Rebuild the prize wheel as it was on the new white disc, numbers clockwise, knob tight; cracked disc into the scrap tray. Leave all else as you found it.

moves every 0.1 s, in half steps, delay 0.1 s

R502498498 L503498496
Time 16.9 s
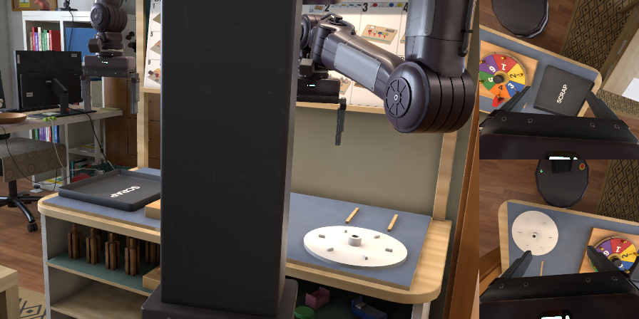C513 R536545495500600500402500520110e562512411 L423539543500600500402500520110e392442482

B500502499
B500509495
R501500496 L500498498 B501518490
B502527486
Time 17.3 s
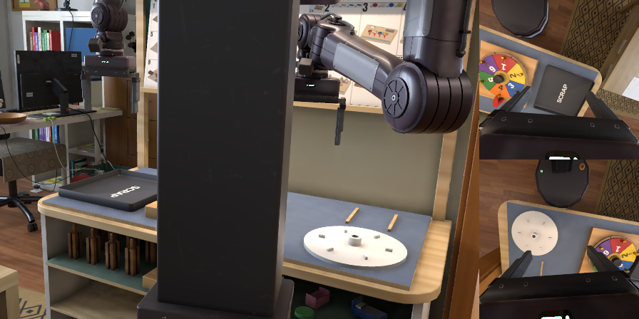C513 R535545495500600500402500521110e560512411 L423539544500600500402500521110e391442483

B503534482
B503541478
B503547475
L500498498 B503551473
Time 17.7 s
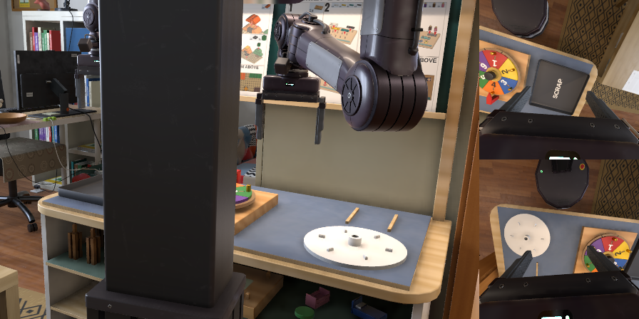C513 R524545498500600500404500527110e546512412 L415539553500600500404500527110e381442493

B504553472
B504554471
B504553471
B504552472
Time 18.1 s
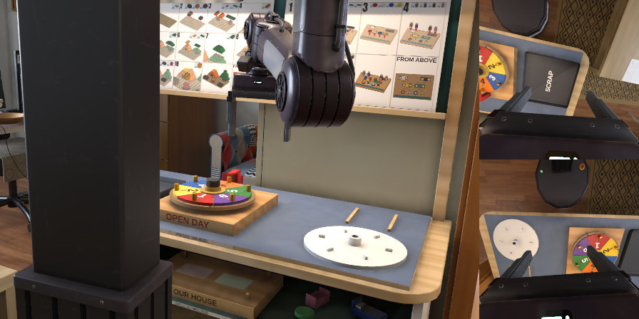C513 R509545502500600500406500535110e524512415 L405539567500600500406500535110e367442510

B504549474
B503544477
B503537480
B502531483
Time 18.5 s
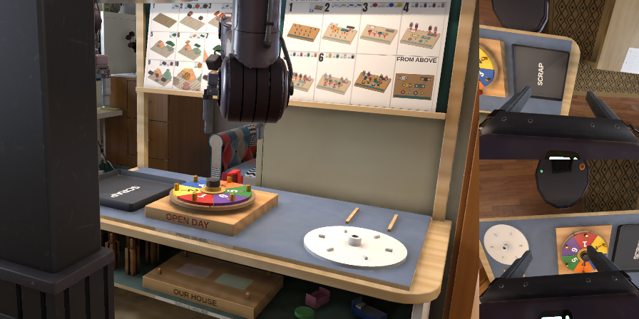C513 R496545508500600500409500542110e504512419 L398540580500600499409500542110e355442527

B501523488
B501514493
hold
hold
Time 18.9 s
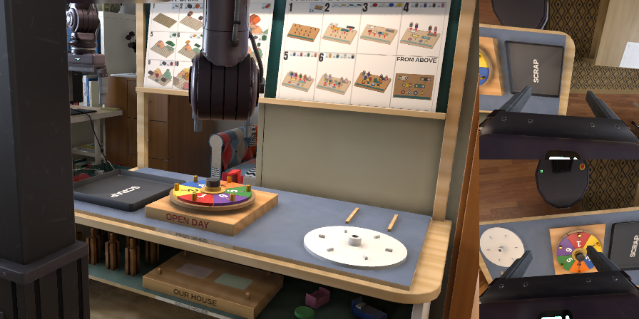C513 R491545510500600500411500545110e494512421 L395540586500600500411500545110e349442535

hold
hold
hold
hold
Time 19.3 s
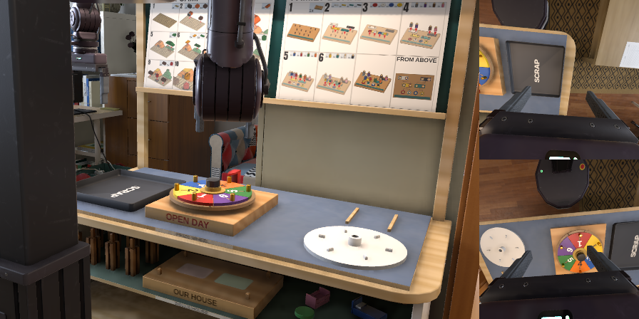C513 R492545509500600500411500545110e494512422 L396539585500600500411500545110e349442535

R498516512 L500498498
R502534527
R502552543
R503566555500500500460
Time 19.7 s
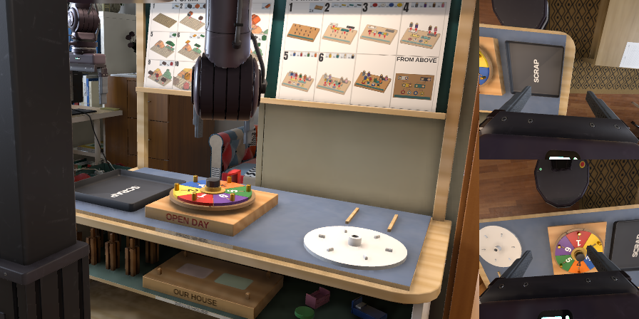C513 R492550514500600500411500545110e494512424 L395539585500600500411500545110e349442535

R502572559500500500460
R506572559502500500460
R523570552
R543564538
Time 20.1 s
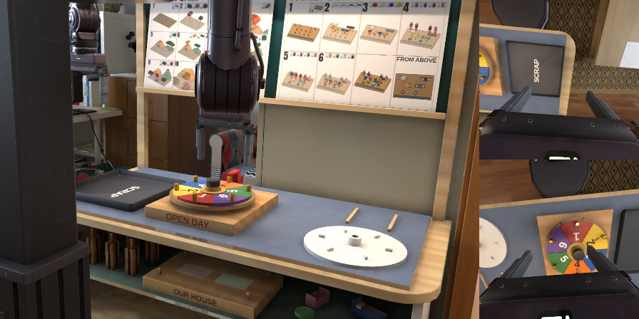C513 R493566527500600499411501545109e494512435 L396539585500600500411500545110e349442535

R569546515504500499460
R587528496504500499467
R597516481
R598508475
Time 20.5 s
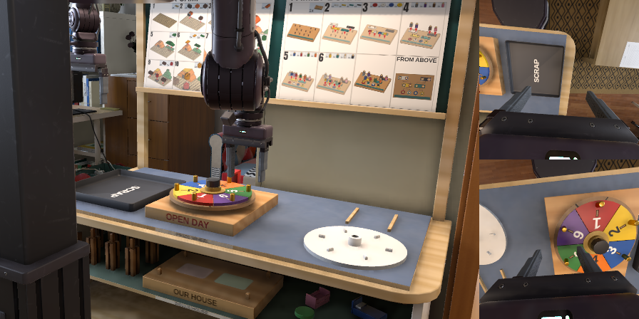C513 R509575530501600500411500545069e497511440 L396539585500600500411500545110e349442535

R597506473504500499500
R595504471
R595504471
R588504474
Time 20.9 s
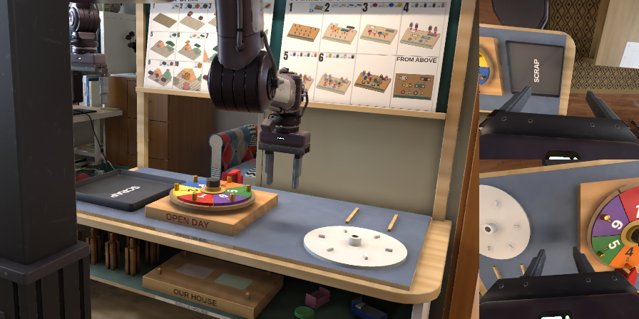C513 R530577524501600502411500545054e500511438 L396539585500600500411500545110e349442535

R569504479502500498500
R549502484
R525498491
hold
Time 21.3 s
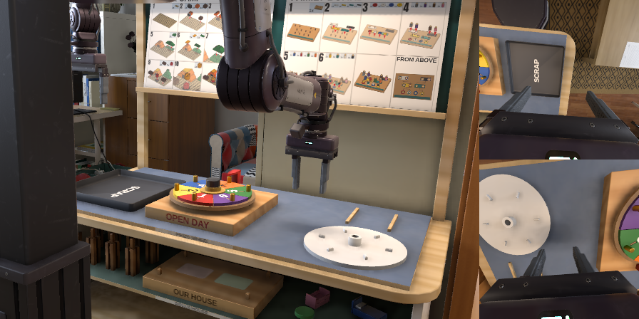C513 R543578521502600503411500545054e503511438 L396539585500600500411500545110e349442535

hold
R501500496
hold
Re513498506
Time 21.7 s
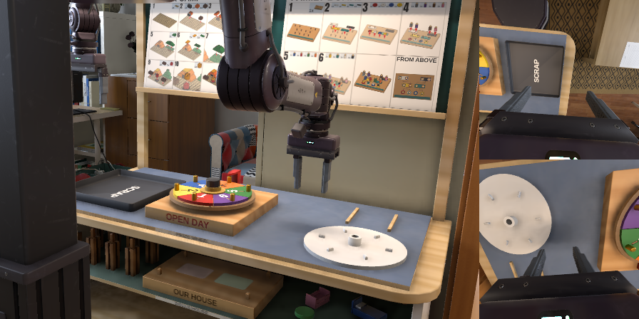C513 R544578521502600503411500545054e504511438 L395539585500600500411500545110e349442535

Re522496505
Re525494507
Re529492510
R500498498e531492512
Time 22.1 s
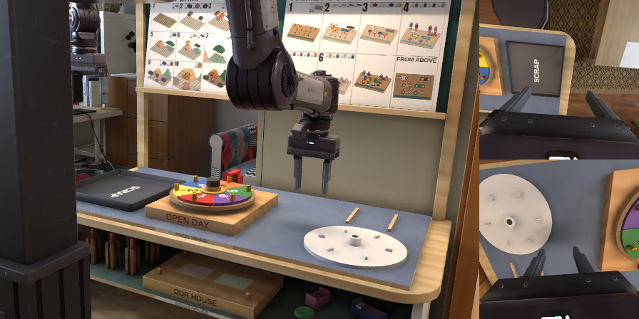C513 R544578521502600503411501545054e507510438 L396539585500600500411500545110e349442535

Re533490513
Re537488513
Re540486516
Re544484516
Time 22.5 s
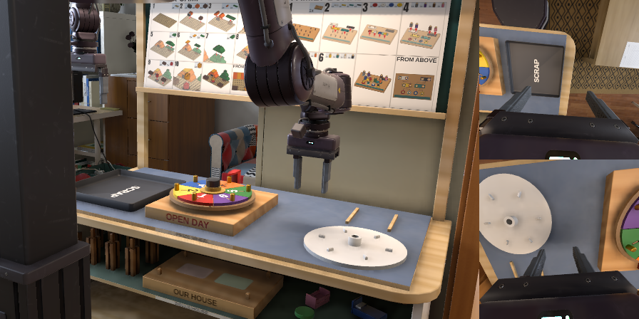C513 R544578521502600503411501545054e514508439 L396539585500600500411500545110e349442535

Re548480517
Re550476515
R500498498e550472515
Re550470515
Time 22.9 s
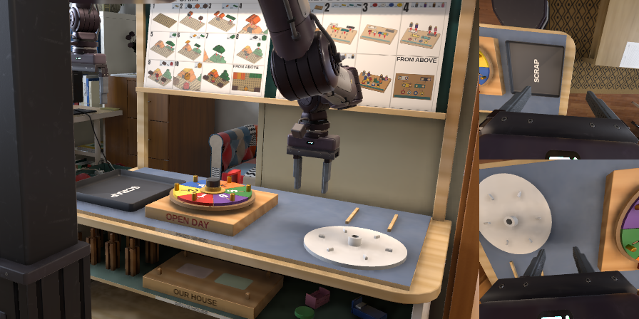C513 R544578521502600503411501545054e524505441 L396539585500600500411500545110e349442535

Re550468515
Re550466515
Re548462517
Re544460518
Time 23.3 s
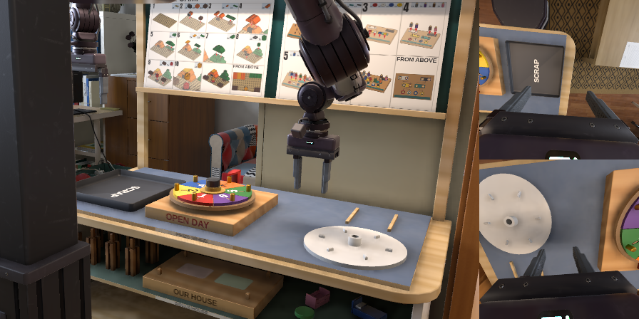C513 R544578521502600503411501545054e535498443 L396539585500600500411500545110e349442535

Re540460520
Re537460521
Re533458523
Re529458524
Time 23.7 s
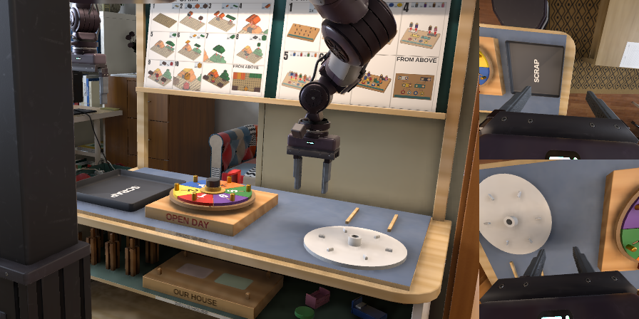C513 R544578521502600503411501545054e544489446 L396539585500600500411500545110e349442535

R501498496e525460524
Re514476518
hold
hold
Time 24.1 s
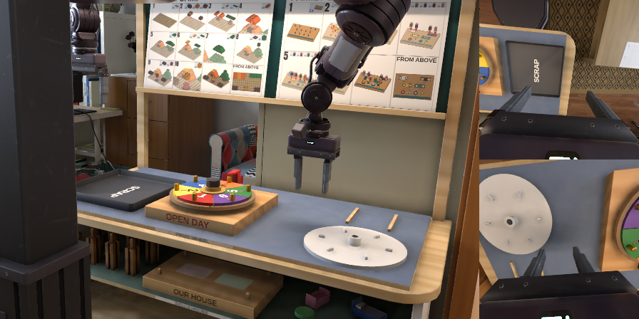C513 R544578521502600503411500545054e550482449 L396539585500600500411500545110e349442535

hold
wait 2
R500498498e499508504 Le504508503
Re501512504 Le502514502
Re504514503 Le502516502
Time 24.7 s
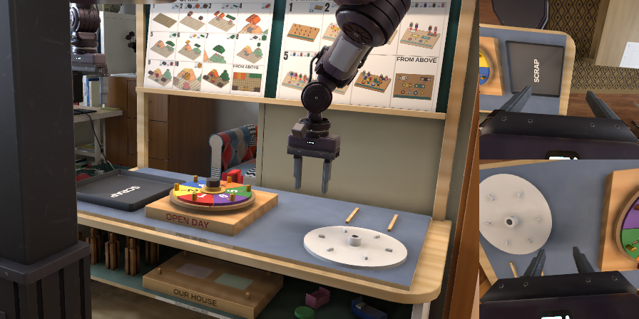C513 R544578521502600503411500545054e550482449 L396539585500600500411500545110e349442535

R501496496500502500500e504516503 Le502516502
R501498496e504518503 L499496496e502518502
Re505520505 Le502520502
Re505522505 Le502524502
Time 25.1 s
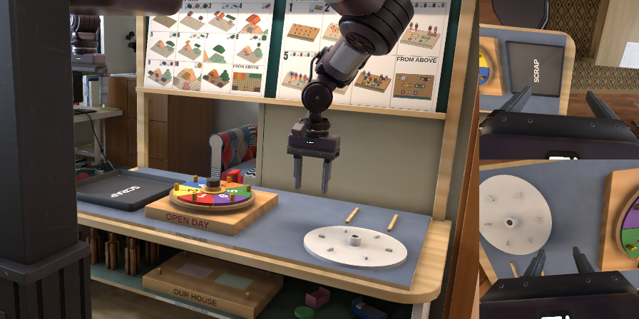C513 R544578521502600503411500545054e552486448 L395539585500600500411500545110e348446534

Re506524503 Le502528502
Re506526503 Le502528502
Re505528505 Le502528502
Re505528505 Le504528503
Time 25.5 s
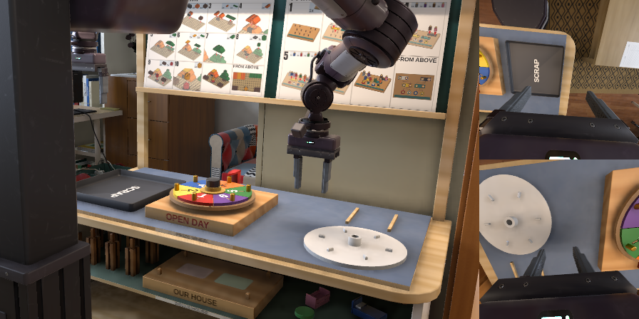C513 R544578521502600503411500545054e553491447 L395539585500600500411500545110e347451533

Re505526505 Le504528503
Re507524507 Le505516505
Re511518510 Le507506505
Re516506512 Le508504503
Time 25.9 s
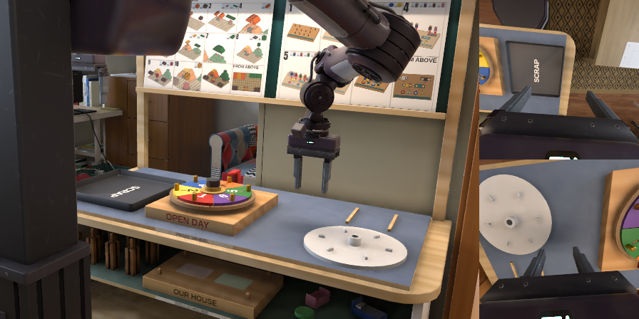C513 R544578521502600503411500545054e555497447 L395539585500600500411500545110e346457533

Re518496513 Le508504503
Re516494512 L500498498e510500501
R500498498e515496512 Le510500501
Re513498510 Le510504499
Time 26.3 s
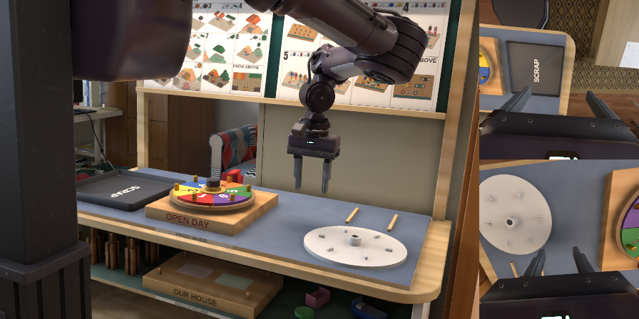C513 R544578521502600503411500545054e559497448 L396539585500600500411500545110e346457532

Re511500510 Le510506499
Re509502509 L501498496e510508499
Re507504509 Le510506499
Re505502507 Le510504499
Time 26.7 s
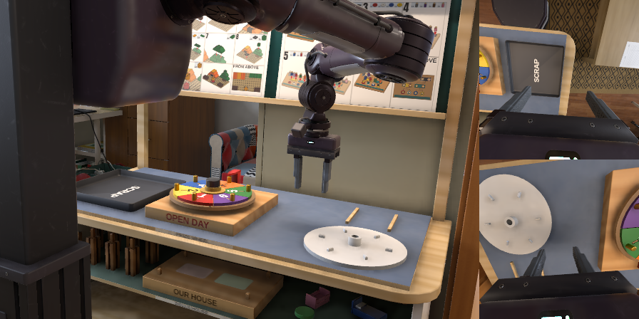C513 R544578521502600503411500546054e562497449 L396539585500600500411500545110e347459531

R501500496e503500506 Le510502499
Re501502506 L500500498e510502501
R500500498e501502506 Le510500501
hold
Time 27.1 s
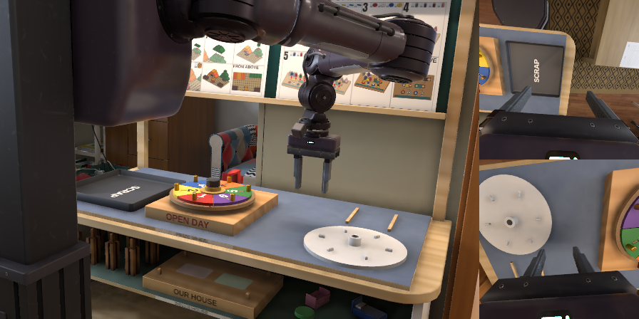C513 R544578521502600503411500545054e564497450 L396539585500600500411500545110e348460530

R500500498e499502506 L501500496e508500503
hold
hold
hold
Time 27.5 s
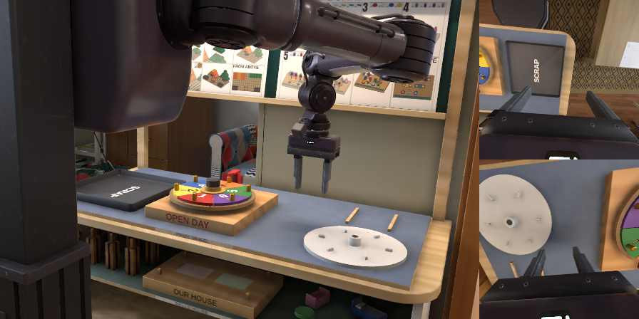C513 R544578521502600503411500545054e564497450 L396539585500600500411500545110e348461530

hold
L521506495
L546514490
L570522487
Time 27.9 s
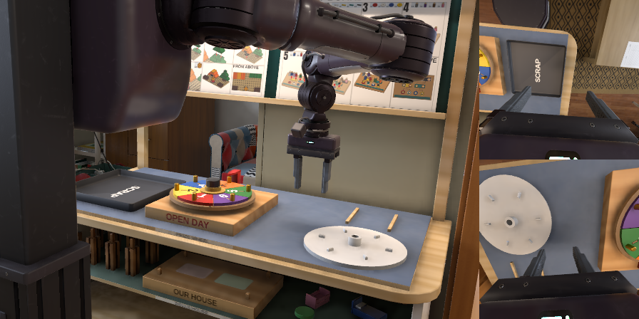C513 R544578521502600503411500545054e564497450 L397540585500600500411500545110e349460530

L587526486500500500460
L595530485500500500460e566490535
L597530485500500498460e570492534
L595530485
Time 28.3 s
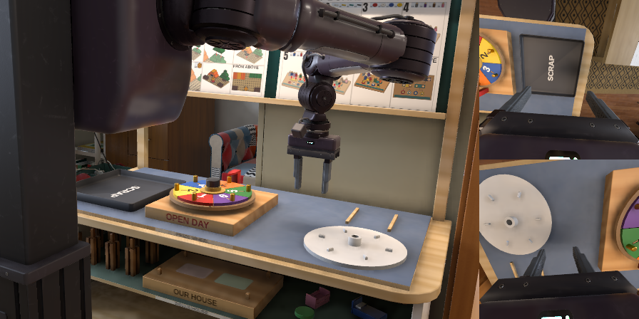C513 R544578521502600503411500545054e564497450 L418547582499600499411500545110e360459537

L595530485
L597530485502500500460
L597530485502500500460
L597530485500500498469e588510520
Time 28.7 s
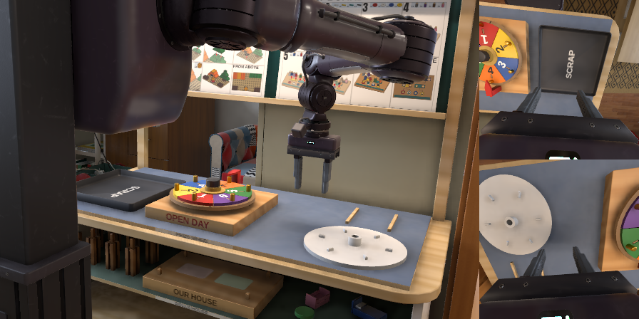C513 R544578521502600503411500545054e564497450 L436553580499600500410500545072e376460543

L595530485
L593530484
L593530484
L595530485
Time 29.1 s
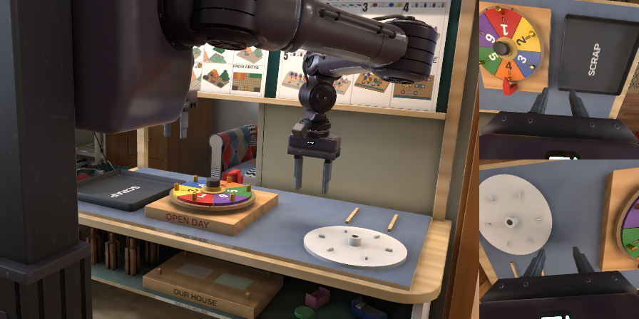C513 R544578521502600503411500545054e564497450 L460561576500600499410500545041e394463547

L595530485e602530492
L595530487e605530482
L593530486e602538476
L591530486e597554471
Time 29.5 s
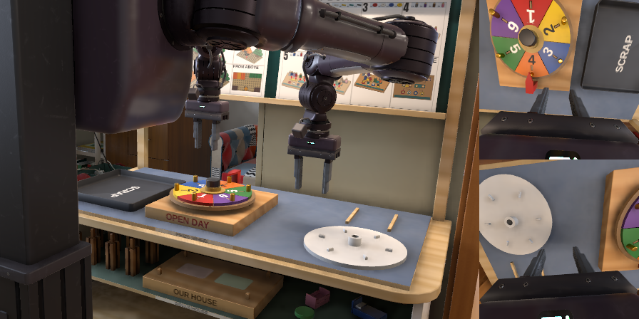C513 R544578521502600503411500545054e564497450 L482568574500600499410500545041e415469545

L585528485
L564522489
L545514492
L521506497
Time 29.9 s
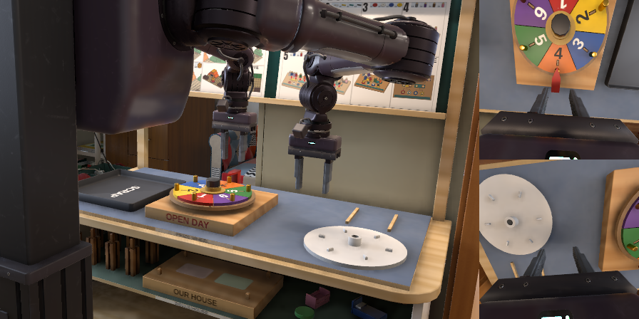C513 R544578521502600503411500545054e564497450 L499574571500600499410500545041e435479538

hold
L496498499
hold
L496498497
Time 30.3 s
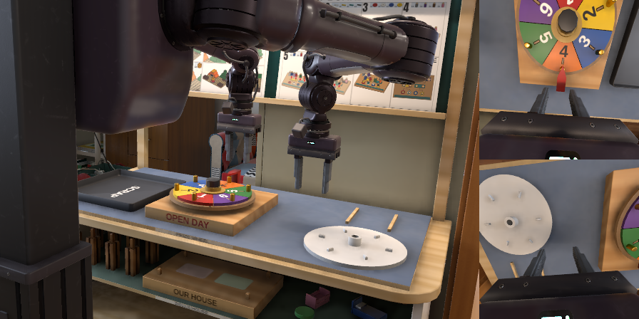C513 R544578521502600503411500545054e564497450 L501574571500600500411500545041e438481535

hold
hold
L492498497
L491496495
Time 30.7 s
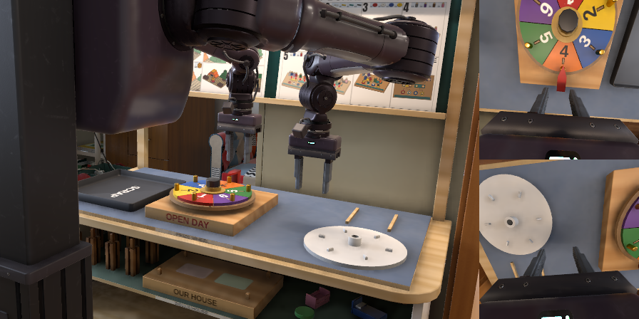C513 R544578521502600503411500545054e564497450 L501574571500600500411500545041e438481535

hold
hold
hold
L494512499
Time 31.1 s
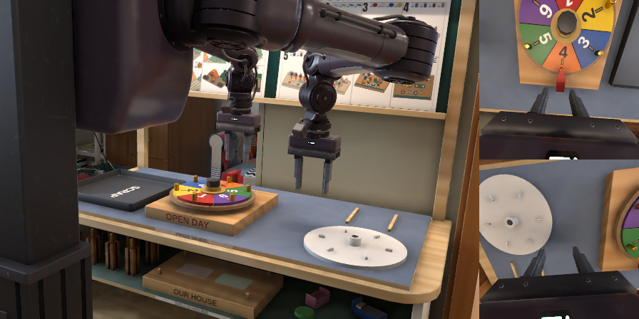C513 R544578521502600503411500545054e564497450 L501574571500600500410500545041e437480536

L494524503
L494530501
L494530499502500500500
L494530497
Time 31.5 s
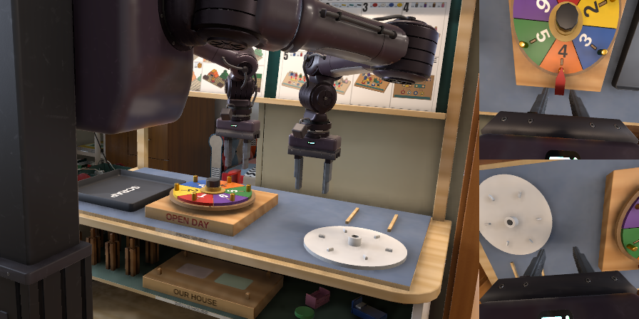C513 R544578521502600503411500545054e564497450 L501578571500600500410500545041e438483536

L496528497e516538488
L496526497e516536486
L494524497e514528488
L494514497e511512491
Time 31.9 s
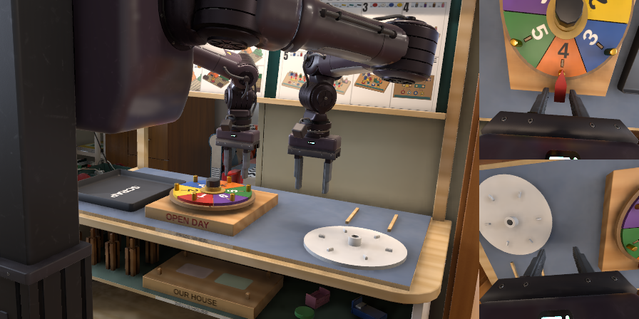C513 R544578521502600503411500545054e564497450 L501586572500600500411500545041e440489534

Le509508493
hold
L494498497500500500460
hold
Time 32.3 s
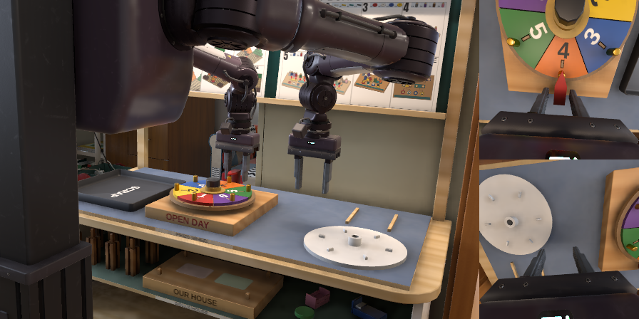C513 R544578521502600503411500545054e564497450 L501587572500600501411500545041e440490534

hold
hold
hold
hold
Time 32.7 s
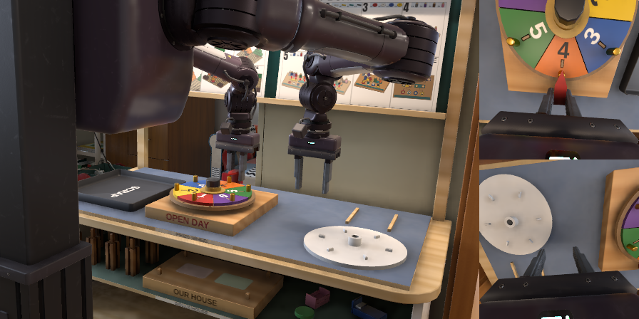C513 R544578521502600503411500545054e564497450 L501587572500600501411500545020e441490534

hold
hold
R486492502e496492514 L495476495
R471484508500498500500e492484527 L492456497
R445486519500496500500e486474543 L485452504
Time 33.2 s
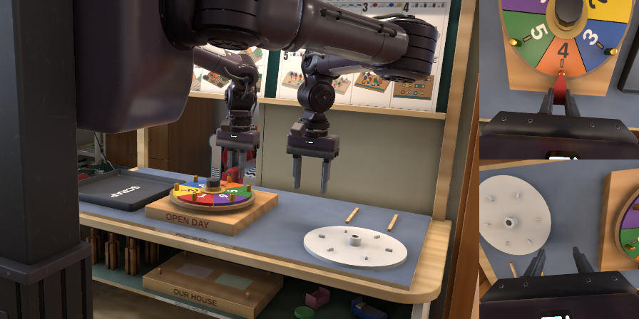C513 R542577521501600503411500545054e564497451 L501584572500600501411499545019e440489534

R424494526500496500500e475468563 L472462512
R411496534498496500500e466460572 L452478530
R404498535498496502500e457456577 L432494543
R402498535498494502500e449454578 L420500554
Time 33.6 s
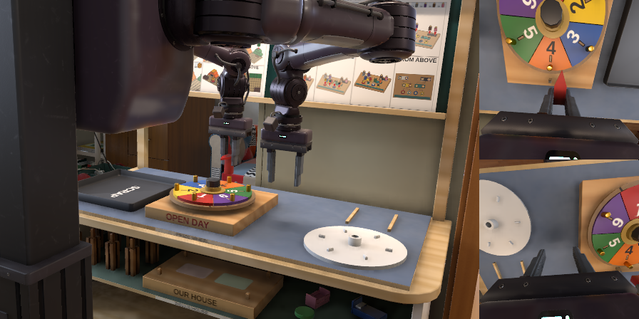C513 R526576528501600502409500542054e559489462 L494577577500600501411500545019e434483539

R403498533500494500500e442462573 L416498555
R405498533500496500500e438480568 L416496555
R405498531500496502500e435500562 L416500555
R407498532500494502500e432508557 L418504555
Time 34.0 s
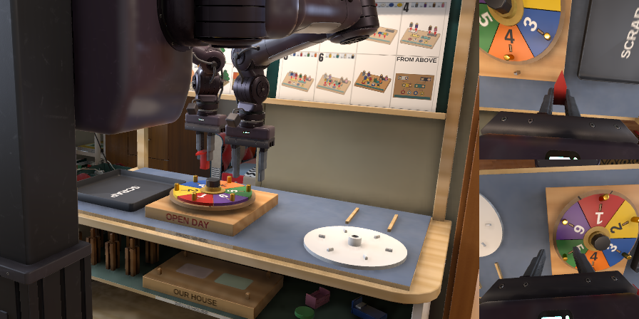C513 R507576535501600501408500539054e547481478 L478578588500600500411500545019e421481545

R413500531e432510551 L420512554
R430496525500496500500 L436530544
R451498516 L454552530
R477500505500498502500 L474558513
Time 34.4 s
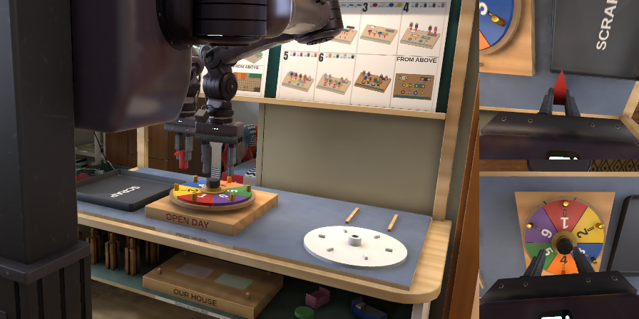C513 R488576542501600500407501536054e534482488 L460583601500600500411500545019e414483547

L492542503
L499522496
R501498496
L499498496
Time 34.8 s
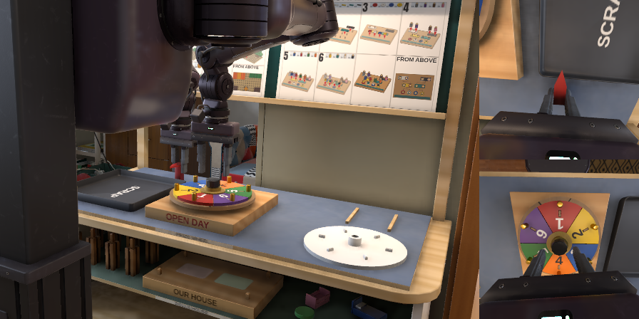C513 R486576543500600500406500535054e532483490 L458591602500600500411500545019e416490547

hold
hold
hold
hold
R503498494 L501496494
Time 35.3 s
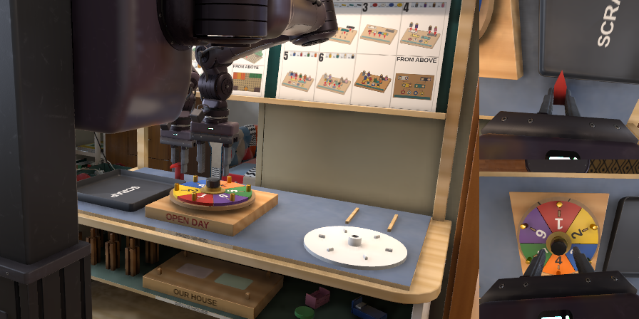C513 R486576543500600500406500535054e532483490 L458591603500600500411500545019e416491547

L501496492
hold
R501498496
hold
hold
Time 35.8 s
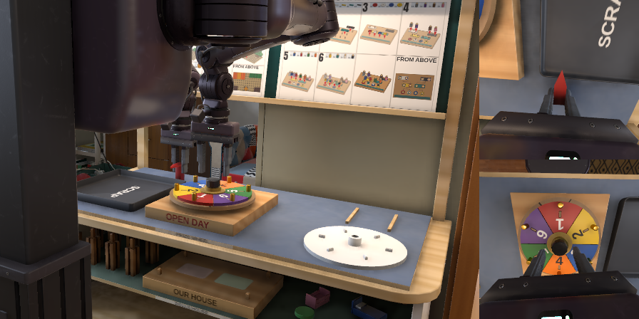C513 R486576542500600500406500535054e532483489 L459591602500600500411500545019e416490547

R500512498 L499504494
R498526498 L499512494
R499532496 L499516496
R499528496 L498514498
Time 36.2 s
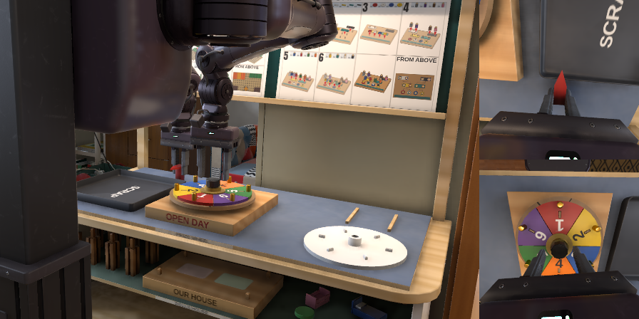C513 R486579542500600500406500535054e532485490 L459593602500600500411500545019e416491546

R501516496 L499506496
R500504498
hold
R500498498500500500460 L499498494500500500521
R500498498500500500460
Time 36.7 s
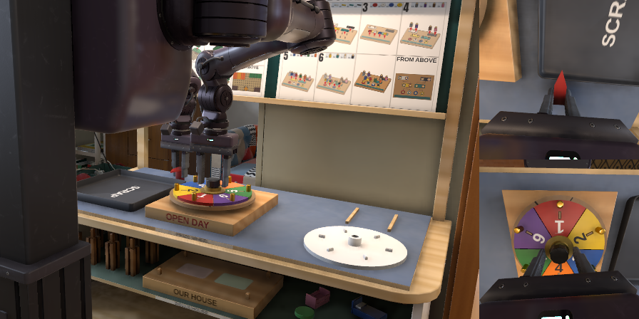C513 R486583542500600500406500535054e531487490 L459595602500600501411500545019e418493546

R500498498500500500460
hold
hold
R501498496500500500460
R501498496500500500490 L497498495
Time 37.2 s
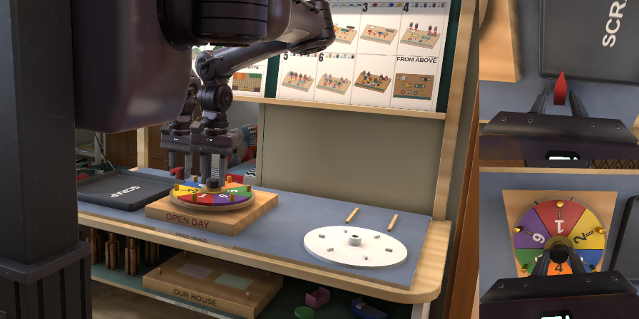C513 R486583542500600500406500535035e531487490 L459595602500600500411500545040e418493546

R501498496500500500490
R501498496500500500490
hold
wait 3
R501498496500456500500 L499476494
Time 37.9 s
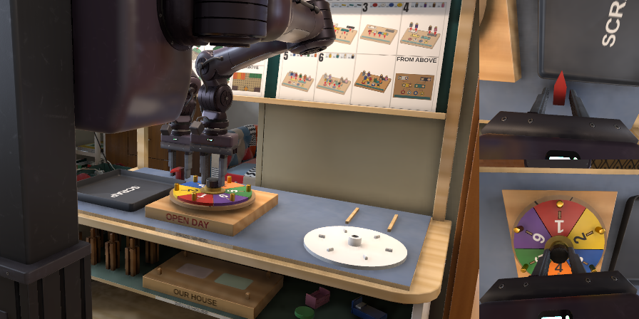C513 R486583542500600500406500535035e531487490 L459595602500600500411500545040e417493546

R501498496500412500500 L499454494
R501498496500394500500e485464508 L495440491
R501498496500392500500 L487440480500500500520
R501496496500392500500 L471454464500502500500
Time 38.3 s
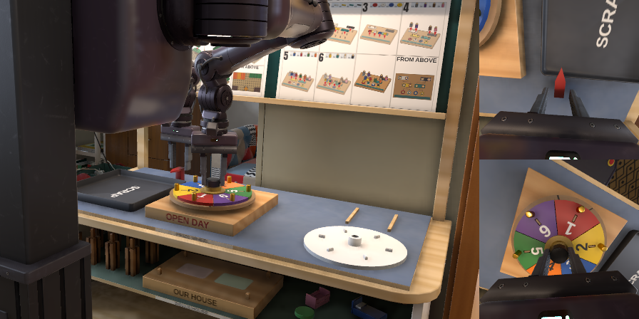C513 R486583542500600500401500484035e530482491 L459587602500600501411500545040e414487547

R501496496500394500500 L457476446500506500500
R499496496500394500500e481468505 L447490432498508500500
R499496496500394500500 L442496425498510500500
R499496496500394500500 L442498423500508500500
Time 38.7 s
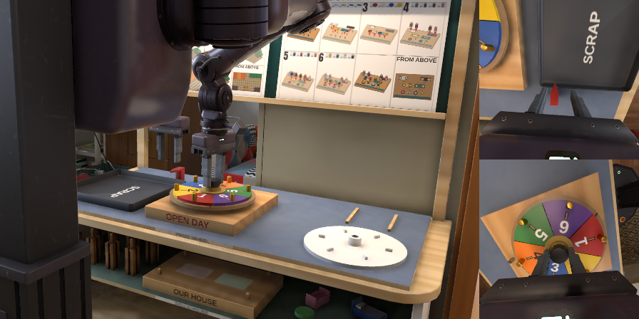C513 R486583542500600500444500417035e527476492 L450581592500600501412500548053e395480550

R499496496500394500500e475468505 L445498428500508500500
R501496496500394500500e481476504 L457498442498506502500
R501496496500392500500e490490503 L471498458498504502500
R501496496500394502500e494494501 L487498478
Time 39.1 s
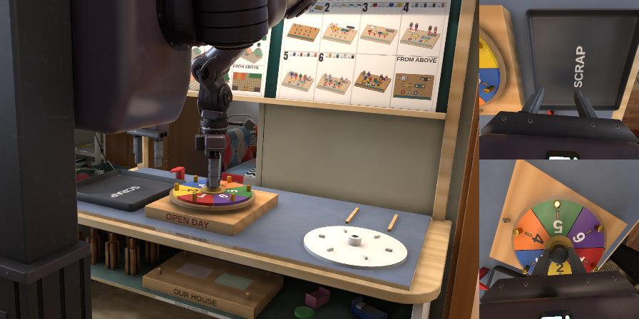C513 R486583542500600500521500402035e523469493 L438581577500600500415500553060e378478548

R501494496500394500500e498504502 L497498492500502500500
R499494496500394500500e500506502 L501498496
R501494496500394500500e494502503
R501494496500394500500e496500501
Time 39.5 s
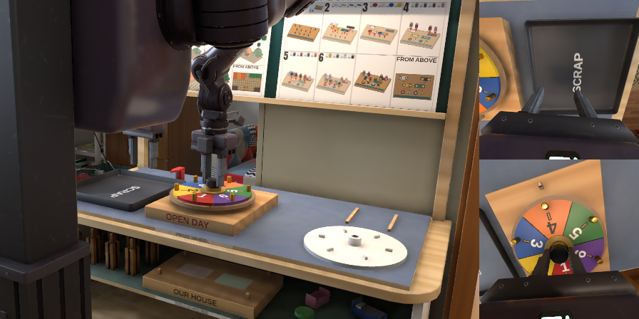C513 R486583542500600500585500448035e522469493 L437581575500600500416500554060e375478548

R501494496500394500500e498504502
R501494496500394500500e498504502
R501494496500394500500e496500501
R501494496500394500500e494500503
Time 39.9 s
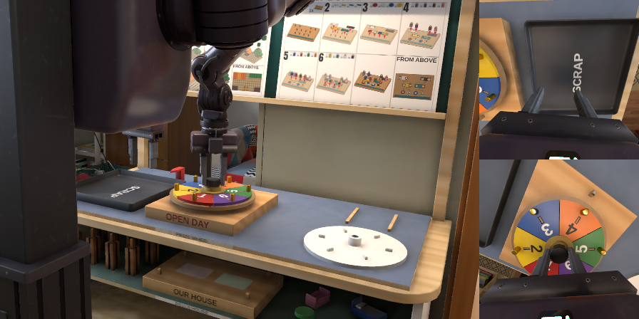C513 R486583542500600500597500526035e522469492 L436581575500600500416500554060e375478547

R501494496500394500500e498502502
R501494496500394500500e498504502
R501492496500394500500e494502503
R501492496500394500500e498502502
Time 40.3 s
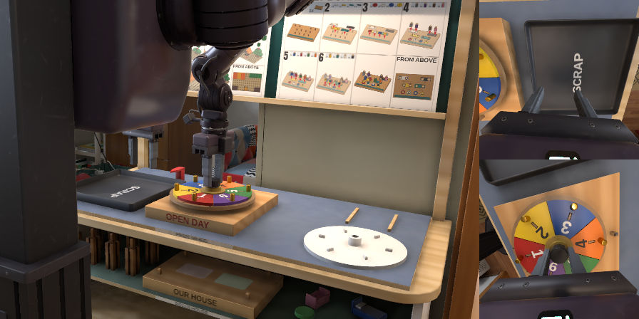C513 R486583542500600500557500582035e522468492 L436581575500600500416500554060e375478548

R501492496500394500500e498502502
R501492496500392500500e485492504
R501492496500400500500e479480503
R501492496500438500500
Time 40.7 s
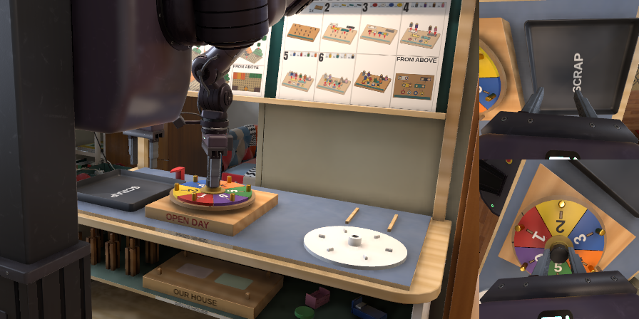C513 R486583542500600500470500595035e522467492 L437581575500600500416500554060e375478548

hold
hold
hold
hold
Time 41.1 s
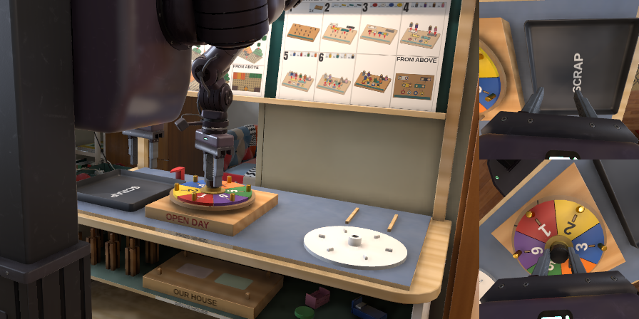C513 R486583542500600500445500584035e520465493 L436581575500600500416500554060e375478548

hold
L500498498
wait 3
R501492496500500500510
R501492496500500500509
hold
hold
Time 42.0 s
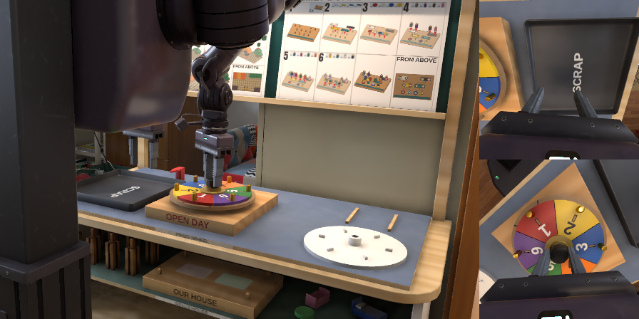C513 R486583542500600500445500584035e520465493 L436581575500600500416500554060e375478548

hold
L500498498
R502502498500524500500
R502502498500566500500
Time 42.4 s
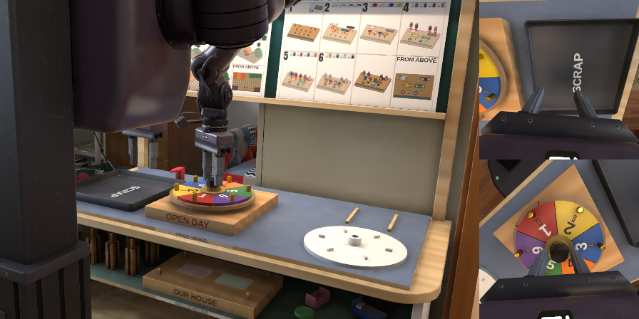C513 R486582542500600500447500585044e520465492 L436581575500600500416500554060e376478548

R503502496500596500500
R501502494500606500500
R501500496500606500500 L501496496
R500500498500606500500
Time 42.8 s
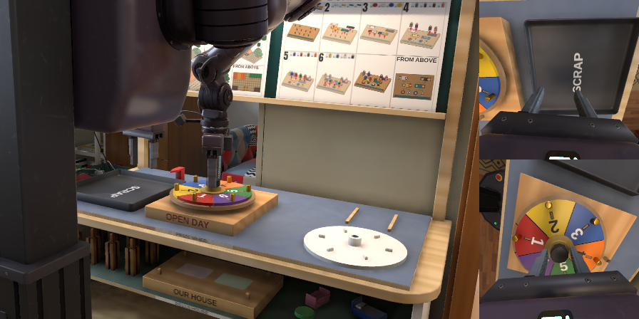C513 R486582542500600500516500599044e524471492 L437581575500600500416500554060e376478548

R500500498500606500500
R501500496500606500500
R501500496500606498500
R501500496500604498500
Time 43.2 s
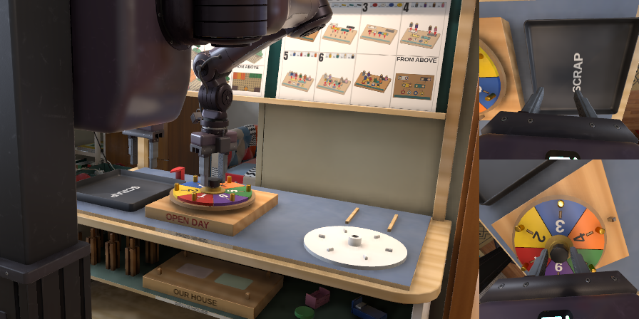C513 R486582542500600500582500557044e528479491 L436581575500600500416500554060e376478548

R501498496500606500500
R501498496500606500500e504526499
R500500498500606500500e498508502 Le506504503
R500498498500606500500
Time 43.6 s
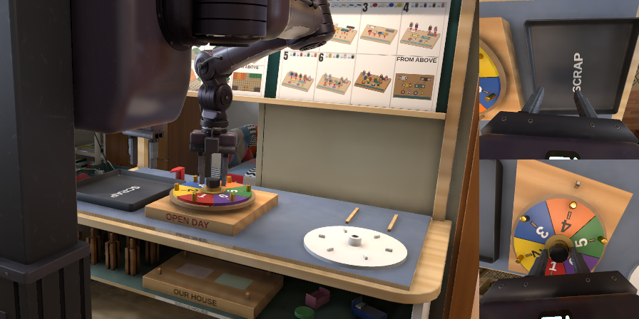C513 R486583542500600499598500480044e530485490 L436581575500600500416500554060e376478548

R500498498500606500500e498504500
R501500496500606500500e495496503
R500498498500606498500e493496505
R501498496500606500500e495498503 Le510494501
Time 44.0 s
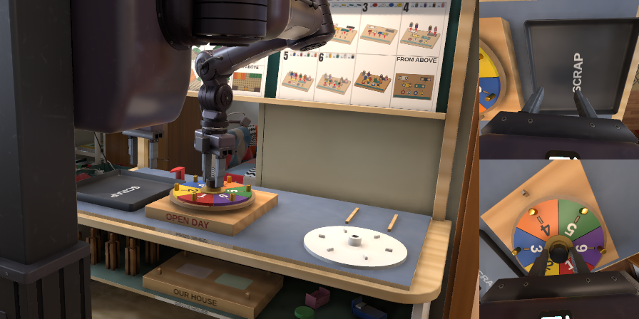C513 R486583542500600500553500415044e531485490 L436581575500600500416500554060e375479548

R501498496500606500500e498504502
R502498498500606500500e496500501
R501500496500606500500e498510502
R500498498500606500500e498504500
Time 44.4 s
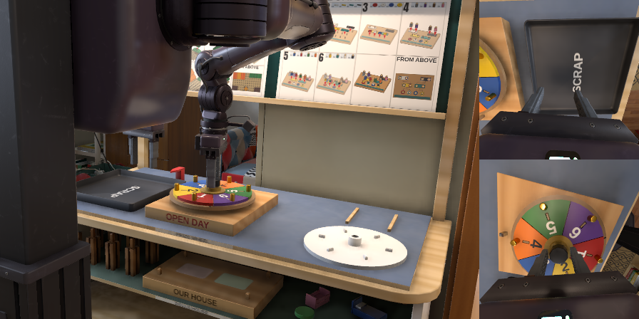C513 R486583542500600500476500403044e530485490 L437581575500600500416500554060e376478548

R501498496500606500500e497500504
R501498496500606500500e498502502
R501498496500606500500e495498503
R502498498500606500500e495500503
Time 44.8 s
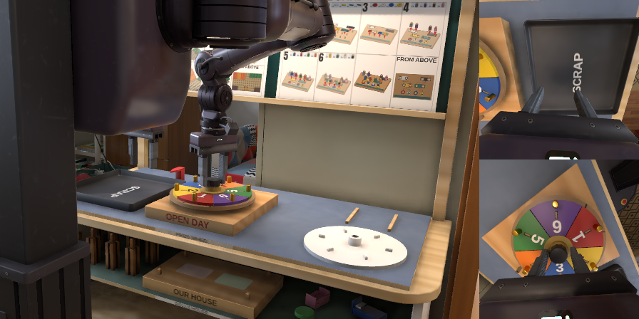C513 R485583542500600500413500451044e531486490 L436581575500600500416500554060e376478548

R500500498500606500500
R501500496500606500500
R503498496500582500500
R503498496500538500500
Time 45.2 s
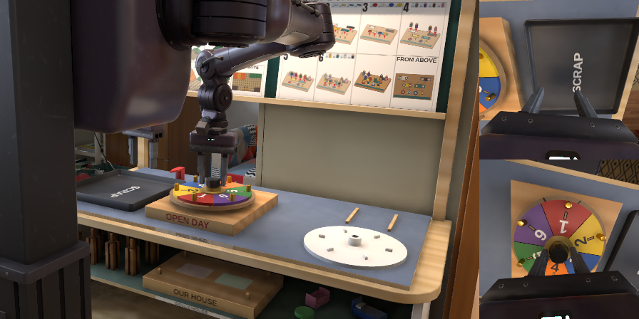C513 R486583542500600500404500527044e531489490 L436581575500600500416500554060e376478548

R501498496500510500500
hold
R498500498500498500460
R500498498500498500460
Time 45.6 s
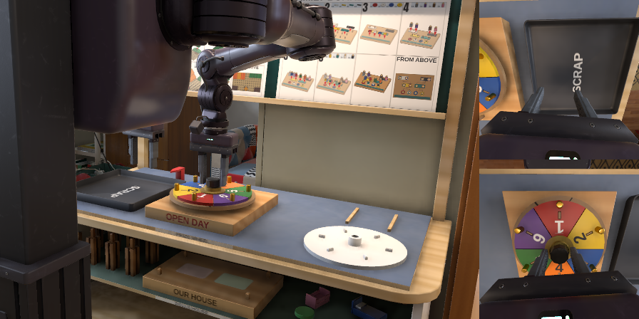C513 R486583542500600500407500536044e532490490 L436581575500600500416500554060e376478548

R500498498502500500460
hold
R503498496500500500500
hold
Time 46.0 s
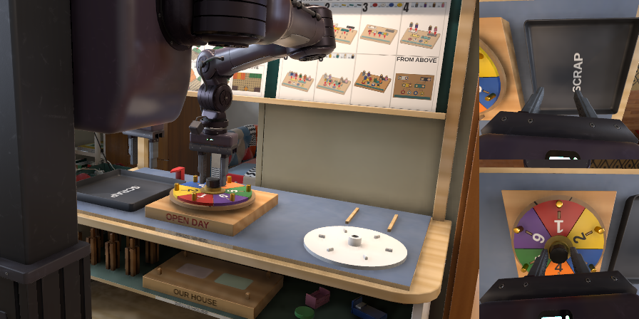C513 R486583542500600500407500536044e532490489 L436581575500600500416500554060e376478548

hold
R501500496500500500465
hold
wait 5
R500498498500456500500e489474509
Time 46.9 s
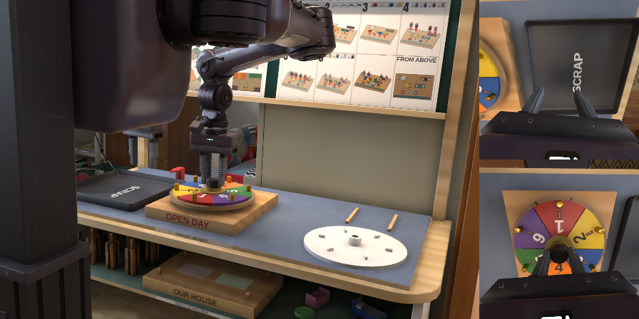C513 R486582542500600500407500536035e532490490 L436581575500600500416500554060e376478548

R500498498500410500500e484452512
R500498498500394500500
R500498498500394500500e483466508
R500496498500394500500
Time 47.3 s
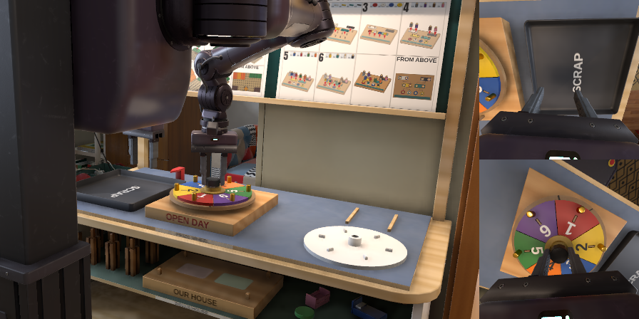C513 R486582542500600500401500483035e530483491 L436581575500600500416500554060e376478548

R500496498500394500500
R500496498500394500500
R499496496500394500500
R499496496500394500500
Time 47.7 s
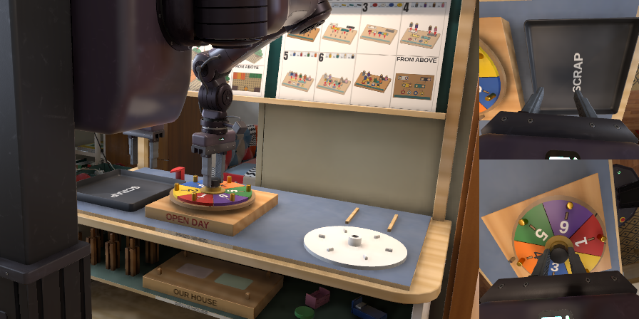C513 R486582542500600500444500417035e527476492 L437581575500600500416500554060e376478548

R499496496500394500500
R499496496500394500500
R499496496500394500500
R499496496500394500500e488488502
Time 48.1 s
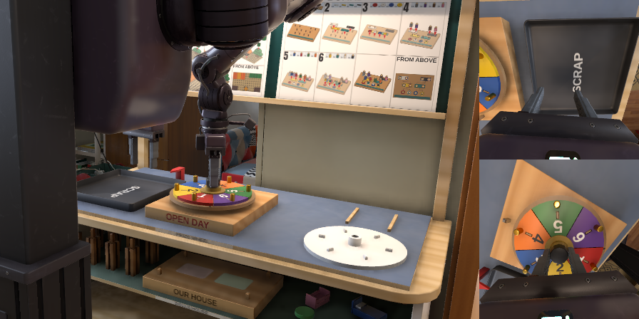C513 R486582542500600500521500402035e524471492 L437581575500600500416500554060e376478548

R499494496500392500500e498502502
R499494496500392500500e498502502
R499494496500394500500e496498501
R499494496500394500500e496498501
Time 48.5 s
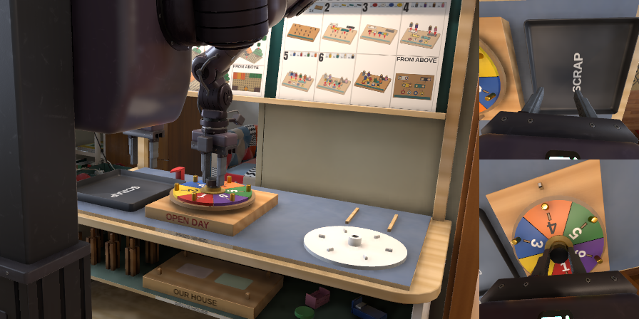C513 R486582543500600500580500440035e522469492 L436581575500600500416500554060e376478548

R501494496500394500500e496498501
R501494494500394500500e496498501
R501494494500394500500e498502502
R501494494498394500500e498504502
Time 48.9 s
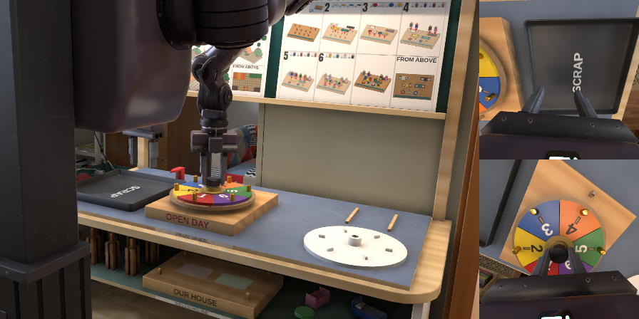C513 R486582543500600500597500526035e522468492 L436581575500600500416500554060e376478548

R501494496500394500500e496502501
R501494496500394500500e496500501
R501492496500394500500e498502502
R501492496500394500500e498502502
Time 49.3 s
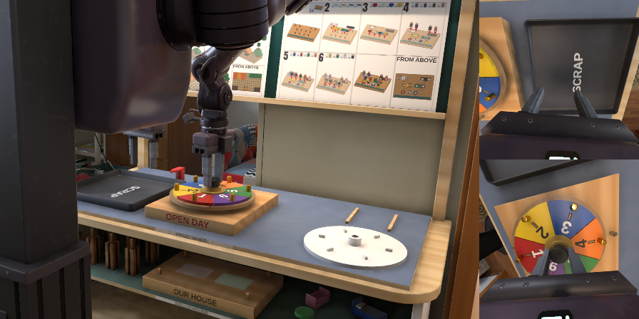C513 R486582542500600500548500588035e522468492 L436581575500600500416500554060e376478548

R501492496500394500500e492496503
R501492496500394500500e481484504
R501492496500402500500
R501492496500438500500
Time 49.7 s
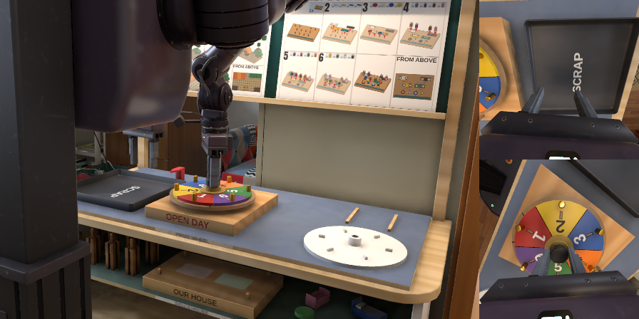C513 R486582542500600500470500595035e521466493 L437581575500600500416500554060e376477548

hold
hold
hold
R501492496500500500510
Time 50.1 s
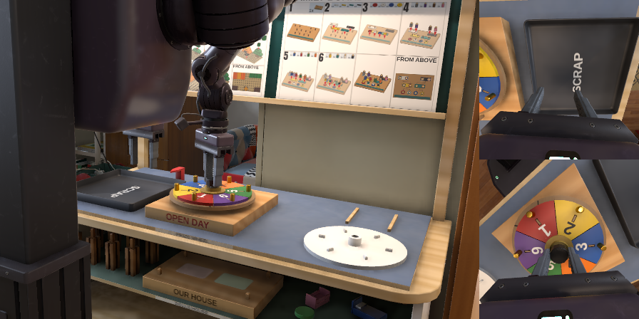C513 R486582542500600500445500584035e519464493 L436581575500600500416500554060e376477548

R501492496500500500509
hold
hold
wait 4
R503498496
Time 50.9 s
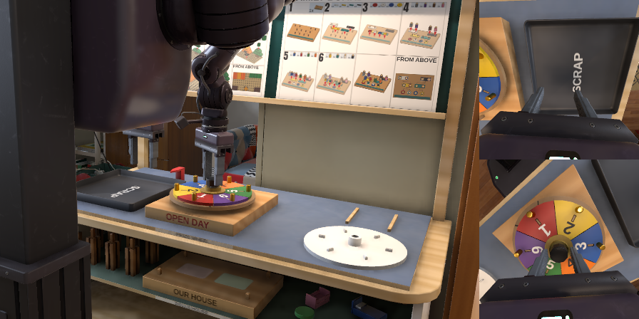C513 R485581542500600500445500584044e519463492 L436581575500600500416500554060e376477548

hold
R500502498500524500500
R501502496500566500500
R503500496500596500500
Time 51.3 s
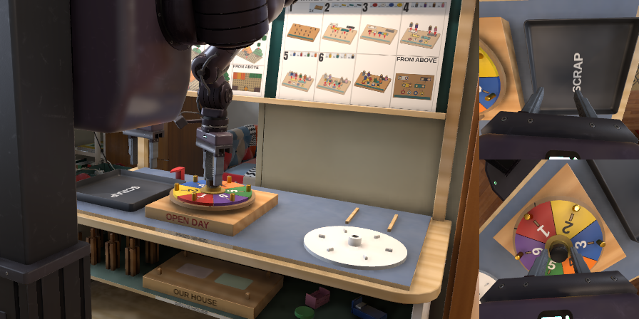C513 R485581542500600500458500591044e519464492 L436581575500600500416500554060e376478548

R503500496500606500500
R501502496500606500500
R501502496500606500500
R500500498500606500500
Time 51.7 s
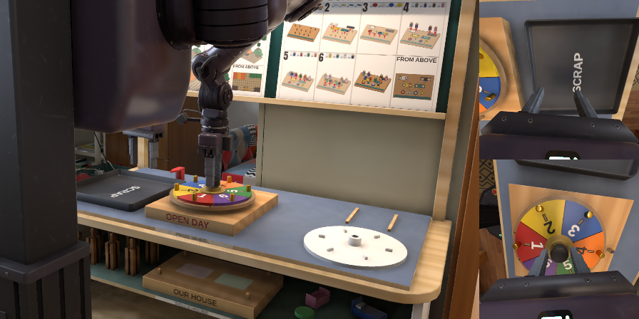C513 R486582542500600500535500594044e525471492 L437581575500600500416500554060e376478548

R500500498500606500500
R501500496500606498500
R503500496500606498500
R500498498500606500500
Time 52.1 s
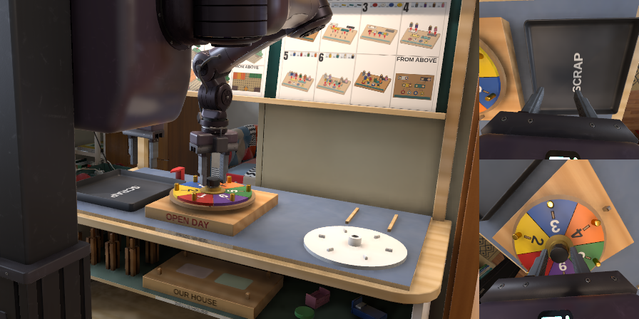C513 R486582542500600500592500539044e528479491 L436581575500600500416500554060e376478548

R500498498500606500500
R501500496500606500500e502520500
R501500496500606500500e498506502
R500498498500606500500e497502504
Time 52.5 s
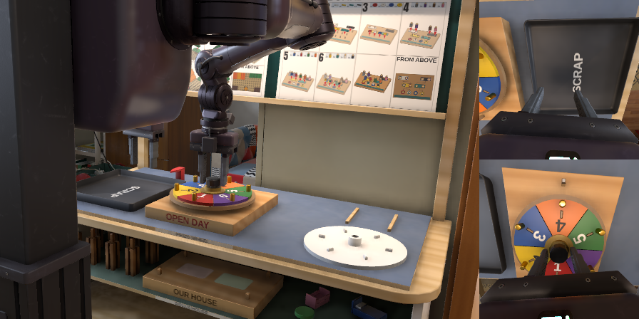C513 R486582542500600499595500470044e530485490 L436581575500600500416500554060e376477548

R500498498500606500500e498506502
R501498496500606498500e496498501 Le506502503
R501498496500606498500e494498503
R501500496500606500500e497502504
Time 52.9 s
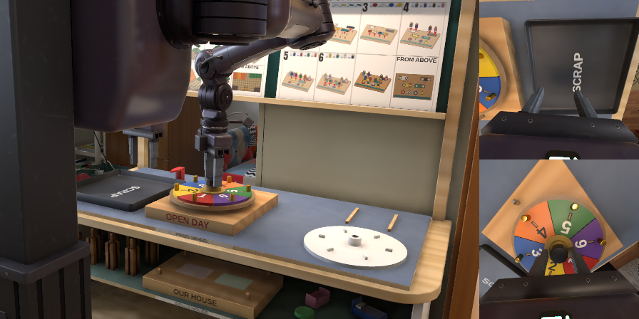C513 R486582542500600500535500406044e530485490 L436581575500600500416500554060e376478548

R500498498500606500500e500508500 Le504506503
R500496498502606500500e498502502 Le506502501
R501498496500606500500e497500504
R501500496500606500500e495504503
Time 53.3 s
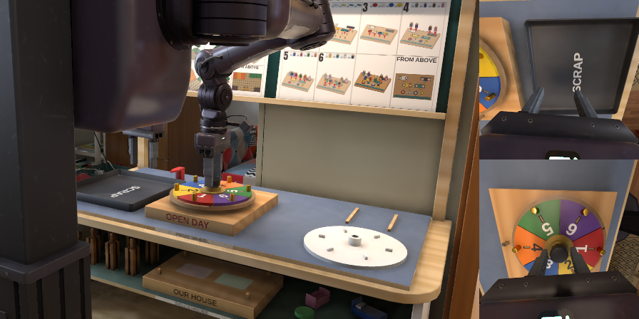C513 R486582542500600500466500406044e531485490 L436581575500600500416500554060e376478548

R500498498500606500500e495500503
R500498498500606500500e496500501 Le506504503
R502498498500606500500e495500503
R502498498500606500500
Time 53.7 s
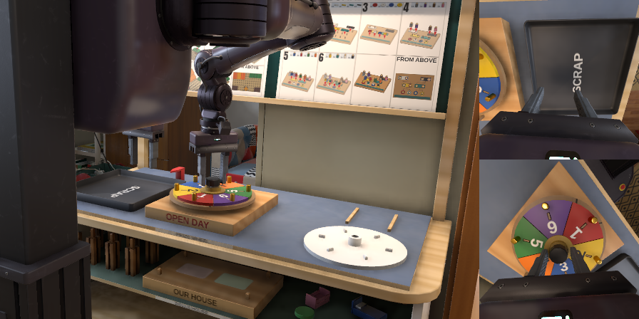C513 R485582542500600500405500469044e530485490 L436580575500600500416500554060e375479548

R501500496500606500500e503522496
R501500496500582500500
R501498496500538500500
R501498496500510500500
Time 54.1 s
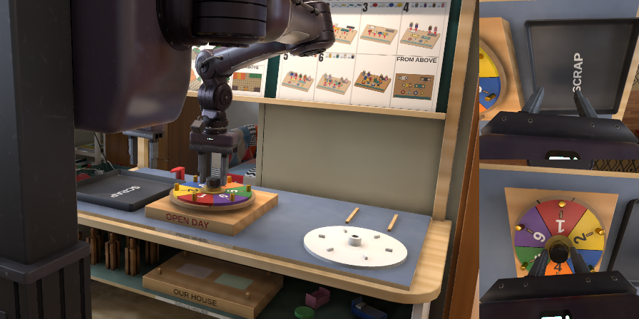C513 R486582542500600500406500534044e531488490 L436581575500600500416500554060e375479548

hold
R501498496502500500460
R501500496502500500460
R500500498500498500460
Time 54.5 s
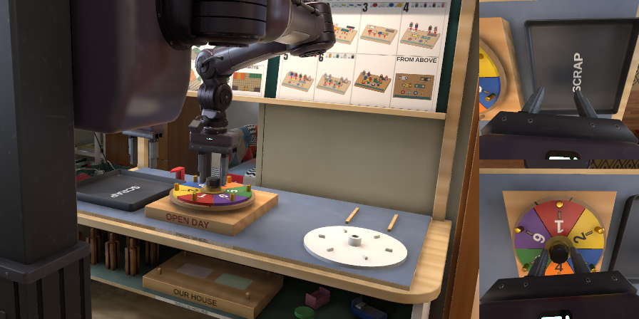C513 R486582542500600500407500536044e531488490 L436581575500600500416500554060e375479548

R500498498500498500462
R500498498500500500500
hold
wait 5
R500498498500456500500
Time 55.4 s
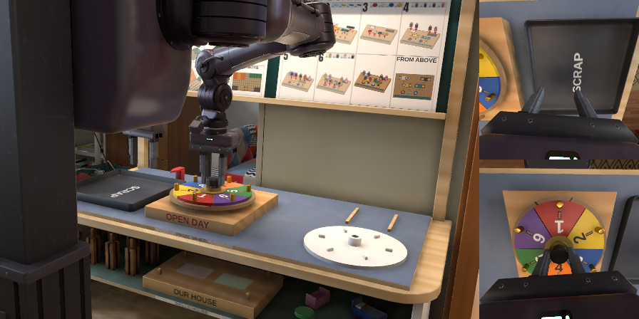C513 R486582542500600500407500536035e531488490 L436581575500600500416500554060e375479548

R500498498500410500500e491478509
R500498498500394500500 Le510494501
R500498498500394500500
R500496498500394500500e487468506
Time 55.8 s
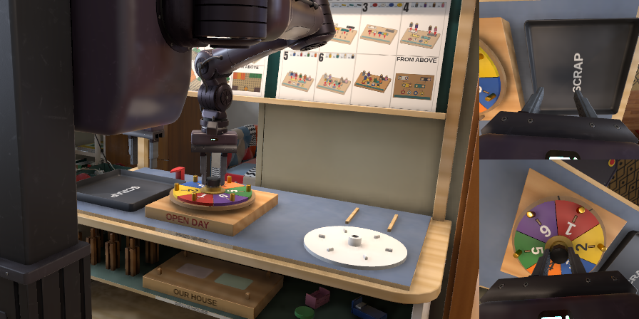C513 R486582542500600500401500483035e530484490 L436581575500600500416500554060e376478548

R500496498500392500500
R498496498500394500500
R498496498500394500500e481466505
R498496498500394500500
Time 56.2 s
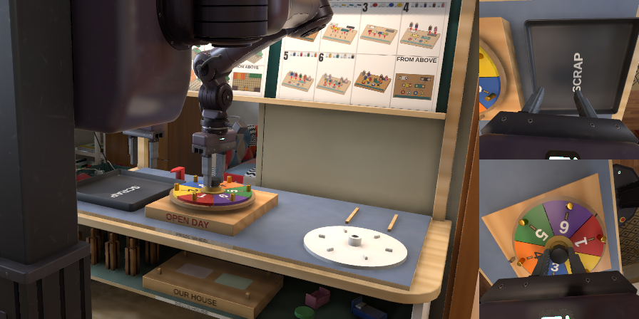C513 R486582542500600500444500417035e528478491 L436581575500600500416500554060e376477548

R498496498500394500500
R499496496500394500500
R499496496500394500500
R499496496500392500500
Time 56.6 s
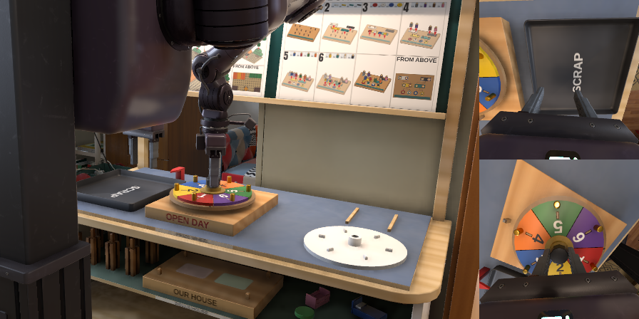C513 R486582542500600500511500401035e524471492 L436581575500600500416500554060e376477548

R499494496500392500500e492496503
R499494496500394500500e500506502
R499494494500394500500e498502502
R499494494500394500500e496500501
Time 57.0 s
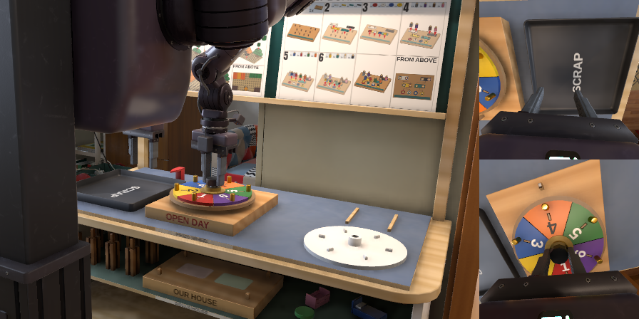C513 R486582543500600500585500448035e522468492 L436581575500600500416500554060e376477548

R499494494500394500500e498504502
R499494494500394500500e498504502
R501494494500394500500e498502502
R501494494500394500500e496500501
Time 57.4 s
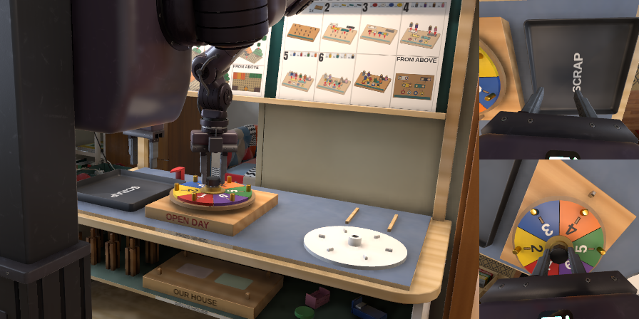C513 R486582543500600500597500526035e522468492 L436581575500600500416500554060e376477548

R501494494500394500500e498502502
R501494494500394500500e496498501
R503492494500394500500e496498501
R503492494500394500500e494502503
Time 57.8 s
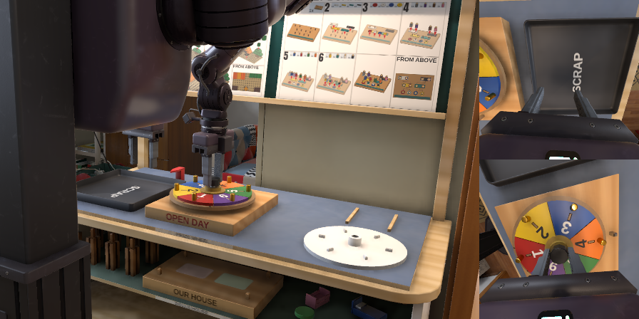C513 R485582543500600500548500588035e522468492 L436581575500600500416500554060e376477548

R503492496500394500500e498502502
R503492496500394500500e492498503
R503492496500402500500e484484502
R503492496500438500500e486488502
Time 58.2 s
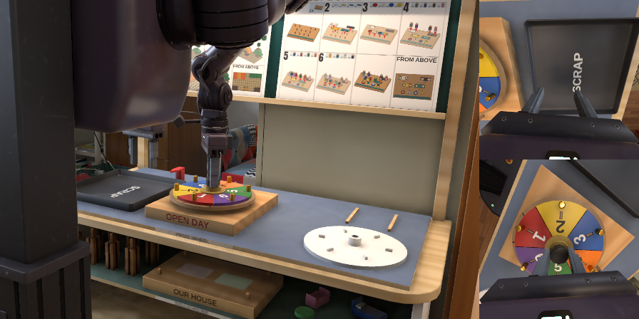C513 R485582542500600500470500595035e521467492 L436581575500600500416500554060e376477548

hold
hold
hold
R502492498500500498510
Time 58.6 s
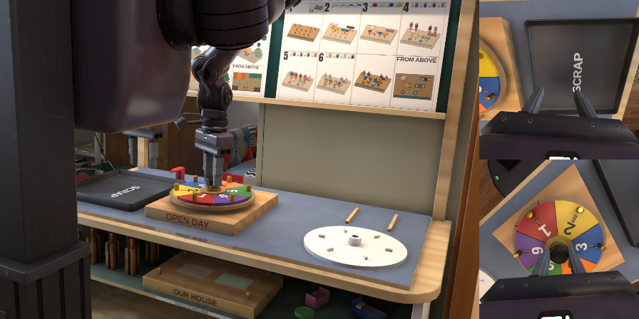C513 R485582542500600500445500584035e520465492 L436581575500600500416500554060e376477548

hold
hold
hold
hold
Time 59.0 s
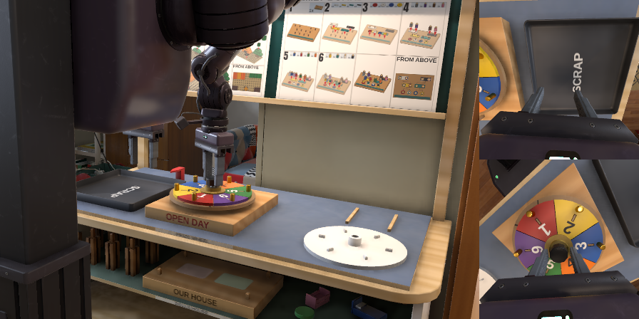C513 R486581543500600500445500584045e520465492 L436581575500600500416500554060e376477548

hold
R501502496500524500500
R501502496500566500500
R501500496500596502500
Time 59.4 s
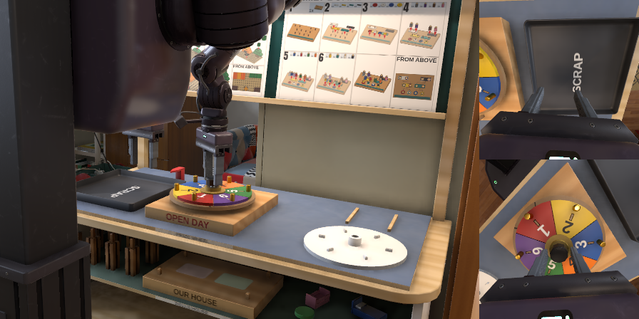C513 R486581542501600500458500591045e520465492 L436581575500600500416500554060e376477548

R501500496500606500500
R501500496500606500500
R501500496502606500500
R501500496502606500500
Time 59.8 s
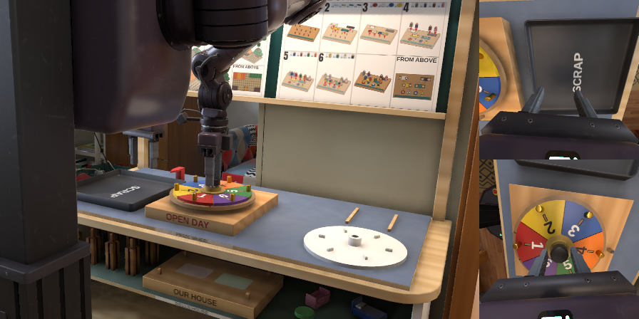C513 R486582542500600500535500594045e525473492 L436581575500600500416500554060e376477548

R500502498500606500500
R502500498500606500500
R501500496500606500500
R501500496500606500500
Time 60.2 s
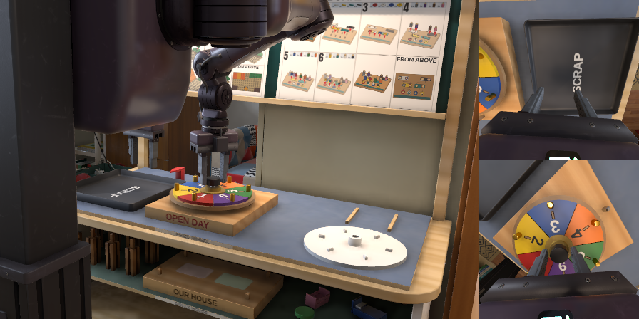C513 R486582542500600500588500548045e529480491 L436581575500600500416500554060e376477548

R501498496500606500500e500524500 Le506500501
R501498496500606500500e495506503 Le506498501
R500498498500606500500e491500505 Le506506501
R500498498500604500500e495500503
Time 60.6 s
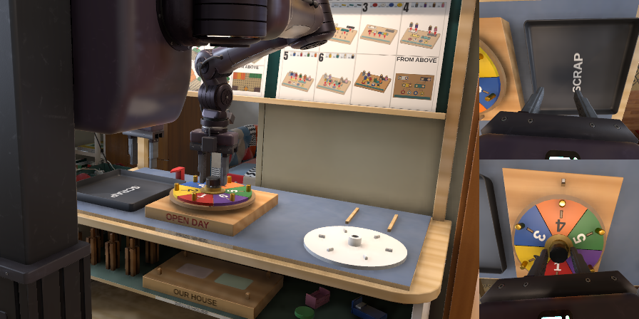C513 R486582542500600500592500460045e531485490 L436581575500600500416500554060e376477548

R500498498500604500500e496500501
R501498496500606500500e498504502
R501498496500608500500e498504502
R502498498500608500500e498506502
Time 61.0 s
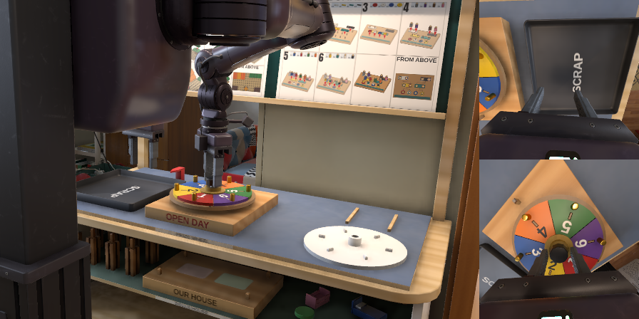C513 R485582542500600500535500406045e531485490 L436581575500600500416500554060e376477548

R502500498500606500500e495502503 Le506502501
R501500496500606500500e495498503
R501498496500606500500e493500505 Le506504501
R500498498500606500500e495500503
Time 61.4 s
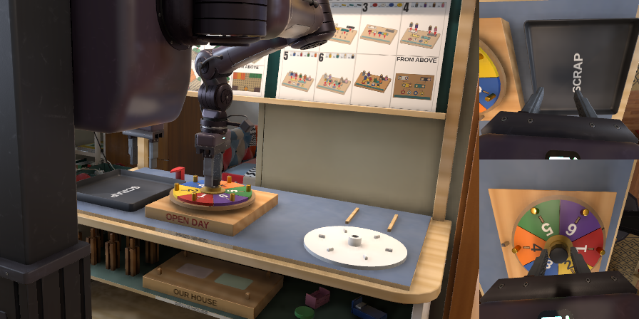C513 R486582542500600500456500410045e531485490 L436580575500600500416500554060e376477548

R501498496500606500500e498506502
R500496498500606500500e497504504
R503500496500606500500e498506502
R501500496500606500500e497504504
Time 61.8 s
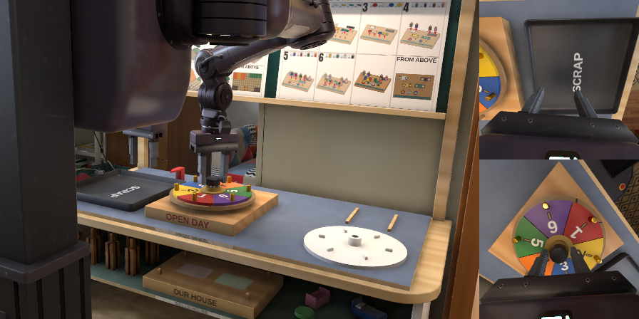C513 R486582542500600500408500460045e531485490 L436581575500600500416500554060e376477548

R500498498500606500500e495506503
R501498496500582500500
R501498496500540500500
hold
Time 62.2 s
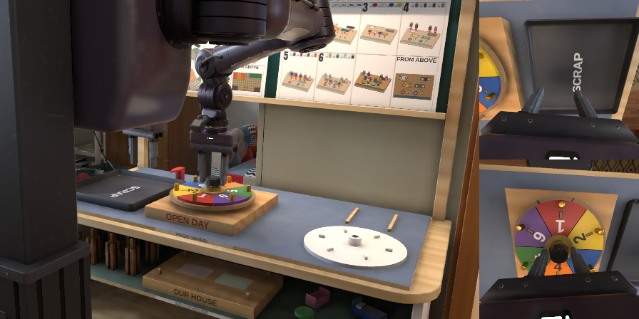C513 R486582542500600500406500535045e531486490 L436581575500600500416500554060e376477548

hold
R500498498500498500460
R500498498500498500460
R501498496502500500460
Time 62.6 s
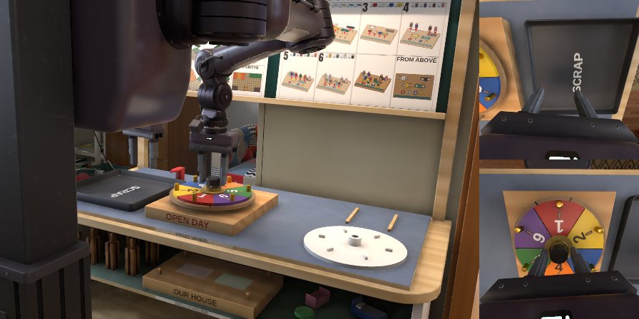C513 R486582542500600500407500536045e531487490 L436581575500600500416500554060e376477548

hold
R503498496500500500500
R500498498500500500465
hold
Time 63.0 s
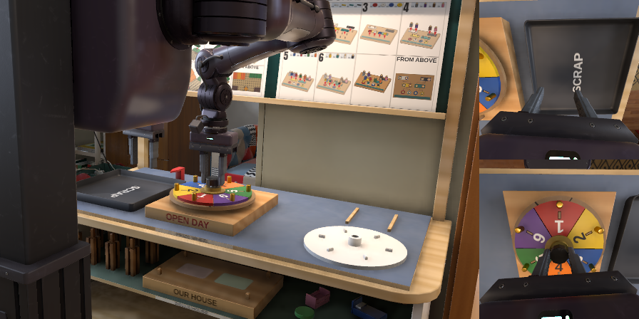C513 R486582542500600500407500536034e531487490 L436581575500600500416500554060e376477548

hold
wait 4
R500498498500454500500
R500498498500410500500
R500498498500396500500e489472507
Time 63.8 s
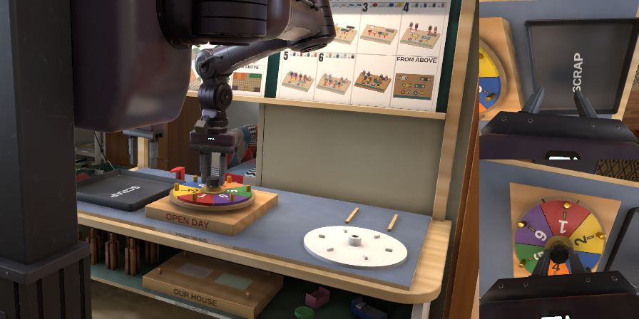C513 R486582542500600500401500513034e531486490 L436581575500600500416500554060e376477548

R500498498500394500500
R500496498500394500500e485466506
R500496498500394500500
R498496498500394500500
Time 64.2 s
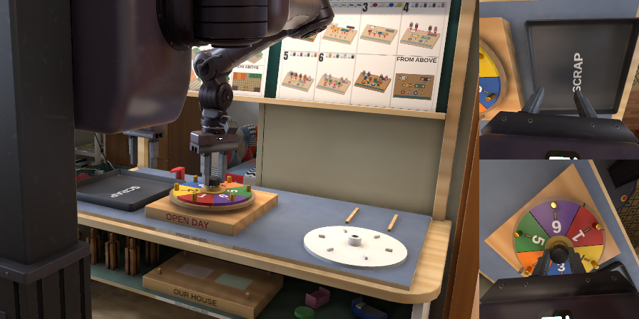C513 R486582542500600500422500438034e529479491 L437581575500600500416500554060e376478548

R498496498500392500500e477468507
R498496498500392500500
R498496498500394500500
R499496496500394500500
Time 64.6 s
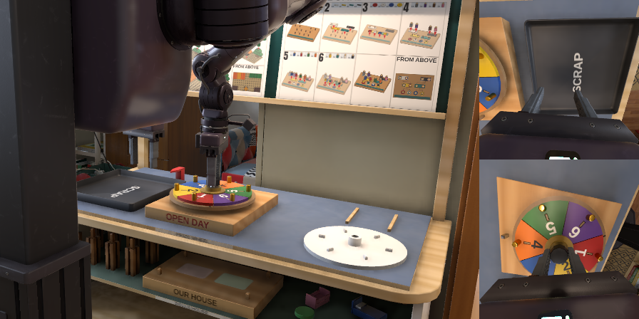C513 R486582542500600500491500400034e525472492 L437581575500600500416500554060e376477548

R499496496500394500500e481482504
R499496496500394500500e494496501
R499494496500394500500e496498501
R499494496500394500500e494494501
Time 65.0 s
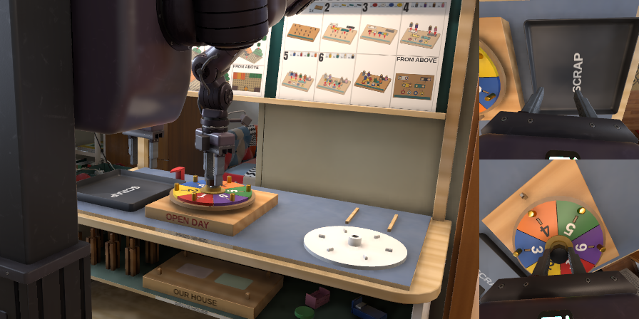C513 R486582543500600500558500418034e522468492 L436581575500600500416500554060e376478548

R499494494500394500500e498502502
R499494494500394500500e498504502
R499494494500394500500e498502502
R499494494500394500500e500500500
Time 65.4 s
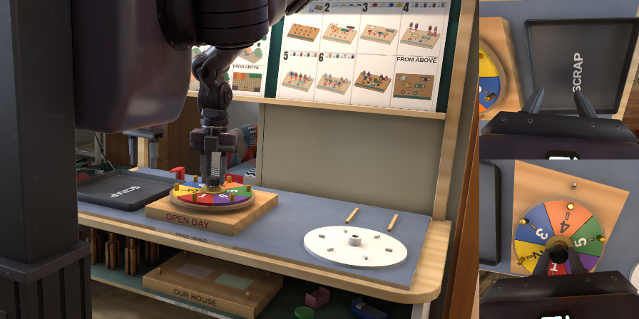C513 R486582543500600500600500495034e522468492 L436581575500600500416500554060e376477548

R501494494500394500500e498502502
R501494494500394500500e498502502
R501494494500392500500e496500501
R501494494500394500500e496500501
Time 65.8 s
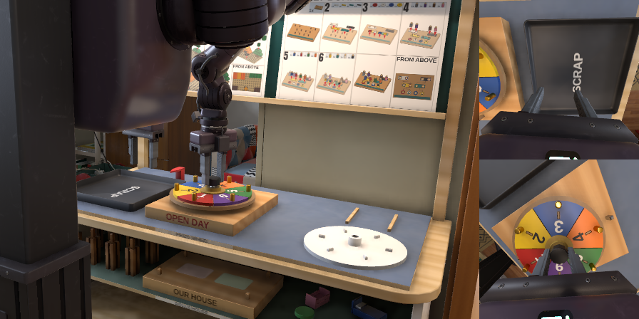C513 R485582543500600500572500569034e522467492 L436581575500600500416500554060e376477548

R503492494500394500500e502504500
R503492494498394500500e502504500
R503492496498394500500e494496501
R503492496500394500500
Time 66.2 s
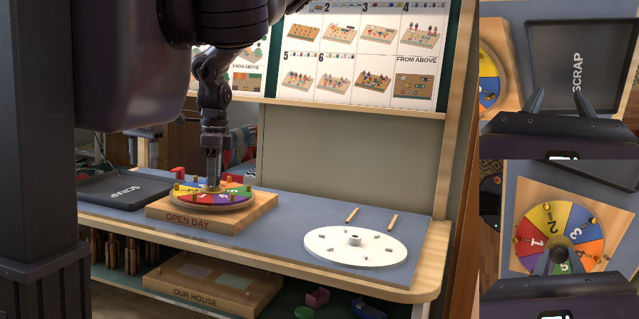C513 R485582542500600500500500600034e522468492 L436581575500600500416500554060e376477548

R503492496500402500500
R503492496500440500500
R503492496500478500500
hold
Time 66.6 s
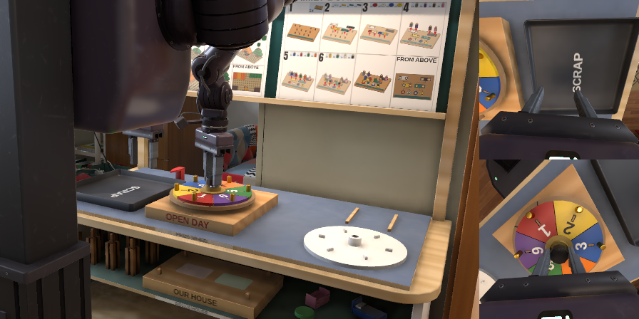C513 R485582542500600500446500584034e519464492 L436581575500600500416500554060e376477548

hold
R502492498500502500510
hold
hold
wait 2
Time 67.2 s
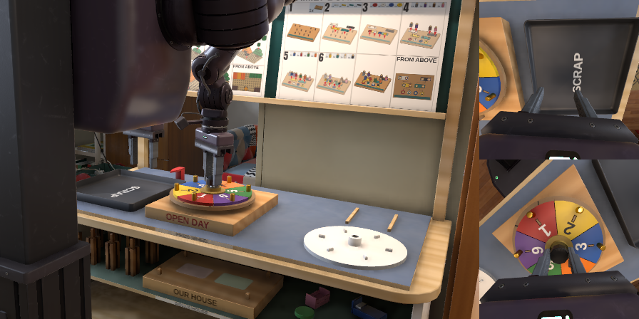C513 R486582542500600500445499584039e519463492 L436581575500600500416500554060e376477548

hold
R501500496498506500500
R501502496500544500500
R499502496500584500500
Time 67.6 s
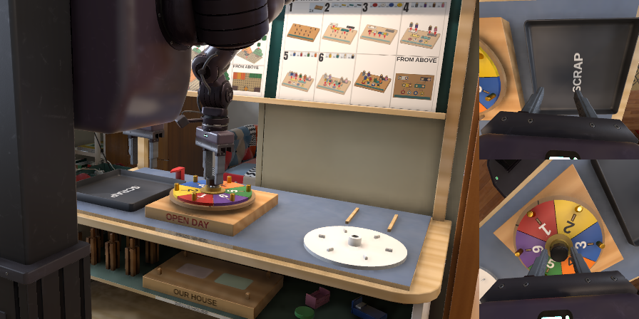C513 R486581542500600500447500585044e519463492 L436581575500600500416500554060e376478548

R501500496500600500500
R503500496500604500500
R503500496500604500500
R500500498500604500500
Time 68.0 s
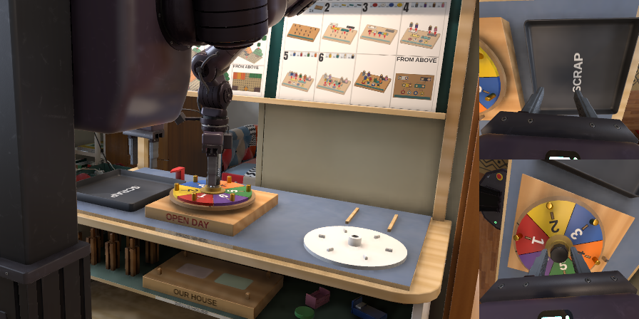C513 R486581542500600500515500599044e524470492 L436581575500600500416500554060e376478548

R500500498500604500500
R501502496500604500500
R501500496500604498500
R501500496500604498500
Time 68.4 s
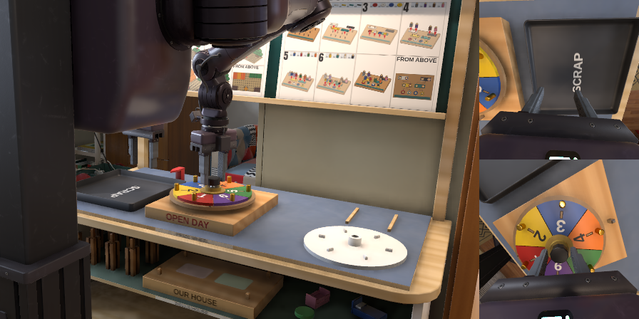C513 R486582542500600500581500559044e528477491 L436581575500600500416500554060e376478548

R500498498500604500500
R500498498500604500500e506526499 Le506502503
R501500496500604500500e500512498
R501500496502596500500e498504502 Le504504501
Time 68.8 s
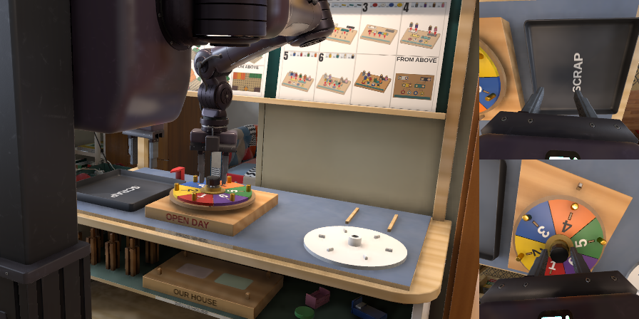C513 R486582542500600499599500484044e530484491 L436581575500600500416500554060e376478548

R500498498500560500500
R500496498500520500500
hold
R501498496500500500460
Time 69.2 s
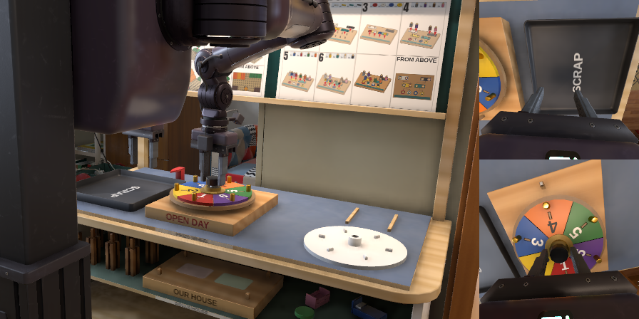C513 R486582542500600500581500441044e530484490 L436581575500600500416500554060e376478548

R500498498500500500460
R500498498500498500460
hold
hold
R501500496502500500490
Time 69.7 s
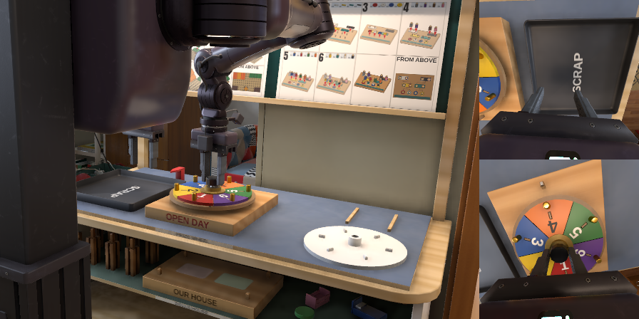C513 R486582542500600499581500442036e530484491 L436581575500600500416500554060e376478548

R501500496502500500490
R501500496500500500490
hold
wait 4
R501498496500456500500
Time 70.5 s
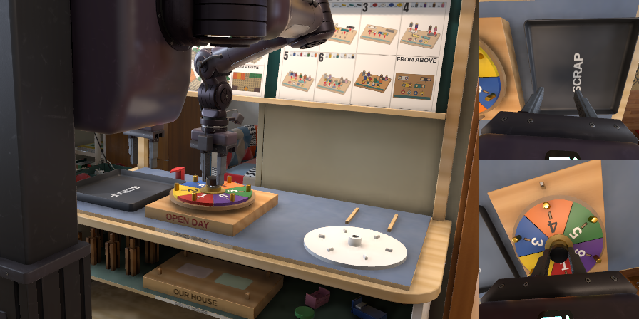C513 R486582542500600500581500442035e530484490 L436581575500600500416500554060e376478548

R501498496500412500500
R500496498500398500500
R500496498500396500500
R500496498500396500500
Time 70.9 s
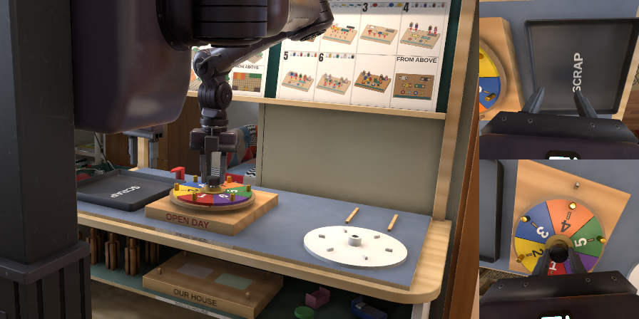C513 R486582542500600500600500500035e529480491 L436581575500600500416500554060e376478548

R500496498500396500500e481466505
R500496498500396500500
R500494498500396500500
R500494498500396500500
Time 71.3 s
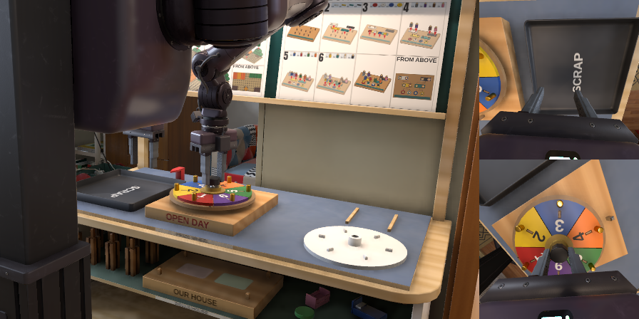C513 R486582542500600500571500571035e526473492 L436581575500600500416500554060e376478548

R499494496500396500500
R499494496500396500500e481482504
R499492496500396500500e494494501
R499492496500396500500e494494501
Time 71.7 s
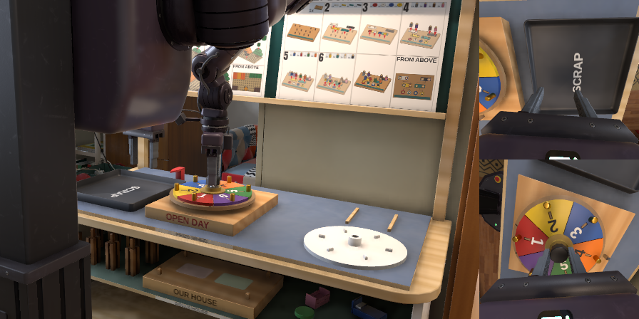C513 R486582542500600500499500600035e522468492 L436581575500600500416500554060e376478548

R499492496500402500500
R499492496500438500500
hold
hold
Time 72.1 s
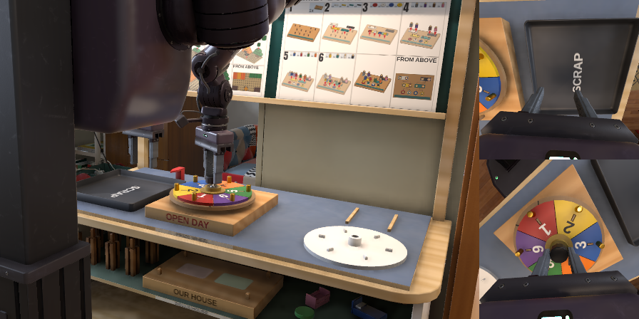C513 R486581542500600501445500584035e520464492 L436581575500600500416500554060e376478548

hold
R503482494 L509480493
R510466489500502500500 L521462483
R530470474500506500500 L545466466
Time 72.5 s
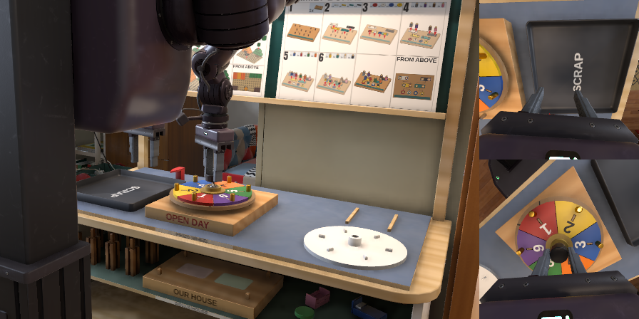C513 R486578542500600500445500584035e521463492 L438578575500600500416500554060e376477548

R552486459500510500500 L569484451
R574496447500514500500 L587494441
R583500441500516500500 L591498438e580502509
R585502437500518500500 L592500436
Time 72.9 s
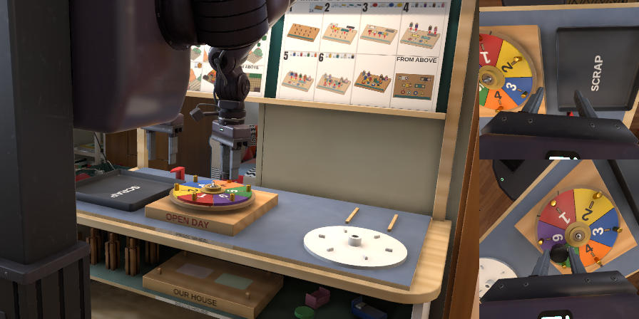C513 R498575533500600500452500588035e530459485 L453575564500600500416500554060e385477549

R583506437500518500500e576514444 L590498435
R577522438498516500500e574534447 L590498435
R570544443498514500500e565546452 L589498437
R556566459500510500500e542558475 L580500444
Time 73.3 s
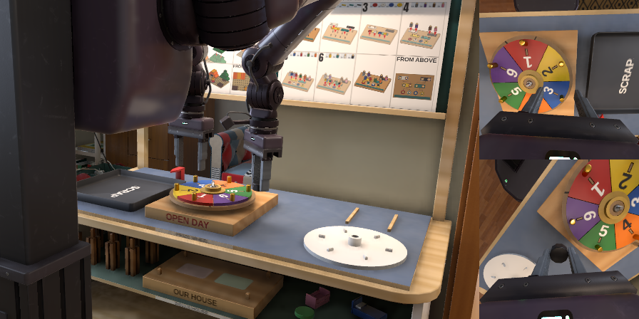C513 R516579520500600500464500593035e547461473 L473575550500600500416500554060e402478549

R538580471500506500500e528566490 L565504454
R518570484500504498500e516562498 L538518471
R503550492e505546505 L514530486
R496524499 L501520496
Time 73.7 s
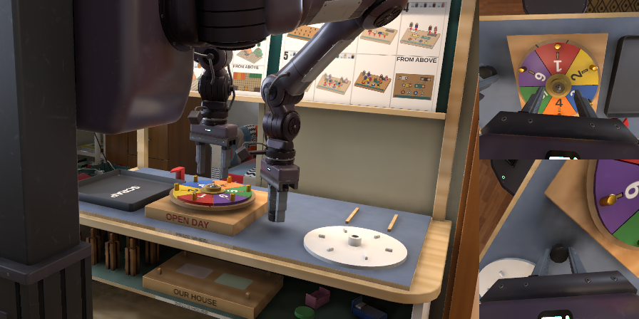C513 R524595514500600500468500595035e554474469 L486578542499600500416499554060e417480546

hold
hold
hold
R500498498
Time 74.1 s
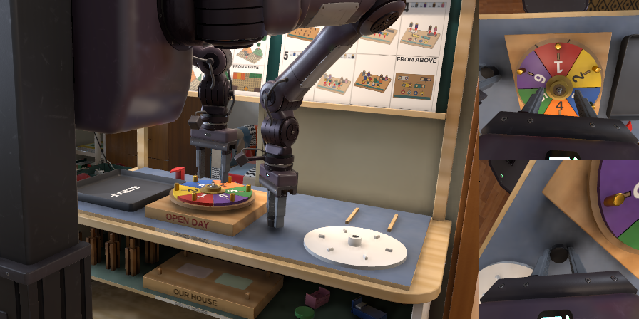C513 R523597515500600500468500595035e554476469 L486580542500600500416500554060e418482546

hold
R498498500 L496500501
R496498501
hold
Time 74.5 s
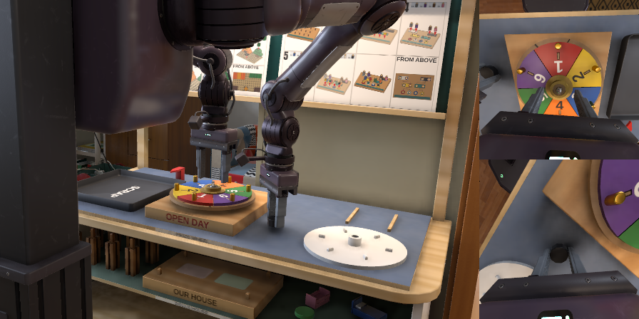C513 R523597515500600500468500595035e554476469 L486580542500600500416500554060e418482546

L498498500
R498498498
hold
R498502498 L498506500
R498508500 L498518500
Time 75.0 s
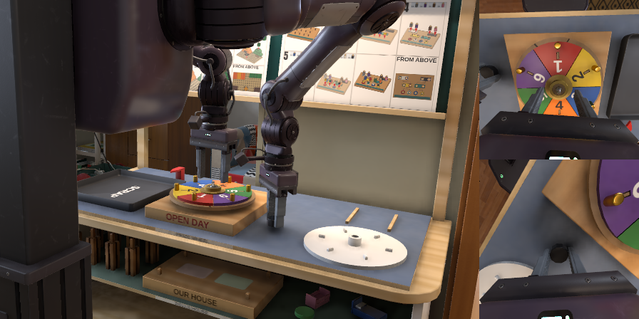C513 R523597515500600500468500595035e554476469 L486580542500600500416500554060e417482546

R498514500 L500524500
R498516498 L500524500
R498512498 L498520498
hold
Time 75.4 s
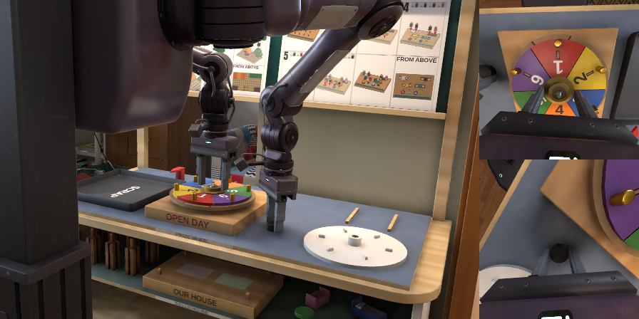C513 R523600515500600500468500595035e554478470 L486585542500600500416500554060e419484546

hold
L498498500
R498500500500502500519 L498498500500500500460
L498498500500500500460
L498498500500500500460
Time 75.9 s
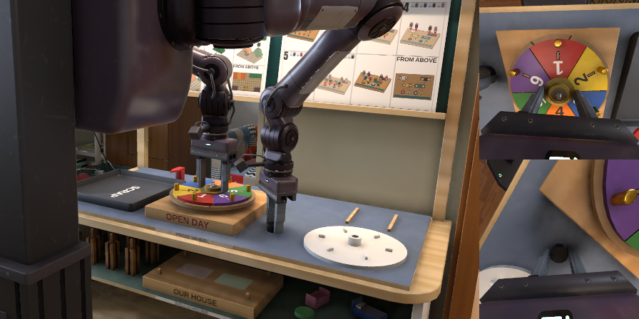C513 R523600515500600500469500595035e554479470 L486586542500600500416500554060e419485546

L498500500500500500460
R498498498 L498500498500500500460
L498500498500500500490
L498500498500500500490
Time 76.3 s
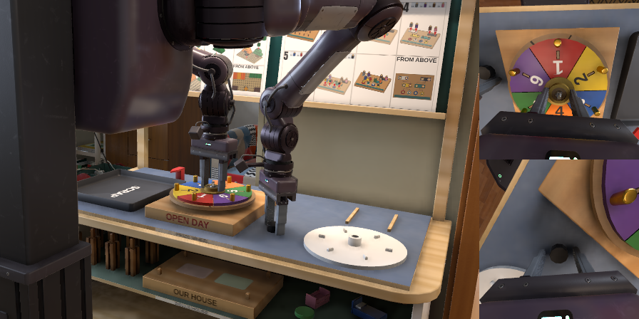C513 R523601515500600500469500595054e554479470 L486586543500600500416500554041e419485546

L498500498500500500490
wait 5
R498478500 L498478498
R500456498500500500474 L498456500
R505434495 L495446507
R514424490 L494454517e490472503
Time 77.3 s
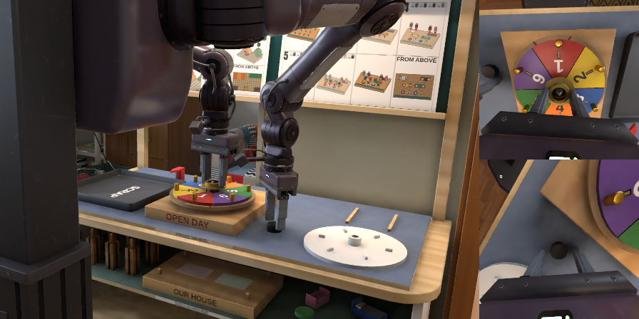C513 R523596515500600500469500595054e555476469 L486581543500600500416500554041e418483546

R531432482 L490472545e490480503
R546450476 L484490571e494490501
R546472476 L482500588
R535488481 L481500596
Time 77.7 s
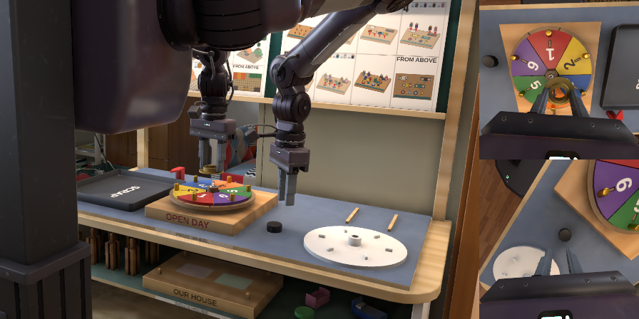C513 R530582511500600500469500595028e559467459 L484575552500600500416500554041e416479547

R518496488e510506483 L479504594
L480512586
R498498498500500500500 L485536565
L491556539
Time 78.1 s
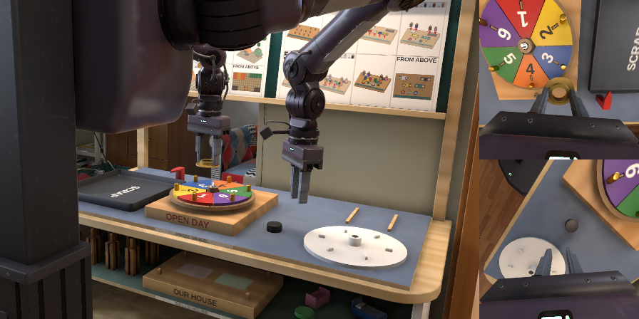C513 R535581509500600500469500595028e561467454 L481577573499600500416500554041e416480547

L494556515
L498544502
L498524498
hold
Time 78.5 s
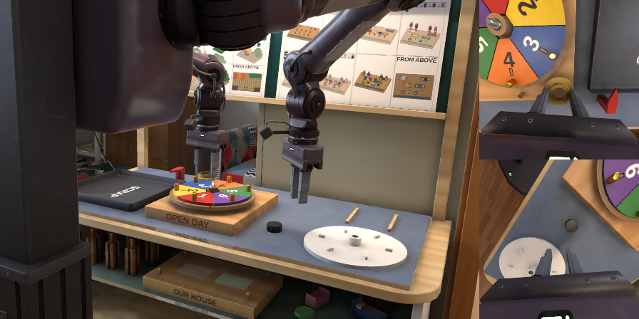C513 R535581509500600500469500595028e561467454 L480588578499600500416500554041e420487545

hold
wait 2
R496500499 L496498497
hold
hold
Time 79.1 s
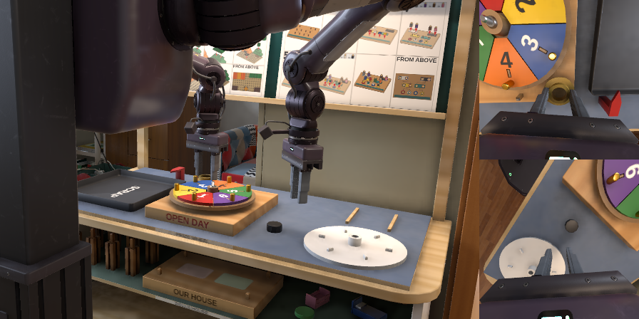C513 R535581509500600500469500595028e561467454 L480589578500600500416500554041e420488545

L496498497
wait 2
L496506497
L496512497
L498516498500500498500
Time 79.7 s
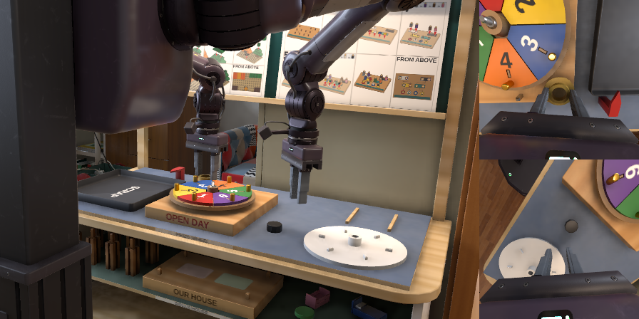C513 R535581509500600500469500595028e561467454 L479590578500600500416500554041e420488545

L498514498500500498519
hold
hold
hold
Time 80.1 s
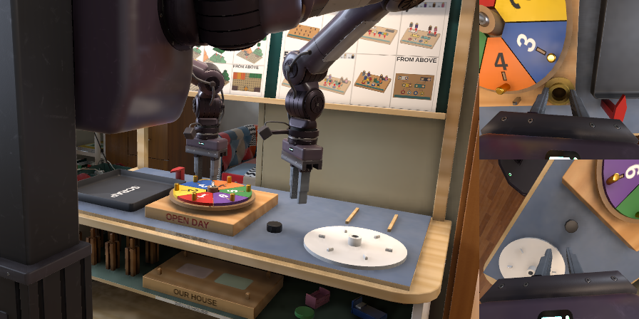C513 R535581509500600500469500595028e561467454 L479592578500600500416500554041e420490545

hold
hold
L496500497
hold
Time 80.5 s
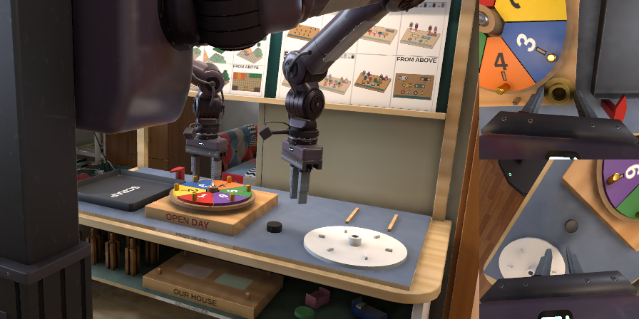C513 R535581509500600500469500595028e561467454 L480593578500600500416500554060e420490545

hold
hold
R493494507500504500500 L498476500e503484496
R484492516500510500500 L494454499e497468504
R472494530500520500500 L482444500500504500500
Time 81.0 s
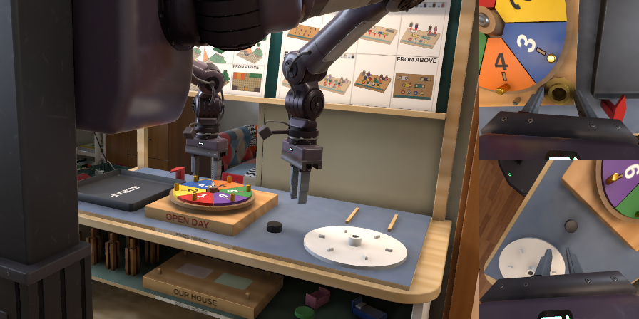C513 R535581509500600500469500595028e561467455 L479592578500600500416500554060e420488545

R464498542500526500500 L464448501500510500487
R457498553500532498500 L439466506500518500500
R454498554500534498500 L414488507500526500500
R454498556500534500500 L402498509500530500500
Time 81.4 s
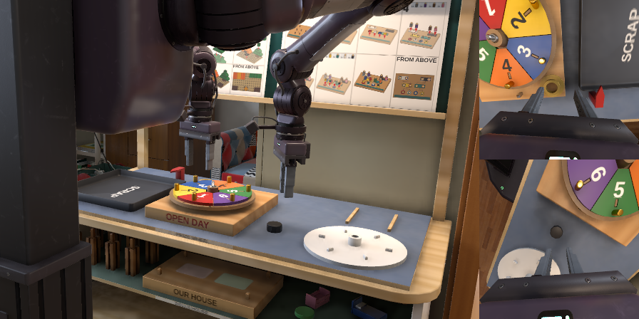C513 R527580518500600500489500599028e557469464 L472581579500600501420500561060e410480548

R454498556500534500500 L398498508500532500500
R454498554500534500500 L400498509500532500500e425480500
R457498553502534500500 L398498508500530502500
R458498553502532500500 L400498507498530502500e426498492
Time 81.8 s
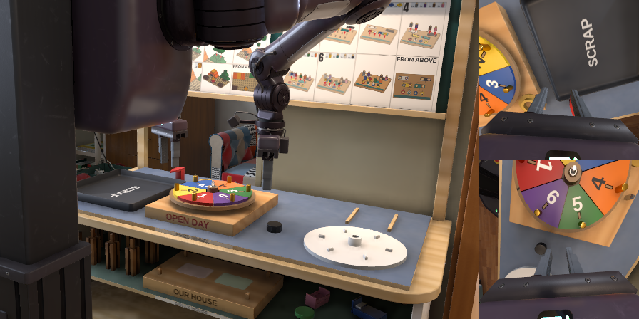C513 R517580531500600499515501599028e549473475 L450581581501600501437500578047e391476550

R461500549500530500500 L400498507498532502500e425504488
R469498538500524500500 L404498509500530500500e429502484
R478498525502518500500 L410498508500528500500e434510483
R490498511 L429500504500522502500
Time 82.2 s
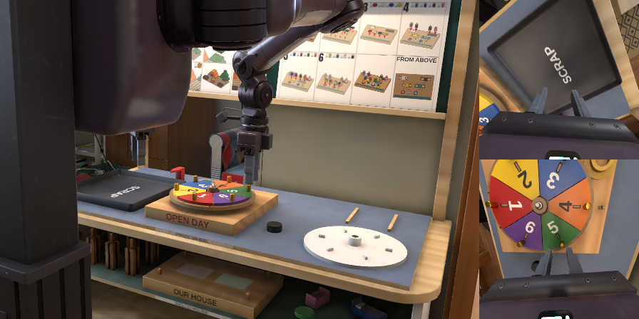C513 R510580541500600499535501594028e540477483 L431581583500600500455500589047e373475547

L452500499500516502500
R505500497500500500500 L478496499
L494496499
R500498498
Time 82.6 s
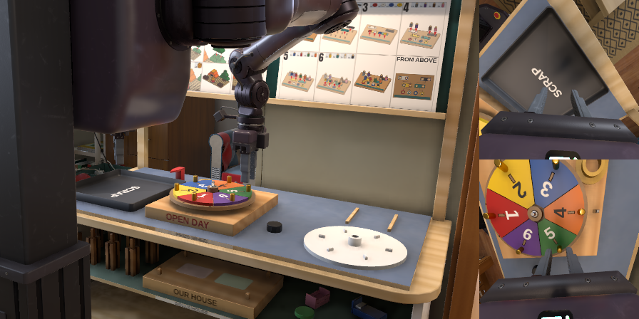C513 R507580544500600500540500592028e539477484 L417581585500600500468500595047e365477544

hold
hold
hold
R503498496
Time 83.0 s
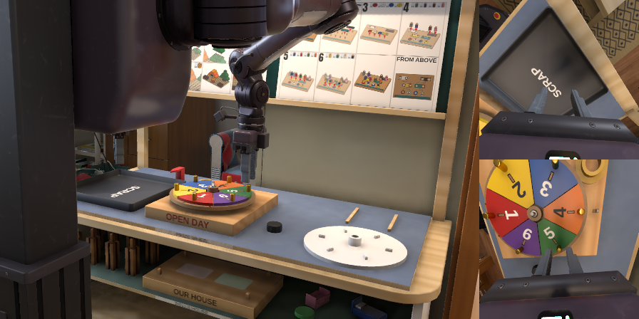C513 R508580544500600500540500592028e539477485 L417581585500600500468500595047e365476544

R503498494 L503498496
R503500494
L503498496
hold
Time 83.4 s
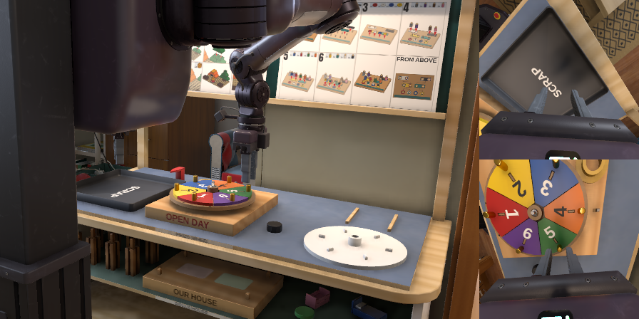C513 R508580544500600500540500592028e539477484 L417581585500600500468500595047e365477544

hold
R500510498
R500524498
R501530496
R501526496
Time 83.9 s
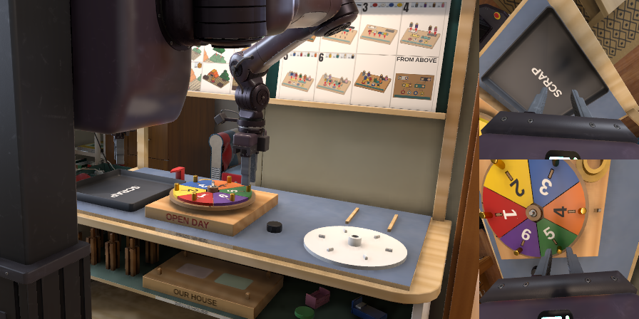C513 R508582544500600500540500592028e539479485 L417581585500600500468500595047e365477544

R500514498
hold
R501498496
R501498496502500500472
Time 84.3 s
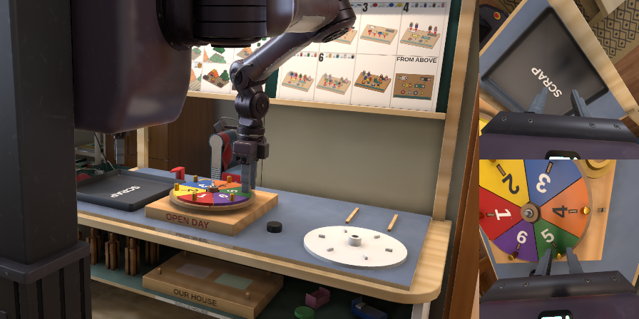C513 R508586544500600500540500592028e538481486 L418581585500600500468500595047e365477544

hold
hold
hold
hold
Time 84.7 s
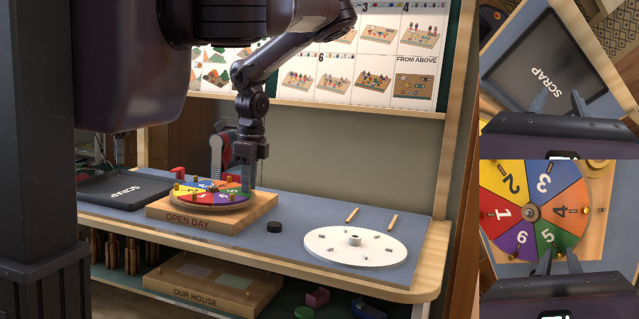C513 R508586544500600500540500592027e539481485 L418581585500600500468500595047e365477544

hold
hold
hold
R501476496
R503456496
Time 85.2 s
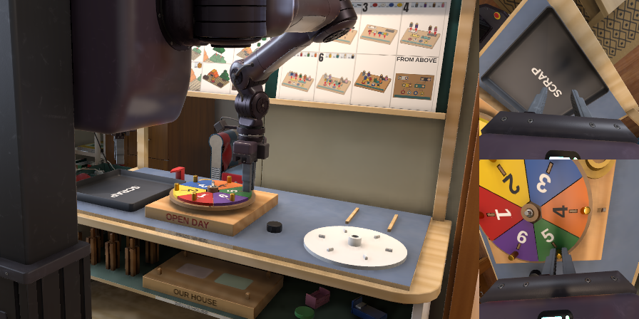C513 R508586544500600500540500592011e539481485 L417581585500600500468500595047e365477544

R512454489500502500500
R525466477500506500500
R546480460500510500500
R566492446500512500500
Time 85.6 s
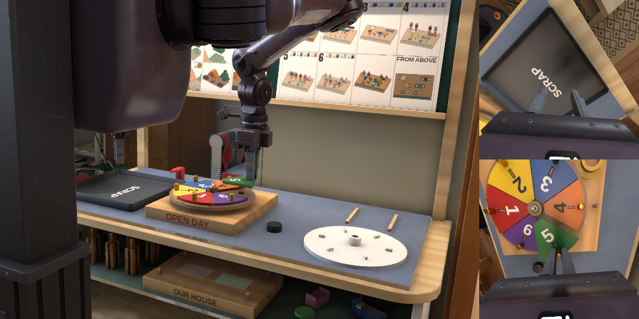C513 R510578542500600501542499591011e542476482 L417581585500600500468500595047e365477544

R577500438500514500500
R580500434500516500500
R580500432498516500500e547490434
R580500434498516500500
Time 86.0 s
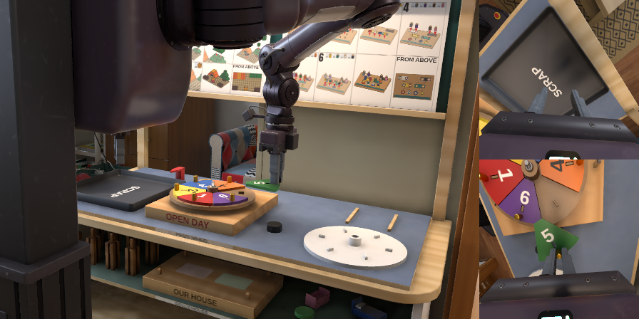C513 R526577529500600501551499586011e555474468 L418581585500600500468500595047e365477544

R582498434500516500500
R582498432500516500500
R582498434500516500500
R580500434500514500500
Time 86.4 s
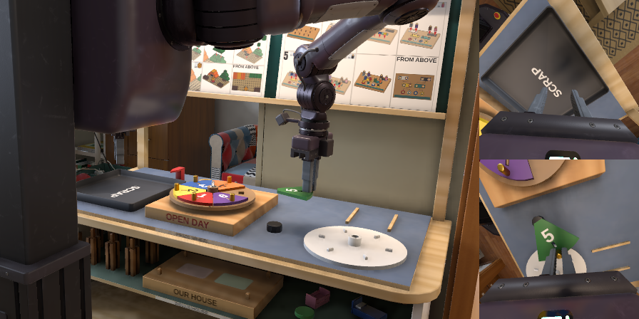C513 R544577515500600501562499579011e564473451 L418581585500600500468500595047e365477544

R580500434500516500500
R580498434500516500500e516520427
R580498434500516500500
R580502434500516500500
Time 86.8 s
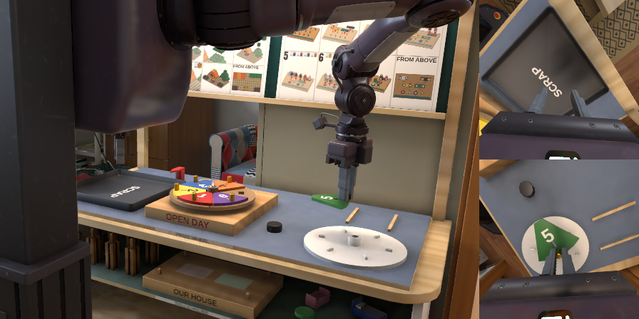C513 R562577501500600501570500571011e569476433 L418581585500600500468500595047e365476544

R579508436500516500500
R573518441498514500500
R557542453498510500500
R539562467500508498500
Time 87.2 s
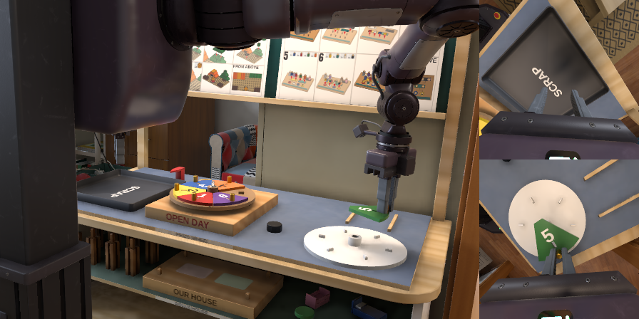C513 R579579487499600500578500562011e569479420 L418581585500600500468500595047e365477544

R519562482
R505546495
R498524500
hold
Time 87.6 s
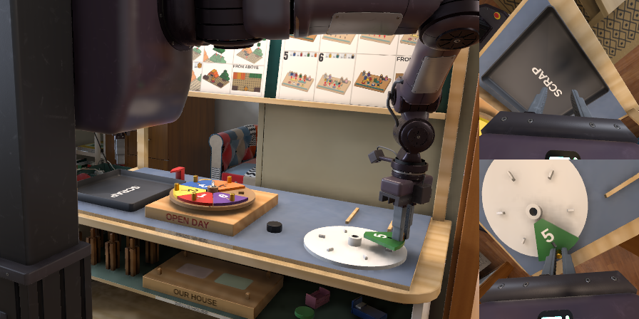C513 R585592483500600500580500559011e570483421 L418581585500600500468500595047e365477544

hold
hold
hold
hold
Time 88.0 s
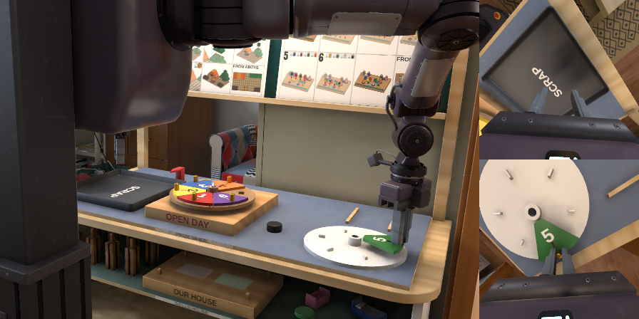C513 R585593483500600501580500559011e570483421 L418581585500600500468500595047e365476544

hold
R498498500
hold
R498498500
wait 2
R498502498
R496506497
R496508499e501512508
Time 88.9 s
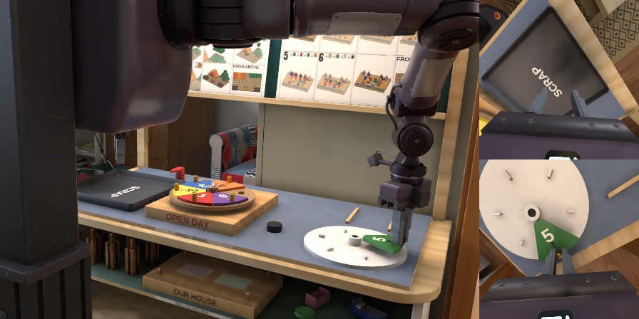C513 R585593483500600501580500559011e570483422 L418581585500600500468500595047e365477544

R498506500e499516506
R500506498
R498506498
R498506498
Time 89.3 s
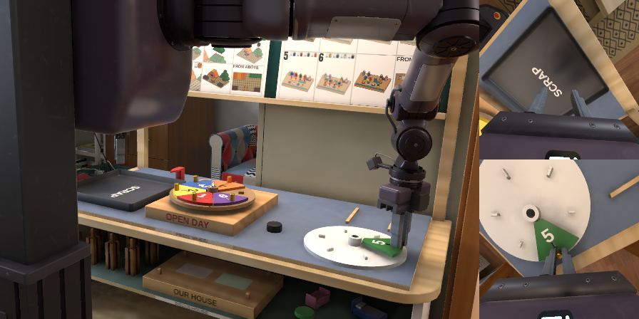C513 R585595484500600500580500559011e570485422 L418580585500600500468500595047e365477544

R498506500
hold
R498500498
hold
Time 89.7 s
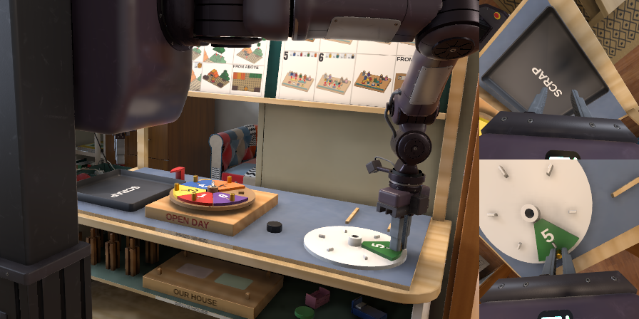C513 R584597483500600500580500559011e570486422 L418581585500600500468500595047e365477544

hold
hold
hold
hold
hold
R498500498500500500518
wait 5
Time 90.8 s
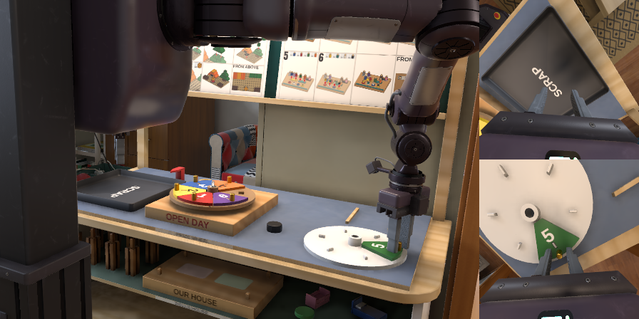C513 R584597483500600500580500559029e570486422 L418581585500600500468500595047e365477544

R498484498
R498460498
R490436503
R472424510
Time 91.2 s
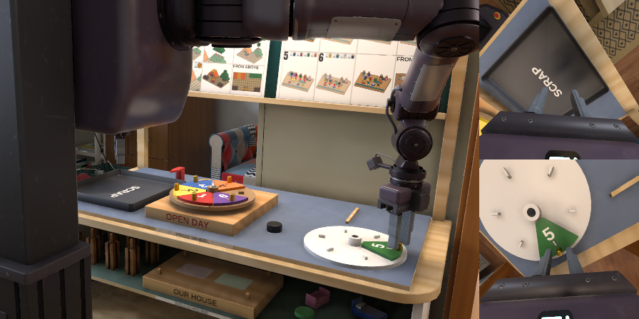C513 R584593483500600501580500559029e570485421 L418581585500600500468500595047e365477544

R448434523
R423462534
R405486544498502500500
R397496545
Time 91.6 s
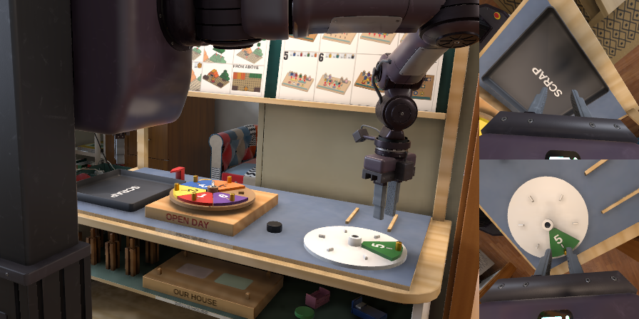C513 R574580488500600501580499559029e569482420 L418580584500600500468500595047e365477544

R397498545500502500500
R397498545
R397500545500502502500e491496578
R399498545e484496585
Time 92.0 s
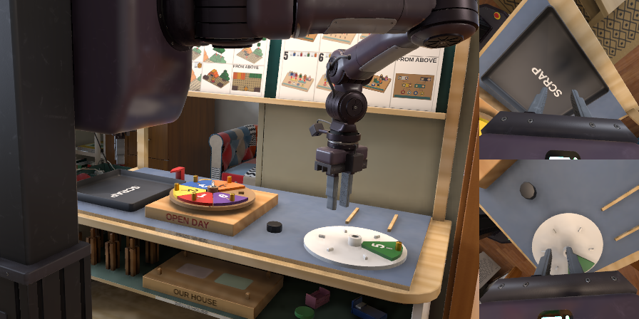C513 R552580499501600500581499558029e569482433 L418581585500600500468500595047e365477544

R399498545500502500500e478502588
R399500545500504500500e472506589
R399498545
R399498545
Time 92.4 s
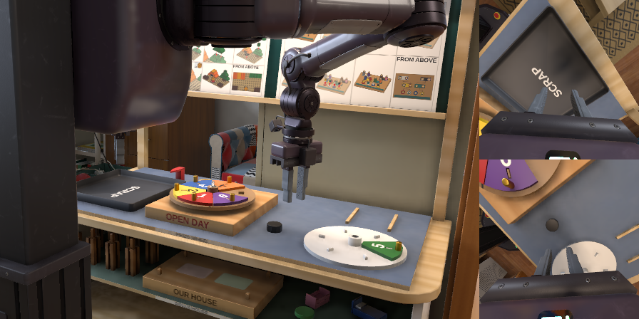C513 R530580509500600500583500556029e565482451 L418581585500600500468500595047e365477544

R401500543502502500500
R401498543
R414498537
R436498528e456498555
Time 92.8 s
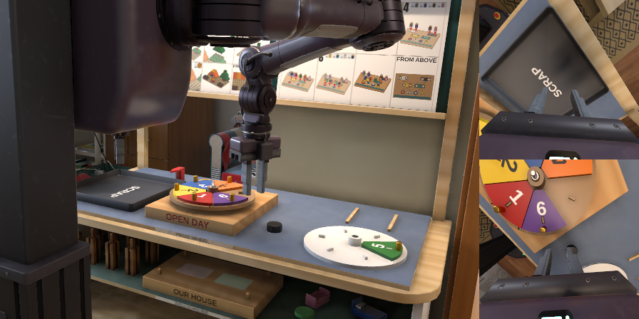C513 R510580518500600500583500555029e555485469 L418581585500600500468500595047e365477544

R461498517500502502500e469488534
R485498504
hold
hold
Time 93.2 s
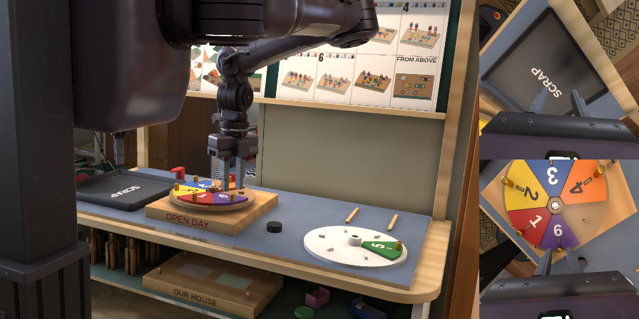C513 R497580524500600499584500554029e548483477 L417581585500600500468500595047e365476544

hold
hold
R500512498
R500526498
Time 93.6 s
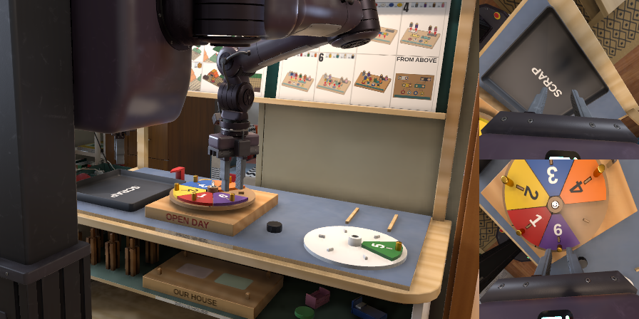C513 R498580524500600500584500554029e548483477 L418581585500600500468500595047e365476544

R502530498
R502524498
R501514496
hold
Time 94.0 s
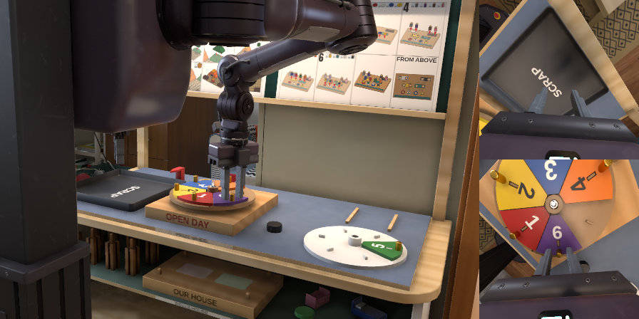C513 R498586524500600499584501554029e547487478 L417581585500600500468500595047e365476544

hold
R500498498502500498472
hold
R500500498500500500500
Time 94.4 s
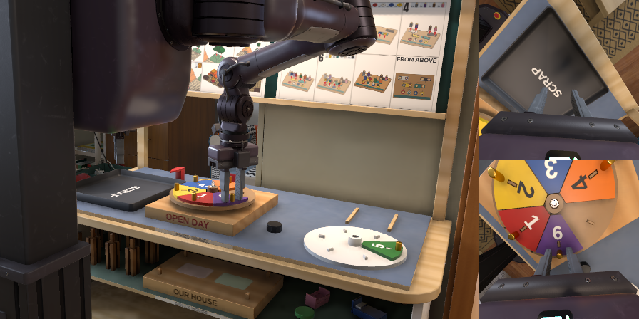C513 R498586524500600500584500554029e547487478 L417581585500600500468500595047e365476544

hold
hold
R501498496
hold
hold
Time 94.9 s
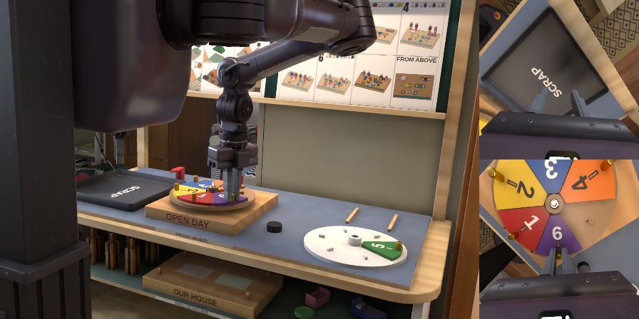C513 R498586524500600500584500555010e547487478 L417581585500600500468500595047e365476544

hold
hold
R502498498
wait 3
R503478496
R503456494
R512454487500502500500
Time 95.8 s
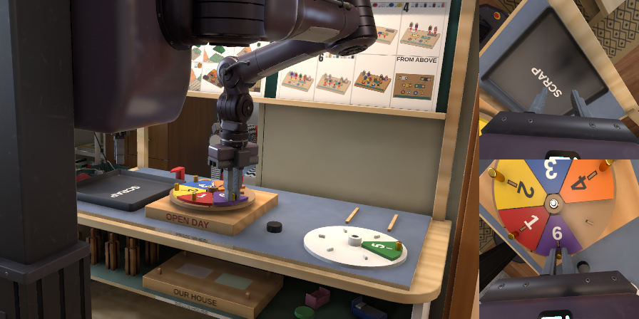C513 R498586524500600500584500554010e548486478 L417581585500600500468500595047e365476544

R525466479500504500500
R545482464500510500500
R566494448500514500500
R577498438500516500500
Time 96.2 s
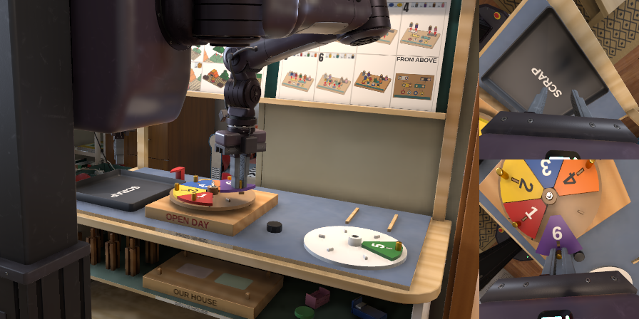C513 R503577520500600500586499551010e553482471 L417581585500600500468500595047e365476544

R582498434500518500500
R580500434500518500500
R580500434498518500500e534496414
R582500434498518500500e529494409
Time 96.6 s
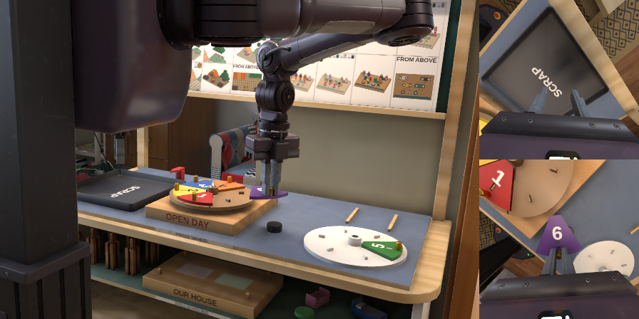C513 R521577506500600501592500539010e564482452 L418581585500600500468500595047e365476544

R581498436500518500500e523498402
R582500434500518500500
R582500434500518500500
R580500434500518498500
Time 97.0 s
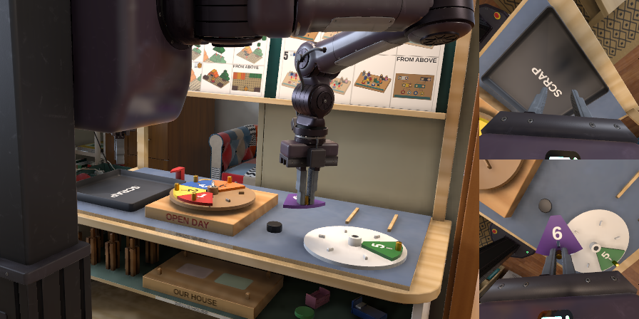C513 R539577492500600500596500526010e569482430 L418581585500600500468500595047e365476544

R579500436498518498500
R579506438498518500500
R575518442500516500500
R557544453500512498500
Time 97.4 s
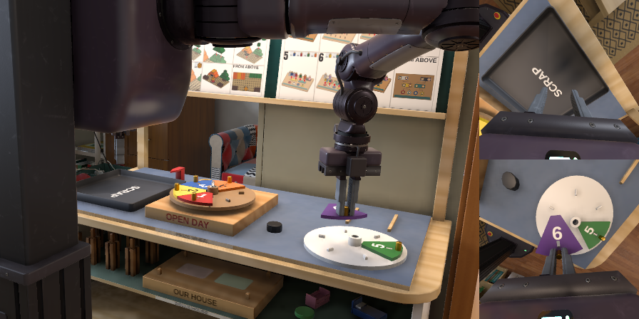C513 R557578478500600500599500513010e568484410 L418581585500600500468500595047e365476544

R539564469500508498500
R518560484
R505546495500502500500
R498524498
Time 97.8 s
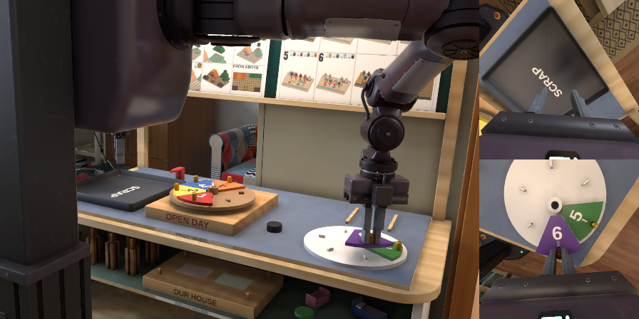C513 R566590471500600499600500506010e567486405 L418581585500600500468500595047e366476544

hold
hold
R498498500
hold
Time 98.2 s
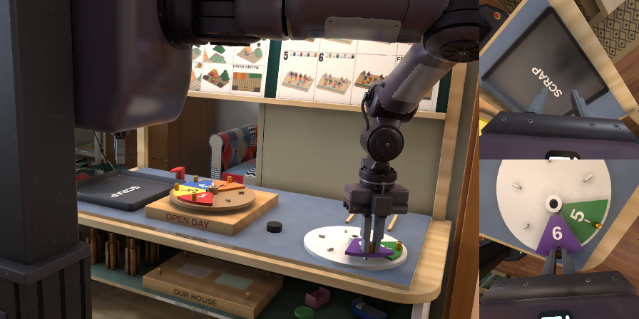C513 R566593471500600499600500506010e567487406 L418581585500600500468500595047e366476544

R498502502
R496506501
R496508499
R498506498
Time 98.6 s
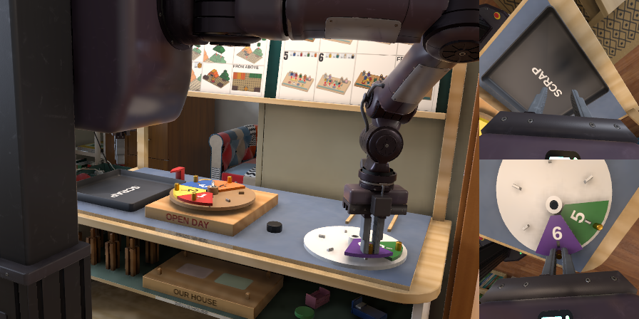C513 R566594471500600499600500506010e568487407 L418581585500600500468500595047e366476544

R498506498
R498506498
R498508498
R500506500
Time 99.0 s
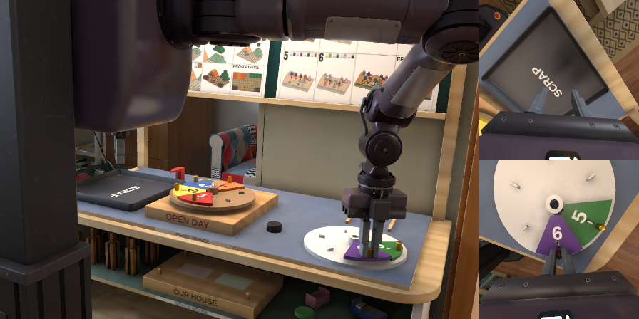C513 R566596471500600499600500506010e568487408 L418581585500600500468500595047e366476544

R500502500
hold
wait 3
R496498499
hold
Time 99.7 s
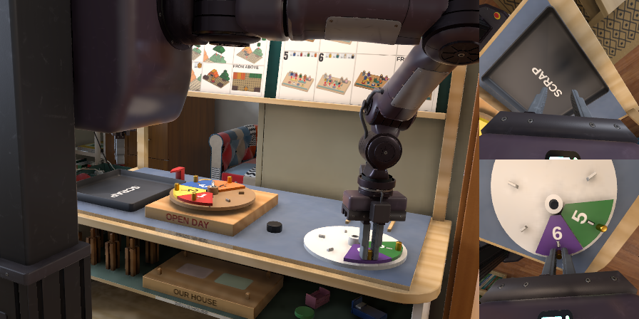C513 R566597471500600499600500506010e568487409 L418581585500600500468500595047e366476544

hold
R498498500502500500518
hold
hold
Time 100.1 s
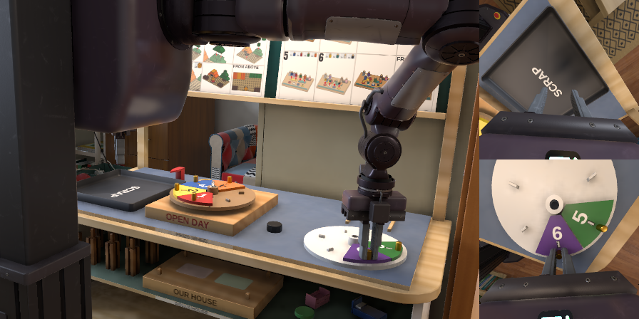C513 R566597471500600500600500506010e568487408 L418581585500600500468500595047e366476544

hold
R498500498
hold
R498494498
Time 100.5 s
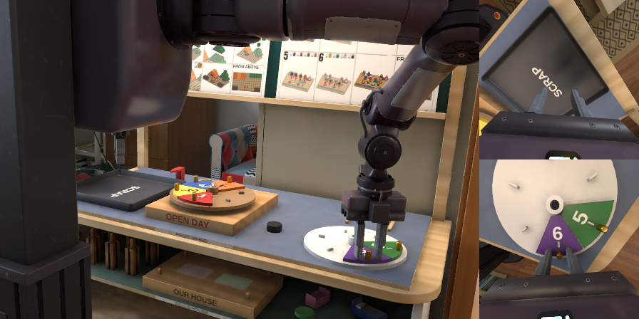C513 R565597471500600500600500506028e568487408 L418581585500600500468500595047e366476544

R498474498
R496450499
R483432508500502500500
R467426518500506500500
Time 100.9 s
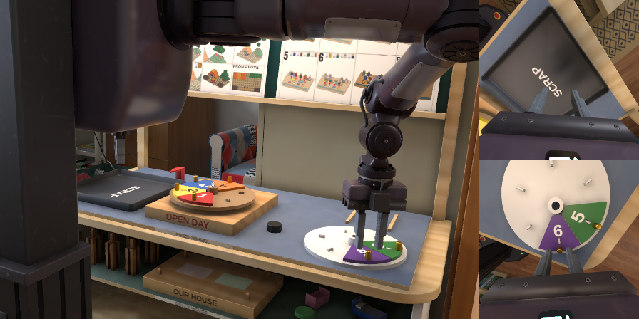C513 R565589471500600500600500505028e567487406 L418581585500600500468500595047e366476544

R443446531498510500500e509484536 Le506502501
R419472544498512500500
R410488550500514500500 L498500500500502500500
R404498552500516500500
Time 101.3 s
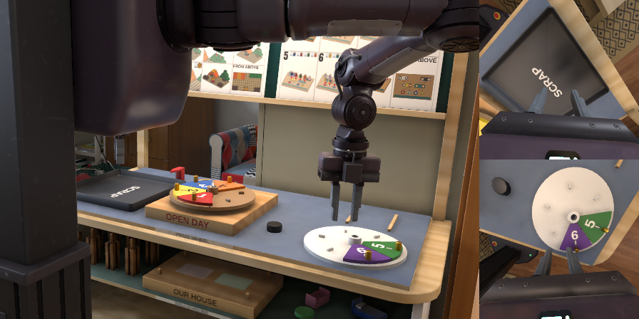C513 R551580479501600500600499498028e568484411 L418581585500600500468500595047e366477544

R404500552500516500500
R404500552500516500500
R404498552500516500500
R404498552502516500500
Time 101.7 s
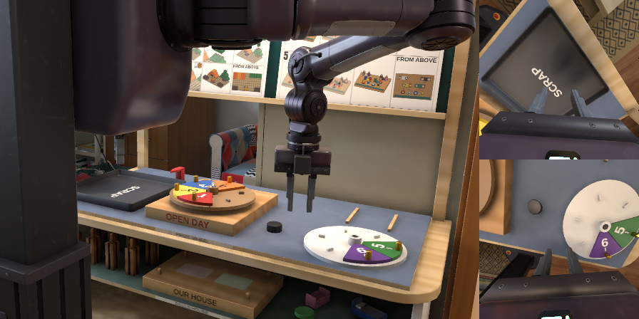C513 R533580490501600500599499487028e569483432 L418581585500600500469500595047e366476544

R406500550502516502500e467502609
R406500550500516502500
R406498552500516500500e449496604 Le506500503
R406498550500516500500e442488601
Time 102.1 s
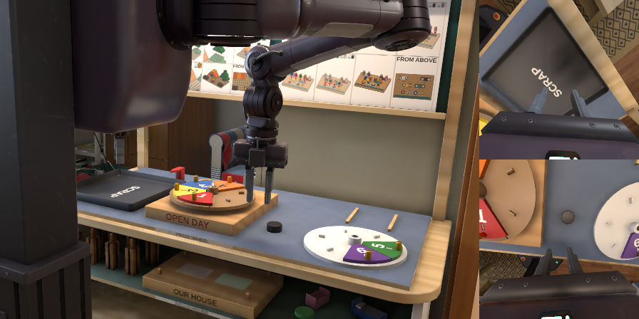C513 R509580503500600500596500474028e563484456 L418581585500600500469500595047e366476544

R406498550502516500500e435496592 Le504508503
R406498550502516500500e428508583
R409500548500516500500e423492578
R415498549502514502500e422490566
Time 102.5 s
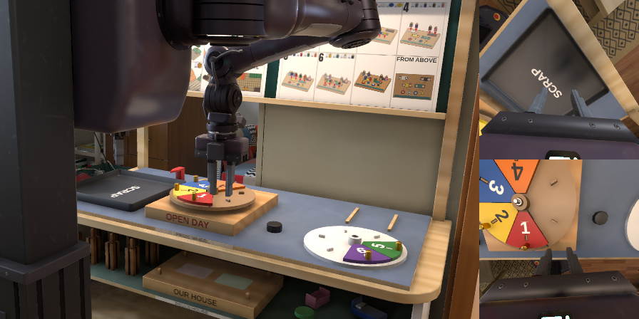C513 R489580515501600500592499462028e548483477 L417581585500600500469500595047e365477544

R432498537502510500500e441500546
R452498524500508500500
R476498511
R494498501
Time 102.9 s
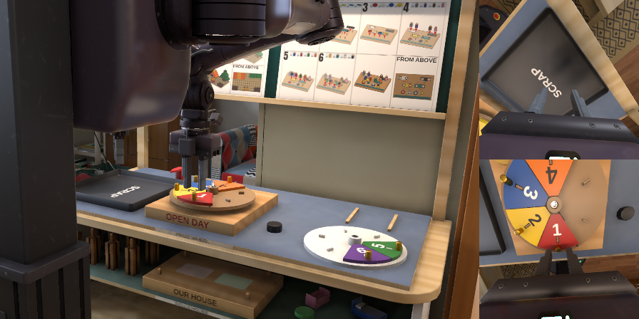C513 R475580523501600499589499455028e534483488 L417581585500600500469500595047e365477544

hold
hold
hold
hold
R502500498
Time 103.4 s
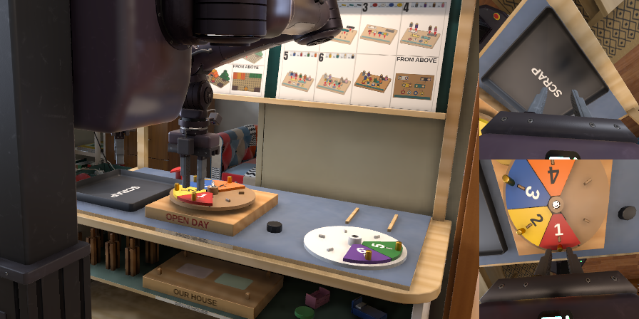C513 R475580523500600500589499455028e534483489 L417581585500600500469500595047e365477544

R505500497
hold
hold
hold
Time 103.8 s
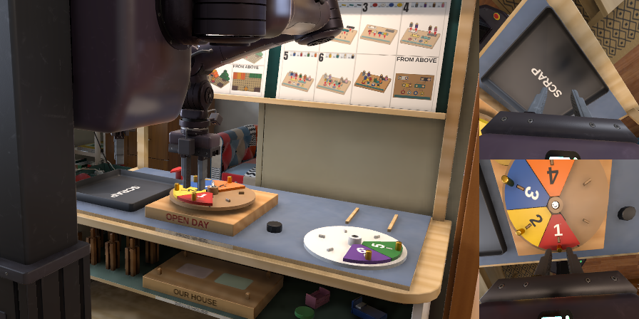C513 R475580523500600500589499455028e534483488 L417581585500600500469500595047e365477544

R500512498
R500524498
R501530496
R501526496
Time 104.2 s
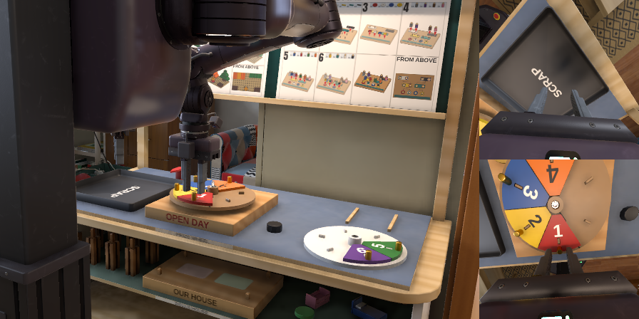C513 R475583523501600500589499455028e534484489 L417581585500600500469500595047e365477544

R501514496502502502500
hold
R502498498500500500500
R502498498500500500472
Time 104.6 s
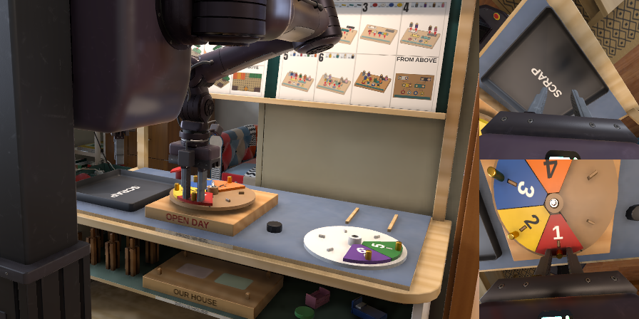C513 R475586522500600500589500454028e534487489 L417581585500600500469500595047e365477544

hold
hold
hold
hold
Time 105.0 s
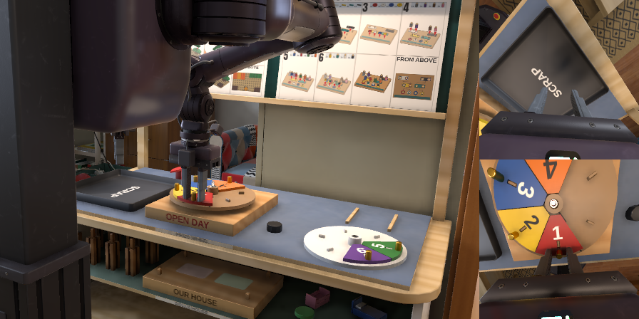C513 R476586522500600500589500454026e534487489 L417581585500600500469500595047e365477544

hold
hold
hold
R500476498
R503454496
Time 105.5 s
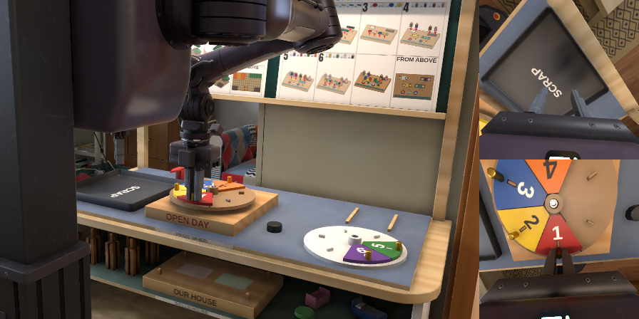C513 R476586522500600500589500454010e534487489 L417581585500600500469500595047e365477544

R516454488500502500500
R531468478500506500500e523464483
R557484463500512500500e541460467
R581494451500516500500e564476446
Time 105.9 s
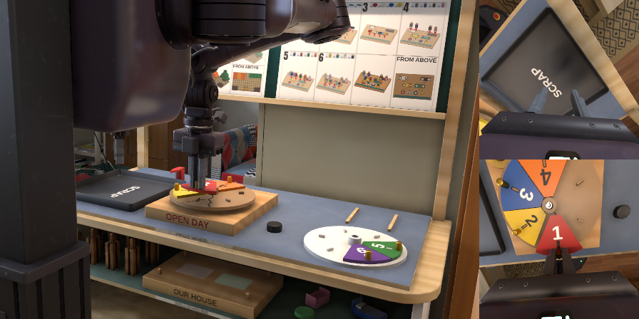C513 R479578520500600500588500453010e538480486 L417581585500600500469500595047e365477544

R590498444500520500500e572492433
R595498442500520500500e571496423
R595500442498520500500e568498414
R593500442498520500500e561498409
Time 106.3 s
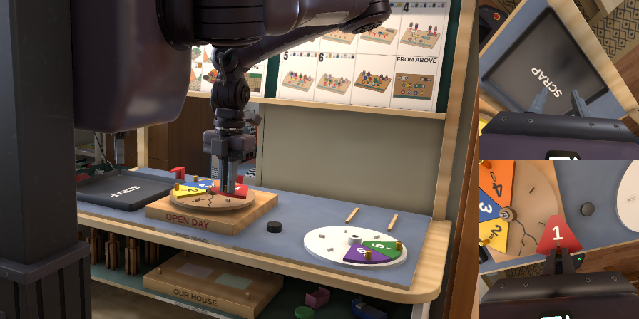C513 R495577511500600501582501442010e553477471 L418581585500600500469500595047e365477544

R593500442500520500500
R593498442500520500500
R595500442500520498500
R594500444500520498500
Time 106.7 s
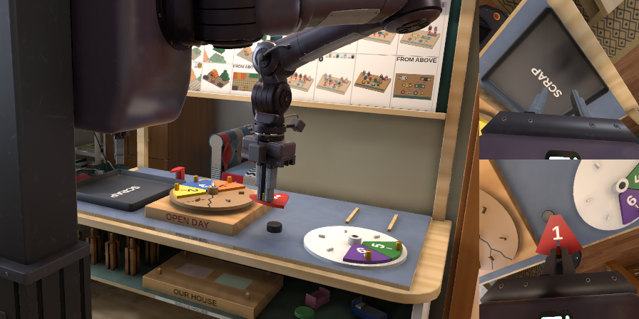C513 R518577497499600500570501429010e565477449 L417581585500600500469500595047e365477544

R593506442498520500500
R588514445498518500500
R573540455500514500500
R551562469500510498500
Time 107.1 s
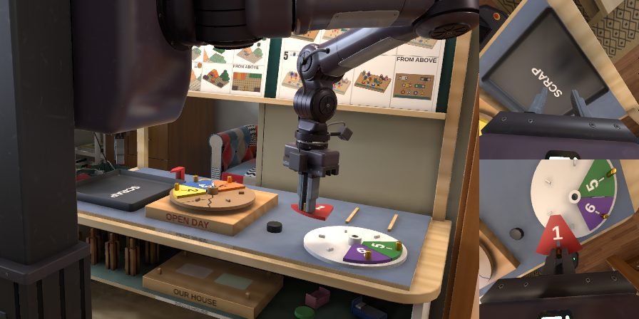C513 R539579485499600500559500419010e569480425 L418581585500600500469500595047e365477544

R526564483500506498500
R509550495
R498526498
R496506497
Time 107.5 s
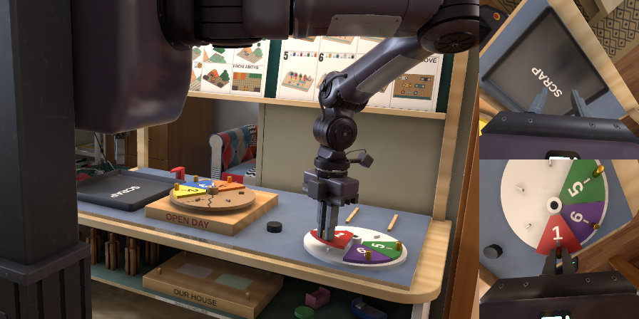C513 R546592481500600500555500417010e570484422 L418581585500600500469500595047e365477544

hold
hold
R500498500
hold
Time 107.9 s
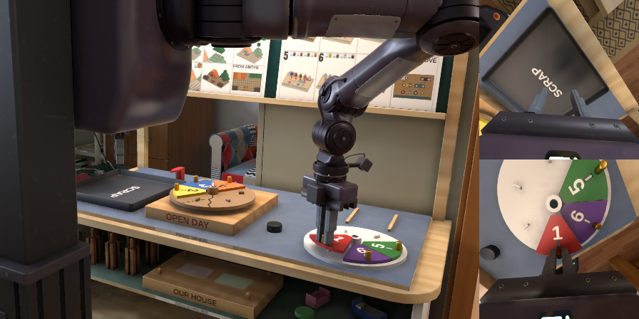C513 R546593481500600500555500417010e570485422 L418581585500600500469500595047e365477544

R498498502
R498498502
hold
hold
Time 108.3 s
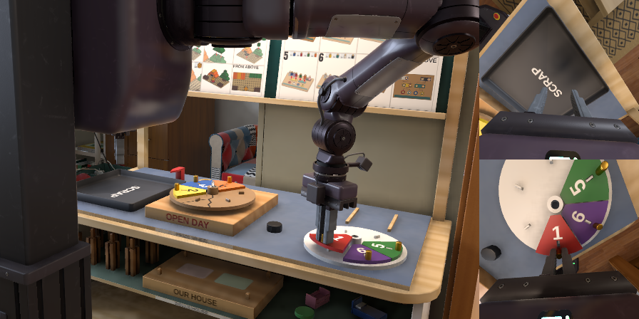C513 R546593481500600500555500417010e570485422 L418581585500600500469500595047e365477544

R500504498
R500508498
R500508498
R498508498
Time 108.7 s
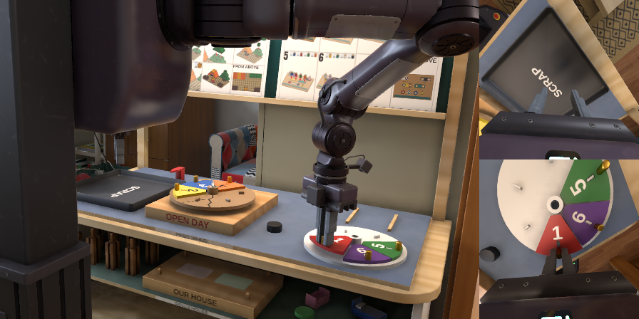C513 R546594481500600500555500417010e570485423 L418581585500600500469500595047e365477544

R498508498
R500506498
R500506498
R498506498
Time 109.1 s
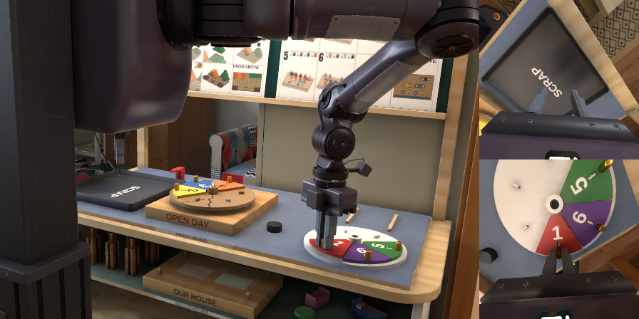C513 R546596481500600500555500417010e570486424 L418581585500600500469500595047e365477544

R498504498
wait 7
R499498496500500500518
hold
hold
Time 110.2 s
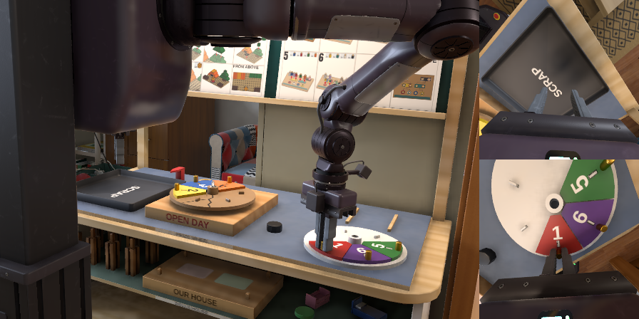C513 R546597481500600500555500417010e570486424 L418581585500600500469500595047e365477544

hold
hold
R500500500
R500486500
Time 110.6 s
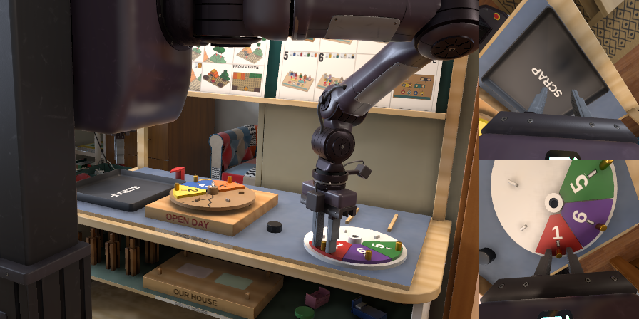C513 R545597481500600500555500417028e570486424 L418581585500600500469500595047e365477544

R498464498
R492442503500502500500
R478426511500504500500
R460434529500508500500
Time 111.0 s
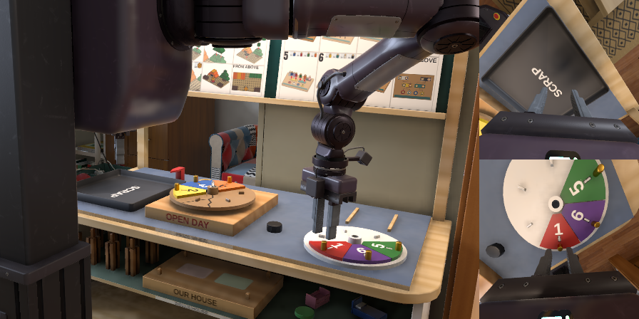C513 R544588482500600500554500416028e570484421 L418581585500600500469500595047e365477544

R437460546498512500500
R419482558498514500500e491488608
R413494561500514500500e482490615
R413498561500516500500
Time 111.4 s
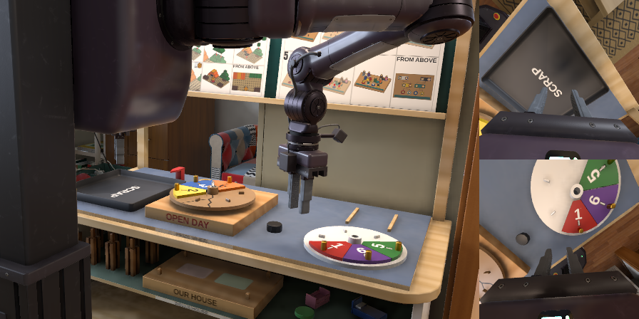C513 R530580492500600500546500411028e569481434 L418581585500600500469500595047e365477544

R413500559500516500500
R413498559502516500500
R413498559502516500500
R413498561500516500500
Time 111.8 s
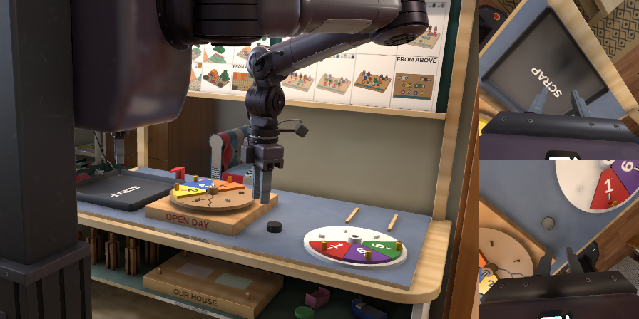C513 R511580506500600500535500406028e562482458 L417581585500600500469500595047e365477544

R415500561500516502500e438506586
R415500561502516502500
R415498559502514500500
R414498557502514500500e418492572 Le508502503
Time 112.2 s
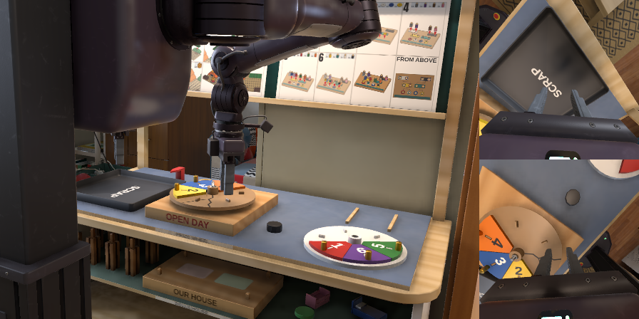C513 R492580520500600500523500403028e549484477 L417581585500600500469500595047e365477544

R415498559502516500500e412484565
R417498561502516500500e405480558
R419498558500516500500e402490549
R431496549500514500500e418508535
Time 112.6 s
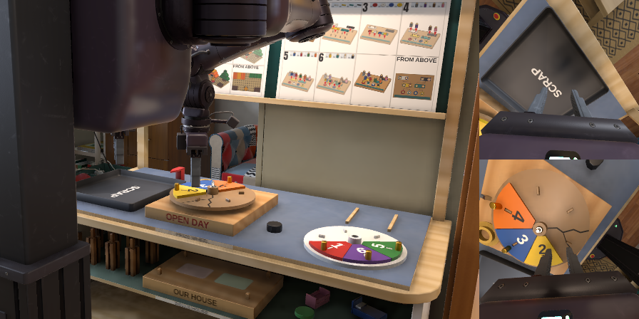C513 R473580534500600500512500401028e529481491 L417581585500600500469500595047e365477544

R447498535502510500500e438514522 Le508500503
R467498522
R487498508502502500500
R500500498
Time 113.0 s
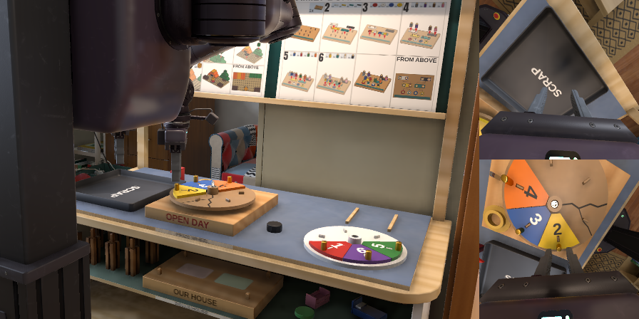C513 R463580541500600500505500400028e515482497 L417581585500600500469500595047e365476544

hold
hold
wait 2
R503498496
hold
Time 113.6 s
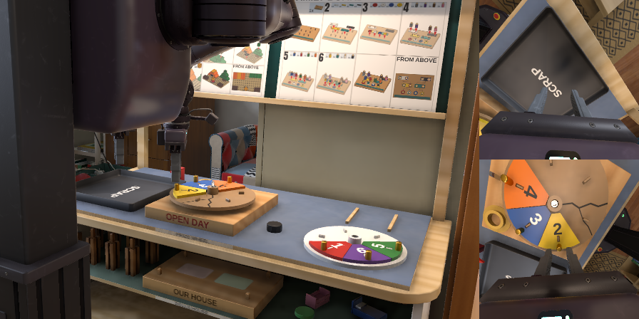C513 R463580541500600500505500400028e515483497 L417581585500600500469500595047e365477544

hold
hold
R502512498
R502524498
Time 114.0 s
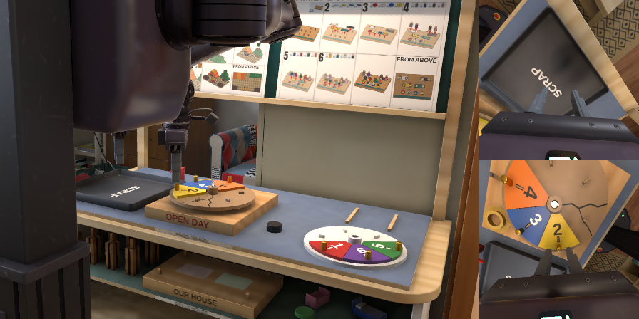C513 R463580541500600500505500400028e515482497 L417581585500600500469500595047e365477544

R500530498
R500526498
R503514496
hold
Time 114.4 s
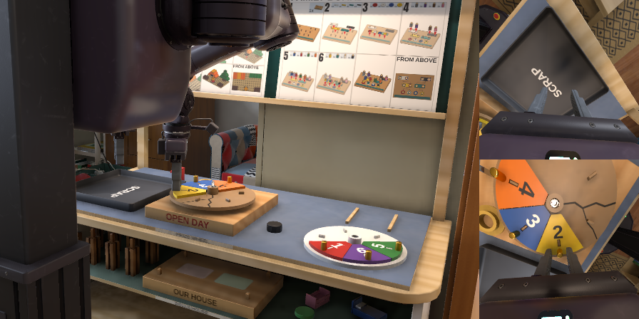C513 R463586541500600500505500400028e514486497 L417581585500600500469500595047e365477544

hold
R500498498500500502472
hold
hold
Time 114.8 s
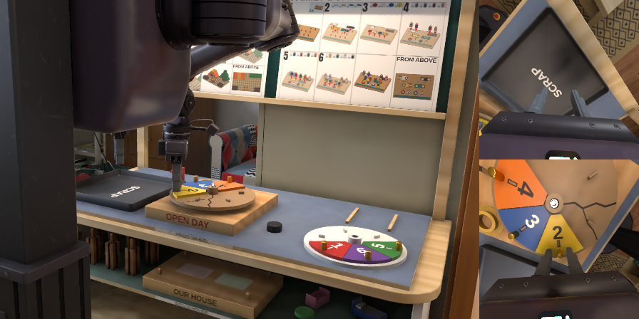C513 R463586541500600500505500400028e515486497 L417581585500600500469500595047e365477544

R501500496
hold
hold
hold
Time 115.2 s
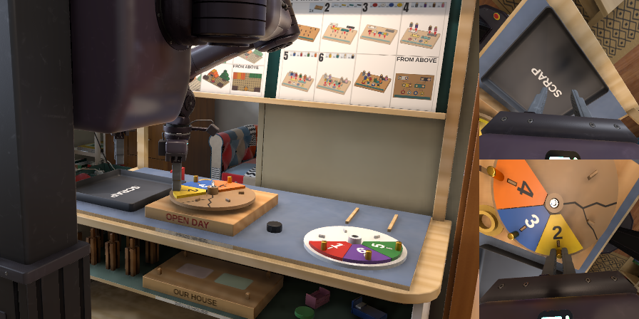C513 R463587541499600500505500400010e515487497 L417581585500600500469500595047e365477544

hold
R501472496
R503448496
R509442495
R520450489500504500500e513458494
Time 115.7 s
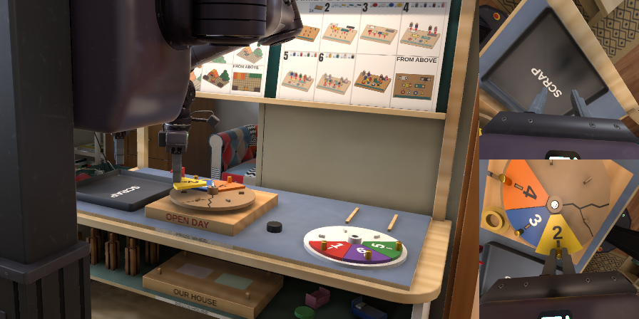C513 R463580541499600500505500400010e516484496 L417581585500600500469500595047e365477544

R546468476500508500500e534456484
R572488463500512500500e560476474
R591498456500516500500e580492462
R599498453500518500500e585498453
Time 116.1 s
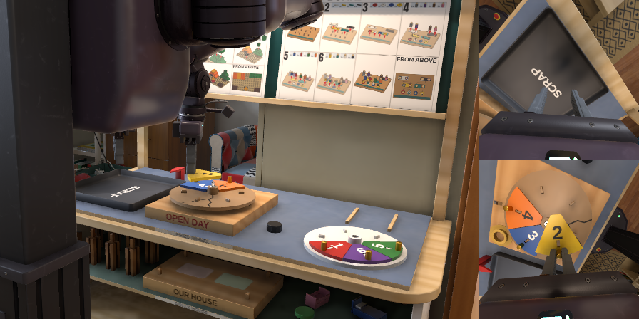C513 R475574536500600500498500400010e525476492 L417581585500600500469500595047e365477544

R602498451500518500500e580494446
R600498451500518500500
R598498451498518500500
R600500451498518500500
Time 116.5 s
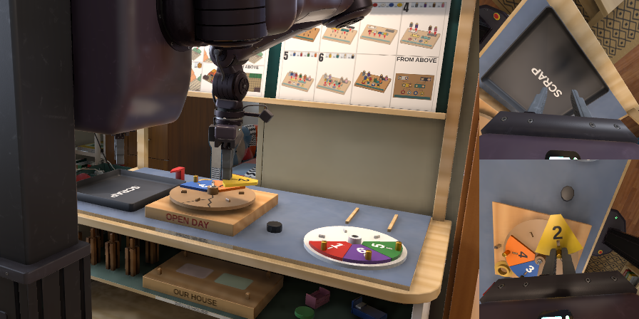C513 R497574525499600501484500401010e544474480 L417581585500600500469500595047e365477544

R602500451500518500500
R600500451500518500500e555494423
R600498451500518500500e545492423
R598500451500518500500e541504421
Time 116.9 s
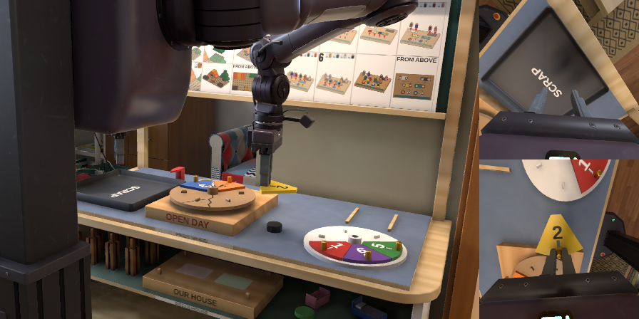C513 R519574515499600500471500404010e558474463 L418581585500600500469500595047e365477544

R598512451500518500500e535520424
R591528454500518498500
R572556463500514498500
R550576476500508500500
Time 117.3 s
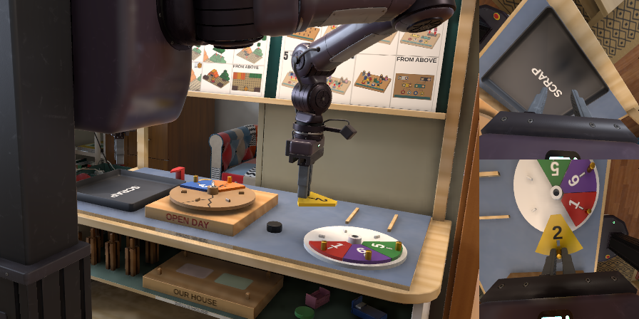C513 R539579505500600501458500409010e566476445 L418581585500600500469500595047e365477544

R524572487500504500500
R509552495
R500526498
hold
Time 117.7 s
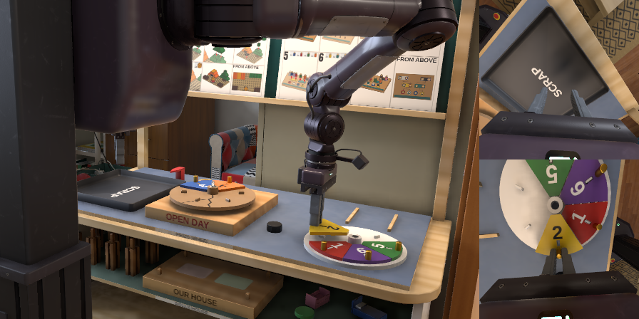C513 R544592503499600500456500410010e567483444 L418581585500600500469500595047e365477544

hold
R498498498
hold
hold
R498500500
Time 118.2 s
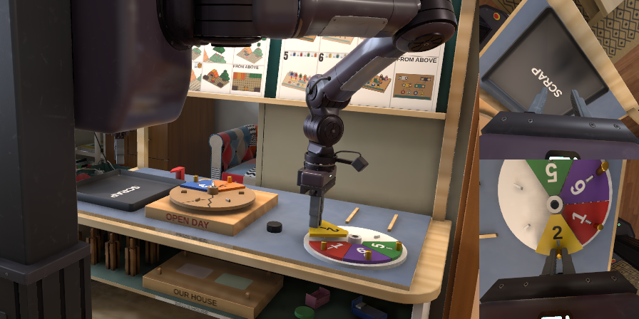C513 R544593503499600501456500410010e567484444 L418581585500600500469500595047e365477544

hold
hold
R498498498
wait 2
R500502498
R500508498
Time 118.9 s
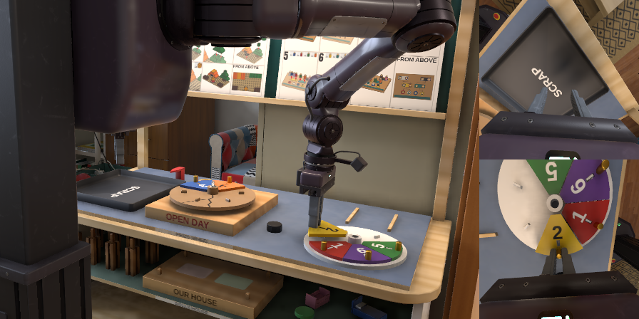C513 R544593504499600501456500410010e567484444 L418581585500600500469500595047e365477544

R499510496498498500500
R500508498
R500506500500500500500
R498506498
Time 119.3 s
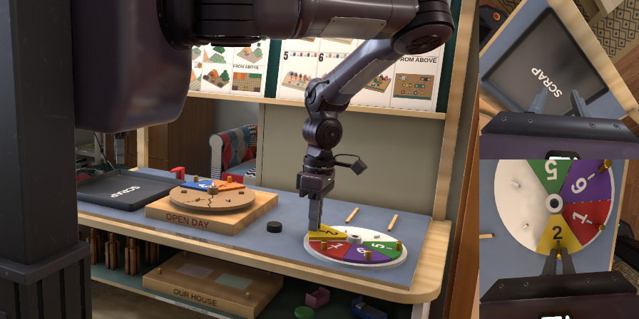C513 R544595503500600500456499410010e567485445 L418581585500600500469500595047e365477544

R498506498
R498506498
R500504498
hold
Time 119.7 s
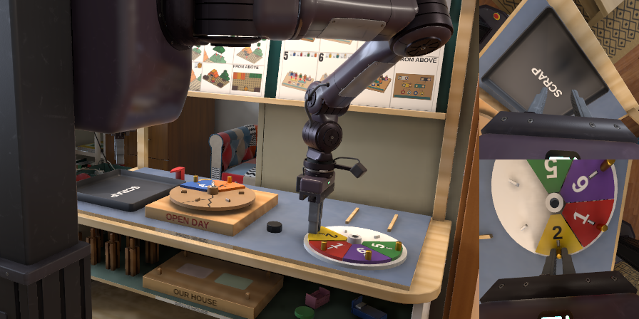C513 R544597503499600500456500410010e567485446 L418581585500600500469500595047e365477544

hold
hold
hold
R498500498500500500518
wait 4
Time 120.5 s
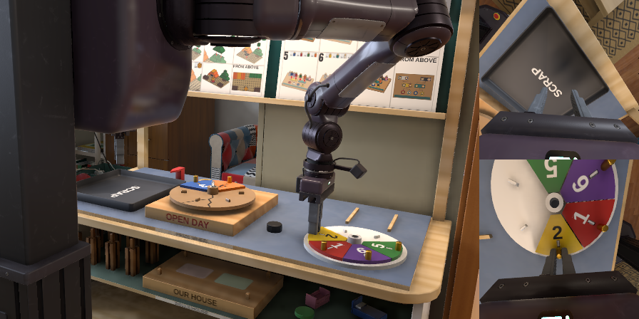C513 R544597503500600500456500410016e567486446 L418581585500600500469500595047e365477544

R500498498
R500484498e500488502
R500460498e501476496
R491438505500502500500
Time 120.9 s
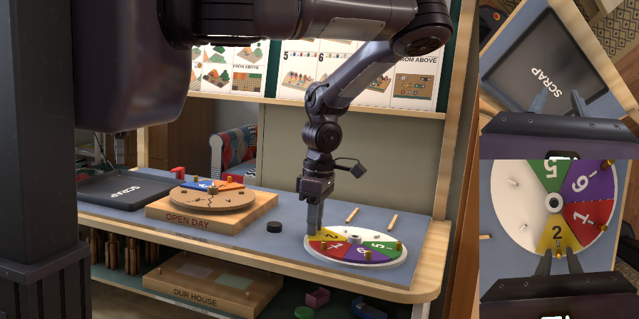C513 R544596503499600500456500410028e567485446 L418581585500600500469500595047e365476544

R480422515500504500500
R459430531500508500500
R437458550500514500500
R421482564500518500500
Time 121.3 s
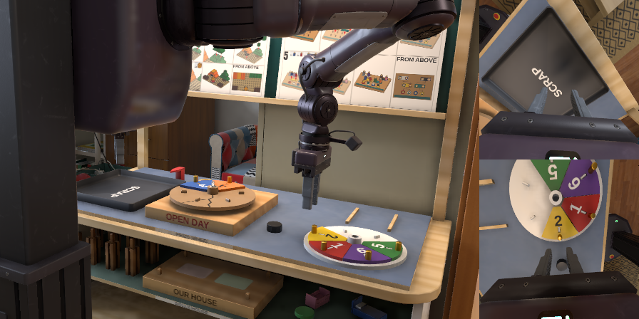C513 R539581507499600500453500412028e566479446 L418581585500600500469500595047e365477544

R414494567498518500500e455502597
R414498567500518500500e449502592
R414498567500518500500
R414498565500518500500
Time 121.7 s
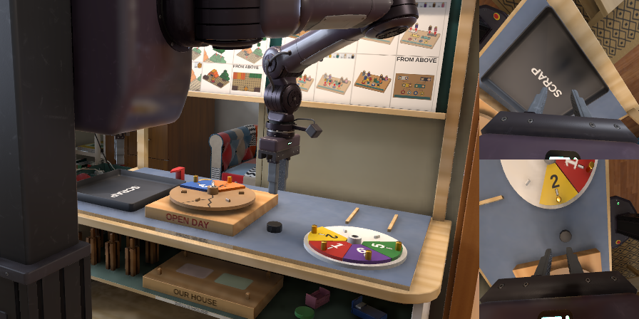C513 R522579522500600500441500419028e558479465 L417581585500600500469500595047e365477544

R416498567502518500500
R416500567502518500500
R414500567502520500500e416510569
R414500565500520500500e408500566
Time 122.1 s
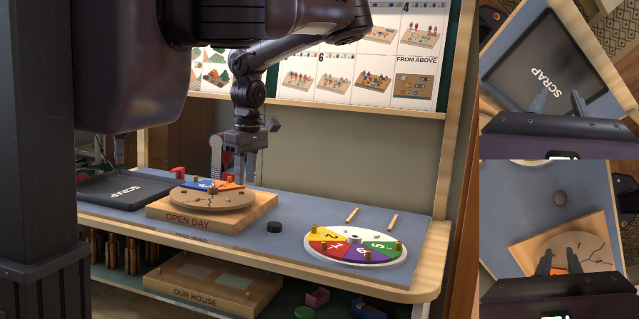C513 R503579537500600500431500428028e543483482 L417581585500600500469500595047e365477544

R416498567500518500500e397500561
R420498566502516500500e396506550
R423496562502516500500
R437500550502514500500
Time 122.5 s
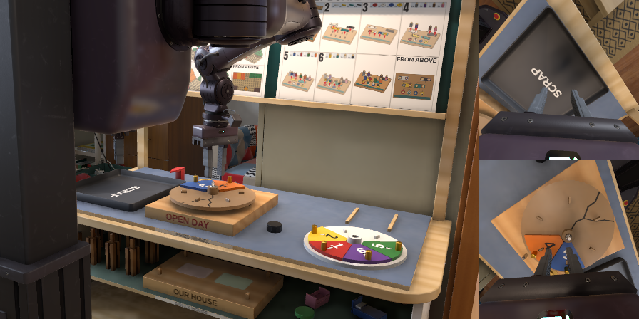C513 R486579551500600499422499437028e522483495 L417581585500600500469500595047e365476544

R455502532502510500500
R477502517502506500500
hold
R500498498
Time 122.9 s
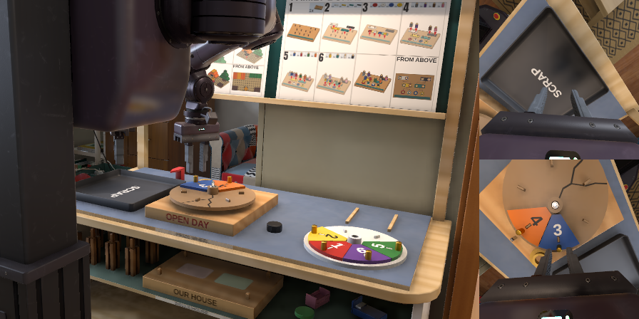C513 R473580561500600500416500445028e506486499 L417581585500600500469500595047e365476544

hold
hold
hold
hold
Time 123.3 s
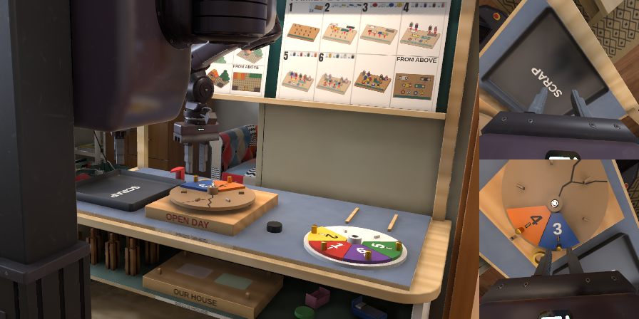C513 R473580562500600500416500445028e506486499 L418581585500600500469500595047e365476544

R503500492
hold
R503498494
hold
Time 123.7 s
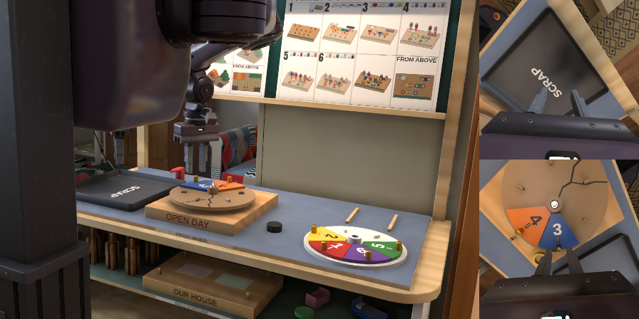C513 R473580561500600500416500445028e507486499 L417581585500600500469500595047e365476544

hold
R501512496
R501524494
R501528494
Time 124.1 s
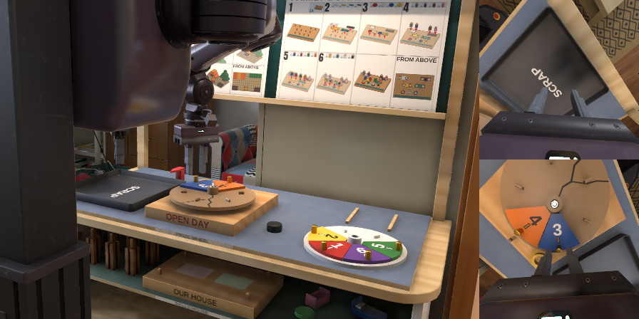C513 R473582561500600500416500445028e506487499 L417581585500600500469500595047e365476544

R503524496
R503514496
R501504496
hold
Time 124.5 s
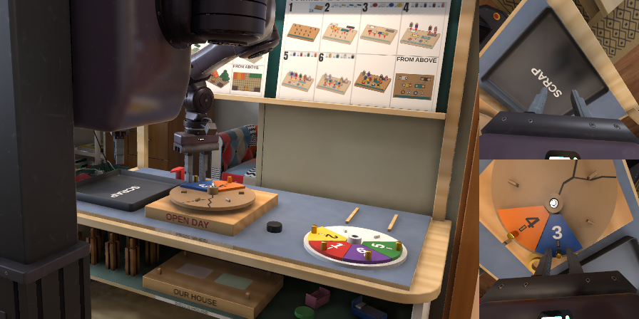C513 R473586561500600500416500445028e505490499 L417581585500600500469500595047e365476544

R501498494500500500472
hold
R503498496
hold
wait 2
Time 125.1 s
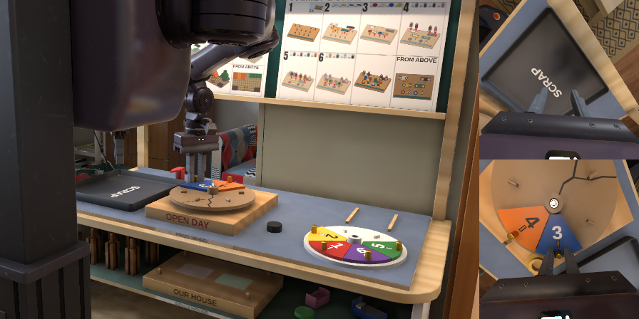C513 R473587561500600500416500445013e505490499 L417581585500600500469500595047e365476544

hold
hold
R501474496
R503448494
R509440493500502498500
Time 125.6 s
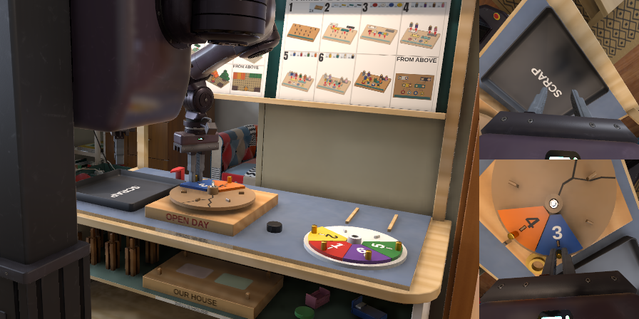C513 R473585561500600500416500445010e506489499 L417581585500600500469500595047e365476544

R518448486500504500500
R544468474500508500500e550474489
R572488461500512500500e571470479
R587498451498514502500e581476471
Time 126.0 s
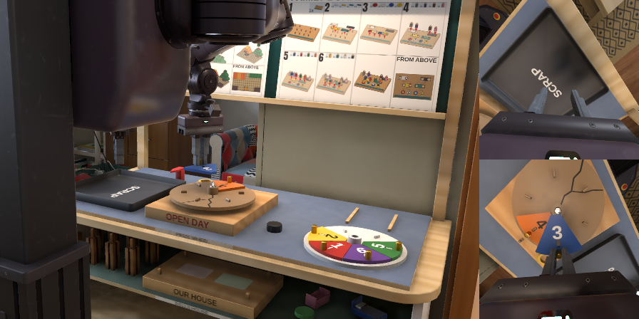C513 R476574560500600501415500447010e514482497 L417581585500600500469500595047e365477544

R596498448500514502500
R598500447500516500500
R596496448500516500500
R596498448498516500500
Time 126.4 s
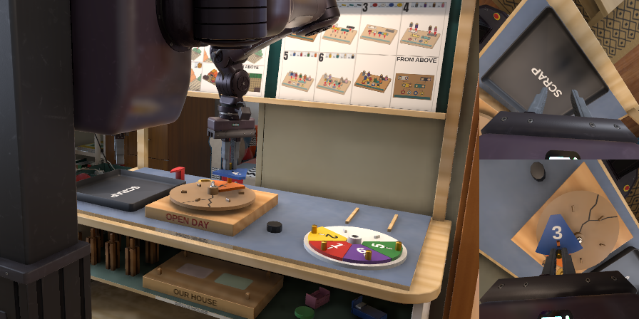C513 R498574549500600501409500458010e534478488 L418581585500600500469500595047e365477544

R598498449498516500500e564492446
R598500447500516500500
R598500447500516500500
R598500447500516500500
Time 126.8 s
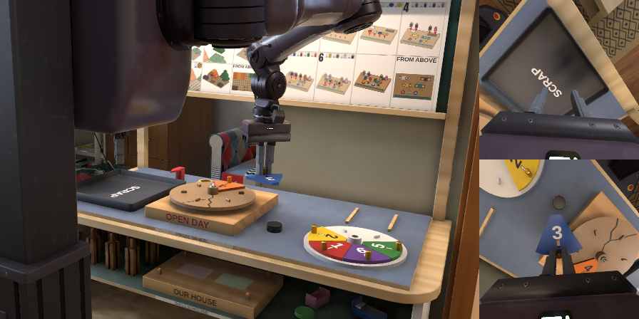C513 R520574538500600500405500469010e550477475 L417581585500600500469500595047e365477544

R598498449500516500500
R598498449500516500500e534494444
R598500449500516498500
R594512450500516498500
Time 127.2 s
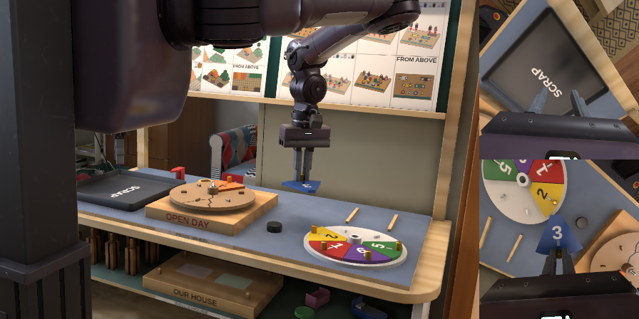C513 R541574527500600500402500482010e560476460 L418581585500600500469500595047e365477544

R587528453498514500500
R570556461498510500500
R548576474500508500500
R524572487
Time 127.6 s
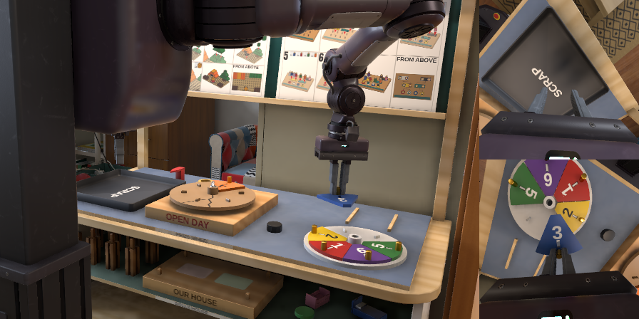C513 R560581517500600500400500492010e565480450 L418581585500600500469500595047e365477544

R507552495
R498526498
hold
R498498498
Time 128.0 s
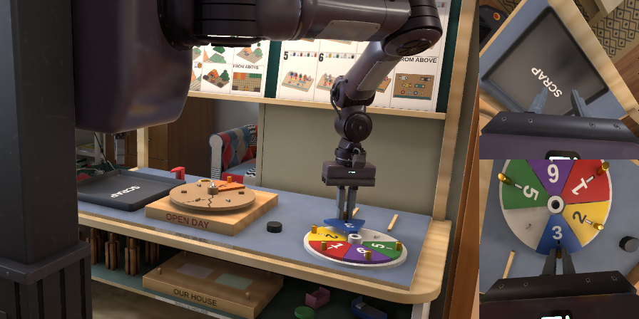C513 R563593516500600500400500493010e565486451 L418581585500600500469500595047e365477544

hold
hold
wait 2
R498498500
hold
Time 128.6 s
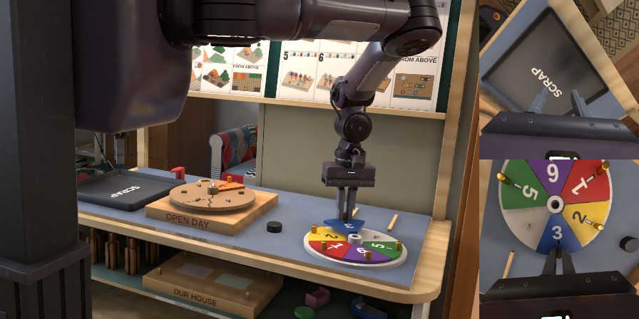C513 R563593516500600500400500493010e565486451 L418581585500600500469500595047e365477544

hold
hold
R500500498506500501500
R500500498510500501500
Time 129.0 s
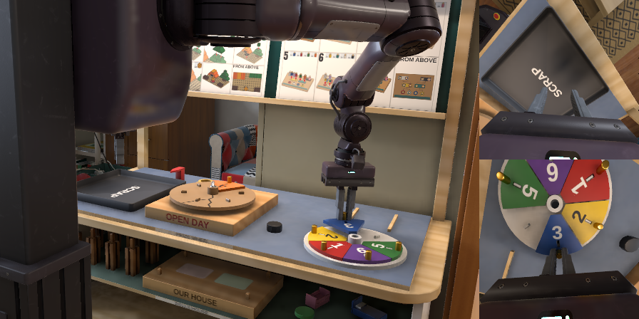C513 R563593516500600500400500493010e565486451 L418581585500600500469500595047e365477544

R500500498512500502500
R500502498512500502500
R500506498510500501500
R500508500
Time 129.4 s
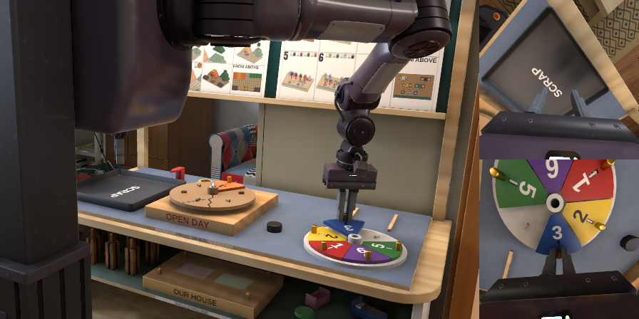C513 R563594516499600509400499494010e567486446 L418581585500600500469500595047e365477544

R498508500
R498508500
R498510498
R498512498
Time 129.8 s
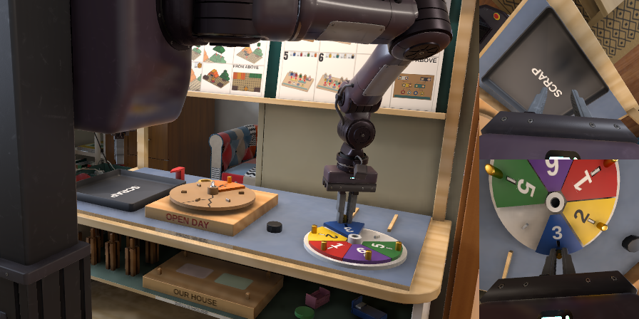C513 R563595516499600510400499493011e567487445 L417581585500600500469500595047e365477544

R499514496
R499516496
hold
R499516496502500500500
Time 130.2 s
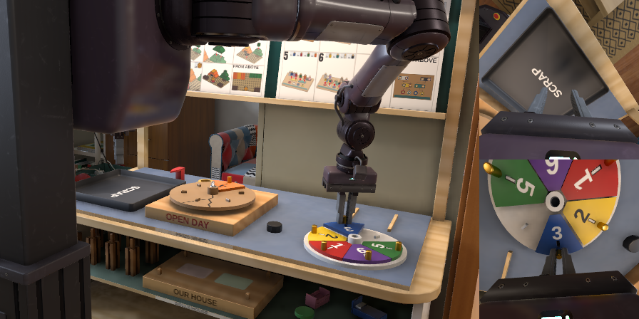C513 R563595516499600510400500493010e566487446 L417581585500600500469500595047e365477544

hold
hold
R499502496
R499488496
R499486496
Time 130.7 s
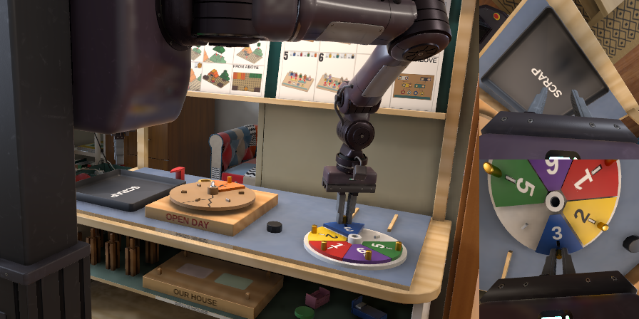C513 R563595516499599510400500493010e567487445 L418581585500600500469500595047e366477544

hold
hold
hold
R500502502
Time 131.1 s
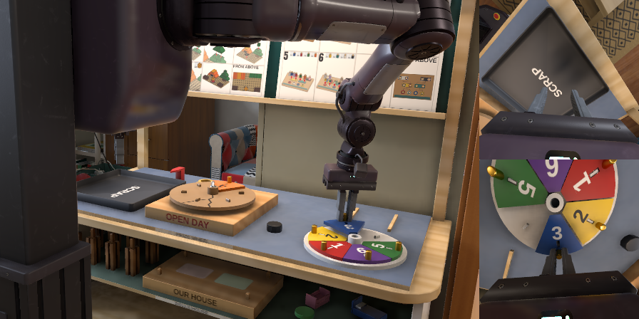C513 R563594516499599511400500494010e567487444 L418581585500600500469500595047e365477544

R499506504
R500508502
R500506498
R500506498
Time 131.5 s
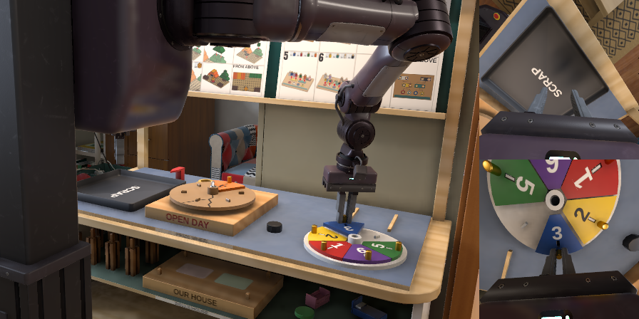C513 R563595517499599510400499493010e567487445 L418581585500600500469500595047e365477544

R498508498
R498512498
R500516498
hold
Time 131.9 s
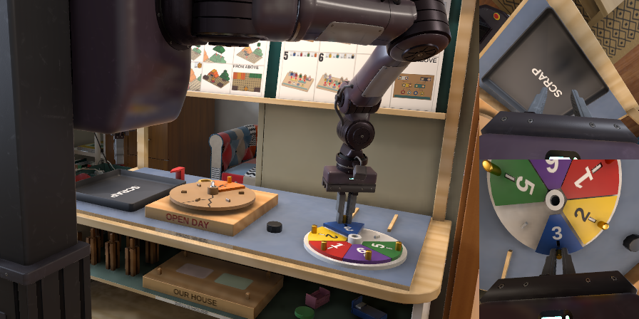C513 R563595517499599510400500493010e566488446 L417581584500600500469500595047e365477544

hold
R501500496
R501488496
R498486498
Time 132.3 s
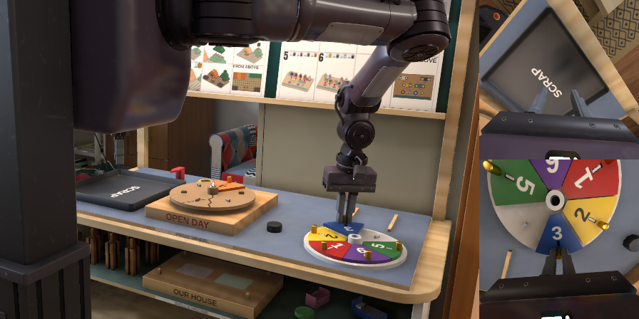C513 R563595517499599510400500493010e566488446 L418581585500600500469500595047e366477544

hold
R499494496
hold
hold
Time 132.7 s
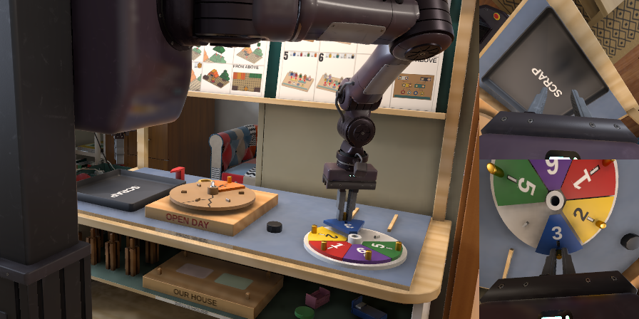C513 R563593517499599511400500493010e567487444 L417581585500600500469500595047e365477544

hold
R499500496506500499500
R497500494510502499500
R495500493510502501500e504498484
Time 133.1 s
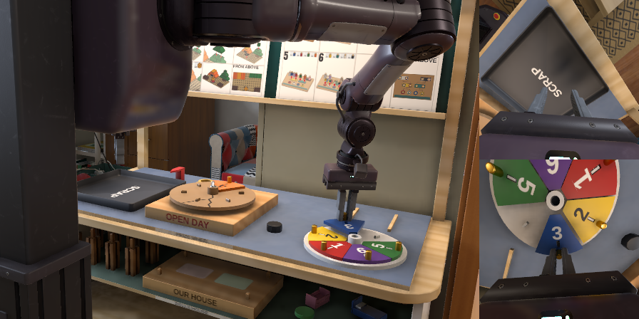C513 R563594517499599513400500494010e567487443 L418581585500600500469500595047e365477544

R497502495508500501500
R498504498
R498508498
R500508498
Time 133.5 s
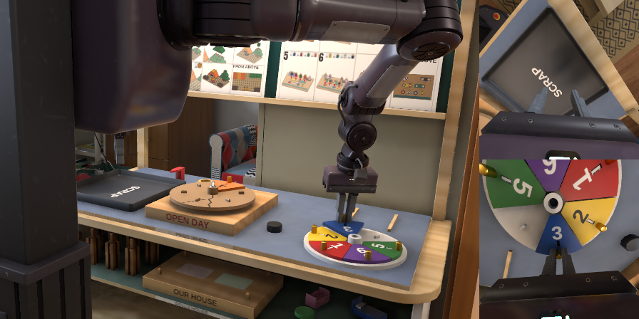C513 R563595516499598518400500494010e568487440 L418581585500600500469500595047e365477544

R500508498
R498506500
R498508500
hold
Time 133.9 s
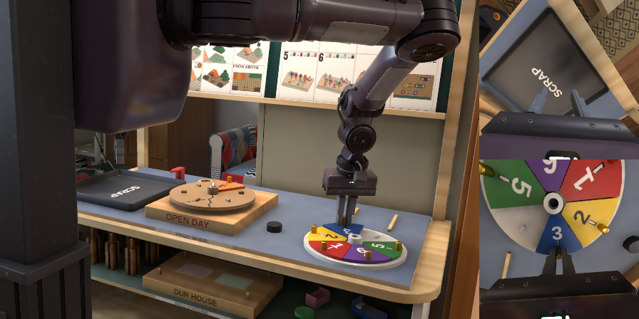C513 R563596516499599517400500494010e568488440 L418581585500600500469500595047e365477544

hold
hold
R498504498504500501518
hold
hold
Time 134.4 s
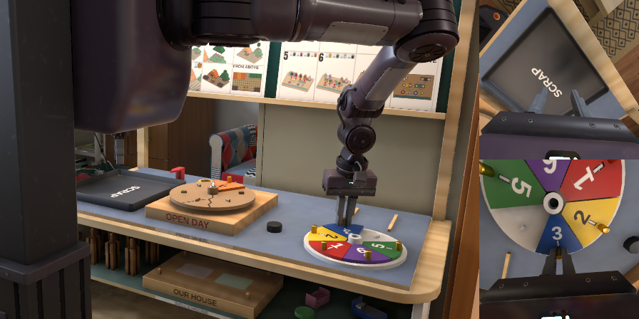C513 R563596516499599516400500494010e568488441 L418581585500600500469500595047e365477544

hold
hold
hold
R500496498
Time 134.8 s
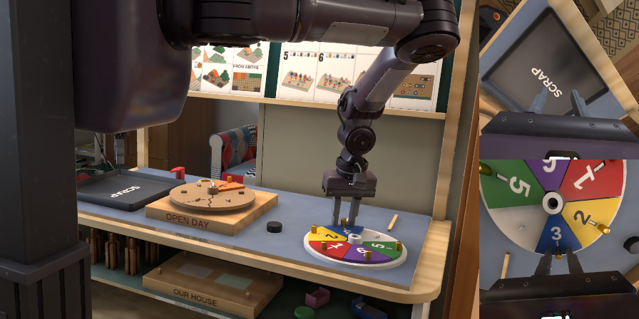C513 R563597516499599517400500494028e568488441 L418581585500600500469500595047e365477544

R500476498
R498448500500500500500
R485428508498498500500
R467424520498494498500
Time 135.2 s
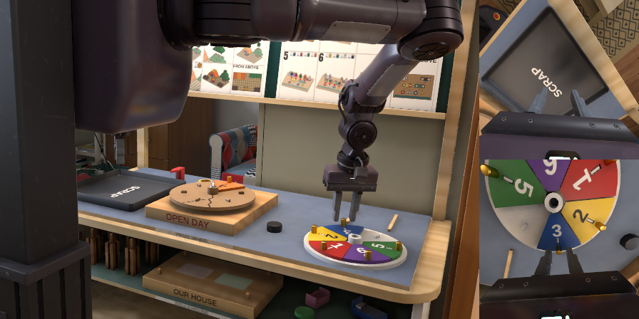C513 R563592516499598518400500494028e568486438 L418581585500600500469500595047e365477544

R442446539496488497500e487472553
R422474552494482497500
R413490561492480497500
R409498560492480497500
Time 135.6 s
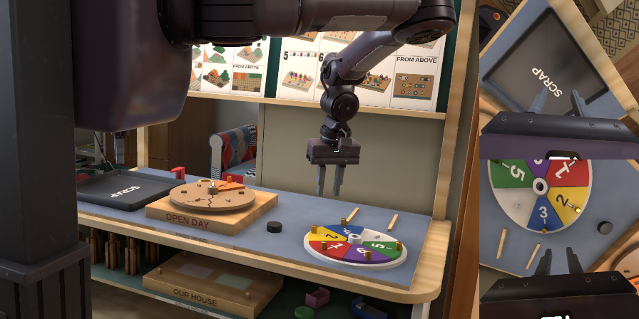C513 R551580524499599515401501485028e566481447 L418580585500600500469500595047e365476544

R409500560494480497500
R409498558494480497500e443498593
R409498558494480497500
R411496561494480497500
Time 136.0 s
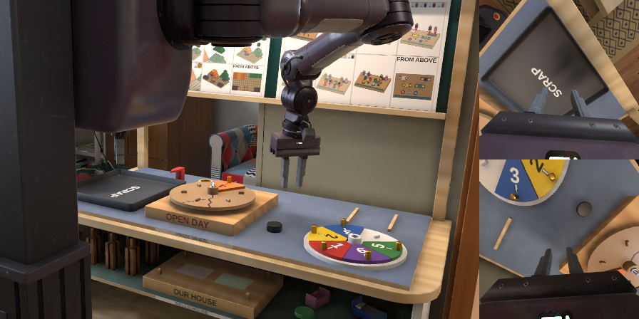C513 R531580538499600509405502470028e556481467 L418581585500600500469500595047e365477544

R409498560494480499500
R409500558494480499500
R411498559494482499500e397506575
R416498555494482499500
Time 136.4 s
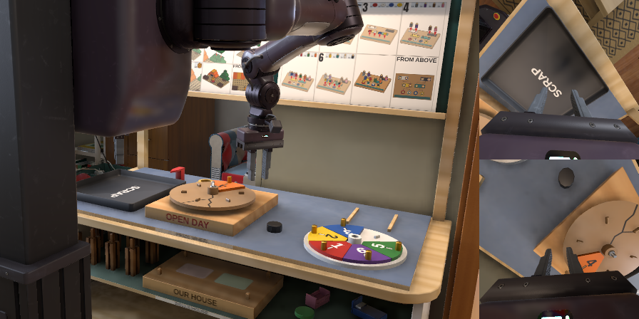C513 R512580552500600504410502456028e539483485 L417581585500600500469500595047e365477544

R434498543496484499500
R454500528498490500500
R478498513500494500500
hold
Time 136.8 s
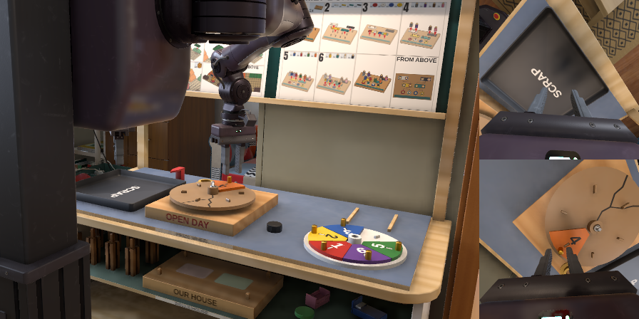C513 R496580562500600500416500446028e519484495 L417581585500600500469500595047e365476544

hold
hold
hold
hold
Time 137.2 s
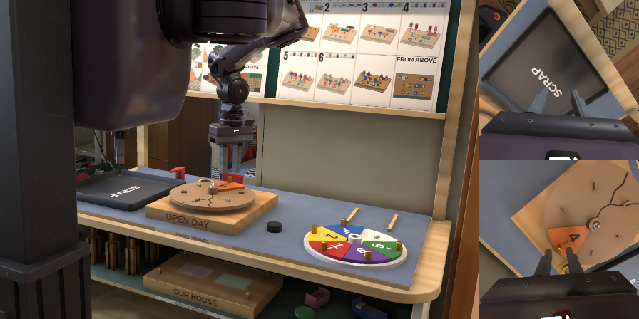C513 R496580563500600500416500445028e518484496 L418581585500600500469500595047e365476544

hold
R503498494
hold
hold
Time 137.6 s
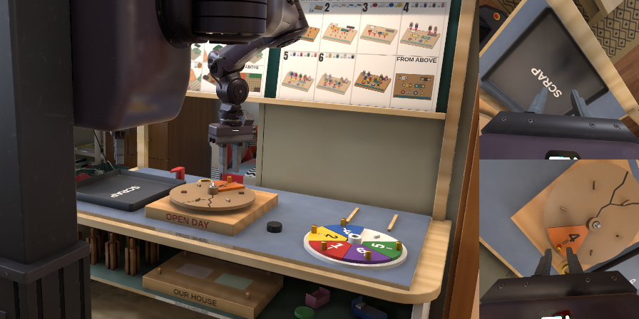C513 R496580563500600500416500445028e518484496 L417581585500600500469500595047e365476544

hold
R501510496
R501524494
R501528494
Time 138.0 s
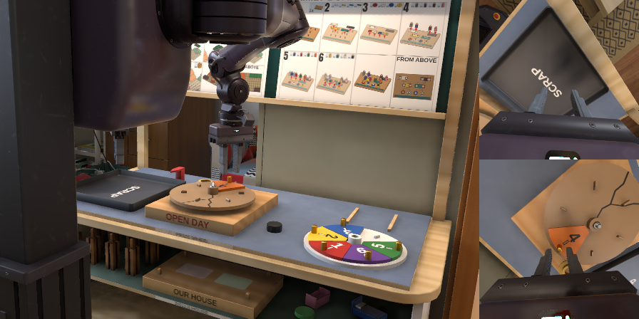C513 R496581563500600500416500445028e518485496 L417581585500600500469500595047e365476544

R501526496
R501514496
hold
R501498496
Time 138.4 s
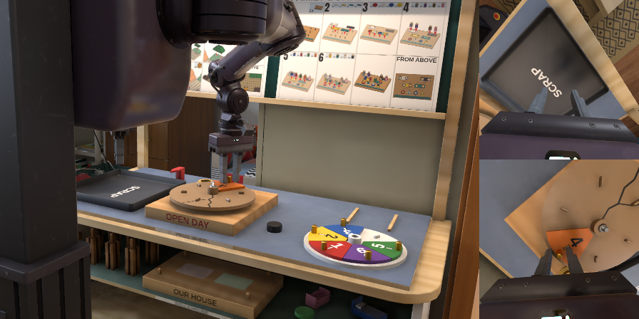C513 R496586562500600500416500445028e517488496 L417581585500600500469500595047e365476544

R501498496500502500472
hold
R501498496500500500500
hold
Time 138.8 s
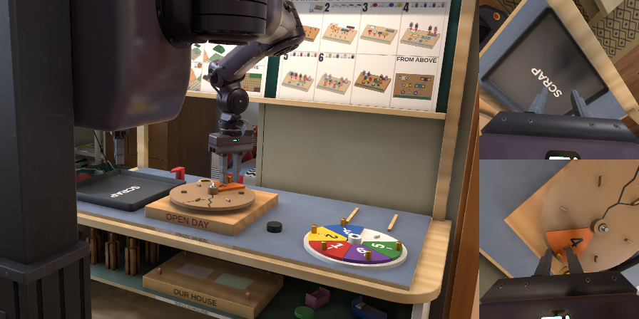C513 R496586562500600500416500446028e517488496 L417581585500600500469500595047e365476544

hold
hold
hold
hold
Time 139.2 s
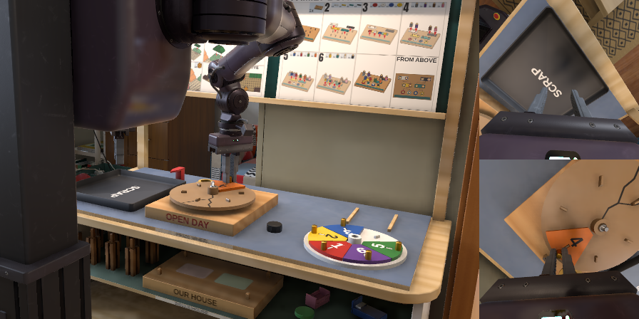C513 R496586562500600500416500446011e517488496 L417581585500600500469500595047e365476544

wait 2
R501476496 L507480491
R503454494 L520464485
R514452486500502500500 L544468470
R532466474500506500500 L569486455
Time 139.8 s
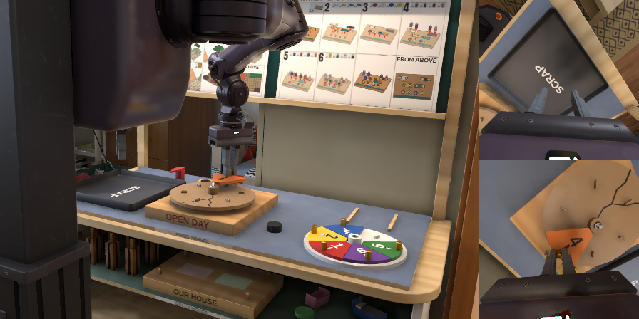C513 R496580562500600500416500446011e519485496 L420576583500600500469500595047e365475544

R558482459500510500500 L584496447
R578496446500512502500e576486462 L591498442
R587500441500514502500 L591498440
R591498440500516500500 L591498440
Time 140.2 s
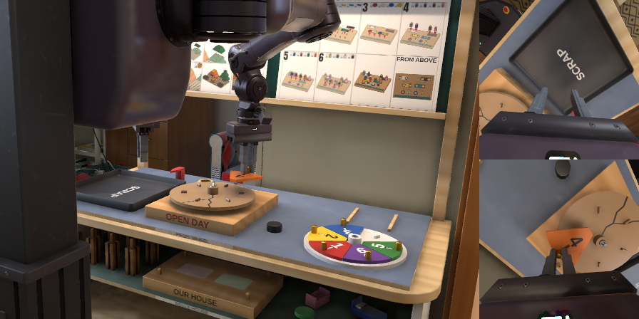C513 R510577553500600500412500452011e533481489 L439575572500600500469500595047e374475547

R589498437500516500500 L589500439
R589498439500514500500 L591498442e582502507
R589500437498514500500e554494441 L591498442
R591498438498516500500e546490444 L591496442
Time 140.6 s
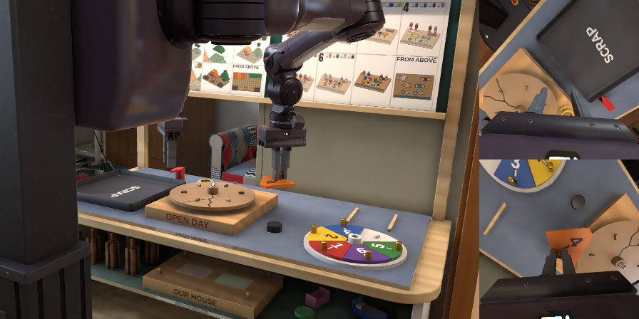C513 R530578540500600501407500463011e549480476 L459576559500600500469500595047e390475550

R591496440500516500500e542490441 L591496442
R589500439500516500500 L587500441
R587500439500516500500 L576502448
R589496441500514500500 L562504460
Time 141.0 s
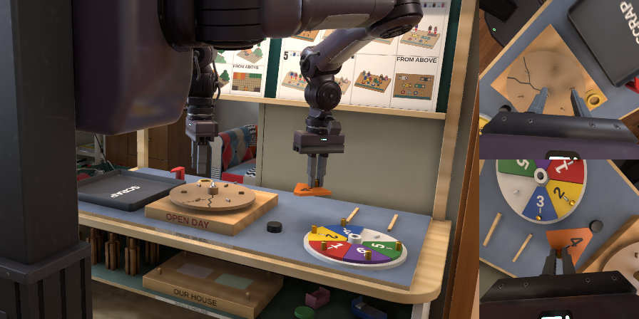C513 R550577527500600501403500475011e560478461 L478575546499600500469500595047e408477548

R589498439500514500500 L536518475
R587498441498516500500e519500452 L514528490
R585504441498516498500e514498457 L500520498
R580514444500514498500
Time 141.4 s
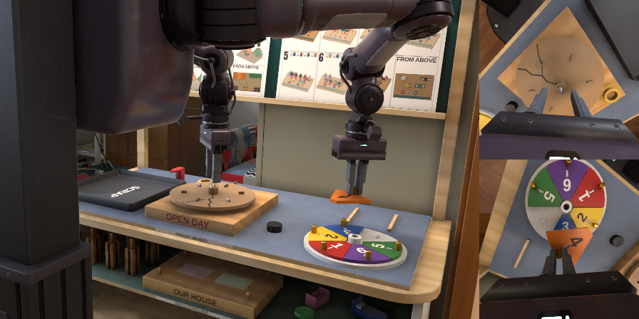C513 R568578516499600500401499485011e566479447 L486579542499600500469500595047e418481546

R565540454500512500500
R547562468500508500500 L498498498
R523564483500504498500
R507548495
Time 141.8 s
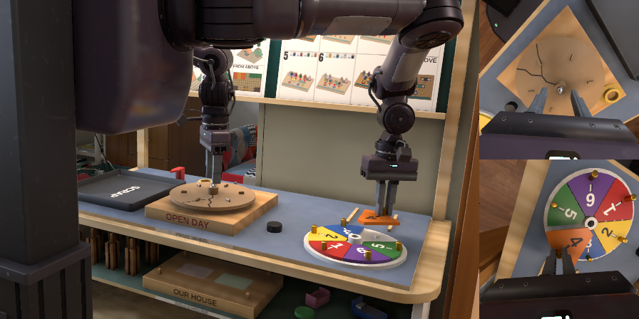C513 R583588506499600500400499494011e568482441 L486580542500600500469500595047e418481546

R498524500
hold
hold
hold
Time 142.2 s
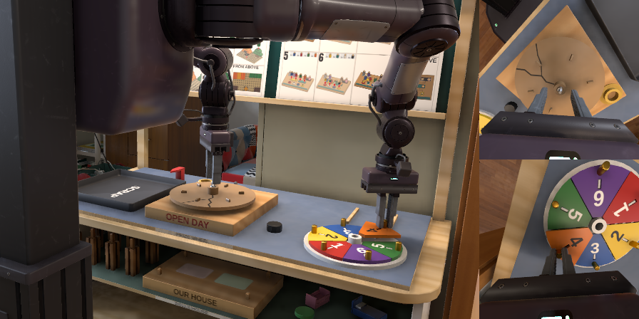C513 R583593506500600500400500494011e567486442 L486580542500600500469500595047e418481546

hold
hold
R496498499 L494500501
R494498501
hold
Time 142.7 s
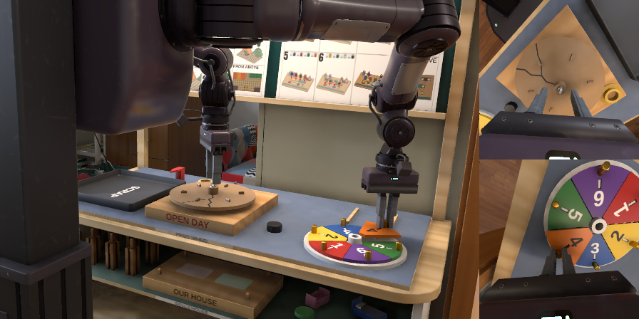C513 R584593506500600500400500494011e567486442 L486580542500600500469500595047e418481546

hold
hold
R498500498500502500500 L498514500
R498504498 L498528500
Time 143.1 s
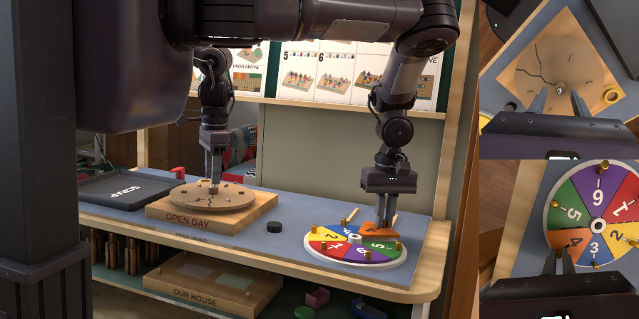C513 R583593506500600500400500494011e567486443 L486580542500600500469500595047e418481546

R498508500 L498534500
R498508500 L500528502e514512498
R498506498 L498518500
R496504497502500500500
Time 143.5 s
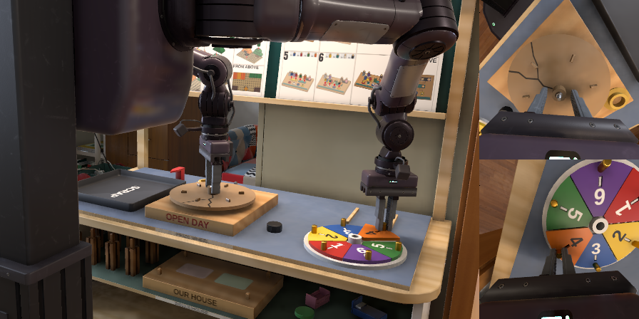C513 R583595506500600500400500495011e567486443 L486587542500600500469500595047e419485546

R496506497
R498506500
R498502500
L498498500
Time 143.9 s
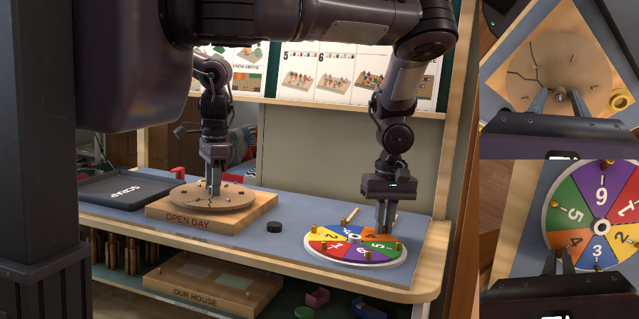C513 R583597506500600501400500495011e567487443 L486588542500600500469500595047e420485546

hold
L498498498500500498460
L498498498500500498460
L496498499500500500460
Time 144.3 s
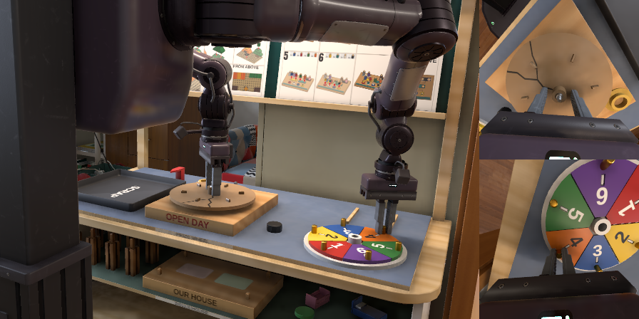C513 R583597506500600501400500495011e567487443 L486588542500600500469500595047e419485546

hold
hold
L498500500500500500462
hold
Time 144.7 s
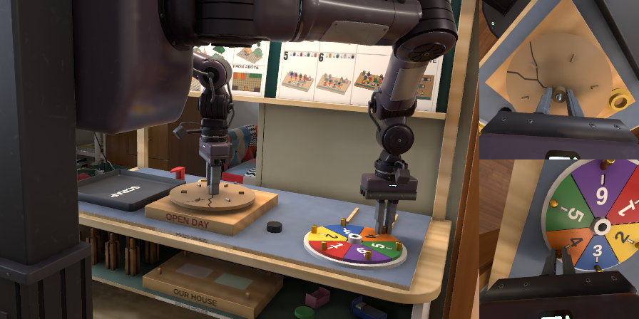C513 R583597506500600501400500495011e567487443 L486588542500600500469500595028e419485546

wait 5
R498498500500500500518
hold
hold
hold
hold
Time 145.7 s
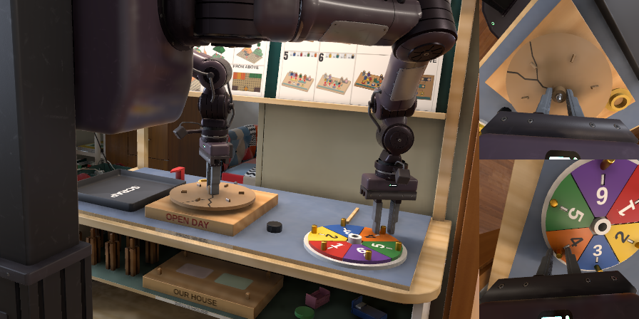C513 R583597506500600501400500495029e567487444 L486588542500600500469500595028e419485546

hold
R496488497 L498486500
R496466497 L498464500
R494456497500496500500 L496442497
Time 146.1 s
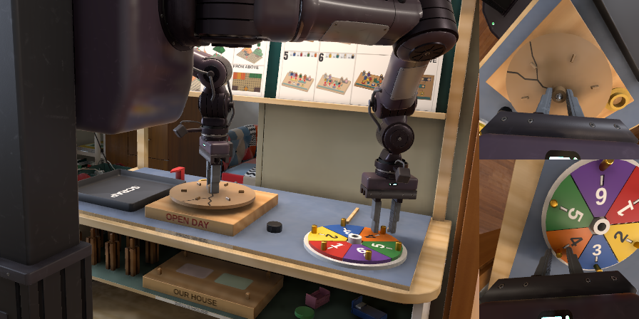C513 R583595506499600501400500495029e567487443 L486586543500600500469500595028e419484546

R493464493500490500500 L494432499
R487476492500482500517 L481444507
R483486490498472500500e499484504 L457468520
R480494487498466498500 L433486533
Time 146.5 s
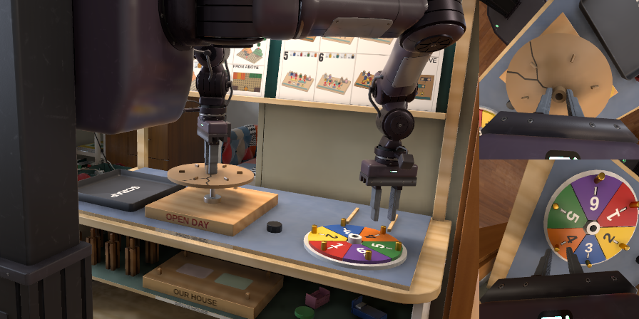C513 R582589505499600501401499487029e568484440 L484575543500600500469500595028e415478547

R478496487500464498500 L415496543e428488512
R478496485500464500500 L407498546e424488508
R476498485500464500500 L405498548e423494504
R478498485500464500500e501508490 L405498548e421496499
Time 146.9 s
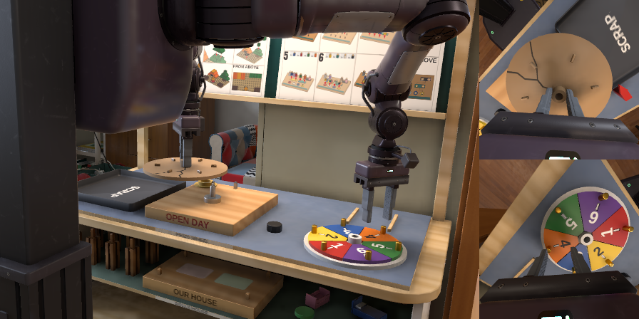C513 R577588502500600500409500458046e568481438 L465573554500600500469500595028e399475549

R480498485500462500500e503510490 L405498548e424492494
R478500485500462500500 L405498548
R478498485500464500500 L405498548
R478498485500464500500 L405502548
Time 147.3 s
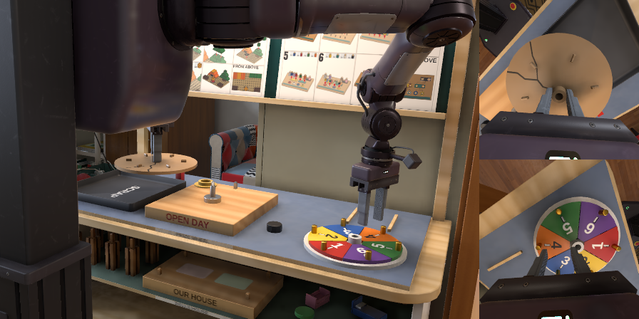C513 R573588499500600500425500434046e569482434 L444573564500600500469500595028e380474548

R478498485500464500500 L407508548
R480498485500464500500 L418528541
R480498485500464500500e499508496 L435554532e482520496
R480500487500464500500e501510494 L457564520e500520502
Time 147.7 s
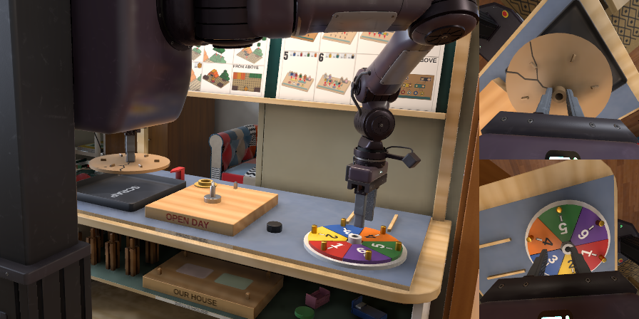C513 R568588496500600500446500416046e569481432 L426578574500600499469501595028e366476544

R482500485500466500500 L481554509
R485500488500472500500 L494536501
R487506490500478500500
R491506493500488500500
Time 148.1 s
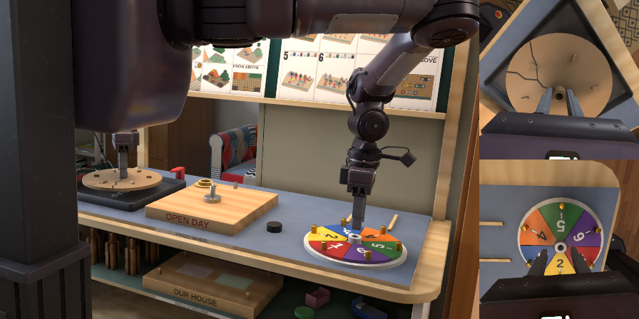C513 R565588494500600500467500406046e569482429 L422589577500600500469500595028e366480545

R497502495500496500500
hold
L498498498
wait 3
L501498496
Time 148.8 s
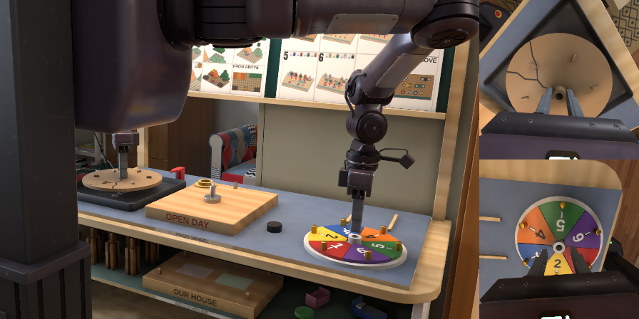C513 R564589493500600500471500404046e569482429 L422589576500600500469500595028e366480545

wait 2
L500496498
hold
R498502498 L500498500
R500514498 L498510502
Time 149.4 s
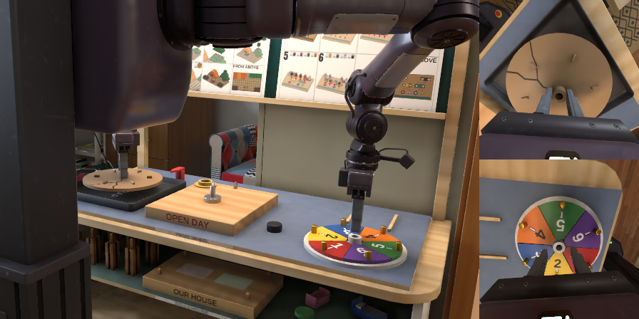C513 R564589493500600500471500404046e569482429 L422589576500600500469500595028e366480545

R500528498e499522510 L497520504e509506505
R498532498 L497524504
R499530496 L500522502
R500516498 L498522498
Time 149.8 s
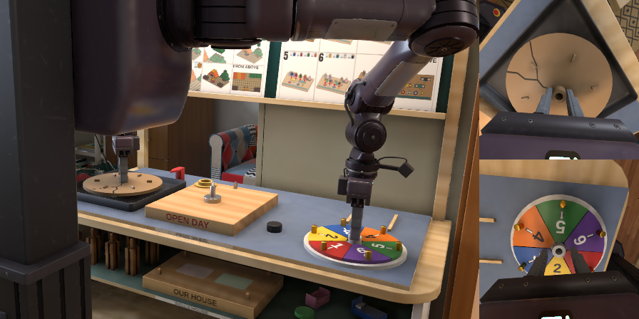C513 R564595493500600500471500404046e569486430 L422593577500600500469500595028e368482545

L498518498
L498510498
hold
hold
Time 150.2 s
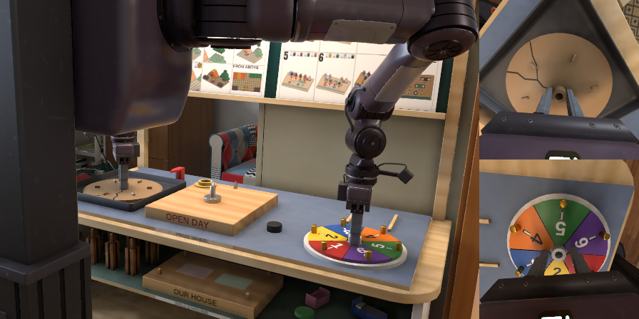C513 R564597493500600500471500404046e569487431 L422597577500600500469500595028e369484546

R498500500500500500460 L500500498500500498519
R498500500500500500460
R498498498500500500460 L498500498500500500500
L498500498
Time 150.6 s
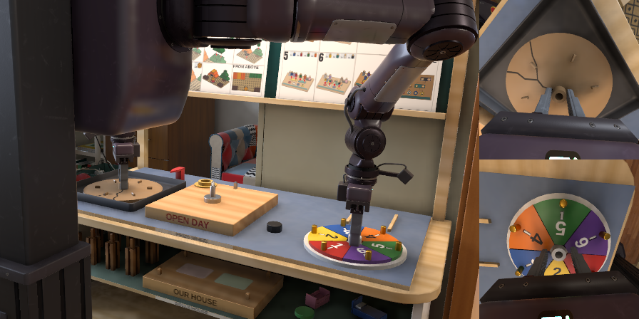C513 R564597493500600500471500404046e569487431 L422597577501600500469500595037e369484546

hold
R500498498500500500467
hold
hold
hold
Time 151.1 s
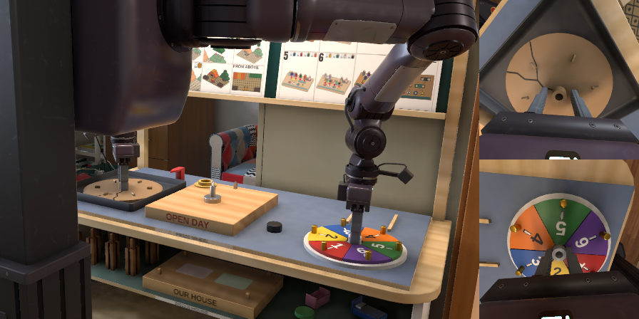C513 R564597493500600500471500404027e569487431 L422597577500600500469500595047e369484546

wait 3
R498474500 L498476498
R494446501500498500500 L498454498500498500500
R481420509502496500500 L500442498500490500500
R463408517500494500500 L498446498500480500514
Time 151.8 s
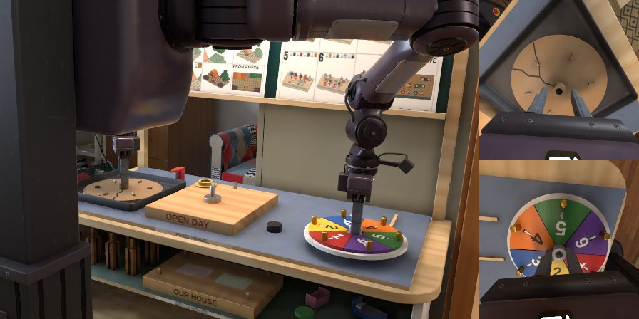C513 R564590494500600500472500404027e570485429 L422591577500600500467500595047e367482545

R443420535500490500500 L498456498500472500500
R423444548500486500500e492476561 L496472499500468500500
R412470557500482500500e487480581 L498482500500466500500
R407486558500482500500 L498488500500464500500
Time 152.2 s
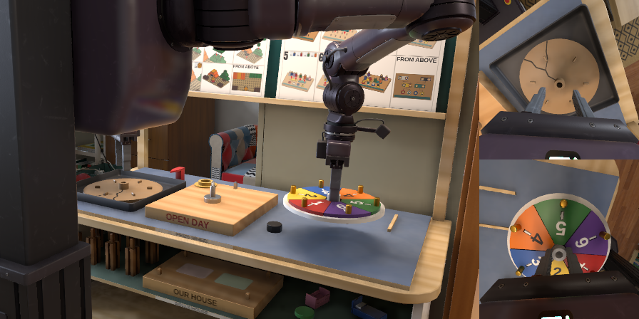C513 R553576500500600500478500402027e569480433 L422583577500600500451500587054e364479544

R406494556500482500500 L498490498500464500500
R406496554500482500500 L498492498500464500500
R406496554502482500500 L498494498500466500500
R406496556502482500500e453498591 L498496498500468500500
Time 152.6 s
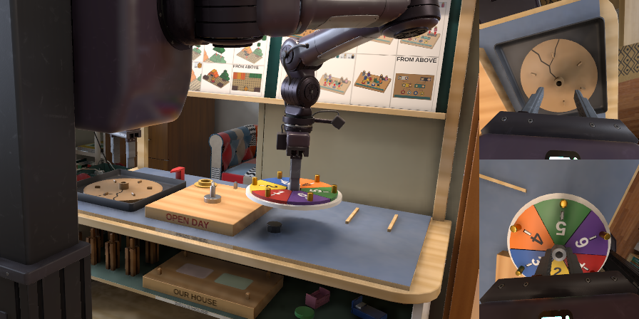C513 R530575515500600499494499400027e564479452 L422581577500600500427500568061e363480544

R408496556500482500500e448494588 L498496498500474500500
R408496556500484500500e436484588 L500498498500482500500e511496506
R408496554502484500500e430482581
R410496554502482500500
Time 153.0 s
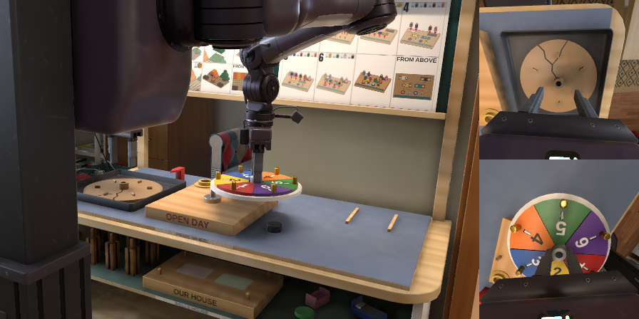C513 R512575526500600499505499400027e553477471 L422581577500600500416500555061e363480543

R410496554500482502500
R414496551500484502500
R432496539502486500500
R452496526502490500500
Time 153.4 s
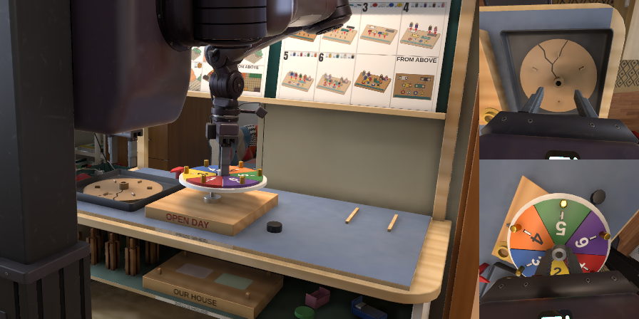C513 R490575540500600499520499402027e537477486 L422581578500600500416500554061e363480543

R476496511
R494496501
hold
hold
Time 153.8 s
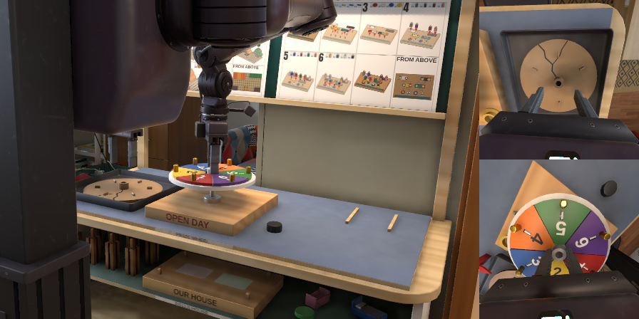C513 R485575542499600499522500403027e531478490 L422581577500600500416500554061e363480543

hold
hold
R503498496
hold
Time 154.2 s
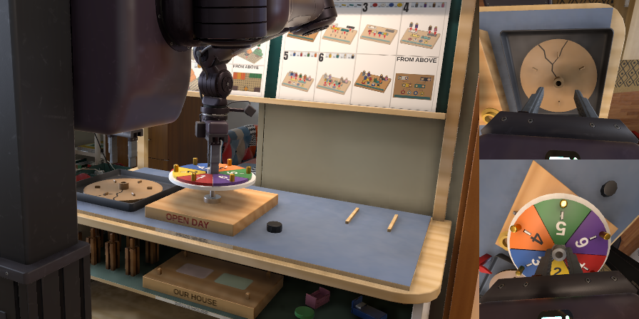C513 R485575543499600499522500403027e531478490 L422581577500600500416500554061e363480543

hold
hold
R501502496
R501510496
R501514496
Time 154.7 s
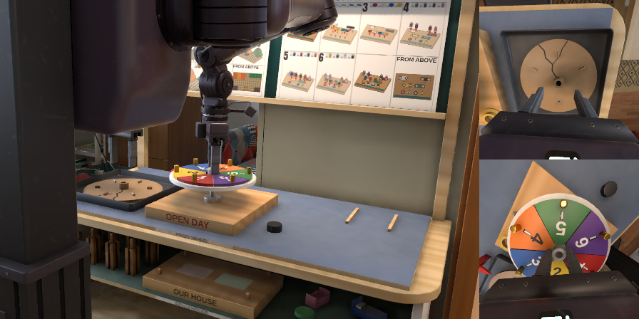C513 R486575542499600500522500403027e531478490 L422581577500600500416500554061e363480543

R501514496
R503510496
R502506498502500498500
R502506498
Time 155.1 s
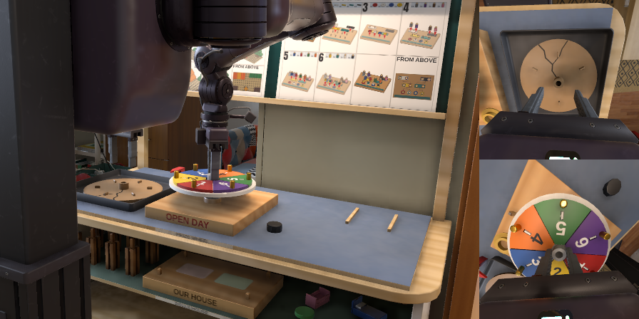C513 R486578542499600499522500403027e531480490 L422581577500600500416500554061e363480543

R501506496500500500500
R501504496
R501504496
hold
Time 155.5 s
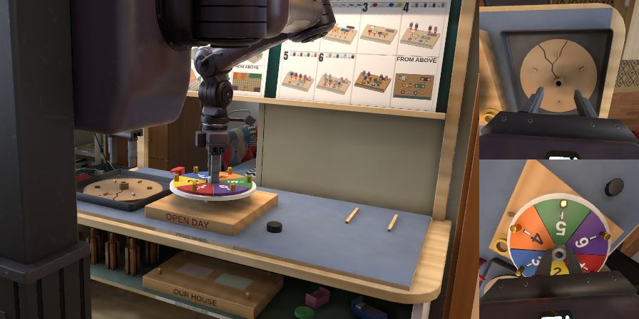C513 R486580542500600500522500403027e530481490 L422581577500600500416500554061e363480543

hold
hold
R501506496
R501518496e489508507 Le508502503
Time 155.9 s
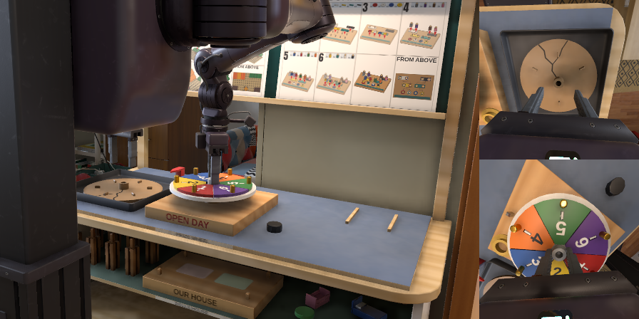C513 R486581542500600500522500403027e530482490 L422581577500600500416500554061e363480543

R501522496
R501520496500500500519
R501512496
R501502496
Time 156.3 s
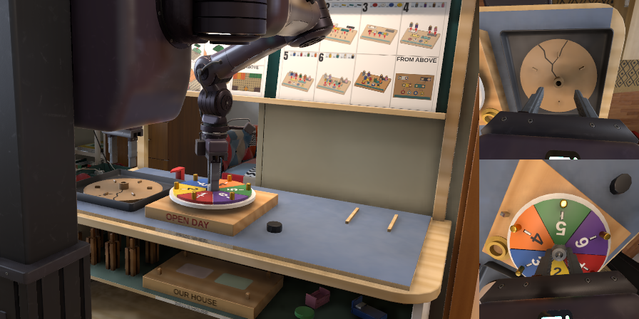C513 R486586542500600500522500403027e529484491 L422581577500600500416500554061e363480544

hold
hold
hold
hold
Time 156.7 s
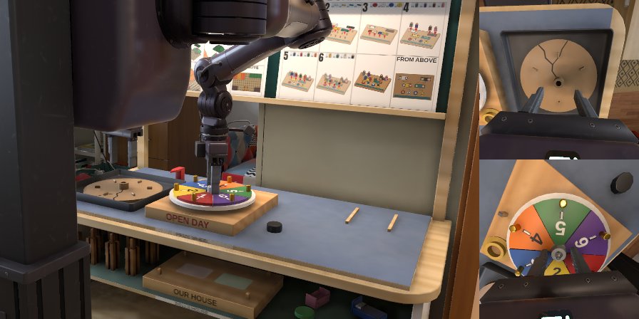C513 R486587542500600500522500403046e529484491 L422581577500600500416500554061e363480544

hold
R502476498 L523496497
R502454498 L547496496
R505450495500496500500 L571498498
R512460489500490500508 L587498498
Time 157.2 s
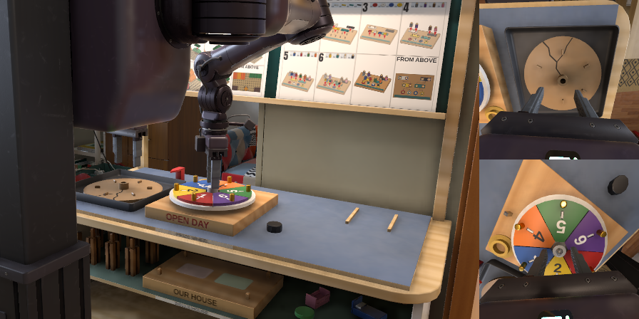C513 R486582542500600500522500403046e530482491 L427581577500600500416500554061e367480545

R521476483500482500500 L597498499e588500522
R530490476500474500500 L597498497
R534496470500468500500 L597496499
R537496469500464500500e527482479 L597498497
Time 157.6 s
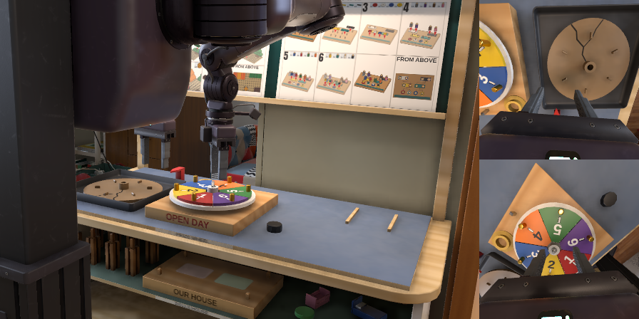C513 R490576539500600500535500406054e535477488 L447581578500600500416500554061e385481550

R537498469500464500500e525484479 L597498497
R539500469500464500500e525484477 L595500497
R539500469500464500500 L587504500
R538498471500466500500 L573510498
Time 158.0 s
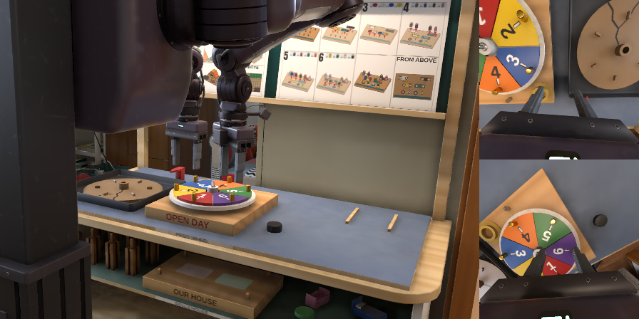C513 R498576533500600500559500419054e541473482 L468581578500600500416500554061e405483549

R537498469500466500500 L545522498
R537498469500464500500 L520530499
R534498470500464500500 L504520499
R536500471500464500500
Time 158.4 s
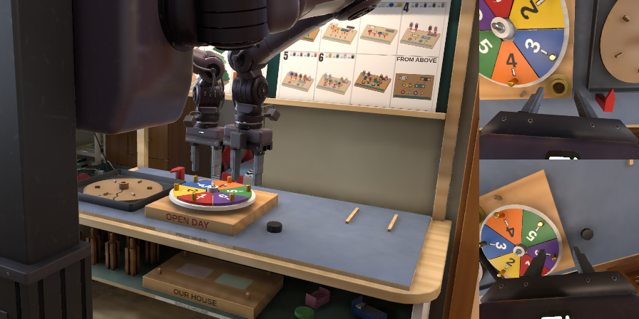C513 R507576527500600500579500438054e547470476 L480586578500600500416500554061e418488546

R536504471500464500500
R536508471500466500500
R536516471500466500500
R536528471500466500500
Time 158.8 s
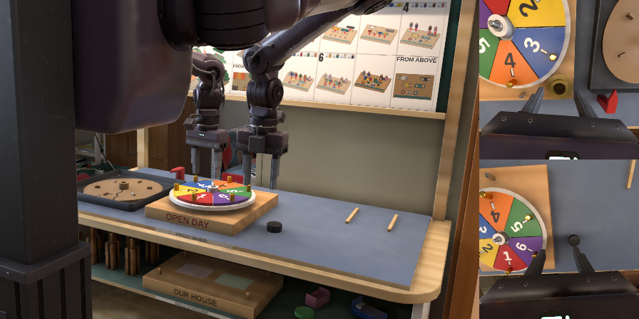C513 R515577521500600500592500462054e553468469 L480586578500600500416500554061e418488546

R534546472500468500500e518530484
R527560477500472500500e517552490
R516558486500484498500e513558496
R505546493500494498500e504550503
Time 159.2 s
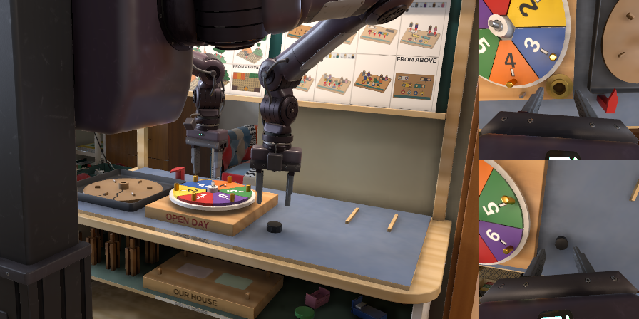C513 R522587515499600500599501485054e557474465 L480586578500600500416500554061e418488546

R501524496e499530504 L496500497
Re500510502
R498498500
hold
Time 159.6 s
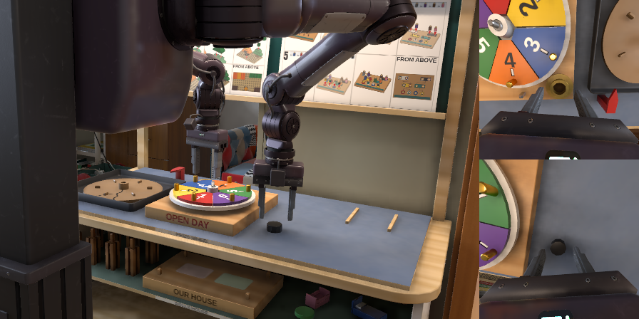C513 R523593514500600500599500488054e558481464 L480586578500600500416500554061e418488546

hold
hold
R498498500
R496498501
hold
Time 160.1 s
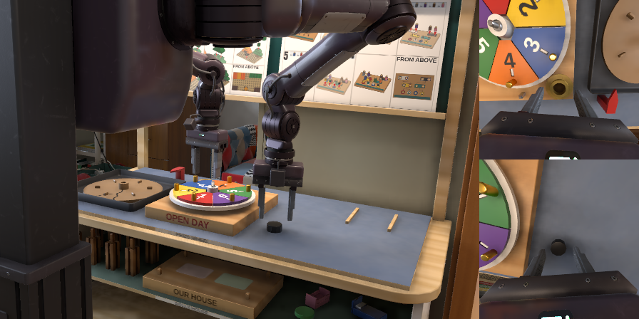C513 R523594514500600500599500488054e558481465 L480587578500600500416500554061e418488546

hold
R498498498
hold
R498506498 L498504498
R498518498 L498516498
R498528498e499536504 L498526498
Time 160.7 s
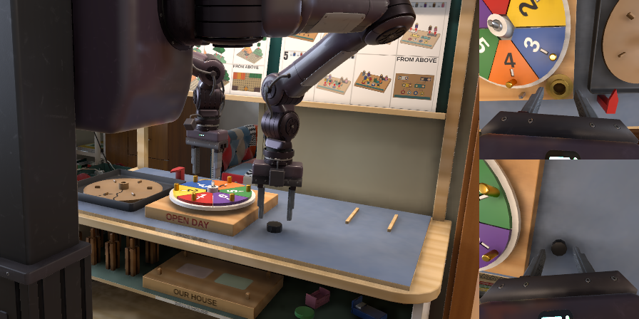C513 R523594515500600500599500488054e558481465 L480587578500600500416500554061e418488546

R500530500e500540500 L498526498e515512492
R500524498 L496518497e513506494
Le510510497
hold
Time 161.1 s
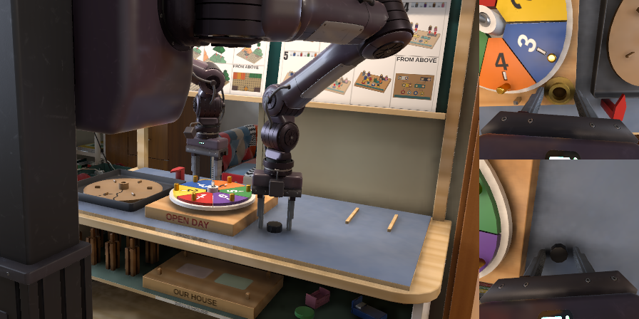C513 R523600515500600500599500488054e558487465 L480592578500600500416500555061e420491545

hold
R500498500500500500460 L498498500500498500460
R500498500500500500460 L498498498500498500460
R498498498500500500460 L498500498500500500460
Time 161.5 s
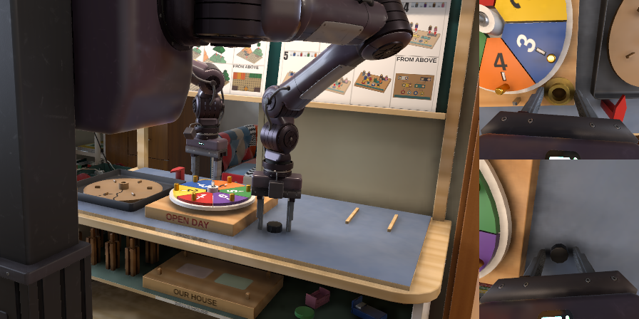C513 R523600515500600500599500488054e558487465 L479592578500600500416500554061e420491545

R498498498
hold
R498498500500500500460 L498498498500500500460
R498500498500500500490 L498498498500500500490
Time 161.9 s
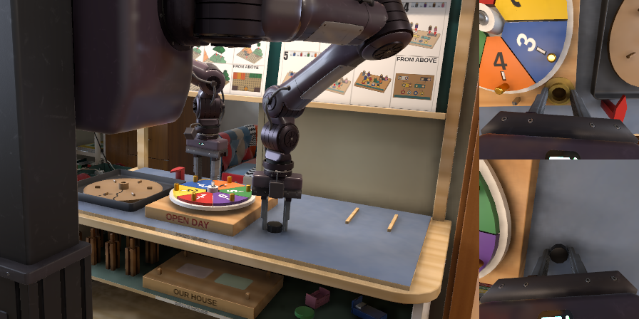C513 R523600515500600500599500488035e558487465 L480593578500600500416500554041e420492545

R498500498500500500490 L496498497500500500490
R498500498500500500490 L496498497500500500490
hold
hold
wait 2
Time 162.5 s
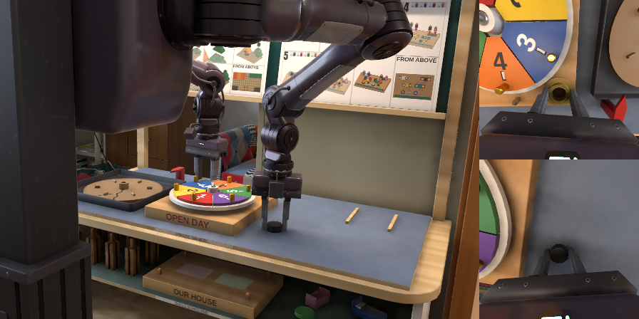C513 R523600515500600500599500488034e558487465 L479593578500600500416500554041e420492545

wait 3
L498476498
L499454496
L497434490
L501426480e489458505
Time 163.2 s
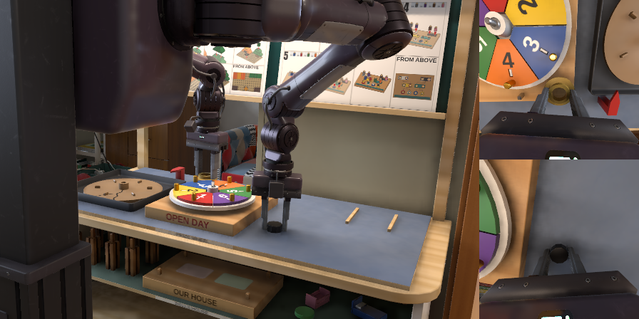C513 R523600515500600500599500488034e558487465 L480586578500600500416500554041e419489546

L504440456500500500500e487462504
L509464433
L512484415
L513496405
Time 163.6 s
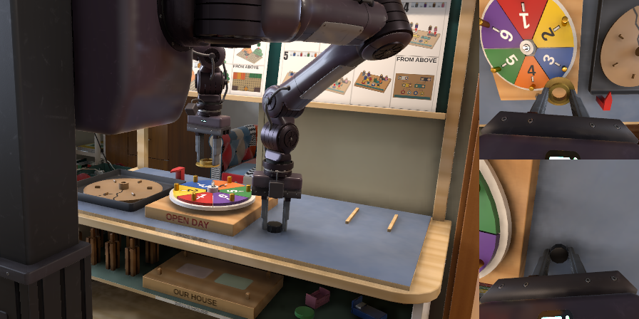C513 R523600515500600500599500488034e558487465 L481576569500600501416500554041e414481547

L513498403
L514500409
L512508427e519506495
L507516448
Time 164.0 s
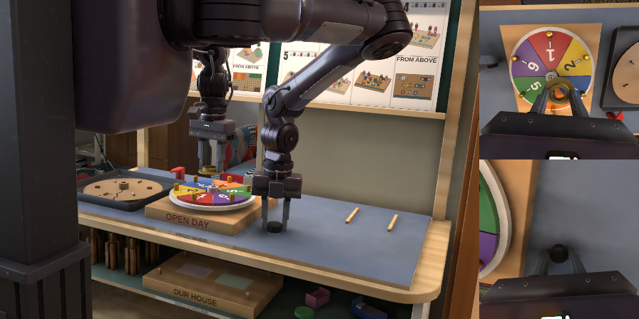C513 R523600515500600500599500488034e558487465 L485575547500600501416500554041e414483547

L502526474
L499532492
L498522498
hold
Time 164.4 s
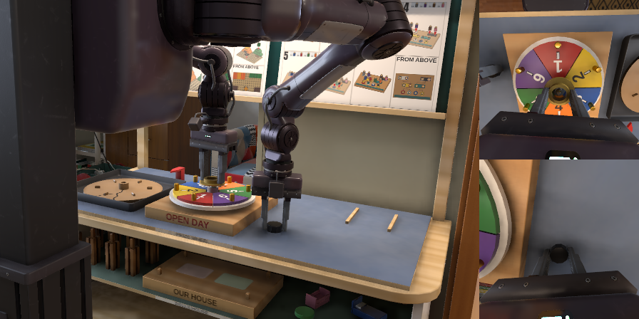C513 R523600515500600500599500488034e558487465 L485581542500600500416500554041e417485547

hold
hold
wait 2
L498498502
hold
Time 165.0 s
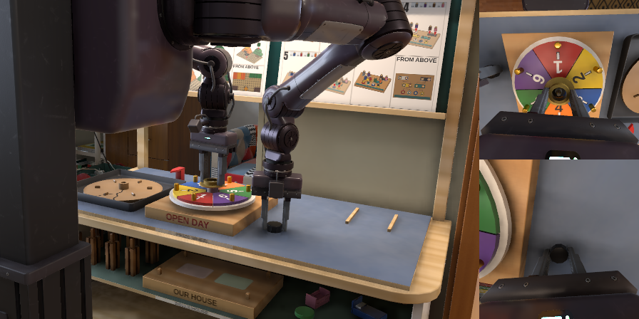C513 R523600515500600500599500488034e558487465 L485582542500600500416500554041e417486547

hold
hold
L500502498
L500506498
L500508498
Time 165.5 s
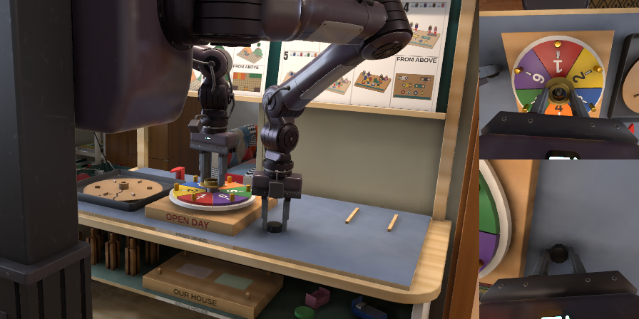C513 R523600515500600500599500488034e558487465 L486582542500600500416500554041e417486546

L500508500
L498510500
L498510500
L498508500
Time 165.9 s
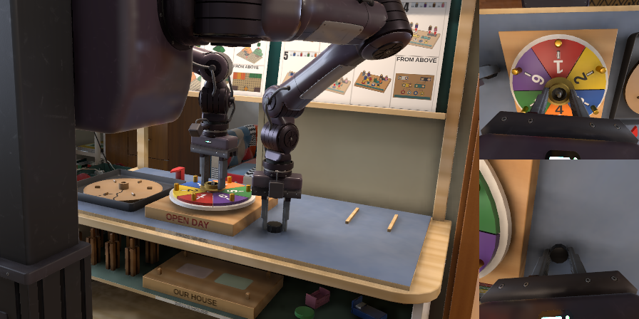C513 R523600515500600500599500488034e558487465 L486585542500600500416500554041e418487546

L496508497
hold
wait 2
L498500500500500500519
hold
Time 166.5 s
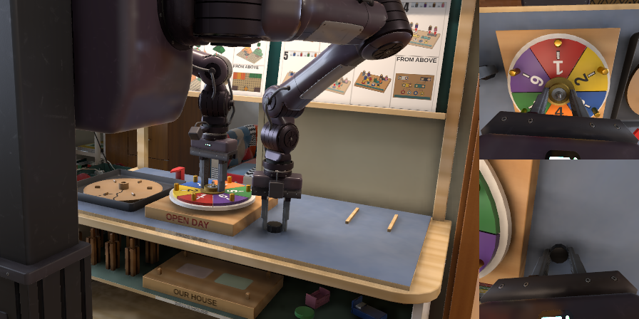C513 R523600515500600500599500488034e558487465 L486586542500600500416500554041e418488546

hold
hold
hold
hold
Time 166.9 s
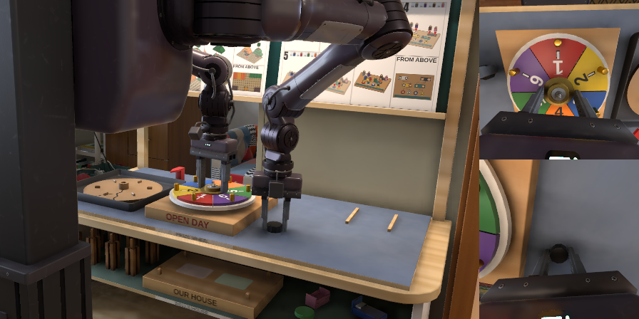C513 R523600515500600500599500488034e558487465 L486586543500600500416500554060e418488546

R498486500 L498486498
R498464500500498500500 L498466498
R491436505500494500500 L495454503
R481414509500486500500 L490456513500498500500
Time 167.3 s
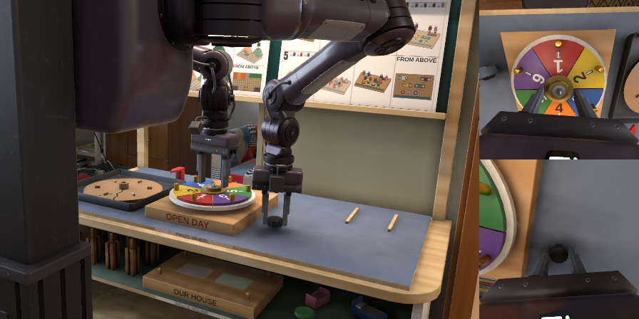C513 R523595515500600500599500489034e558485464 L486582543500600500416500554060e417487546

R469412518500478500500 L481468534500498500481e485478504
R460428527498470500500 L470486560500496500500e477484507
R455448534498466500500 L463496580500496500500e473494508
R451464536500464500500 L458500587500496500500e473496506
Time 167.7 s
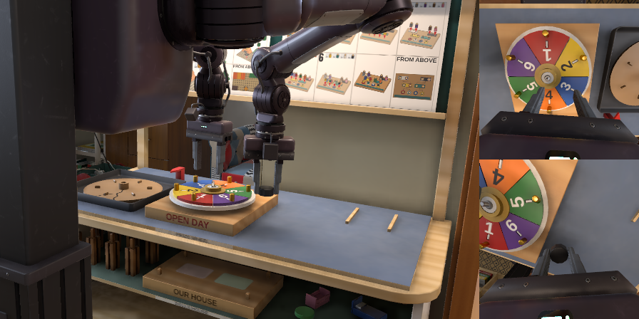C513 R516579520499600500600501508034e557477466 L481576552500600500415500552050e413482548

R451478534500462500500 L455500591500496500500
R454486530500462500500e460484543 L455498591500496500500
R453490532502464500500e458484543 L456496589500494500500
R453496532502464500500e458496541 L458498589
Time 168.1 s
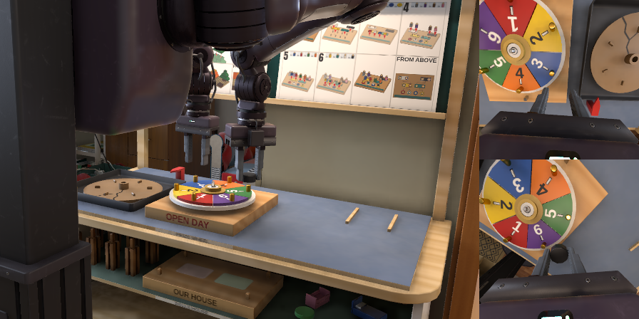C513 R506574527500600499593501536034e549472475 L472576573500600500413500549041e407481549

R454498530500464500500 L457500591502496500500
R453498532500464500500 L458498589502494500500
R455498532502464500500 L459508581
R456498530502464500500 L466520570500496500500
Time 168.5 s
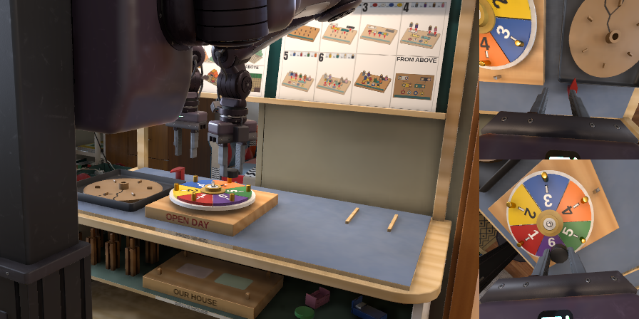C513 R496574535500600499580500560034e540471483 L463576593500600500411500546041e407482549

R458500529500466500500 L475532547
R462504525500470500500 L489538523
R474512517502478500500 L495530505
R487524508502488500500 L499512496
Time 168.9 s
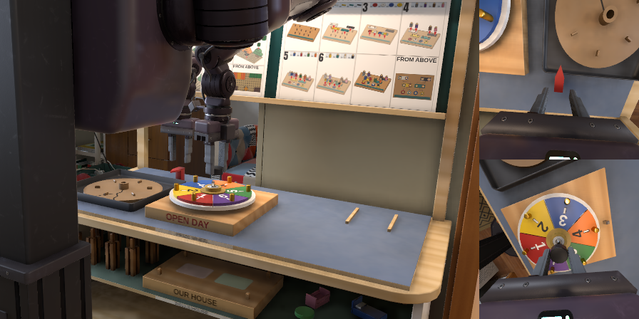C513 R487575542500600499563500578034e530471489 L459584603500600499411500545041e415488547

R496524501500494500500 L499500494
R498512498500498500500
hold
hold
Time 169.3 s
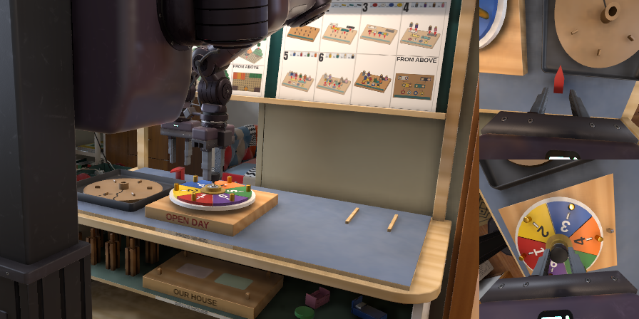C513 R485579543500600500560500580034e527474491 L459585603500600500411500545041e415490547

hold
hold
R503498496 L499498492
R503498494 L499498490
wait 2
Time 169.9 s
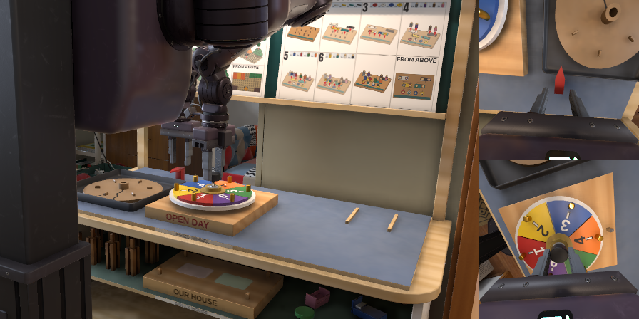C513 R486579542500600500560500580034e527474491 L459585602500600500411500545041e415489547

hold
R500502498 L497510494
R502504498 L497522494
R502506498 L499528494502500500500
R500506498 L501528494
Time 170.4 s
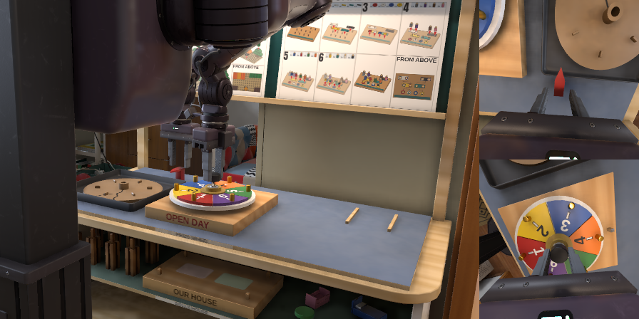C513 R486579542500600500560500580034e527474491 L458588602500600500411500545041e415491547

R499504496 L499526494
R501504496 L499522494
R501506496 L499512494
R500506498
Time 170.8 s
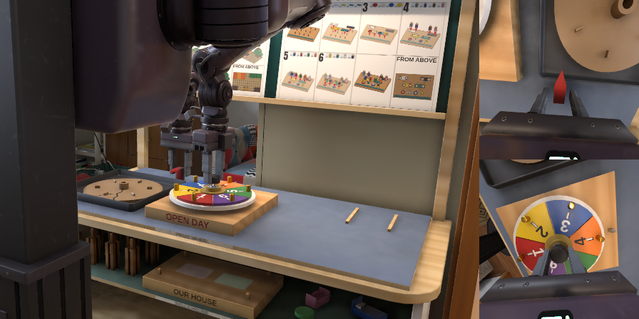C513 R486581542500600500560500580034e527475491 L459594602500600500411500545041e417495546

hold
hold
hold
L499498496500500500460
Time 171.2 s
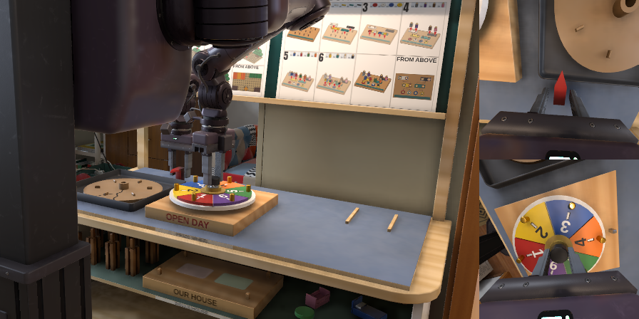C513 R486581542500600500560500580034e527475492 L459594602500600500411500545041e417496546

hold
hold
hold
hold
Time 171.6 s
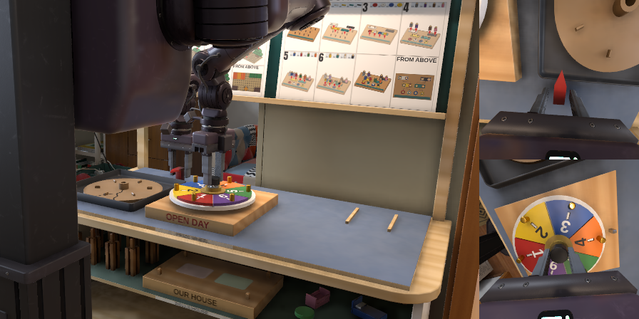C513 R486581542500600500560500580034e527475492 L459594602500600500411500545039e418496545

hold
hold
hold
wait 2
R501500496500544500500
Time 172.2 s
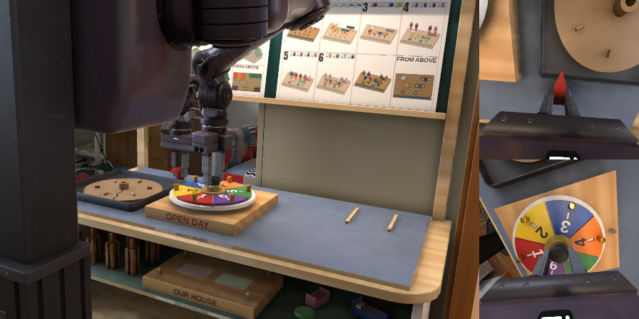C513 R486581542500600500560500580034e527475492 L459594602500600500411500545019e418496545

R501500496500588500500
R501500496500604500500
R501500496500606500500
R501500496500606500500
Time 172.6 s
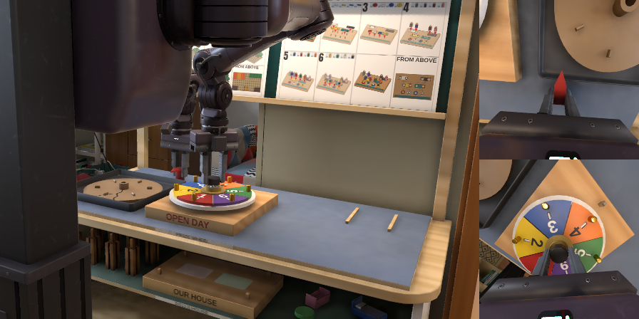C513 R486581542500600500596500530034e529480491 L459594602500600500411500545019e418496545

R501500496500606500500e504524501
R503500496500608500500e500506502
R502500498500606500500e497500504
R502500498500606500500e497502504
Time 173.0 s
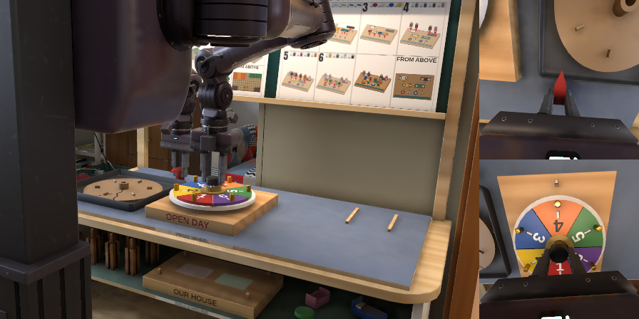C513 R486582542500600500587500451034e531484490 L459594602500600500411500545019e418496545

R503500496500606498500e495502503
R503500496500606498500e495502503
R503500496500606500500e498500502
R503500496500606500500e498504502
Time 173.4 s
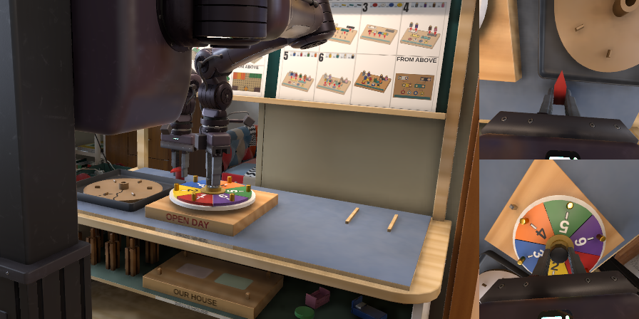C513 R486582542500600500525500403034e531484490 L459594602500600500411500545019e418496545

R503500496500606498500e495506503
R503500496500606500500e494502503 Le507510495
R503500496500606500500e498502502
R503500496500606498500e494498503
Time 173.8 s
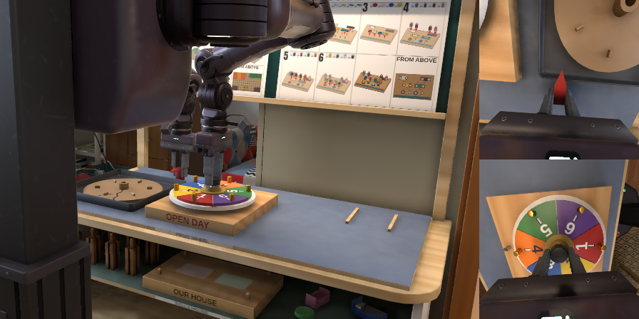C513 R486582542500600500448500415034e531484490 L459594602500600500411500545019e418496545

R503500496500606500500e494502503 Le513506496
R503500496500606500500e495502503 Le513506496
R503500496500606498500
R503500496500606498500
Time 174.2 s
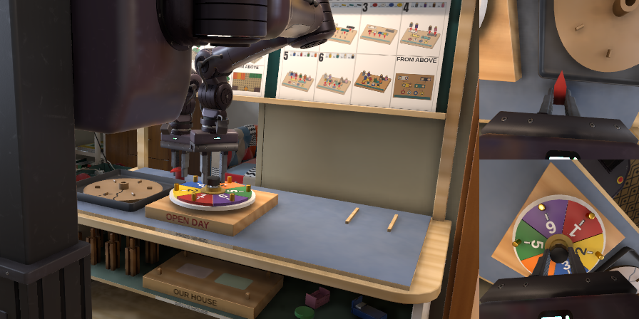C513 R486582542500600500405500469034e531484490 L459594602500600500411500545019e418496545

R503500496500600500500e500522500
R503500496500562500500
R503500496500522498500
hold
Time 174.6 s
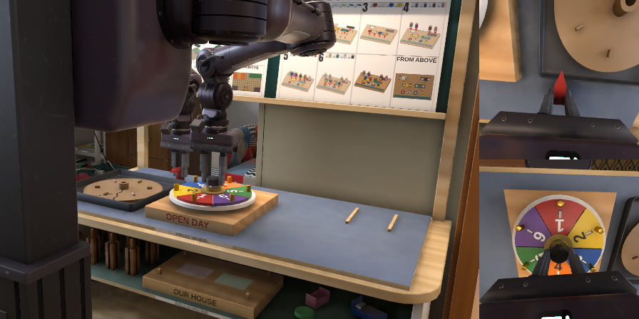C513 R486582542500600500406500535034e532488490 L459594602500600500411500545019e418496545

hold
R503500496500500500510
hold
hold
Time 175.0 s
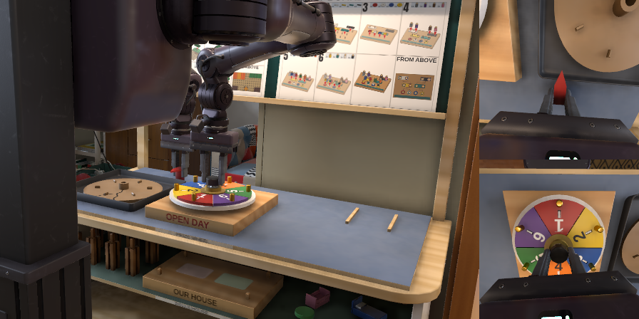C513 R486582542500600500407500536034e532488490 L459594602500600500411500545019e418496545

hold
R500500498500498500500
R498498498
R498496498500492500500
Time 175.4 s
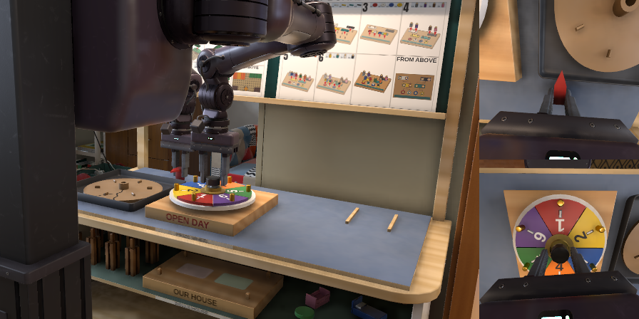C513 R486582542500600500407500536044e532488490 L459594602500600500411500545019e418496545

R498496498500456500500
R500498498500416500500
R501500496500396500500
R501498496500394500500e491470507
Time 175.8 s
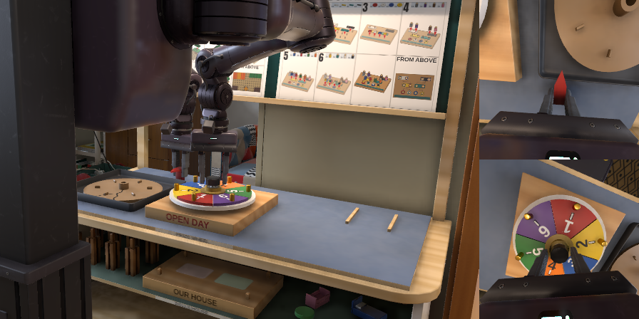C513 R486582542500600500400500493044e531486490 L459594602500600500411500545019e418496545

R498498498500394500500
R500498498500394500500
R500498498500394500500e487470504 L497498494
R500498498502394500500
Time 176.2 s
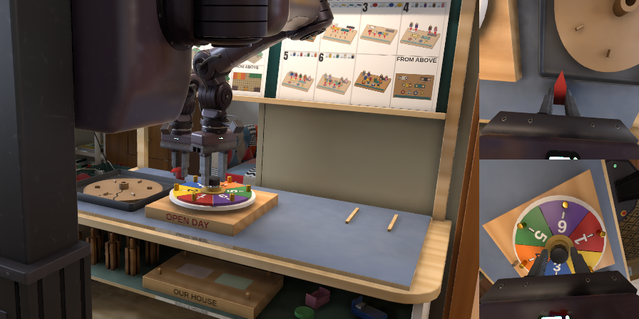C513 R486582542500600500436500423044e529480491 L459594602500600500411500545019e418496545

R500498498500394500500
R501498496500394500500e479470505
R500498498500394502500
R501498496500394500500
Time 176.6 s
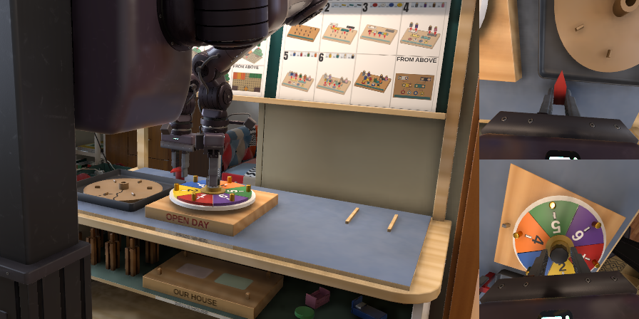C513 R486582542500600500512500401044e525473492 L459594602500600500411500545019e418496545

R500498498500394500500e483484504
R500498498500394500500e485490504
R501498496500394500500e494494501
R501498496500394500500e500506502
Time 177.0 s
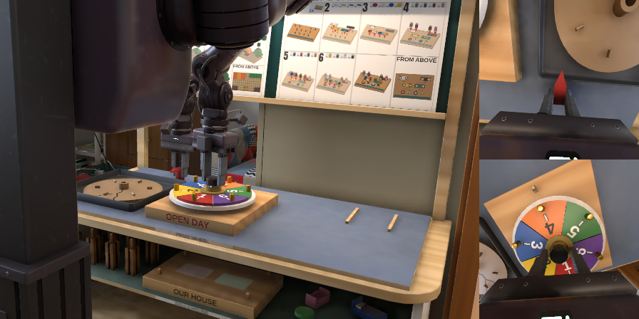C513 R486582542500600500580500440044e522468492 L459594602500600500411500545019e418496545

R502500498500394500500e500508502
R500500498500394502500e498504502
R498498498500394502500e496500501
R500498498502394500500e502504500
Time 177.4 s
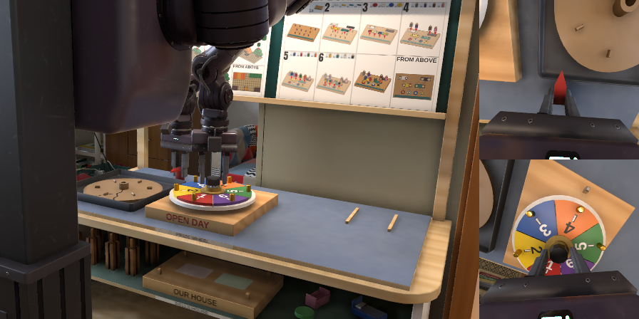C513 R486582542500600499599500516044e522468492 L459594602500600500411500545019e418496545

R501498496502394500500e500506502
R501498496500394500500e498504502
R500498498500394500500e494502503
R502500498500394500500e498504502
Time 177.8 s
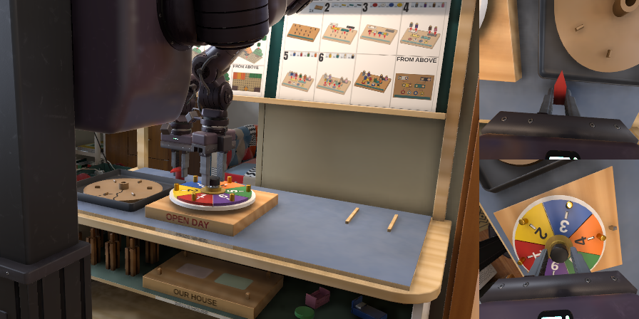C513 R486582542500600500556500583044e522468492 L459594602500600500411500545019e418496545

R502498498500394500500e495506503
R501498496500394500500e494502503
R500498498500394500500
R500500498500402500500
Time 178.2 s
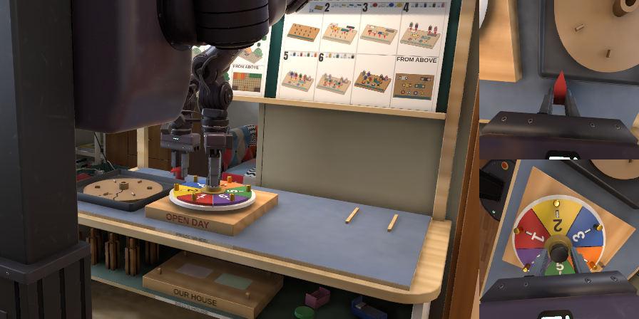C513 R486582542500600500479500598044e522467492 L459594602500600500411500545019e418496545

R501498496500440500500
R501498496500478500500
hold
R500498498500502500460
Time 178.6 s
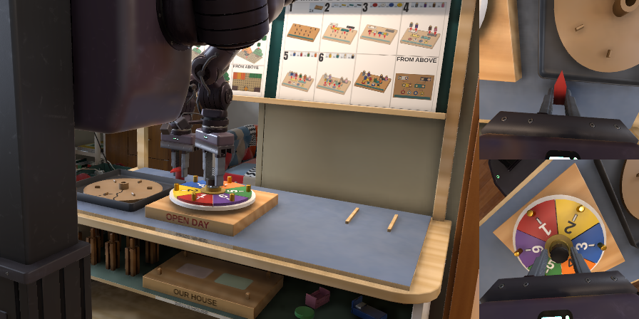C513 R486582542500600500445501583044e518464493 L459594602500600500411500545019e418496545

R500498498500502500460
R500498498502500500460
hold
R500498498500500500461
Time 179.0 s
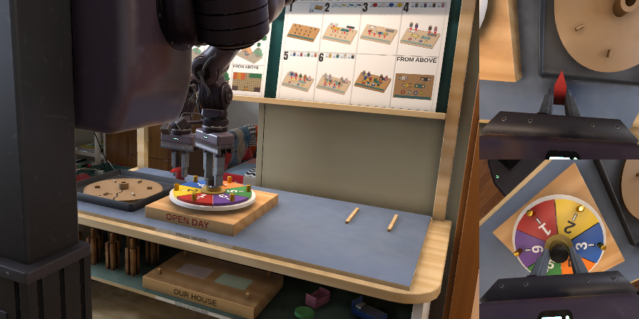C513 R486582542500600500445500583036e518464493 L459594602500600500411500545019e418496545

hold
hold
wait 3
R501498496500546500500
R501500496500590500500
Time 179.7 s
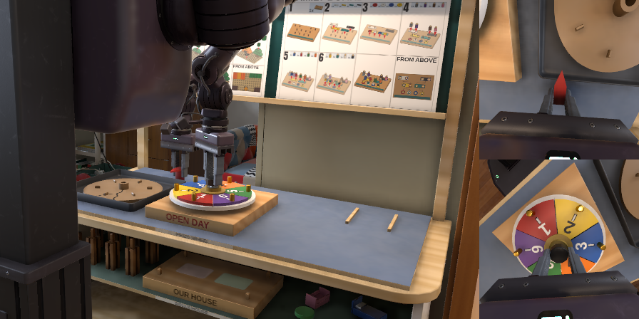C513 R486582542500600500445500583034e518464493 L459594602500600500411500545019e418496545

R501500496500604500500
R501500496500606500500
R501500496500606500500
R501500496500606500500
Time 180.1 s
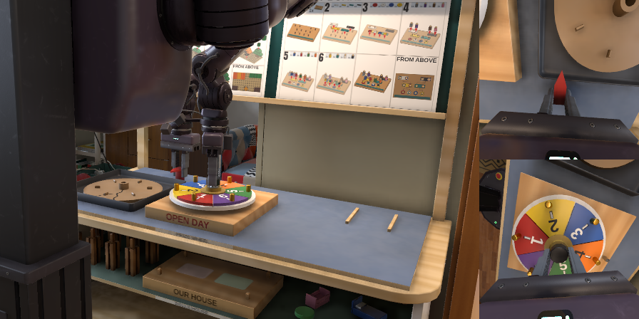C513 R486582542500600500515500599034e524470492 L459594602500600500411500545019e418496545

R500500498500606500500
R500500498502606500500
R500500498502606500500
R500500498500606500500
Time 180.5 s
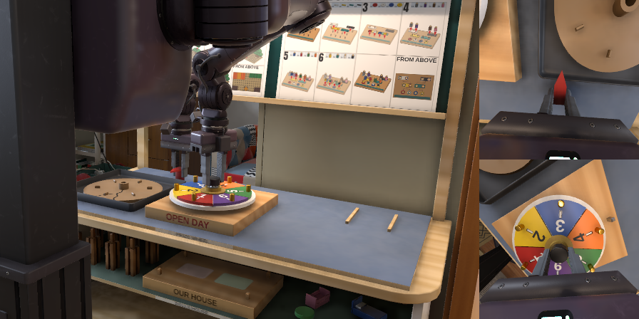C513 R486582542500600500582500557034e528478491 L459594602500600500411500545019e418496545

R500500498500606500500e506528499
R500500498502606500500
R500500498500608500500e502518500
R502500498500606500500e498506502
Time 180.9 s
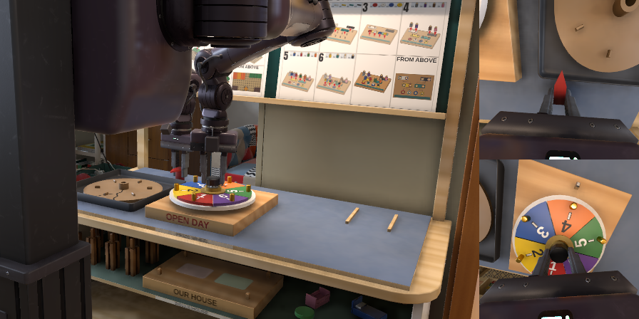C513 R486582542500600500598500480034e531484490 L459594602500600500411500545019e418496545

R502500498500606500500e497500504
R502500498500606500500e497504504
R502500498500606500500e497502504
R503500496500606500500e495498503 Le511504495
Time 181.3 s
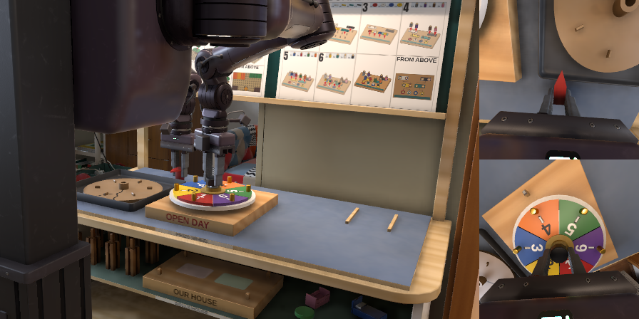C513 R486582542500600500554500416034e531485490 L459594602500600500411500545019e418496545

R503500496500606498500e495502503
R503500496500608498500e495504503
R503500496500606500500e498506502
R503500496500606500500e497504504
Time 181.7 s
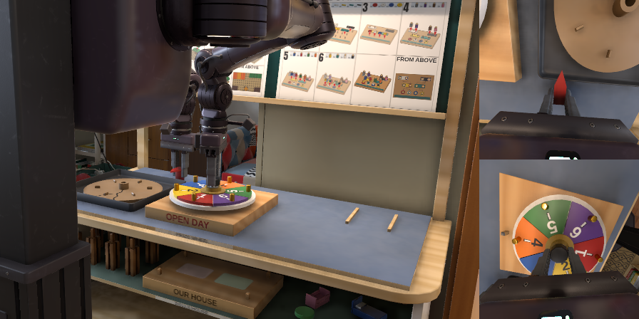C513 R486582542500600500476500403034e531485490 L459594602500600500411500545019e418496545

R503500496500606500500e495502503 Le509510495
R503500496500606500500e497502504
R503500496500606500500e495498503
R503500496500606500500e496502501 Le509500495
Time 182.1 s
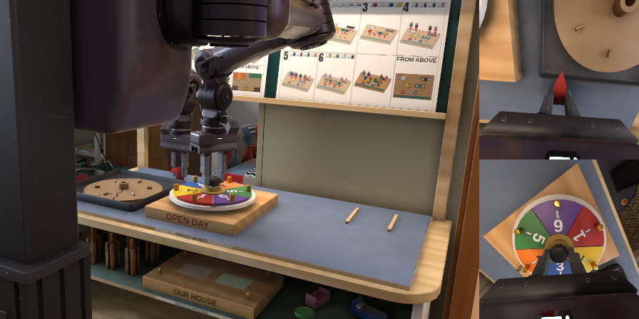C513 R486582543500600500413500450034e531485490 L459594602500600500411500545019e418496545

R503500496500606500500
R501500496500600500500
R501500496500562500500
R501500496500522500500
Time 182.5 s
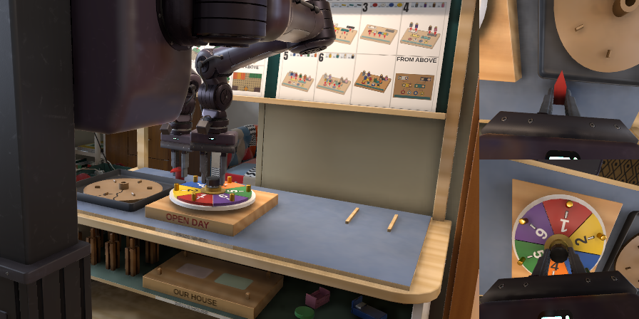C513 R486582543500600500404500526034e531488490 L459594602500600500411500545019e418495546

hold
hold
R501500496500500500510
hold
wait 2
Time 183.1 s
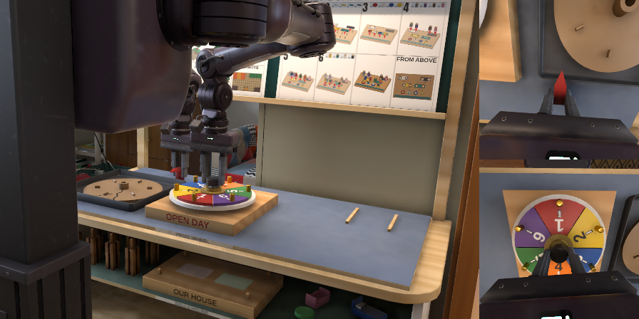C513 R486582543500600500407500536034e531489490 L459594602500600500411500545019e418495546

hold
hold
R500498498500492500500
R500498498500454500500e491480505
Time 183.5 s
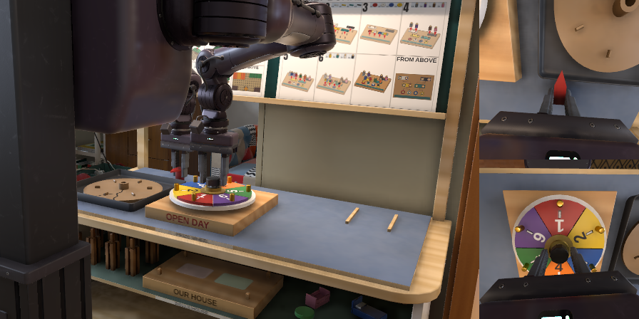C513 R486582542500600500407500536044e531489490 L459594602500600500411500545019e418495546

R500498498500416500500
R501496496500398500500
R501498496500394500500
R500498498500394500500e487472506
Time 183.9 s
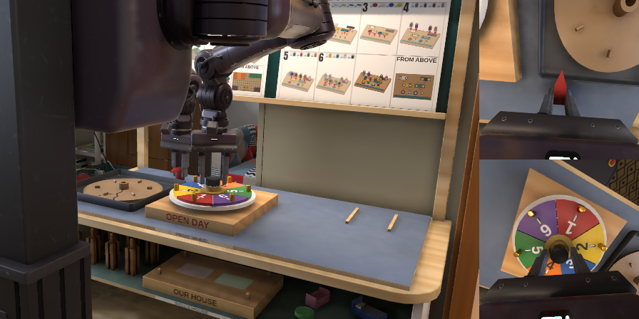C513 R486582542500600500401500483044e530484491 L459594602500600500411500545019e418495546

R500498498500394500500
R500498498500394500500
R501498496500394500500e481468505
R500498498500394500500
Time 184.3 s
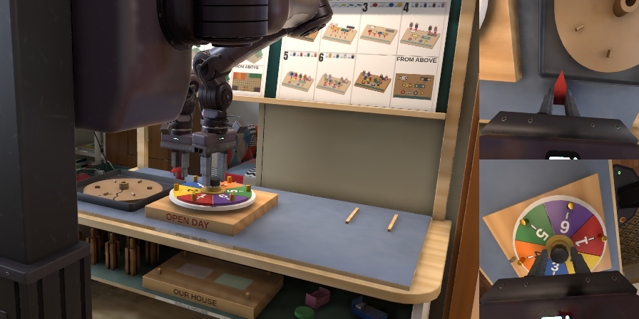C513 R486582542500600500444500417044e528478491 L459594602500600500411500545019e418495545

R500498498500394500500
R500498498500394500500e477472505
R500498498500394500500
R500498498500394502500e488488502
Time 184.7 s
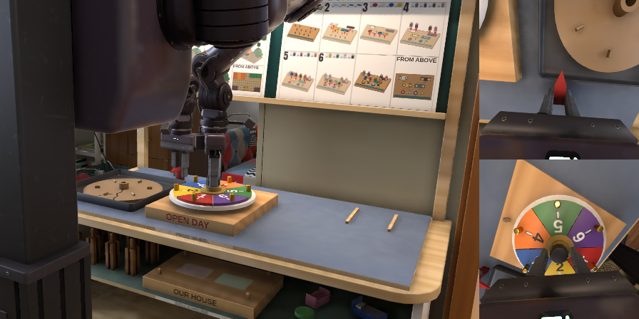C513 R486582542500600500511500401044e524470492 L459594602500600500411500545019e418495546

R501498496500394502500e500502500
R501500496502394500500e504508501
R500500498502394500500e498502502
R501498496500394500500e494500503
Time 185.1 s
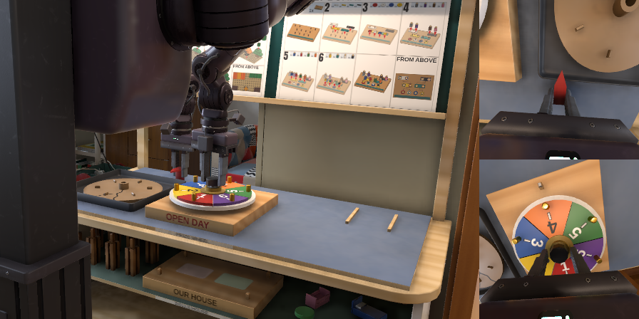C513 R486582542500600500585500448044e523468492 L459594602500600500411500545019e418495546

R501498496500394500500e498504502
R500498498500394500500e500508502
R502498498500394500500e498504502
R500498498500394500500e496500501
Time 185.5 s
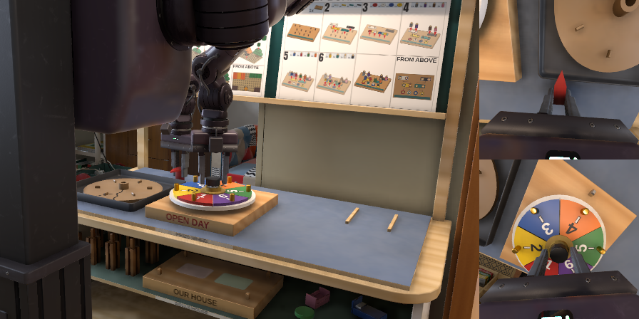C513 R486582542500600500597500526044e522468492 L459594602500600500411500545019e418495546

R501500496500394500500e498504502
R500500498500394500500e500508502
R500498498500394500500e498504502
R501498496500394500500e496500501
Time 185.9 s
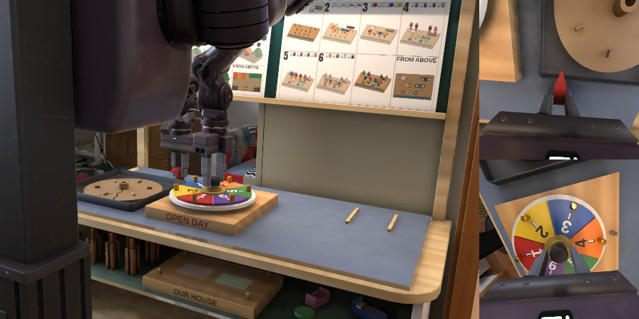C513 R486582542500600500548500588044e522468492 L459594602500600500411500545019e418495546

R501498496500394500500e498504502
R500498498500394500500
R500500498500402500500
R500498498500438500500
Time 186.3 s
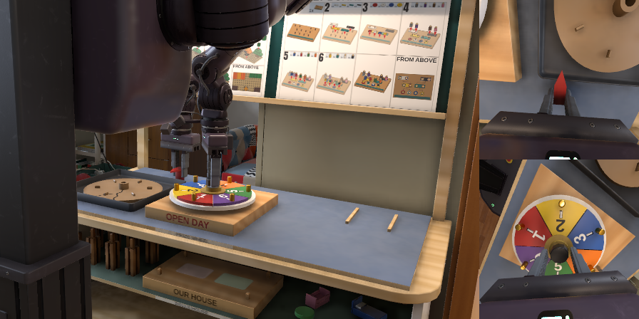C513 R486582542500600500470500595044e521467492 L459594602500600500411500545019e417495546

R500498498500478500500
hold
R503500496500500500460
R503498496500502500460
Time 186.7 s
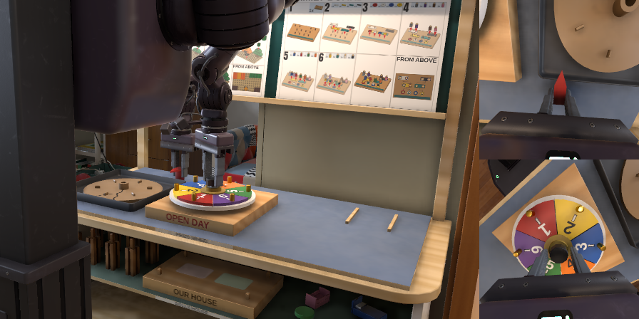C513 R486582542500600500445500583044e519465493 L459594602500600500411500545019e417495546

R501498496500502500460
R500498498500500500460
hold
hold
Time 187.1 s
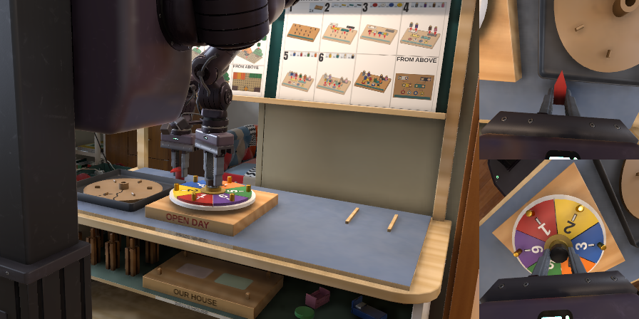C513 R486582542500600500445500584035e519465493 L459594602500600500411500545019e417495546

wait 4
R501500496500544500500
R501500496500590500500
R501500496500606500500
R501500496500606500500
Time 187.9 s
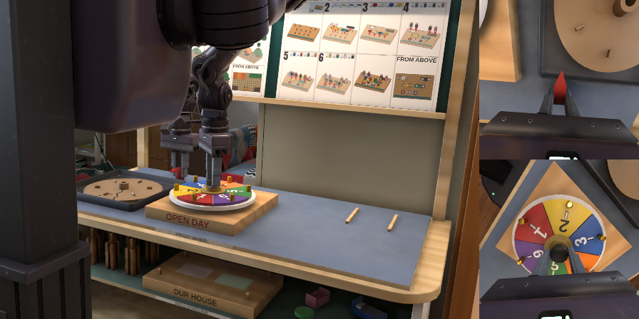C513 R486582542500600500475500597035e521468493 L459594602500600500411500545019e417495546

R501500496500606500500
R501500496500606500500
R500500498502606500500
R500500498500606500500
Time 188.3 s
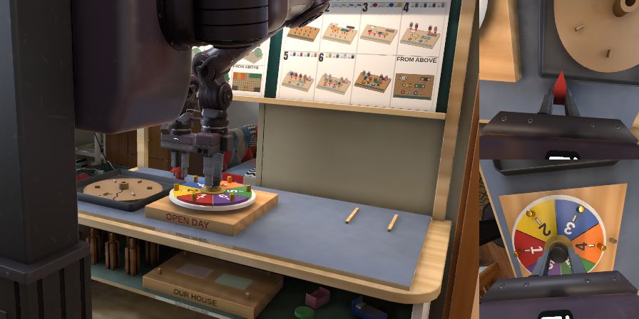C513 R486582542500600499553500585035e526475492 L459594602500600500411500545019e417495546

R500500498500606500500
R500500498502606500500
R500500498500606500500
R500500498500606500500e502520500
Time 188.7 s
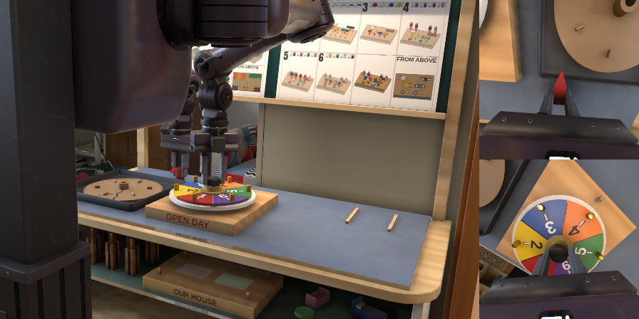C513 R486582542500600500598500520035e530482491 L459594602500600500411500545019e417495546

R500500498500608500500e498508502
R502500498500606498500e496502501 Le515504494
R502500498500606498500e496506501
R502500498500606500500e497502504
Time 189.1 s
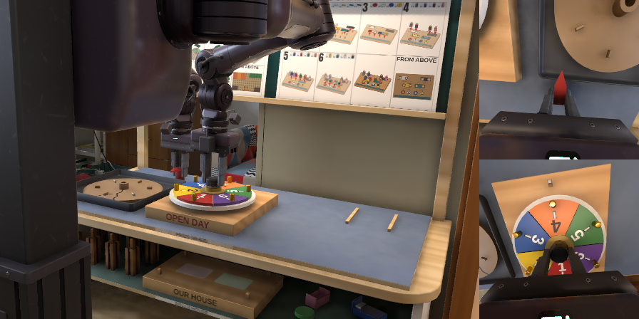C513 R486582542500600500582500443035e531485490 L459594602500600500411500545019e418495545

R503500496500606500500e497498504
R503500496500606498500e495502503
R503500496500608498500e495502505
R503500496500606500500e497502506
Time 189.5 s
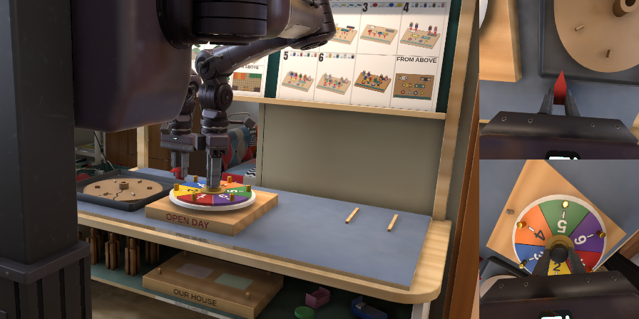C513 R486582542500600500516500401035e531485490 L459594602500600500411500545019e418495545

R503500496500606500500e495502503 Le511506493
R503500496500606500500e495506503 Le511506493
R503500496500606500500e495500503
R503500496500606500500e495500503
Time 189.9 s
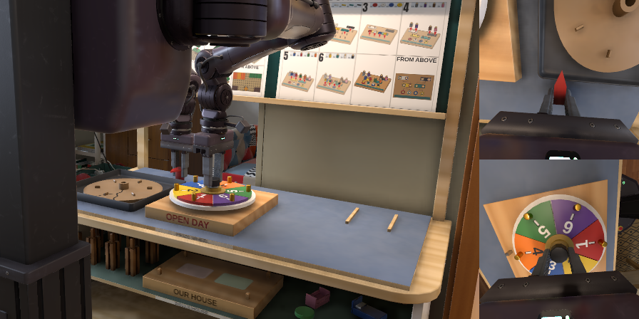C513 R486582542500600501440500420035e531485490 L459594602500600500411500545019e417495546

R503500496500606500500e494502503 Le511508495
R503500496500606500500e498510502
R503500496500606500500e498508502
R501500496500600500500
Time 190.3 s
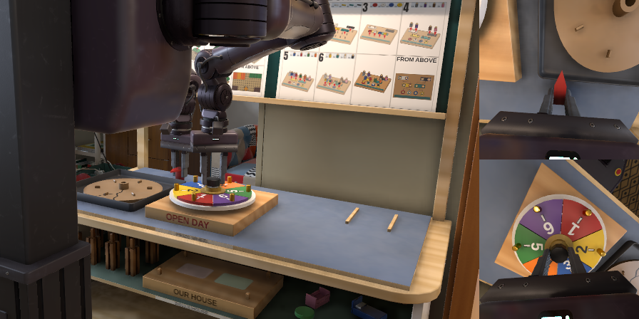C513 R486582543500600500401500488035e531485490 L459594602500600500411500545019e418495546

R501500496500562500500e498510500
hold
R501500496500502500500
hold
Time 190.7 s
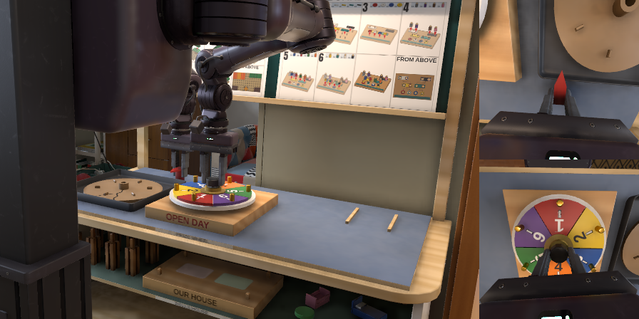C513 R486582543500600500406500535035e531487490 L459594602500600500411500545019e418495546

R501500496500500500510
R501500496500500500509
hold
hold
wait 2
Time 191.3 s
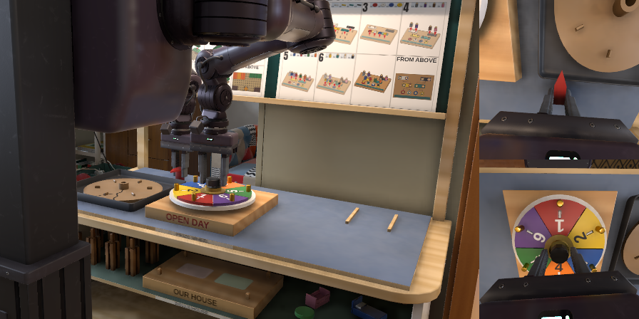C513 R486582542500600500407500536044e531487490 L459594602500600500411500545019e418495546

R500498498500492500500
R500498498500456500500
R500498498500416500500
R500498498500396500500e489470507
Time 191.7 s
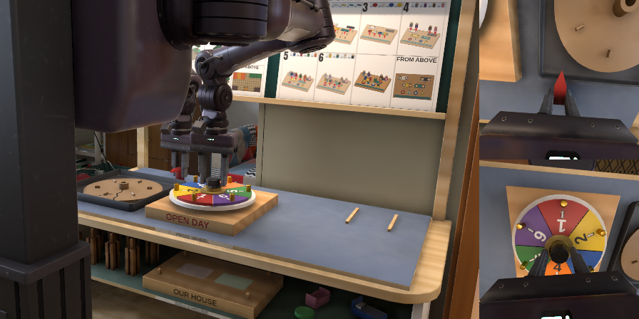C513 R486582542500600500402500522044e531486490 L459594602500600500411500545019e418495546

R501498496500394500500
R501498496500394500500
R501498496500394500500e483468506
R500498498500394500500
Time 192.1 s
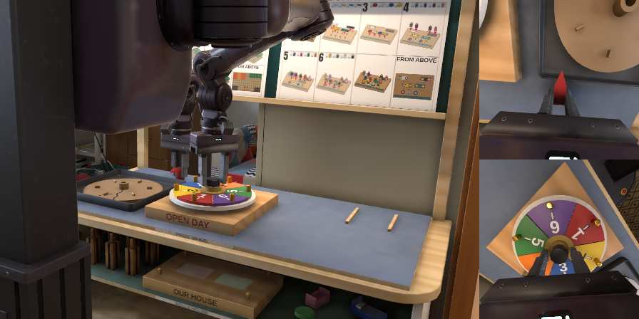C513 R486582542500600500416500445044e529480491 L459594602500600500411500545019e417495546

R500498498500394500500
R500498498500394500500
R500498498500394500500e477470505
R500498498500394500500
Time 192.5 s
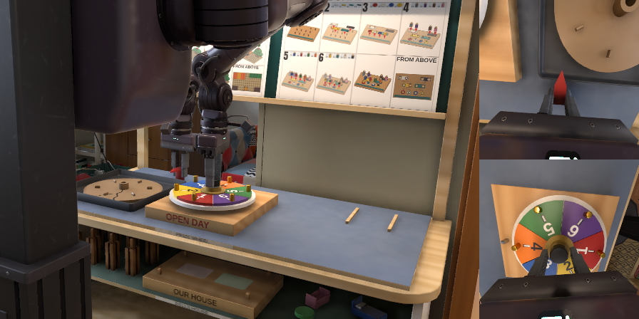C513 R486582542500600500472500404044e525473492 L459594602500600500411500545019e417495546

R500498498500394500500e483486504
R501498496500394500500e498502502
R501498496500394502500e502506500
R500500498500394502500e498504502
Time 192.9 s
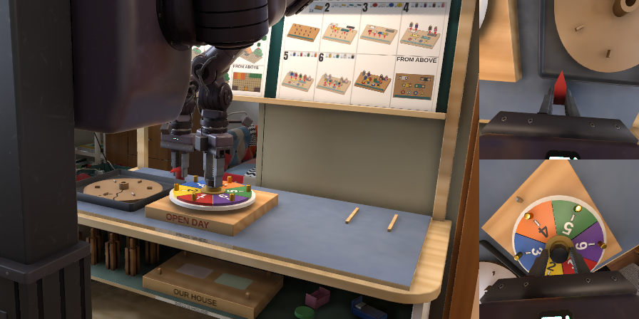C513 R486582542500600500558500419044e522468492 L459594602500600500411500545019e418495546

R500500498500394500500e496500501
R500498498502394500500e498502502
R501498496500396500500e500508502
R501498496500394500500e495506503
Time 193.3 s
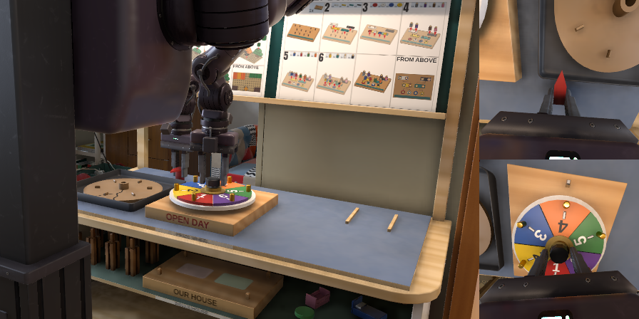C513 R486582542500600500599500486044e522468492 L459594602500600500411500545019e418495546

R500498498500394500500e494502503
R500498498500394500500e498504502
R503500496500394500500e502506500
R501500496500394500500e498504502
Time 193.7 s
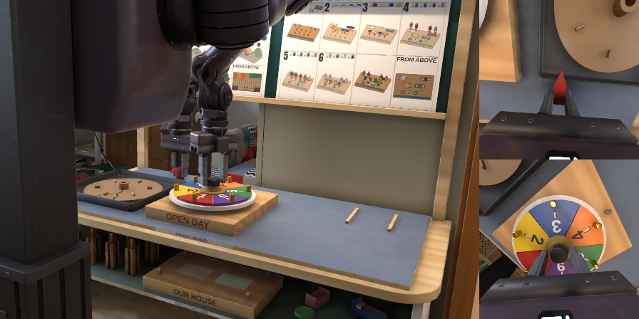C513 R486582542500600499579500562044e522468493 L459594602500600500411500545019e418495546

R500498498500394500500e498502502
R500498498500394500500e498504502
R500500498500394502500e500506502
R500498498500394502500e492498503
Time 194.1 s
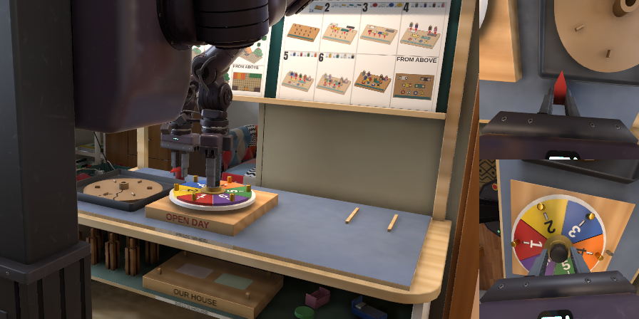C513 R486582542501600500510500600044e522468493 L459594602500600500411500545019e418495546

R500498498500402500500
R501498496500438500500
R501498496500478500500
hold
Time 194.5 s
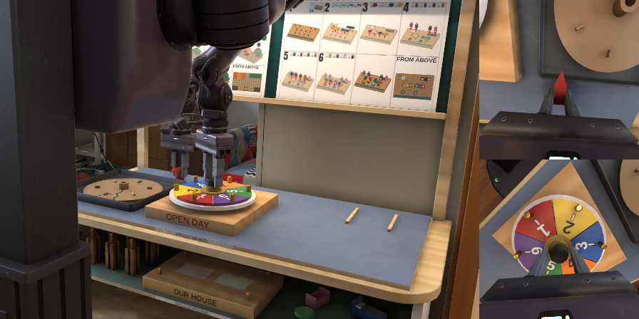C513 R486582542500600499446500584044e520466493 L459594602500600500411500545019e418495546

R502498498502502500460
R500498498500502500460
R500498498500500500460
hold
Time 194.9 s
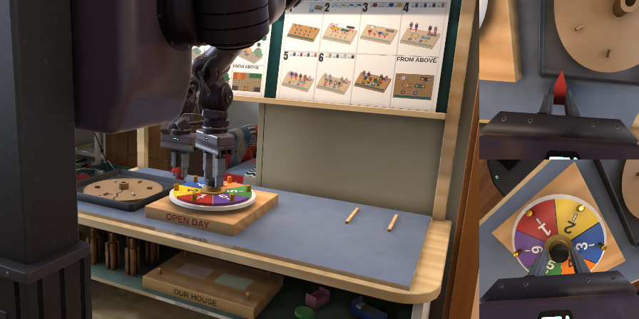C513 R486582542500600500445500584044e520465493 L459594602500600500411500545019e418495546

R501500496500500500490
R501500496500500500490
R501500496500500500490
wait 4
R501500496500544500500
R501500496500590500500
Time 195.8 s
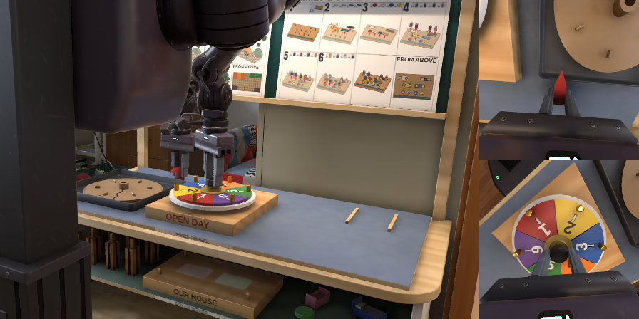C513 R486582542500600500445500584035e520465493 L459594602500600500411500545019e418495546

R501500496502606500500
R501500496500606500500
R501500496500606500500
R501500496502606500500
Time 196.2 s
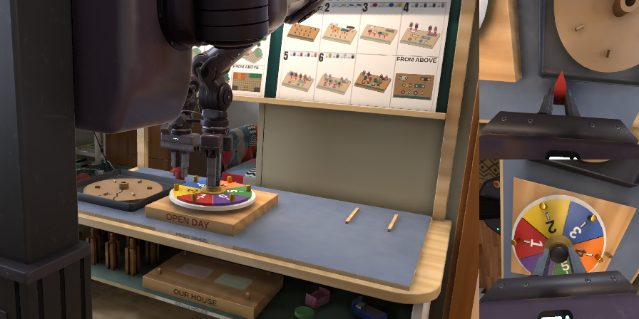C513 R486582542500600499525501597035e525472492 L459594602500600500411500545019e418495546

R501500496500606500500
R501500496500606500500
R501500496500608500500
R501500496500608500500
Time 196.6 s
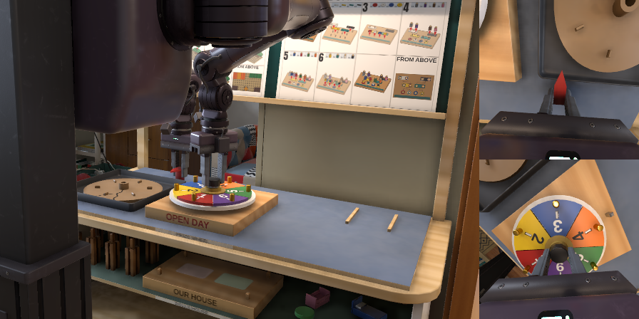C513 R486582542500600500587500549035e529479491 L459594602500600500411500545019e417495546

R501500496500606500500
R501500496500606500500e498512502 Le513506496
R501500496500606500500
R501500496500606500500e494504503 Le513508496
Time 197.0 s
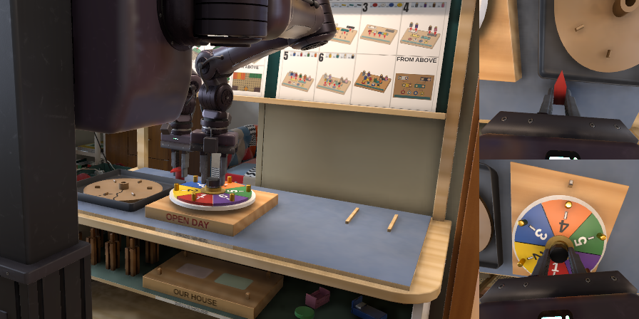C513 R486582542499600500595501470035e531485490 L459594602500600500411500545019e417495546

R503500496500606500500e495500505
R503500496500606500500e494500503 Le515506494
R503500496500606500500e494500503 Le513506496
R503500496500606500500e494504503 Le510508497
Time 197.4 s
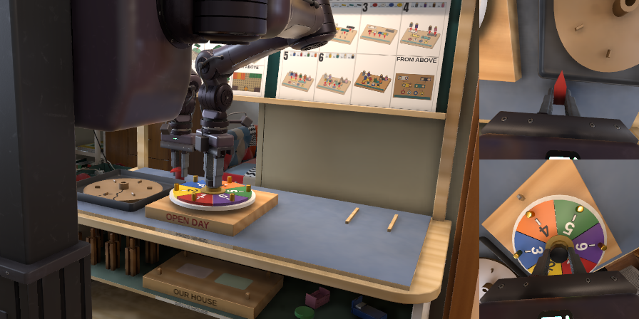C513 R486582542500600501545501410035e531485490 L459594602500600500411500545019e418495545

R503500496498606500500e494502503
R503500496500606500500e498508502
R503500496500606500500e495504503 Le511508495
R503500496498606500500e494502503 Le513508496
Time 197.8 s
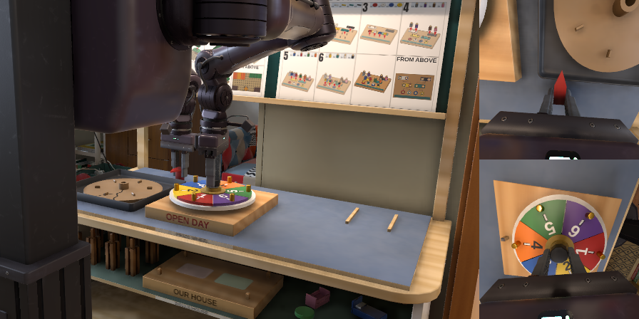C513 R486582542500600501466500406035e531485490 L459594602500600500411500545019e417495546

R503500496500608500500e495502503
R503500496500608500500e495500503
R503500496500606500500e495502503
R501500496500606500500e495502503
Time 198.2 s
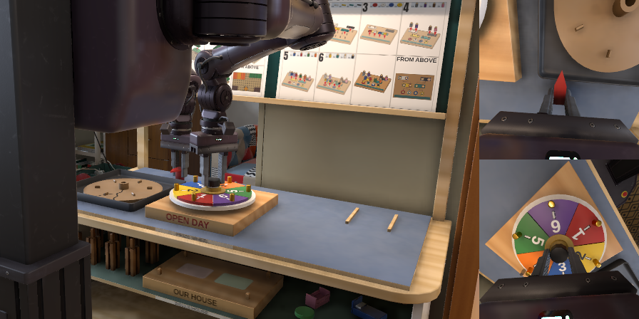C513 R486582542500600500409500460035e531485490 L459594602500600500411500545019e418495546

R501500496500606500500e495508503
R501500496500598500500
R501500496500562500500
R501500496500522500500
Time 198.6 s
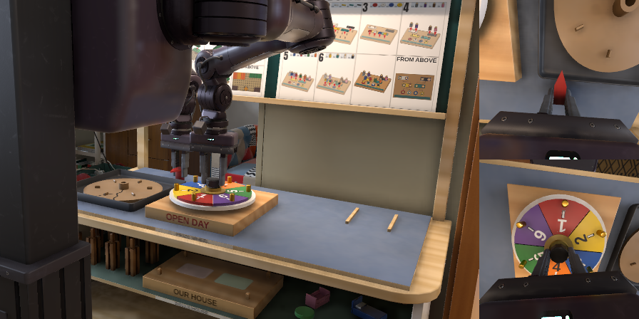C513 R486582542500600500405500532035e531487490 L459594602500600500411500545019e418495546

hold
hold
R501500496500500500510
R501500496500500500509
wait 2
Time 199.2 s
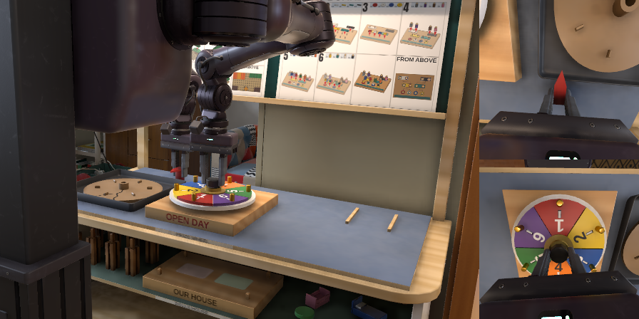C513 R486582542500600500407500535035e531488490 L459594602500600500411500545019e418495546

hold
hold
R500498498500478500500
R500498498500438500500e491482507
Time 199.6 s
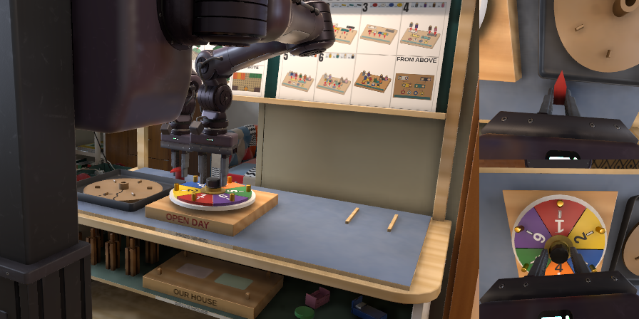C513 R486583542501600500406501535044e531488490 L459594602500600500411500545019e418495546

R500498498500408502500
R500496498500400502500
R500498498502400500500e485470506
R500498498502400500500
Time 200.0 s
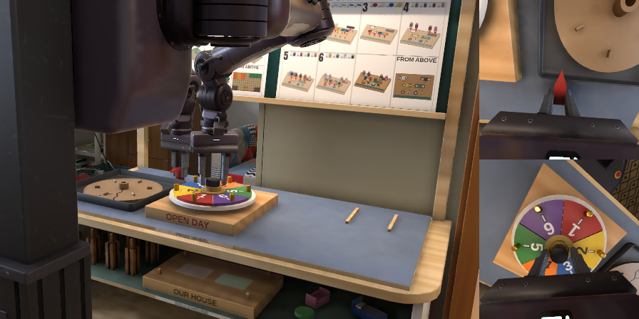C513 R486583542500600500405500467044e530483491 L459594602500600500411500545019e417495546

R502498498500400500500
R501498496500400500500
R501498496500402500500e481472505
R500498498500402500500
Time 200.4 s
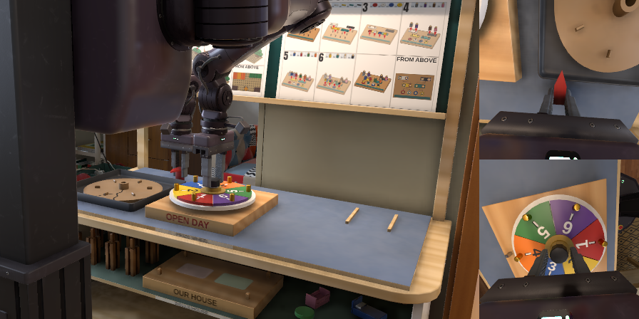C513 R486583542500600500446500416044e527477492 L459594602500600500411500545019e417495546

R500498498500400500500
R501498496500400500500e477472505
R502498498502400500500e483482504
R500498498502400500500e494494501
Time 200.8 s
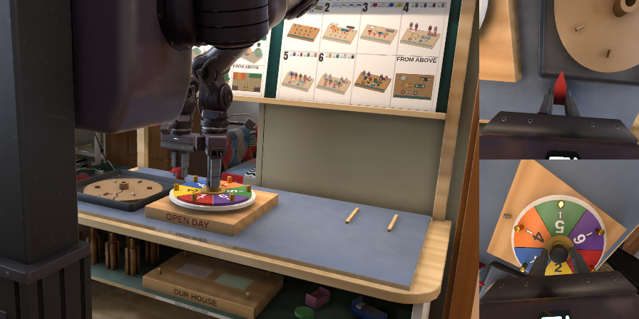C513 R486583542500600500528500404044e523470492 L459594602500600500411500545019e417495546

R501500496500400500500e498504502
R501498496500400500500e500508502
R500498498500400500500e500508502
R500500498500400500500e494502503
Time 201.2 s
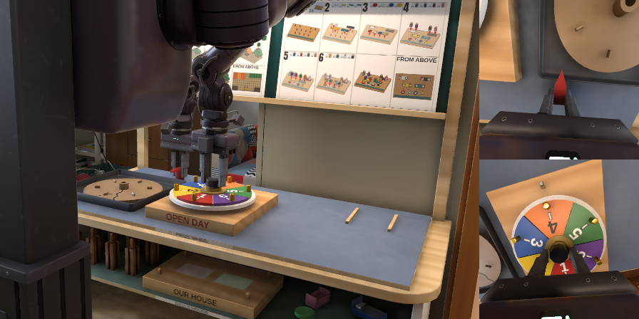C513 R486582542500600500587500450044e523469492 L459594602500600500411500545019e418495546

R500500498500400500500e494502503
R501498496500400500500e500506502
R501498496500400500500e500506502
R500498498500400500500e496500501
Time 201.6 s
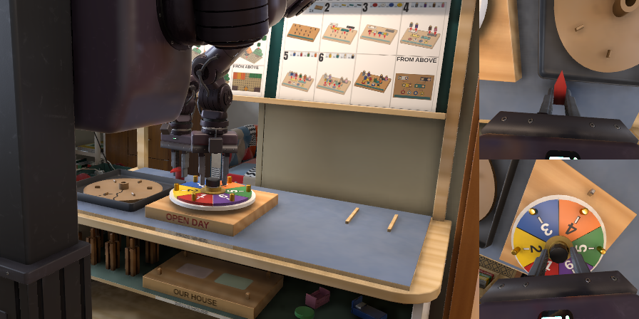C513 R486583542500600500597500524044e522469493 L459594602500600500411500545019e418495546

R500498498500424500500
R500498498500464500500
hold
hold
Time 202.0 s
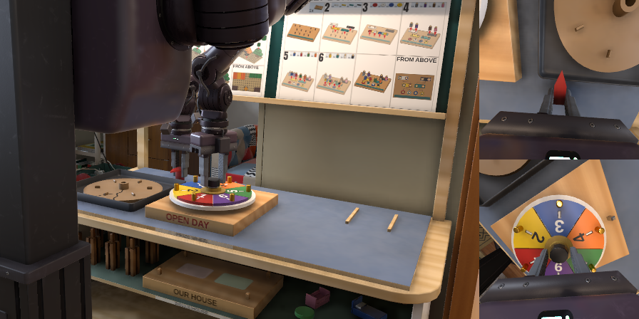C513 R486583542500600500577500563044e521468493 L459594602500600500411500545019e418495546

R501498496500500502460
R501498496500500502460
R500500498500500500460
R500500498
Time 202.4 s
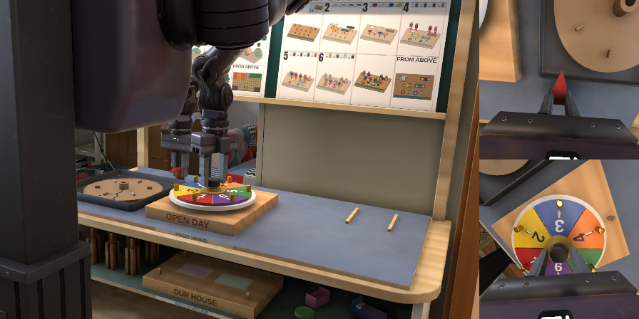C513 R486582542500600499577501563044e522468492 L459594602500600500411500545019e418495546

R501498496500500500460
R500498498502500500490
R500498498500500500490
R500498498500500500490
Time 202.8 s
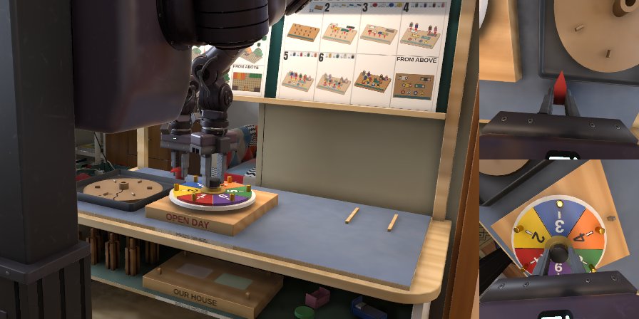C513 R486583542500600500577500563034e522468493 L459594602500600500411500545019e417495546

hold
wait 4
R500498498500542500500
R500498498500586500500
R500498498500600500500
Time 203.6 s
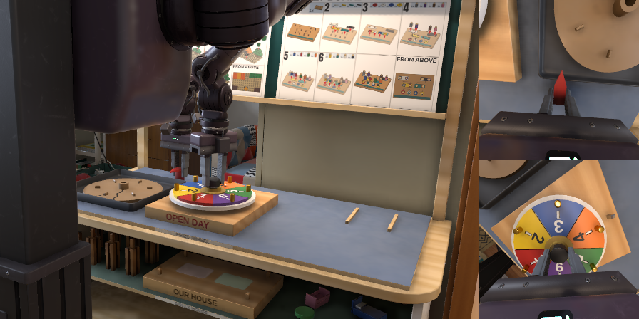C513 R486583542500600499585500553034e522469493 L459594602500600500411500545019e418495546

R500498498500600500500
R500498498500600500500
R501498496500600500500
R501498496500600500500
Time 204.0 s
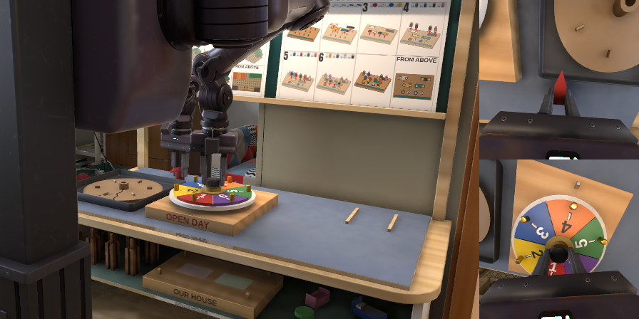C513 R486583542500600500598500480034e527476492 L459594602500600500411500545019e417495546

R501498496500600500500e504524499
R501498496500600500500
R501498496500600500500
R503498496500600500500
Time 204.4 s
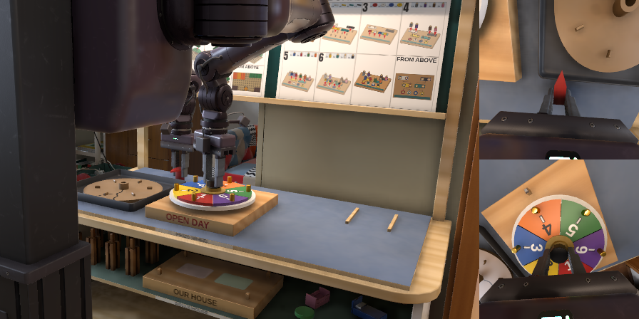C513 R486583542499600500558500418034e530482491 L459594602500600500411500545019e418495546

R503498496500600500500e500510502
R503498496500600500500e494502503 Le513510496
R503498496500600500500e494500503 Le513510496
R503498496500600500500e495504505
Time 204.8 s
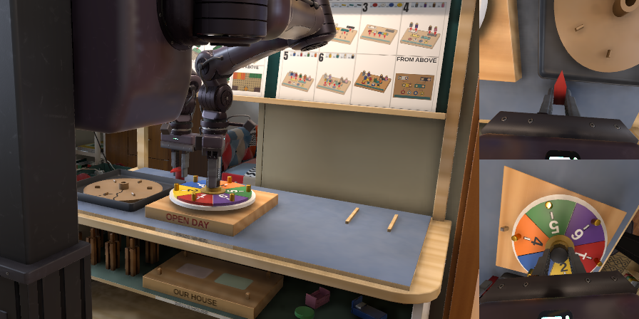C513 R486583542500600501485500401034e531485490 L459594602500600500411500545019e417495546

R503498496498600500500e493502505
R501498496500600500500e494498503 Le511510495
R501498496500600500500e495502503
R501498496500600500500e495504503
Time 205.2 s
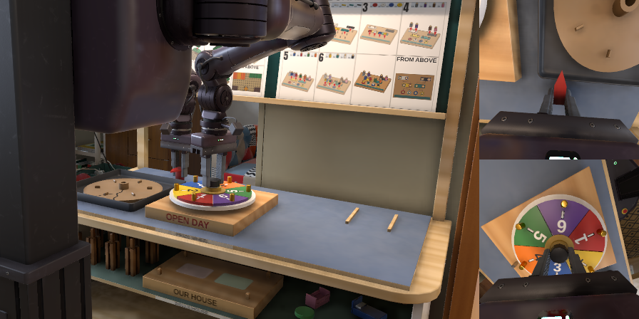C513 R486583542500600501421501439034e531485490 L459594602500600500411500545019e417495546

R501498496500594500500e496502501
R501498496500558500500
R501498496500522500500
hold
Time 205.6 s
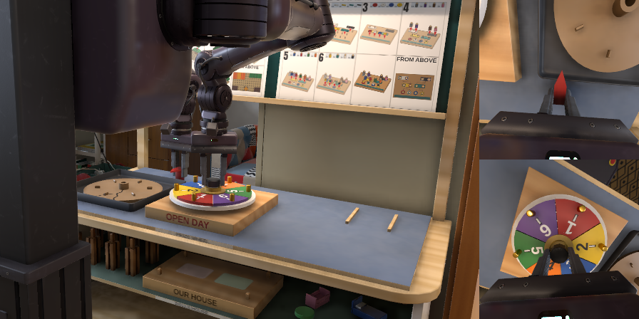C513 R486583542501600500400501495035e530485490 L459594602500600500411500545019e417495546

hold
R500498498500540500500
R500498498500570500500
R502498498500554500490
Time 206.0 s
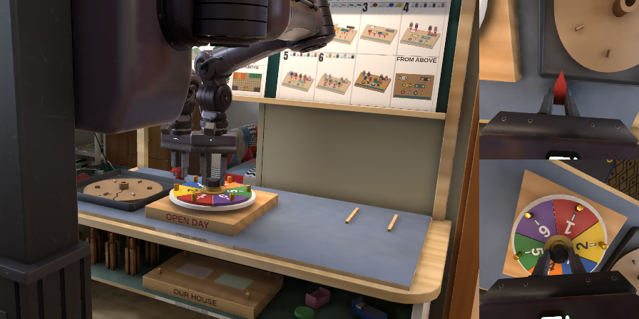C513 R486583542501600500400501506036e531487490 L459594602500600500411500545019e417495546

R501498496500522500490
R502498498502506500490
hold
R502498498500504500500
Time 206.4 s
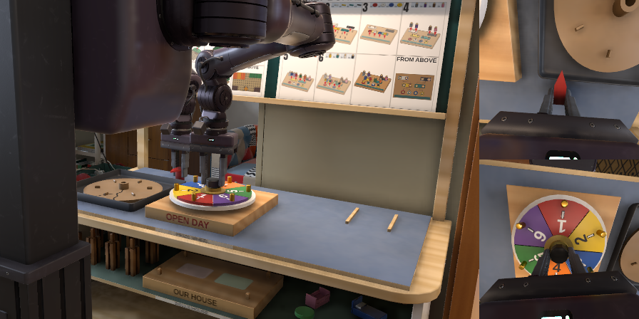C513 R486583542500600500404500527035e531489490 L459594602500600500411500545019e417495546

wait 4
R502498498502504500511
hold
hold
R500498498500502500500
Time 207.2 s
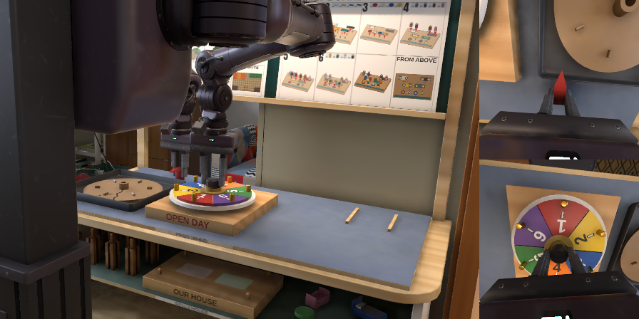C513 R486583542500600500404500528038e531489490 L459594602500600500411500545019e417495546

R499500496
hold
R501486496e497490504 L499484494
R500462498e498464502 L501460492
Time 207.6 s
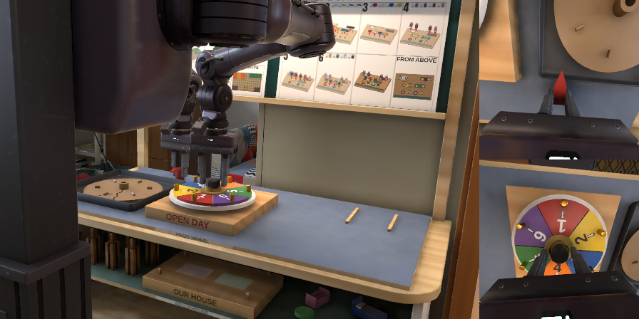C513 R486583542500600500404500529046e531489490 L459594602500600500411500545019e417495546

R505440491500498500500e506442497 L510436485
R517430476500494500500e523430483 L524420471
R534442454500488500524e541440467 L546426458
R556466433500482500500 L570448443
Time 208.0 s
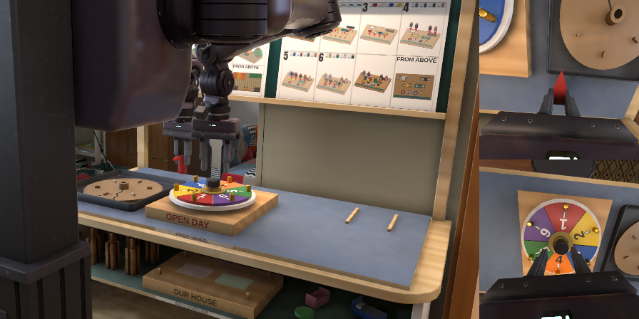C513 R487574541500600500404500528046e534477488 L461585601500600500411500545019e413487548

R567486420500478502500 L584474433
R572496417500476502500 L588492431
R570500415498476500500e562490430 L586498433
R568500416498476498500e557488425 L586500433
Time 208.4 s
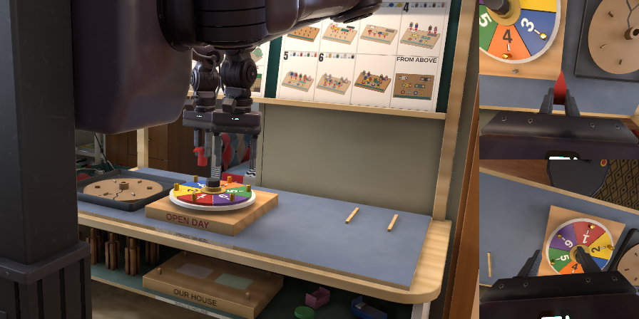C513 R501567525500600501401499511070e549472474 L479575587500600500411499545019e421484545

R566498416500478500500e552494418 L579500436
R566498416500478500500 L568500443
R566498418498476500500 L548508458
R565500420498476500500 L523526477500498498500
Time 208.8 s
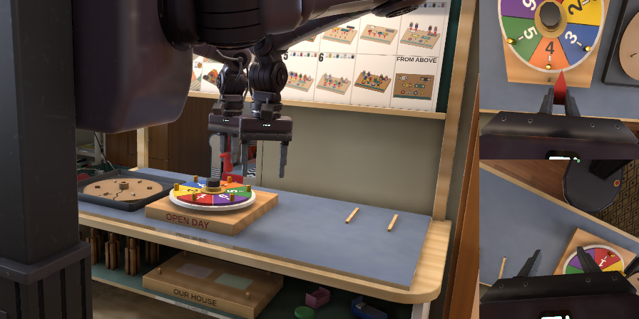C513 R516567506500600501400500494070e562470455 L497576574499600500411499545019e435486538

R556500431500480498500 L505528493
R540498447500486498500 L496512497
R523498467498492500500
R508498487498496500500
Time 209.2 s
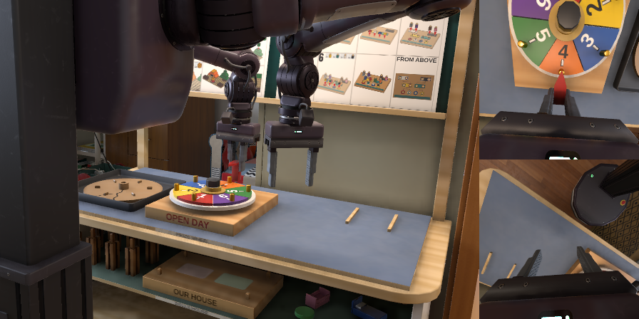C513 R529567491500600501402500479070e568472435 L501580571500600500410500544019e438489535

hold
hold
hold
hold
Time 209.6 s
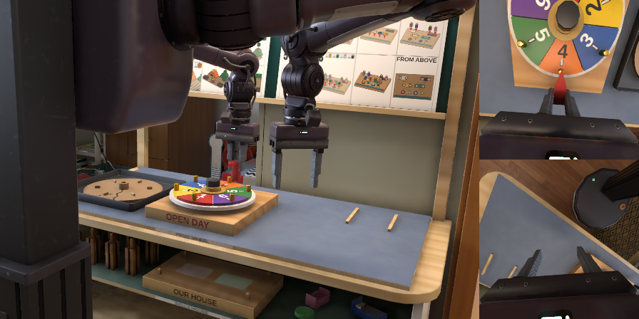C513 R530567490500600500403500477070e568473433 L500580571500600500410500544019e438489536

R496498499 L494498499
hold
hold
hold
L494502497
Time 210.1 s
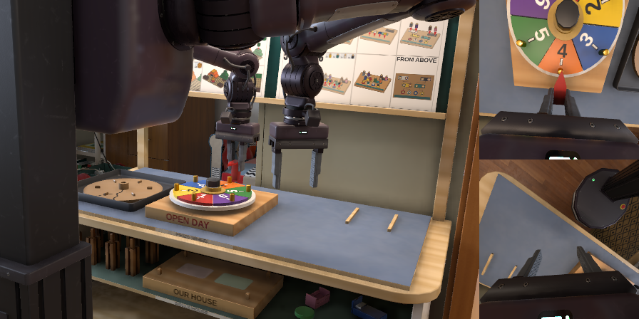C513 R530567490500600500403500477070e568473433 L500580572500600500410500544019e438489536

L494506497500502500500
L494508497
L494506497
L494504497
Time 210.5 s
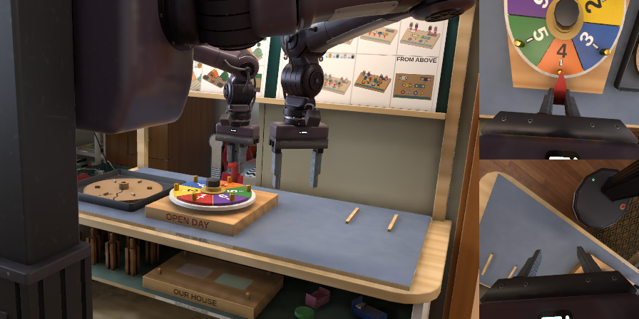C513 R530567490500600500403500477070e568473433 L500582571500600500411500545019e439490535

L494504497
L494504497
L494504497
hold
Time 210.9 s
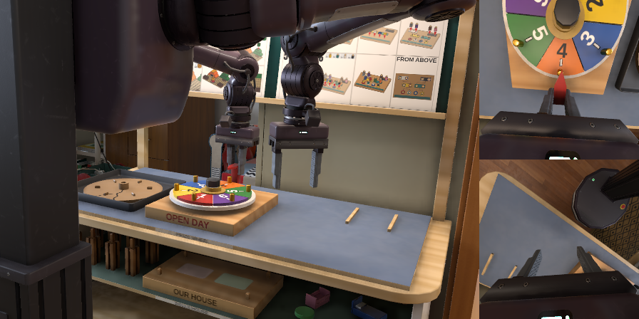C513 R530567490500600500403500477070e568473433 L500583572500600500411500545019e439491535

L494500497
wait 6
L492506497
L492512497
L492516499
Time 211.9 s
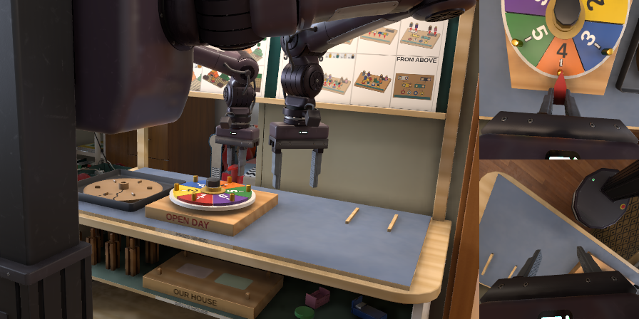C513 R530567490500600500403500477070e568473433 L500583572500600500411500545019e439491535

L494516499500500502521
hold
L492502497
R496498499 L492500497
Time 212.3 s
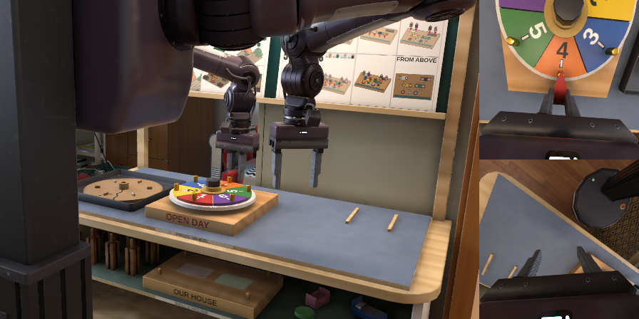C513 R530567490500600500403500477070e568473433 L500587572500600500411500545019e441494533

hold
hold
hold
hold
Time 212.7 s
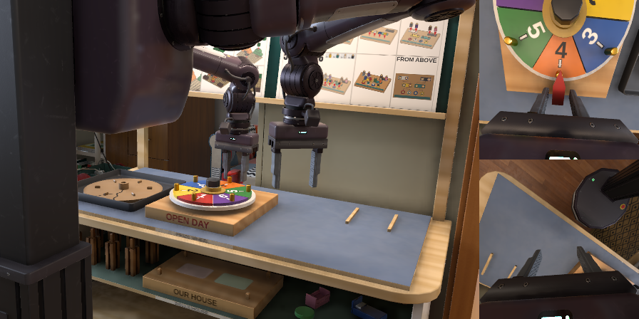C513 R530567490500600500403500477070e568473433 L500587572499600500411499545040e441494533

hold
L494474497
L492448497
L485426494500502498500e468448528
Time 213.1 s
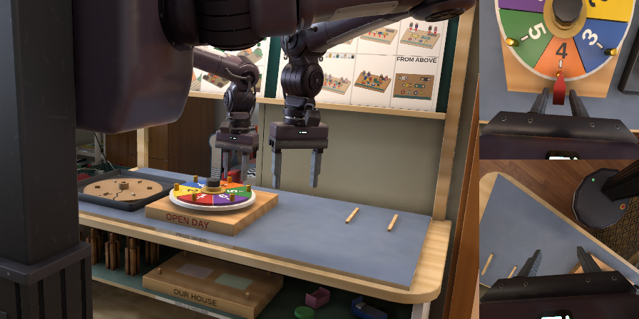C513 R530567490500600500403500477070e568473433 L500585572499600500411499545040e440492534

L473418488500506498530e453436534
L446432483500512500500e430440539
Re497496506 L421458475500518502500e414446539
L403482469498522502500e405458533
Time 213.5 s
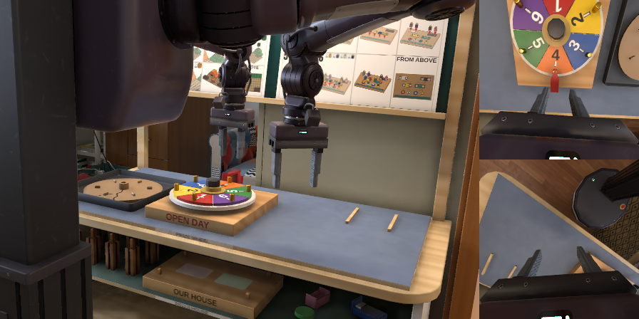C513 R530567490500600500403500477070e568473433 L495570570500600501413500549041e428479542

L400494466498524500500
L396502466498524500500
L395500468500524500500
L395500468500524502500
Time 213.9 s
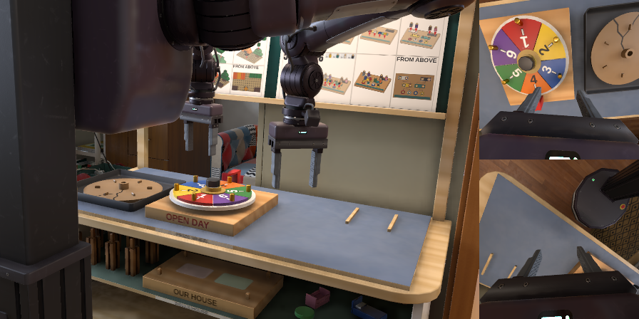C513 R530567490500600500403500477070e568472433 L473567563500600501423500563070e405472548

L397500468498524502500
L397498468498526500500e409490490
L398500466500526500500
L398500466500524502500
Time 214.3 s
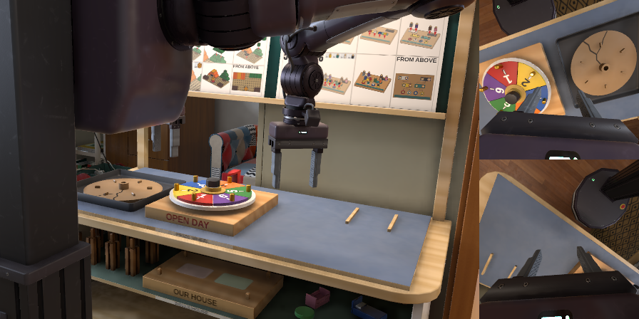C513 R530567490500600500403500477070e568472433 L451567556500600500436500577070e382471548

L398500466500524502500
L399498468500524500500
L405498469498522500500
L427500476498518502500
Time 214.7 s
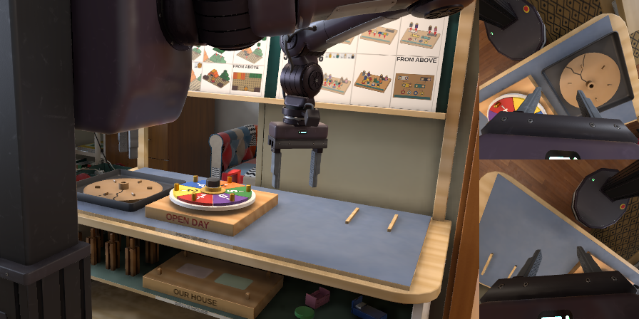C513 R530567490500600500403500477070e568472433 L429567549500600501452499588070e360472541

L448500483500512502500
L475500491
L493500495
Le504492503
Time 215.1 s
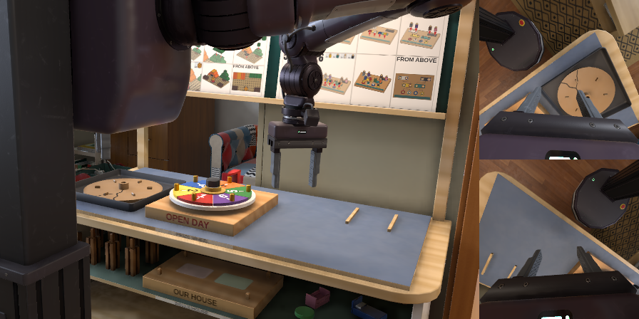C513 R529567490500600500403500477070e568472433 L417567546500600500460500592070e348475534

hold
hold
hold
L500498498500502500500
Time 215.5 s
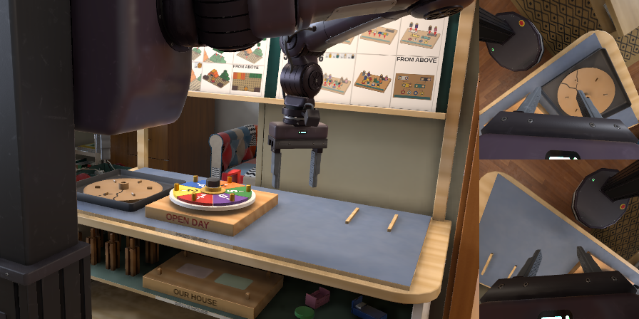C513 R530567490500600500403500477070e568472433 L417568546500600500460500592070e349474534

hold
hold
hold
hold
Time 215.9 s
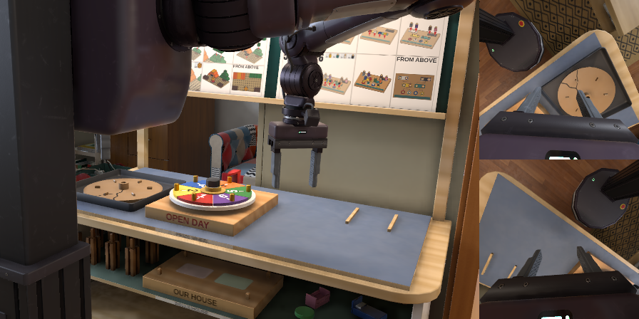C513 R530567490500600500403500477070e568472433 L417567546500600500461500592070e349474534

hold
hold
hold
hold
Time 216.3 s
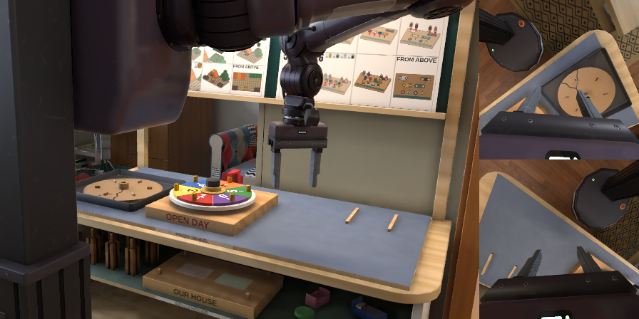C513 R530567490500600500403500477070e568472433 L417567546500600500461500592070e349474534

hold
hold
hold
hold
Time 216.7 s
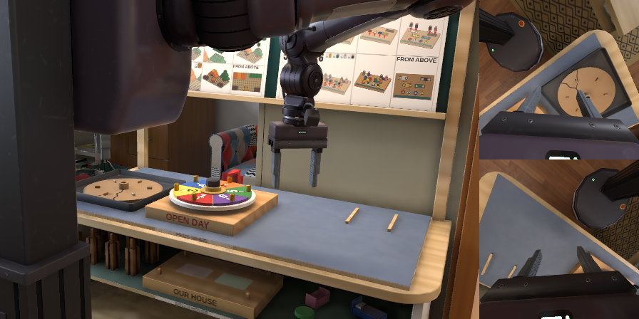C513 R530567490500600500403500477070e568472433 L417567546500600500461500592070e349474534

done
